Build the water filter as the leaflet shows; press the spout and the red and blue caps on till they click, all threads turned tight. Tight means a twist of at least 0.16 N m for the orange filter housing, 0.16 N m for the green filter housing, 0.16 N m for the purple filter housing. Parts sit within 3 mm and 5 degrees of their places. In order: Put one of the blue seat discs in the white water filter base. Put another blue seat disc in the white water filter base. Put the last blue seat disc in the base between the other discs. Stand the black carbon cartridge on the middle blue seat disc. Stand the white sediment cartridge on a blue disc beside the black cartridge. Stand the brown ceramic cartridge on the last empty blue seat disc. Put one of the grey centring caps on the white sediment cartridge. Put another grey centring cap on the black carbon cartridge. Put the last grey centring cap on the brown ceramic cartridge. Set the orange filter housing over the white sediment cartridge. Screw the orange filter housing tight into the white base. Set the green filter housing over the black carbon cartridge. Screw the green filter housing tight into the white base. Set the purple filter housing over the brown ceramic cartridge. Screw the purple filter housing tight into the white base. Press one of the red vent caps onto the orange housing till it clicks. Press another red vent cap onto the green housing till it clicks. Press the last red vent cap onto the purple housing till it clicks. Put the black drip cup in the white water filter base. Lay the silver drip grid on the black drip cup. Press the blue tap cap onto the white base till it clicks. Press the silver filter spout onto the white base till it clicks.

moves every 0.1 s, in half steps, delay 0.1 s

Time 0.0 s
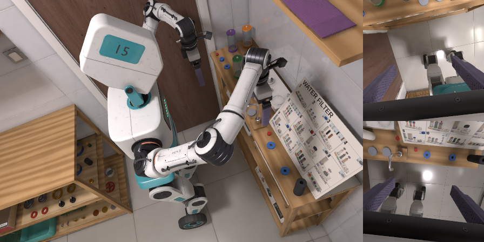C553 R523707393500600500521500402128e484652330 L466713460500600500521500402128e425658522

hold
R506516492
R513540481500502500460
R522564468500504500460
R528578460500504500460
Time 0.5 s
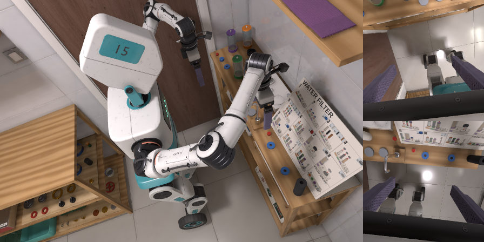C553 R526715389500600500519500402120e485656326 L466713460500600500521500402128e425658522

R529586458500504500460
R529588458500504500460e510536470
R529588458500502500464e507534473
R531588457500504500500
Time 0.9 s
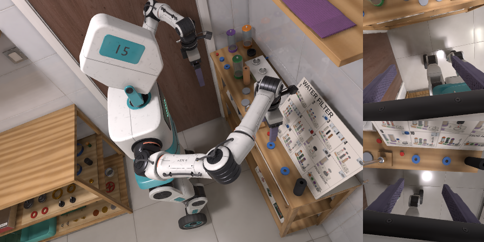C553 R532734379500600500517500401078e488664319 L466713460501600500521500402128e425658522

R531588457
R531586457499504498500
R529586458499504498500
R530588460500504500500
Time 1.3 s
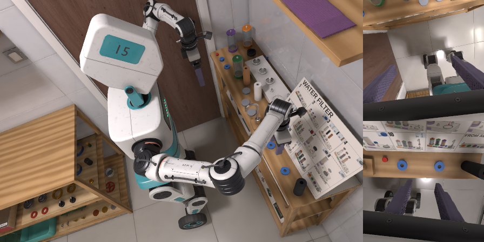C553 R538751371500600500514500401052e489672316 L466713460501600500521500402128e425659522

R529590458500504500500e508540493
R529588458499504498500e507538496
R525580465e506536498
R519570473500502500500
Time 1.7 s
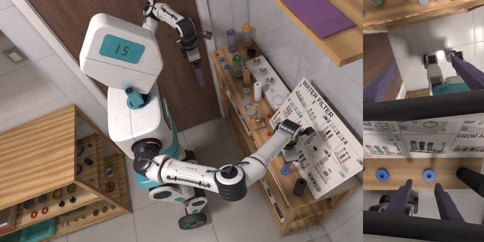C553 R545771362500600500511500401052e491681314 L466713460501600500521500402128e426658522

R512546484
R505518494
hold
hold
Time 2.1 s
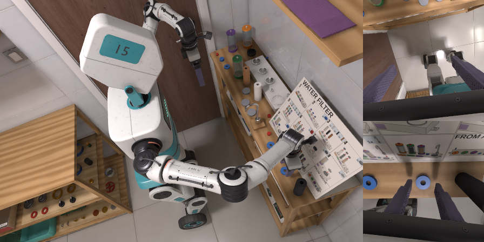C553 R547779359499600500510500401052e492687315 L466713460501600500521500402128e425658522

R500502500
R500520500
R500536500
R500536500
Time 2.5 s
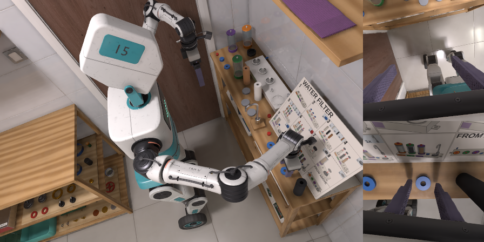C553 R547782359500600500510500401052e492687315 L466713460501600500521500402128e426658522

R500526500
R501512502501500498500
R499504502
hold
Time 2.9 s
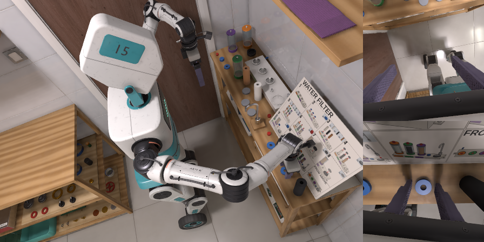C553 R547786360500600500510500401052e493690316 L466713460500600500521500402128e426658522

R499500498500500500460
R502500499500500500460
R500500500500500500460
R500500500500500500462
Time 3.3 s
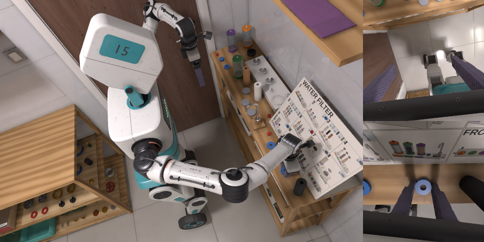C553 R547786359501600500510500401036e493690315 L466713460500600500521500402128e426658522

R500500500
hold
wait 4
R498472501
R498444499
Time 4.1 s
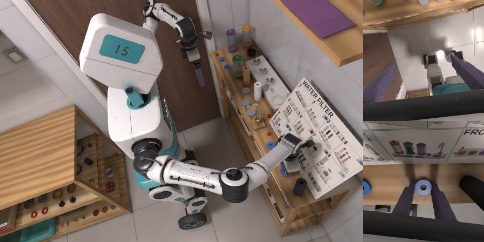C553 R547786359501600500510500401035e493690315 L466713460500600500521500402128e426658522

R493420498
R485410498
R480406497e485450484
R477406499
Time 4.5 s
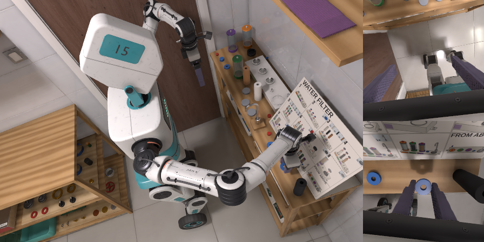C553 R545770359501600500510500401035e490682311 L466713460500600500521500402128e426658522

R472408496499500502500
R467410495
R463412496
R459414496
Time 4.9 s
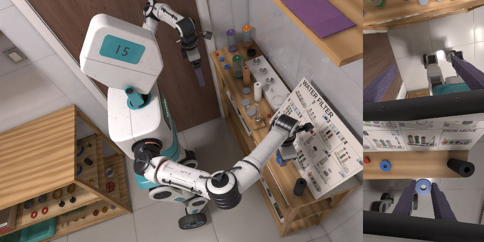C553 R538747358501600500510500401035e484671305 L466713460500600500521500402128e425659522

R457414494e473462481
R455416495e471462481
R455416495e472466483
R455418495e473470487
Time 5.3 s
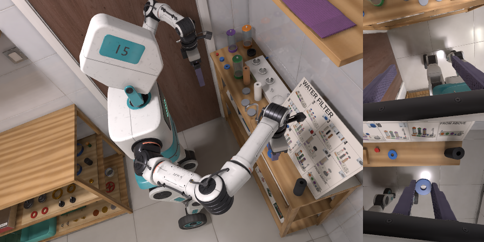C553 R530731357501600500510500401035e479665301 L466713460500600500521500402128e426658522

R461428495
R470444497
R483468499
hold
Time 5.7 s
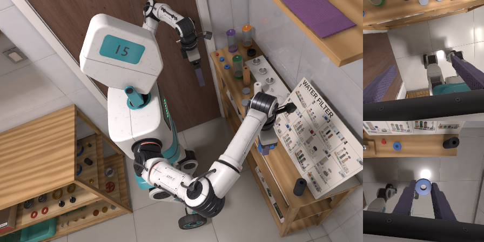C553 R521715356501600500510500401035e474659299 L466713460500600500521500402128e425659522

hold
hold
B501500501
B508500507
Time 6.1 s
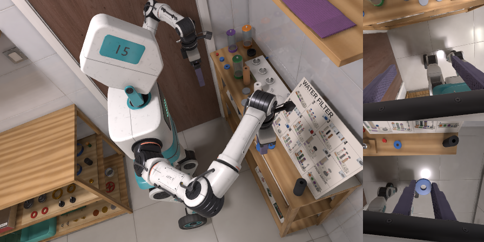C553 R520714356500600500510500401035e474659299 L466713460500600500521500402128e425658522

B520500518
B534501531
B546502543
R506502505 L503502503 B554503550
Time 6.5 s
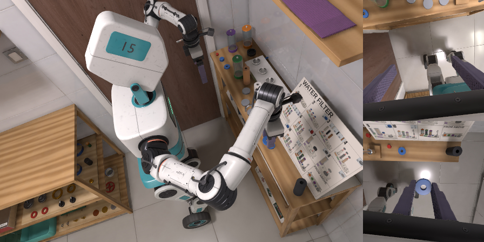C553 R530713364501600500516500401035e487659305 L470713465501600500526500403128e427658525

B559503554
B559503554
B555502551
L498500501 B547502544
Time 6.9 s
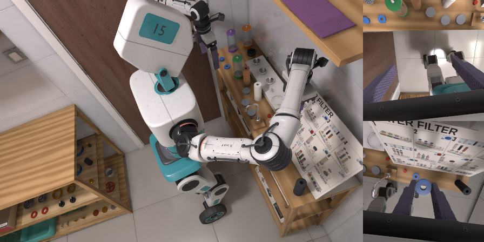C553 R562714398500600500533500406035e533659335 L484713486501600500543500410128e431659538

B537501534
B524501523
R497498497 B510500510
R496498495 L499498496
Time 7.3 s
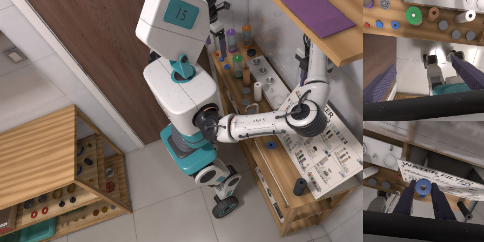C553 R575714417500600499542499409035e549659347 L490713497500600500551499414128e431659543

hold
hold
R501500502
hold
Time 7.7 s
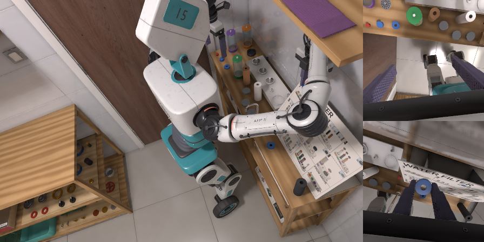C553 R574714416500600500542500409035e549659347 L490713497501600500551500414128e431659543

hold
hold
hold
R495486518
R489476539
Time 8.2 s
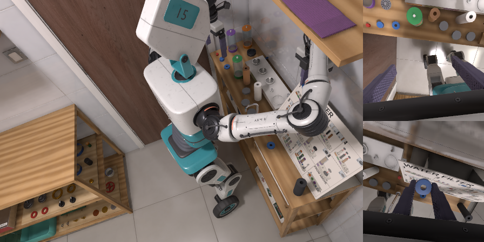C553 R574713417500600500542500409035e549658348 L490713497501600500551500414128e432659543

R482490566
R477514584
R474532589e509492572
R474540589e507496571
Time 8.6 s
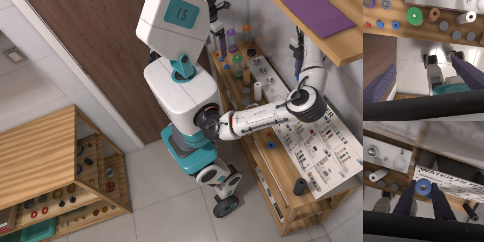C553 R571712430500600499542499409035e550656359 L490713497501600500551500414128e432658543

R476542587e507504571
R475544585e505510572
R475544585e501512575
R477546584e498516578
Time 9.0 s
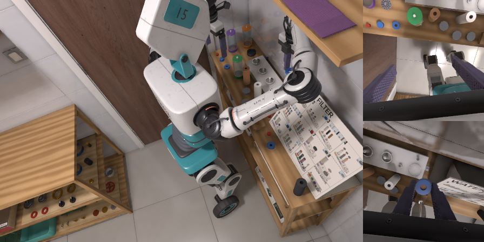C553 R564723451500600499542499409035e551657380 L490713497501600500551500414128e432658543

R477548584e494520577
R477552582
R479556577
R480562573
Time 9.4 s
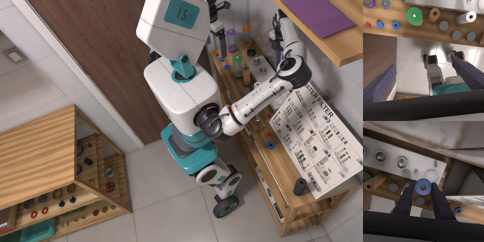C553 R560732467500600499542499409035e550661394 L490713497501600500551500414128e432659543

R482570566
R484578557
R488586545
R491588534
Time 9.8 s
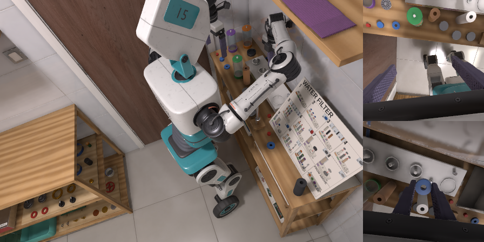C553 R555748482500600499542499409035e547671408 L490713497501600500551500414128e432659543

R494578521e495538525
R498564509e498526513
R499536502
hold
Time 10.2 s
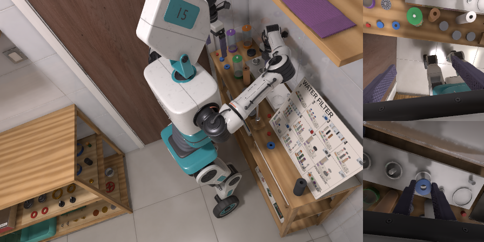C553 R554765487500600500542499409035e546680415 L490713497501600500551500414128e432658543

hold
hold
hold
R502518499
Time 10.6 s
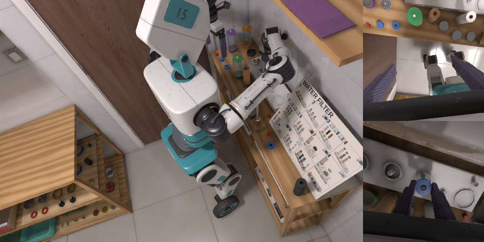C553 R554766487500600500542500409035e546680415 L490713497501600500551500414128e432658543

R502536501
R500542500
R500534500
R500520500
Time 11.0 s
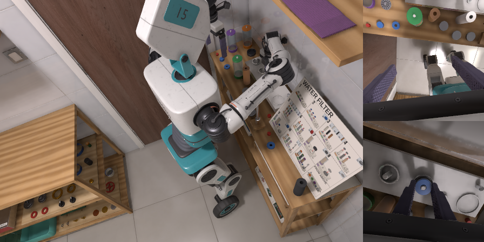C553 R554773487500600500542500409035e546684416 L490713497501600500551500414128e432658543

hold
R500500500
hold
R500500500500500500516
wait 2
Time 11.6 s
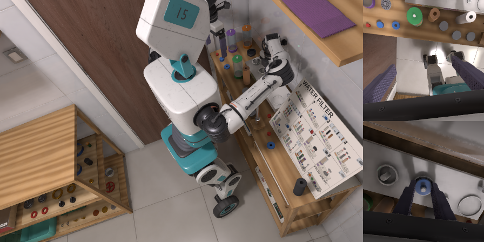C553 R554775487500600500542500409035e546685416 L490713497501600500551500414128e432658543

hold
hold
hold
R500470500 L504518522
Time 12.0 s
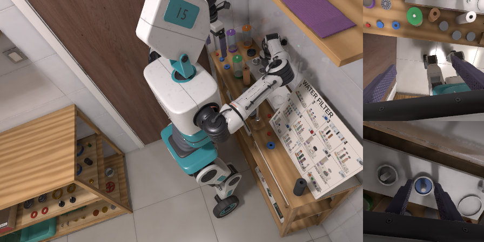C553 R554775487500600500542500409051e546685416 L490713497501600500551500414128e432658543

R499440498 L511538545500500500460
R501416496 L514554562500500500460
R500406487 L517562572500500500460
R504400480 L518564576500500500460
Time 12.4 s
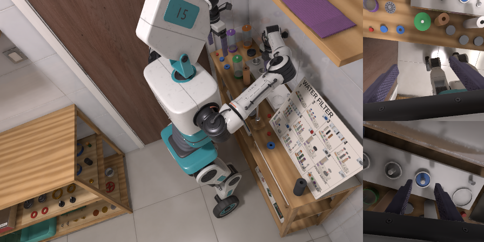C553 R554758486501600500542500409051e547676412 L493724510500600499551499414096e428667547

R504404472e500444466 L518566576502500499460
R507408460e502444458 L518568574502500499464
R507414448498498501500e507452446 L517572570
R509428433e511458432 L515576564
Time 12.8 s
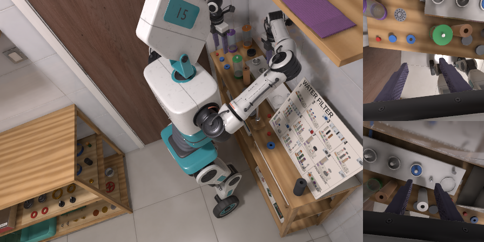C553 R556737477501600500542500409051e548664403 L497739526500600499551500414052e426675550

R511444419501498502500e514462421 L515582558
R515462410501496502500 L512588547
R515478404 L508592535e507526504
R516492399498498501500 L506596521e511524503
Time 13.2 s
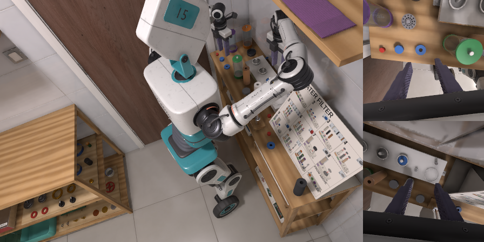C553 R558729461500600501544501410051e551659388 L499756536500600499551500414052e426681551

R515500397498498501500 L503598510
R515504397498496501500 L501586504
R516504399 L501568502
R516502399498498501500 L500536500
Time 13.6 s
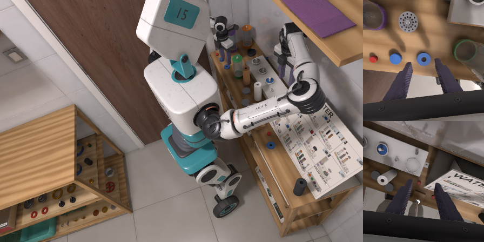C553 R562729435500600501546501411051e553660360 L499778538500600500551500414052e429688552

R516502399498498501500e486514410 L499510498
R513502398498496501500
R513502398
R516502399498498501500
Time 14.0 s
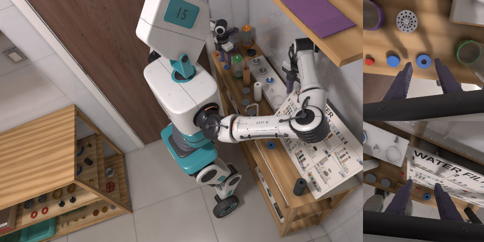C553 R565729416501600501548501412051e550663344 L499779538500600500551500414052e429689552

R516502399498498501500
R516502399498498501500
R514502402498496501500e462538434 L500500500
R512502415
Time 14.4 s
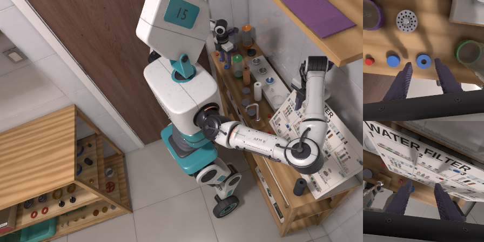C553 R569729393500600501550501413051e543673325 L499779538500600500551500414052e429689552

R511500432
R508500462
hold
hold
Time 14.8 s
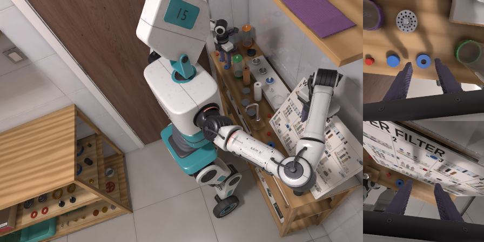C553 R570730381500600501550501414051e537680316 L499779538500600500551500414052e429689552

hold
L502518499
L502536499
R500500500 L500538500
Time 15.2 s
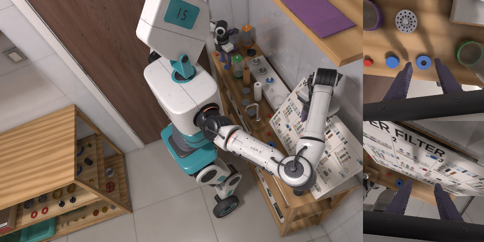C553 R570730381500600500550500414051e537679316 L500782538500600500551500414052e429690552

L500526500e512502498
L500514500500500500500e508500500
hold
hold
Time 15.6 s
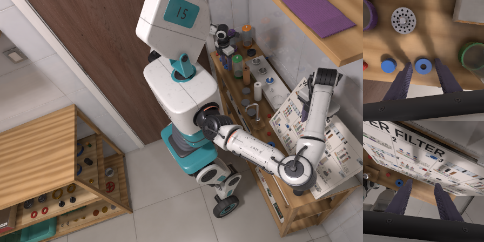C553 R570729381500600500550500414051e537678316 L500787538500600500551500414052e432691552

L500500500500500500460
L500500500500500500460
L500500500500500500460
hold
hold
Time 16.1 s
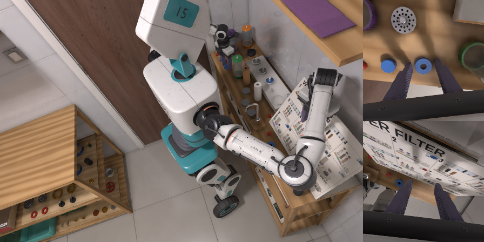C553 R570730381500600500550500414051e537679316 L500787538500600500551500414052e431691552

L500500500500500500464
hold
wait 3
L501472502
L504442501
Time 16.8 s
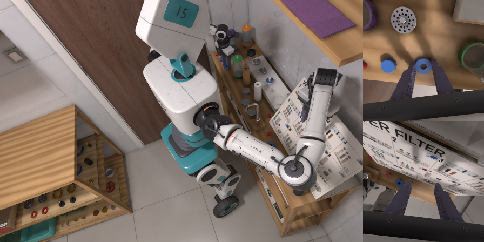C553 R570730381500600500550500414051e537679316 L499786538500600500551500414036e431691552

L508418498
L515408495
L529406493e519462494
L543414489e539460490
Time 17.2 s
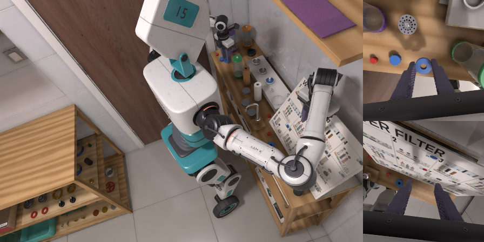C553 R570730381500600500550500414051e537679316 L501770538501600500551500414036e429686552

L564438485
L582466482
L592496479
L596518478
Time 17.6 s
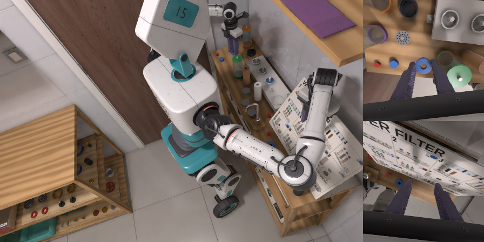C553 R570730381500600500550500414051e537678316 L515756535499600500551500414036e442680549

L594532478
L590536479
L574538482
L555536488e551518468
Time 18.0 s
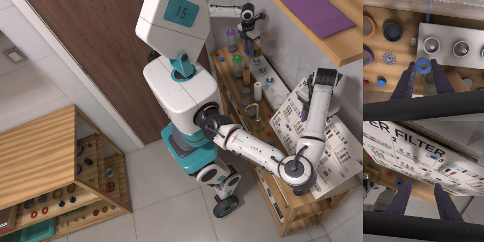C553 R570730381500600500550500414051e537678316 L537762529499600499551500414036e466685539

L530524495e526508482
L510508499
hold
hold
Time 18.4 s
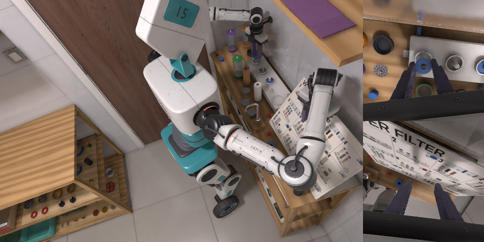C553 R570730381500600500550500414051e537679316 L543766528500600500551500414036e470686536

L501518502
L501536502
L500542500
L498536501
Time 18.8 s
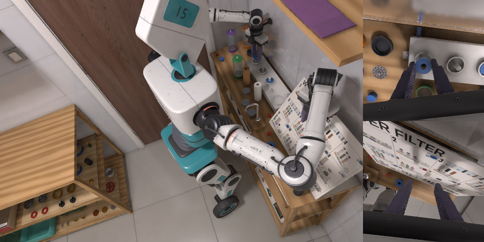C553 R570730381500600500550500414051e537679316 L543770528500600500551500414036e470688536

L500520500
L500506500
L500500500
hold
L500500500500500500516
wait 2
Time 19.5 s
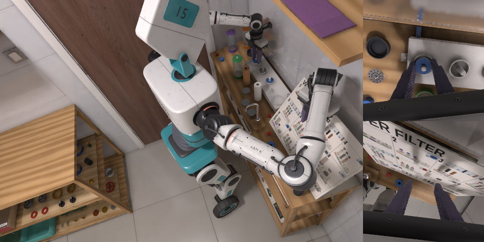C553 R570730381500600500550500414051e537679316 L543775528500600500551500414035e470691536

hold
hold
hold
hold
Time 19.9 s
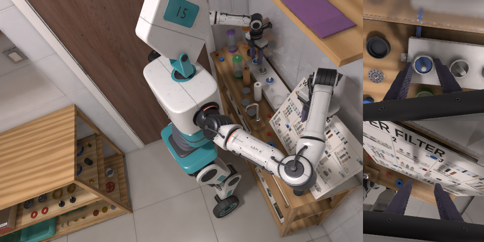C553 R570730381500600500550500414051e537679316 L543775528500600500551500414051e470691536

hold
L498472499
L493442498
L484418496e480452510
L469412495
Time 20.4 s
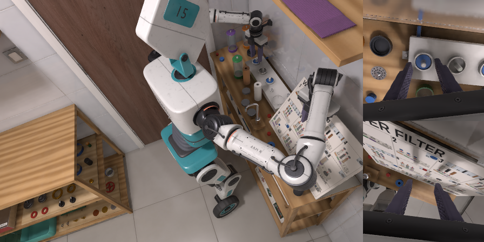C553 R570730381500600500550500414051e537678316 L542767528500600500551500414051e468685538

L450416492
L434428488
L421444486
L414456484e426472526
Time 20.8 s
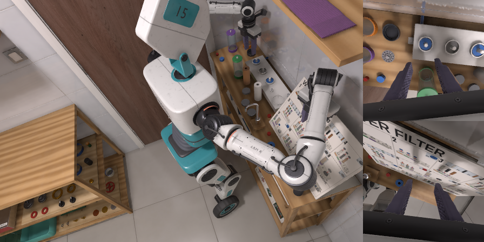C553 R570730381500600500550500414051e537678316 L530749526501600500551500414051e455676544

L420468484
L436476488
L465486494
L489496497
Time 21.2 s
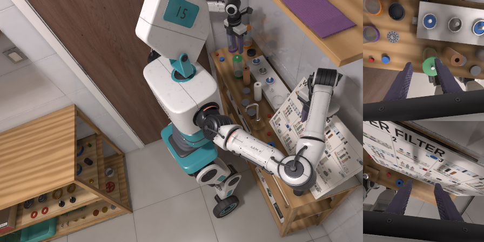C553 R570730381500600500550500414051e537679316 L515743523501600500551500414051e444673547

hold
hold
B499500499
B496500490
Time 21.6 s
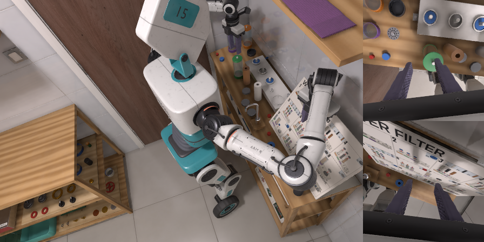C553 R570730381500600500550500414051e537679316 L514742522500600500551500414051e443673547

B489500474
R499500496 B482501458
L499498496 B477501445
L501498498 B475501438
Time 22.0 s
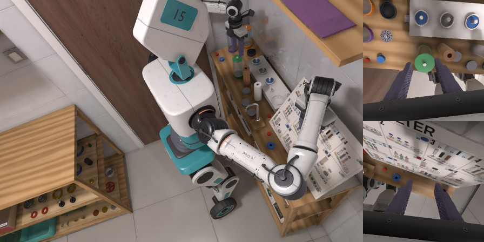C553 R562730367500600500542500409051e518679302 L519742513500600500543500410051e452673543

R499500498 B475501438
B478502445
B482501457
R501500504 L499502502 B489500472
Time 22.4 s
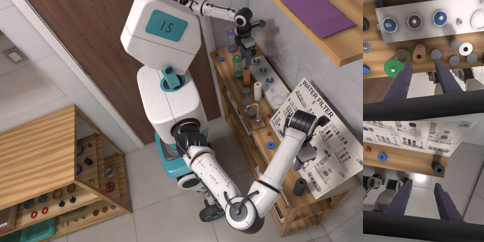C553 R543730343500600500527500404051e494679289 L525742494500600500527500404051e463673536

R503500503 B497500487
L501502504 B507500487
L503502503500500500500 B517500472
B525499454
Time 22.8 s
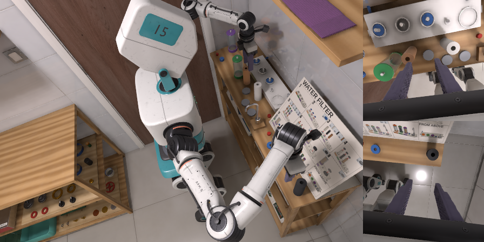C553 R537729335500600500519500402051e483679284 L530742487500600500520500402051e474673533

B529499445
L501500498 B529499446
R498500501 B524499455
B515499470
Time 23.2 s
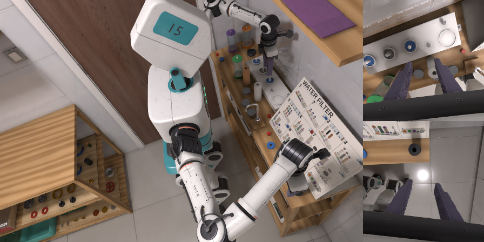C553 R536730322500600500505500400051e477679279 L551742473500600500506500400051e499673527

hold
R499498502 L495498504
hold
hold
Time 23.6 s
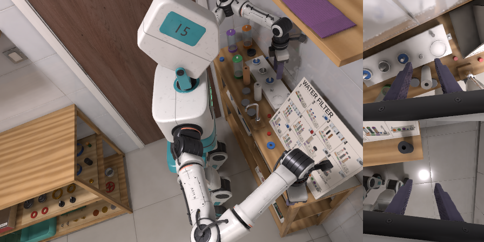C553 R535730317500600500500500400051e473679277 L558742467500600500501500400051e509673524

hold
hold
L500500500
hold
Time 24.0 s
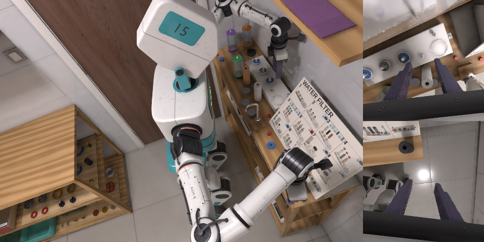C553 R535730317500600500500500400051e474679278 L557742468500600500501500400051e508673524

hold
hold
L492508473
L485518444
L479528423
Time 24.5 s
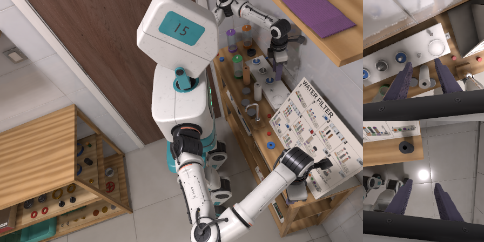C553 R535730317500600500500500400051e474679278 L556744464500600500501500400051e509673523

L476538411
L474542407e541502442
L476544407e541504435
L476544407e540510432
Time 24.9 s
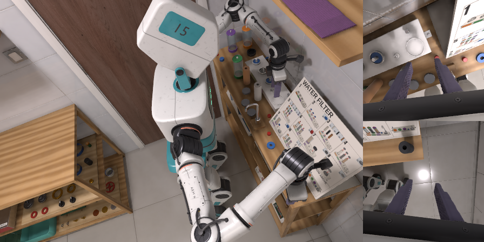C553 R535730317500600500500500400051e474679278 L551752444500600501501501400051e518674512

L474544406e537514428
L474544407e534520425
L476542407e530520420
L476542407e525522417
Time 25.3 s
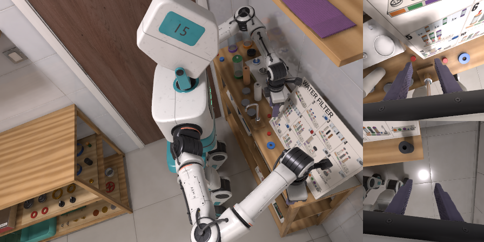C553 R535730317500600500500500400051e474679278 L546762423500600501501501400051e527677496

L475546409e519524417
L475548409
L476548413
L480546427
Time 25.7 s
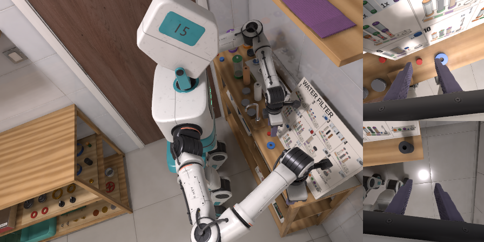C553 R535730317500600500500500400051e474679278 L540773401500600501501501400051e532685472

L486540446
L493522471
hold
L500500500
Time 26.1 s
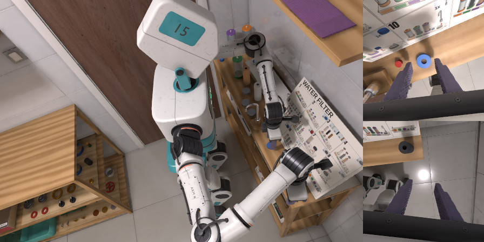C553 R535730317500600500500500400051e474679278 L538779393500600501501501400051e532689464

hold
L500504500
L500520500
L502534499
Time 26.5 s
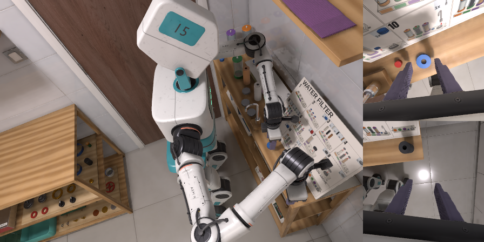C553 R535730317500600500500500400051e474679278 L538781393500600500501500400051e532690464

L502534499
L500526500e499508498
L498514501
L500504500
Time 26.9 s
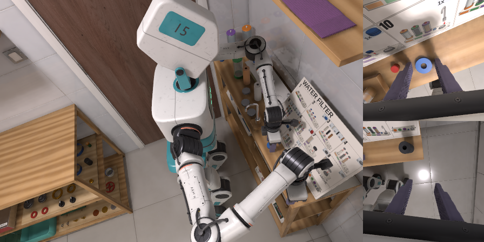C553 R535730317500600500500500400051e474679278 L538786393500600500501500400051e532693463

hold
L500500500500500500460
L500500500500500500460
L500500500500500500460
L500500500500500500460
L500500500500500500490
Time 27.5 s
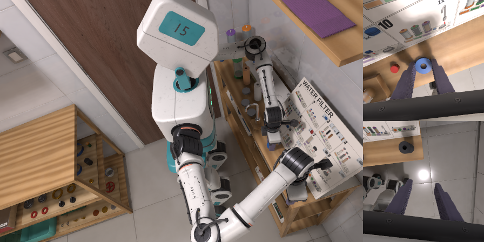C553 R535730317500600500500500400051e474679278 L538787393500600500501500400035e532693463

L500500500500500500490
L500500500500500500490
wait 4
L501472502
L502440506
L503418516
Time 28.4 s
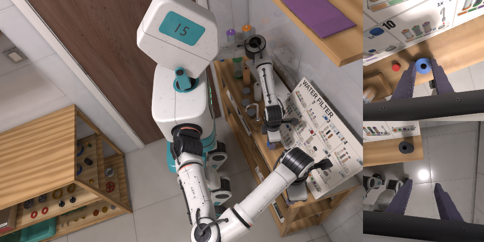C553 R535730317500600500500500400051e474679278 L538782393500600500501500400034e532692464

L502408527e497442539
L502410543
L505418559
L508436577
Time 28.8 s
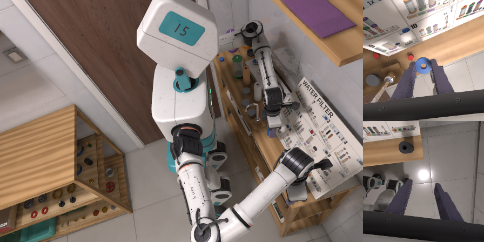C553 R535730317500600500500500400051e474679278 L539761403500600499501499400034e531678476

L510454589
L508472598e477478590
L509484602
L509494602
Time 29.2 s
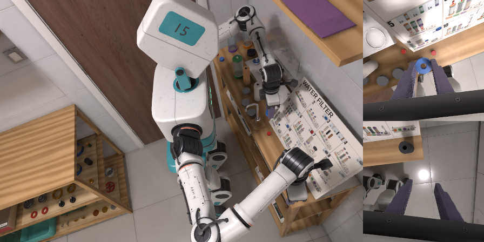C553 R535730317500600500500500400051e474679278 L541753424500600499501499400034e526674497

L510500603
L510502603
L510502603e451506581
L510500603e448508576
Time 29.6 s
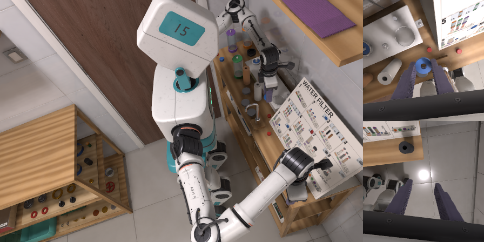C553 R535730317500600500500500400051e474679278 L543753447500600499501499400034e516676516

L510500603e444510571
L510500603e440510566
L510500603
L510502603
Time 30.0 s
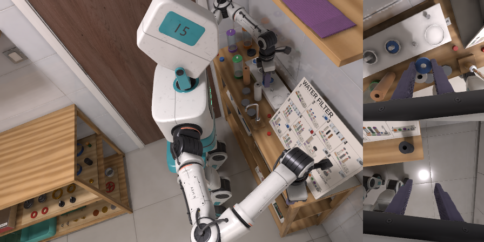C553 R535730317500600500500500400051e474679278 L545753470500600499501499400034e502679532

L510502603
L509506602
L511514601
L511526599e454516526
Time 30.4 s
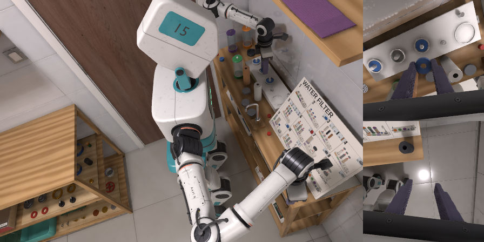C553 R535730317500600500500500400051e474679278 L547754490500600499501499400034e492682539

L509538591e460514520
L507548565
L505552536
L503534516
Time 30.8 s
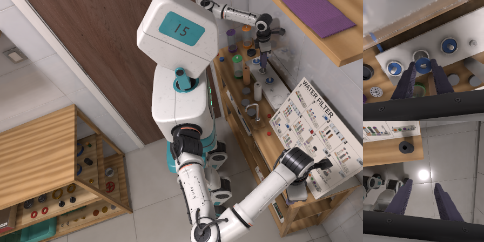C553 R535730317500600500500500400051e474679278 L548765507500600500501500400034e484687544

hold
hold
hold
L499518498
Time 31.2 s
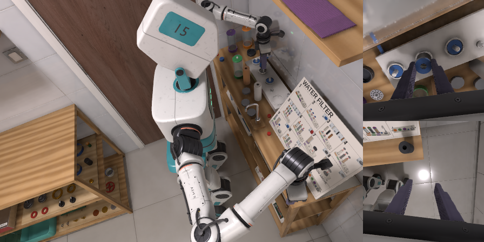C553 R535730317500600500500500400051e474679278 L548766508500600500501500400034e484688544

L499536498
L499540498
L499534498
L500520500
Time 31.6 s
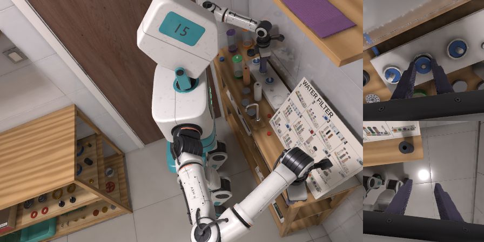C553 R535730317500600500500500400051e474679278 L548773507500600500501500400034e485689544

hold
L500500500
hold
L500500500500500500517
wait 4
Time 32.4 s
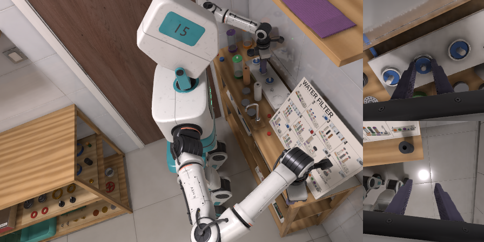C553 R535730317500600500500500400051e474679278 L548775507500600500501500400049e485690543

hold
hold
hold
R515516514 L499472496
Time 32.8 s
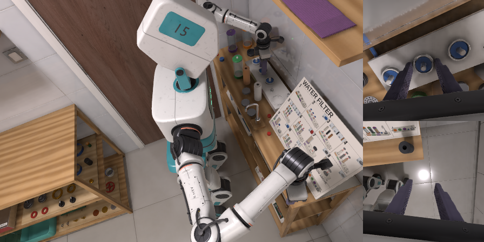C553 R535730317500600500500500400051e474679278 L548775507500600500501500400051e485690543

R533532532 L498444488
R546544543 L498426471
R552552549 L495420456e510468493
R555558550 L492424440e519464488
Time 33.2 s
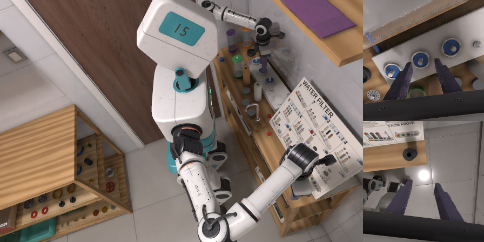C553 R543737325500600500500500400051e484675282 L548762503500600500501500400051e485685543

R552558549 L491434429
R544554541 L491440421
R532546530 L489446420
R517528514 L489454428
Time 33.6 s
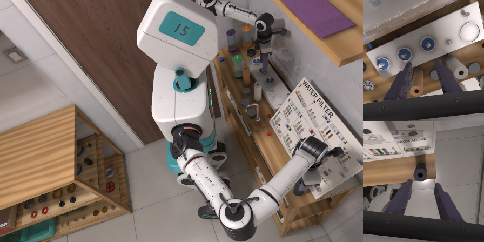C553 R552748334499600500500500400051e494674287 L546749489500600500501500400051e491680540

L492464444
L497480470
L499494490
L500500500
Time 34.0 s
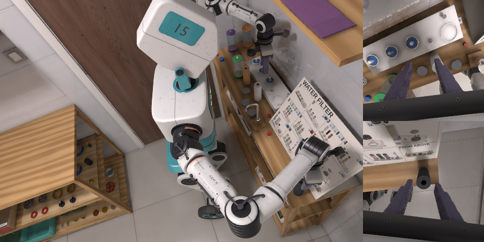C553 R554752335500600500500500400051e496675289 L544741477500600500501500400051e497676535

hold
hold
hold
R500524500
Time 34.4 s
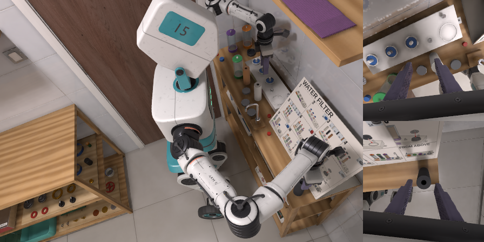C553 R554752335500600500500500400051e496675288 L544741477500600500501500400051e497676535

R500548500e507510502
R499558498e509512503
R500554500
R500546500
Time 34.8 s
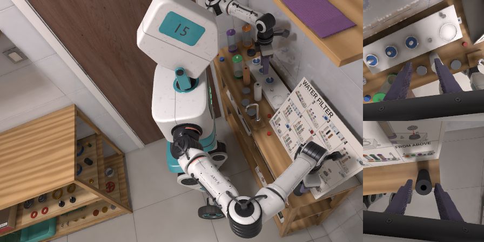C553 R554761335500600500500500400051e498676289 L544741477500600500501500400051e497676535

R502534499
R500518500
hold
hold
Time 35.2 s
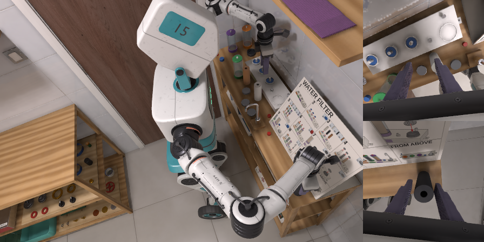C553 R554768335500600500500500400051e499679289 L544741477500600500501500400051e497676535

R500498500500500500460
R502500499500500500460
R502500499500500500460
R500500500500500500463
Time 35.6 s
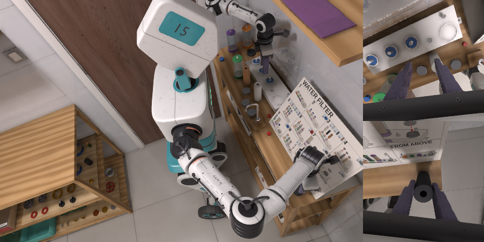C553 R555768335500600500500500400037e499679289 L544741477500600500501500400051e497676535

hold
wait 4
R496470501
R494440502
R493414504
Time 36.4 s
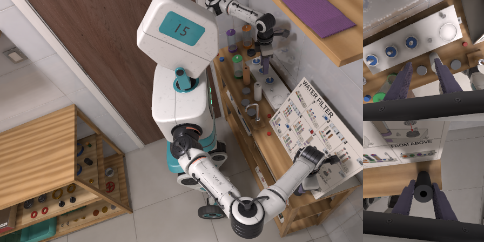C553 R554765335500600500500500400037e498679289 L545741477500600500501500400051e497676535

R491402505e485466500
R491396505e487460504
R491396505e489464505
R491396505e490464507
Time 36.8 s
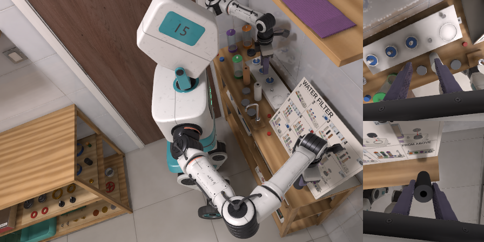C553 R552742336500600500500500400037e494670288 L544741477500600500501500400051e497676535

R493396504
R493396504
R491396505
R491396505
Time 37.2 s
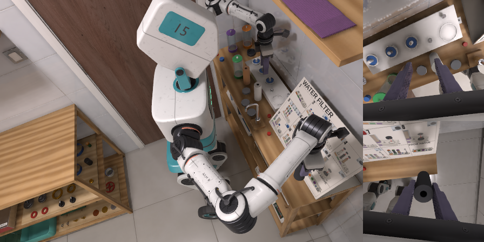C553 R551721337500600500500500400037e493664290 L544741477500600500501500400051e497676535

R493400504e499458523
R493412504e499460523
R495430504e499470519
R498462501
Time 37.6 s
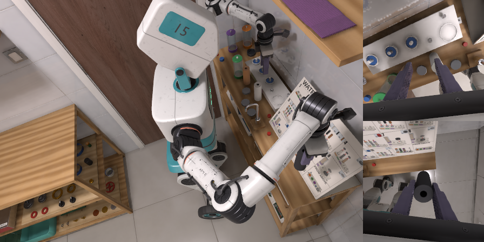C553 R548698338500600500500500400037e492655295 L544741477500600500501500400051e497676535

hold
hold
hold
hold
hold
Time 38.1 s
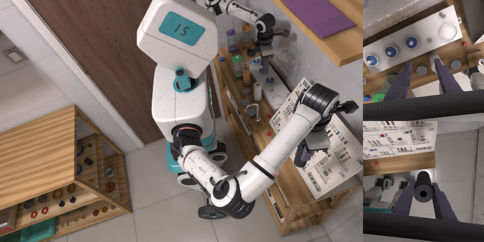C553 R548695338500600500500500400037e492654296 L544741477500600500501500400051e497676535

B500500503
B500500510
B500500521
B500500532
L499500502 B500500542
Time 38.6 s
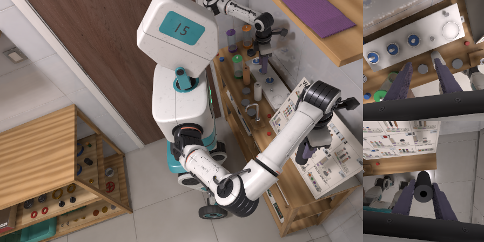C553 R551695342500600500503500400037e496654297 L542741480500600500504500400051e493676537

R501498504 B500500551
B500500559
B500500566
B500500572
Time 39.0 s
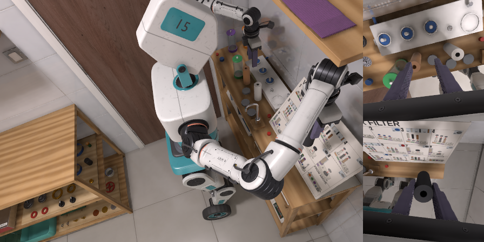C553 R561695362500600500521500402037e518654311 L528741497500600500521500402051e466676545

L498500501 B500500575
B500500577
B500500577
B500500576
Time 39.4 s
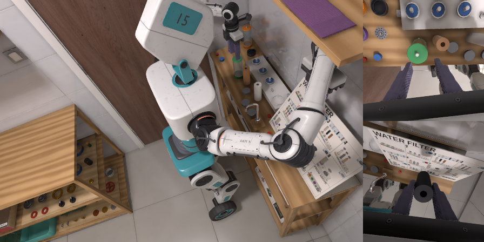C553 R569695388500600500540500409037e535654326 L509741513500600500541500409051e442676547

R500500500 L500500500 B500500573
B500500569
B500500563
B500500555
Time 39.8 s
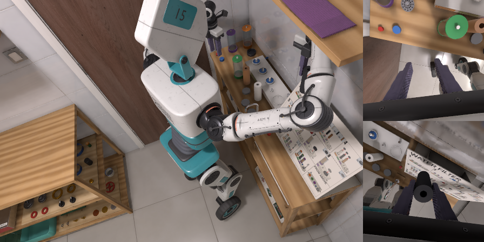C553 R571695417500600500560500420037e552654349 L485741526500600500560500420051e412676543

R499500498 B500500547
L502500499 B500500538
B500500528
B500500516
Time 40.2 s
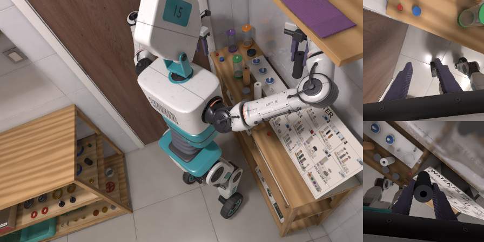C553 R569695437500600500572500431037e561654368 L466741531500600500572500431051e390676536

R501500498 L502500499 B500500506
hold
hold
hold
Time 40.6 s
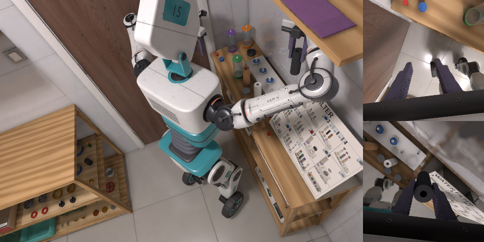C553 R568695439500600500573500432037e561654369 L464741531500600500574500432051e389676536

R499500504
R494500523
R488504543
R482522564
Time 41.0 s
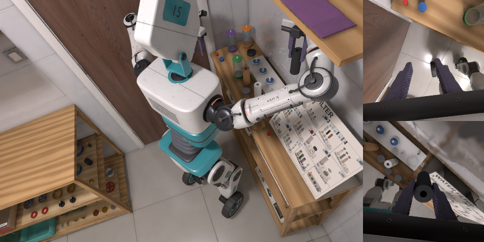C553 R568695441500600500573500432037e561654371 L464741531500600500574500432051e389676536

R477544576
R478554580
R479558577e497502561
R479560575
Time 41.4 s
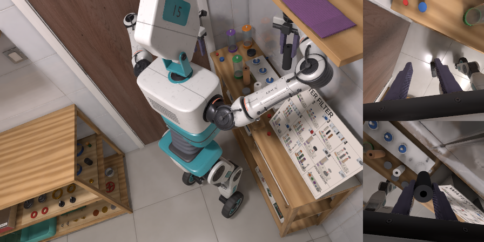C553 R563705459500600499573500432037e561653388 L464741531500600500574500432051e389676536

R479560575
R479560575
R479558575
R479558575
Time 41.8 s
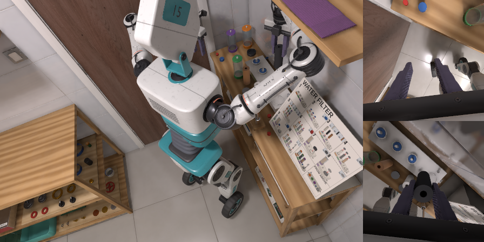C553 R559717473500600499573500432037e560656399 L464741531500600500574500432051e389676536

R479560575
R478562573e478524571
R478562573
R480562573
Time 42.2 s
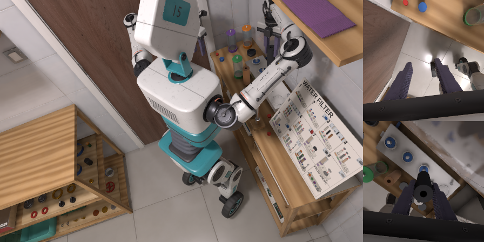C553 R553732492500600499573500432037e555663419 L464741531500600500574500432051e389676536

R481562570
R484556557
R487548541
R494526523
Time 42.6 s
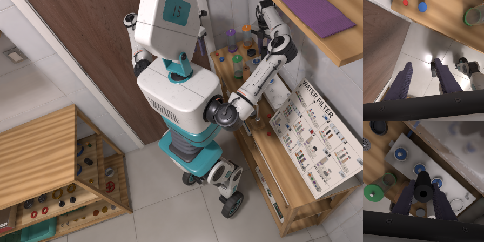C553 R549745506500600500573500432037e549672432 L464741531500600500574500432051e389676536

R500508506
hold
hold
R500516500
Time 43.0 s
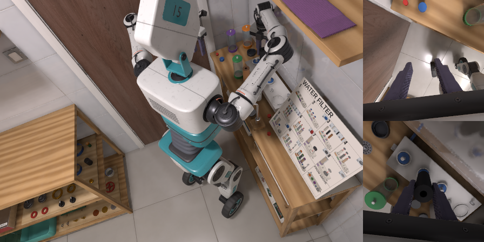C553 R548747508500600500573500432037e548673433 L464741531500600500574500432051e389676536

R499534498
R499544498
R500542500
R500526500
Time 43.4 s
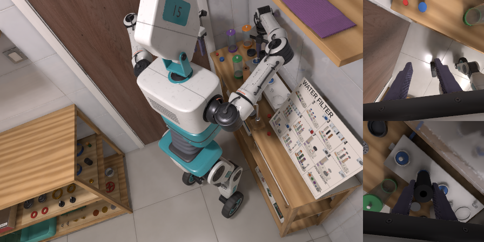C553 R548753508500600500573500432037e549676433 L464741531500600500574500432051e389676536

R500508500
hold
hold
R500502500500500500514
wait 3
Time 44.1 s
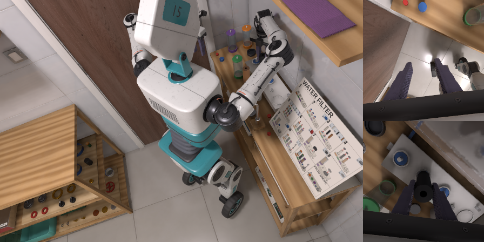C553 R548757508500600500573500432037e549678433 L464741531500600500574500432051e389676536

hold
hold
hold
hold
R500470500
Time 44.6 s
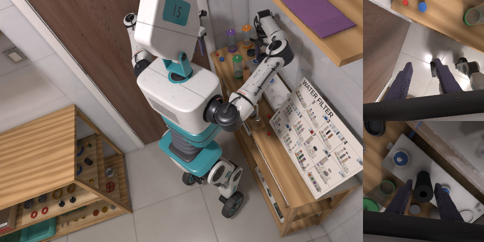C553 R548757508500600500573500432051e549678433 L464741531500600500574500432051e389676536

R500436500
R501410498e490454495
R501400489e489446491
R506402471
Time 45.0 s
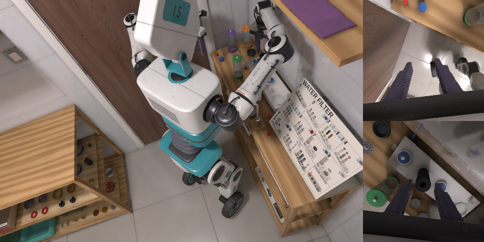C553 R548742507500600500573500432051e548672432 L464741531500600500574500432051e389676536

R514412448
R520428427
R522446412
R523464401
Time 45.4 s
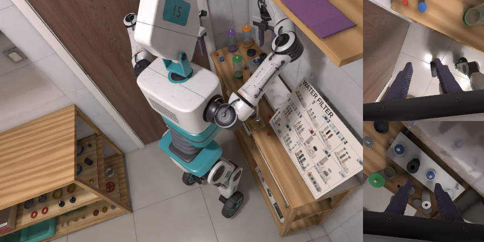C553 R552724494500600501573500432051e552661421 L464741531500600500574500432051e389676536

R526476398
R527484396e531488401
R527490394e525494401
R525492394e520504400
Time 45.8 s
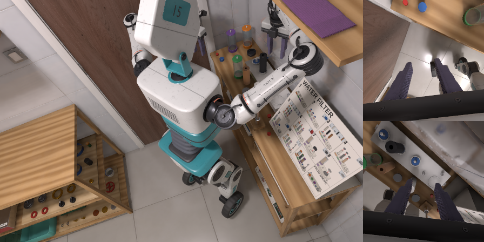C553 R557719472500600501573500432051e561656399 L464741531500600500574500432051e389676536

R527492394e516512401
R527492394e511518403
R527492394e505522405
R527492394
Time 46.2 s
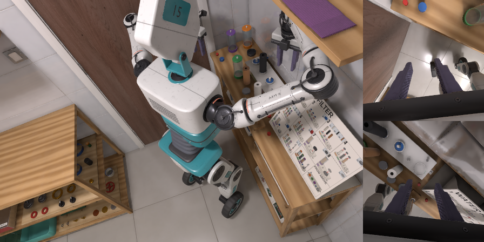C553 R563717449500600501573501432051e564659376 L464741531500600500574500432051e389676536

R527492394
R527492394
R527492394
R529492393
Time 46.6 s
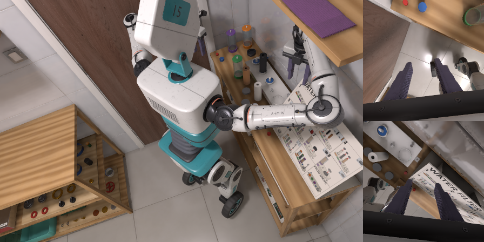C553 R569715425500600501573501432051e564667355 L464741531500600500574500432051e389676536

R526490398
R520494421
R515496445e484516467
R512496457e484504475
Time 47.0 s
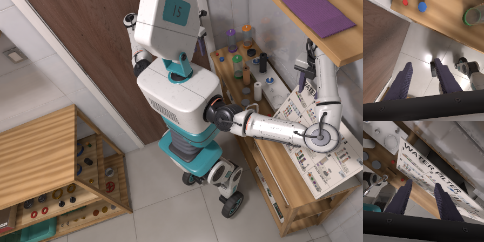C553 R574713405500600501573501432051e559679339 L464741531500600500574500432051e389676536

R508496472e489500483
Re496498495
R502500499
hold
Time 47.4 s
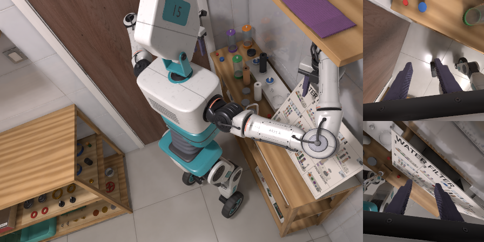C553 R575712401500600500573500432051e558679336 L464741531500600500574500432051e389676536

hold
B500500494
B500500483
B500500469
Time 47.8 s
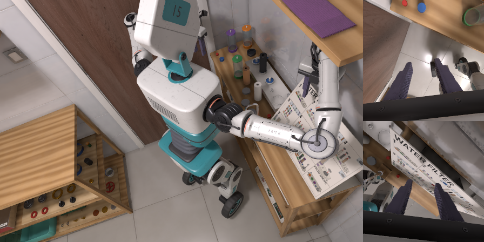C553 R575712400500600500572500431051e557679336 L465741531500600500573500431051e390676536

R501502496 L502500499 B500500456
L504500499 B500500445
R499500498 B500500436
B500500430
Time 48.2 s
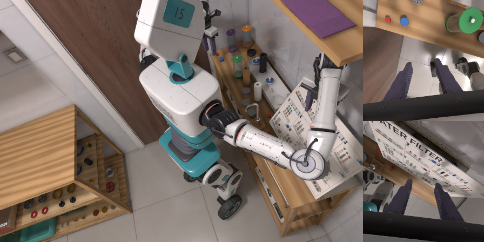C553 R571713377500600500559500420051e542679316 L486741525500600500560500420051e413676543

B500500428
B500500428
B500500431
B500500437
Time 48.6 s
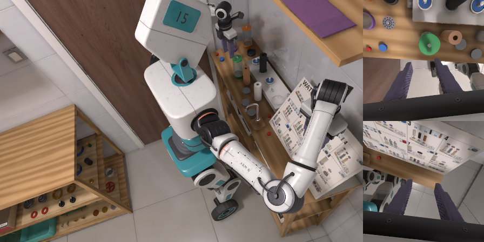C553 R562713352500600500543500410051e524679301 L507741514500600500543500410051e436676546

B500500446
B500500457
B500500469
R501500502 L498500501 B500500483
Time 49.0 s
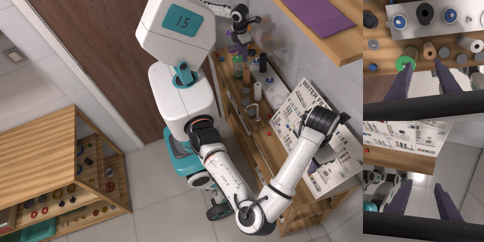C553 R550713334500600500527500404051e502679287 L523741502500600500528500404051e462676545

R501500504 L497500503
L499500502
hold
hold
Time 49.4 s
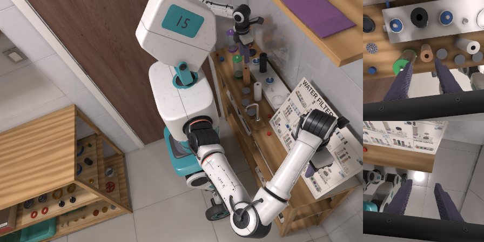C553 R550712333500600500527500404051e501679287 L523741502500600500527500404051e462676545

hold
hold
hold
L508506472
L519512444
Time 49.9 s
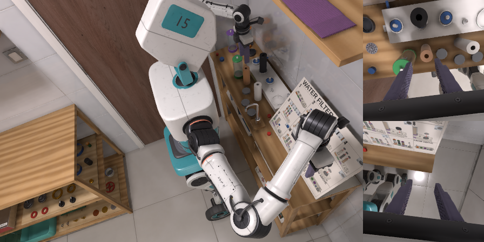C553 R550713333500600500527500404051e501679287 L524741502500600500527500404051e462676545

L527516421
L529520408
L532524403e577490452
L531526407e574490447
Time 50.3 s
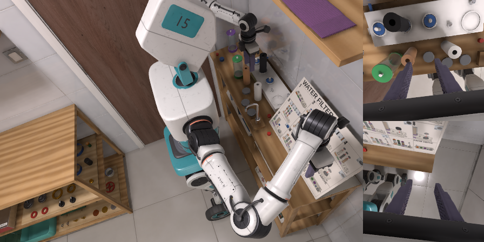C553 R550713333500600500527500404051e501679287 L529745486500600500527500404051e476675539

L525528424
L518528442
L510520470
L503506491
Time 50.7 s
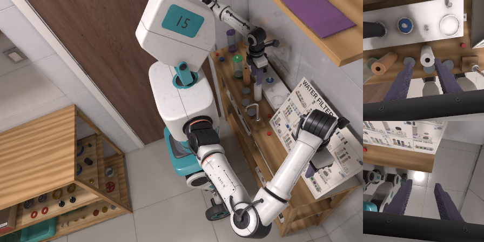C553 R550713333500600500527500404051e501679287 L535751468499600501527501404051e491675527

hold
hold
L500524500
L498548501
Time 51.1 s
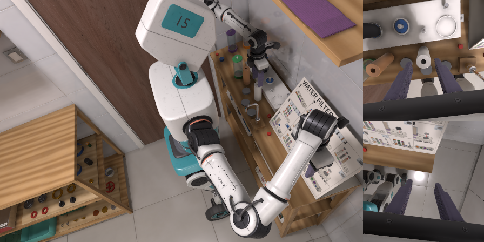C553 R550713333500600500527500404051e501679287 L535752468500600500527500404051e491675527

L498558501
L500554500
L500544500
L500534500e505510496
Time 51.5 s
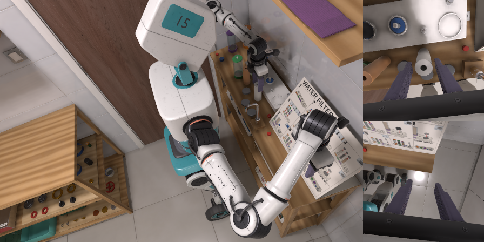C553 R550713333500600500527500404051e501679287 L535764468500600500527500404051e493682527

L500518500
hold
L500500500
L500500500500500500460
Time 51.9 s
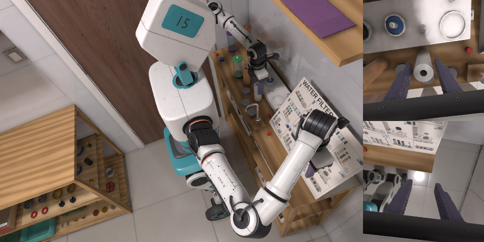C553 R550713333500600500527500404051e501679287 L535768468500600500527500404051e493682527

L500500500500500500460
L500500500500500500460
L500500500500500500463
hold
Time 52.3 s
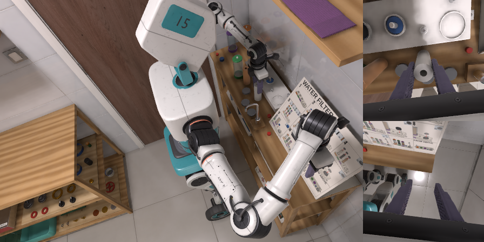C553 R550713333500600500527500404051e501679287 L535768468500600500527500404037e493682527

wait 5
L499472502
L497440505
L495416510
L491404517
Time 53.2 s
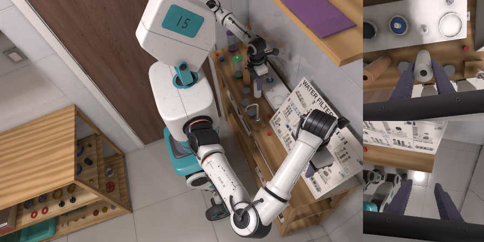C553 R550713333500600500527500404051e501679287 L534756469500600500527500404037e490677529

L485404534e460456520
L479412548
L475428564
L478446580
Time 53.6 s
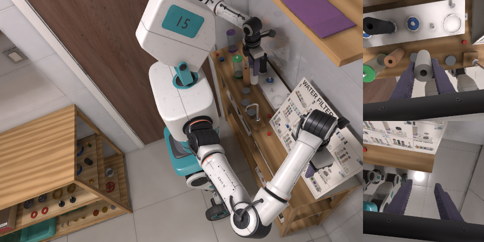C553 R550713333500600500527500404051e501679287 L530737479500600500527500404037e479670535

L484466593
L492482598e439510535
L506496603e452514527
L520506601e468516518
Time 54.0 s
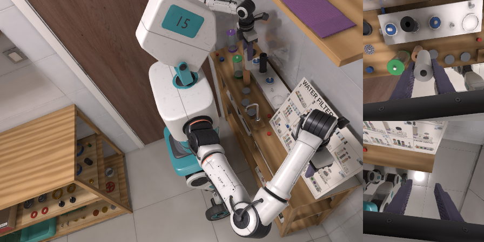C553 R550713333500600500527500404051e501679287 L528732498500600499527499404037e469672541

L531516597e484516511
L542520592e499514504
L550530583e514514498
L553544572e524518495
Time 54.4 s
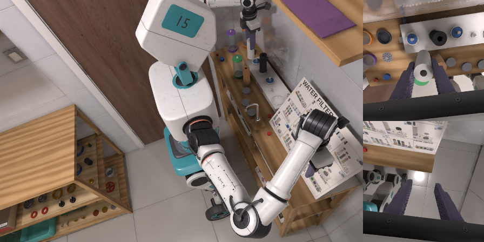C553 R550712333500600500527500404051e501679287 L535736519499600499527499404037e465675544

L542554550e522520496
L526554526e516520497
L513534509e506510498
hold
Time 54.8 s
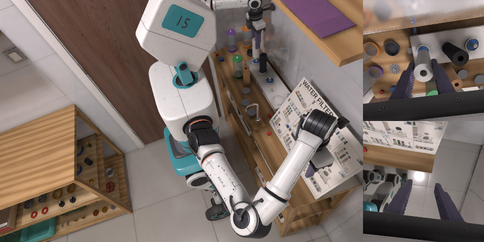C553 R550713333500600500527500404051e501679287 L542747528499600500527500404037e469680543

hold
hold
L500518500
L499536498
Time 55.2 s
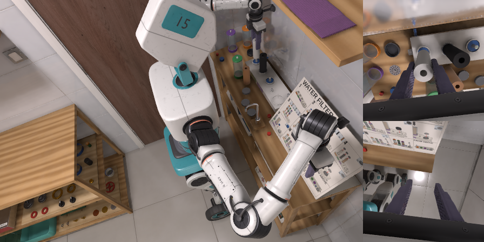C553 R550713333500600500527500404051e501679287 L543747528500600500527500404037e469680543

L499544498
L500542500
L500526500
L500508500
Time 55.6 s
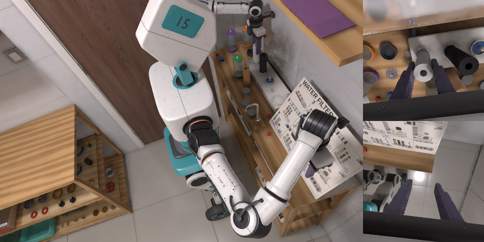C553 R550713333500600500527500404051e501679287 L543757528500600500527500404037e470683543

hold
hold
L500502500500500500514
hold
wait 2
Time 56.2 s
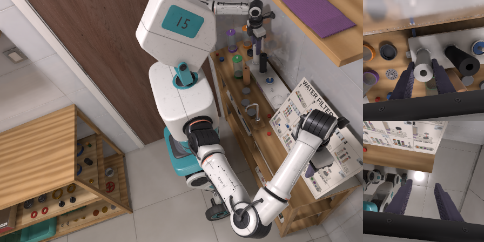C553 R550713333500600500527500404051e501679287 L543757528500600500527500404048e470683543

hold
hold
L500472500
L500442500
L499420498
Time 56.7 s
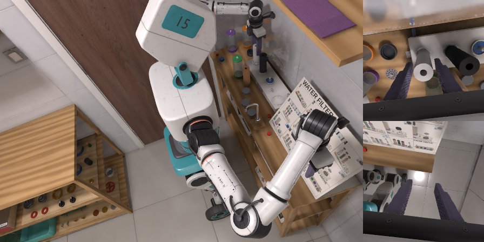C553 R550713333500600500527500404051e501679287 L543753528500600500527500404051e469682543

L495414491500504500500e496466495
L478440467500516500500e487470500
L461474439500526500500
L450504425500532500500
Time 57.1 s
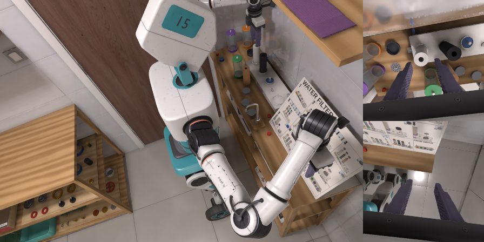C553 R550713333500600500527500404051e501679287 L539738523501600500519500402051e467676544

L450520423498534501500
L450536425499532502500
L454544430499530502500
L466550448498522501500
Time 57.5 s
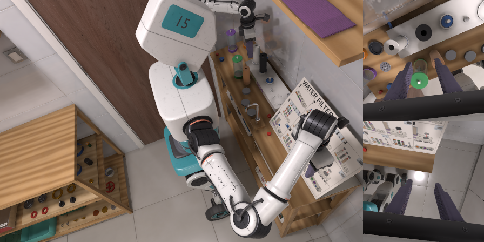C553 R550713333500600500527500404051e501679287 L529744506501600501495501400051e464679545

L478548467498514501500
L489532484
hold
hold
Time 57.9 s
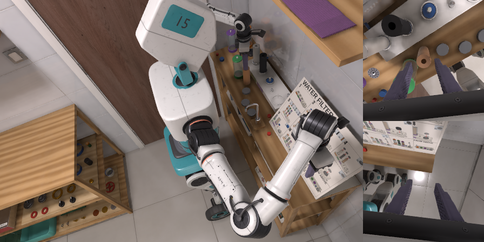C553 R550713333500600500527500404051e501679287 L524752500500600500486500401051e465681545

hold
hold
L501524502e502502499
L501548502
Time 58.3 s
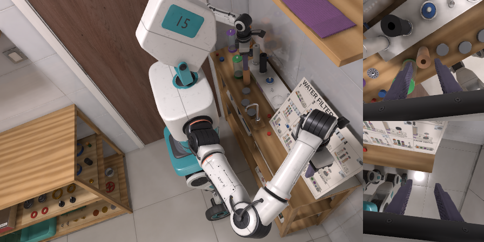C553 R550713333500600500527500404051e501679287 L525754500500600500486500401051e465681545

L500558500
L500556500
L500546500
L500532500
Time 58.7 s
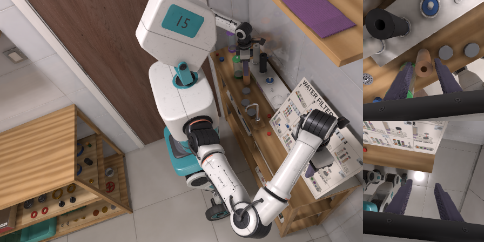C553 R550713333500600500527500404051e501679287 L524764500500600500486500401051e466685545

L500516500
hold
L500500500
L500500500500500500460
L500500500500500500460
L500500500500500500460
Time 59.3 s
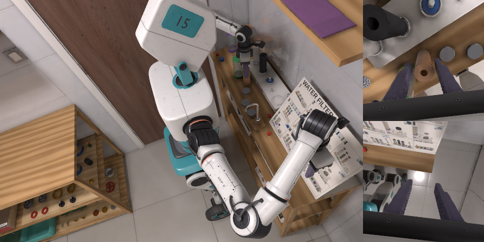C553 R550713333500600500527500404051e501679287 L525768500500600500486500401051e466687545

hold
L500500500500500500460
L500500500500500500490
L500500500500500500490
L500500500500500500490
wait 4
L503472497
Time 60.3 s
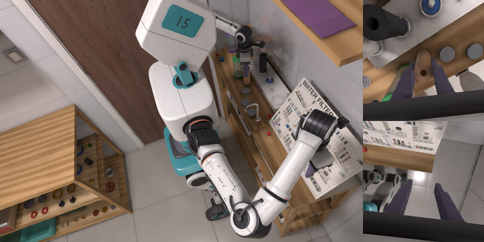C553 R550713333500600500527500404051e501679287 L525768500500600500486500401035e466687545

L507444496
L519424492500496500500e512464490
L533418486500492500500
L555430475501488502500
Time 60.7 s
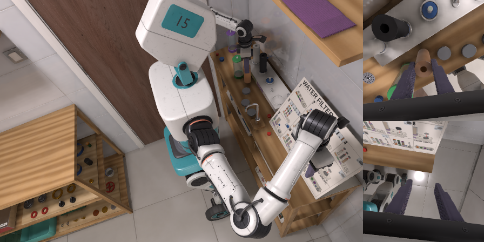C553 R550713333500600500527500404051e501679287 L527757499501600500487500401036e467682545

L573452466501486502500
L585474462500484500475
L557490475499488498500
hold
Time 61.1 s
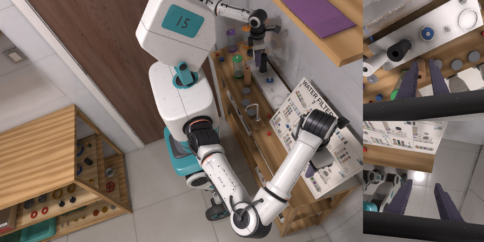C553 R550713333500600500527500404051e501679287 L543745492499600500498500400025e483677535

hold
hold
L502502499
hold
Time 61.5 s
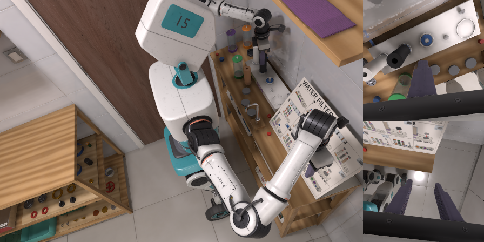C553 R550712333500600500527500404051e501679287 L544745491500600500499500400000e482677535

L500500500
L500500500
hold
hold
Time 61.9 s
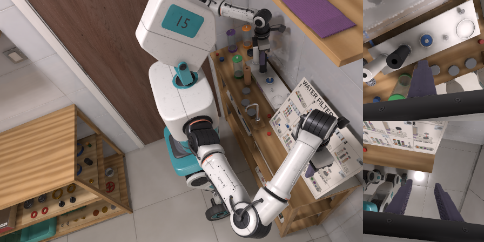C553 R550713333500600500527500404051e501679287 L544745491500600500499500400000e483677535

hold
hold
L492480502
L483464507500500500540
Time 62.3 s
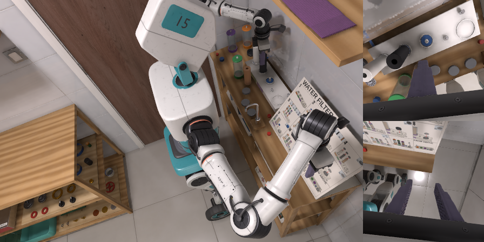C553 R550713333500600500527500404051e501679287 L544745491500600500499500400000e483677535

L463480517500500500540
L445506525500500500540
L437528527500500500540
L441540526501500502540
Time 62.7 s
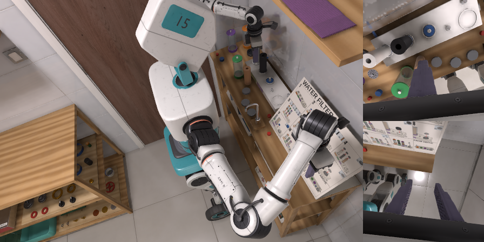C553 R550713333500600500527500404051e501679287 L535743495501600500499500400004e476676539

L456544519501500502538
L470538513
L483522507
hold
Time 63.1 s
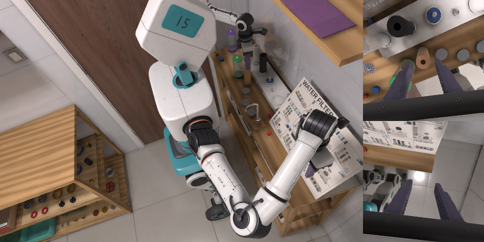C553 R550713333500600500527500404051e501679287 L526751499500600500499500400053e467681544

L500500500
hold
L500504500
L500526500e502502499
L502548499
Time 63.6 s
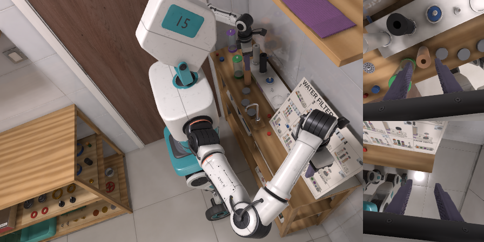C553 R550713333500600500527500404051e501679287 L526752499500600500499500400053e466682545

L502556499
L500554500
L500546500
L500534500
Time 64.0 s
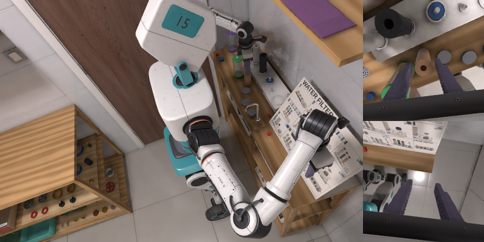C553 R550713333500600500527500404051e501679287 L526764499500600500499500400053e468686545

L500518500
hold
hold
L500500500500500500460
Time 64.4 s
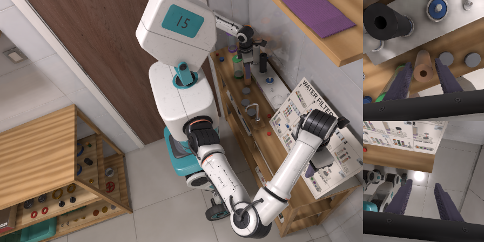C553 R550713333500600500527500404051e501679287 L526768499500600500499500400053e468687545

L500500500500500500460
L500500500500500500460
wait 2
L500500500500500500464
hold
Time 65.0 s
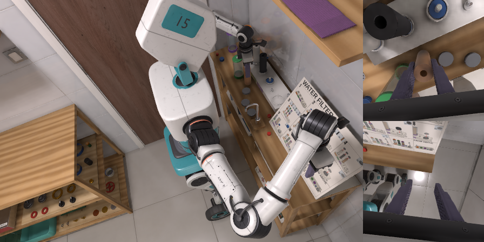C553 R550713333500600500527500404051e501679287 L526768499500600500499500400036e468687545

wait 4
L500472500
L504444499
L515426494500498500500e510466491
L531422486501496502500
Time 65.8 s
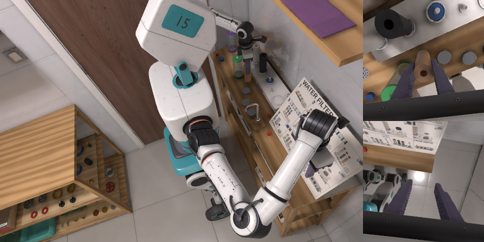C553 R550713333500600500527500404051e501679287 L526760499500600500500500400036e467685545

L555436475501494502500
L574458468500492500500
L583474465501492498500
L583484463501492498500
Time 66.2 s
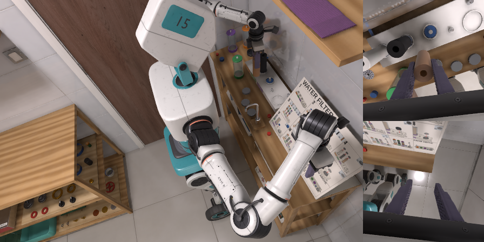C553 R550713333500600500527500404051e501679287 L540747493499600500505500400036e477678539

L572496468499492498500
L555508475499494498500e543498462
L530510489
L510502497
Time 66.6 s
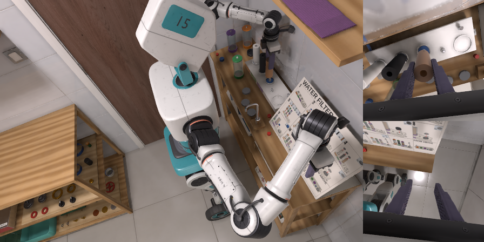C553 R550713333500600500527500404051e501679287 L554747487500600500510500400036e491677528

hold
hold
L500518500
L498536501
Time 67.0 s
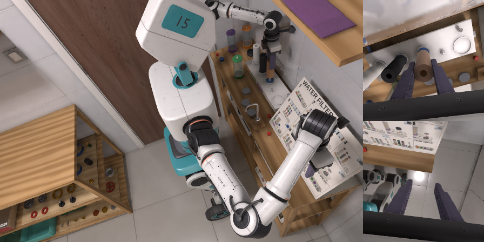C553 R550713333500600500527500404051e501679287 L554749487500600500510500400036e491678528

L498544501
L500542500
L500526500
hold
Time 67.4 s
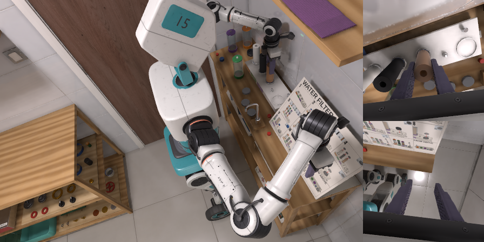C553 R550713333500600500527500404051e501679287 L554757487500600500509500400036e492682528

hold
L500502500500500500515
hold
hold
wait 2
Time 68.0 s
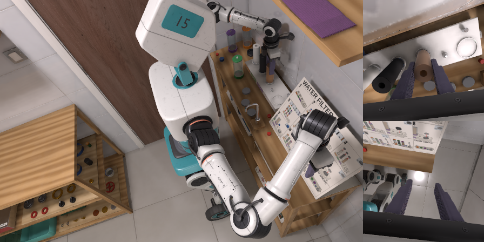C553 R550713333500600500527500404051e501679287 L554757487500600500510500400050e492682528

hold
hold
hold
hold
L501470502
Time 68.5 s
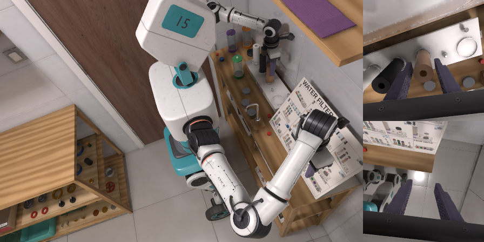C553 R550713333500600500527500404051e501679287 L554757487500600500510500400051e492682528

L498440501
L489418499e491458498
L474418497501500502510
L444460494
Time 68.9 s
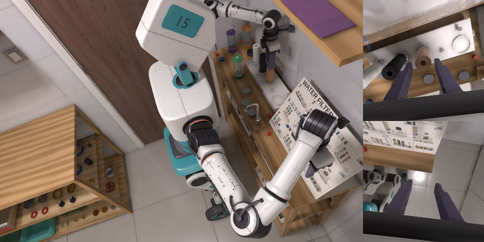C553 R550712333500600500527500404051e501679287 L552743487500600500510500400051e490677528

L417512489
L414546490
L420564491e462518532
L428578490
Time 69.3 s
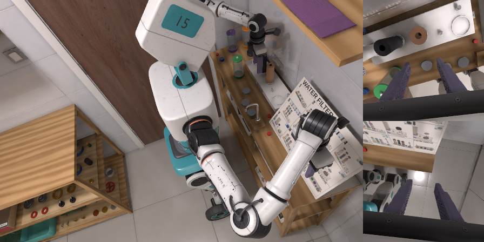C553 R550713333500600500527500404051e501679287 L536747485500600500510500400061e482676535

L439584491
L452592493
L463594496
L479586498
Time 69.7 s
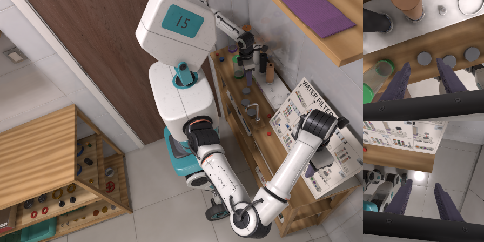C553 R550713333500600500527500404051e501679287 L523766483500600500510500400061e477683540

L491568498e508524498
L496538499
hold
L500500500
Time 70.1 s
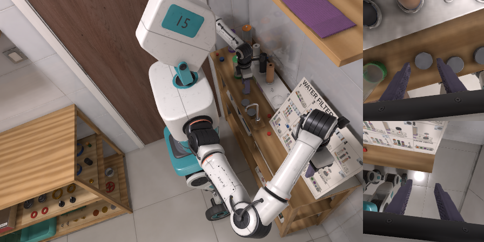C553 R550713333500600500527500404051e501679287 L521778483499600500510500400061e478689540

hold
L502504499
L502520499
L500538500
L500538500
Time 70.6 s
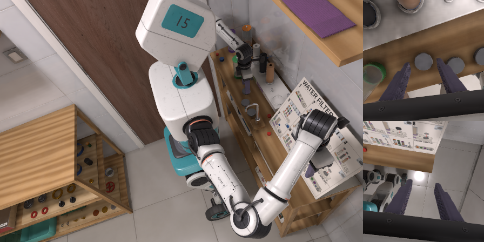C553 R550713333500600500527500404051e501679287 L521780483500600500510500400061e478690540

L500528500
L500514500
hold
hold
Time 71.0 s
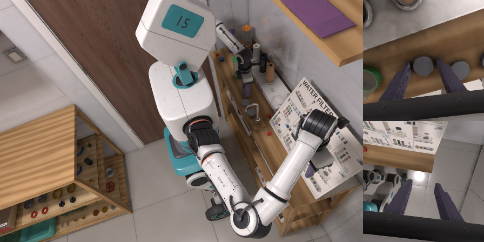C553 R550713333500600500527500404051e501679287 L521786483499600500509500400061e479693539

L500498500499500498460
L500498500499500498460
L500500500500500500460
hold
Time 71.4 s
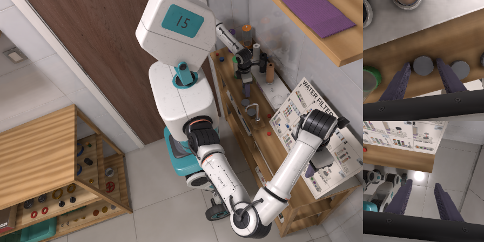C553 R550713333500600500527500404051e501679287 L521786483500600500510500400059e479693539

L500500500500500500460
L500500500500500500490
L500500500500500500490
L500500500500500500490
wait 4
L501472502
L501442504
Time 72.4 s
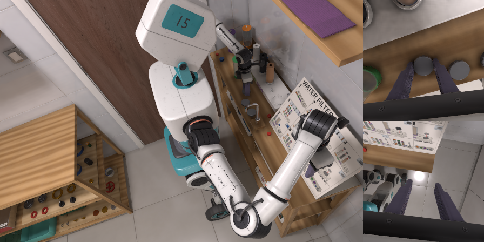C553 R550713333500600500527500404051e501679287 L521786483500600500509500400045e479693539

L504420507
L505408511e485454505
L508404519
L512406526
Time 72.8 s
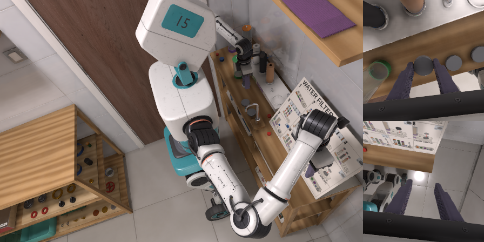C553 R550713333500600500527500404051e501679287 L522767485501600500509500400045e474683541

L520412538
L526420551
L532434564
L535448575
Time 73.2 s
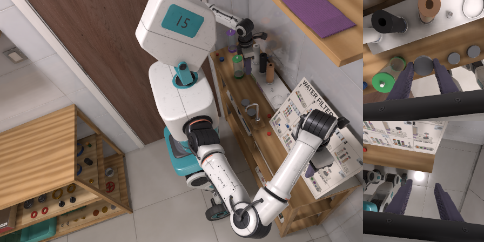C553 R550713333500600500527500404051e501679287 L527748494500600499509499400045e469678543

L539464582
L543478587e496490499
L543488589e501494498
L545490587
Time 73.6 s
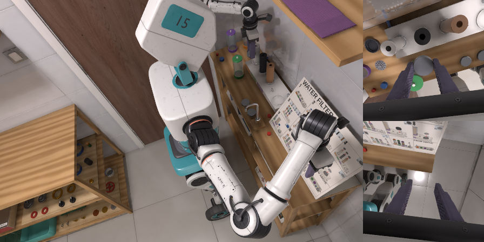C553 R550713333500600500527500404051e501679287 L534741510500600499509499400045e467677544

L537500575
L528508558
L516508533
hold
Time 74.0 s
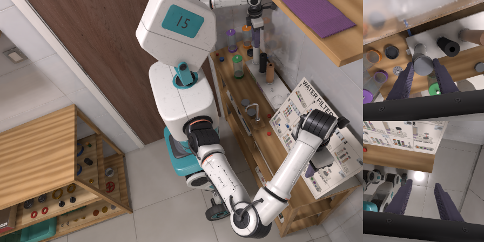C553 R550713333500600500527500404051e501679287 L543741528500600499510499400045e470679543

hold
hold
L498508501501498489500
L496514499501498477500
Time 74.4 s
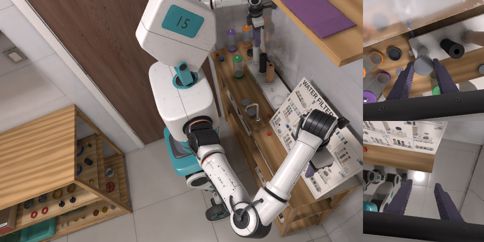C553 R550713333500600500527500404051e501679287 L543741528500600500509500400045e469679543

L494514500502500470500
L494510500502500470500
L497508497503500480500
L501508498502500491500
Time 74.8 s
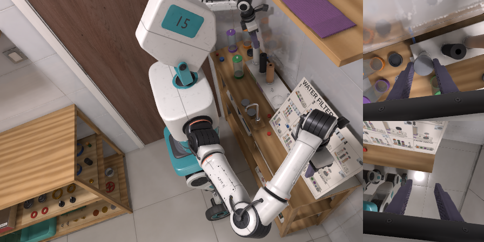C553 R550713333500600500527500404051e501679287 L542744528522598502510500401045e455683548

L508506500
L513504502
L511504501499502502500
L502504501499500504500
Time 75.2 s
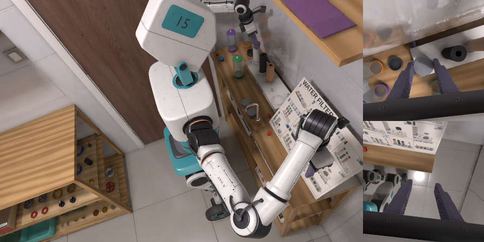C553 R550713333500600500527500404051e501679287 L544745528524597503510500400045e456683548

L498504501498500515500
L496504499497500526500e553484482
L498504499498500530500
L498502499500500527500
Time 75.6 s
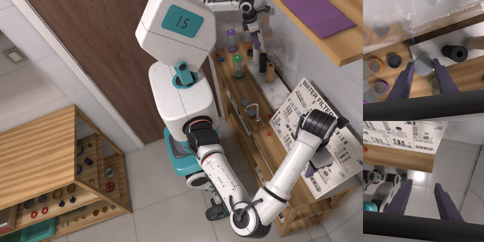C553 R550712333500600500527500404051e501679287 L543746528513599501510500400045e462682546

L498508499
L498510501499500504500
hold
hold
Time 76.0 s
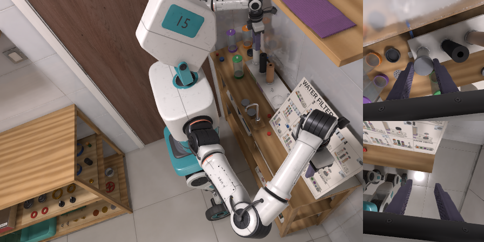C553 R550713333500600500527500404051e501679287 L543748528500600500510500400045e470681543

L500502500
hold
L500502500500500500515
hold
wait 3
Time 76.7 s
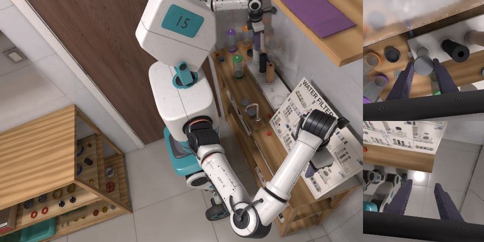C553 R550713333500600500527500404051e501679287 L543748528500600500510500400060e469681543

hold
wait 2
L499472498
L497442490
L488430468500498500500e498468494
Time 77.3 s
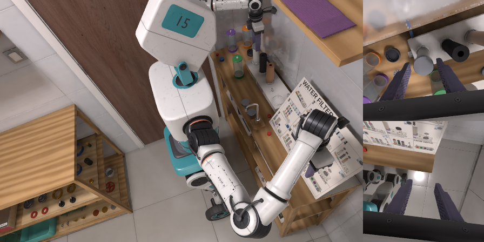C553 R550713333500600500527500404051e501679287 L543744527500600500510500400060e469679543

L479440444
L471478425500496500500
L466518414
L466546414499496502500
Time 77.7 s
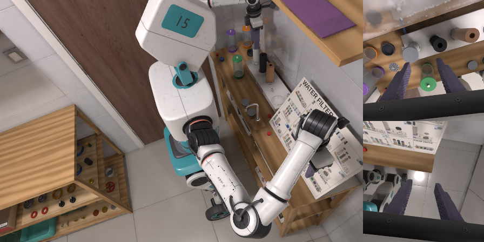C553 R550713333500600500527500404051e501679287 L539735516501600500512500401060e469675542

L467558418499496502500
L468562422500496500500e513508496
L469562424
L468564422498496501500
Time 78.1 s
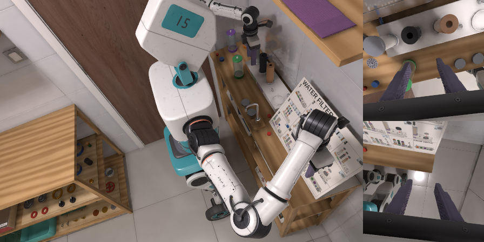C553 R550713333500600500527500404051e501679287 L531746498500600501515501401060e471677542

L470564421
L471564423498496501500
L469564424
L469566426498496501500e546518472
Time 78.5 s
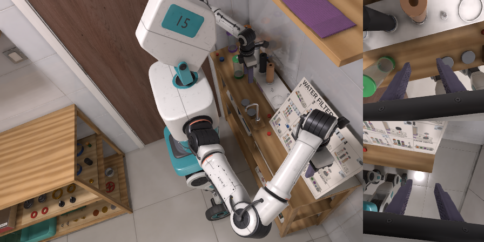C553 R550713333500600500527500404051e501679287 L525760481500600501517501402060e479681538

L471566429
L476558440499498498500
L482548455499498498500
L491528476
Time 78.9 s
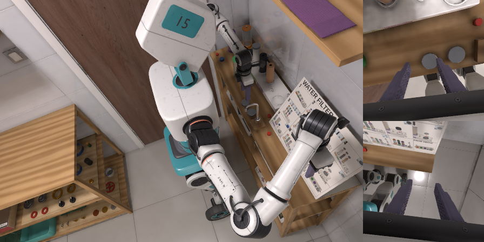C553 R550713333500600500527500404051e501679287 L519774466500600501519501402060e489686531

L498510492498500501500
hold
hold
L501520502
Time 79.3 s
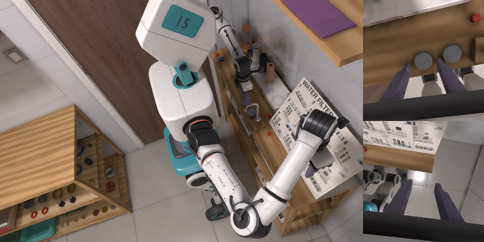C553 R550713333500600500527500404051e501679287 L517778463500600500520500402060e492689529

L501538502
L500538500
L500528500
L500514500
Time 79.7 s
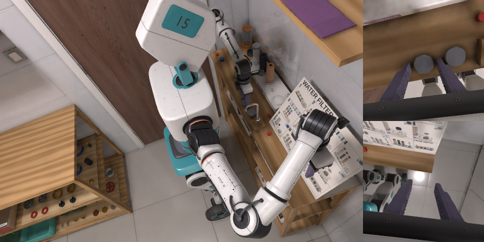C553 R550713333500600500527500404051e501679287 L517785463500600500520500402060e492693529

hold
L500500500
L500500500500500500460
L500500500500500500460
L500500500500500500460
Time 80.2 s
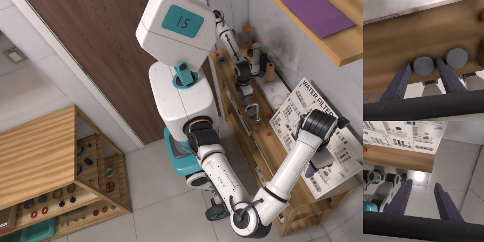C553 R550713333500600500527500404051e501679287 L517786463500600500520500402060e493694529

hold
L500500500500500500460
L500500500500500500490
L500500500500500500490
L500500500500500500490
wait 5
L501472502
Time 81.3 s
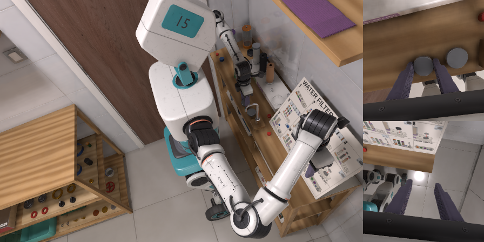C553 R550713333500600500527500404051e501679287 L517786463500600500520500402045e493694529

L503440503e492462507
L507418508e484450511
L510406514e481452512
L516404525e474454516
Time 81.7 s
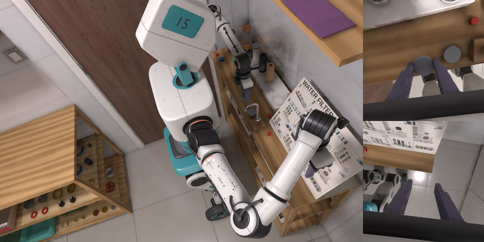C553 R550713333500600500527500404051e501679287 L519772464500600500520500402045e490687530

L523410535e471456515
L532420545e469464515
L541428554
L547442565
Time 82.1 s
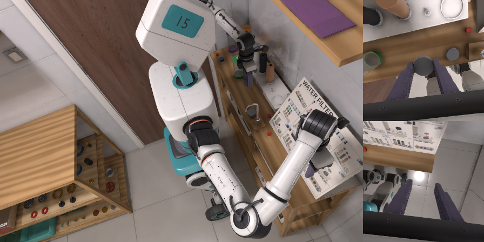C553 R550713333500600500527500404051e501679287 L526751474500600500520500402045e482676535

L550456575
L555466580
L558476581
L558480581
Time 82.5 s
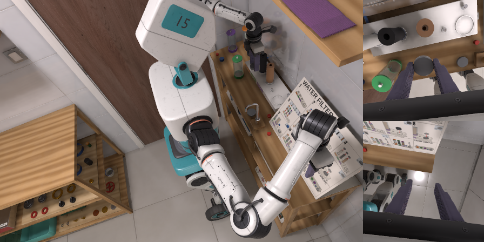C553 R550713333500600500527500404051e501679287 L537743491499600499520499402045e478676538

L555484580
L548492569e507498496
L539502553e510496493
L523504529e505500496
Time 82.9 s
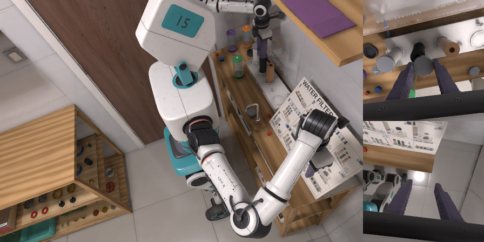C553 R550713333500600500527500404051e501679287 L548741507499600499520500402045e479676537

L507502508
hold
hold
L498508501503500489500
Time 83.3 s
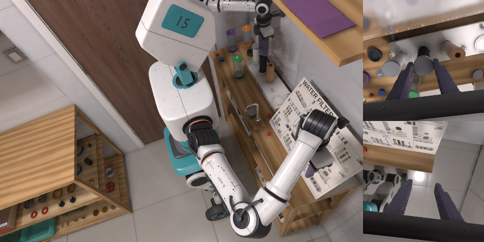C553 R550713333500600500527500404051e501679287 L548741508500600500520500402045e480676537

L496514499506500477500
L493514498506500471500
L493510498504500472500
L498508499501500481500
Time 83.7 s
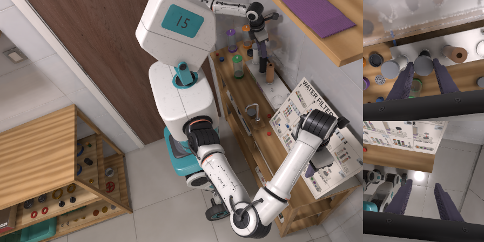C553 R550713333500600500527500404051e501679287 L547744507517598504520501402045e473678541

L502508499500500492500
L509506502501500498500
L513504502
L509504502501500502500
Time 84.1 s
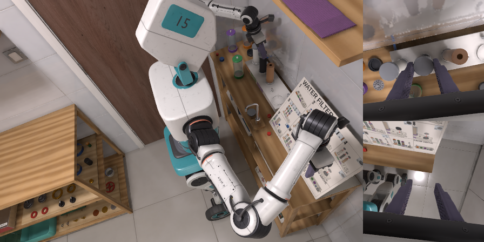C553 R550713333500600500527500404051e501679287 L548745508524597505520500402045e468679543

L502506501499500504500
L498506501496500516500
L498504501495500526500
L498502499494500529500
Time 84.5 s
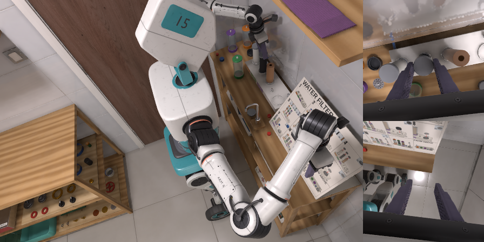C553 R550713333500600500527500404051e501679287 L549746508512599503520500402045e474679541

L498502499495500525500
L498506499498500515500
L498510499e508496493
L498508501
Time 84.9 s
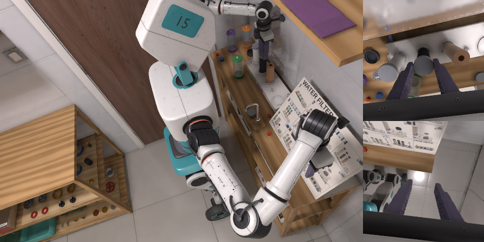C553 R550713333500600500527500404051e501679287 L548747507500600500520500402045e480679537

hold
hold
L500502500500500500514
hold
hold
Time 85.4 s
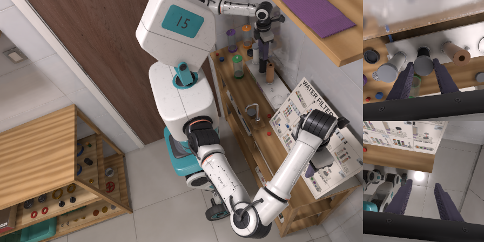C553 R550713333500600500527500404051e501679287 L548748507500600500520500402048e480679537

hold
hold
L500500500
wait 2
L500472500
L499444496
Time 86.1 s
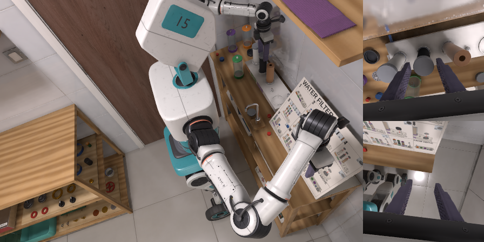C553 R550713333500600500527500404051e501679287 L548748508500600500520500402059e480679537

L491434478
L482446453500502500500
L473484431500504500500
L468526420500504500500e510496493
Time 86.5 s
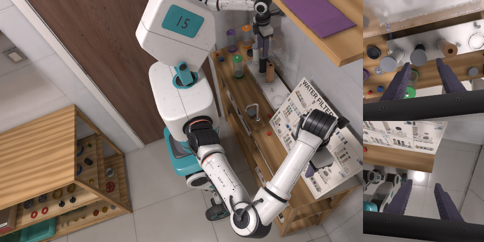C553 R550713333500600500527500404051e501679287 L546736502500600500519500402059e480674536

L465548419498504501500e514504492
L468554420498504501500e521510487
L468560422
L468560422498504501500
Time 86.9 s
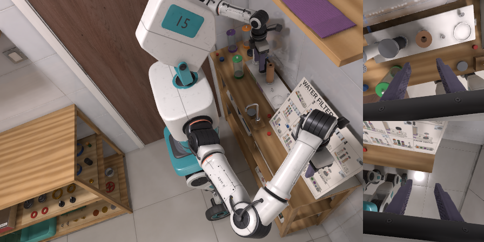C553 R550713333500600500527500404051e501679287 L538746482500600501516501401059e485676533

L469560424
L467560424500504500500
L467560424500504500500
L469562424498504501500e542520460
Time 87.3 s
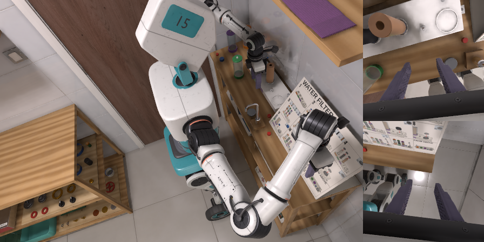C553 R550713333500600500527500404051e501679287 L531759465500600501513501401059e493680527

L471562425498504501500
L471562429500504500500
L474558441
L482548455498502501500
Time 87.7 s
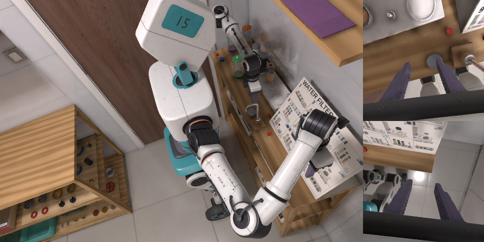C553 R550713333500600500527500404051e501679287 L525773449500600501510501401059e503687516

L491526478
L496508493
hold
hold
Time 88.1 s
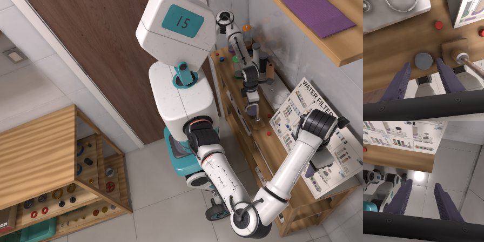C553 R550713333500600500527500404051e501679287 L523778445500600500510500401059e504689514

L501520502
L501540502
L500540500
L502528499499500498500
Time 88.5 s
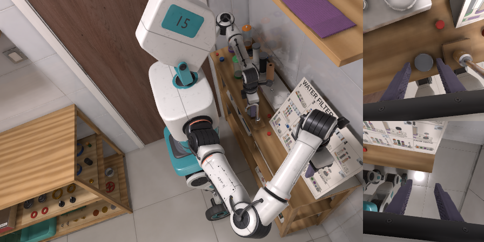C553 R550713333500600500527500404051e501679287 L523784445499600500510500400059e505693513

L500514500
hold
L500500500
L500500500500500500460
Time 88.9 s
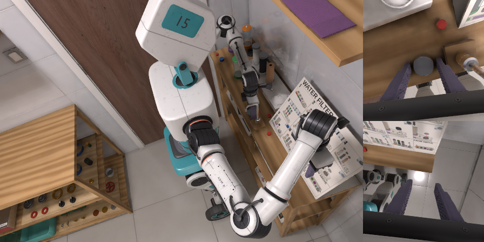C553 R550713333500600500527500404051e501679287 L523786445500600500510500400059e505694513

L500500500500500500460
L500500500500500500460
L500500500500500500460
L500500500500500500490
L500500500500500500490
L500500500500500500490
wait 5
L501472502e498476501
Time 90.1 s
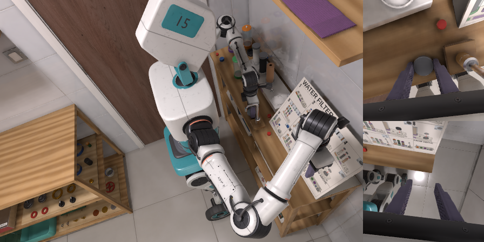C553 R550713333500600500527500404051e501679287 L523786445500600500510500400045e505694513

L503442503
L507420508
L510410514
L516406520
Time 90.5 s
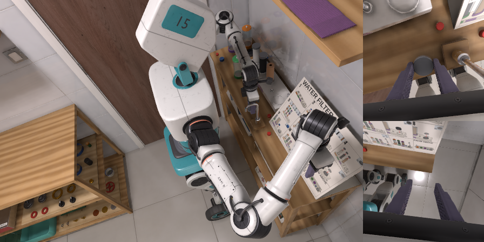C553 R550713333500600500527500404051e501679287 L524775446501600500510500400045e503687515

L521410529
L531418541e473458523
L538428551
L546440562
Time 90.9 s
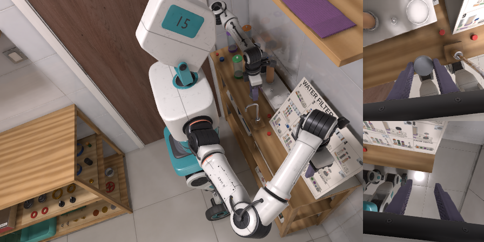C553 R550713333500600500527500404051e501679287 L529755452500600500510500400045e498677520

L552454570
L556466575
L558474577
L558478577e490496509
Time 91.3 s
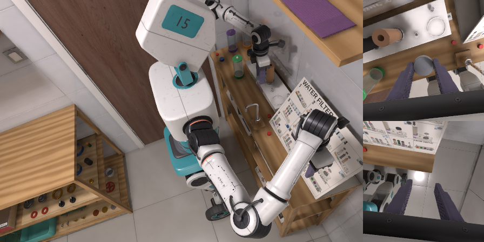C553 R550713333500600500527500404051e501679287 L539744467500600499510499400045e492675526

L556484575e493496506
L549492565
L538502551
L523504529
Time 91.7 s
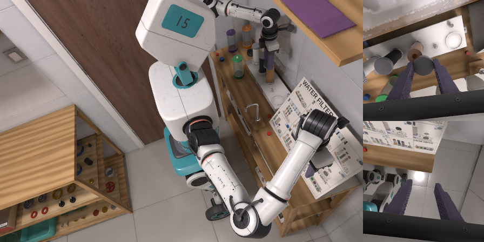C553 R550713333500600500527500404051e501679287 L552741485500600499510499400045e491676528

hold
L500500500
hold
L500502500
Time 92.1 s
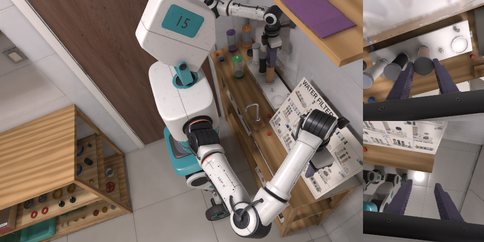C553 R550713333500600500527500404051e501679287 L554741487500600500510500400045e491676528

L498508501501500489500
L496514499503500476500
L494512500503500470500
L493508498502500472500
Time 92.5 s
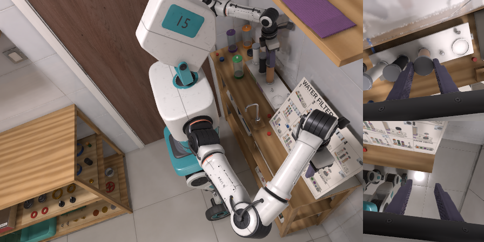C553 R550713333500600500527500404051e501679287 L554743487509600502510501400045e487676531

L498508499501500481500
L502510499500500492500
L508508500
L513502500
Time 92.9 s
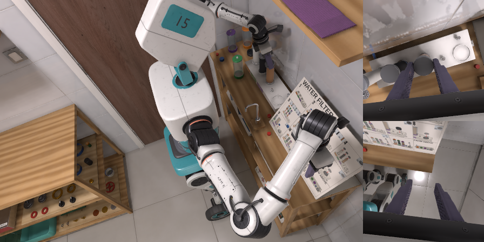C553 R550713333500600500527500404051e501679287 L553745487524597503510500400045e482678536

L509502502
L504506501499500504500
L500506500498500515500e520496484
L498504499497500526500
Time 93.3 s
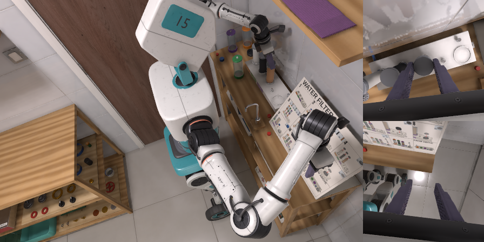C553 R550713333500600500527500404051e501679287 L555746487521598502510500400045e485678534

L496502499498500530500
L496504499500500527500
L498506499498500515500
L498510501
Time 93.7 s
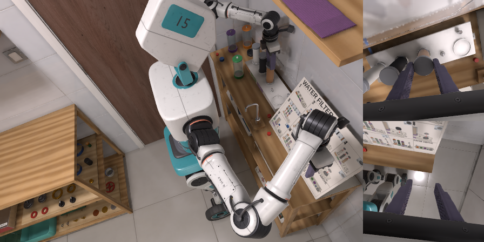C553 R550713333500600500527500404051e501679287 L554747487502600501510500400045e491678528

hold
hold
hold
L500504500500500500515
hold
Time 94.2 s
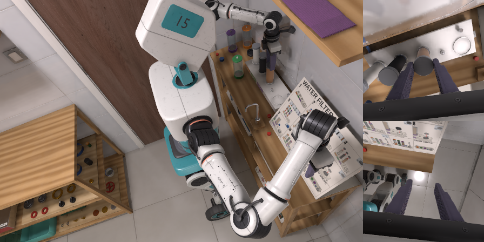C553 R550713333500600500527500404051e501679287 L554748487500600500510500400045e491679528

hold
hold
hold
hold
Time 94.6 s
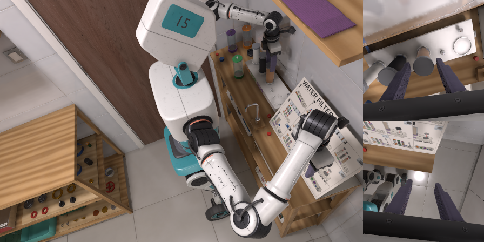C553 R550713333500600500527500404051e501679287 L554748487500600500510500400060e491679528

L500498500
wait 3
L500472500
L500446506
L494442535e482472510
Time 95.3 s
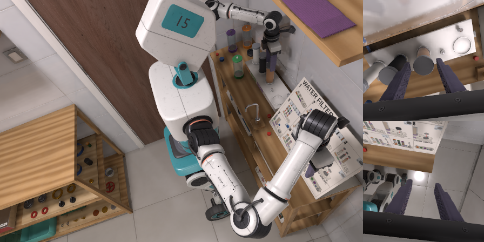C553 R550713333500600500527500404051e501679287 L554746487500600500510500401060e491678528

L487452567500498500511e466480525
L484470586500496500500e461490530
L482488595
L481500597501498502500
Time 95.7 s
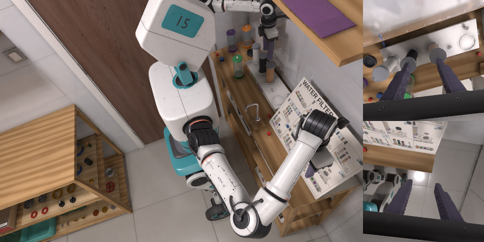C553 R550713333500600500527500404051e501679287 L552735499500600500511500401060e484674533

L481506597501496502500
L481508597502496499500
L481510597502496499500e463510524
L481510597e468506518
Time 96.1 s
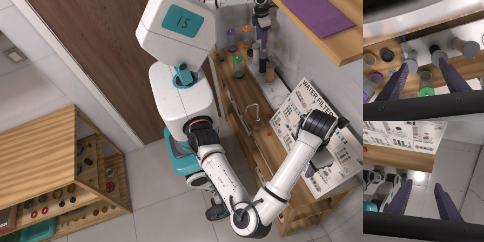C553 R550713333500600500527500404051e501679287 L547736521500600500514500401071e475677540

L483508597500498500500e473506514
L483510597500496500500
L481510597502496499500
L481510596502496499500
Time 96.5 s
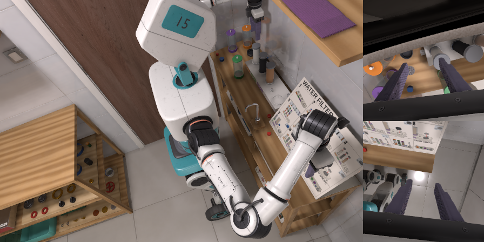C553 R550713333500600500527500404051e501679287 L543739545500600499516499401071e468680544

L482510595
L483514597502496501500
L482516595e505504496
L486520579502498499500e507502496
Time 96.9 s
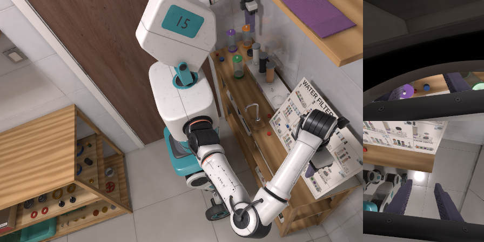C553 R550713333500600500527500404051e501679287 L539741564500600500519500402071e467682544

L491520559
L495514531
L499504511502498499500
hold
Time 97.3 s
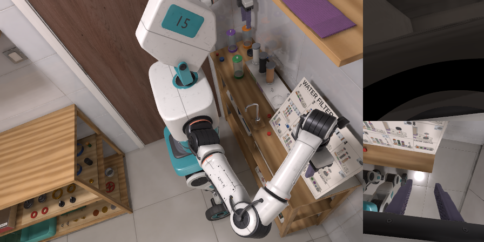C553 R550713333500600500527500404051e501679287 L536745577500600500519500402071e470683543

hold
L502524499
L502548499
L502558499
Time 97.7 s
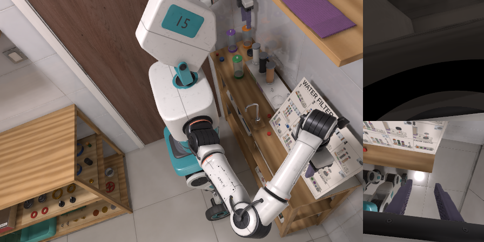C553 R550713333500600500527500404051e501679287 L536747577500600500520500402071e469683544

L502554499
L500544500
L500532500
L500518500
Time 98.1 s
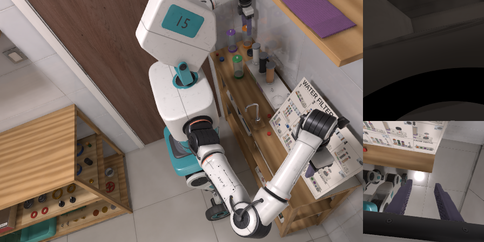C553 R550713333500600500527500404051e501679287 L537759577500600500520500402071e469689544

hold
hold
L500500500500500500460
L500500500500500500460
L500500500500500500460
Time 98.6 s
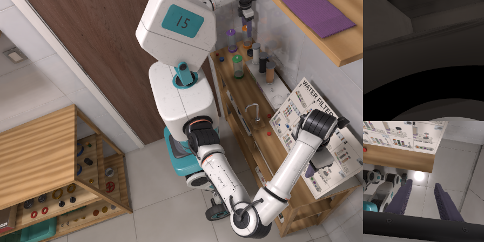C553 R550713333500600500527500404051e501679287 L537761577500600500520500402071e469689544

hold
L500500500500500500460
L500500500500500500490
L500500500500500500490
L500500500500500500490
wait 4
L499472498
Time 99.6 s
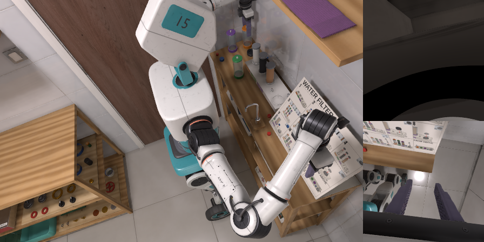C553 R550713333500600500527500404051e501679287 L537761577500600500520500402055e469689544

L501440496
L502416493
L502404487e502458493
L502402479500498500500e502454493
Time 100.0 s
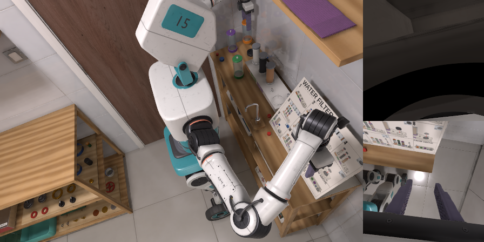C553 R550713333500600500527500404051e501679287 L537747576500600500520500402055e469685544

L504404472500496500500e508458491
L504410459498494501500e505462490
L507418446500492500500
L509432431501492502500
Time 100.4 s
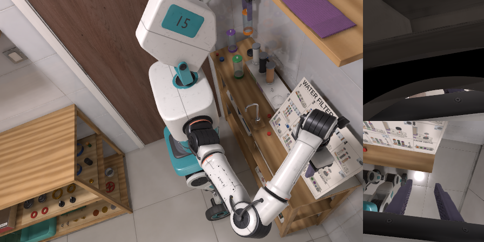C553 R550713333500600500527500404051e501679287 L538726569501600500524500403055e469676542

L509446418499490502500
L512464409498490501500
L513478402500488500500e498484494
L512486400500488500500
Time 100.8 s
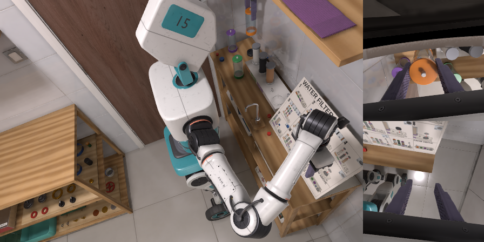C553 R550713333500600500527500404051e501679287 L540716550500600501531501405055e469671541

L511490403498488501500
L511498417498490499500
L508506437498492499500
L504506465
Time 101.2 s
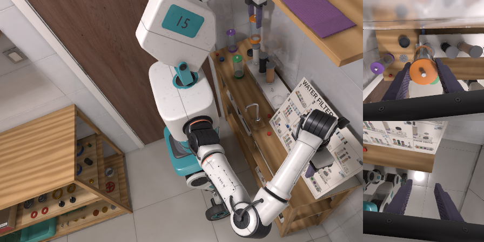C553 R550713333500600500527500404051e501679287 L543715531500600501539501408055e471669539

L501502489
hold
hold
L500516500
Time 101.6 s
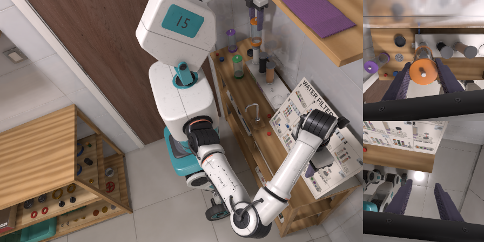C553 R550713333500600500527500404051e501679287 L543715528500600500540500408055e472669539

L500532500
L499536502
L501530502e493504504
L500516500e498498501
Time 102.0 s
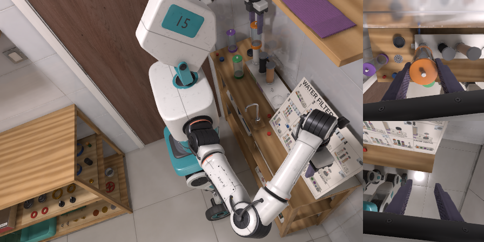C553 R550713333500600500527500404051e501679287 L543722528500600500540500408055e471672540

hold
hold
hold
L500536500
L500574500
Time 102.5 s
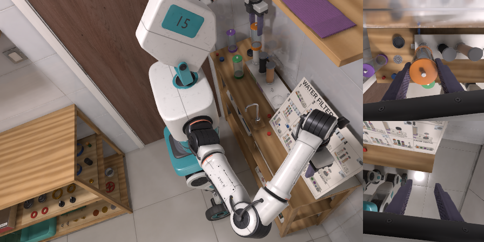C553 R550713333500600500527500404051e501679287 L543723528500600500540500408055e471671540

L498592501
L498590501
L500574500
L500554500e501516504
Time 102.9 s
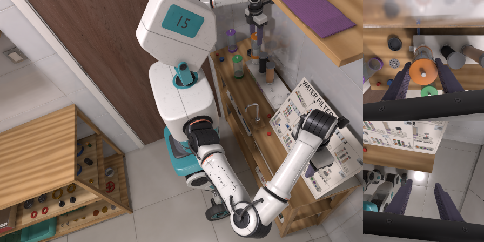C553 R550713333500600500527500404051e501679287 L543741528500600500540500408055e469679543

L499536498e501508502
L500524500e500502500
L500512500e502502499
L500508500
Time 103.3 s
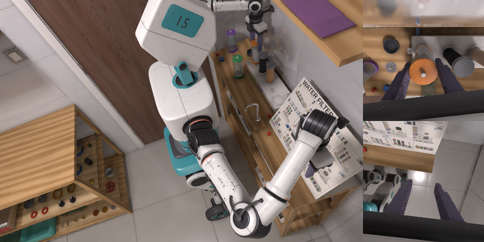C553 R550713333500600500527500404051e501679287 L543750528500600500540500408055e469681543

hold
hold
hold
L499508498500508500500
L499508498500542500500
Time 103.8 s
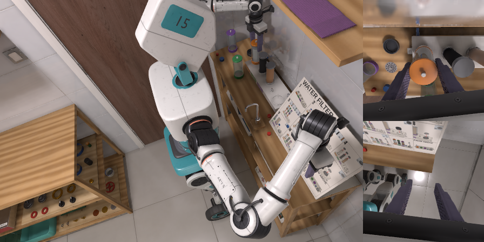C553 R550713333500600500527500404051e501679287 L543750528500600500540500408055e469681543

L499508498498580501500
L499508498498596501500
L499508498498600501500e500502500
L499508498498602501500
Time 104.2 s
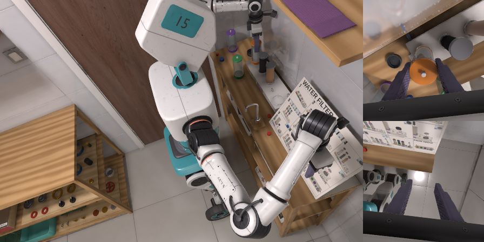C553 R550713333500600500527500404051e501679287 L543750528500600500473500404055e469682544

L499508498499602502500
L499508498499600502500
L498508499499600502500e500500500
L498508499499600502500
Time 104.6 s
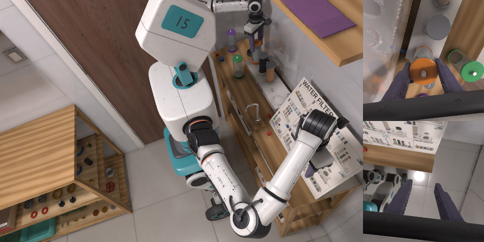C553 R550712333500600500527500404051e501679287 L543750528501600500415501448055e469683544

L500508500499602502500
L500506500501602502500
L500506500501594502500
L500506500501558502500e502500499
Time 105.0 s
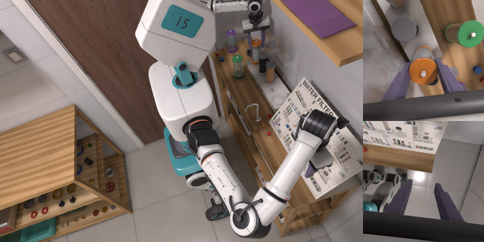C553 R550713333500600500527500404051e501679287 L543750528501600500402501519055e469685544

L500506500501522502500
hold
hold
L500506500501500502514
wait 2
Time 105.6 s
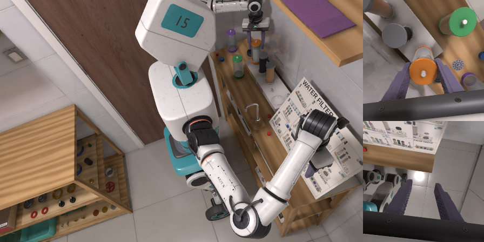C553 R550713333500600500527500404051e501679287 L543750528501600500404501528055e469684544

hold
L500506500
hold
L498500501500492500500
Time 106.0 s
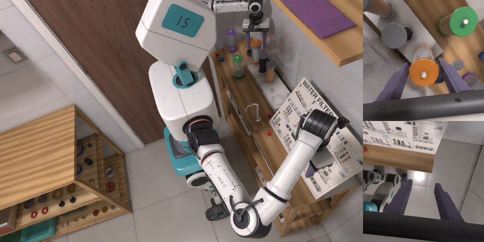C553 R550713333500600500527500404051e501679287 L543751528500600500404500528069e470684544

L500500500500454500500
L500500500500414500500e499492498
L500498500500396500500
L500498500500392500500
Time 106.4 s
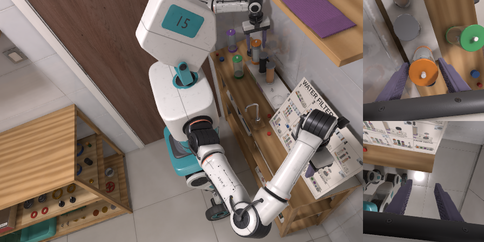C553 R550713333500600500527500404051e501679287 L543751528500600500401500485069e469684544

L500500500500392500500
L500502500500392500500e502494499
L500500500500392500500
L499498498500392500500
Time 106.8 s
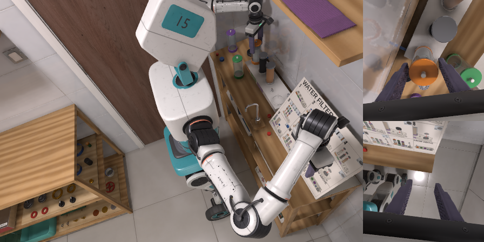C553 R550712333500600500527500404051e501679287 L543751528500600500444500417069e469683544

L498502501501390502500
L500500500501392502500e501494498
L500500500500392500500
L500500500502392499500
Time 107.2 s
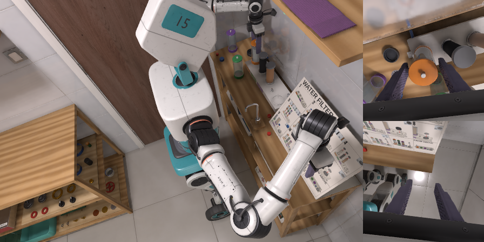C553 R550713333500600500527500404051e501679287 L543751528500600500533500406069e469682543

L500500500502392499500e500494500
L500500500500392500500
L502500499499392498500
L500500500500392500500e499494498
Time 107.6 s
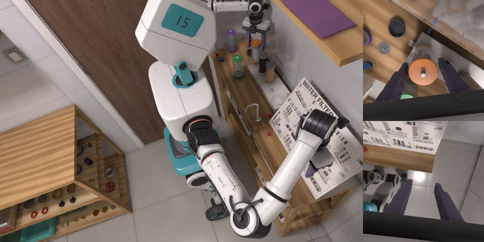C553 R550713333500600500527500404051e501679287 L543751528500600500587500451069e470682543

L500500500500392500500
L500500500500392500500
L500500500500392500500e500494500
L500500500502390499500
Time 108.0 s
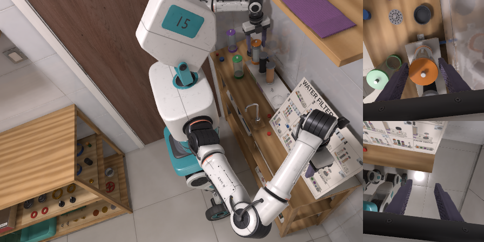C553 R550712333500600500527500404051e501679287 L543751528500600500591500540069e470680543

L500500500502392499500
L500500500500400500500e499494498
L500500500500438500500
L500500500500478500500
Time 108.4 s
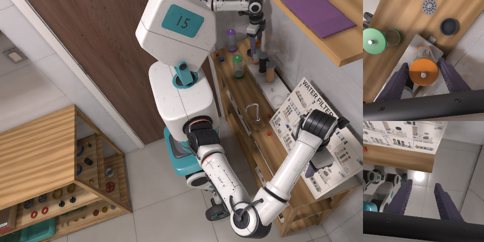C553 R550713333500600500527500404051e501679287 L543751528500600500548500588069e470680543

hold
L500500500500500500460
L500500500500500500460
L500500500500500500460
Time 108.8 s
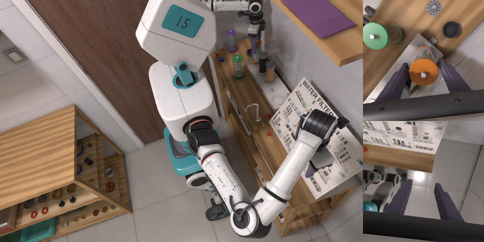C553 R550713333500600500527500404051e501679287 L543751528500600500544500590055e470679543

L499500498500502500460
L499500498500508500490
L500500500500546500490
L500500500500588500490
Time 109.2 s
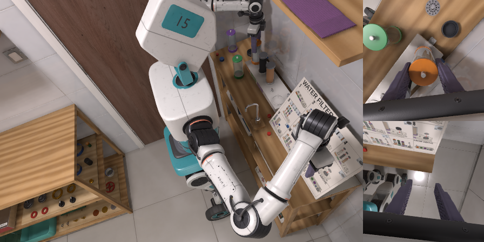C553 R550713333500600500527500404051e501679287 L543751528500600500557500582055e470680543

L499500498500606500500e498500501
L499500498498608501500
L499498498498608501500
L499498498498608501500
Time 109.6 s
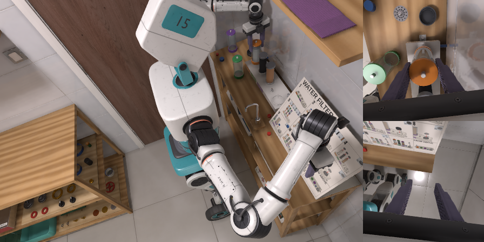C553 R550713333500600500527500404051e501679287 L543751528500600501597500525055e469680543

L499498498498608501500e500498500
L499498498498608501500
L499498498499608502500
L499498498499608502500
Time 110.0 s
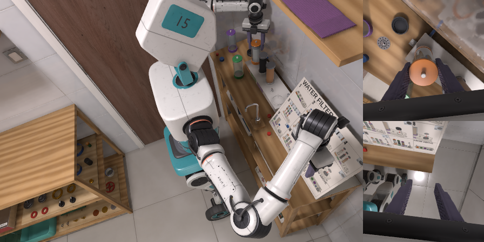C553 R550712333500600500527500404051e501679287 L543751528501600501584500446055e469681543

L499498498499608502500e502502499
L499498498499608502500
L499498498499608502500
L499498498499610502500e506502498
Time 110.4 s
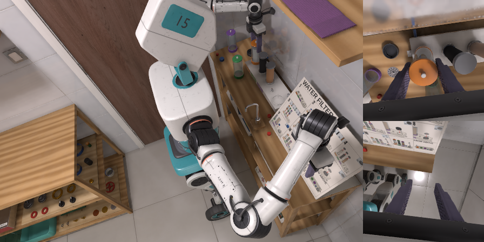C553 R550713333500600500527500404051e501679287 L543751528501600500508500400055e469683544

L498496499501610502500
L498496499501608504500
L499496498501608504500e507498496
L499496498501608502500
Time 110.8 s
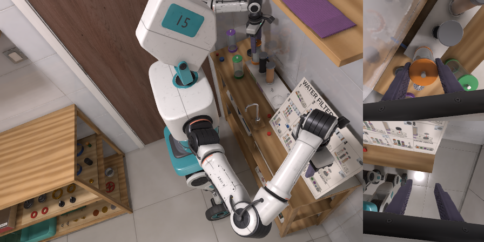C553 R550713333500600500527500404051e501679287 L543751528501600500432500427055e469683544

L500496500501608502500
L500496500501608502500
L500496500502608501500e505494496
L500496500502602501500
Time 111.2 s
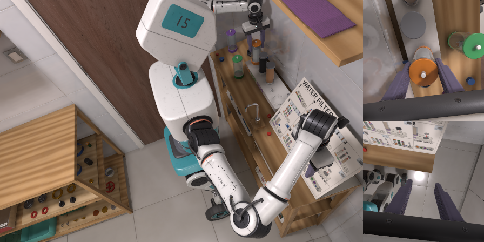C553 R550713333500600500527500404051e501679287 L543751528501600499400501500055e469684544

L500496500502564501500
hold
hold
hold
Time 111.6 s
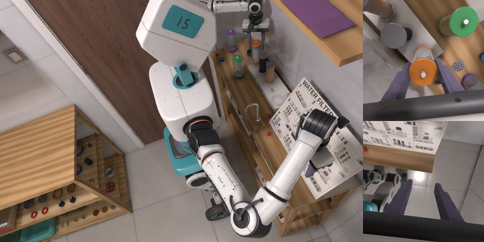C553 R550712333500600500527500404051e501679287 L543751528500600499404501528055e469684544

L500496500502500501514
hold
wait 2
L498500501
hold
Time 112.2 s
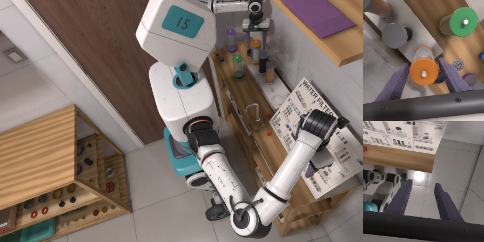C553 R550713333500600500527500404051e501679287 L543751528500600500404500528069e470684544

L498502501500476500500
L500502500500432500500
L500500500500402500500
L500500500500392500500e500494500
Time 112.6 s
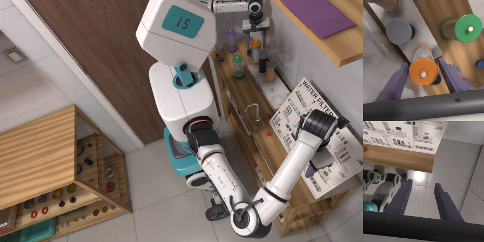C553 R550713333500600500527500404051e501679287 L543751528500600500400500505069e469684544

L500500500500392500500
L500500500502392499500
L498502501501392502500e499492498
L500500500500392500500
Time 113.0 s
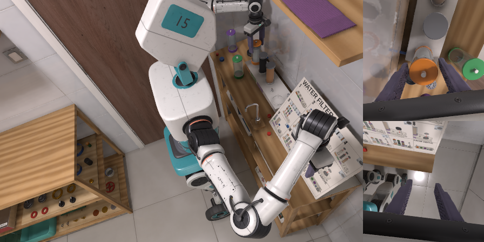C553 R550713333500600500527500404051e501679287 L543751528500600500428500430069e469684544

L500498500500392500500
L500498500500392500500
L500500500500390500500
L500500500500390500500e500494500
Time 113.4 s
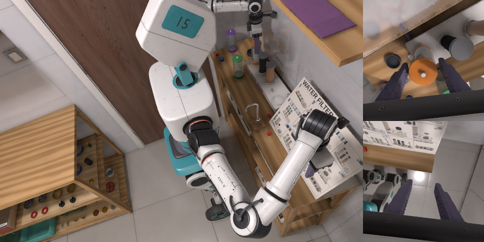C553 R550713333500600500527500404051e501679287 L543751528500600500503500400069e469683544

L500500500500392500500
L500500500502392499500
L500502500500392500500e499490498
L500500500500392500500
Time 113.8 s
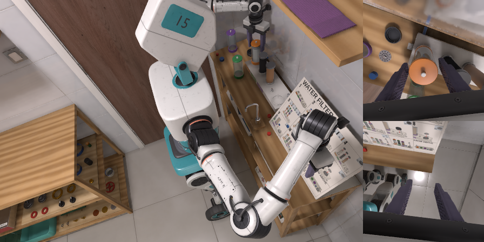C553 R550713333500600500527500404051e501679287 L543751528500600500582500443069e469681543

L500498500500392500500
L500500500500392500500
L500500500500392500500
L500500500500392500500e499490498
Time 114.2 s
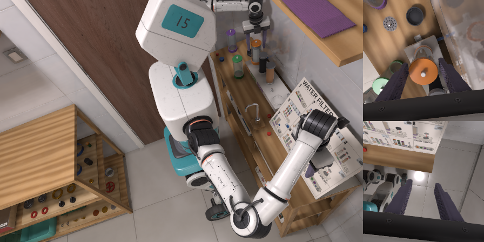C553 R550713333500600500527500404051e501679287 L543751528500600500598500521069e469681543

L500500500500392500500
L500498500502392499500
L500500500502416499500
L500500500500460500500
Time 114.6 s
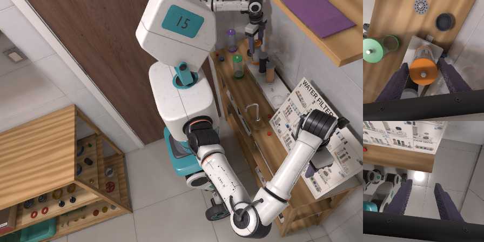C553 R550713333500600500527500404051e501679287 L543751528500600500553500585069e469680543

hold
hold
L500500500500502500460
L500500500500500500460
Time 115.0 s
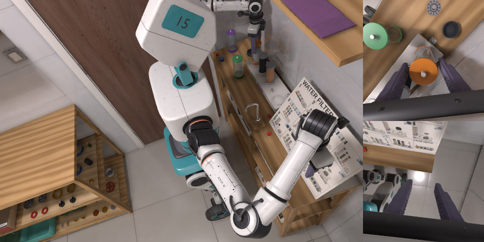C553 R550713333500600500527500404051e501679287 L543751528500600500544500590069e469680543

L500500500500500500460
hold
L500500500500500500460
L499500498500500500490
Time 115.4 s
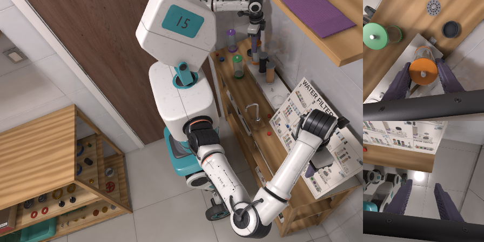C553 R550713333500600500527500404051e501679287 L543751528500600500544500590055e469680543

L500500500500524500490
L500500500500568500490e500498500
L499500498500598500500
L499500498500608500500
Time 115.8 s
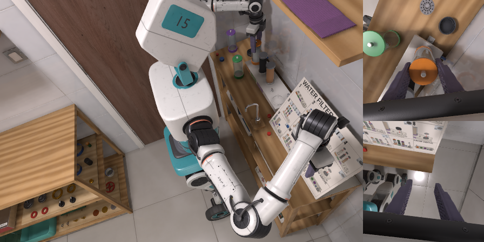C553 R550712333500600500527500404051e501679287 L543751528500600500572500570055e469680543

L499500498498610501500e500502500
L499500498498608501500
L499500498498608501500
L499500498498608501500
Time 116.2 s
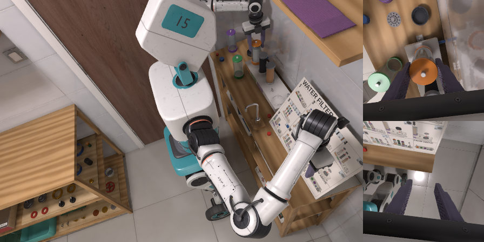C553 R550713333500600500527500404051e501679287 L543751528500600501600500505055e469680543

L499500498498608501500e502500499
L499500498499608502500
L499500498499608502500
L499498498499608502500
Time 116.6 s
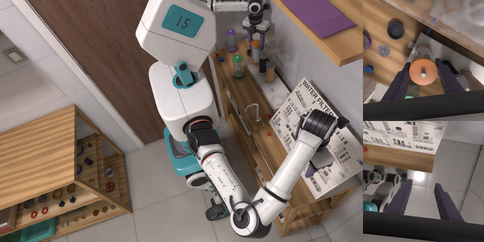C553 R550713333500600500527500404051e501679287 L543751528501600501572500430055e469681543

L499498498499610502500e504502499
L499498498499610502500
L499498498501608502500
L499498498501608502500e506502498
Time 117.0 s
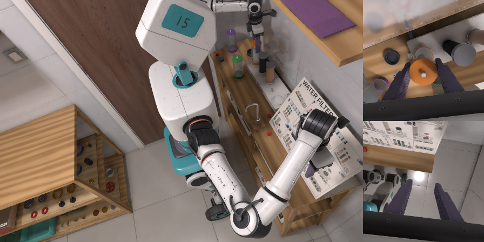C553 R550712333500600500527500404051e501679287 L543751528501600500487500401055e469683544

L499498498501608502500
L499498498501608502500
L500498500501608502500e505496496
L500498500501608502500
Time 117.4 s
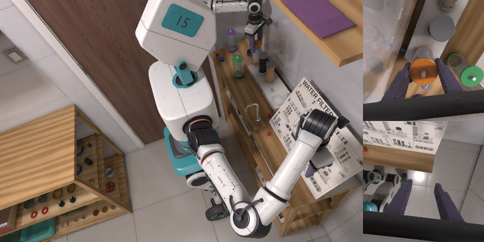C553 R550713333500600500527500404051e501679287 L543751528501600500425501434055e469684544

L500498500501608502500
L500498500501610502500
L500496500502584501500
L500496500502540501500
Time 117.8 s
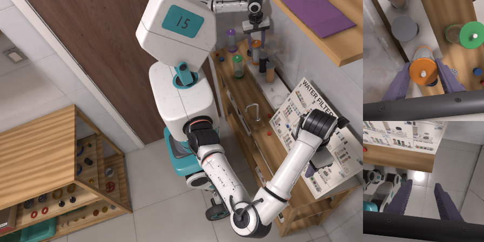C553 R550712333500600500527500404051e501679287 L543751528501600499401501511055e469685544

Le503488497
hold
hold
hold
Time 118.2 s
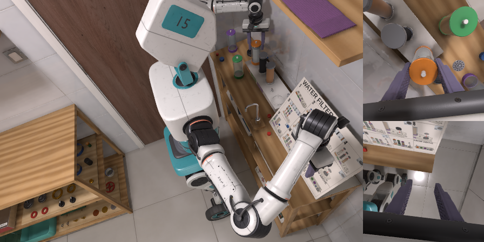C553 R550713333500600500527500404051e501679287 L543751528500600499404501528055e469684544

hold
hold
L500494500
L499492498
hold
hold
L500492500502500501514
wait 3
L498500499501494502500
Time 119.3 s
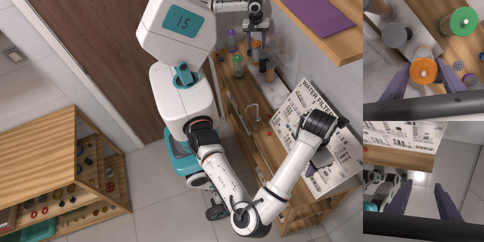C553 R550712333500600500527500404051e501679287 L543750528501600500404501528069e469684544

L498504501501458502500
L498504501501416502500
L500502500500396500500
L500500500502392499500e498496501
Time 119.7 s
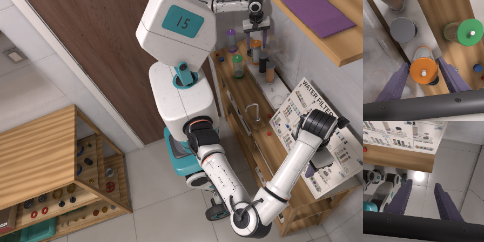C553 R550713333500600500527500404051e501679287 L543750528500600500401500486069e470684544

L498500501502392499500
L500500500500392500500
L500502500500392500500e499492498
L500500500500392500500
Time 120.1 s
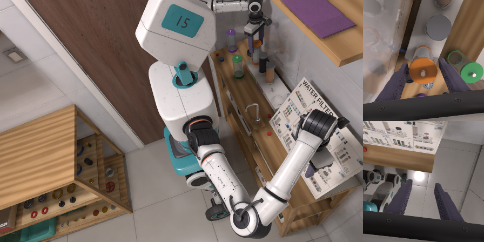C553 R550713333500600500527500404051e501679287 L543750528500600500443500418069e469683544

L500498500500392500500
L500500500500392500500
L500502500500392500500e500496500
L500500500500392500500
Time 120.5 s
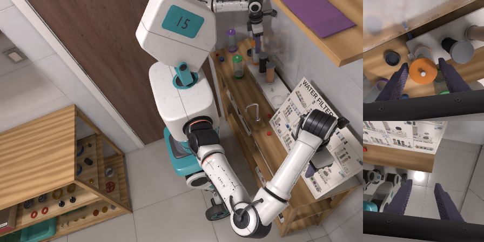C553 R550713333500600500527500404051e501679287 L543750528500600500521500402069e469682543

L500498500500392500500
L500500500500392500500e499490498
L500500500500392500500
L500500500500392500500
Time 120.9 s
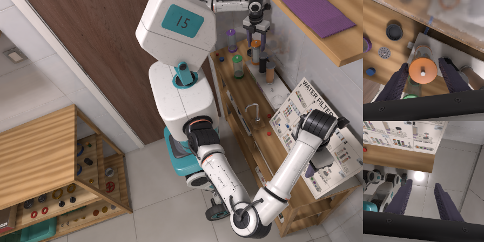C553 R550713333500600500527500404051e501679287 L543750528500600500581500441069e469681543

L500500500500392500500
L500500500500392500500
L500500500502392499500e499490498
L500500500502392499500
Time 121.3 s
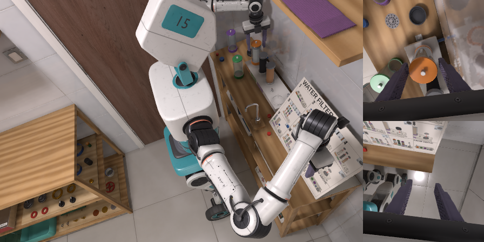C553 R550713333500600500527500404051e501679287 L543750528500600500596500529069e470680543

L500498500500392500500
L500500500500396500500
L500500500500432500500
L500500500500476500500e498490499
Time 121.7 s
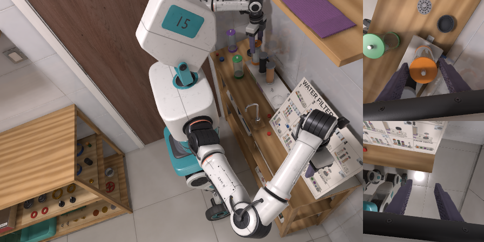C553 R550713333500600500527500404051e501679287 L543750528500600500554500584069e470680543

hold
L500500500500500500460
L500502500500500500460
L500500500500500500460
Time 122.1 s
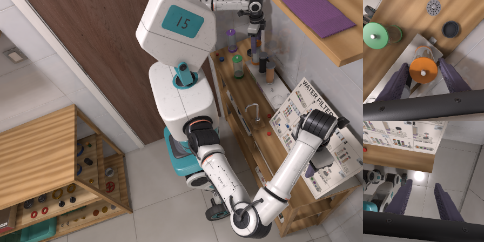C553 R550713333500600500527500404051e501679287 L543750528500600500544500590069e470679543

hold
L500500500500500500460
L499500498500502500490
L499500498500506500490
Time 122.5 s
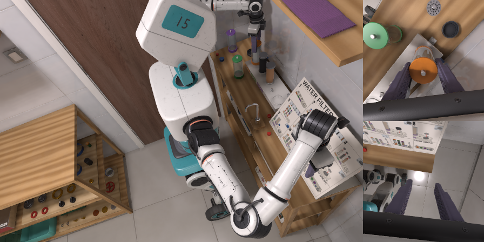C553 R550713333500600500527500404051e501679287 L543750528500600500544500590055e470679543

L499500498500542500490
L499500498500584500500
L500500500500604500500
L500500500498608501500e498500501
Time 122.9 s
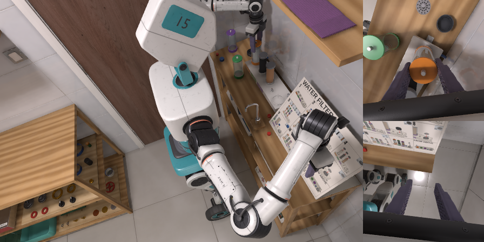C553 R550713333500600500527500404051e501679287 L543750528500600500577500563055e470680543

L499500498498608501500
L499498498498608501500
L499498498498608501500
L499498498498608501500
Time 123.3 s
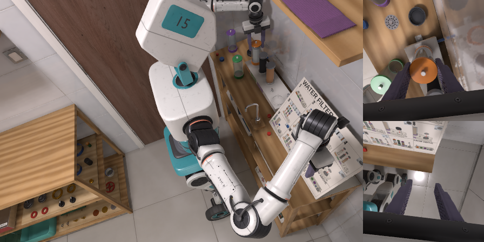C553 R550713333500600500527500404051e501679287 L543750528500600501600500497055e469681543

L499498498499608502500e502500499
L499498498499608502500
L499498498499608502500
L499498498499608502500e506502498
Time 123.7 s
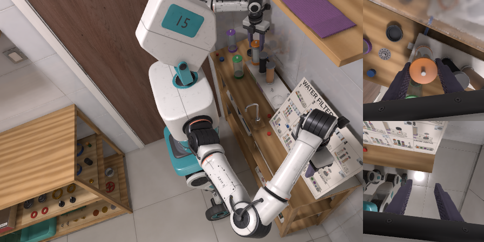C553 R550712333500600500527500404051e501679287 L543750528501600501557500418055e469682544

L499498498499608502500
L499498498499610502500
L499498498501610502500e506502498
L499498498501608502500
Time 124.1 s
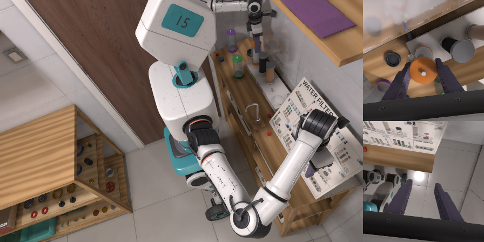C553 R550713333500600500527500404051e501679287 L543751528501600500489500401055e469683544

L499496498501608502500
L499496498501608502500e505496496
L499496498501608502500
L499496498501608502500
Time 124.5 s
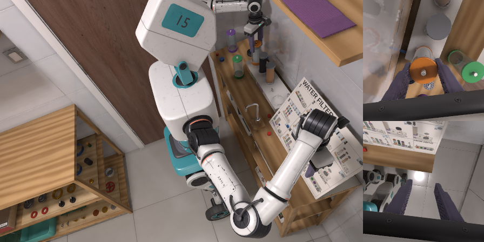C553 R550713333500600500527500404051e501679287 L543751528501600500414501449055e469684544

L499496498501608502500
L499496498502604501500e506500498
L499496498502568501500
L499496498502526501500
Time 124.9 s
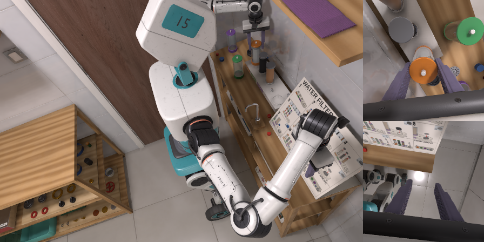C553 R550712333500600500527500404051e501679287 L543751528501600499403501523055e469684544

hold
hold
L499496498502498501514
hold
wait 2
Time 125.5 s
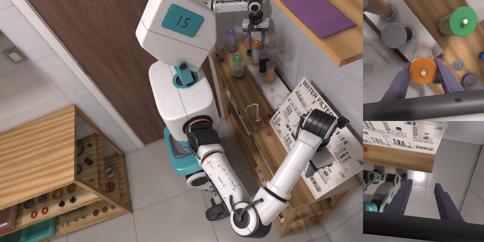C553 R550713333500600500527500404051e501679287 L543751528500600499404501528055e469685544

hold
hold
L501502502501494502500
L501500502500458500500
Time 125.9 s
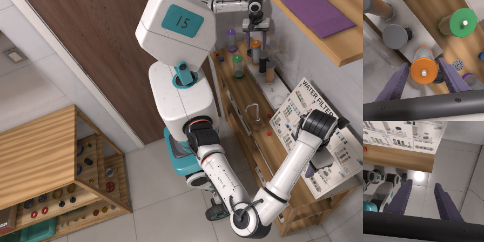C553 R550713333500600500527500404051e501679287 L543750528500600500404500528069e470684544

L498500501500416500500e498496501
L498500501500396500500
L500500500502392499500
L500502500502392499500e499492498
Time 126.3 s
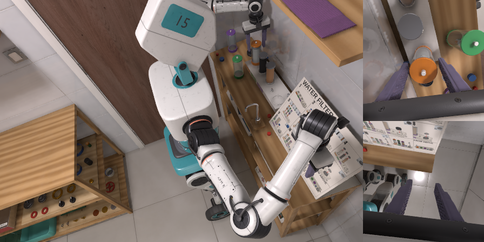C553 R550713333500600500527500404051e501679287 L543750528500600500406500466069e469684544

L500500500500392500500
L500498500500392500500
L500500500500392500500
L500500500500392500500e500496500
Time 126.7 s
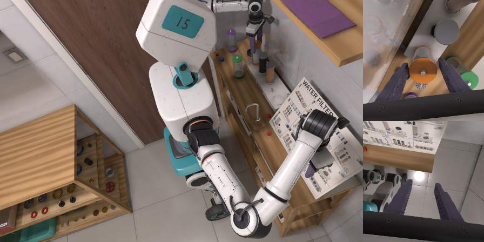C553 R550713333500600500527500404051e501679287 L543750528500600500461500408069e469683544

L500500500500392500500
L500500500500392500500e499490498
L500500500500392500500
L501498502500392500500
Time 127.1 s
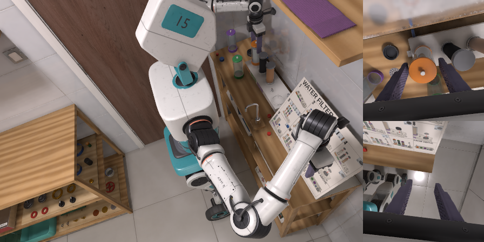C553 R550713333500600500527500404051e501679287 L543750528500600500541500409069e469682543

L500500500500392500500
L500500500500392500500e500494500
L500500500500392500500
L500500500502392499500
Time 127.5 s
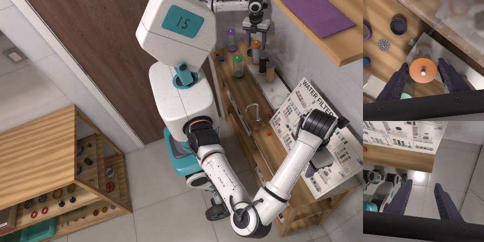C553 R550712333500600500527500404051e501679287 L543750528500600500591500458069e470681543

L500502500502392499500e499492498
L500500500500392500500
L500498500500392500500
L500500500500392500500
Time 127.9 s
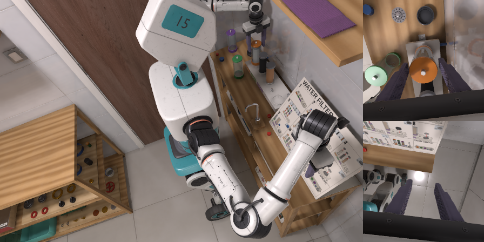C553 R550713333500600500527500404051e501679287 L543750528500600500592500538069e470680543

L500500500502396499500e500496500
L500500500502432499500
L499500498499476498500
hold
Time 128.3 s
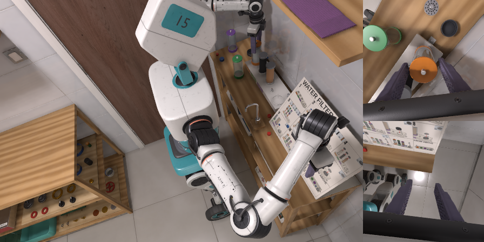C553 R550712333500600500527500404051e501679287 L543750528500600500546500589069e470679543

L500500500500500500460
L501500502500500500460
L501500502500500500460
L500500500500500500460
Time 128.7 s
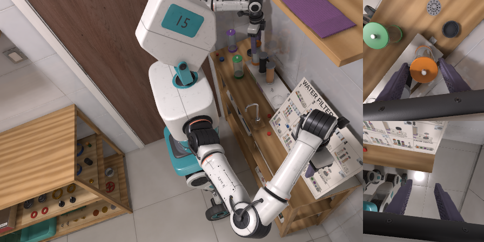C553 R550713333500600500527500404051e501679287 L543750528500600500544500590061e469680543

L499500498500506500490
L499500498500538500490
L499500498500576500490e502500499
L499500498500596500500
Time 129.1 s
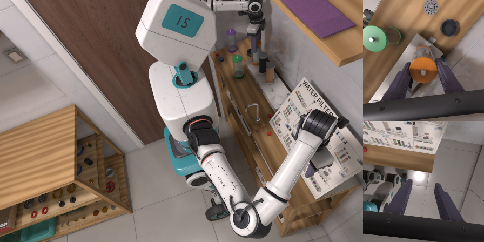C553 R550713333500600500527500404051e501679287 L543750528500600500555500584055e469680543

L499500498500600500500
L499500498500600500500e502502499
L499500498498600501500
L499500498499600502500
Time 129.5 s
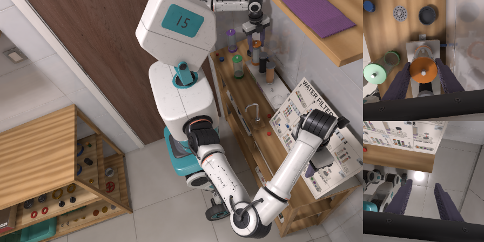C553 R550713333500600500527500404051e501679287 L543750528500600500599499515055e469681543

L499498498501600502500
L499498498501600502500e502500499
L499498498499600502500
L499498498501600502500
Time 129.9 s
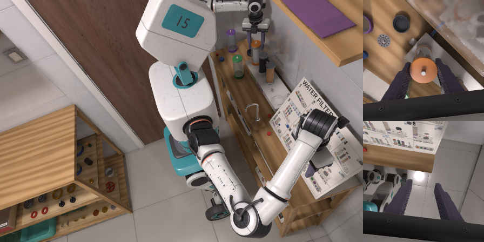C553 R550712333500600500527500404051e501679287 L543750528501600500587500451055e469682544

L499498498501600502500e504502499
L499498498501600502500
L499498498501598502500
L499498498501598502500e503496497
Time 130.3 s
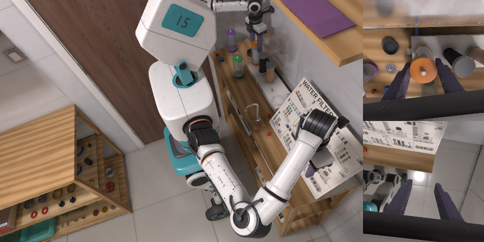C553 R550712333500600500527500404051e501679287 L543750528501600500529500404055e469683544

L499498498501596502500
L499498498501564502500
hold
hold
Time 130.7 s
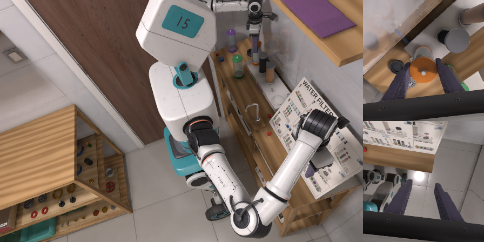C553 R550712333500600500527500404051e501679287 L543751528500600500468500405056e469683544

L501498498500508500500
hold
hold
L501498498500506500514
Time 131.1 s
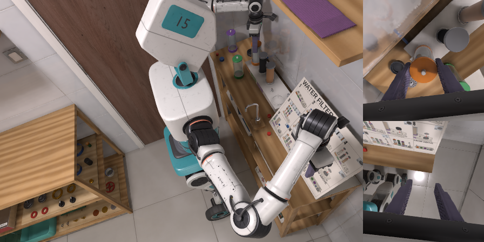C553 R550713333500600500527500404051e501679287 L543751528500600500468500405055e469683543

hold
hold
hold
hold
L499500502
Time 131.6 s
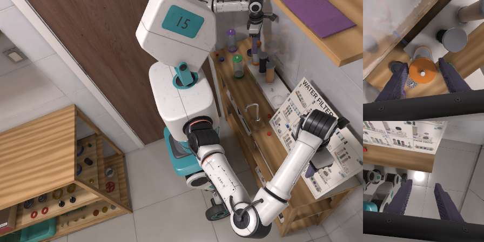C553 R550713333500600500527500404051e501679287 L543750528500600500466500406069e470683543

hold
hold
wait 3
L500504500
hold
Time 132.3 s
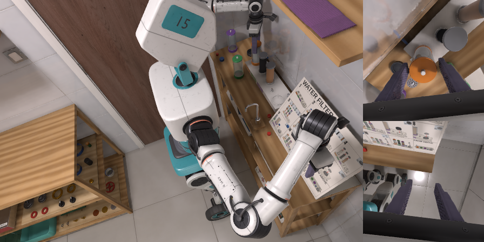C553 R550713333500600500527500404051e501679287 L543750528500600500465500406069e470683543

hold
hold
L500476500
L498448501
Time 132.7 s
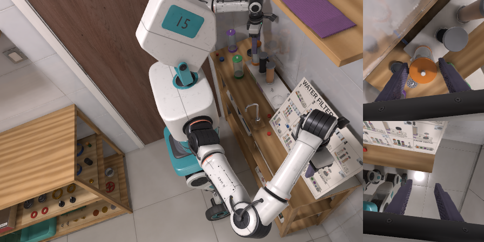C553 R550713333500600500527500404051e501679287 L543750528499600500465500406069e470683543

L498426499
L490420495500496500500
L466436485500488500500e476474505
L443462475500482500500e456486515
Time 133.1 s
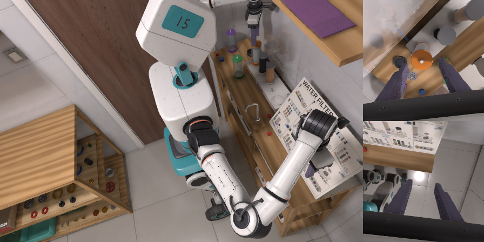C553 R550713333500600500527500404051e501679287 L541734527500600500468500405069e469678543

L431498471500478500500e447502520
L426526470500476500500
L426542470499476502500
L431546471499478502500
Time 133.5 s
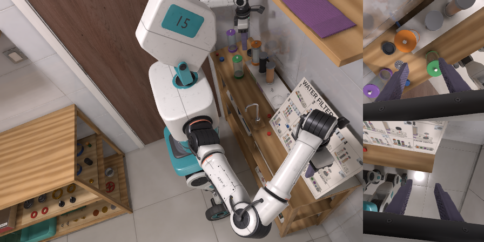C553 R550713333500600500527500404051e501679287 L523737520501600501486501401069e455679548

L447546476498482501500
L464540484498488501500
L483524493
L495508497
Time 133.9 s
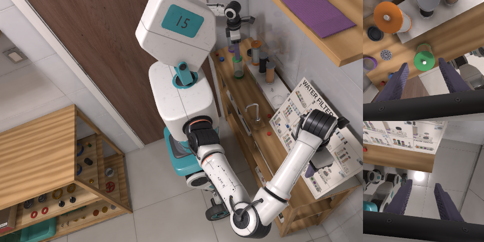C553 R550713333500600500527500404051e501679287 L515745516500600500496500400069e448683550

hold
hold
L500524500
L500548500
L500556500
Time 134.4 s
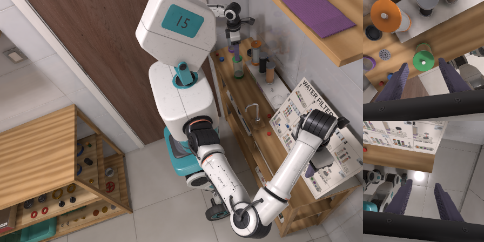C553 R550713333500600500527500404051e501679287 L515749516500600500496500400069e448685550

L502552499
L500544500e502504499
L500534500
L500518500
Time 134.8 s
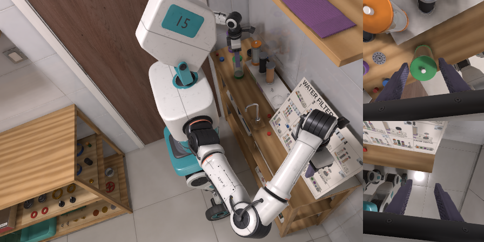C553 R550713333500600500527500404051e501679287 L515759516500600500496500400069e449687550

hold
hold
L502498499500500500460
L502498499500500500460
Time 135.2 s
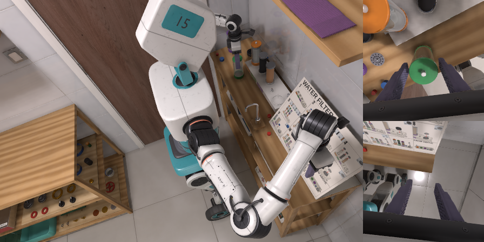C553 R550713333500600500527500404051e501679287 L515761516500600500496500400069e449687550

L500500500500500500460
hold
hold
L500500500500500500460
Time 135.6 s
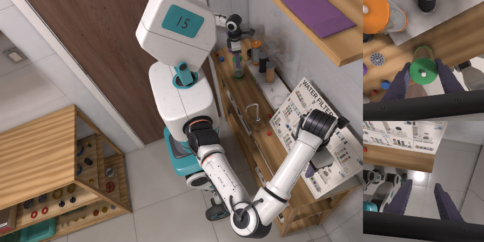C553 R550713333500600500527500404051e501679287 L515761516500600500496500400055e449687550

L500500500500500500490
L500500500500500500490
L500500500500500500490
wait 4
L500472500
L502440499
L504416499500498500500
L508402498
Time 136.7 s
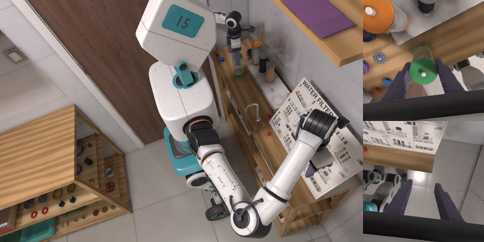C553 R550713333500600500527500404051e501679287 L515754516500600500496500400055e448686550

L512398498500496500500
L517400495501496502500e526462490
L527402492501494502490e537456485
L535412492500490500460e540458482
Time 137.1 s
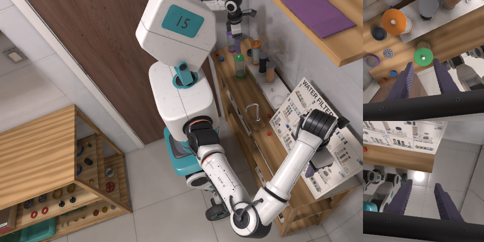C553 R550712333500600500527500404051e501679287 L518730515500600500499500400045e454676547

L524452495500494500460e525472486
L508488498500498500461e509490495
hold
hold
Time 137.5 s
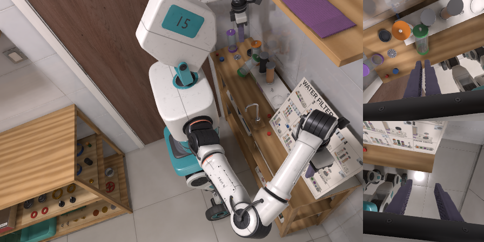C553 R550713333500600500527500404051e501679287 L522720514500600500503500400000e457673546

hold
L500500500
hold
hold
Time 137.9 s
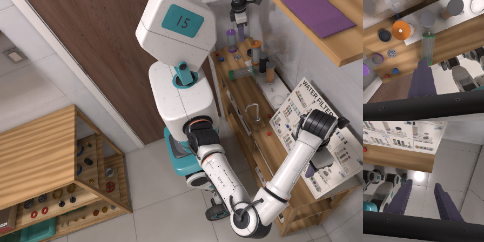C553 R550713333500600500527500404051e501679287 L522721514500600500503500400000e457673546

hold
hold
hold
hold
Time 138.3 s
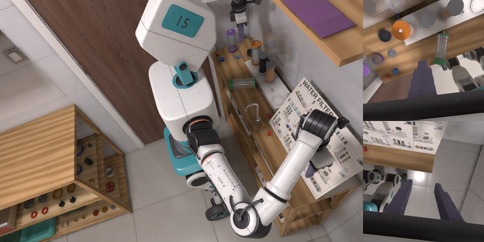C553 R550713333500600500527500404051e501679287 L522721514500600500503500400000e457673546

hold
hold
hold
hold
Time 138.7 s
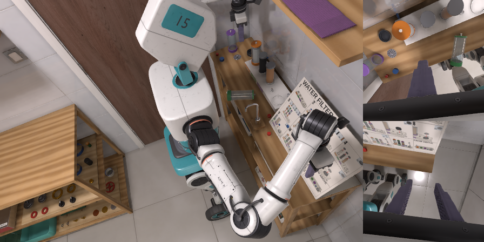C553 R550713333500600500527500404051e501679287 L522721514500600500503500400000e457673546

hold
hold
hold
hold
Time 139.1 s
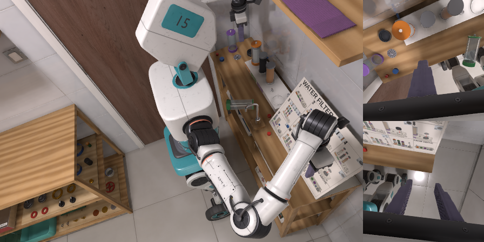C553 R550713333500600500527500404051e501679287 L522721514500600500503500400000e457673546

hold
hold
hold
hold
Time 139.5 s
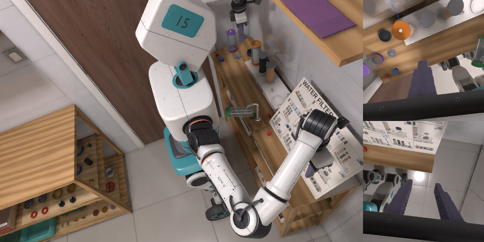C553 R550713333500600500527500404051e501679287 L522721514500600500503500400000e457673546

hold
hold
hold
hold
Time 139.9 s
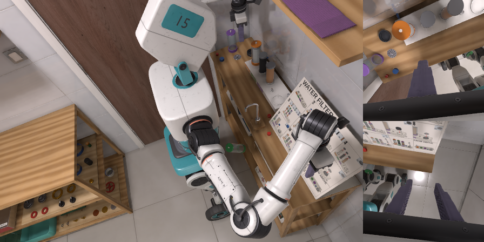C553 R550713333500600500527500404051e501679287 L522721514500600500503500400000e457673546

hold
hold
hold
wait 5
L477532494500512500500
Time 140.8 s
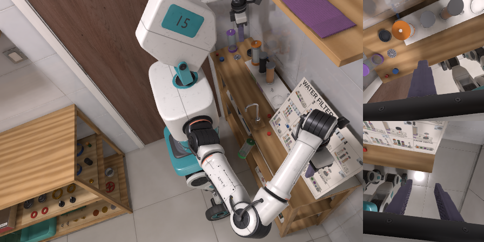C553 R550713333500600500527500404051e501679287 L522721514500600500503500400000e457673546

L455566488501526502500
L447578484501530502500
L449576484499530502500
L451576483499530502500
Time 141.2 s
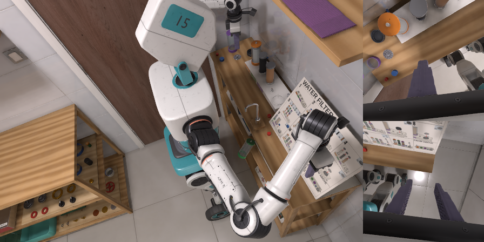C553 R550712333500600500527500404051e501679287 L515732512499600500487500401000e451679548

L451578483497530503500
L453578483497530503500
L454578480497532505500
L456578480497532505500e480518504
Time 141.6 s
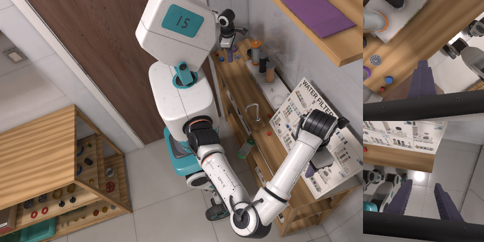C553 R550713333500600500527500404051e501679287 L504749508497600499465498406000e444686550

L456580480497532505500e486516502
L458580479495534504500e488520502
L458580479495534504500e494520500
L459580481497534503500
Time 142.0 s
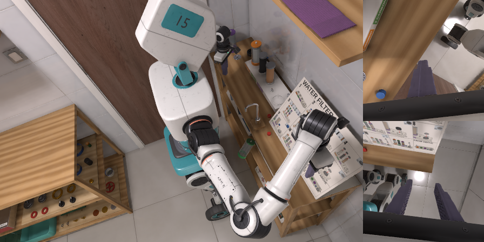C553 R550713333500600500527500404051e501679287 L493770503493600498440494420000e440691551

L459582481498534501500
L459582481498536499500
L457580482497536497500
L457580482496534495500
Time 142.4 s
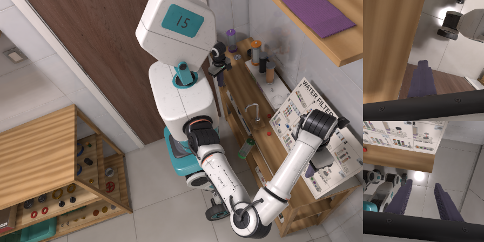C553 R550713333500600500527500404051e501679287 L485786499492600498423492437000e441695551

L459582483498534494500
L466584483500536494500
L470582482500534494500
L477582480500532492500e521546492
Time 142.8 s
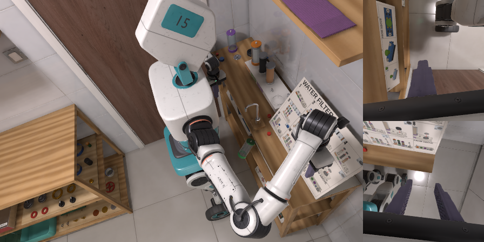C553 R550713333500600500527500404051e501679287 L476807495495600499407495463000e444703550

L485584479500532492540e521556487
L493584477500532494540
L501584475500530494540
L510584470498528494540
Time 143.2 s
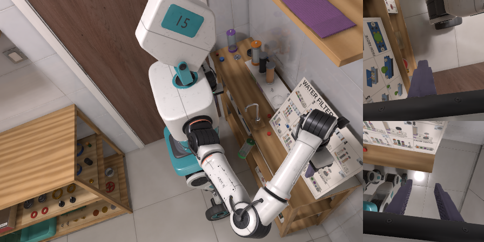C553 R550712333500600500527500404051e501679287 L473823490500600500401500484000e449713547

L516584468498528494540
L520584469498528494540
L524586468499528496540
L528586467501526496537e551556447
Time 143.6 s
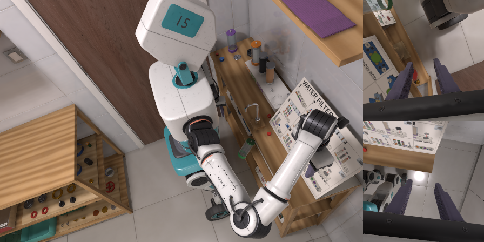C553 R550713333500600500527500404051e501679287 L476842484504600499400504506055e460726540

L528578467501524496500
L519546480499516496500
L505514494
hold
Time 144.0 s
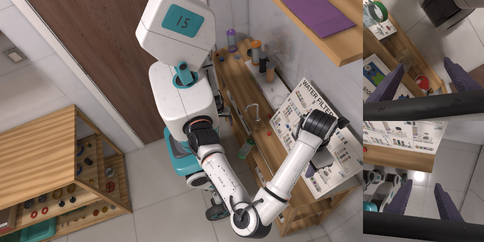C553 R550713333500600500527500404051e501679287 L481858477506600498403506523092e469737530

L500500500
L503500497500502500500
L512502490501514502500e512504490
L521504481502528501500e518508484
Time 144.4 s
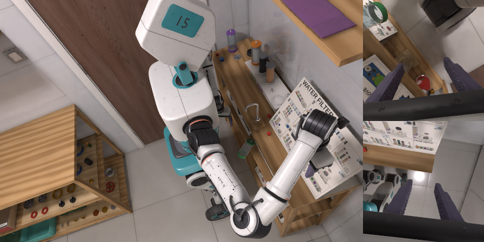C553 R550713333500600500527500404051e501679287 L481858477506600498403506525092e469737529

L524504474502534501500e527508477
L523502472501536502500e525506478
L519502473500536500500e516508483
L517502472499536498500
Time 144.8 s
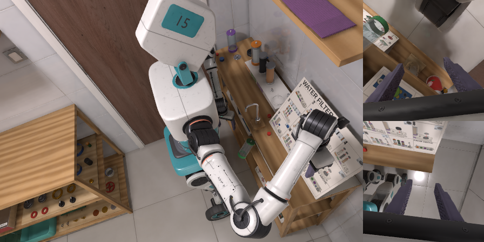C553 R550713333500600500527500404051e501679287 L486859472504600498412505547092e474738525

L514502471499536496500
L515502466500534494500e513510480
L514504462500534492500e503518480
L516504456500534492500e507516475
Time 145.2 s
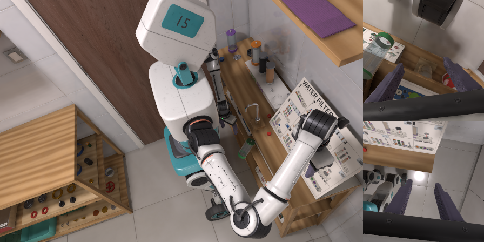C553 R550713333500600500527500404051e501679287 L490859465506600497428507569092e477740521

L520504448501534489500e517516466
L524506441500534487500e523516458
L526508434502534487500
L530510426502532485500e513528444
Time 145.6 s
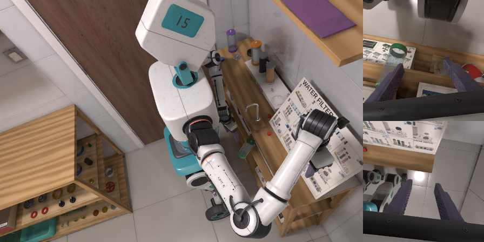C553 R550713333500600500527500404051e501679287 L494861454513599494449511585092e481744514

L532510417502532485500e501536441
L531510422504530484500e505530440
L519506453503518489500e506516458
L506502484
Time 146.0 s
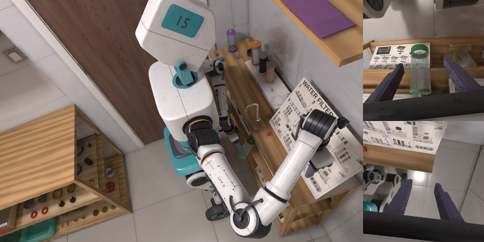C553 R550713333500600500527500404051e501679287 L501863437522597493473513595092e483750500

hold
hold
L512518505501500498492
L523538506505500494500
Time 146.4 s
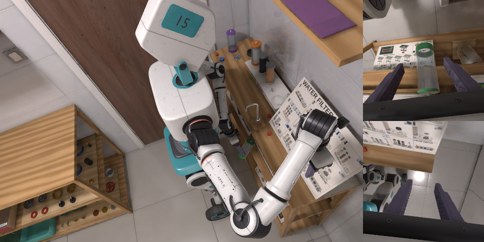C553 R550713333500600500527500404051e501679287 L502863435524597492475513596092e483751498

L526544505506500492500
L526544505506500492500
L523548501
L518550499
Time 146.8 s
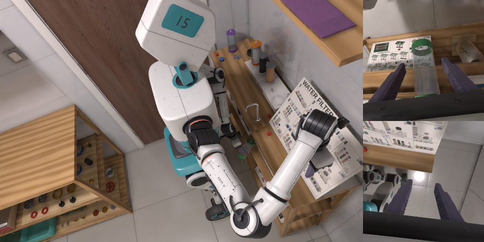C553 R550713333500600500527500404051e501679287 L507872436528596496476511597084e481755491

L514542498e478522467
L510528499e479518477
L504514501e488510489
hold
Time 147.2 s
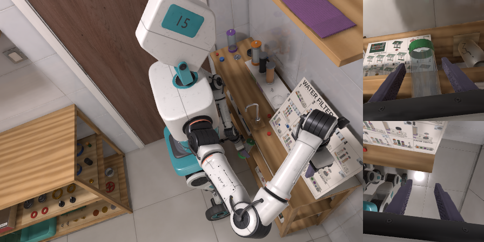C553 R550713333500600500527500404051e501679287 L510881436529596497476510597084e477759484

L498500501502500499500
L498500501502500499460
L500500500500500500460
L500500500500500500460
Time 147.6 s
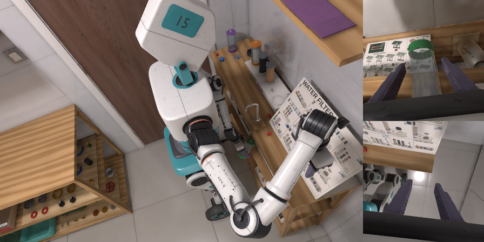C553 R550713333500600500527500404051e501679287 L510882436529596498476510597084e477759483

hold
L500500500500500500460
L501500502500500500490
L500500500500500500490
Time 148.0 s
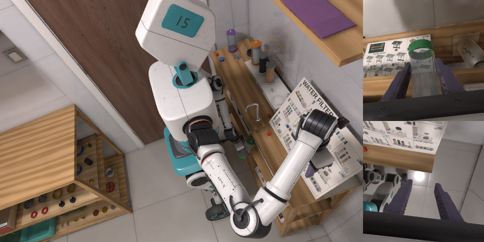C553 R550713333500600500527500404051e501679287 L510882436529596497476510597055e477759483

L500500500500500500490
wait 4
L496494499
L491484498
L485468500
L479452500
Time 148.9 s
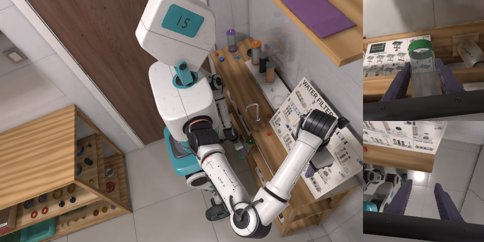C553 R550713333500600500527500404051e501679287 L509880436529596497476510597055e477759485

L478432504
L479422506
L487448506
hold
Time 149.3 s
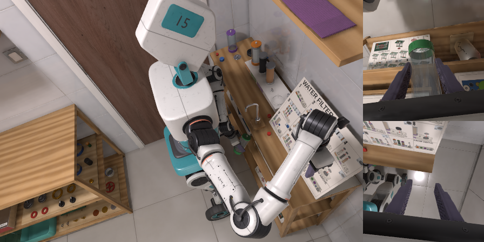C553 R550713333500600500527500404051e501679287 L504865437529596497476510597055e479755496

L500500500
hold
hold
hold
L492496515497494503500
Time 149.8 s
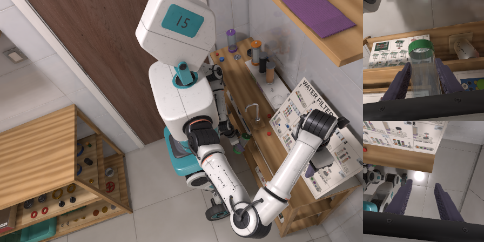C553 R550713333500600500527500404051e501679287 L504864437529596497476510597055e479754498

L484494532494486508500
L484494538494484508500
L482494539495482510500
L475492549493476512500
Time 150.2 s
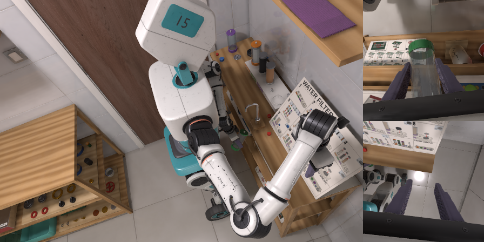C553 R550713333500600500527500404051e501679287 L500863445523597496464512593055e477752506

L470490561492472515500
L469492565492470515500e481474556
L473494562494468514500
L475498557498468513500
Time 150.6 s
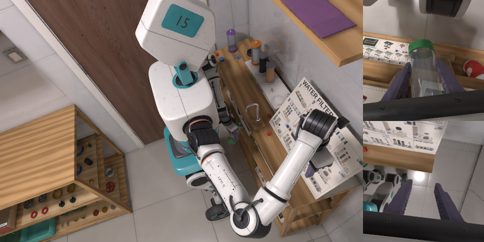C553 R550713333500600500527500404051e501679287 L495861457515599495446513583055e473748515

L478500551500468513500
L478500546501468510500
L480498544500468508500
L483496532502472506500
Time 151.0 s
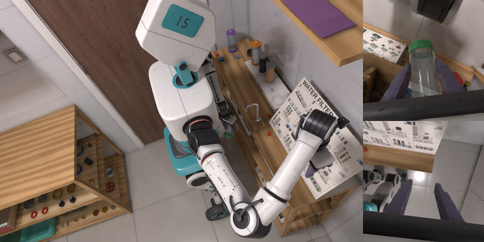C553 R550713333500600500527500404051e501679287 L489861469506600497424507564055e467744524

L487494520501478504500
L488494516501480504500
L489494518502480501500
L486490515503478503500
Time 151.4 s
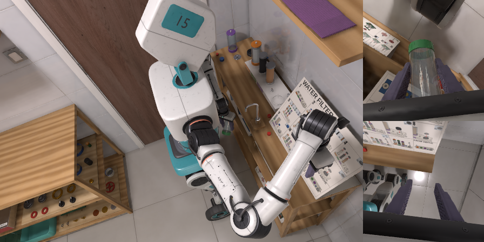C553 R550713333500600500527500404051e501679287 L487860473505600498414505550055e463743527

L483488513501476504500
L481486512499476504500
L478484511502478506500
L476480511502478508500
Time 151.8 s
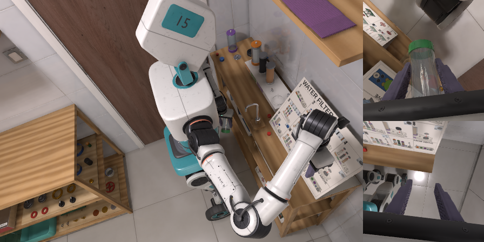C553 R550713333500600500527500404051e501679287 L485857476505600500406505535055e460742529

L476478509500476508500
L476478509502476506500
L480478510503476503500
L484474511503476503500
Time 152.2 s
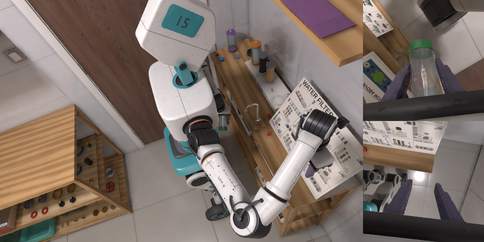C553 R550713333500600500527500404051e501679287 L480853478501600502402500517055e456741532

L484470511503478503500
L483470511506480505500
L481468514507480504500
L477452521510482505500
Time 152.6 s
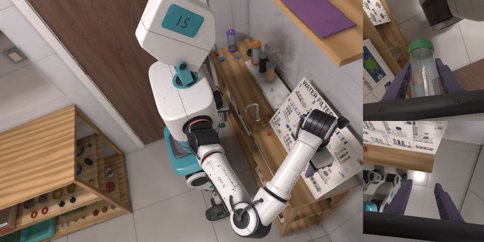C553 R550713333500600500527500404051e501679287 L476846481497600505400497501055e453738535

L474442526513484509500
L484460517508490506500
L495486506
hold
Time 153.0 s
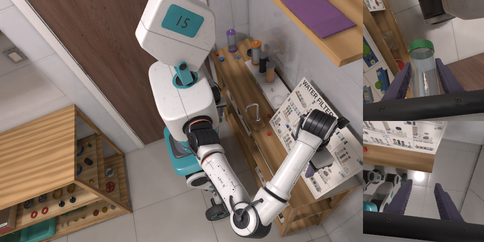C553 R550713333500600500527500404051e501679287 L472837485493599511401494490055e450734538

hold
hold
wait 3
L491466517511504507500e514486506
L484432536519512513500
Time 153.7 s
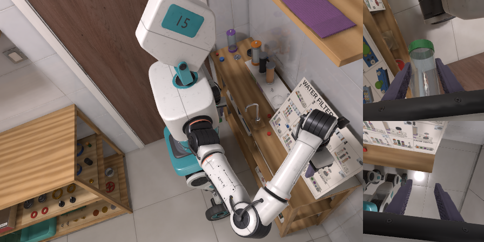C553 R550713333500600500527500404051e501679287 L472836485492599512401493491055e450734538

L486432538517516516500
L490448530513516515500
L495454526512516513500
L498452528513518515500
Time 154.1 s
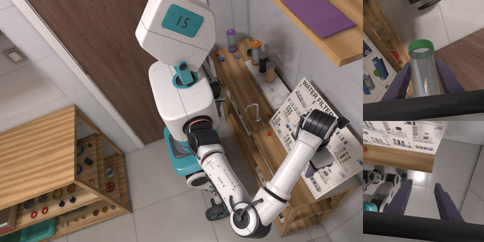C553 R550713333500600500527500404051e501679287 L469823492484596524401483501055e453729540

L501436533514520519500
L508416539515520523500
L515408537514508519500
L521412527512494511500
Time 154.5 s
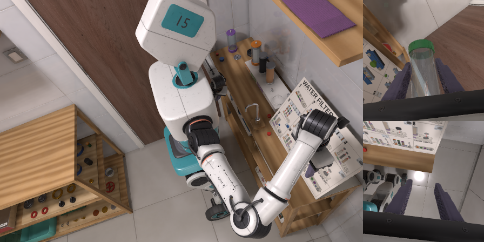C553 R550713333500600500527500404051e501679287 L470807500475590536406469512055e458725541

L522428517510484505500e528466504
L521446508510482499500e534464502
L520454504510482497500e532466501
L520456503510482497500e529468500
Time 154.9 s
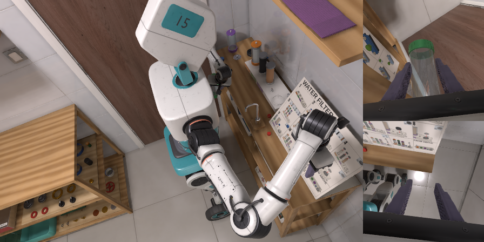C553 R550713333500600500527500404051e501679287 L475792503469586540406466499055e463718542

L523458501511482497500e536470494
L525458501513484496500e541468490
L525456501515488495500e544466487
L523456499516488497500e545464484
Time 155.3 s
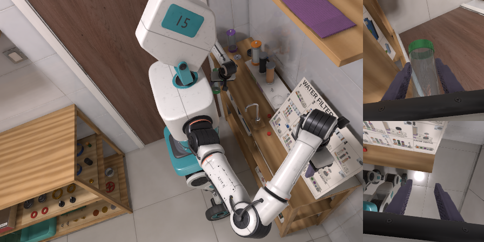C553 R550713333500600500527500404051e501679287 L480782504466584543406470484055e471710541

L523458499518492499500e550466479
L527462500520498498500e554468471
L528462502521500500500e555462467
L530460502523502499500e556458463
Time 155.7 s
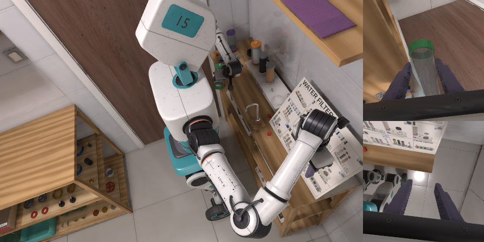C553 R550713333500600500527500404051e501679287 L485774504465577553406474476055e482703537

L543458506529504498500e564448450
L558462512530508495500e563442439
L571480521524506489500e547436446
L580504530513502481500e531434455
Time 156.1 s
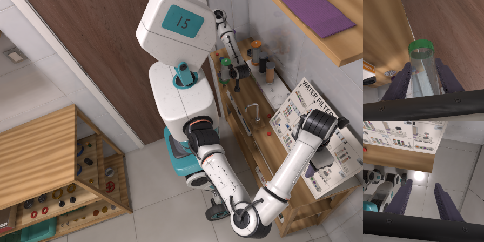C553 R550712333500600500527500404051e501679287 L496765506469566569405482475055e495692526

L587528541501498475500e507452483
L586538543494496473500e490480509
L554528528494498481500
L517510509
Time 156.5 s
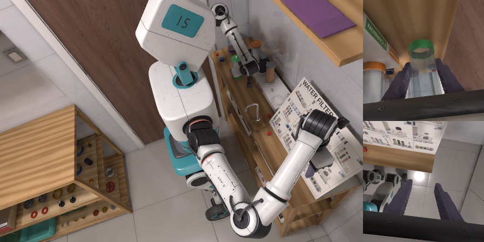C553 R550713333500600500527500404051e501679287 L514771515479569569404499472055e498682522

hold
hold
hold
hold
hold
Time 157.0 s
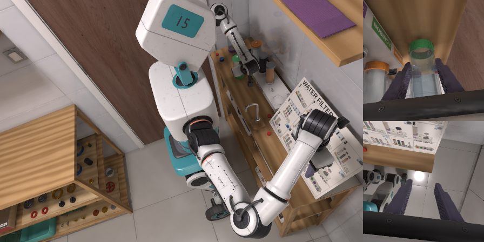C553 R550713333500600500527500404051e501679287 L514772514480570569404500473055e498682522

L499500498
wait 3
L500514500
L500528500
L498528501
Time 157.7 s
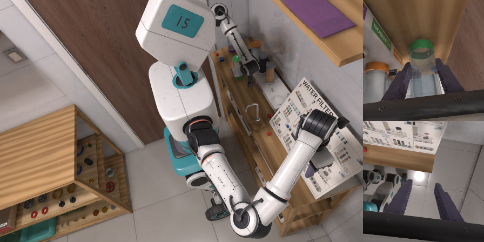C553 R550713333500600500527500404051e501679287 L514774514480570569404500473055e498685522

L500520500
hold
L502506499498502499500
hold
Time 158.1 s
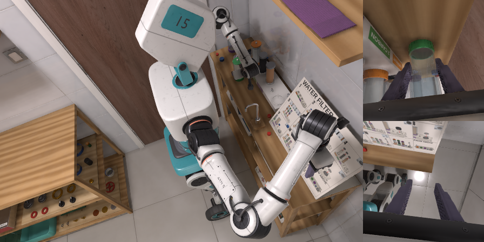C553 R550713333500600500527500404051e501679287 L514776514480569569404500473055e499686521

hold
L502506499498500499529
L502504499
hold
L500502500
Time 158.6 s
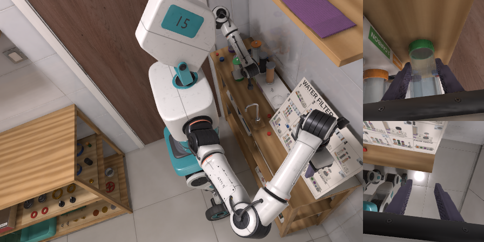C553 R550713333500600500527500404051e501679287 L514777514480569569404500473061e499686521

hold
hold
hold
hold
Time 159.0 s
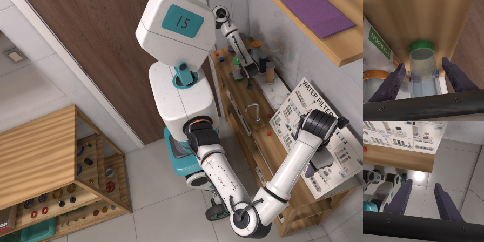C553 R550713333500600500527500404051e501679287 L514777514481570569404500473084e499686522

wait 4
L504462486489500497500
L508424472479500494500
L505416475472498492500
L502428485470496490500
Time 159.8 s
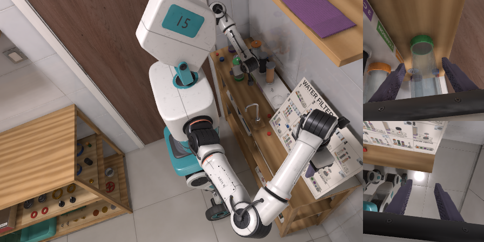C553 R550713333500600500527500404051e501679287 L515769511483576563404501473084e495680525

L500448494474494491500
L500466500481492491500e451476531
L501474502483492493500e457484525
L501472502483492493500
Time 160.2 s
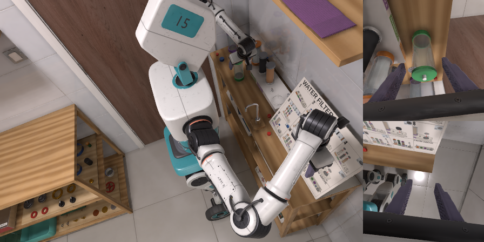C553 R550712333500600500527500404051e501679287 L515756510487588545405503468084e479672536

L499468504480488489500
L500462506477480486500
L499464504477474486500
L499470504481470487500
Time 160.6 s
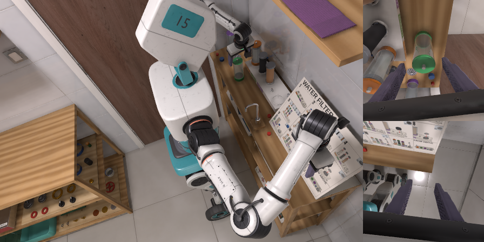C553 R550713333500600500527500404051e501679287 L515748510492595529410505457084e466672543

L499478504484468488500
L499484504486466488500
L499488502488466489500
L499492502489464493486
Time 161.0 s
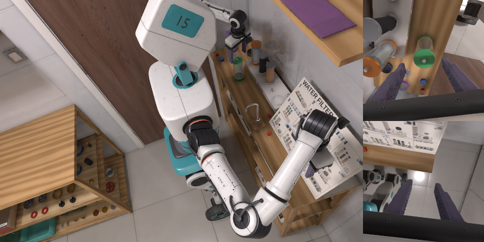C553 R550713333500600500527500404051e501679287 L515744511495599516422507438084e459674546

L501496502489464493500
L501502502490464495500
L500506500490464495500e482500503
L500508500493464496500
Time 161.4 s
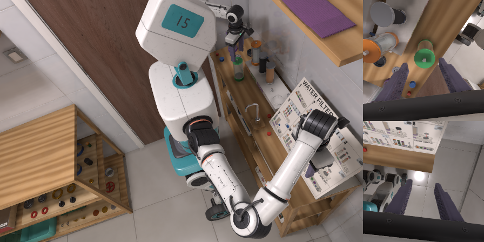C553 R550713333500600500527500404051e501679287 L515743512498600507442505418070e454676547

L500508500493466496500
L500510500493468498500
L502506499495480497500
hold
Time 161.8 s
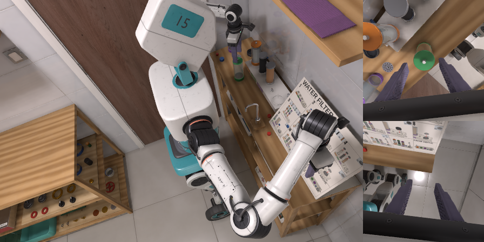C553 R550713333500600500527500404051e501679287 L515745512500600500468500405070e450677548

L499500498500500500500
hold
L498500501500498500500
L498498501500490500500
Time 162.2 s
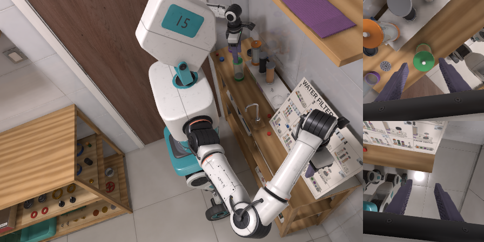C553 R550713333500600500527500404051e501679287 L515745511500600500469500405070e450677548

L500494500500480500500
L499490498500472500500
L499492498500468500500
L498502501500470500500
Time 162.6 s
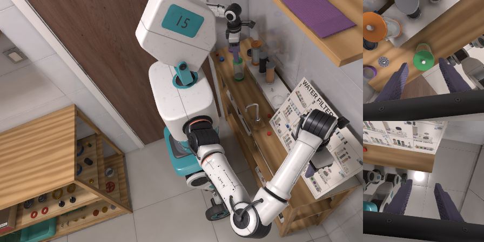C553 R550713333500600500527500404051e501679287 L515744511500600500482500402070e450677548

L498512501501478502500
L500510500501488502500
L500504500500496500500
hold
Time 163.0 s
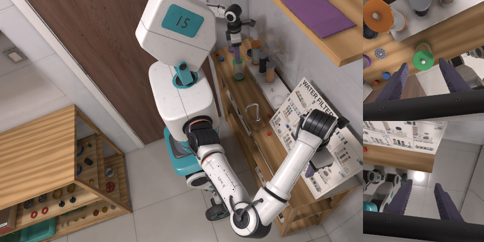C553 R550713333500600500527500404051e501679287 L515745511499600500500500400070e450677548

hold
L500524500
L500548500
L500556500
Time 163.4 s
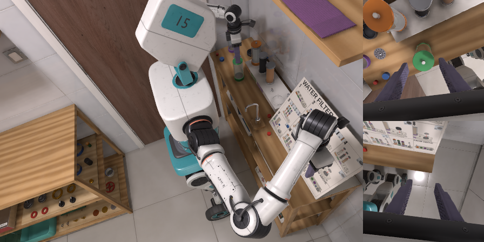C553 R550713333500600500527500404051e501679287 L515747511500600500500500400070e450678549

L500552500
L500544500e502508501
L500534500e504500499
L500518500e502500499
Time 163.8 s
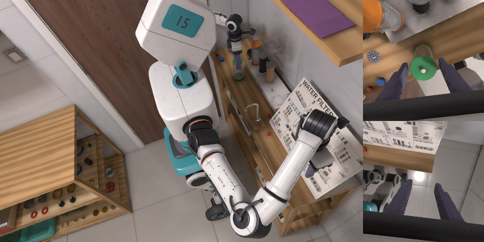C553 R550713333500600500527500404051e501679287 L515759511499600500500500400070e451681549

hold
hold
L500500500500500500460
L502500499500500500460
L502500499500500500460
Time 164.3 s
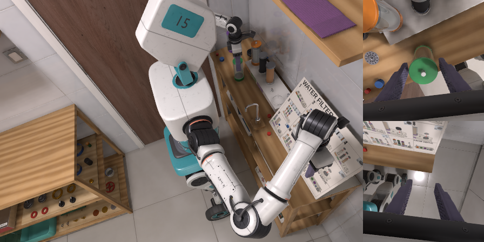C553 R550713333500600500527500404051e501679287 L515761511500600500499500400070e451681549

hold
L498500501500500500460
L498500501500500500490
L500500500500500500490
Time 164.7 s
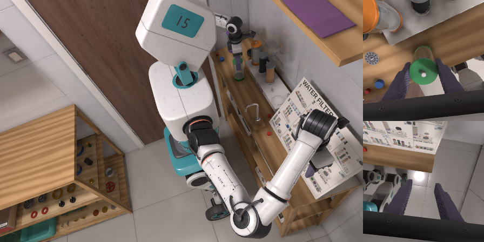C553 R550713333500600500527500404051e501679287 L515761511500600500500500400055e451681549

L500500500500500500490
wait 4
L502470499
L502440499
L504418499500498500500
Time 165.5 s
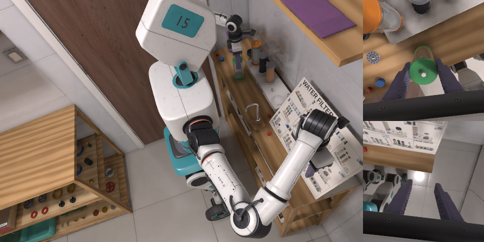C553 R550713333500600500527500404051e501679287 L515756511500600500499500400055e451681549

L506404500
L512398498500498500500
L518400497500496500500e517458487
L526402496500492500500e526452482
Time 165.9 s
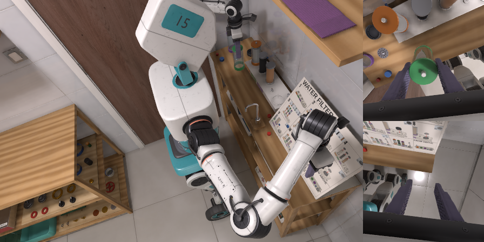C553 R550713333500600500527500404051e501679287 L517735511500600500501500400055e451676548

L537406497500490500500e535452477
L557422494500486500500
L574442490502480499500
L589466490502476499500
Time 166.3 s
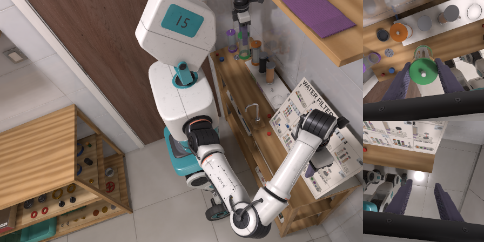C553 R550713333500600500527500404051e501679287 L527717510500600499511499401055e459665543

L595488488500474500500
L583506492499478498500
L563514494501482498500e545494468
L535512498
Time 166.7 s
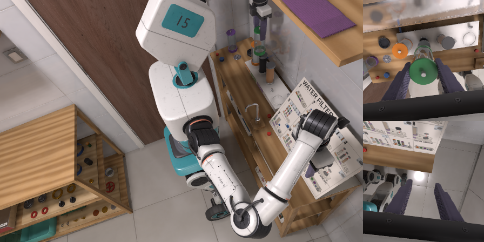C553 R550713333500600500527500404051e501679287 L547715507499600499529500404055e478660532

hold
hold
hold
L500514500
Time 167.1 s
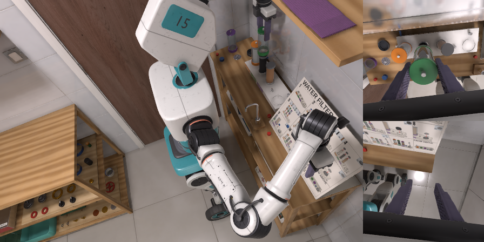C553 R550712333500600500527500404051e501679287 L548716508500600500530500405055e478660531

L499530498
L499536498
L500530500
L500518500
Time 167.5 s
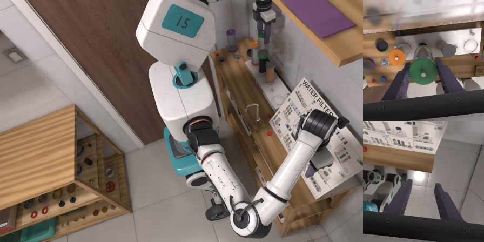C553 R550713333500600500527500404051e501679287 L548722507500600500530500405055e478663532

hold
hold
hold
L500534500
L498572501
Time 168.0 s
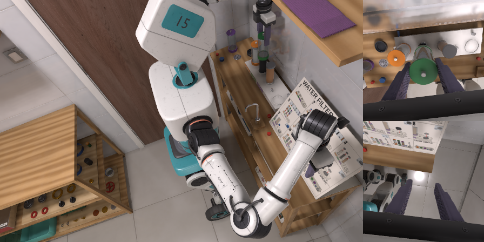C553 R550713333500600500527500404051e501679287 L548723507500600500530500405055e478664533

L498592501e502530512
L500590500e503526510
L500574500
L500556500
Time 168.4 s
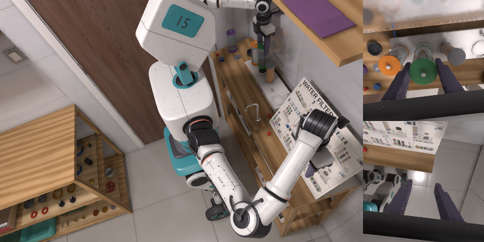C553 R550712333500600500527500404051e501679287 L548743507500600500530500405055e479671536

L500536500
L499524498
L500510500
hold
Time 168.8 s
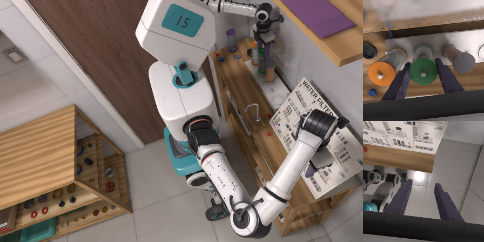C553 R550713333500600500527500404051e501679287 L548750507500600500531500405055e480673536

hold
hold
L500510500500506500500
L500510500500540500500
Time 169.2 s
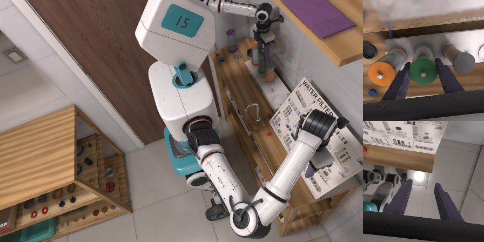C553 R550713333500600500527500404051e501679287 L548750507500600500530500405055e480674536

L500510500500576500500e499506502
L500508500500592500500e499506502
L499508498500596500500e499508502
L499508498500596500500e499508502
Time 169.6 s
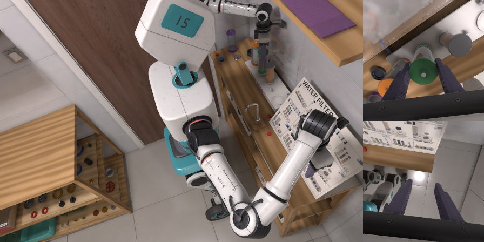C553 R550713333500600500527500404051e501679287 L548750508500600500475500403055e480674536

L499508498498596501500e499508502
L499508498498596501500
L499508498498596501500
L499508498498598501500
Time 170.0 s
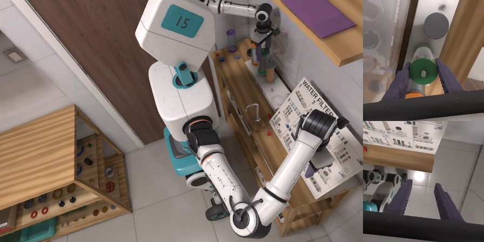C553 R550713333500600500527500404051e501679287 L548750508500600501413500451055e480677537

L499508498498598501500e499506502
L499508498498596501500e499506502
L499508498498588501500e501508502
L499508498498556501500
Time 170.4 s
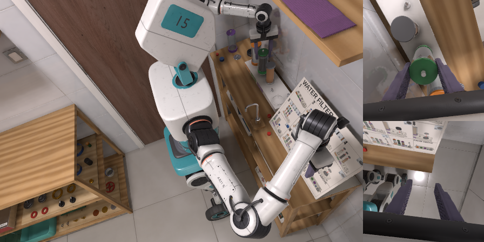C553 R550712333500600500527500404051e501679287 L548750508501600501402500519055e480678537

hold
L499508498499504502500
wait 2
L498508499499502502514
hold
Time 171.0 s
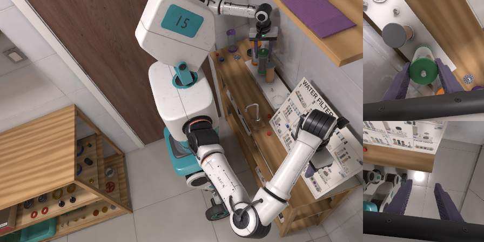C553 R550713333500600500527500404051e501679287 L548750508501600501404500527055e480678537

hold
hold
L500500500498492501500
L500498500500456500500
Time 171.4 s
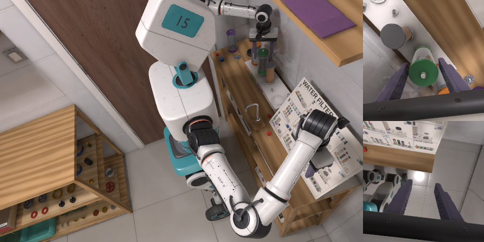C553 R550713333500600500527500404051e501679287 L548751507500600500404500527069e480679537

L500500500500418500500
L500500500500400500500e501490498
L500500500500396500500
L500498500502398499500
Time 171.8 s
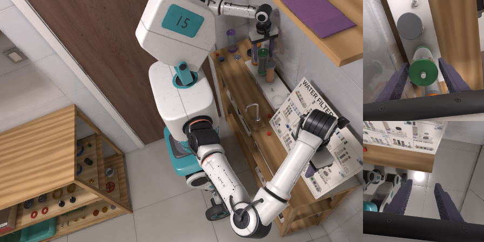C553 R550712333500600500527500404051e501679287 L548751508500600500406500467069e480677537

L500500500501398502500e501488496
L500500500500396500500
L500500500500396500500
L500500500500398500500
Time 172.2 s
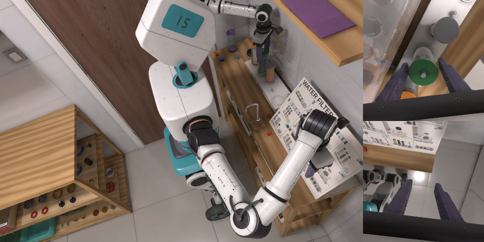C553 R550713333500600500527500404051e501679287 L548751507500600500448500414069e480676537

L500500500500398500500e501486496
L500500500500396500500
L500500500500396500500
L500502500501396502500
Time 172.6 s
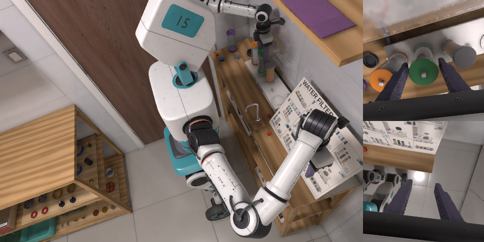C553 R550713333500600500527500404051e501679287 L548751507500600500524500403069e479674536

L500500500501398502500e503490495
L500500500502398499500
L500498500502396499500e499486496
L500500500500396500500
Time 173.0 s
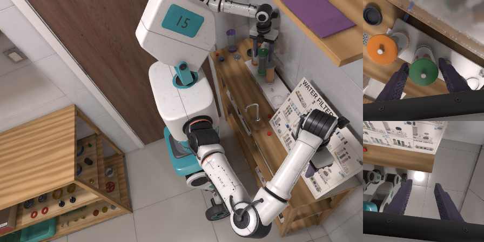C553 R550713333500600500527500404051e501679287 L548751507500600500590500457069e480671535

L502500499500398500500e499488496
L500500500500398500500
L500500500500396500500
L500500500502396499500e498484494
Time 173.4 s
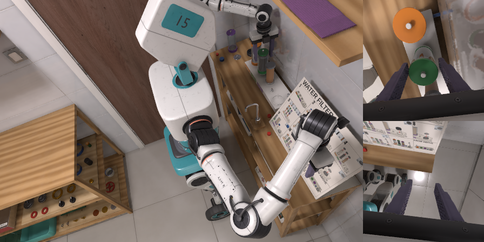C553 R550713333500600500527500404051e501679287 L548751507500600500594501534069e480669534

L500500500502404499500
L499500498500442500500
L500500500500480500500
hold
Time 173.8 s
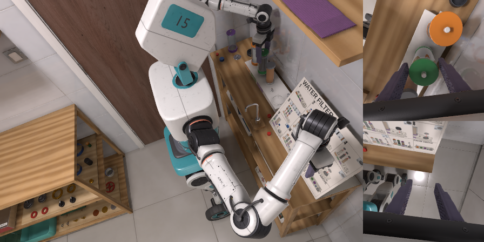C553 R550713333500600500527500404051e501679287 L548751507500600500563500578069e480667533

L500500500500500500460
L500500500500500500460
L500500500500500500460
hold
L500500500500502500460
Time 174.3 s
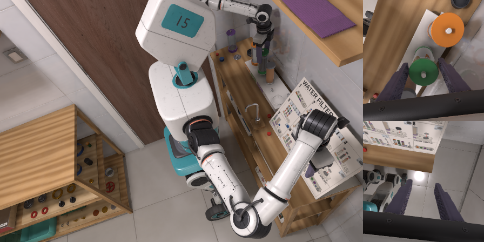C553 R550713333500600500527500404051e501679287 L548751507500600500561500579059e480667533

L500500500500502500490
L500500500500508500490
L500500500500544500490
L500500500500582500500e495508506
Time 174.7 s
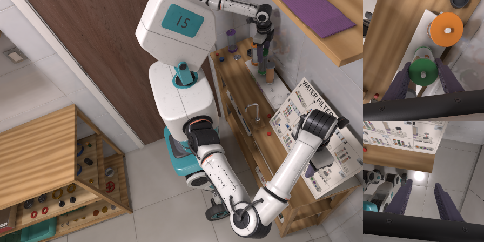C553 R550713333500600500527500404051e501679287 L548751507500600500564500577055e480668533

L500500500498598501500
L500500500498602501500e499510504
L499500498498604501500
L499500498498604501500
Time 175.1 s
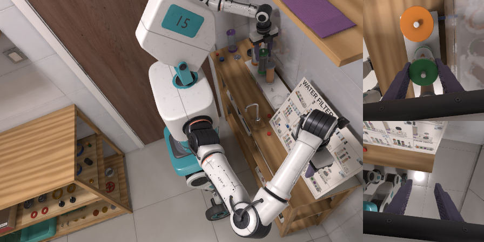C553 R550713333500600500527500404051e501679287 L548751508500600501600500509055e480670535

L499500498498604501500e497510505
L499498498498602501500
L499498498499602502500
L499498498499604502500e501508502
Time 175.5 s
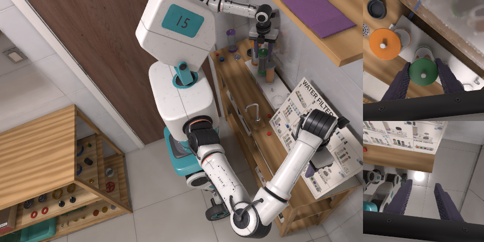C553 R550713333500600500527500404051e501679287 L548751508501600501583500444055e480672536

L498498499499604502500
L498498499499604502500
L498498499499604502500e504504499
L498498499499602502500
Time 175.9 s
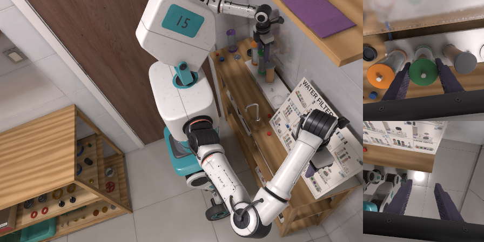C553 R550713333500600500527500404051e501679287 L548751508501600500518500402055e479675537

L498498499499602502500
L498498499499604502500e504504499
L498498499501604502500
L498498499501604502500
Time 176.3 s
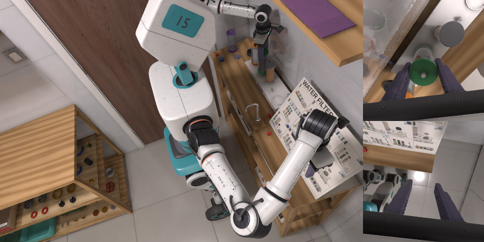C553 R550713333500600500527500404051e501679287 L548751507501600500435501424055e479676537

L498496499501602502500
L498496499501602502500e506506498
L498496501501604502500
L498496501501596502500
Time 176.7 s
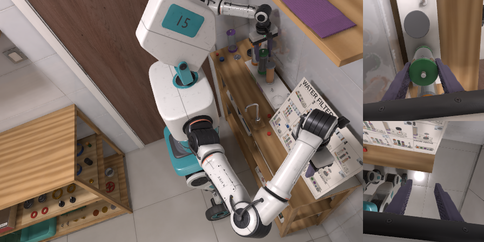C553 R550712333500600500527500404051e501679287 L548751507501600499400501492055e479679538

L498496501501560502500e503498497
hold
hold
L499496498502500501500
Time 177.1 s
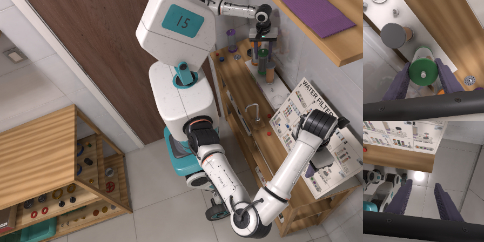C553 R550713333500600500527500404051e501679287 L548751507501600499404501528055e479679538

hold
hold
L498496501502500501514
hold
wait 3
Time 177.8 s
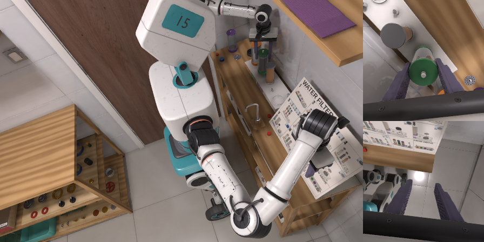C553 R550713333500600500527500404051e501679287 L548751507500600499404501528069e479679537

hold
L500502500501492502500
L500502500500456500500
L500500500500418500500
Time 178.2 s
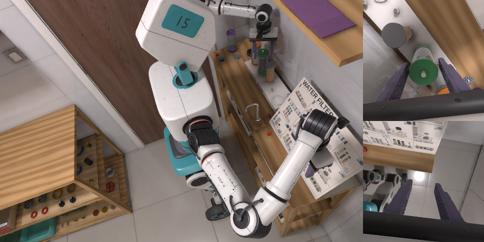C553 R550713333500600500527500404051e501679287 L548751507500600500402500521069e480678537

L500500500500400500500e499490498
L500500500500398500500
L500500500500398500500
L498500501501396502500e501492498
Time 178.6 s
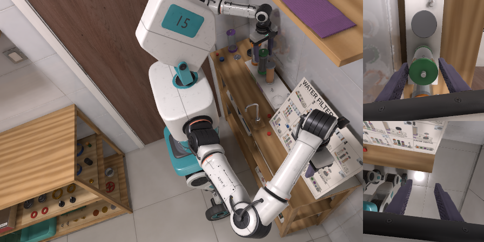C553 R550713333500600500527500404051e501679287 L548751507500600500419500441069e479677537

L500500500501396502500
L502500499502398499500
L500500500502398499500e498492499
L500500500500396500500
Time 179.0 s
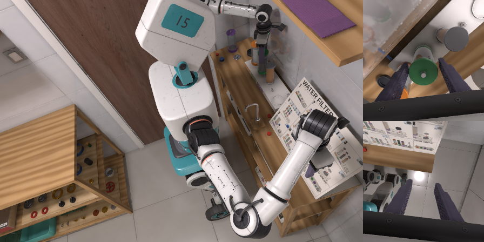C553 R550713333500600500527500404051e501679287 L548751507500600500475500403069e480676537

L500500500500396500500e499486496
L500500500500396500500
L499498498500398500500
L500500500500398500500e499492498
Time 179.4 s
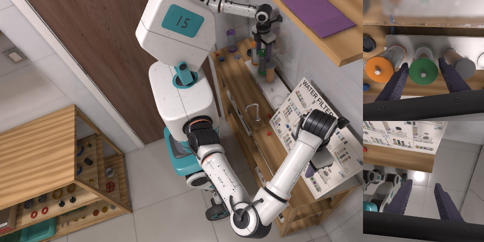C553 R550713333500600500527500404051e501679287 L548751507500600500551500414069e480673536

L500500500500396500500
L500500500500396500500e501488496
L500500500500398500500
L500500500502398499500
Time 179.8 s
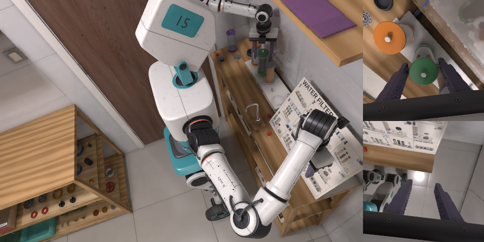C553 R550713333500600500527500404051e501679287 L548751507500600500599500485069e480671535

L500500500500396500500e500484494
L500500500500396500500
L500498500502398499500
L500500500500404500500
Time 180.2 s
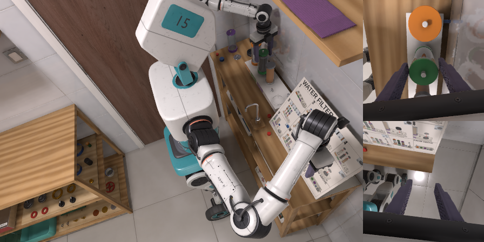C553 R550713333500600500527500404051e501679287 L548751507500600500580500559069e480668534

L500500500500440500500
L500500500500480500500
L500500500
L500500500500500500460
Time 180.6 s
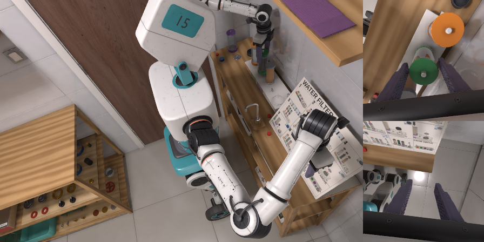C553 R550713333500600500527500404051e501679287 L548751507500600500562500579069e480668534

L500500500500500500460
L500500500500500500460
L500500500500500500460
L498500501500508500490
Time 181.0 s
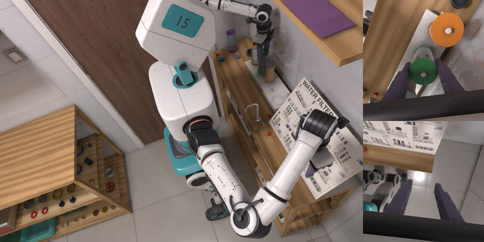C553 R550713333500600500527500404051e501679287 L548751507500600500561500579055e480668534

L498500501500544500490e500500500
L500500500500584500490
L500500500500600500500
L500500500500602500500e499510504
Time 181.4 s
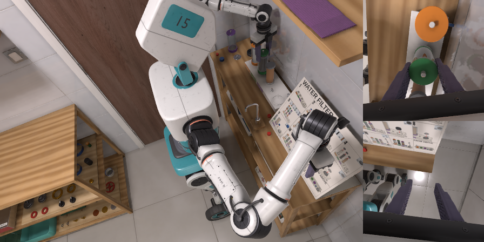C553 R550713333500600500527500404051e501679287 L548751507500600500589500546055e480669534

L500500500498604501500
L500500500498604501500
L500500500498602501500e499510504
L500500500498602501500
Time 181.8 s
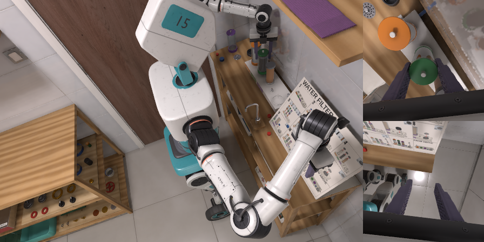C553 R550712333500600500527500404051e501679287 L548751507500600500592500461055e480672535

L500498500498604501500
L500498500498604501500e501506502
L499498498499604502500
L499498498499602502500
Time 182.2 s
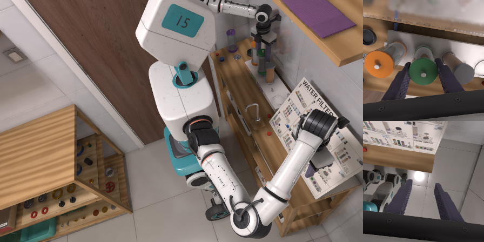C553 R550713333500600500527500404051e501679287 L548751508501600500537500407055e480674536

L499498498499602502500e501510502
L499498498499604502500
L499498498499604502500e502504499
L499498498499604502500
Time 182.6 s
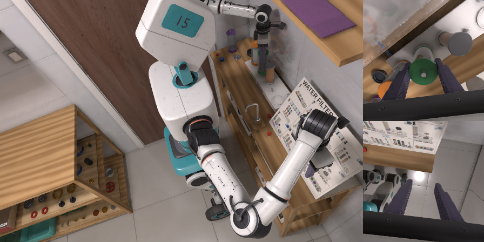C553 R550713333500600500527500404051e501679287 L548751508501600500470500405055e479676537

L499498498499604502500
L499498498501604502500e504504499
L498498499501602502500
L499496498501602502500
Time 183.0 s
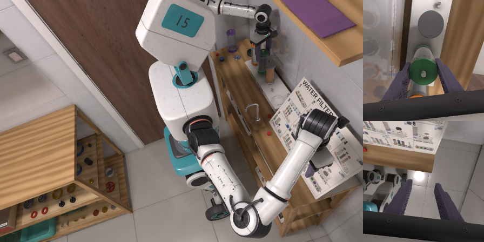C553 R550712333500600500527500404051e501679287 L548751508501600500407501463055e479678537

L499496498501604502500e502506499
L499496498501596502500
L499496498501560502500
L498496499501522502500
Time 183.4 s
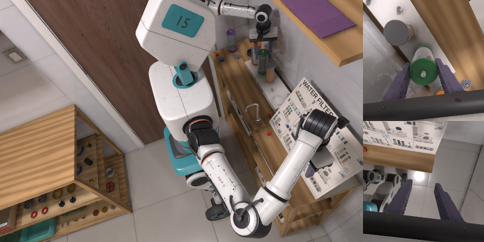C553 R550713333500600500527500404051e501679287 L548751508501600499404501526055e479679538

hold
hold
L499496498501500502514
hold
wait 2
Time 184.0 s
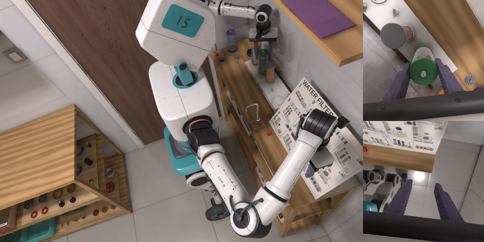C553 R550713333500600500527500404051e501679287 L548751507501600499404501528063e479679538

L498498501
hold
L499502502501492502500
L498502501500456500500e501492498
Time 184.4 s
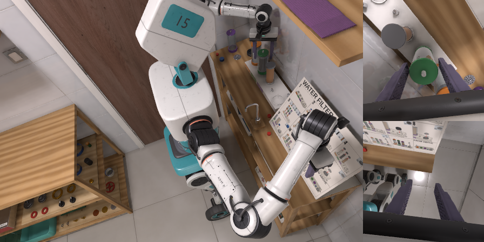C553 R550713333500600500527500404051e501679287 L548751508500600500403500526069e480679537

L499500498500418500500
L500498500500400500500
L501500502502396499500e501492498
L501500502502396499500
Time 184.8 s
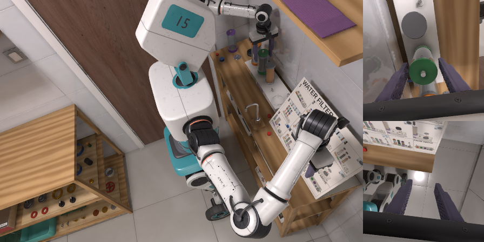C553 R550713333500600500527500404051e501679287 L548751508500600500409500458069e480677537

L499500498500398500500
L500500500500398500500e501492498
L500500500500396500500
L500498500500396500500e503486495
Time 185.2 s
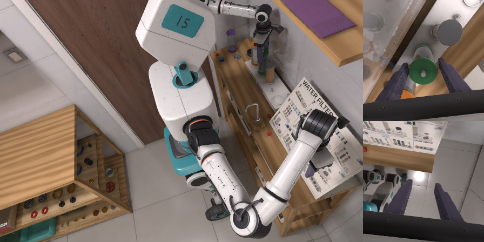C553 R550713333500600500527500404051e501679287 L548751507500600500466500406069e480676537

L500500500500396500500
L502500499500396500500
L500502500500398500500e501494498
L500500500500398500500
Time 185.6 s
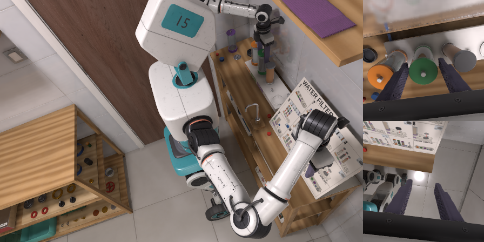C553 R550713333500600500527500404051e501679287 L548751507500600500534500406069e480675536

L499498498500398500500e501488496
L498500501500396500500
L500500500500396500500e499488496
L500500500500396500500
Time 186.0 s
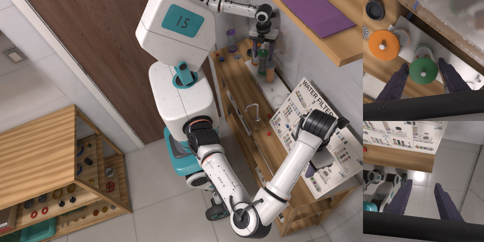C553 R550713333500600500527500404051e501679287 L548751507500600500590500457069e480672536

L501498502500398500500
L500500500500398500500e501488496
L500500500500396500500
L500500500502396499500
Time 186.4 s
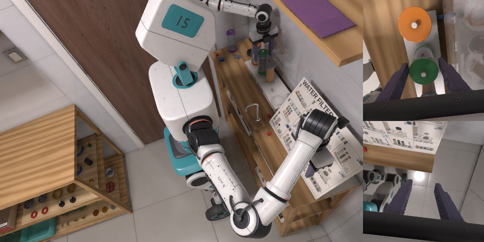C553 R550712333500600500527500404051e501679287 L548751507500600500594500534069e480670535

L500500500502404499500e500486494
L500500500500442500500
L500500500500480500500
hold
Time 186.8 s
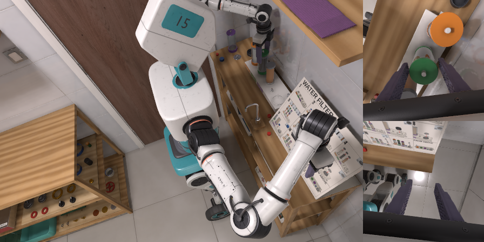C553 R550713333500600500527500404051e501679287 L548751507500600500562500579069e480668534

L500500500500500500460
L500500500500500500460
L500500500500502500460
hold
L499500498500500500460
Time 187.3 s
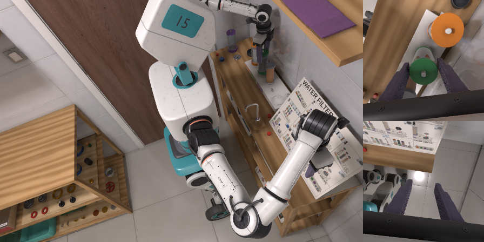C553 R550713333500600500527500404051e501679287 L548751508500600500562500579055e480668534

L500500500500500500490
L500500500500508500490
L500500500500544500490
L500500500498582501500e499508504
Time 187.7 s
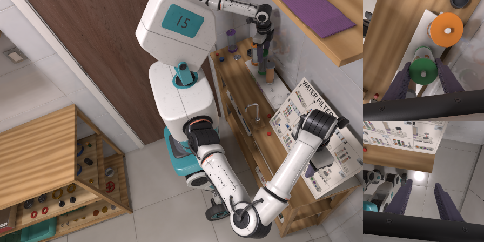C553 R550713333500600500527500404051e501679287 L548751508500600500564500577055e480668534

L499500498498598501500
L499500498498602501500
L499500498498604501500e499510504
L499498498498604501500
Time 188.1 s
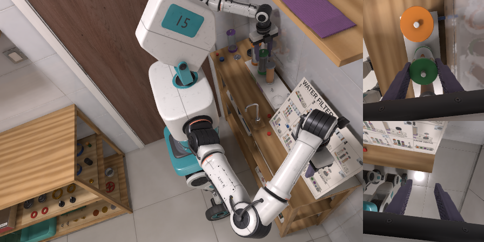C553 R550713333500600500527500404051e501679287 L548751508500600500600500509055e480671535

L499498498498604501500
L499498498499604502500e501510502
L499498498499602502500
L498498499499602502500
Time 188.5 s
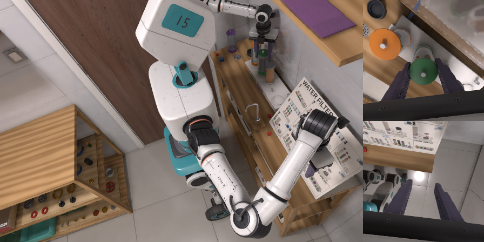C553 R550713333500600500527500404051e501679287 L548751508501600500582500443055e480672536

L498498499499604502500e502508501
L498498499499604502500
L498498499499602502500e504504499
L498498499499602502500
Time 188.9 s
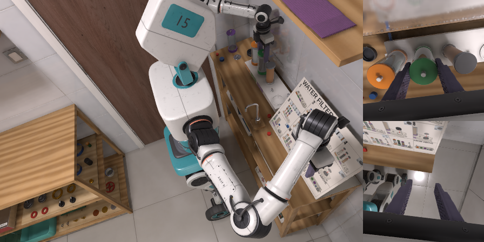C553 R550713333500600500527500404051e501679287 L548751508501600500508500400055e479675537

L498498499501604502500
L498498499501604502500e504506499
L498496499501604502500
L498496501501604502500
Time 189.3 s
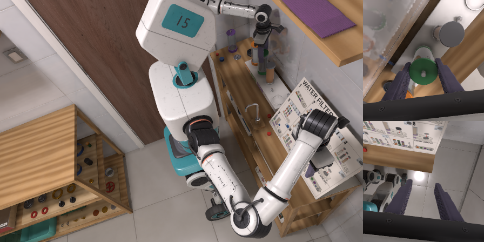C553 R550713333500600500527500404051e501679287 L548751507501600500435500424055e479677537

L498496501501602502500e504504499
L498496501501602502500
L498496501501604502500
L498496501501596502500e502502499
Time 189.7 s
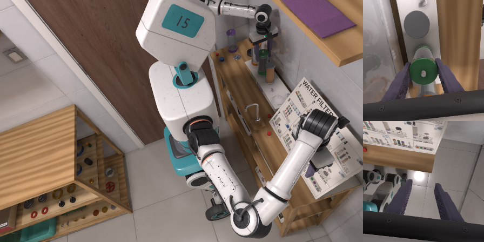C553 R550712333500600500527500404051e501679287 L548751507501600499402500482055e479678537

L498496501501560502500
hold
hold
hold
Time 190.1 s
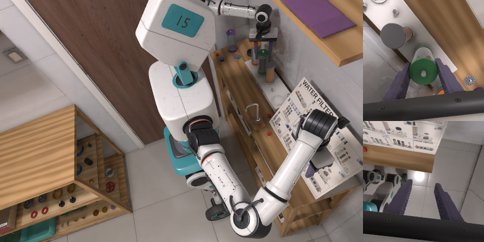C553 R550713333500600500527500404051e501679287 L548751507500600499404501528055e479679538

L500496500501500502514
hold
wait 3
L498500499
L498502499500476500500
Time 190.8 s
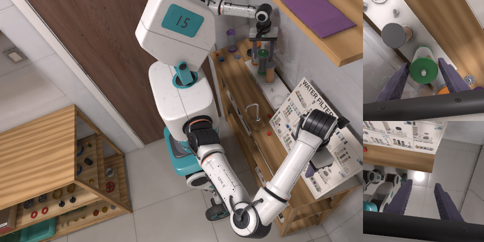C553 R550713333500600500527500404051e501679287 L548751507500600499404500528069e480679537

L498502501502436499500
L500500500502408501500e499494498
L500500500501398502500
L500500500500396500500e499490498
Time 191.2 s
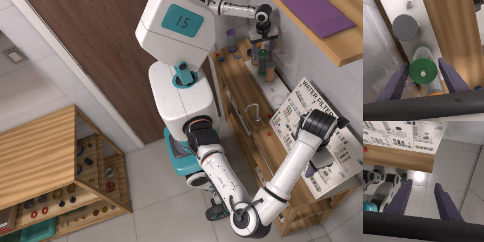C553 R550713333500600500527500404051e501679287 L548751507500600500401500487069e480678537

L500500500500396500500
L500500500500396500500e499490498
L500502500500396500500
L500498500500398500500
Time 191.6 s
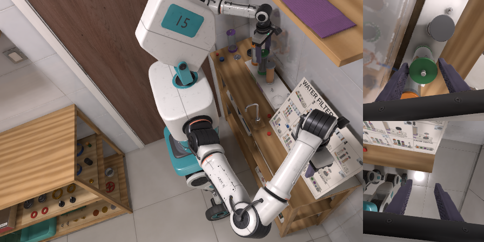C553 R550713333500600500527500404051e501679287 L548751508500600500448500414069e480676537

L500498500500398500500e503488495
L500500500500396500500
L500500500500396500500
L500500500501398502500e501490496
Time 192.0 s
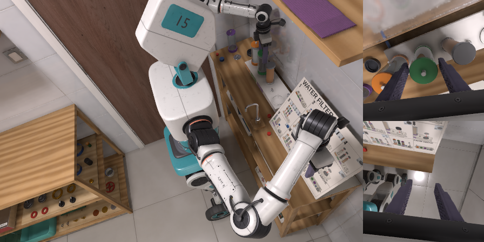C553 R550713333500600500527500404051e501679287 L548751507500600500514500401069e479675536

L500500500501398502500
L500500500502396499500
L500500500502396499500e498490499
L500500500500398500500
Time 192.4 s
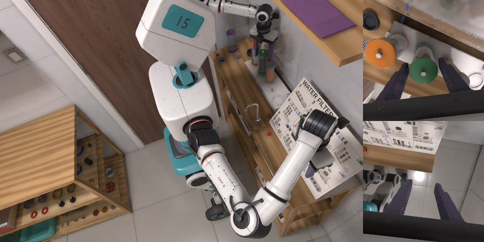C553 R550713333500600500527500404051e501679287 L548751507500600500586500449069e480672535

L500500500500398500500e501488496
L500500500500396500500
L500498500500396500500e499488496
L500500500500398500500
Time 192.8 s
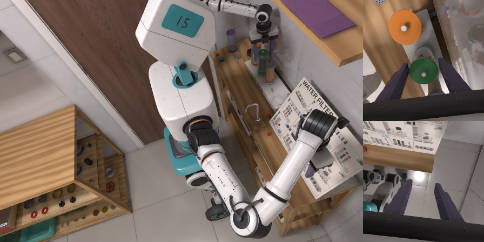C553 R550713333500600500527500404051e501679287 L548751507500600500599500515069e480670535

L500500500502398499500e500484494
L500500500502420499500
L500500500500462500500
hold
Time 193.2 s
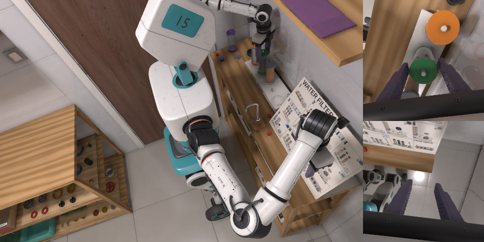C553 R550713333500600500527500404051e501679287 L548751507500600500563500578069e480668534

L500500500500500500500
L500500500500500500460
L500500500500500500460
L500500500500500500460
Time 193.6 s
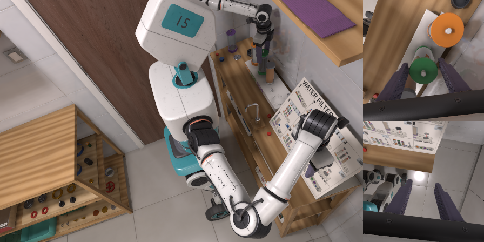C553 R550713333500600500527500404051e501679287 L548751507500600500562500579069e480668534

L500500500500500500460
L500500500500500500490
L500500500500500500490
L500500500500524500490
L500500500500564500500
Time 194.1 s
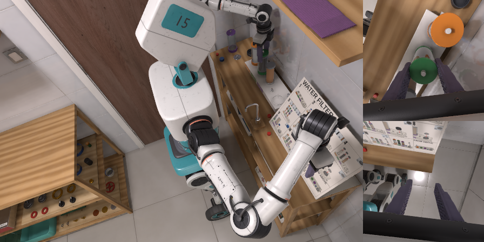C553 R550713333500600500527500404051e501679287 L548751507500600500562500579055e480668534

L500500500500590500500e499510504
L499500498500596500500
L499500498498598501500e497510505
L499500498498600501500
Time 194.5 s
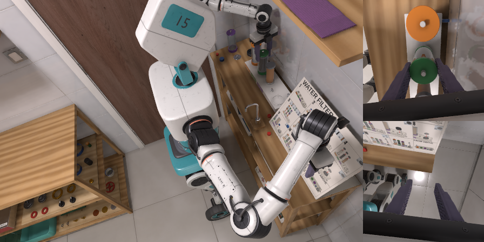C553 R550713333500600500527500404051e501679287 L548751508500600500595500531055e480670535

L499498498498600501500
L499498498498598501500e499506502
L499498498498598501500
L499498498498598501500
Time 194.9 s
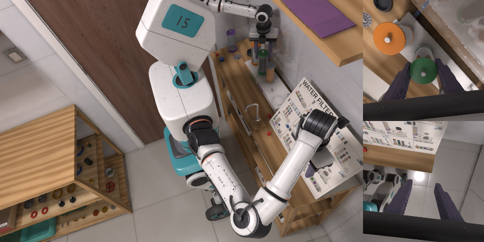C553 R550713333500600500527500404051e501679287 L548751508500600501586500449055e480673536

L499498498498600501500e502506501
L498498499499600502500
L498498499499598502500
L498498499499598502500
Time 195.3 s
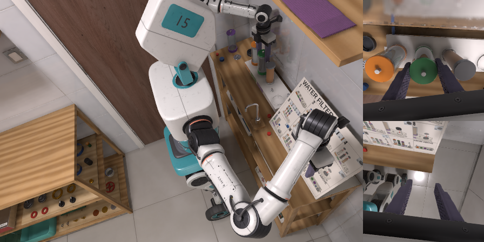C553 R550712333500600500527500404051e501679287 L548751508501600501536500407055e479674536

L498498499499600502500e504504499
L498498499499600502500
L498498499499598502500
L498498499499598502500
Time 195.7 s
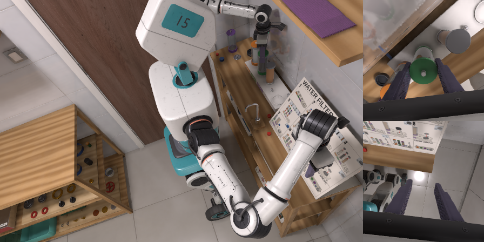C553 R550713333500600500527500404051e501679287 L548751507501600500463501407055e479676537

L498496499501598502500e504504499
L498496499501600502500
L498496501501578502500
L498496501501538502500
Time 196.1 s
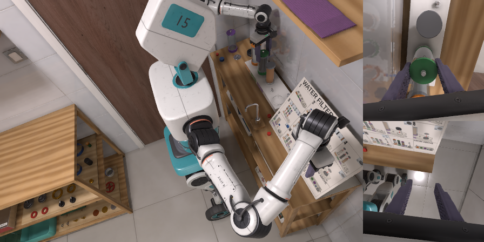C553 R550713333500600500527500404051e501679287 L548751507501600500407501464055e479679538

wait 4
L499494496
hold
hold
L499494496501510502514
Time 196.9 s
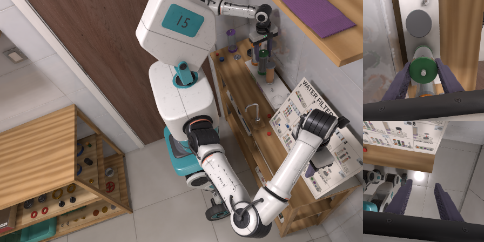C553 R550713333500600500527500404051e501679287 L548751508500600500405500468055e479679538

hold
hold
hold
hold
hold
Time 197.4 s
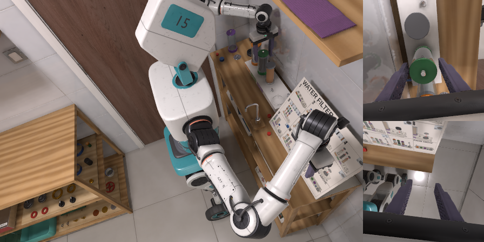C553 R550713333500600500527500404051e501679287 L548750507500600500404500472069e480678537

L498502501500502500500
hold
hold
L501500502
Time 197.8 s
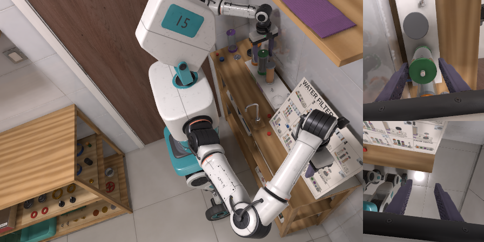C553 R550713333500600500527500404051e501679287 L548751507500600500404500473069e480678537

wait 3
L501502502
hold
L500502500
hold
hold
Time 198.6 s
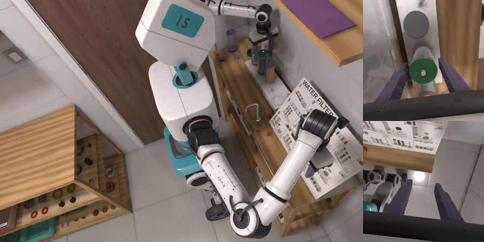C553 R550713333500600500527500404051e501679287 L548751507500600500404500473069e480678537

L500470500e499482496
L499440502e494470495
L493418512500496500500e487468500
L485414527500488500500e478470504
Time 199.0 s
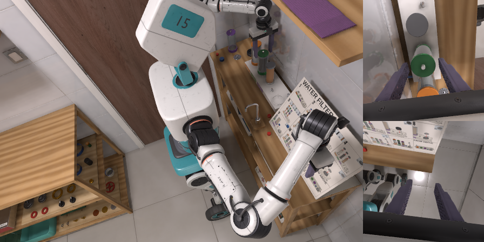C553 R550713333500600500527500404051e501679287 L548742508500600500404500472069e479675537

L472436554500478500500e461480516
L461464578500470500500e447494526
L454488589501466502500
L452504590501464502500
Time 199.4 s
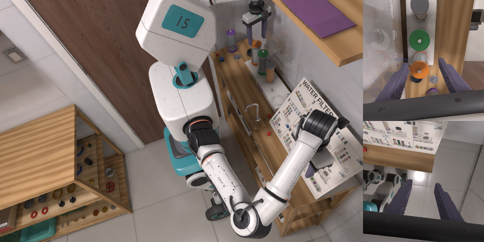C553 R550712333500600500527500404051e501679287 L540730524500600500412500452069e467672542

L454516589500464500500
L454520589500464500500
L452522590501464502500
L454522589502464501500e452514514
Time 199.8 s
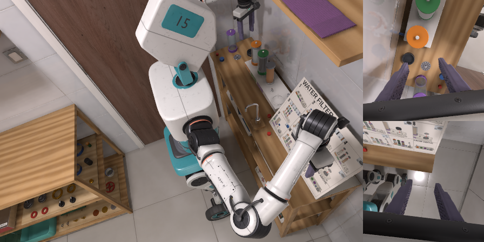C553 R550713333500600500527500404051e501679287 L529734543500600499429499430069e455677547

L454522589502464501500
L454522589500464500500
L454526589500464500500
L455526587502466499500
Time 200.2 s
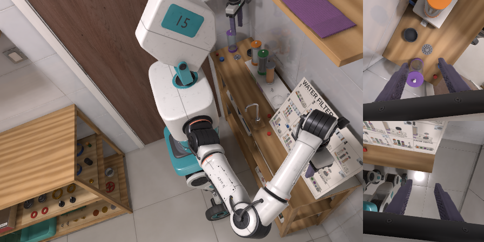C553 R550713333500600500527500404051e501679287 L520739561500600499448499415069e447680549

L463528572502472501500
L473528550502480501500
L487518527502490499500
hold
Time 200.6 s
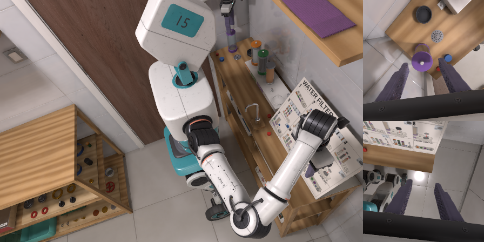C553 R550713333500600500527500404051e501679287 L512745575500600500466500406069e442684550

L500500500
hold
L500504500
L500524500
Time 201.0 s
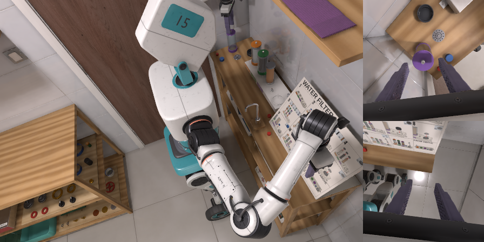C553 R550713333500600500527500404051e501679287 L512745575500600500465500406069e442684550

L500544500
L502554499
L500554500e500504500
L500546500
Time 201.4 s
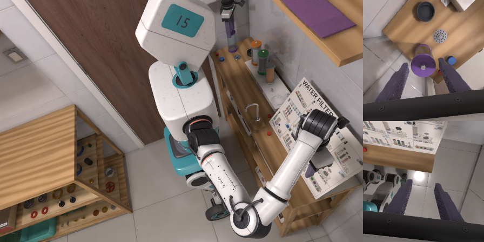C553 R550713333500600500527500404051e501679287 L512755575500600500465500406069e441686551

L502532499500500500500
L500518500
hold
hold
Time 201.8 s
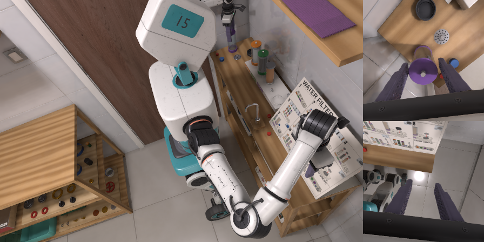C553 R550713333500600500527500404051e501679287 L512761575500600500465500406069e442687551

L500500500500500500460
L500500500500500500460
L500500500500500500460
hold
L500500500500500500460
L500500500500500500490
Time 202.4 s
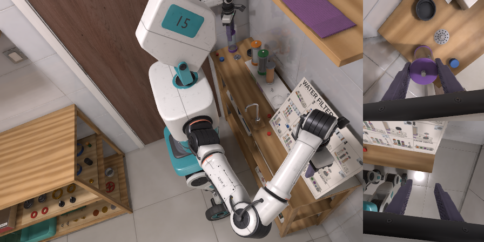C553 R550713333500600500527500404051e501679287 L512761575500600500465500406055e442687551

L500500500500500500490
L500500500500500500490
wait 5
L502470499
L501436498
L503410491500496500500
L506398486500494500500
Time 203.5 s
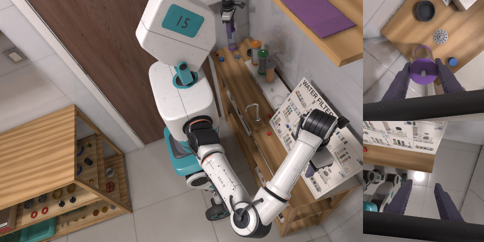C553 R550713333500600500527500404051e501679287 L513754575500600500465500406055e442686550

L512396478500492500500
L516398468500488500500e521464494
L522406454500484500500e527462492
L527414442500478500500e528462489
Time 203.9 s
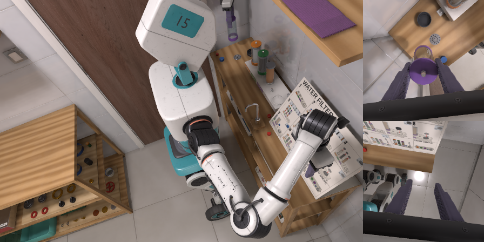C553 R550712333500600500527500404051e501679287 L515729569500600500474500404055e446678549

L533428430501474502500e533462486
L537442420501470502500
L543458412498468501500
L545470407498466499500
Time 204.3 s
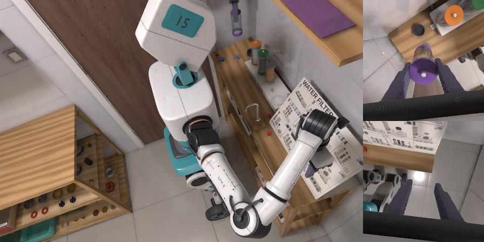C553 R550713333500600500527500404051e501679287 L522715555499600501491501400055e452672547

L545480405500464500500
L544482403500462500500e544468474
L546482403499462498500e545464470
L546482403499464498500
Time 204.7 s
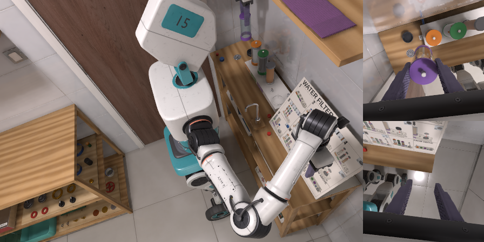C553 R550713333500600500527500404051e501679287 L532710534499600501518501402055e462666542

L544484403498464499500
L545486405498464501500
L546488403500462500500e555474452
L546494403500462500500e553472447
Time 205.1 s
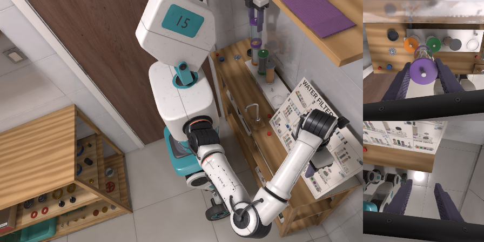C553 R550713333500600500527500404051e501679287 L542706513499600500544500410055e473660534

L545508405499464498500e550482450
L541524413499468498500e547494455
L529542437499476498500e535506471
L516550464499486498500e520514490
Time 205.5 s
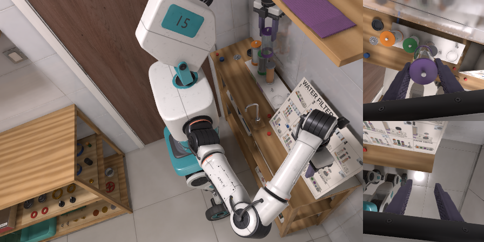C553 R550713333500600500527500404051e501679287 L552708492499600500567501426055e485655522

L506536486e508510500
L501512498498498501500
hold
hold
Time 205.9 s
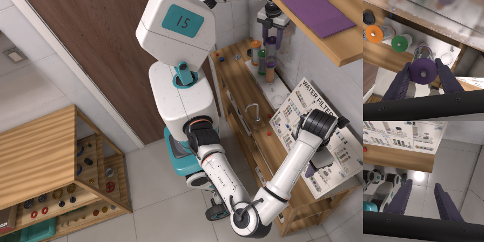C553 R550712333500600500527500404051e501679287 L554716487500600500572500430055e488657521

L498514501
L498530499
L498534499
L500530500
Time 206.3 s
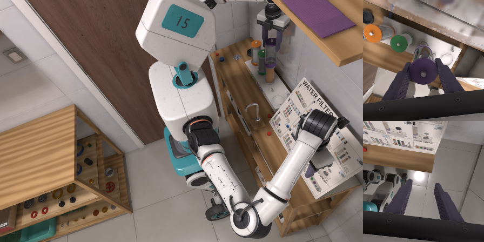C553 R550713333500600500527500404051e501679287 L554719487500600500572500430055e488659522

L500518500
hold
hold
L500534500
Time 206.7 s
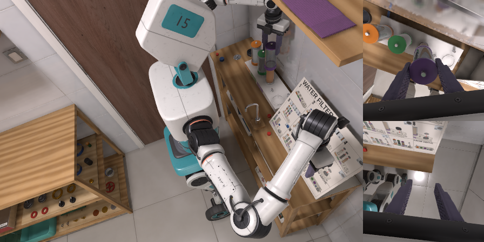C553 R550713333500600500527500404051e501679287 L554723487500600500572500430055e488661523

L500572500
L501592502e508534512
L500590500e507528508
L499574498
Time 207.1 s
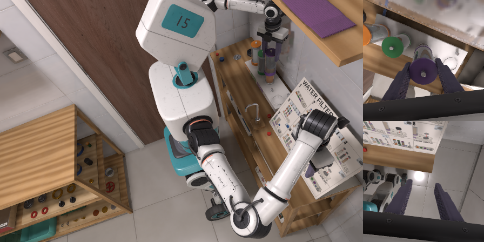C553 R550712333500600500527500404051e501679287 L554739487499600500572500430055e490667525

L500554500
L498536501
L498524501
L500512500
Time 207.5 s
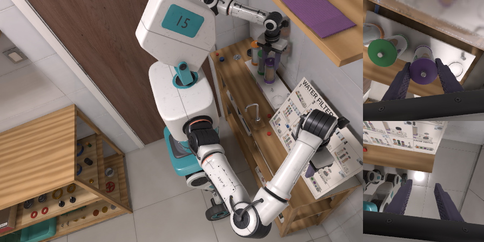C553 R550713333500600500527500404051e501679287 L554749487500600500572500430055e491671526

hold
hold
hold
L499508498500508500500
L500508500500542500500
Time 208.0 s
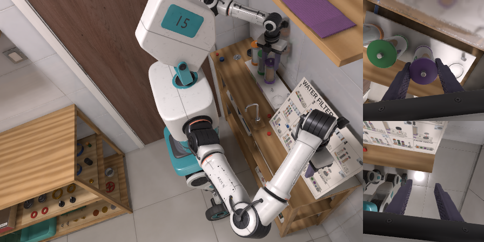C553 R550713333500600500527500404051e501679287 L554750487500600500570500429055e491671526

L499508498500580500500e499510504
L499508498500598500500e499510504
L499508498500600500500e501512504
L499508498500600500500e501512504
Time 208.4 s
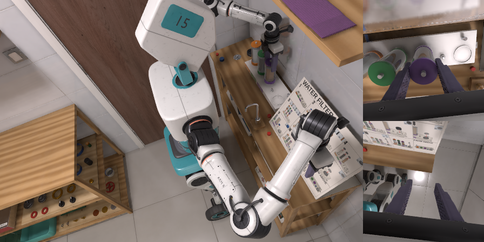C553 R550713333500600500527500404051e501679287 L554750487500600500521500402055e491673526

L499508498500602500500e499512504
L499508498500602500500e501516504
L499508498500600500500e501516504
L499508498500600500500e502510501
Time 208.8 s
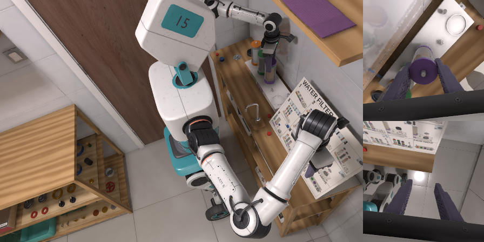C553 R550713333500600500527500404051e501679287 L554750487500600500440500420055e491676527

L499508498498602501500e502510501
L499508498498602501500e502512501
L499506498498602501500e502512501
L499506498498602501500
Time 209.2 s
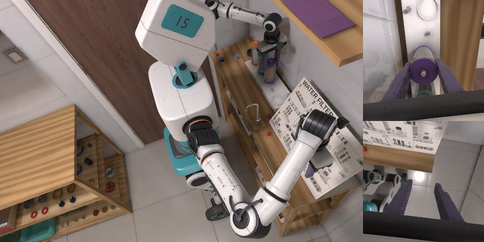C553 R550713333500600500527500404051e501679287 L554750487500600500404500474055e491677528

L499506498499594502500
L499506498501558502500
L498506499501522502500
hold
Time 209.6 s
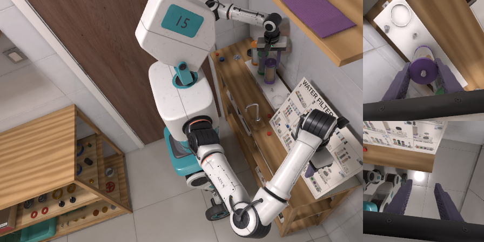C553 R550712333500600500527500404051e501679287 L554750487501600500404501527055e491679528

hold
L499506498501500502514
hold
hold
hold
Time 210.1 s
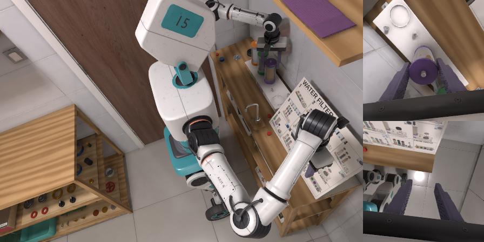C553 R550713333500600500527500404051e501679287 L554751487500600500404500528069e491679528

L500500500500492500500
L498498501500458500500e499490498
L500500500500420500500
L500500500500404500500
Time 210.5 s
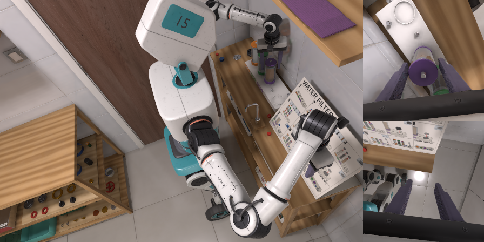C553 R550713333500600500527500404051e501679287 L554751487500600500400500506069e491679528

L500500500500400500500e499490498
L500500500500400500500
L500498500500400500500
L500500500500400500500e498488499
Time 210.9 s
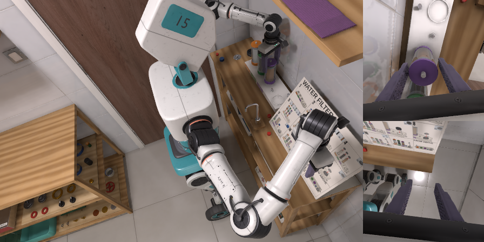C553 R550712333500600500527500404051e501679287 L554751487500600500423500436069e491677528

L500500500500400500500
L500500500502400499500
L500500500501400502500e499488496
L500500500500402500500
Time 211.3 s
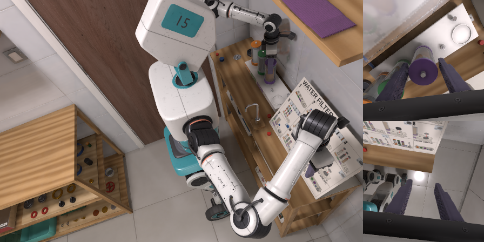C553 R550713333500600500527500404051e501679287 L554751487500600500489500401069e491675527

L500500500500402500500
L500500500500400500500e501490496
L500500500500400500500
L500500500500400500500e500484494
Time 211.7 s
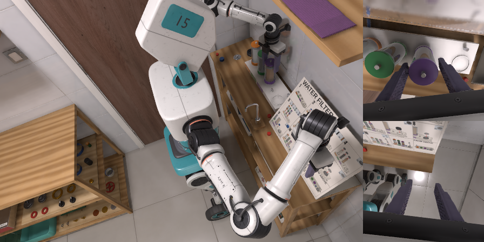C553 R550713333500600500527500404051e501679287 L554751487500600500568500426069e491672526

L500500500500400500500
L500500500500400500500
L500500500500400500500e500486494
L500500500500400500500
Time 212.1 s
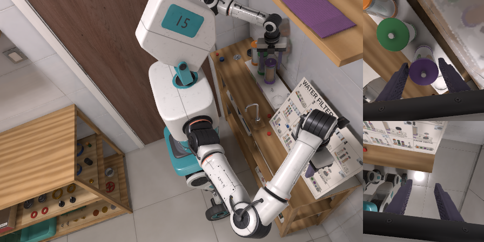C553 R550713333500600500527500404051e501679287 L554751487500600500599500484069e491670525

L500500500500400500500
L500500500502400499500e500484492
L500498500502408499500
L500500500500444500500
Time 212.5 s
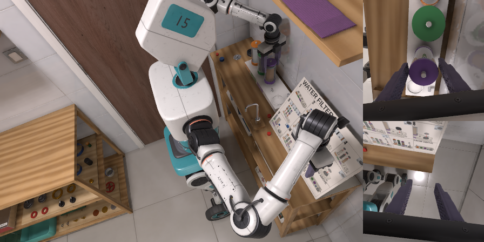C553 R550713333500600500527500404051e501679287 L554751487500600500583500556069e491666524

L500500500500480500500
hold
L500500500500500500460
L500500500500502500460
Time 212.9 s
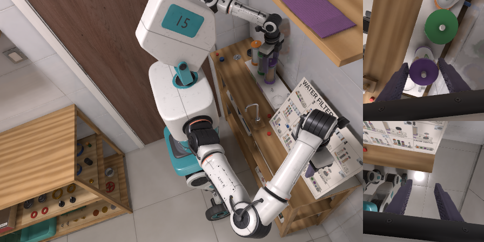C553 R550713333500600500527500404051e501679287 L554751487500600500572500570069e491665523

L500500500500502500460
L500500500500500500460
L498500499500506500490
L498500499498542501490
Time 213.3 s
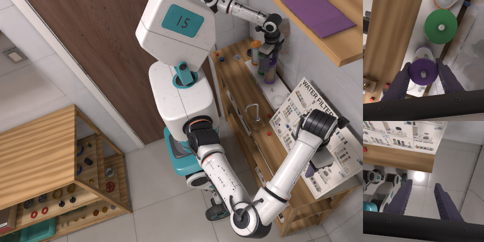C553 R550713333500600500527500404051e501679287 L554751487500600500573500568055e491666523

L498500499498580501490e501508504
L498500499498598501500
L499500498498600501500
L499500498498600501500
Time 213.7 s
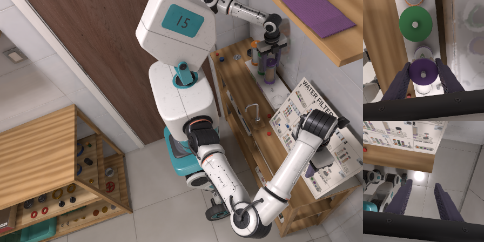C553 R550713333500600500527500404051e501679287 L554751487500600500600500507055e491668525

L498500499499600502500e501512504
L498500499499600502500
L498500499499600502500
L498500499499600502500e501512504
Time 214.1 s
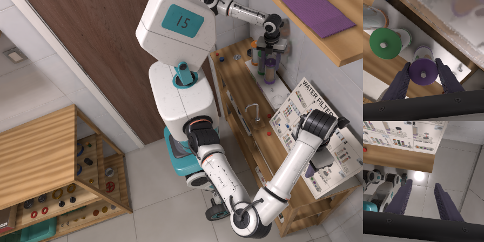C553 R550713333500600500527500404051e501679287 L554751487501600500583500444055e491671526

L498500499499600502500
L499500498499600502500
L499498498499600502500e501508502
L498498499501600502500
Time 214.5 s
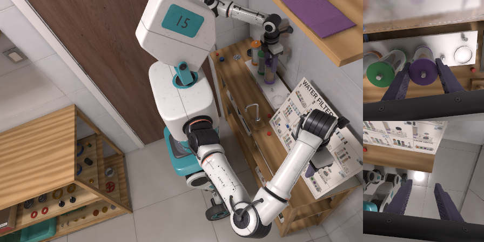C553 R550713333500600500527500404051e501679287 L554751487501600500521500402055e491674527

L499498498501600502500
L499498498501600502500e504508499
L499498498501600502500
L499498498501600502500
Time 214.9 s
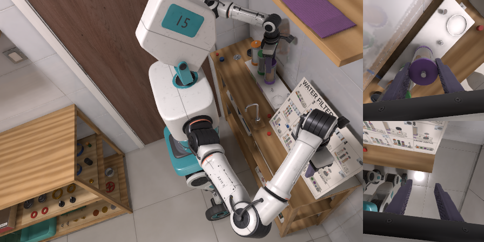C553 R550712333500600500527500404051e501679287 L554751487501600500448500415055e491676528

L499498498501600502500e502506499
L499498498501600502500
L499498498501600502500
L499498498501600502500e503502497
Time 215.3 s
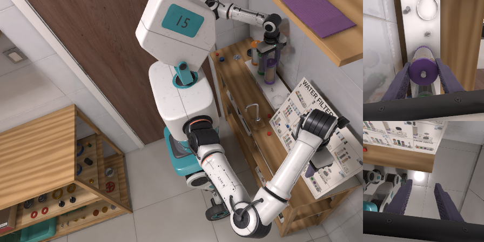C553 R550713333500600500527500404051e501679287 L554751487501600499403500474055e491678528

L499498498501594502500
L499496498501558502500
hold
hold
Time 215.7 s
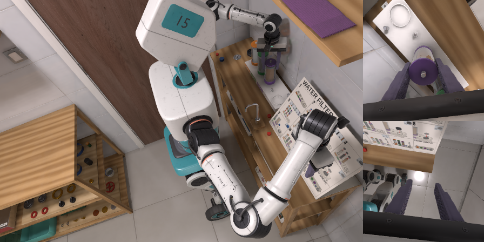C553 R550713333500600500527500404051e501679287 L554751487500600499404500528055e491679528

hold
L499496498501500502514
hold
hold
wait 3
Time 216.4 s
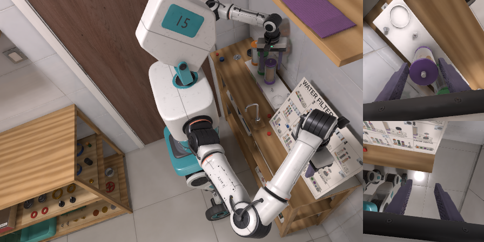C553 R550713333500600500527500404051e501679287 L554751487500600499404500528069e491679528

L499502502502478499500
L498502501502436499500
L500500500500408500500e499492498
L500500500500402500500
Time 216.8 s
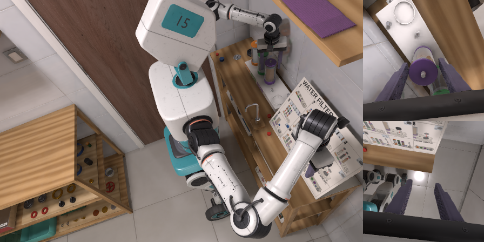C553 R550713333500600500527500404051e501679287 L554751487500600500400500496069e491678528

L500500500500400500500
L500500500500400500500e499488498
L501500502500400500500
L500500500500400500500
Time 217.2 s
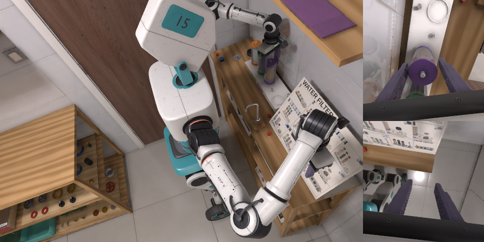C553 R550712333500600500527500404051e501679287 L554751487500600500423500436069e491677528

L500500500500400500500e501490496
L500500500500400500500
L500498500500400500500
L500500500501402502500e501490496
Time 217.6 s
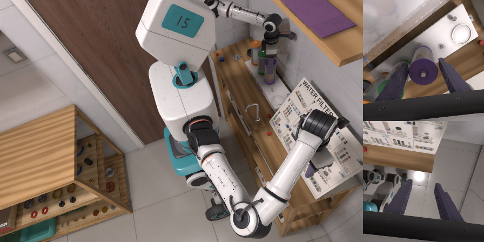C553 R550713333500600500527500404051e501679287 L554751487500600500499500400069e491674527

L500500500501402502500
L500500500502400499500e500484494
L500500500502400499500
L500498500500400500500
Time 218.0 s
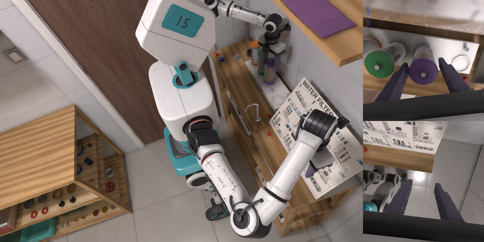C553 R550713333500600500527500404051e501679287 L554751487500600500561500420069e491672526

L500500500500400500500e497486497
L500500500500400500500
L500500500500400500500
L500500500500400500500e498484494
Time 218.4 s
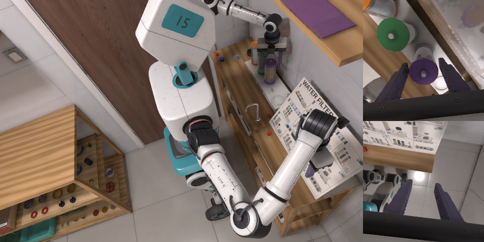C553 R550713333500600500527500404051e501679287 L554751487500600500599500484069e491669525

L500500500502400499500
L500500500502400499500
L500500500500424500500
L500500500500464500500
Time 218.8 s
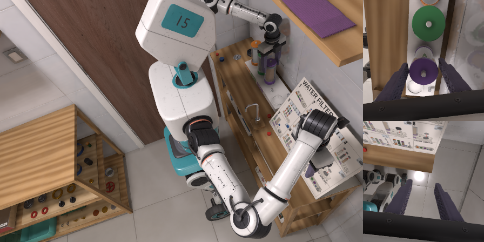C553 R550713333500600500527500404051e501679287 L554751487500600500582500557069e491666524

hold
hold
L500500500499502498460
L500500500499500498460
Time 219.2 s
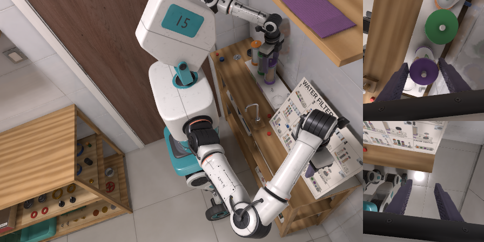C553 R550713333500600500527500404051e501679287 L554751487500600500572500569069e491666524

L500500500500500500460
hold
L499500498500500500460
L499500498501500502490
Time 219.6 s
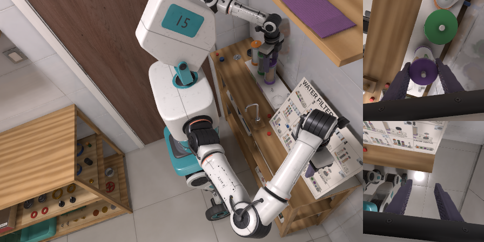C553 R550713333500600500527500404051e501679287 L554751487500600500572500570055e491666524

L499500498501524502490e501498498
L499500498500564500490
L499500498500590500500
L499500498500600500500e501512504
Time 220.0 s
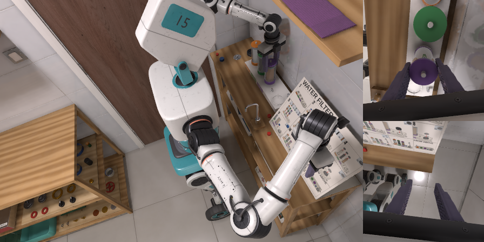C553 R550713333500600500527500404051e501679287 L554751487500600500593500536055e491668525

L499500498499602502500
L499498498499600502500
L499498498501600502500e501512504
L498498499501600502500
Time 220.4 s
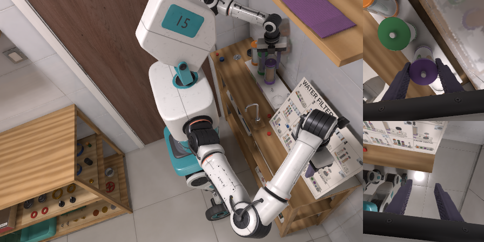C553 R550713333500600500527500404051e501679287 L554751487501600500595500470055e491670525

L498498499501600502500e502508501
L498498499501600502500
L498498499501600502500
L498498499501600502500e502510501
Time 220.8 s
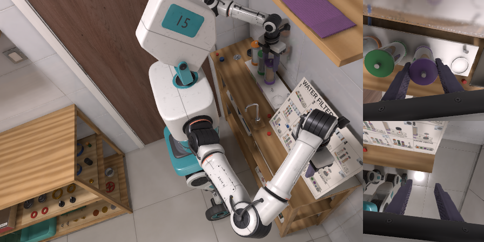C553 R550713333500600500527500404051e501679287 L554751487501600500540500408055e491673527

L498498499501600502500
L498498499501600502500
L498498499501600502500e502506499
L498498499501600502500
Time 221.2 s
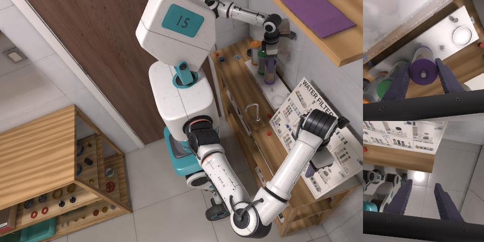C553 R550713333500600500527500404051e501679287 L554751487501600500474500403055e491675527

L498498499501600502500
L498496499501600502500e502504499
L498496499501600502500
L498496499501600502500
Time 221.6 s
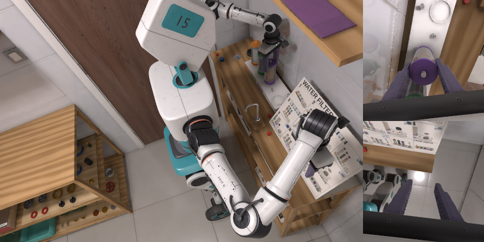C553 R550712333500600500527500404051e501679287 L554751487500600500415500448055e491677528

L498496499501600502500e502506499
L498496499501600502500
L498496499501578502500
L498496499501536502500
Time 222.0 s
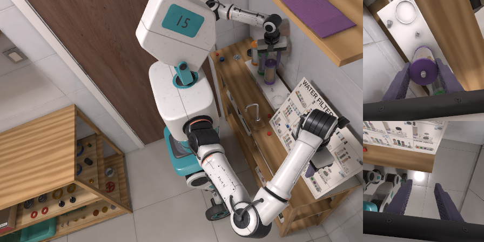C553 R550713333500600500527500404051e501679287 L554751487500600500402500519055e491679528

hold
hold
L499496498501500502514
hold
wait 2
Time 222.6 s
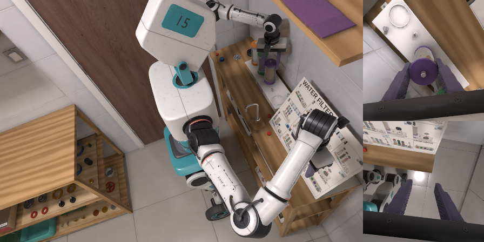C553 R550713333500600500527500404051e501679287 L554751487500600500404500528055e491680528

hold
hold
L499500502500492500500
L498500501500458500500e496490501
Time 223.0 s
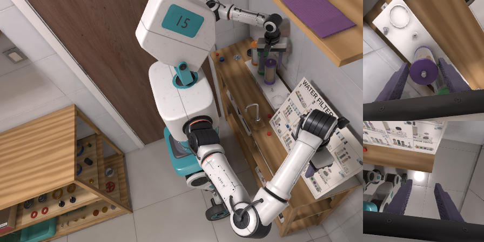C553 R550713333500600500527500404051e501679287 L554751487500600500404500527069e492680528

L500500500500420500500
L500500500500404500500
L501502502502400499500e499492498
L501500502502400499500
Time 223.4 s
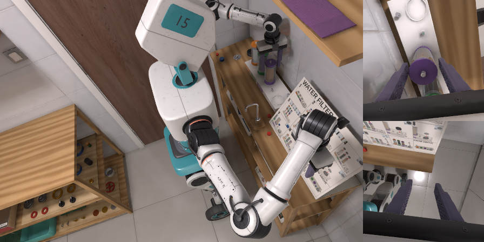C553 R550713333500600500527500404051e501679287 L554751487500600500402500478069e491678528

L499498498500400500500e501488496
L499500498500400500500
L500500500500400500500
L500500500500400500500e499492498
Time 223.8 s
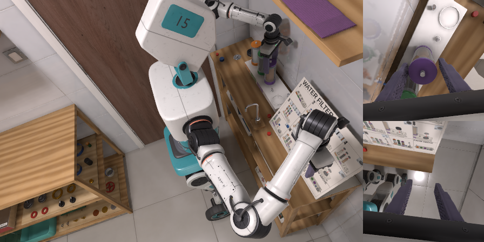C553 R550713333500600500527500404051e501679287 L554751487500600500445500417069e491676527

L501500502500400500500
L500500500500402500500e501488496
L500500500500400500500
L500498500500400500500e499486496
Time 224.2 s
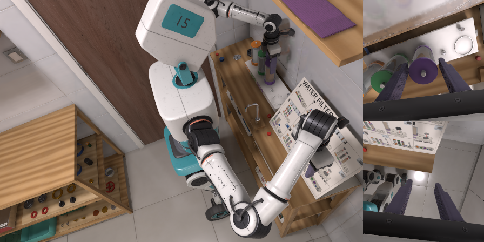C553 R550713333500600500527500404051e501679287 L554751487500600500517500402069e491674527

L500500500500400500500
L500500500500400500500
L500500500500400500500e500486494
L500500500500400500500
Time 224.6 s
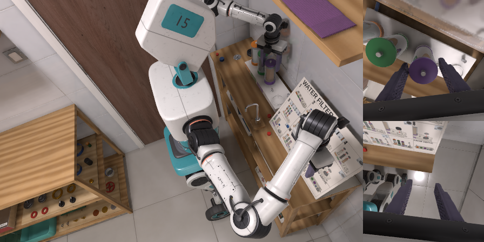C553 R550713333500600500527500404051e501679287 L554751487500600500581500441069e491672526

L500500500500400500500
L500500500500402500500e500484494
L500500500500402500500
L500500500500400500500
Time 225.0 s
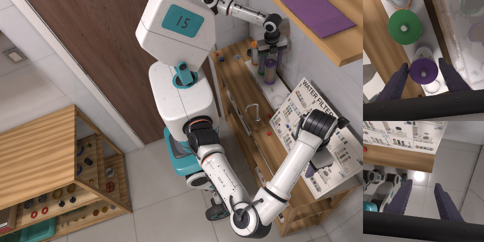C553 R550712333500600500527500404051e501679287 L554751487500600500599500513069e491668525

L500500500502406499500
L500498500500442500500e502486491
L500500500500480500500
hold
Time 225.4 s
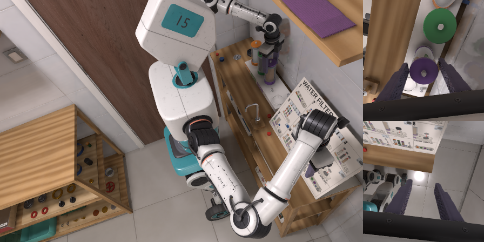C553 R550713333500600500527500404051e501679287 L554751487500600500572500569069e491665523

L500500500500502500460
L500500500500502500460
L500500500500500500460
hold
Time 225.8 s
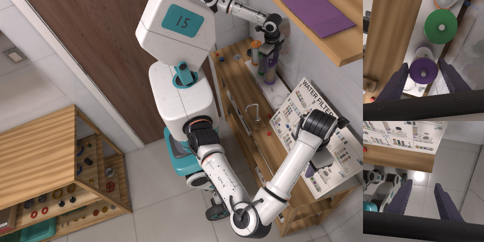C553 R550713333500600500527500404051e501679287 L554751487500600500572500569069e491665523

hold
L499500498500500500460
L498500499500508500490
L498500499500542500490
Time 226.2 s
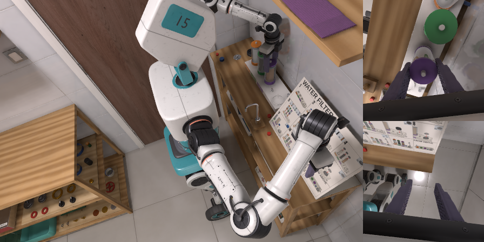C553 R550713333500600500527500404051e501679287 L554751487500600500572500569055e491665523

L499500498500580500490
L499500498500598500500
L499500498498600501500e500512506
L498500499498602501500
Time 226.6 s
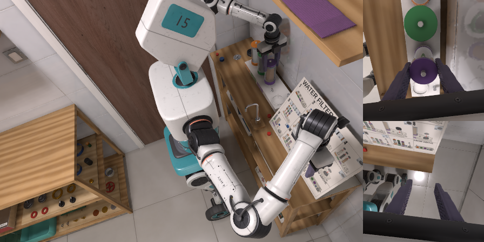C553 R550713333500600500527500404051e501679287 L554751487500600500599500517055e491669525

L498500499498602501500
L499500498498600501500e501512504
L499500498499600502500
L499500498499600502500
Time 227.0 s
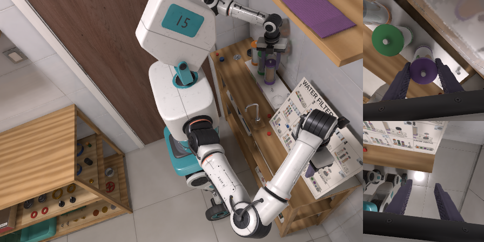C553 R550713333500600500527500404051e501679287 L554751487500600500583500444055e491671526

L498500499499600502500e501512504
L498500499499600502500
L499500498499600502500
L499498498499600502500e502506499
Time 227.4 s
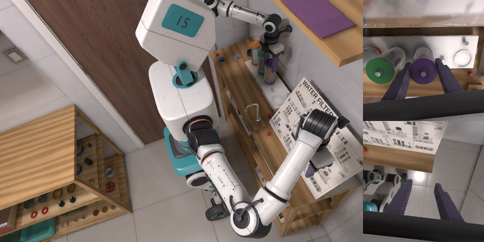C553 R550713333500600500527500404051e501679287 L554751487501600500530500405055e491673527

L499498498499600502500
L499498498501600502500
L498498499501600502500
L499498498501600502500e502506499
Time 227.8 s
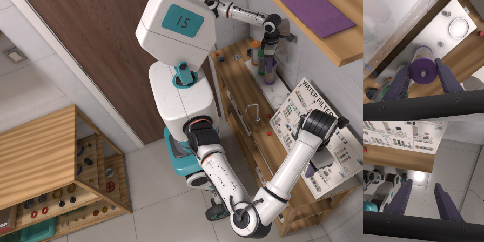C553 R550713333500600500527500404051e501679287 L554751487501600500448500415055e491677528

L499498498501600502500
L499498498501600502500
L499498498501600502500e502506499
L498498499501600502500
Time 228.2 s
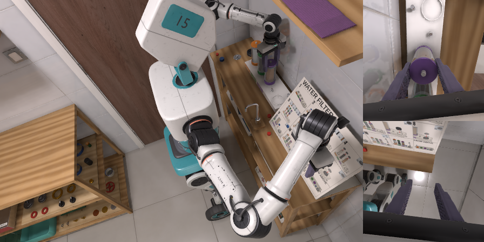C553 R550713333500600500527500404051e501679287 L554751487501600500406501465055e491678528

L498498499501592502500
L499498498501558502500
hold
hold
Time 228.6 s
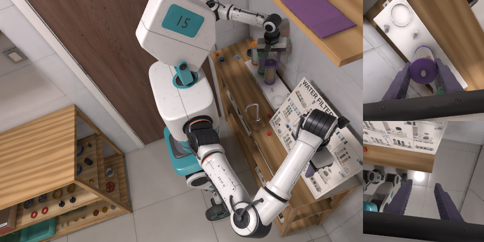C553 R550713333500600500527500404051e501679287 L554751487500600500404501527055e491680528

hold
L498496499501500502514
hold
hold
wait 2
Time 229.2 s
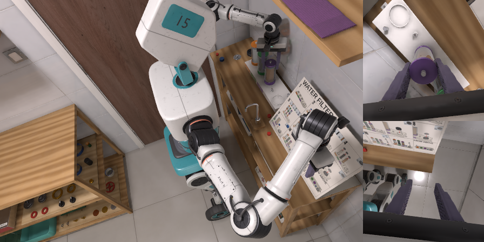C553 R550713333500600500527500404051e501679287 L554751487500600499404500529068e491680528

hold
L502502501500476500500e501494498
L501502502500436500500
L500500500500408500500e499488498
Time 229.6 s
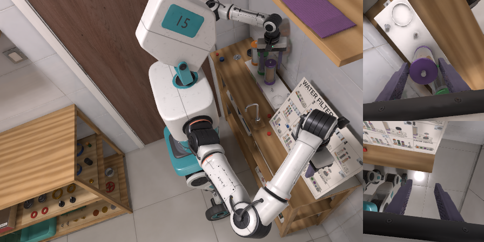C553 R550713333500600500527500404051e501679287 L554751487500600500400500506069e491679528

L500500500500400500500
L500500500502400499500
L500500500502400501500e501490496
L500498500500400500500
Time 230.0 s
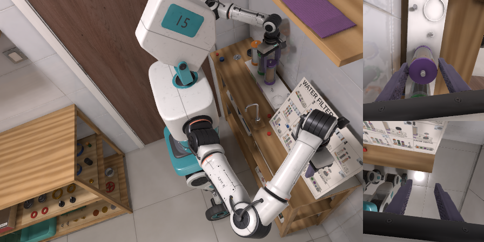C553 R550713333500600500527500404051e501679287 L554751487500600500424500435069e491677527

L500500500500400500500
L498500501500402500500e498490499
L500500500500402500500
L502500499500400500500e501488496
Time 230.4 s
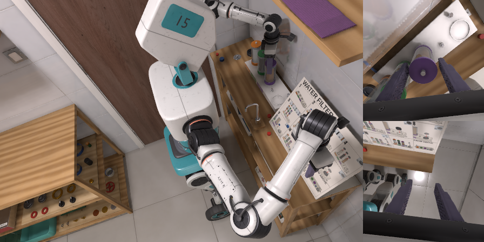C553 R550713333500600500527500404051e501679287 L554751487500600500489500401069e491675527

L500500500500400500500
L500500500500400500500
L500500500500400500500e499488496
L500500500500400500500
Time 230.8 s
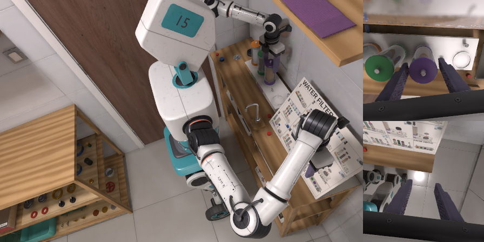C553 R550713333500600500527500404051e501679287 L554751487500600500553500415069e491674527

L500500500500400500500
L500500500500400500500e500486494
L500500500500400500500
L500498500500400500500
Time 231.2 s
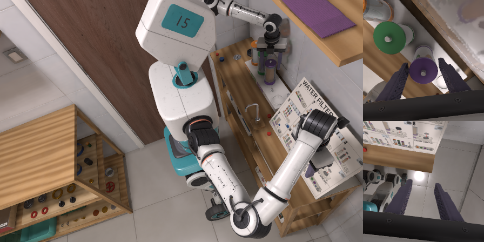C553 R550713333500600500527500404051e501679287 L554751487500600500597500475069e491671526

L500498500500400500500e500484494
L500500500500402500500
L500500500500402500500
L500500500500422500500e498488494
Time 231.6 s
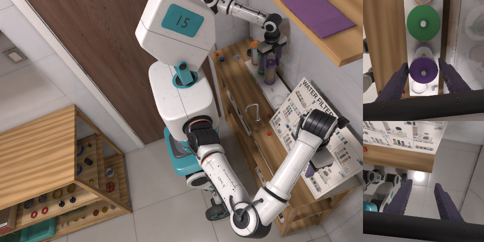C553 R550713333500600500527500404051e501679287 L554751487500600500583500556069e491667524

L500500500500462500500
hold
hold
L500500500500502500460
L500500500500502500460
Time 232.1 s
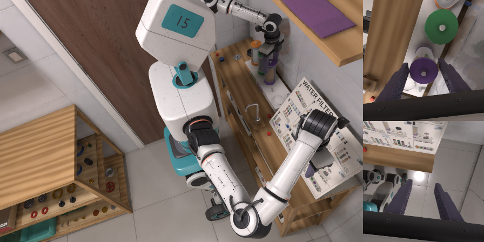C553 R550713333500600500527500404051e501679287 L554751487500600500572500570069e491666524

L500500500500500500460
L500500500500500500460
L499500498500500500490
L499500498500500500490
L499500498500524500490
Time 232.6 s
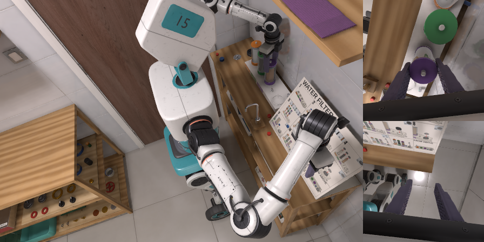C553 R550713333500600500527500404051e501679287 L554751487500600500572500569055e491666524

L499500498500568500500
L499500498500598500500e500512506
L499500498500608500500
L499500498500610500500
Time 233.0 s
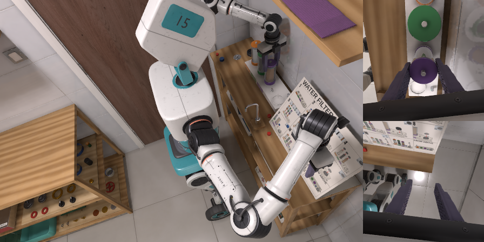C553 R550712333500600500527500404051e501679287 L554751487500600500597500523055e491669525

L499500498500610500500e498512507
L499500498498610501500
L499500498498610501500
L499498498498608501500e499510504
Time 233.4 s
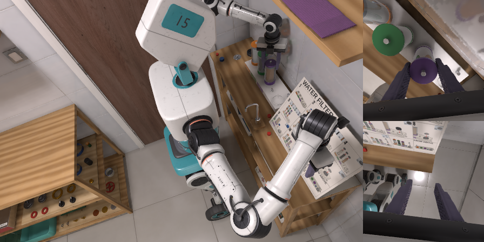C553 R550713333500600500527500404051e501679287 L554751487500600500582500443055e491672526

L499498498498608501500
L499498498498608501500
L499498498499608502500e501510502
L499498498499608502500
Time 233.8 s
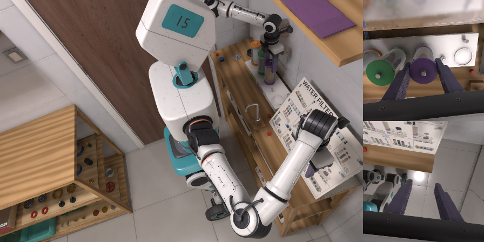C553 R550713333500600500527500404051e501679287 L554751487501600500515500401055e491675527

L498498499499608502500
L498498499499608502500e501506502
L498498499499608502500
L498498499499608502500
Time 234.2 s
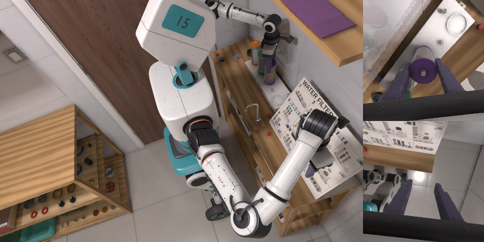C553 R550712333500600500527500404051e501679287 L554751487501600500446501416055e491676528

L498498499499608502500e504508499
L498496499501584502500
L498496499501540502500
L499496498501514502500
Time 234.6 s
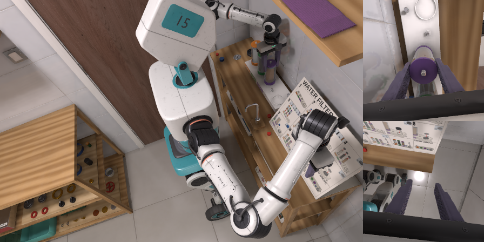C553 R550713333500600500527500404051e501679287 L554751487501600500404501474056e491678528

hold
hold
L499498496500508500514
hold
hold
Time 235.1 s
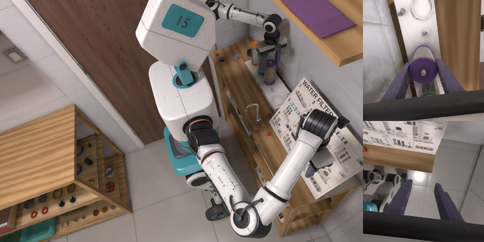C553 R550713333500600500527500404051e501679287 L554751487500600500403500476055e491678528

hold
hold
L501500502
hold
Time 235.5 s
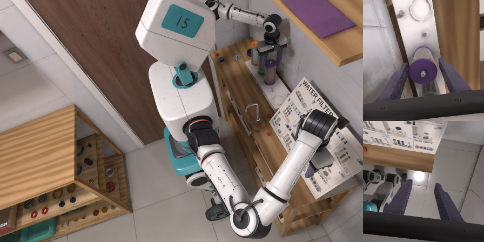C553 R550713333500600500527500404051e501679287 L554751487500600500402500479070e491678528

hold
hold
L500470500
L499440502
L494416508500502500500
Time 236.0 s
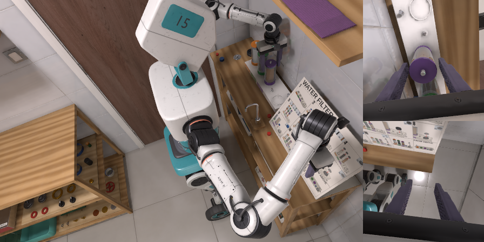C553 R550713333500600500527500404051e501679287 L554748487500600500402500480070e491677528

L485410519501504502500e480460504
L467428543501508502500e463468522
L449458565500514500463e440490545
L437488577498516501500e427508555
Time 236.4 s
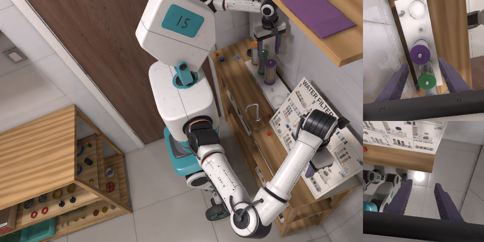C553 R550713333500600500527500404051e501679287 L550731492500600500401500483070e486670530

L434508580499518502500e424518554
L436522580501518502500e424522548
L436528580501516502500
L436530580500516500500
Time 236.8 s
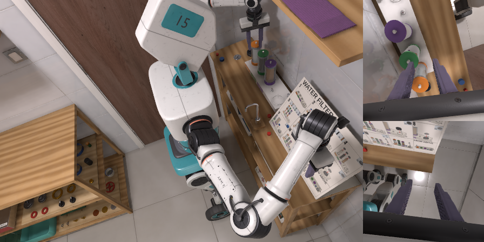C553 R550712333500600500527500404051e501679287 L536731509500600500400500496032e469673542

L436530578500518500500
L436530580502518501500
L436532580502516501500
L437532577501516502500
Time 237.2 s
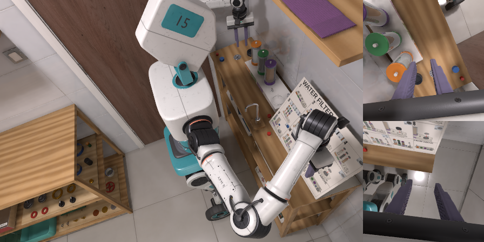C553 R550713333500600500527500404051e501679287 L520739529500600500401500511033e446683550

L437530577501518502500
L438530579500518500500
L438532579500516500500
L437538577500516500500
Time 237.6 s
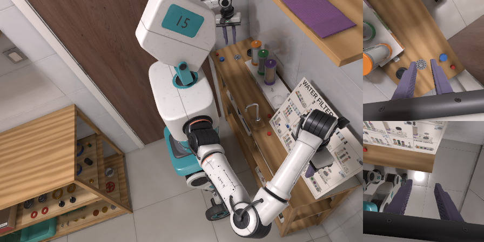C553 R550713333500600500527500404051e501679287 L508745544500600500403500523033e434688551

L441544574501516502500
L445554569502516501500
L450564563502514499500
L457578552500512500500
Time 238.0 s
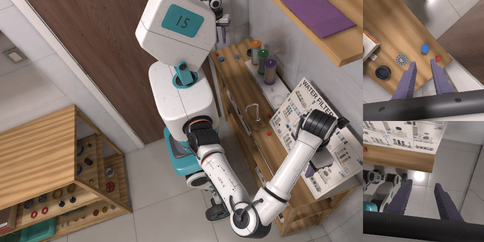C553 R550713333500600500527500404051e501679287 L495755560500600500406500534033e421693549

L466586541500508500500
L478580525502506499500
L489566512
L497538505
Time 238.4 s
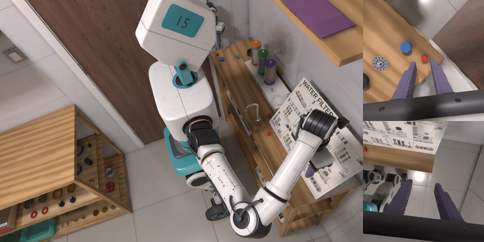C553 R550713333500600500527500404051e501679287 L487773569500600499409500541033e416694548

hold
hold
hold
hold
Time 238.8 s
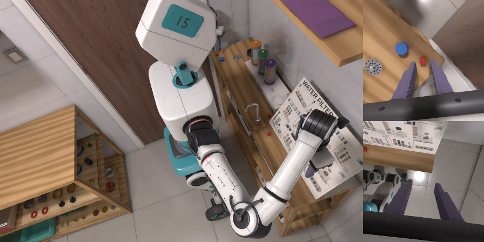C553 R550713333500600500527500404051e501679287 L486777570500600500409500541033e417694548

hold
L502500499
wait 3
L500520500
L500540500
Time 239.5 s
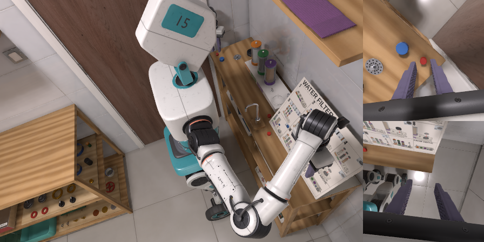C553 R550713333500600500527500404051e501679287 L487778570500600500409500541033e417694548

L500542500
L500530500
L500514500
hold
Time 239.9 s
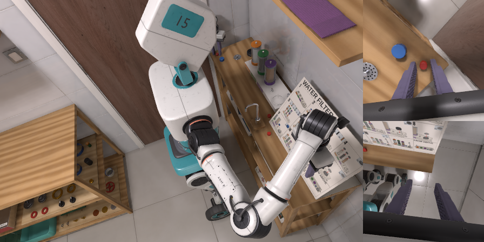C553 R550713333500600500527500404051e501679287 L487786570500600500409500541033e419695548

hold
L500500500500500500468
hold
hold
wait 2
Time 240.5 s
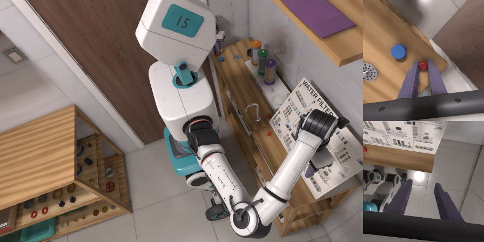C553 R550713333500600500527500404051e501679287 L487786570500600500409500541017e419695548

hold
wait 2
L503472497
L507440496500498500500
L514418490500494500500
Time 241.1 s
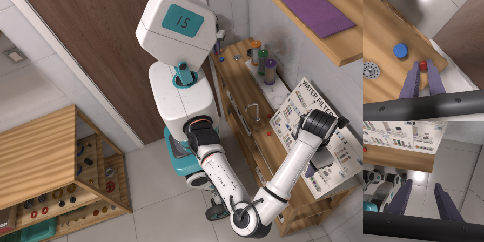C553 R550713333500600500527500404051e501679287 L487781569500600500409500541017e418694548

L524408482500490500500
L538408472499486502500
L547416463499482502500
L558428458501478502500
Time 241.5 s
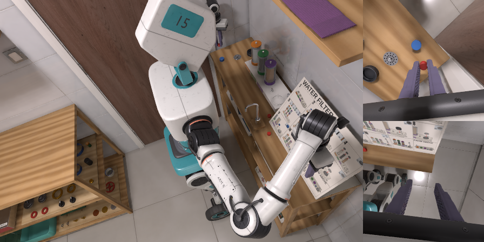C553 R550713333500600500527500404051e501679287 L495760564500600500405500531017e422693549

L565438451500476500500
L572446447500474500500
L575454444500472500500e574476503
L577460442500472500500e579472499
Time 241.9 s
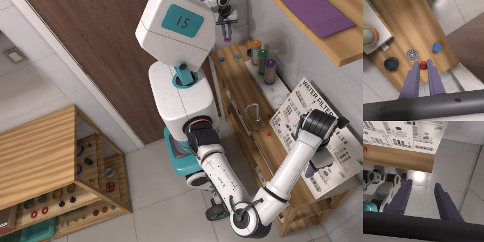C553 R550713333500600500527500404051e501679287 L508748554500600500401500514017e432691551

L577462442499472498500e580476495
L578466441499470498500e578474489
L578466441500470500500
L578466441500470500500
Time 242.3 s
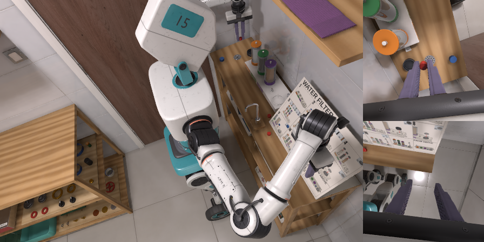C553 R550713333500600500527500404051e501679287 L528739539499600500401499489017e455683548

L577470442499470498500
L563482452499476498500
L546496465500482500500
L526502482
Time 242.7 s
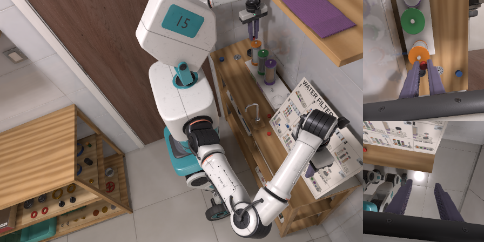C553 R550713333500600500527500404051e501679287 L541735529499600500404499472017e467680544

hold
L500500500499500498500
hold
L500502500
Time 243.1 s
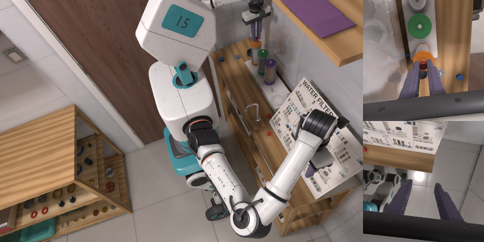C553 R550713333500600500527500404051e501679287 L543735528500600500405500469017e470680543

L501516502
L499528502
L498532501
L500526500
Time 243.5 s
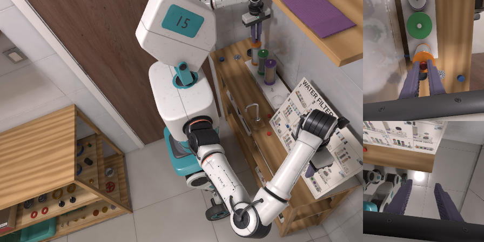C553 R550713333500600500527500404051e501679287 L543740528500600500405500469017e470682543

L500516500
hold
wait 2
L500516500
L500526500
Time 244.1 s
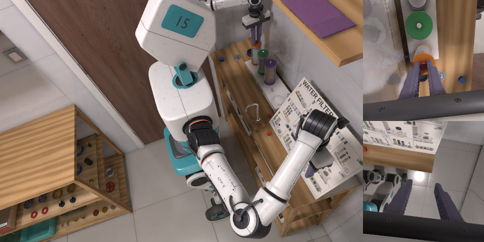C553 R550713333500600500527500404051e501679287 L543741528500600500405500469017e470682543

L500536500
L500542500
L500542500
hold
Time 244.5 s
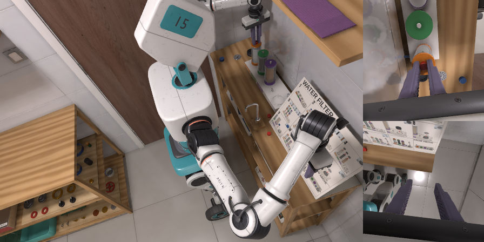C553 R549712333500600500527500404051e501679287 L543742528501600500405501469017e470683543

hold
L500522500e498498501
L500508500
L500500500
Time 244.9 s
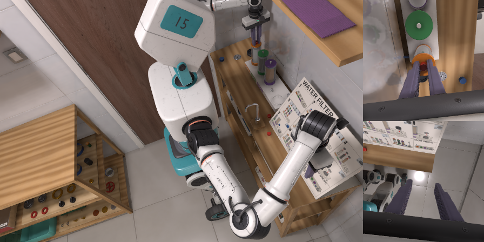C553 R550713333500600500527500404051e501679287 L543742528500600500405500469017e470682543

L500494500
hold
hold
hold
hold
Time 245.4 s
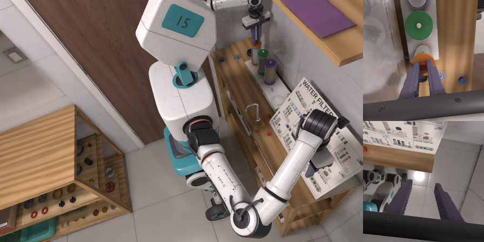C553 R550712333500600500527500404051e501679287 L543742528500600500405500469017e470682543

L500494500500500500514
hold
hold
hold
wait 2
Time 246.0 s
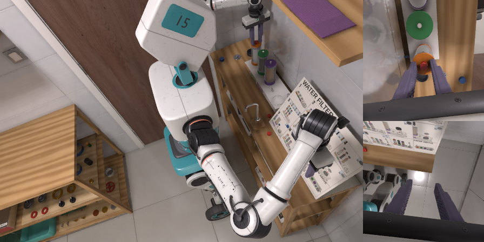C553 R550712333500600500527500404051e501679287 L543741528501600500405500469031e470682543

hold
hold
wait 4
L500502500
hold
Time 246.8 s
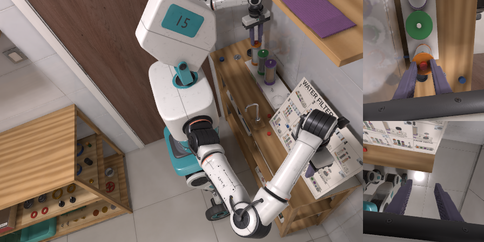C553 R550713333500600500527500404051e501679287 L543741528500600500405500469031e470682543

hold
hold
L499472496
L499442490
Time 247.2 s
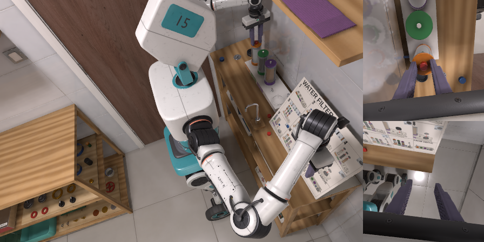C553 R550713333500600500527500404051e501679287 L543740528500600500405500469031e470681543

L500428466500498500500
L501434439501496502500
L502458416501494502500e525472480
L502488403500494500500e527480479
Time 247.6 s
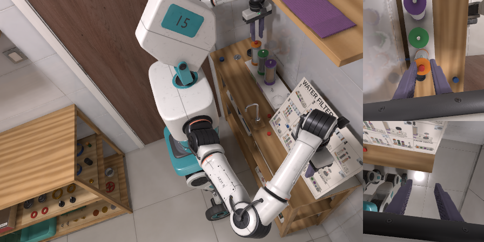C553 R550713333500600500527500404051e501679287 L543726516500600500406500467031e474675540

L499512400500494500500e530494481
L500524402500494500500e535496477
L502532401500494500500
L502536401498494501500
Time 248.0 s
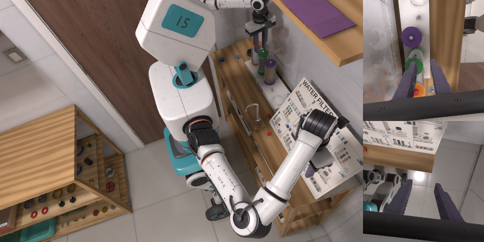C553 R550713333500600500527500404051e501679287 L543731494500600501407500462031e482674535

L500536404498494501500
L500536404498494501500
L500536402498494499500e546502457
L500536404499494498500
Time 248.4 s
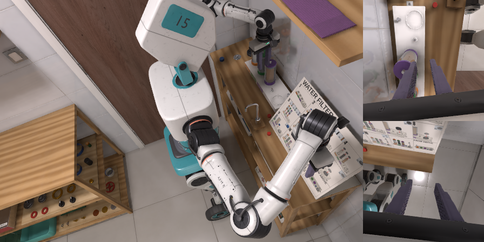C553 R550713333500600500527500404051e501679287 L543739472500600500409500458031e492675526

L501538406500494500500
L501542406498494501500
L502546408498494501500
L501552412500494500500e540516440
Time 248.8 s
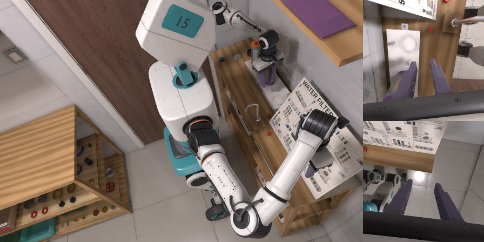C553 R550713333500600500527500404051e501679287 L544747454499600500411500454031e500677517

L501564420499494498500e535522444
L501572433e529532452
L501570456498498499500
L499562475
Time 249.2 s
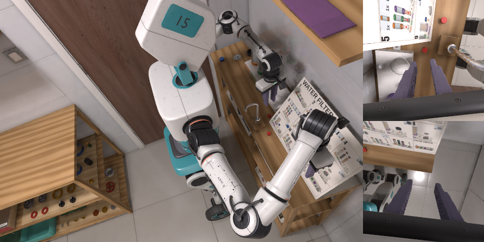C553 R550713333500600500527500404051e501679287 L544763437500600500413500451031e510685502

L500538492
L499512498500500500500
hold
L500498500
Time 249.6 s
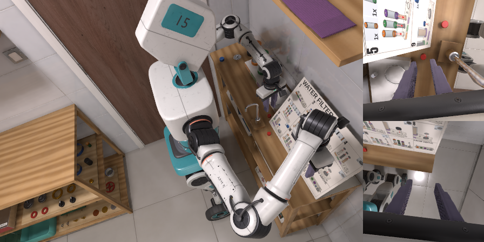C553 R550713333500600500527500404051e501679287 L544768435500600500413500451031e510687501

hold
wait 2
L501498502
hold
hold
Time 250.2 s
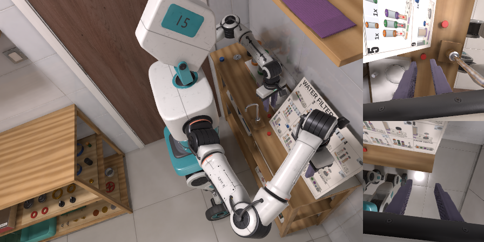C553 R550713333500600500527500404051e501679287 L544767436500600500413500451031e510687501

hold
L499528498
L499558498
L499570498
L502566499e503530491
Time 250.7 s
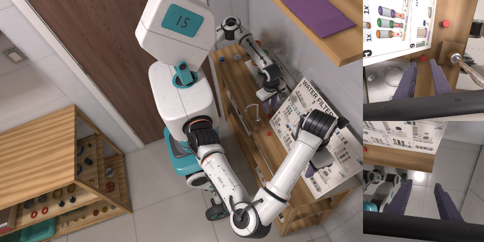C553 R550713333500600500527500404051e501679287 L544775435500600500413500451031e511693500

L500552500
L500534500
L500518500
hold
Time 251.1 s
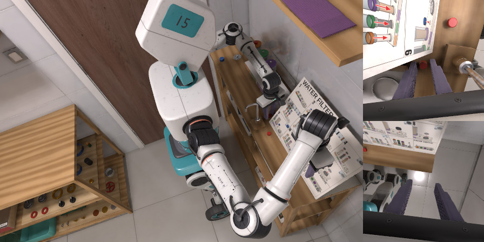C553 R550713333500600500527500404051e501679287 L544785435500600500413500451031e511696499

L500500500
L501498502500500500469
hold
L500500500
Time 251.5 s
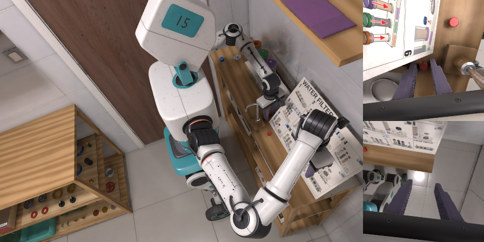C553 R550713333500600500527500404051e501679287 L544786436500600500413500451031e511697499

hold
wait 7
L499502498
hold
hold
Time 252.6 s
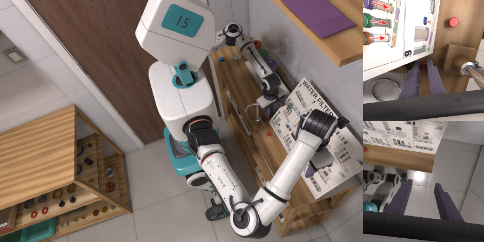C553 R550713333500600500527500404051e501679287 L544786435500600500413500451017e511697499

hold
L501472502
L501442504500498500500
L500418508500496500500
L500406513500496500500e491448519
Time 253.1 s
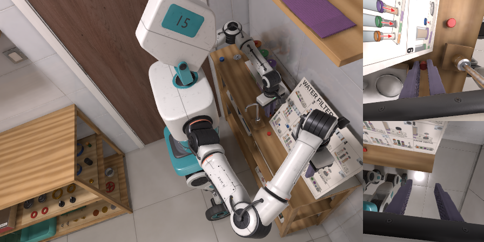C553 R550713333500600500527500404051e501679287 L544780436500600500413500450017e511694500

L502402522500492500500e487440520
L503404530501490502500
L502410543501486502500
L504416555500482500500
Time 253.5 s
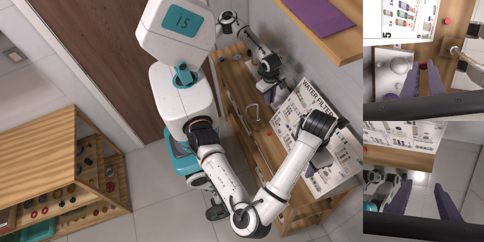C553 R550713333500600500527500404051e501679287 L544756441500600500417500444017e507680508

L504428568500478500500
L505440580501474502500
L506456590501470502500e460478549
L507468594502468501500e458482548
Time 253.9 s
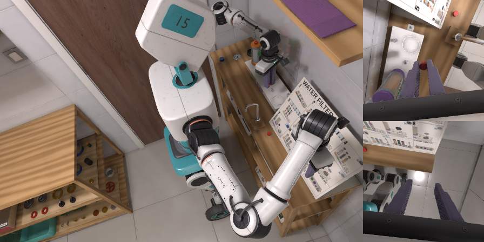C553 R550713333500600500527500404051e501679287 L545742455500600499426500432017e501675516

L506478598502468499500e459492546
L507484600500466500500e457498546
L507488600500466500500
L507488600502466499500
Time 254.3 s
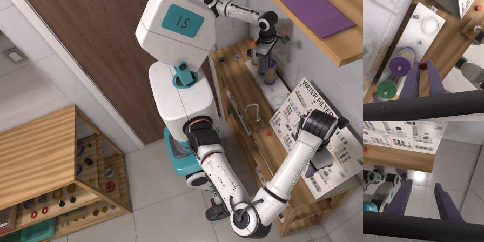C553 R550713333500600500527500404051e501679287 L546737476500600499446499416017e491673527

L507490600502466501500
L506492598502468501500
L507500586502472499500e473502521
L505506565502478499500e479502515
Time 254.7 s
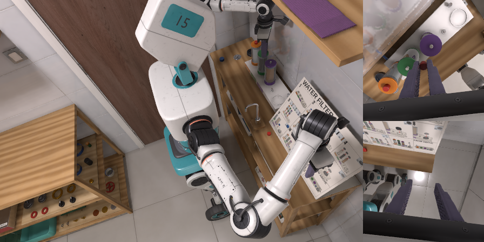C553 R550713333500600500527500404051e501679287 L548734498500600500469500405017e483675534

L502506535500488500500e490502507
hold
L500500500
hold
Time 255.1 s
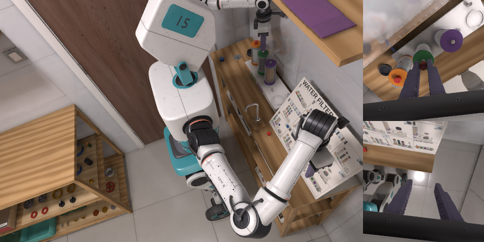C553 R550713333500600500527500404051e501679287 L548735507500600500479499402017e480675536

L500502500
L502516499
L500530500
L500532500
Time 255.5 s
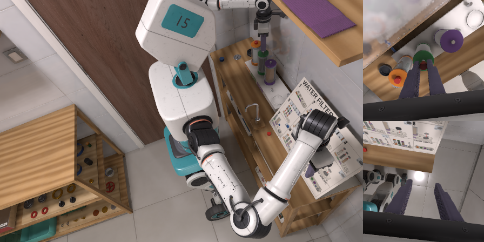C553 R550713333500600500527500404051e501679287 L548737507500600500479500402017e480675536

L500524500
L500514500
hold
L500506500
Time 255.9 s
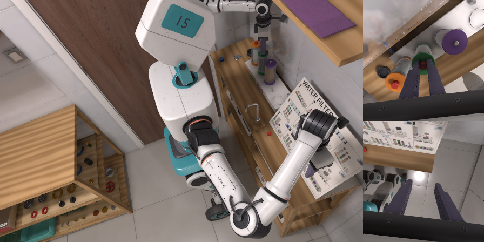C553 R550712333500600500527500404051e501679287 L548741507500600500479500402017e480678537

hold
L500508500
L500516500
L500526500
L500536500
L500542500
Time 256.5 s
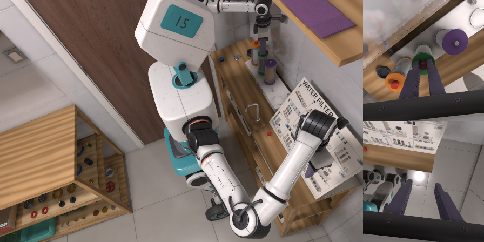C553 R549712333500600500527500404051e501679287 L548742508501600500479500402017e480678537

L500544500
hold
hold
L500522500
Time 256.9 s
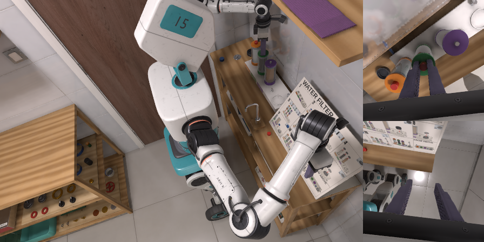C553 R549713333500600500527500404051e501679287 L548742507501600500479500402017e480678537

L500508500
L500500500
L500496500
L500494500
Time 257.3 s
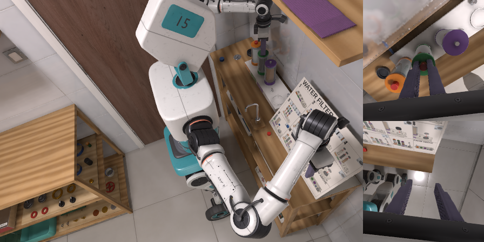C553 R550713333500600500527500404051e501679287 L548742508500600500479500402017e480679537

hold
hold
L500494500500500500514
hold
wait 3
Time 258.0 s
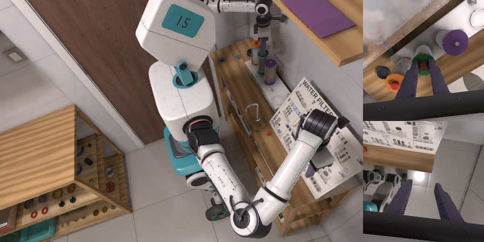C553 R550712333500600500527500404051e501679287 L549741508501600500479500402031e479678537

hold
hold
hold
L499472498
L500446494e502470491
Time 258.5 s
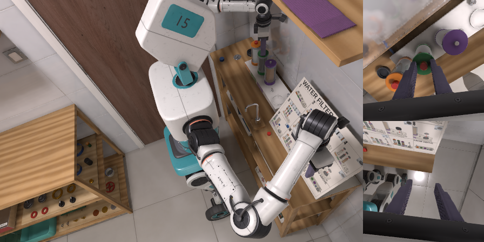C553 R550713333500600500527500404051e501679287 L548741508500600500479500402031e480677537

L498442465502498499500
L493456433502496499500
L490482411500494500500
L490506403498494501500
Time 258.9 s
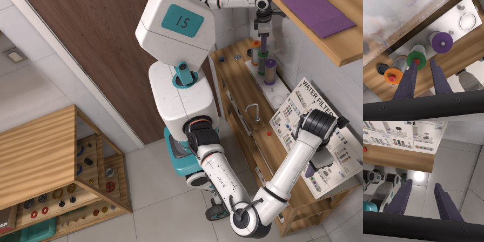C553 R550713333500600500527500404051e501679287 L547730498501600500481501402031e483672533

L489520401501494502500e536494468
L491526400500494500500e537492464
L489528401498494501500e539498461
L488530403498494501500e540502459
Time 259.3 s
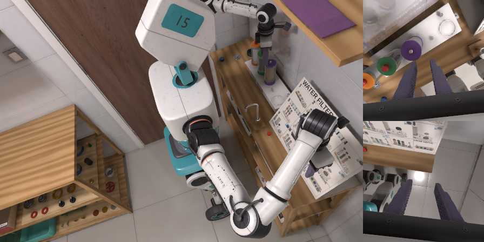C553 R550713333500600500527500404051e501679287 L546733478500600501485501401031e489670527

L490530403498494501500e542502452
L492532402500494500500e543504448
L492530402500494500500e542506444
L490530403498494499500e539506440
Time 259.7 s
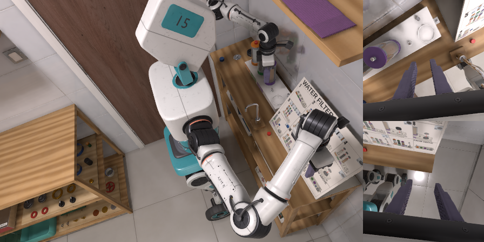C553 R550713333500600500527500404051e501679287 L543740457500600501490501401031e499671516

L490532405498494499500e536506437
L490534405498496501500
L491538407500496500500
L492544411499494498500
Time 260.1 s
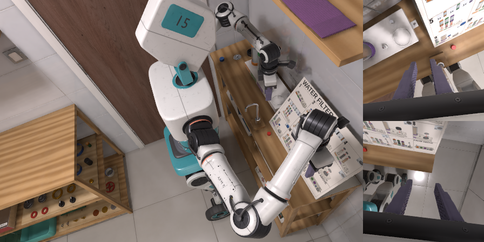C553 R550713333500600500527500404051e501679287 L541747435500600500494500400031e508672501

L491554415498494499500
L492566423498496501500
L494578437500496500500e516538441
L495584454e511540453
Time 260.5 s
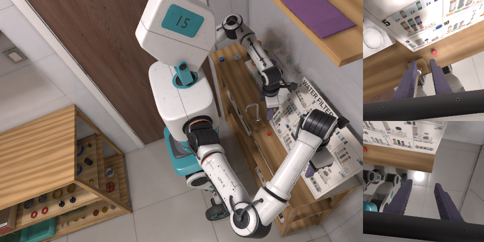C553 R550713333500600500527500404051e501679287 L539759416499600500498500400031e514679485

L496578472e507540469
L498564486498500499500e504536486
L501536496e501518498
L499512498
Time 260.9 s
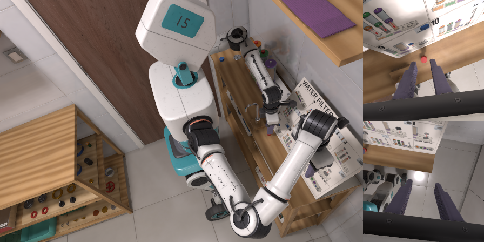C553 R550713333500600500527500404051e501679287 L539776409500600500500500400031e516688477

L500500500
hold
hold
hold
L500520500
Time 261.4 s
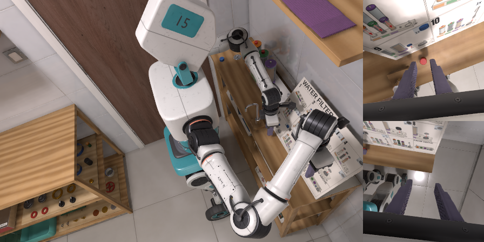C553 R550713333500600500527500404051e501679287 L539778409500600500499500400031e516688477

L500540500
L500542500
L501528502
L500514500
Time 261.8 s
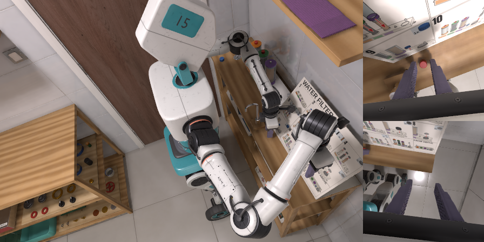C553 R550713333500600500527500404051e501679287 L539784409500600500499500400031e516692476

hold
L500502500
L500500500500500500469
L500500500
hold
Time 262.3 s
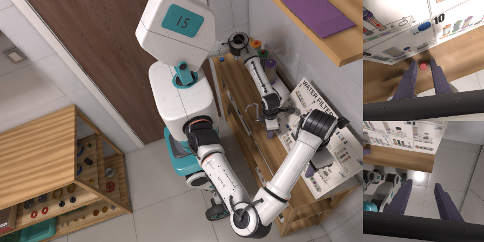C553 R550713333500600500527500404051e501679287 L539786409500600500499500400031e516694476

hold
hold
hold
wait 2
L501472502
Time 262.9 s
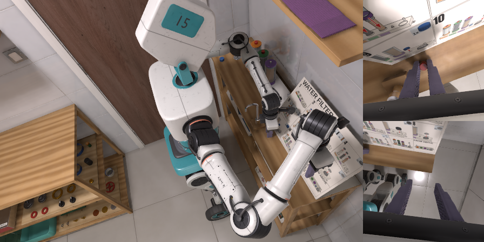C553 R550713333500600500527500404051e501679287 L539786409500600500499500400017e516694476

L502442508
L503422518500498500500e497452524
L504412528e493442531
L509412543
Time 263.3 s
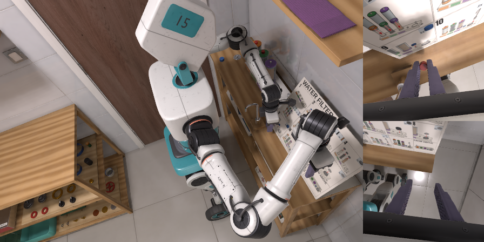C553 R550713333500600500527500404051e501679287 L539773412500600500500500400017e515687479

L513420557501498502500
L514430569501496502500
L515440577
L516450583502496499500
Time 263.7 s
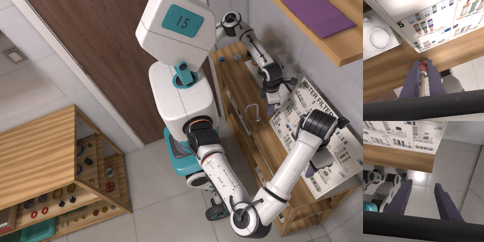C553 R550713333500600500527500404051e501679287 L542754427500600499502499400017e511676495

L518458589
L519464590501496502500e469484564
L519468592501496502500e467484558
L520470594502496499500e467490556
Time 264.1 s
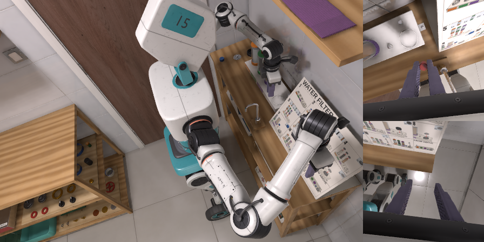C553 R550713333500600500527500404051e501679287 L546746447500600499505499400017e504672509

L520470594502496499500e465492552
L519470592e466492546
L517470593501496502500e466494541
L518472595
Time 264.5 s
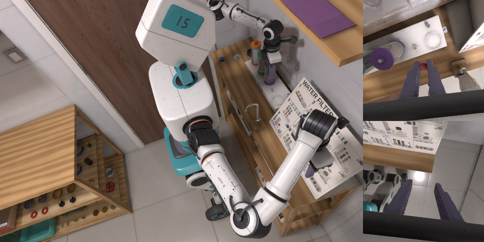C553 R550713333500600500527500404051e501679287 L550740465500600500507500400017e498671518

L519476592502496499500
L518484580
L514494562502498499500
L506500534
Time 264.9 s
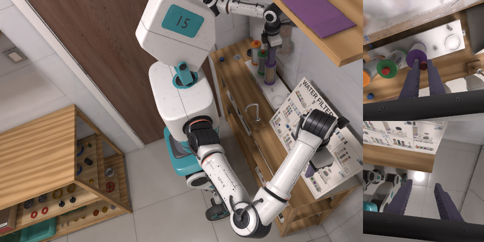C553 R550713333500600500527500404051e501679287 L553735484500600500509500400017e492671525

L501500510
L500500500
hold
L502504499
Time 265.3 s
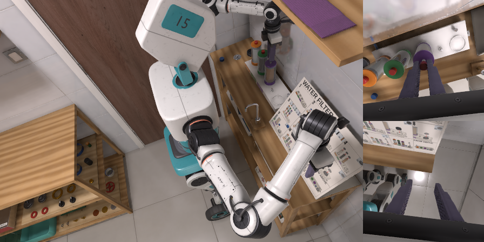C553 R550713333500600500527500404051e501679287 L554735487500600500510500400017e490672527

L502516499
L500530500
L500532500
L499526498e499504502
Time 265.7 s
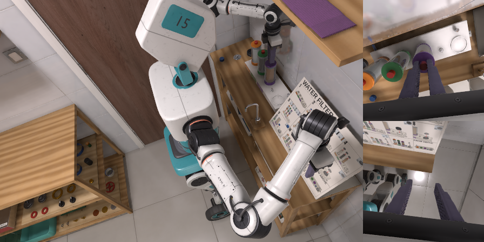C553 R550713333500600500527500404051e501679287 L554740487500600500510500400017e491674527

L500516500
L500506500
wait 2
L500516500
L500528500
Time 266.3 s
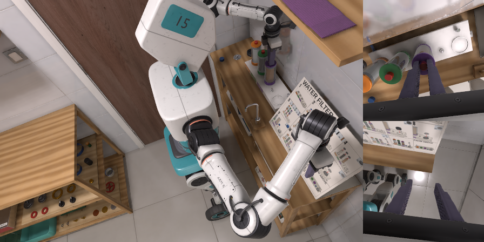C553 R550713333500600500527500404051e501679287 L554741487500600500510500400017e491674527

L500536500
L500544500499500502500
L500544500
hold
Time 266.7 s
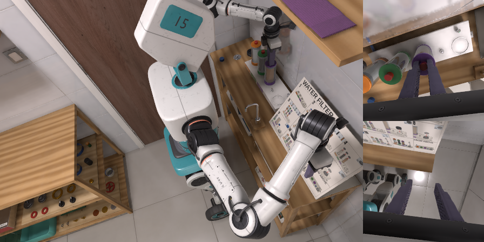C553 R549712333500600500527500404051e501679287 L554742487501600500510500401018e491675527

hold
L500524500
L500510500
L500502500
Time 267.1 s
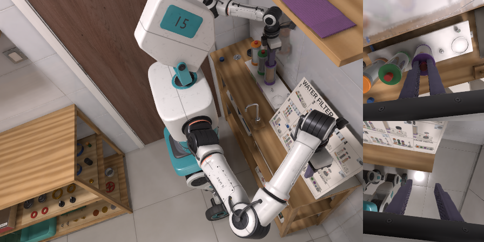C553 R549713333500600500527500404051e501679287 L554742487501600500510500401017e491675527

L500496500
L500494500
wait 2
L500494500500500500514
hold
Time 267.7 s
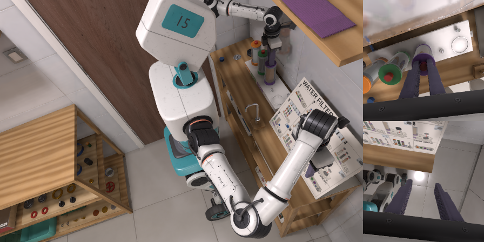C553 R550712333500600500527500404051e501679287 L554742487500600500510500400017e491675527

hold
hold
hold
hold
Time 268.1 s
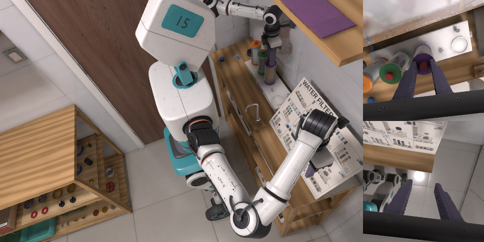C553 R550712333500600500527500404051e501679287 L554741487500600500510500400031e491674527

hold
hold
L500472500
L500446506
L494440535500498500500e479470508
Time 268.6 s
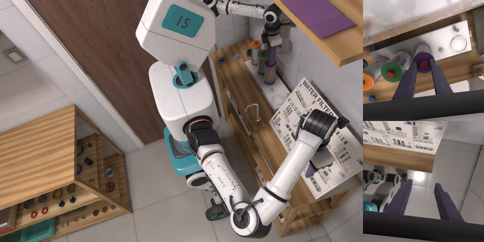C553 R550713333500600500527500404051e501679287 L554735488500600500510500400031e490672527

L485452569500496500539
L481470591500496500500
L482486599500496500500
L480496600500496500500
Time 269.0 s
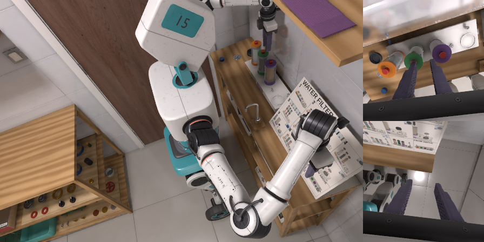C553 R550713333500600500527500404051e501679287 L550728506500600500513500401031e481671534

L480502600501496502500
L480506602502496501500e464510525
L480508600502496499500e463508524
L482512599500496500500e468512520
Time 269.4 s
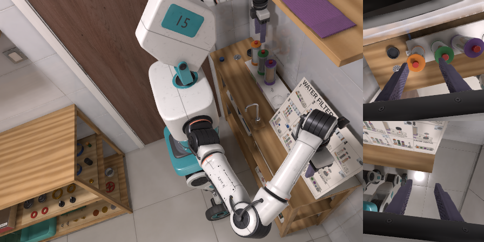C553 R550712333500600500527500404051e501679287 L546729525500600500515500401070e475673539

L481522597500494500500e474512516
L482536593
L484548586502496499500
L486566571
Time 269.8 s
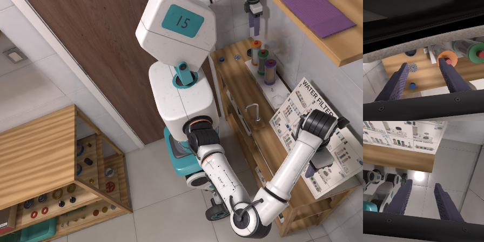C553 R550713333500600500527500404051e501679287 L542736549500600499519499402070e467678544

L487582556
L492592538502498499500
L496598522e497528505
L498600509
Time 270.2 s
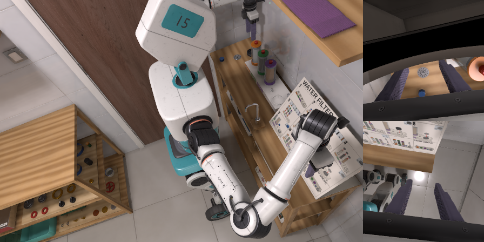C553 R550712333500600500527500404051e501679287 L540753557500600500520500402070e466684545

L501598502
L500588500
L500568500
L501536498
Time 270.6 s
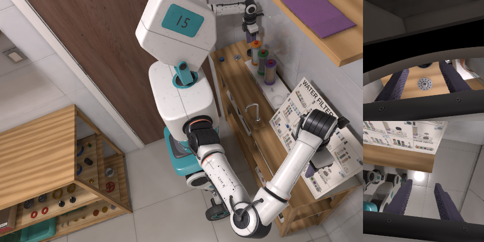C553 R550713333500600500527500404051e501679287 L540775558500600500520500402070e467692545

L502510499
L500500500
hold
L500502500
L500520500
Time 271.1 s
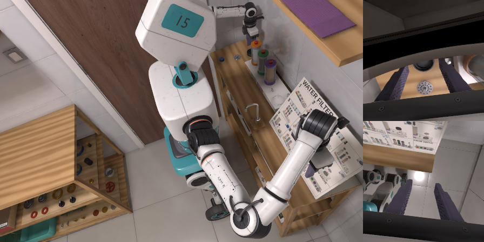C553 R550713333500600500527500404051e501679287 L540777558500600500520500402070e468693545

L500540500
L500540500
L500530500
L500516500500500500500
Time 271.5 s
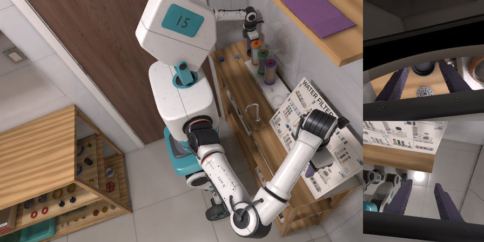C553 R550713333500600500527500404051e501679287 L540784558500600500520500402070e469695545

hold
hold
L500500500500500500460
L500500500500500500460
L500500500500500500460
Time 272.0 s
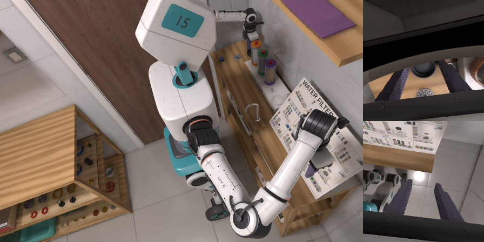C553 R550713333500600500527500404051e501679287 L540785558500600500520500402056e469696544

L500500500500500500460
L500500500500500500490
L500500500500500500490
L500500500500500500490
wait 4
L500470500
Re500500500 L500438500e493470504
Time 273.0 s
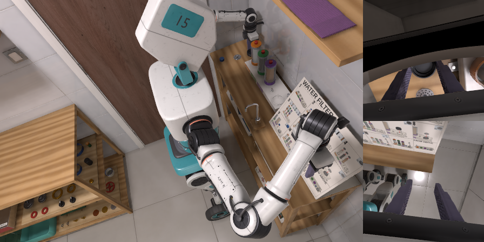C553 R550713333500600500527500404051e501679287 L540785558500600500520500402055e469696544

L500414500e491462505
L500404500e490460503
L501398498
L502398493
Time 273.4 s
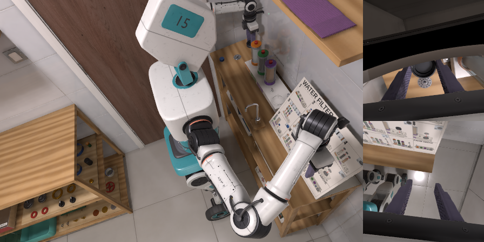C553 R550713333500600500527500404051e501679287 L540765558501600500520500402055e466689545

L502400485
L505402474
L508410456
L511422440e513464488
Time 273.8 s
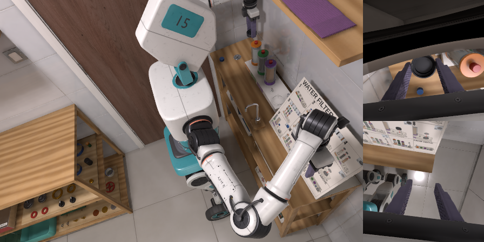C553 R550713333500600500527500404051e501679287 L541743553501600500520500402055e466682545

L514438423e519466486
L515456410e521476485
L517476403e525484484
L518488401e528488483
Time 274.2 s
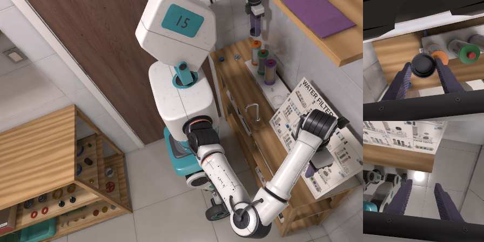C553 R550713333500600500527500404051e501679287 L544731536500600501520501402055e469675542

L518496399e532488480
L517502397e535490477
L518504399e540492473
L518504399e543490468
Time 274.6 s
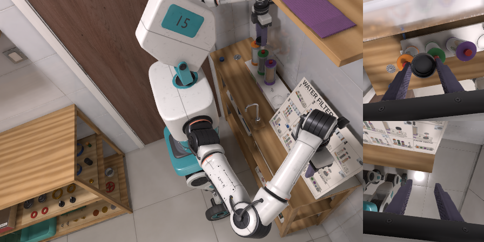C553 R550713333500600500527500404051e501679287 L548730513500600501520501402055e476672538

L518502399e545488463
L518502399e545492462
L517504397e548494457
L518508399e548492450
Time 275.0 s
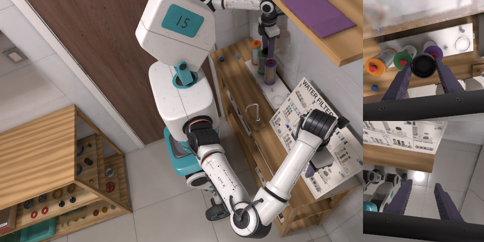C553 R550713333500600500527500404051e501679287 L552731491500600500520500402055e486670530

L516514401
L515526404
L515544410
L514560421
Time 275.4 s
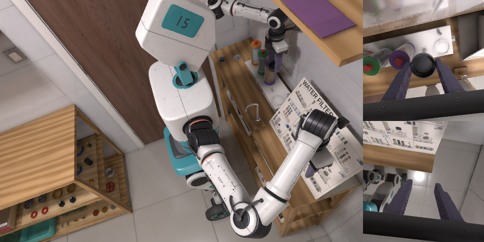C553 R550713333500600500527500404051e501679287 L555736469500600500520500402055e497670518

L512576436e534528461
L508586450e526530469
L507594467
L504596478
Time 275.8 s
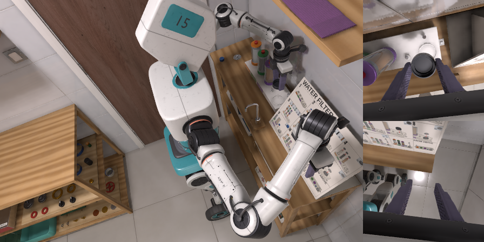C553 R550713333500600500527500404051e501679287 L558753455500600500520500402055e505676509

L503586489
L501568496
L499538498
hold
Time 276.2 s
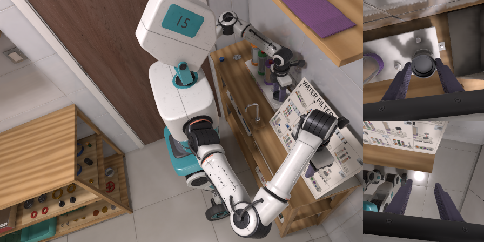C553 R550713333500600500527500404051e501679287 L558770453500600500520500402055e508686506

hold
hold
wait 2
L500516500
L501530502
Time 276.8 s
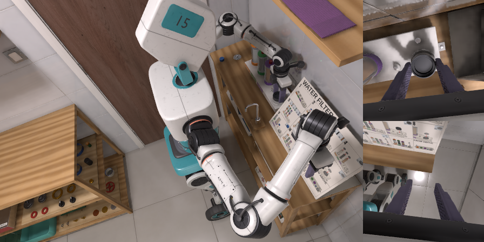C553 R550713333500600500527500404051e501679287 L558771453500600500520500402055e508687506

L500530500
L500522500e503502495
L500512500e501500498
hold
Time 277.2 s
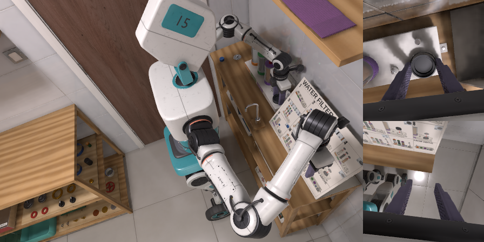C553 R550712333500600500527500404051e501679287 L558776453500600500520500402055e509689506

hold
hold
L500504500500500500514
hold
hold
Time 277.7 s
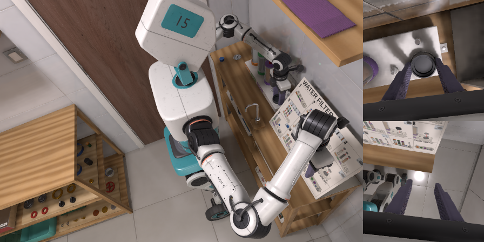C553 R550713333500600500527500404051e501679287 L558777453500600500520500402055e508689506

hold
hold
hold
hold
hold
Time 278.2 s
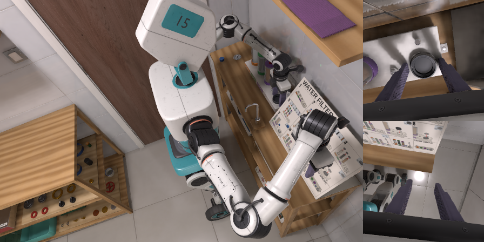C553 R550713333500600500527500404051e501679287 L558777453500600500520500402069e509689506

L496470501
L489440505
L464432519
L439442535e464458555
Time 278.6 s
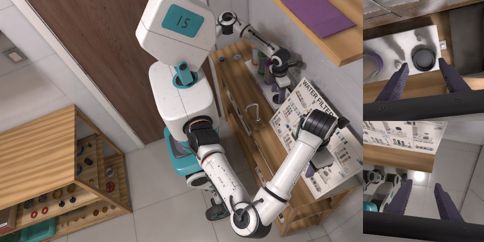C553 R550713333500600500527500404051e501679287 L556769454500600500520500402069e507686508

L423468550e450464569
L413496557501500502460e443482573
L413510564501500502460
L417512571501500502460
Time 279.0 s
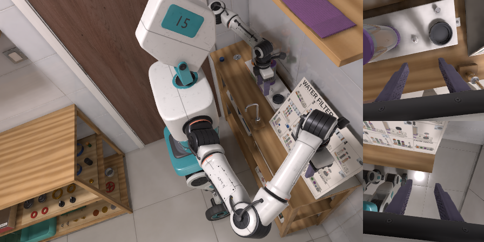C553 R550713333500600500527500404051e501679287 L539764465501600500520500402069e497679522

L420512576501500502460
L428512580501500502478
L436512586
L444512592e405512551
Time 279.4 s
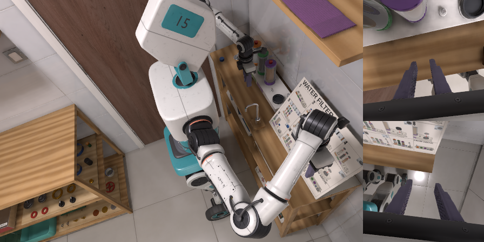C553 R550713333500600500527500404051e501679287 L520766485501600500520500402026e474682541

L453512595e401510544
L461512599e405516532
L470512603e409520525
L481510606e423516515
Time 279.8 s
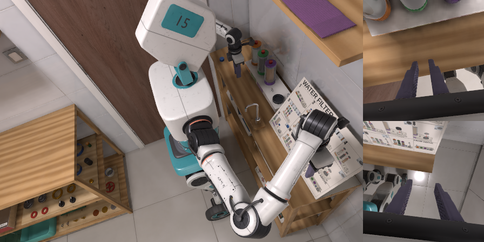C553 R550713333500600500527500404051e501679287 L512769503501600500520499402024e457684548

L493512609
L501512608
L507512607
L515512606
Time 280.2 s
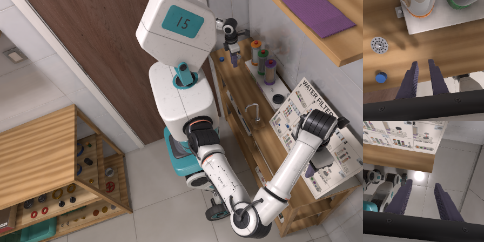C553 R550712333500600500527500404051e501679287 L511772530500600499520499402024e440689551

L523512604
L526514601
L527520584e527494498
L522526560
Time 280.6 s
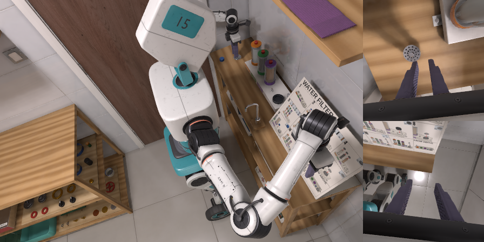C553 R550713333500600500527500404051e501679287 L515774550500600499520499402024e442690551

L514518531
hold
hold
hold
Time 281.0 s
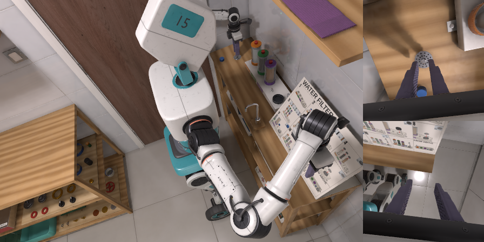C553 R550713333500600500527500404051e501679287 L517777556500600500520500402024e446689550

hold
hold
L500520500
L500538500
L500540500
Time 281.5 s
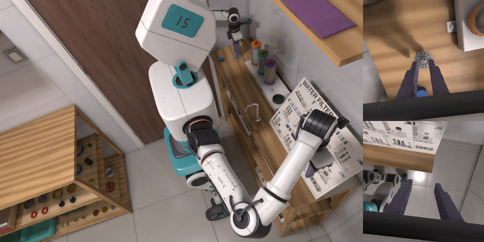C553 R550713333500600500527500404051e501679287 L517780556500600500520500402024e447690550

L500528500
L500514500
hold
hold
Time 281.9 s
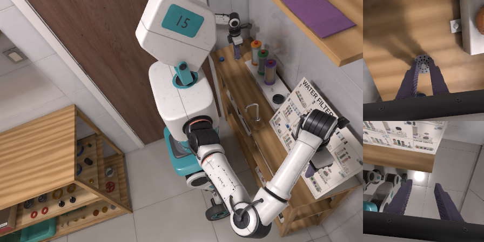C553 R550713333500600500527500404051e501679287 L518785556500600500520500402024e448691550

L500500500500500500476
hold
hold
hold
hold
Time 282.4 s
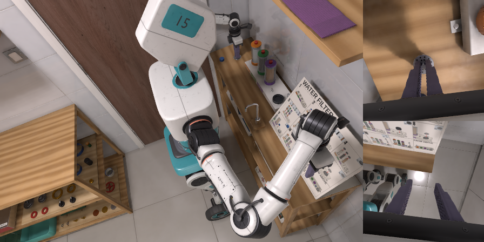C553 R550713333500600500527500404051e501679287 L518785556500600500520500402011e448691550

hold
L499472498
L501442489
L502436458
L502448424
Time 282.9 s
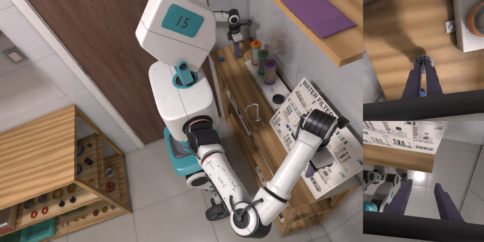C553 R550713333500600500527500404051e501679287 L518776551501600500520500402011e445689551

L505464405e508484498
L508476395e526484496
L514484394e538488495
L516492393e548488492
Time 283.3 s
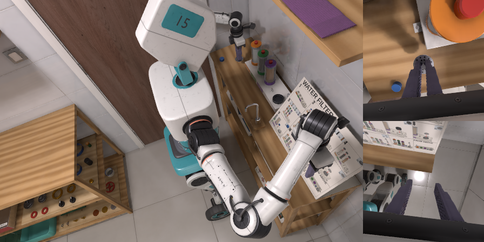C553 R550712333500600500527500404051e501679287 L519770532500600501520501402011e447687550

L521494396e557488487
L527492396e569482479
L532492397
L534492398
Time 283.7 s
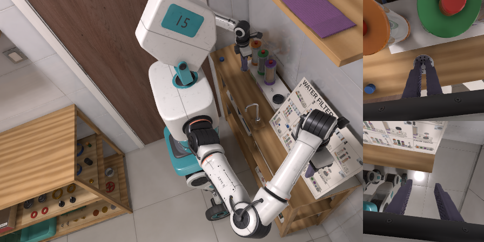C553 R550713333500600500527500404051e501679287 L525768509500600501520501402011e460684547

L539494401
L544494401e586490451
L549492404e583488444
L554492407e580492439
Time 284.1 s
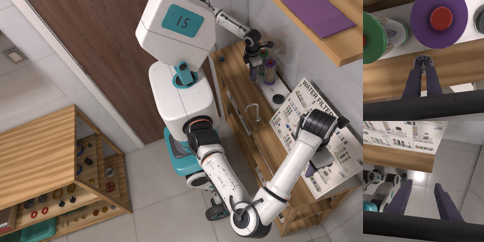C553 R550713333500600500527500404051e501679287 L535766484500600501520501402011e484680535

L556494408e574496434
L559496411e569498429
L564498414
L565498418
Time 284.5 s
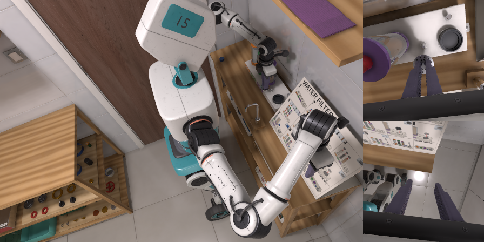C553 R550713333500600500527500404051e501679287 L548765465499600500520501402011e500680518

L557506431
L546510451
L526508474
hold
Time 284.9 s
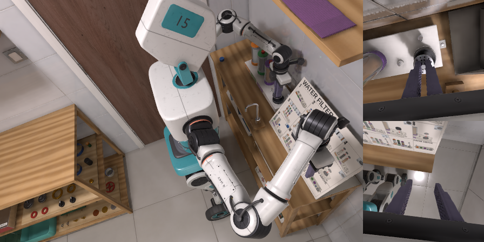C553 R550713333500600500527500404051e501679287 L558767453499600500520500402011e508684506

L502500501
L501500502
hold
hold
L501518502
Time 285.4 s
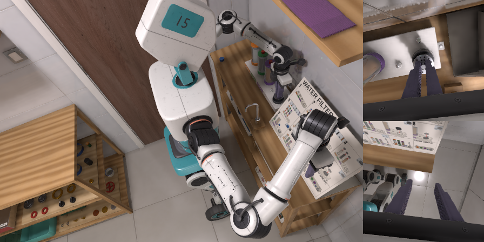C553 R550713333500600500527500404051e501679287 L558767453500600500520500402011e508684506

L501534502
L498534501e505512494
L500522500
L500510500
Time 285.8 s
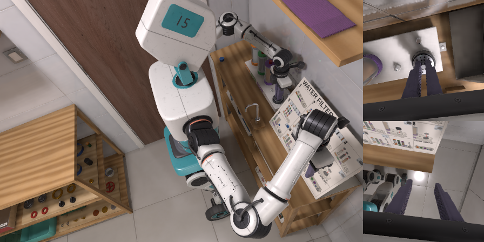C553 R550713333500600500527500404051e501679287 L558772453500600500520500402011e508686506

L500504500
hold
hold
L500502500500500500510
L500502500500500500508
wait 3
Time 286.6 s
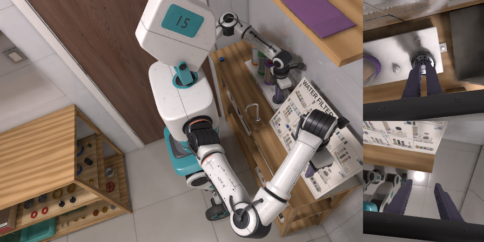C553 R550713333500600500527500404051e501679287 L558774453500600500520500402019e508687506

hold
hold
hold
L500470500
L499436502
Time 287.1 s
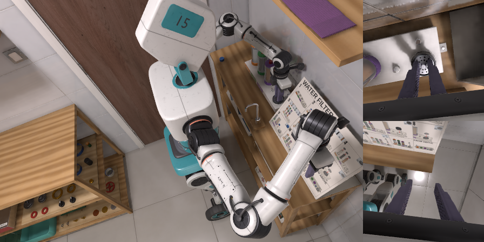C553 R550713333500600500527500404051e501679287 L558773453500600500520500402019e508687506

L495412506
L493400511e483446513
L489394520e478442517
L481398529e472448525
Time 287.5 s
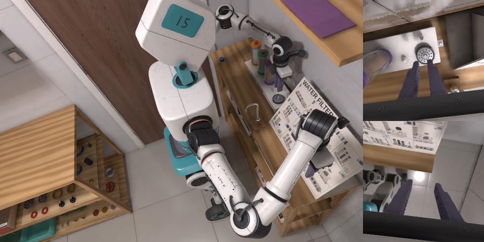C553 R550713333500600500527500404051e501679287 L557753455500600500520500402019e506678508

L472410546e463458538
L462428561501502502526e451468554
L452462577e445486567
L445492587501504502500e437504575
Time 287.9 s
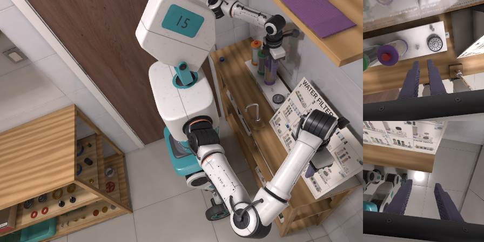C553 R550713333500600500527500404051e501679287 L548735469501600500519500402019e494668521

L443518590e432514574
L445534587501502502500e431522569
L446542585501502502500e427526564
L446542585501502502500
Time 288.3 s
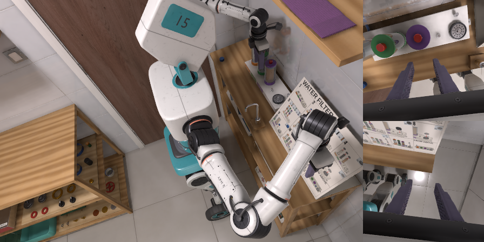C553 R550713333500600500527500404051e501679287 L538740486500600500517500402045e483671533

L446540585501502502500
L446542585500502500500
L446542585500502500500
L446542585501504502500
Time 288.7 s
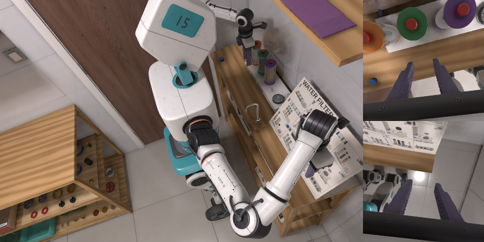C553 R550713333500600500527500404051e501679287 L524750507501600499515499401045e460680547

L448540584
L446542585502502501500e419524516
L446542585
L448540584500502500500
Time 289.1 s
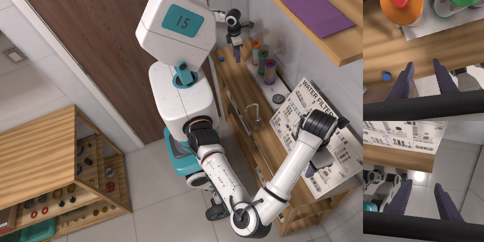C553 R550713333500600500527500404051e501679287 L514758523500600500513500401045e446685550

L446542585500502500500
L446542585502504499500
L448544584
L449544580501502502500
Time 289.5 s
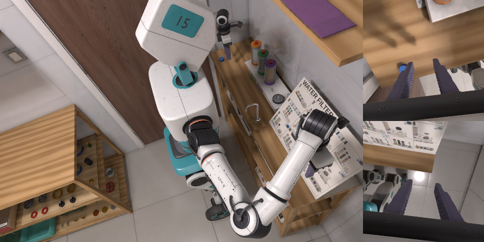C553 R550713333500600500527500404051e501679287 L502768542501600500511499401045e429692550

L455544568
L467540551
L483524528
L496506507502500499500
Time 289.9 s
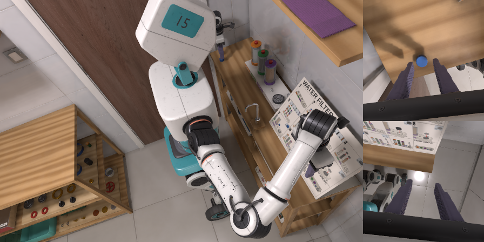C553 R550713333500600500527500404051e501679287 L493777556500600499511499401045e420694549

L502500499
hold
L500502500
L502522499
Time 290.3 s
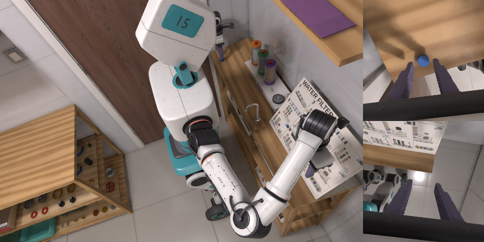C553 R550713333500600500527500404051e501679287 L493777556500600500510500401045e420694549

L502542499
L500542500
L500530500
L500516500
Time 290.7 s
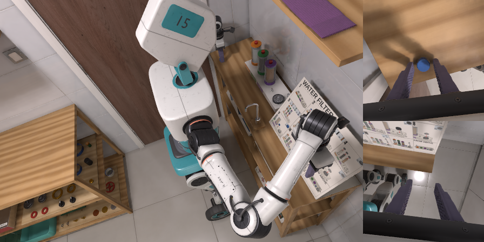C553 R550713333500600500527500404051e501679287 L493785556500600500510500401045e422695549

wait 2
L500500500500500500460
L500500500500500500460
L500500500500500500460
hold
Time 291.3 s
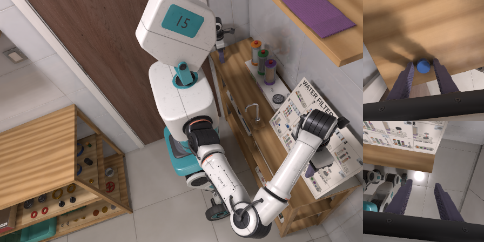C553 R550713333500600500527500404051e501679287 L493786556500600500510500401045e422695549

L500500500500500500460
hold
hold
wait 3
L503470497500502500500
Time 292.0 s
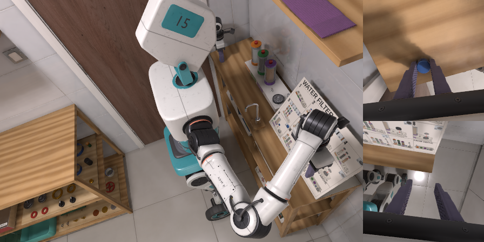C553 R550713333500600500527500404051e501679287 L493786556500600500510500401029e422695549

L508438491500504500500
L515418479500508500500
L525412463500514500500
L535416450501522502500
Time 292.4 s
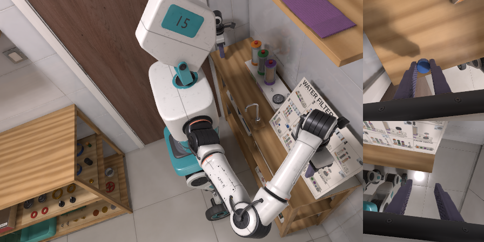C553 R550713333500600500527500404051e501679287 L496769551501600500504500400029e421694549

L542426439499526502500
Re500502500 L548438431498528501500e554474507
L553448426500532500500
L556454423500534500500
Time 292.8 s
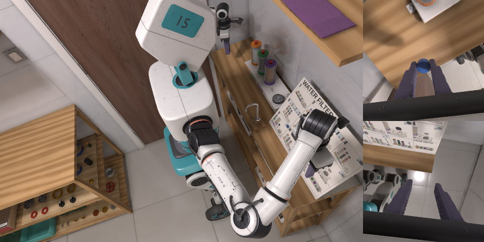C553 R550713333500600500527500404051e501679287 L505756539500600501485501401029e430690550

L555460419498534501500
L557462418498534501500
L557464418498534499500
L557464418498534499500e578466481
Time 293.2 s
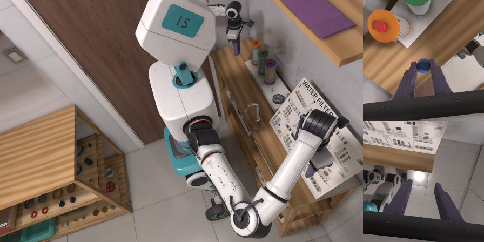C553 R550713333500600500527500404051e501679287 L518747521499600501460500409029e447683550

L557464418499534498500e581458472
L559462418499532498500
L557462418500532500500
L557464418500534500500
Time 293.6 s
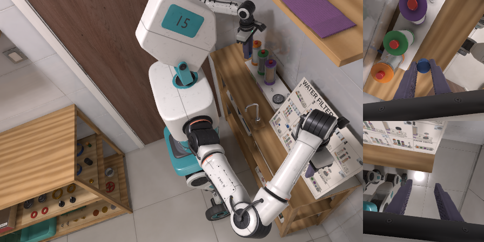C553 R550713333500600500527500404051e501679287 L532738500500600501435500424029e470674541

L557468418498536499500
L559476418498536499500
L558488416499534498500e572484439
L558514420499532498500e567494438
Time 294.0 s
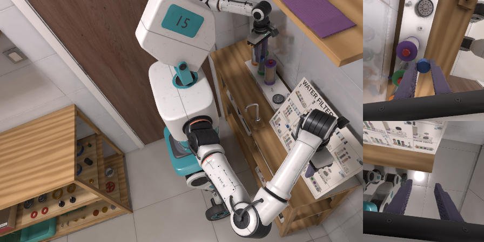C553 R550712333500600500527500404051e501679287 L545733482499600500417500444029e487670529

L550542429499530498500
L535574450499522498500
L521594473499512498500
L509604489e517548495
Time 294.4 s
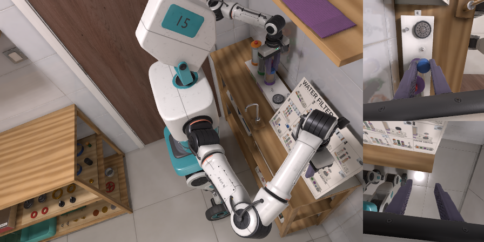C553 R550713333500600500527500404051e501679287 L553747470500600500409500459029e498676520

L501604498e509544502
L498592501e508540500
L501572502
L501540502500502500500
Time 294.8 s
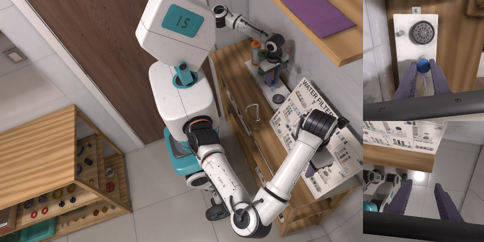C553 R550713333500600500527500404051e501679287 L554767470500600500409500459029e500685520

hold
hold
hold
hold
L500514500
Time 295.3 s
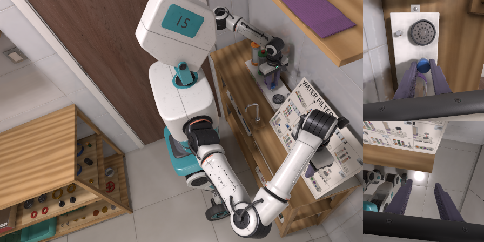C553 R550713333500600500527500404051e501679287 L554769470500600500408500460029e500686520

L498530499
L498534499
L500526500
L500518500
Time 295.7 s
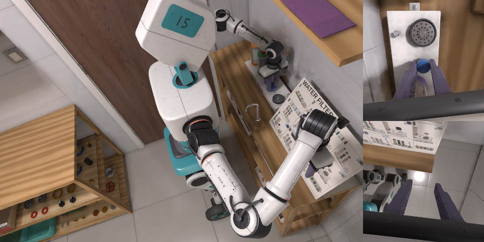C553 R550713333500600500527500404051e501679287 L553775470500600500408500460029e500689520

hold
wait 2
L500516500
L500526500
L498536501
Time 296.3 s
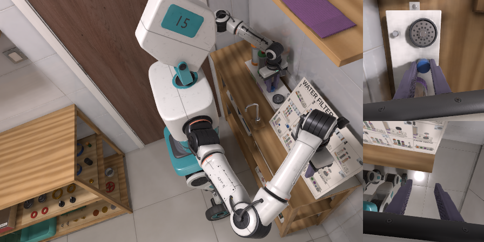C553 R550712333500600500527500404051e501679287 L554775470500600500408500460029e500690519

L498542501
L498542499
hold
L498532501
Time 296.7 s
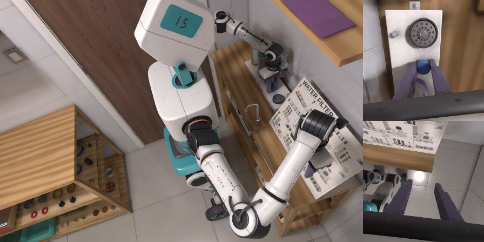C553 R549713333500600500527500404051e501679287 L554777470500600500409501459030e501691519

hold
L498528501
L498518501
L498508501e500496500
L498500501
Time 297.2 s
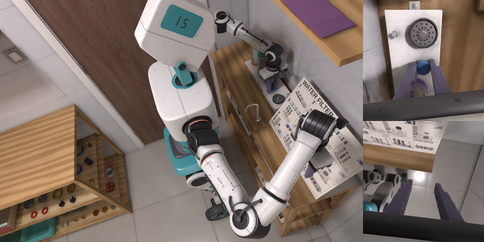C553 R549713333500600500527500404051e501679287 L554777470500600500408501460029e501691519

L498494501
hold
hold
hold
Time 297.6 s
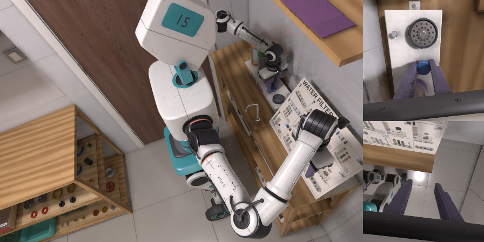C553 R550713333500600500527500404051e501679287 L554777470500600500408500460029e501690519

L498494501500500500514
hold
hold
hold
hold
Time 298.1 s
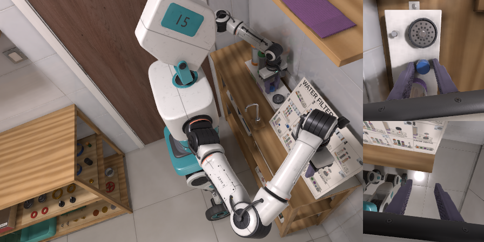C553 R550712333500600500527500404051e501679287 L553776470501600500408501460043e500690520

hold
hold
L499472498
L499442496500498500500
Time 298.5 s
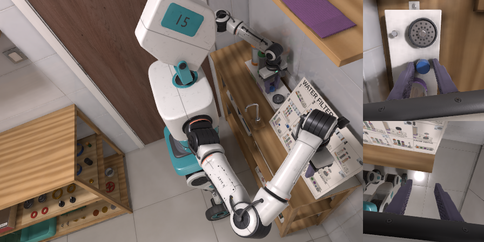C553 R550713333500600500527500404051e501679287 L553776470500600500408500460043e500690520

L498420492500496500500
L494410487501494502500e493452498
L487408479501492502500e497450490
L482410468500488500489e497452489
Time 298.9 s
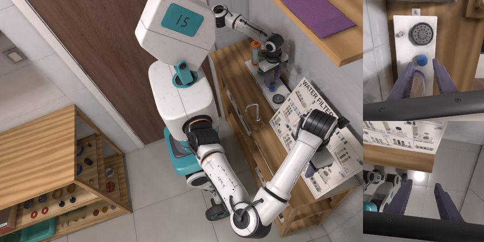C553 R550713333500600500527500404051e501679287 L553760468500600500410500457043e499682520

L474418456500484500500e499452484
L467428447501480502500
L462442436501474502500
L459456425498470501500
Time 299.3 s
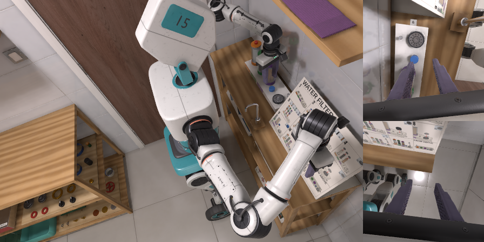C553 R550712333500600500527500404051e501679287 L547741459500600500415501447043e499671516

L455470419498468501500
L452478416500468500500
L452484416500468500500e514468448
L453488418498468501500e511468447
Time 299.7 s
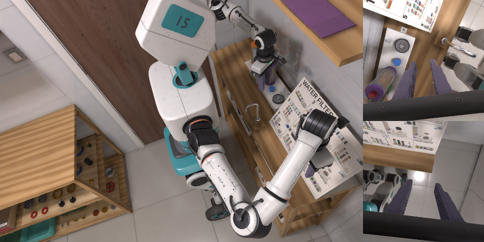C553 R550713333500600500527500404051e501679287 L536733439501600501432501426032e503663505

L458498429499472502500
L467506445499470502500
L485506471500444500500
L496502493500416500500e490476488
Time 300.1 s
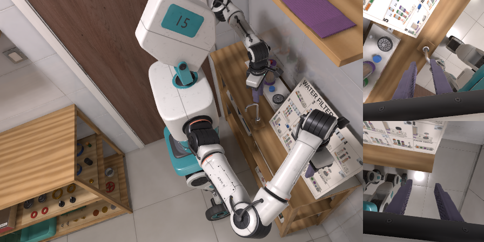C553 R550713333500600500527500404051e501679287 L528733426500600500449500414032e504660497

L500500500498402501500e486470494
L500500500500404500500
L500500500500440500500
hold
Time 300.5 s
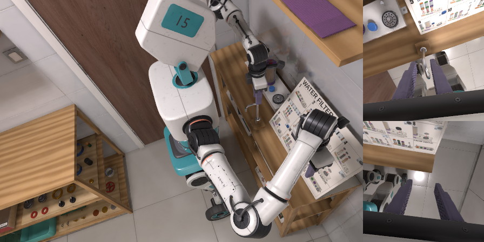C553 R550712333500600500527500404051e501679287 L528733425500600500520501402032e502653494

hold
L501500502500500500500
L500500500
hold
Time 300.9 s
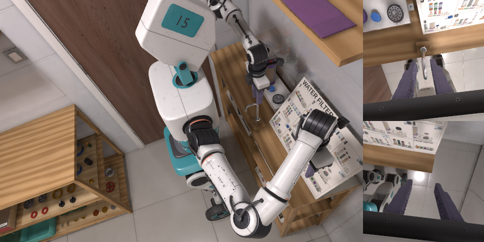C553 R550713333500600500527500404051e501679287 L528733425500600500523500403032e502653494

L500506500
L501540502500504500500
L501576502
L500590500500504500500e519534494
L500592500499502498500e518534490
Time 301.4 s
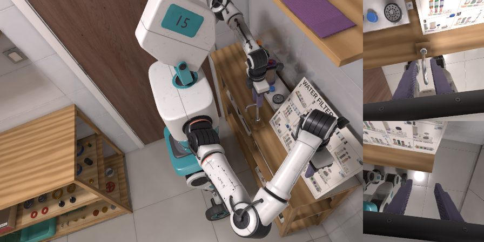C553 R550713333500600500527500404051e501679287 L528742425499600500522500402032e504657494

L500590500e520538490
L498586501e520540490
L500566500e516530489
L499540498
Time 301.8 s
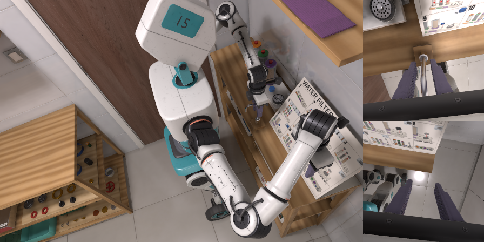C553 R550712333500600500527500404051e501679287 L528764425500600500521500402032e509667491

L500516500
L500504500
hold
L500500500500500500468
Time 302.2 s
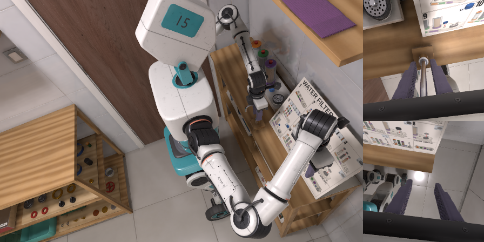C553 R550713333500600500527500404051e501679287 L528767425500600500521500402032e510668491

hold
hold
hold
hold
hold
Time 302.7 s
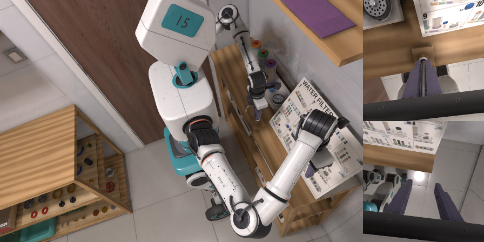C553 R550713333500600500527500404051e501679287 L528767425500600500521500402010e510668491

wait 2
L500470500
L505440503
L524426516
L548426534500498500500
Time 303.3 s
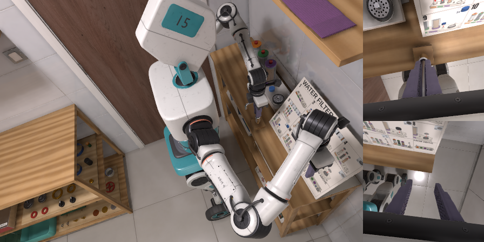C553 R550713333500600500527500404051e501679287 L529759426501600500521500402010e507664494

L566440547501496502500e485486527
L576456552e490496522
L580468558500496500500e495504518
L582474559e500510513
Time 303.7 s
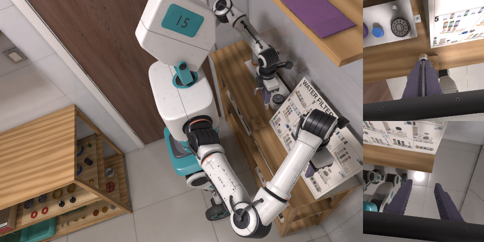C553 R550713333500600500527500404051e501679287 L541747435499600500522500403010e505663498

L585482562501496498500e506516505
L585494560e510520497
L582514557501498498500e514528492
L574534551502496499500e518538484
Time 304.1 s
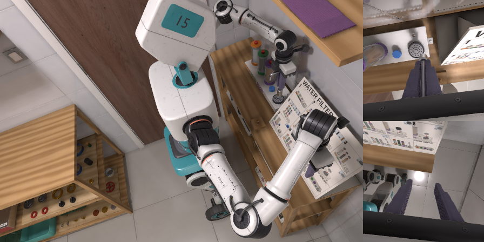C553 R550713333500600500527500404051e501679287 L562744450499600500525500403010e507668499

L552550535e517540487
L526556517e511534495
L510536505e502518501
L502512501499500498500e501504502
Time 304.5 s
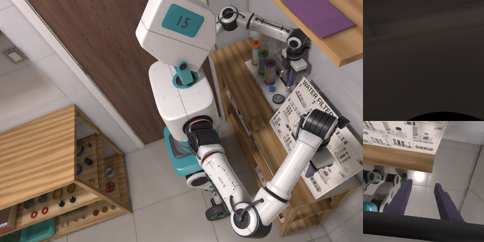C553 R550713333500600500527500404051e501679287 L571753457499600500527500404010e510675497

hold
hold
L500516500
L499532498
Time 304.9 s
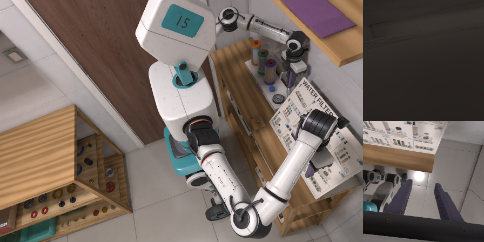C553 R550713333500600500527500404051e501679287 L571755457500600500527500404010e510676498

L499542498
L500540500
L500524500
hold
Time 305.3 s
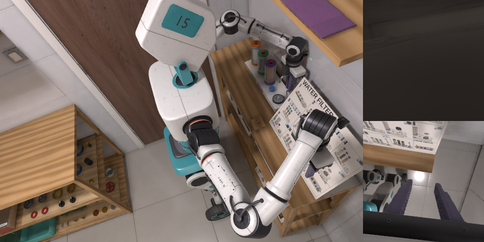C553 R550713333500600500527500404051e501679287 L571763457500600500527500404010e511680498

hold
hold
L500514500
L500526500
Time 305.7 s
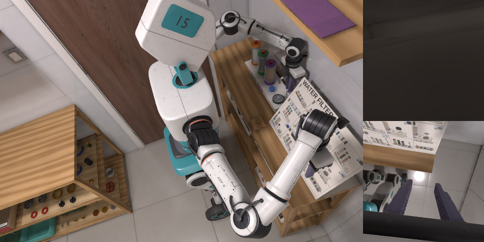C553 R550713333500600500527500404051e501679287 L571763457500600500527500404010e511680498

L500536500
L500544500
hold
hold
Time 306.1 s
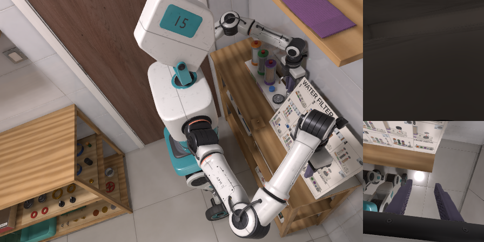C553 R549712333501600500527500404051e501679287 L571763457500600500527500404010e511681497

L498542499
hold
L498538499
L498524499
L498508499
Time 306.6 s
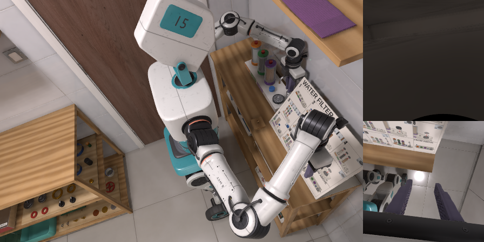C553 R549713333500600500527500404051e501679287 L572764457501600500527500404010e511681498

L498500499e499492498
L498494499
hold
hold
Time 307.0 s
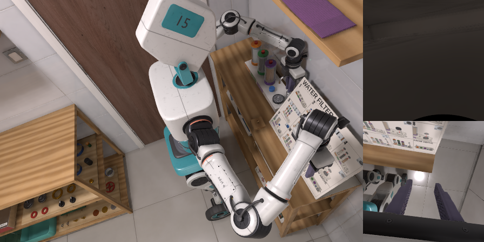C553 R550713333500600500527500404051e501679287 L572764457501600500527500404010e511680498

L498494499501500502514
hold
hold
hold
hold
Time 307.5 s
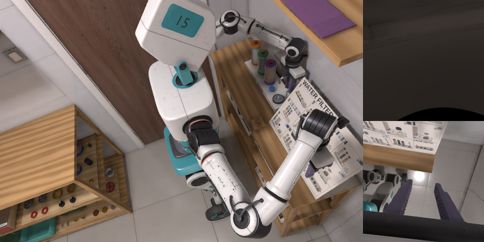C553 R550712333500600500527500404051e501679287 L571763457500600500527500404024e511679498

hold
L500500500
hold
hold
L501472502
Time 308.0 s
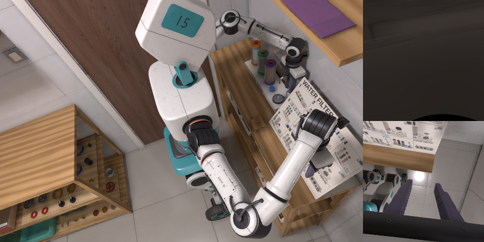C553 R550713333500600500527500404051e501679287 L571763457500600500527500404024e511679497

L501440502
L500414500
L500402500e488452493
L502396499e488448487
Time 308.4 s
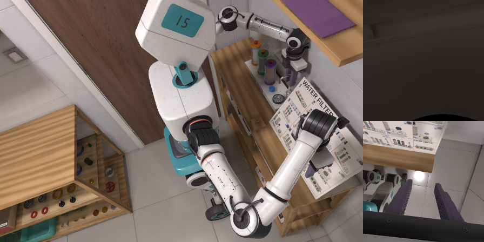C553 R550713333500600500527500404051e501679287 L571746457500600500527500404024e509671497

L498398499e488454487
L480406496e483454499
L459420489e474454512
L432452483e469460530
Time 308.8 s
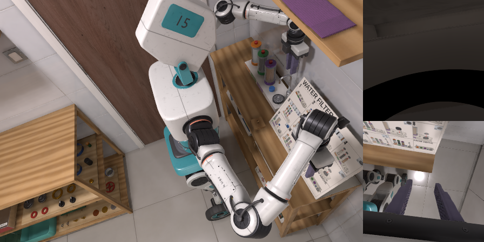C553 R550713333500600500527500404051e501679287 L567725456500600500527500404024e505660497

L413486476e466470541
L407500474e466474541
L409502475e470478534
L425502479e476484524
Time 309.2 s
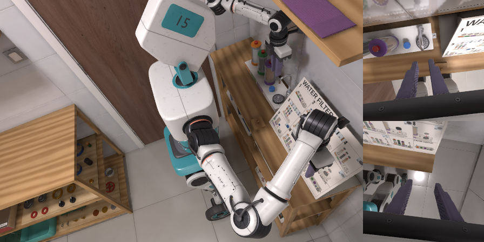C553 R550712333500600500527500404051e501679287 L550723451501600500527500404024e499655504

L445502485e483490513
L472500492e492494507
hold
L500502500
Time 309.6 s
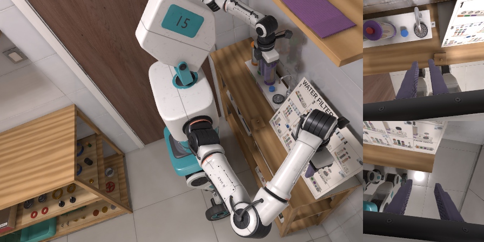C553 R550712333500600500527500404051e501679287 L540723448500600500527500404024e495652508

hold
hold
hold
hold
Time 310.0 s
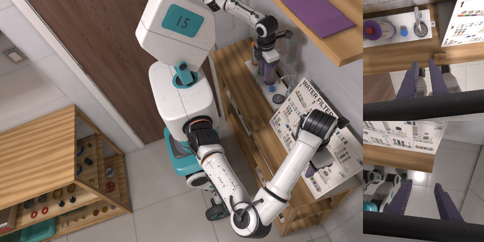C553 R550713333500600500527500404051e501679287 L540723448500600500527500404024e495653508

L500500500
hold
hold
hold
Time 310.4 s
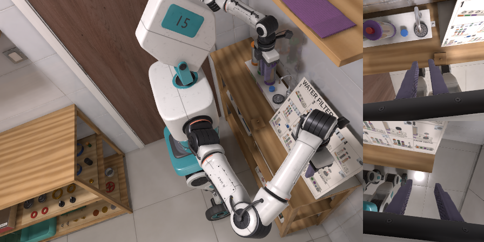C553 R550713333500600500527500404051e501679287 L540723448500600500527500404024e495653508

hold
hold
hold
hold
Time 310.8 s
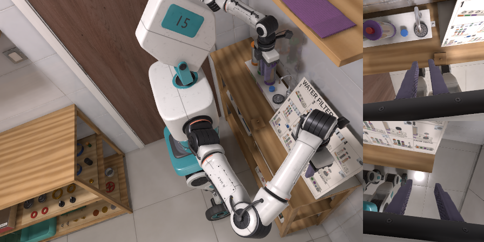C553 R550713333500600500527500404051e501679287 L540723448500600500527500404024e495653508

done
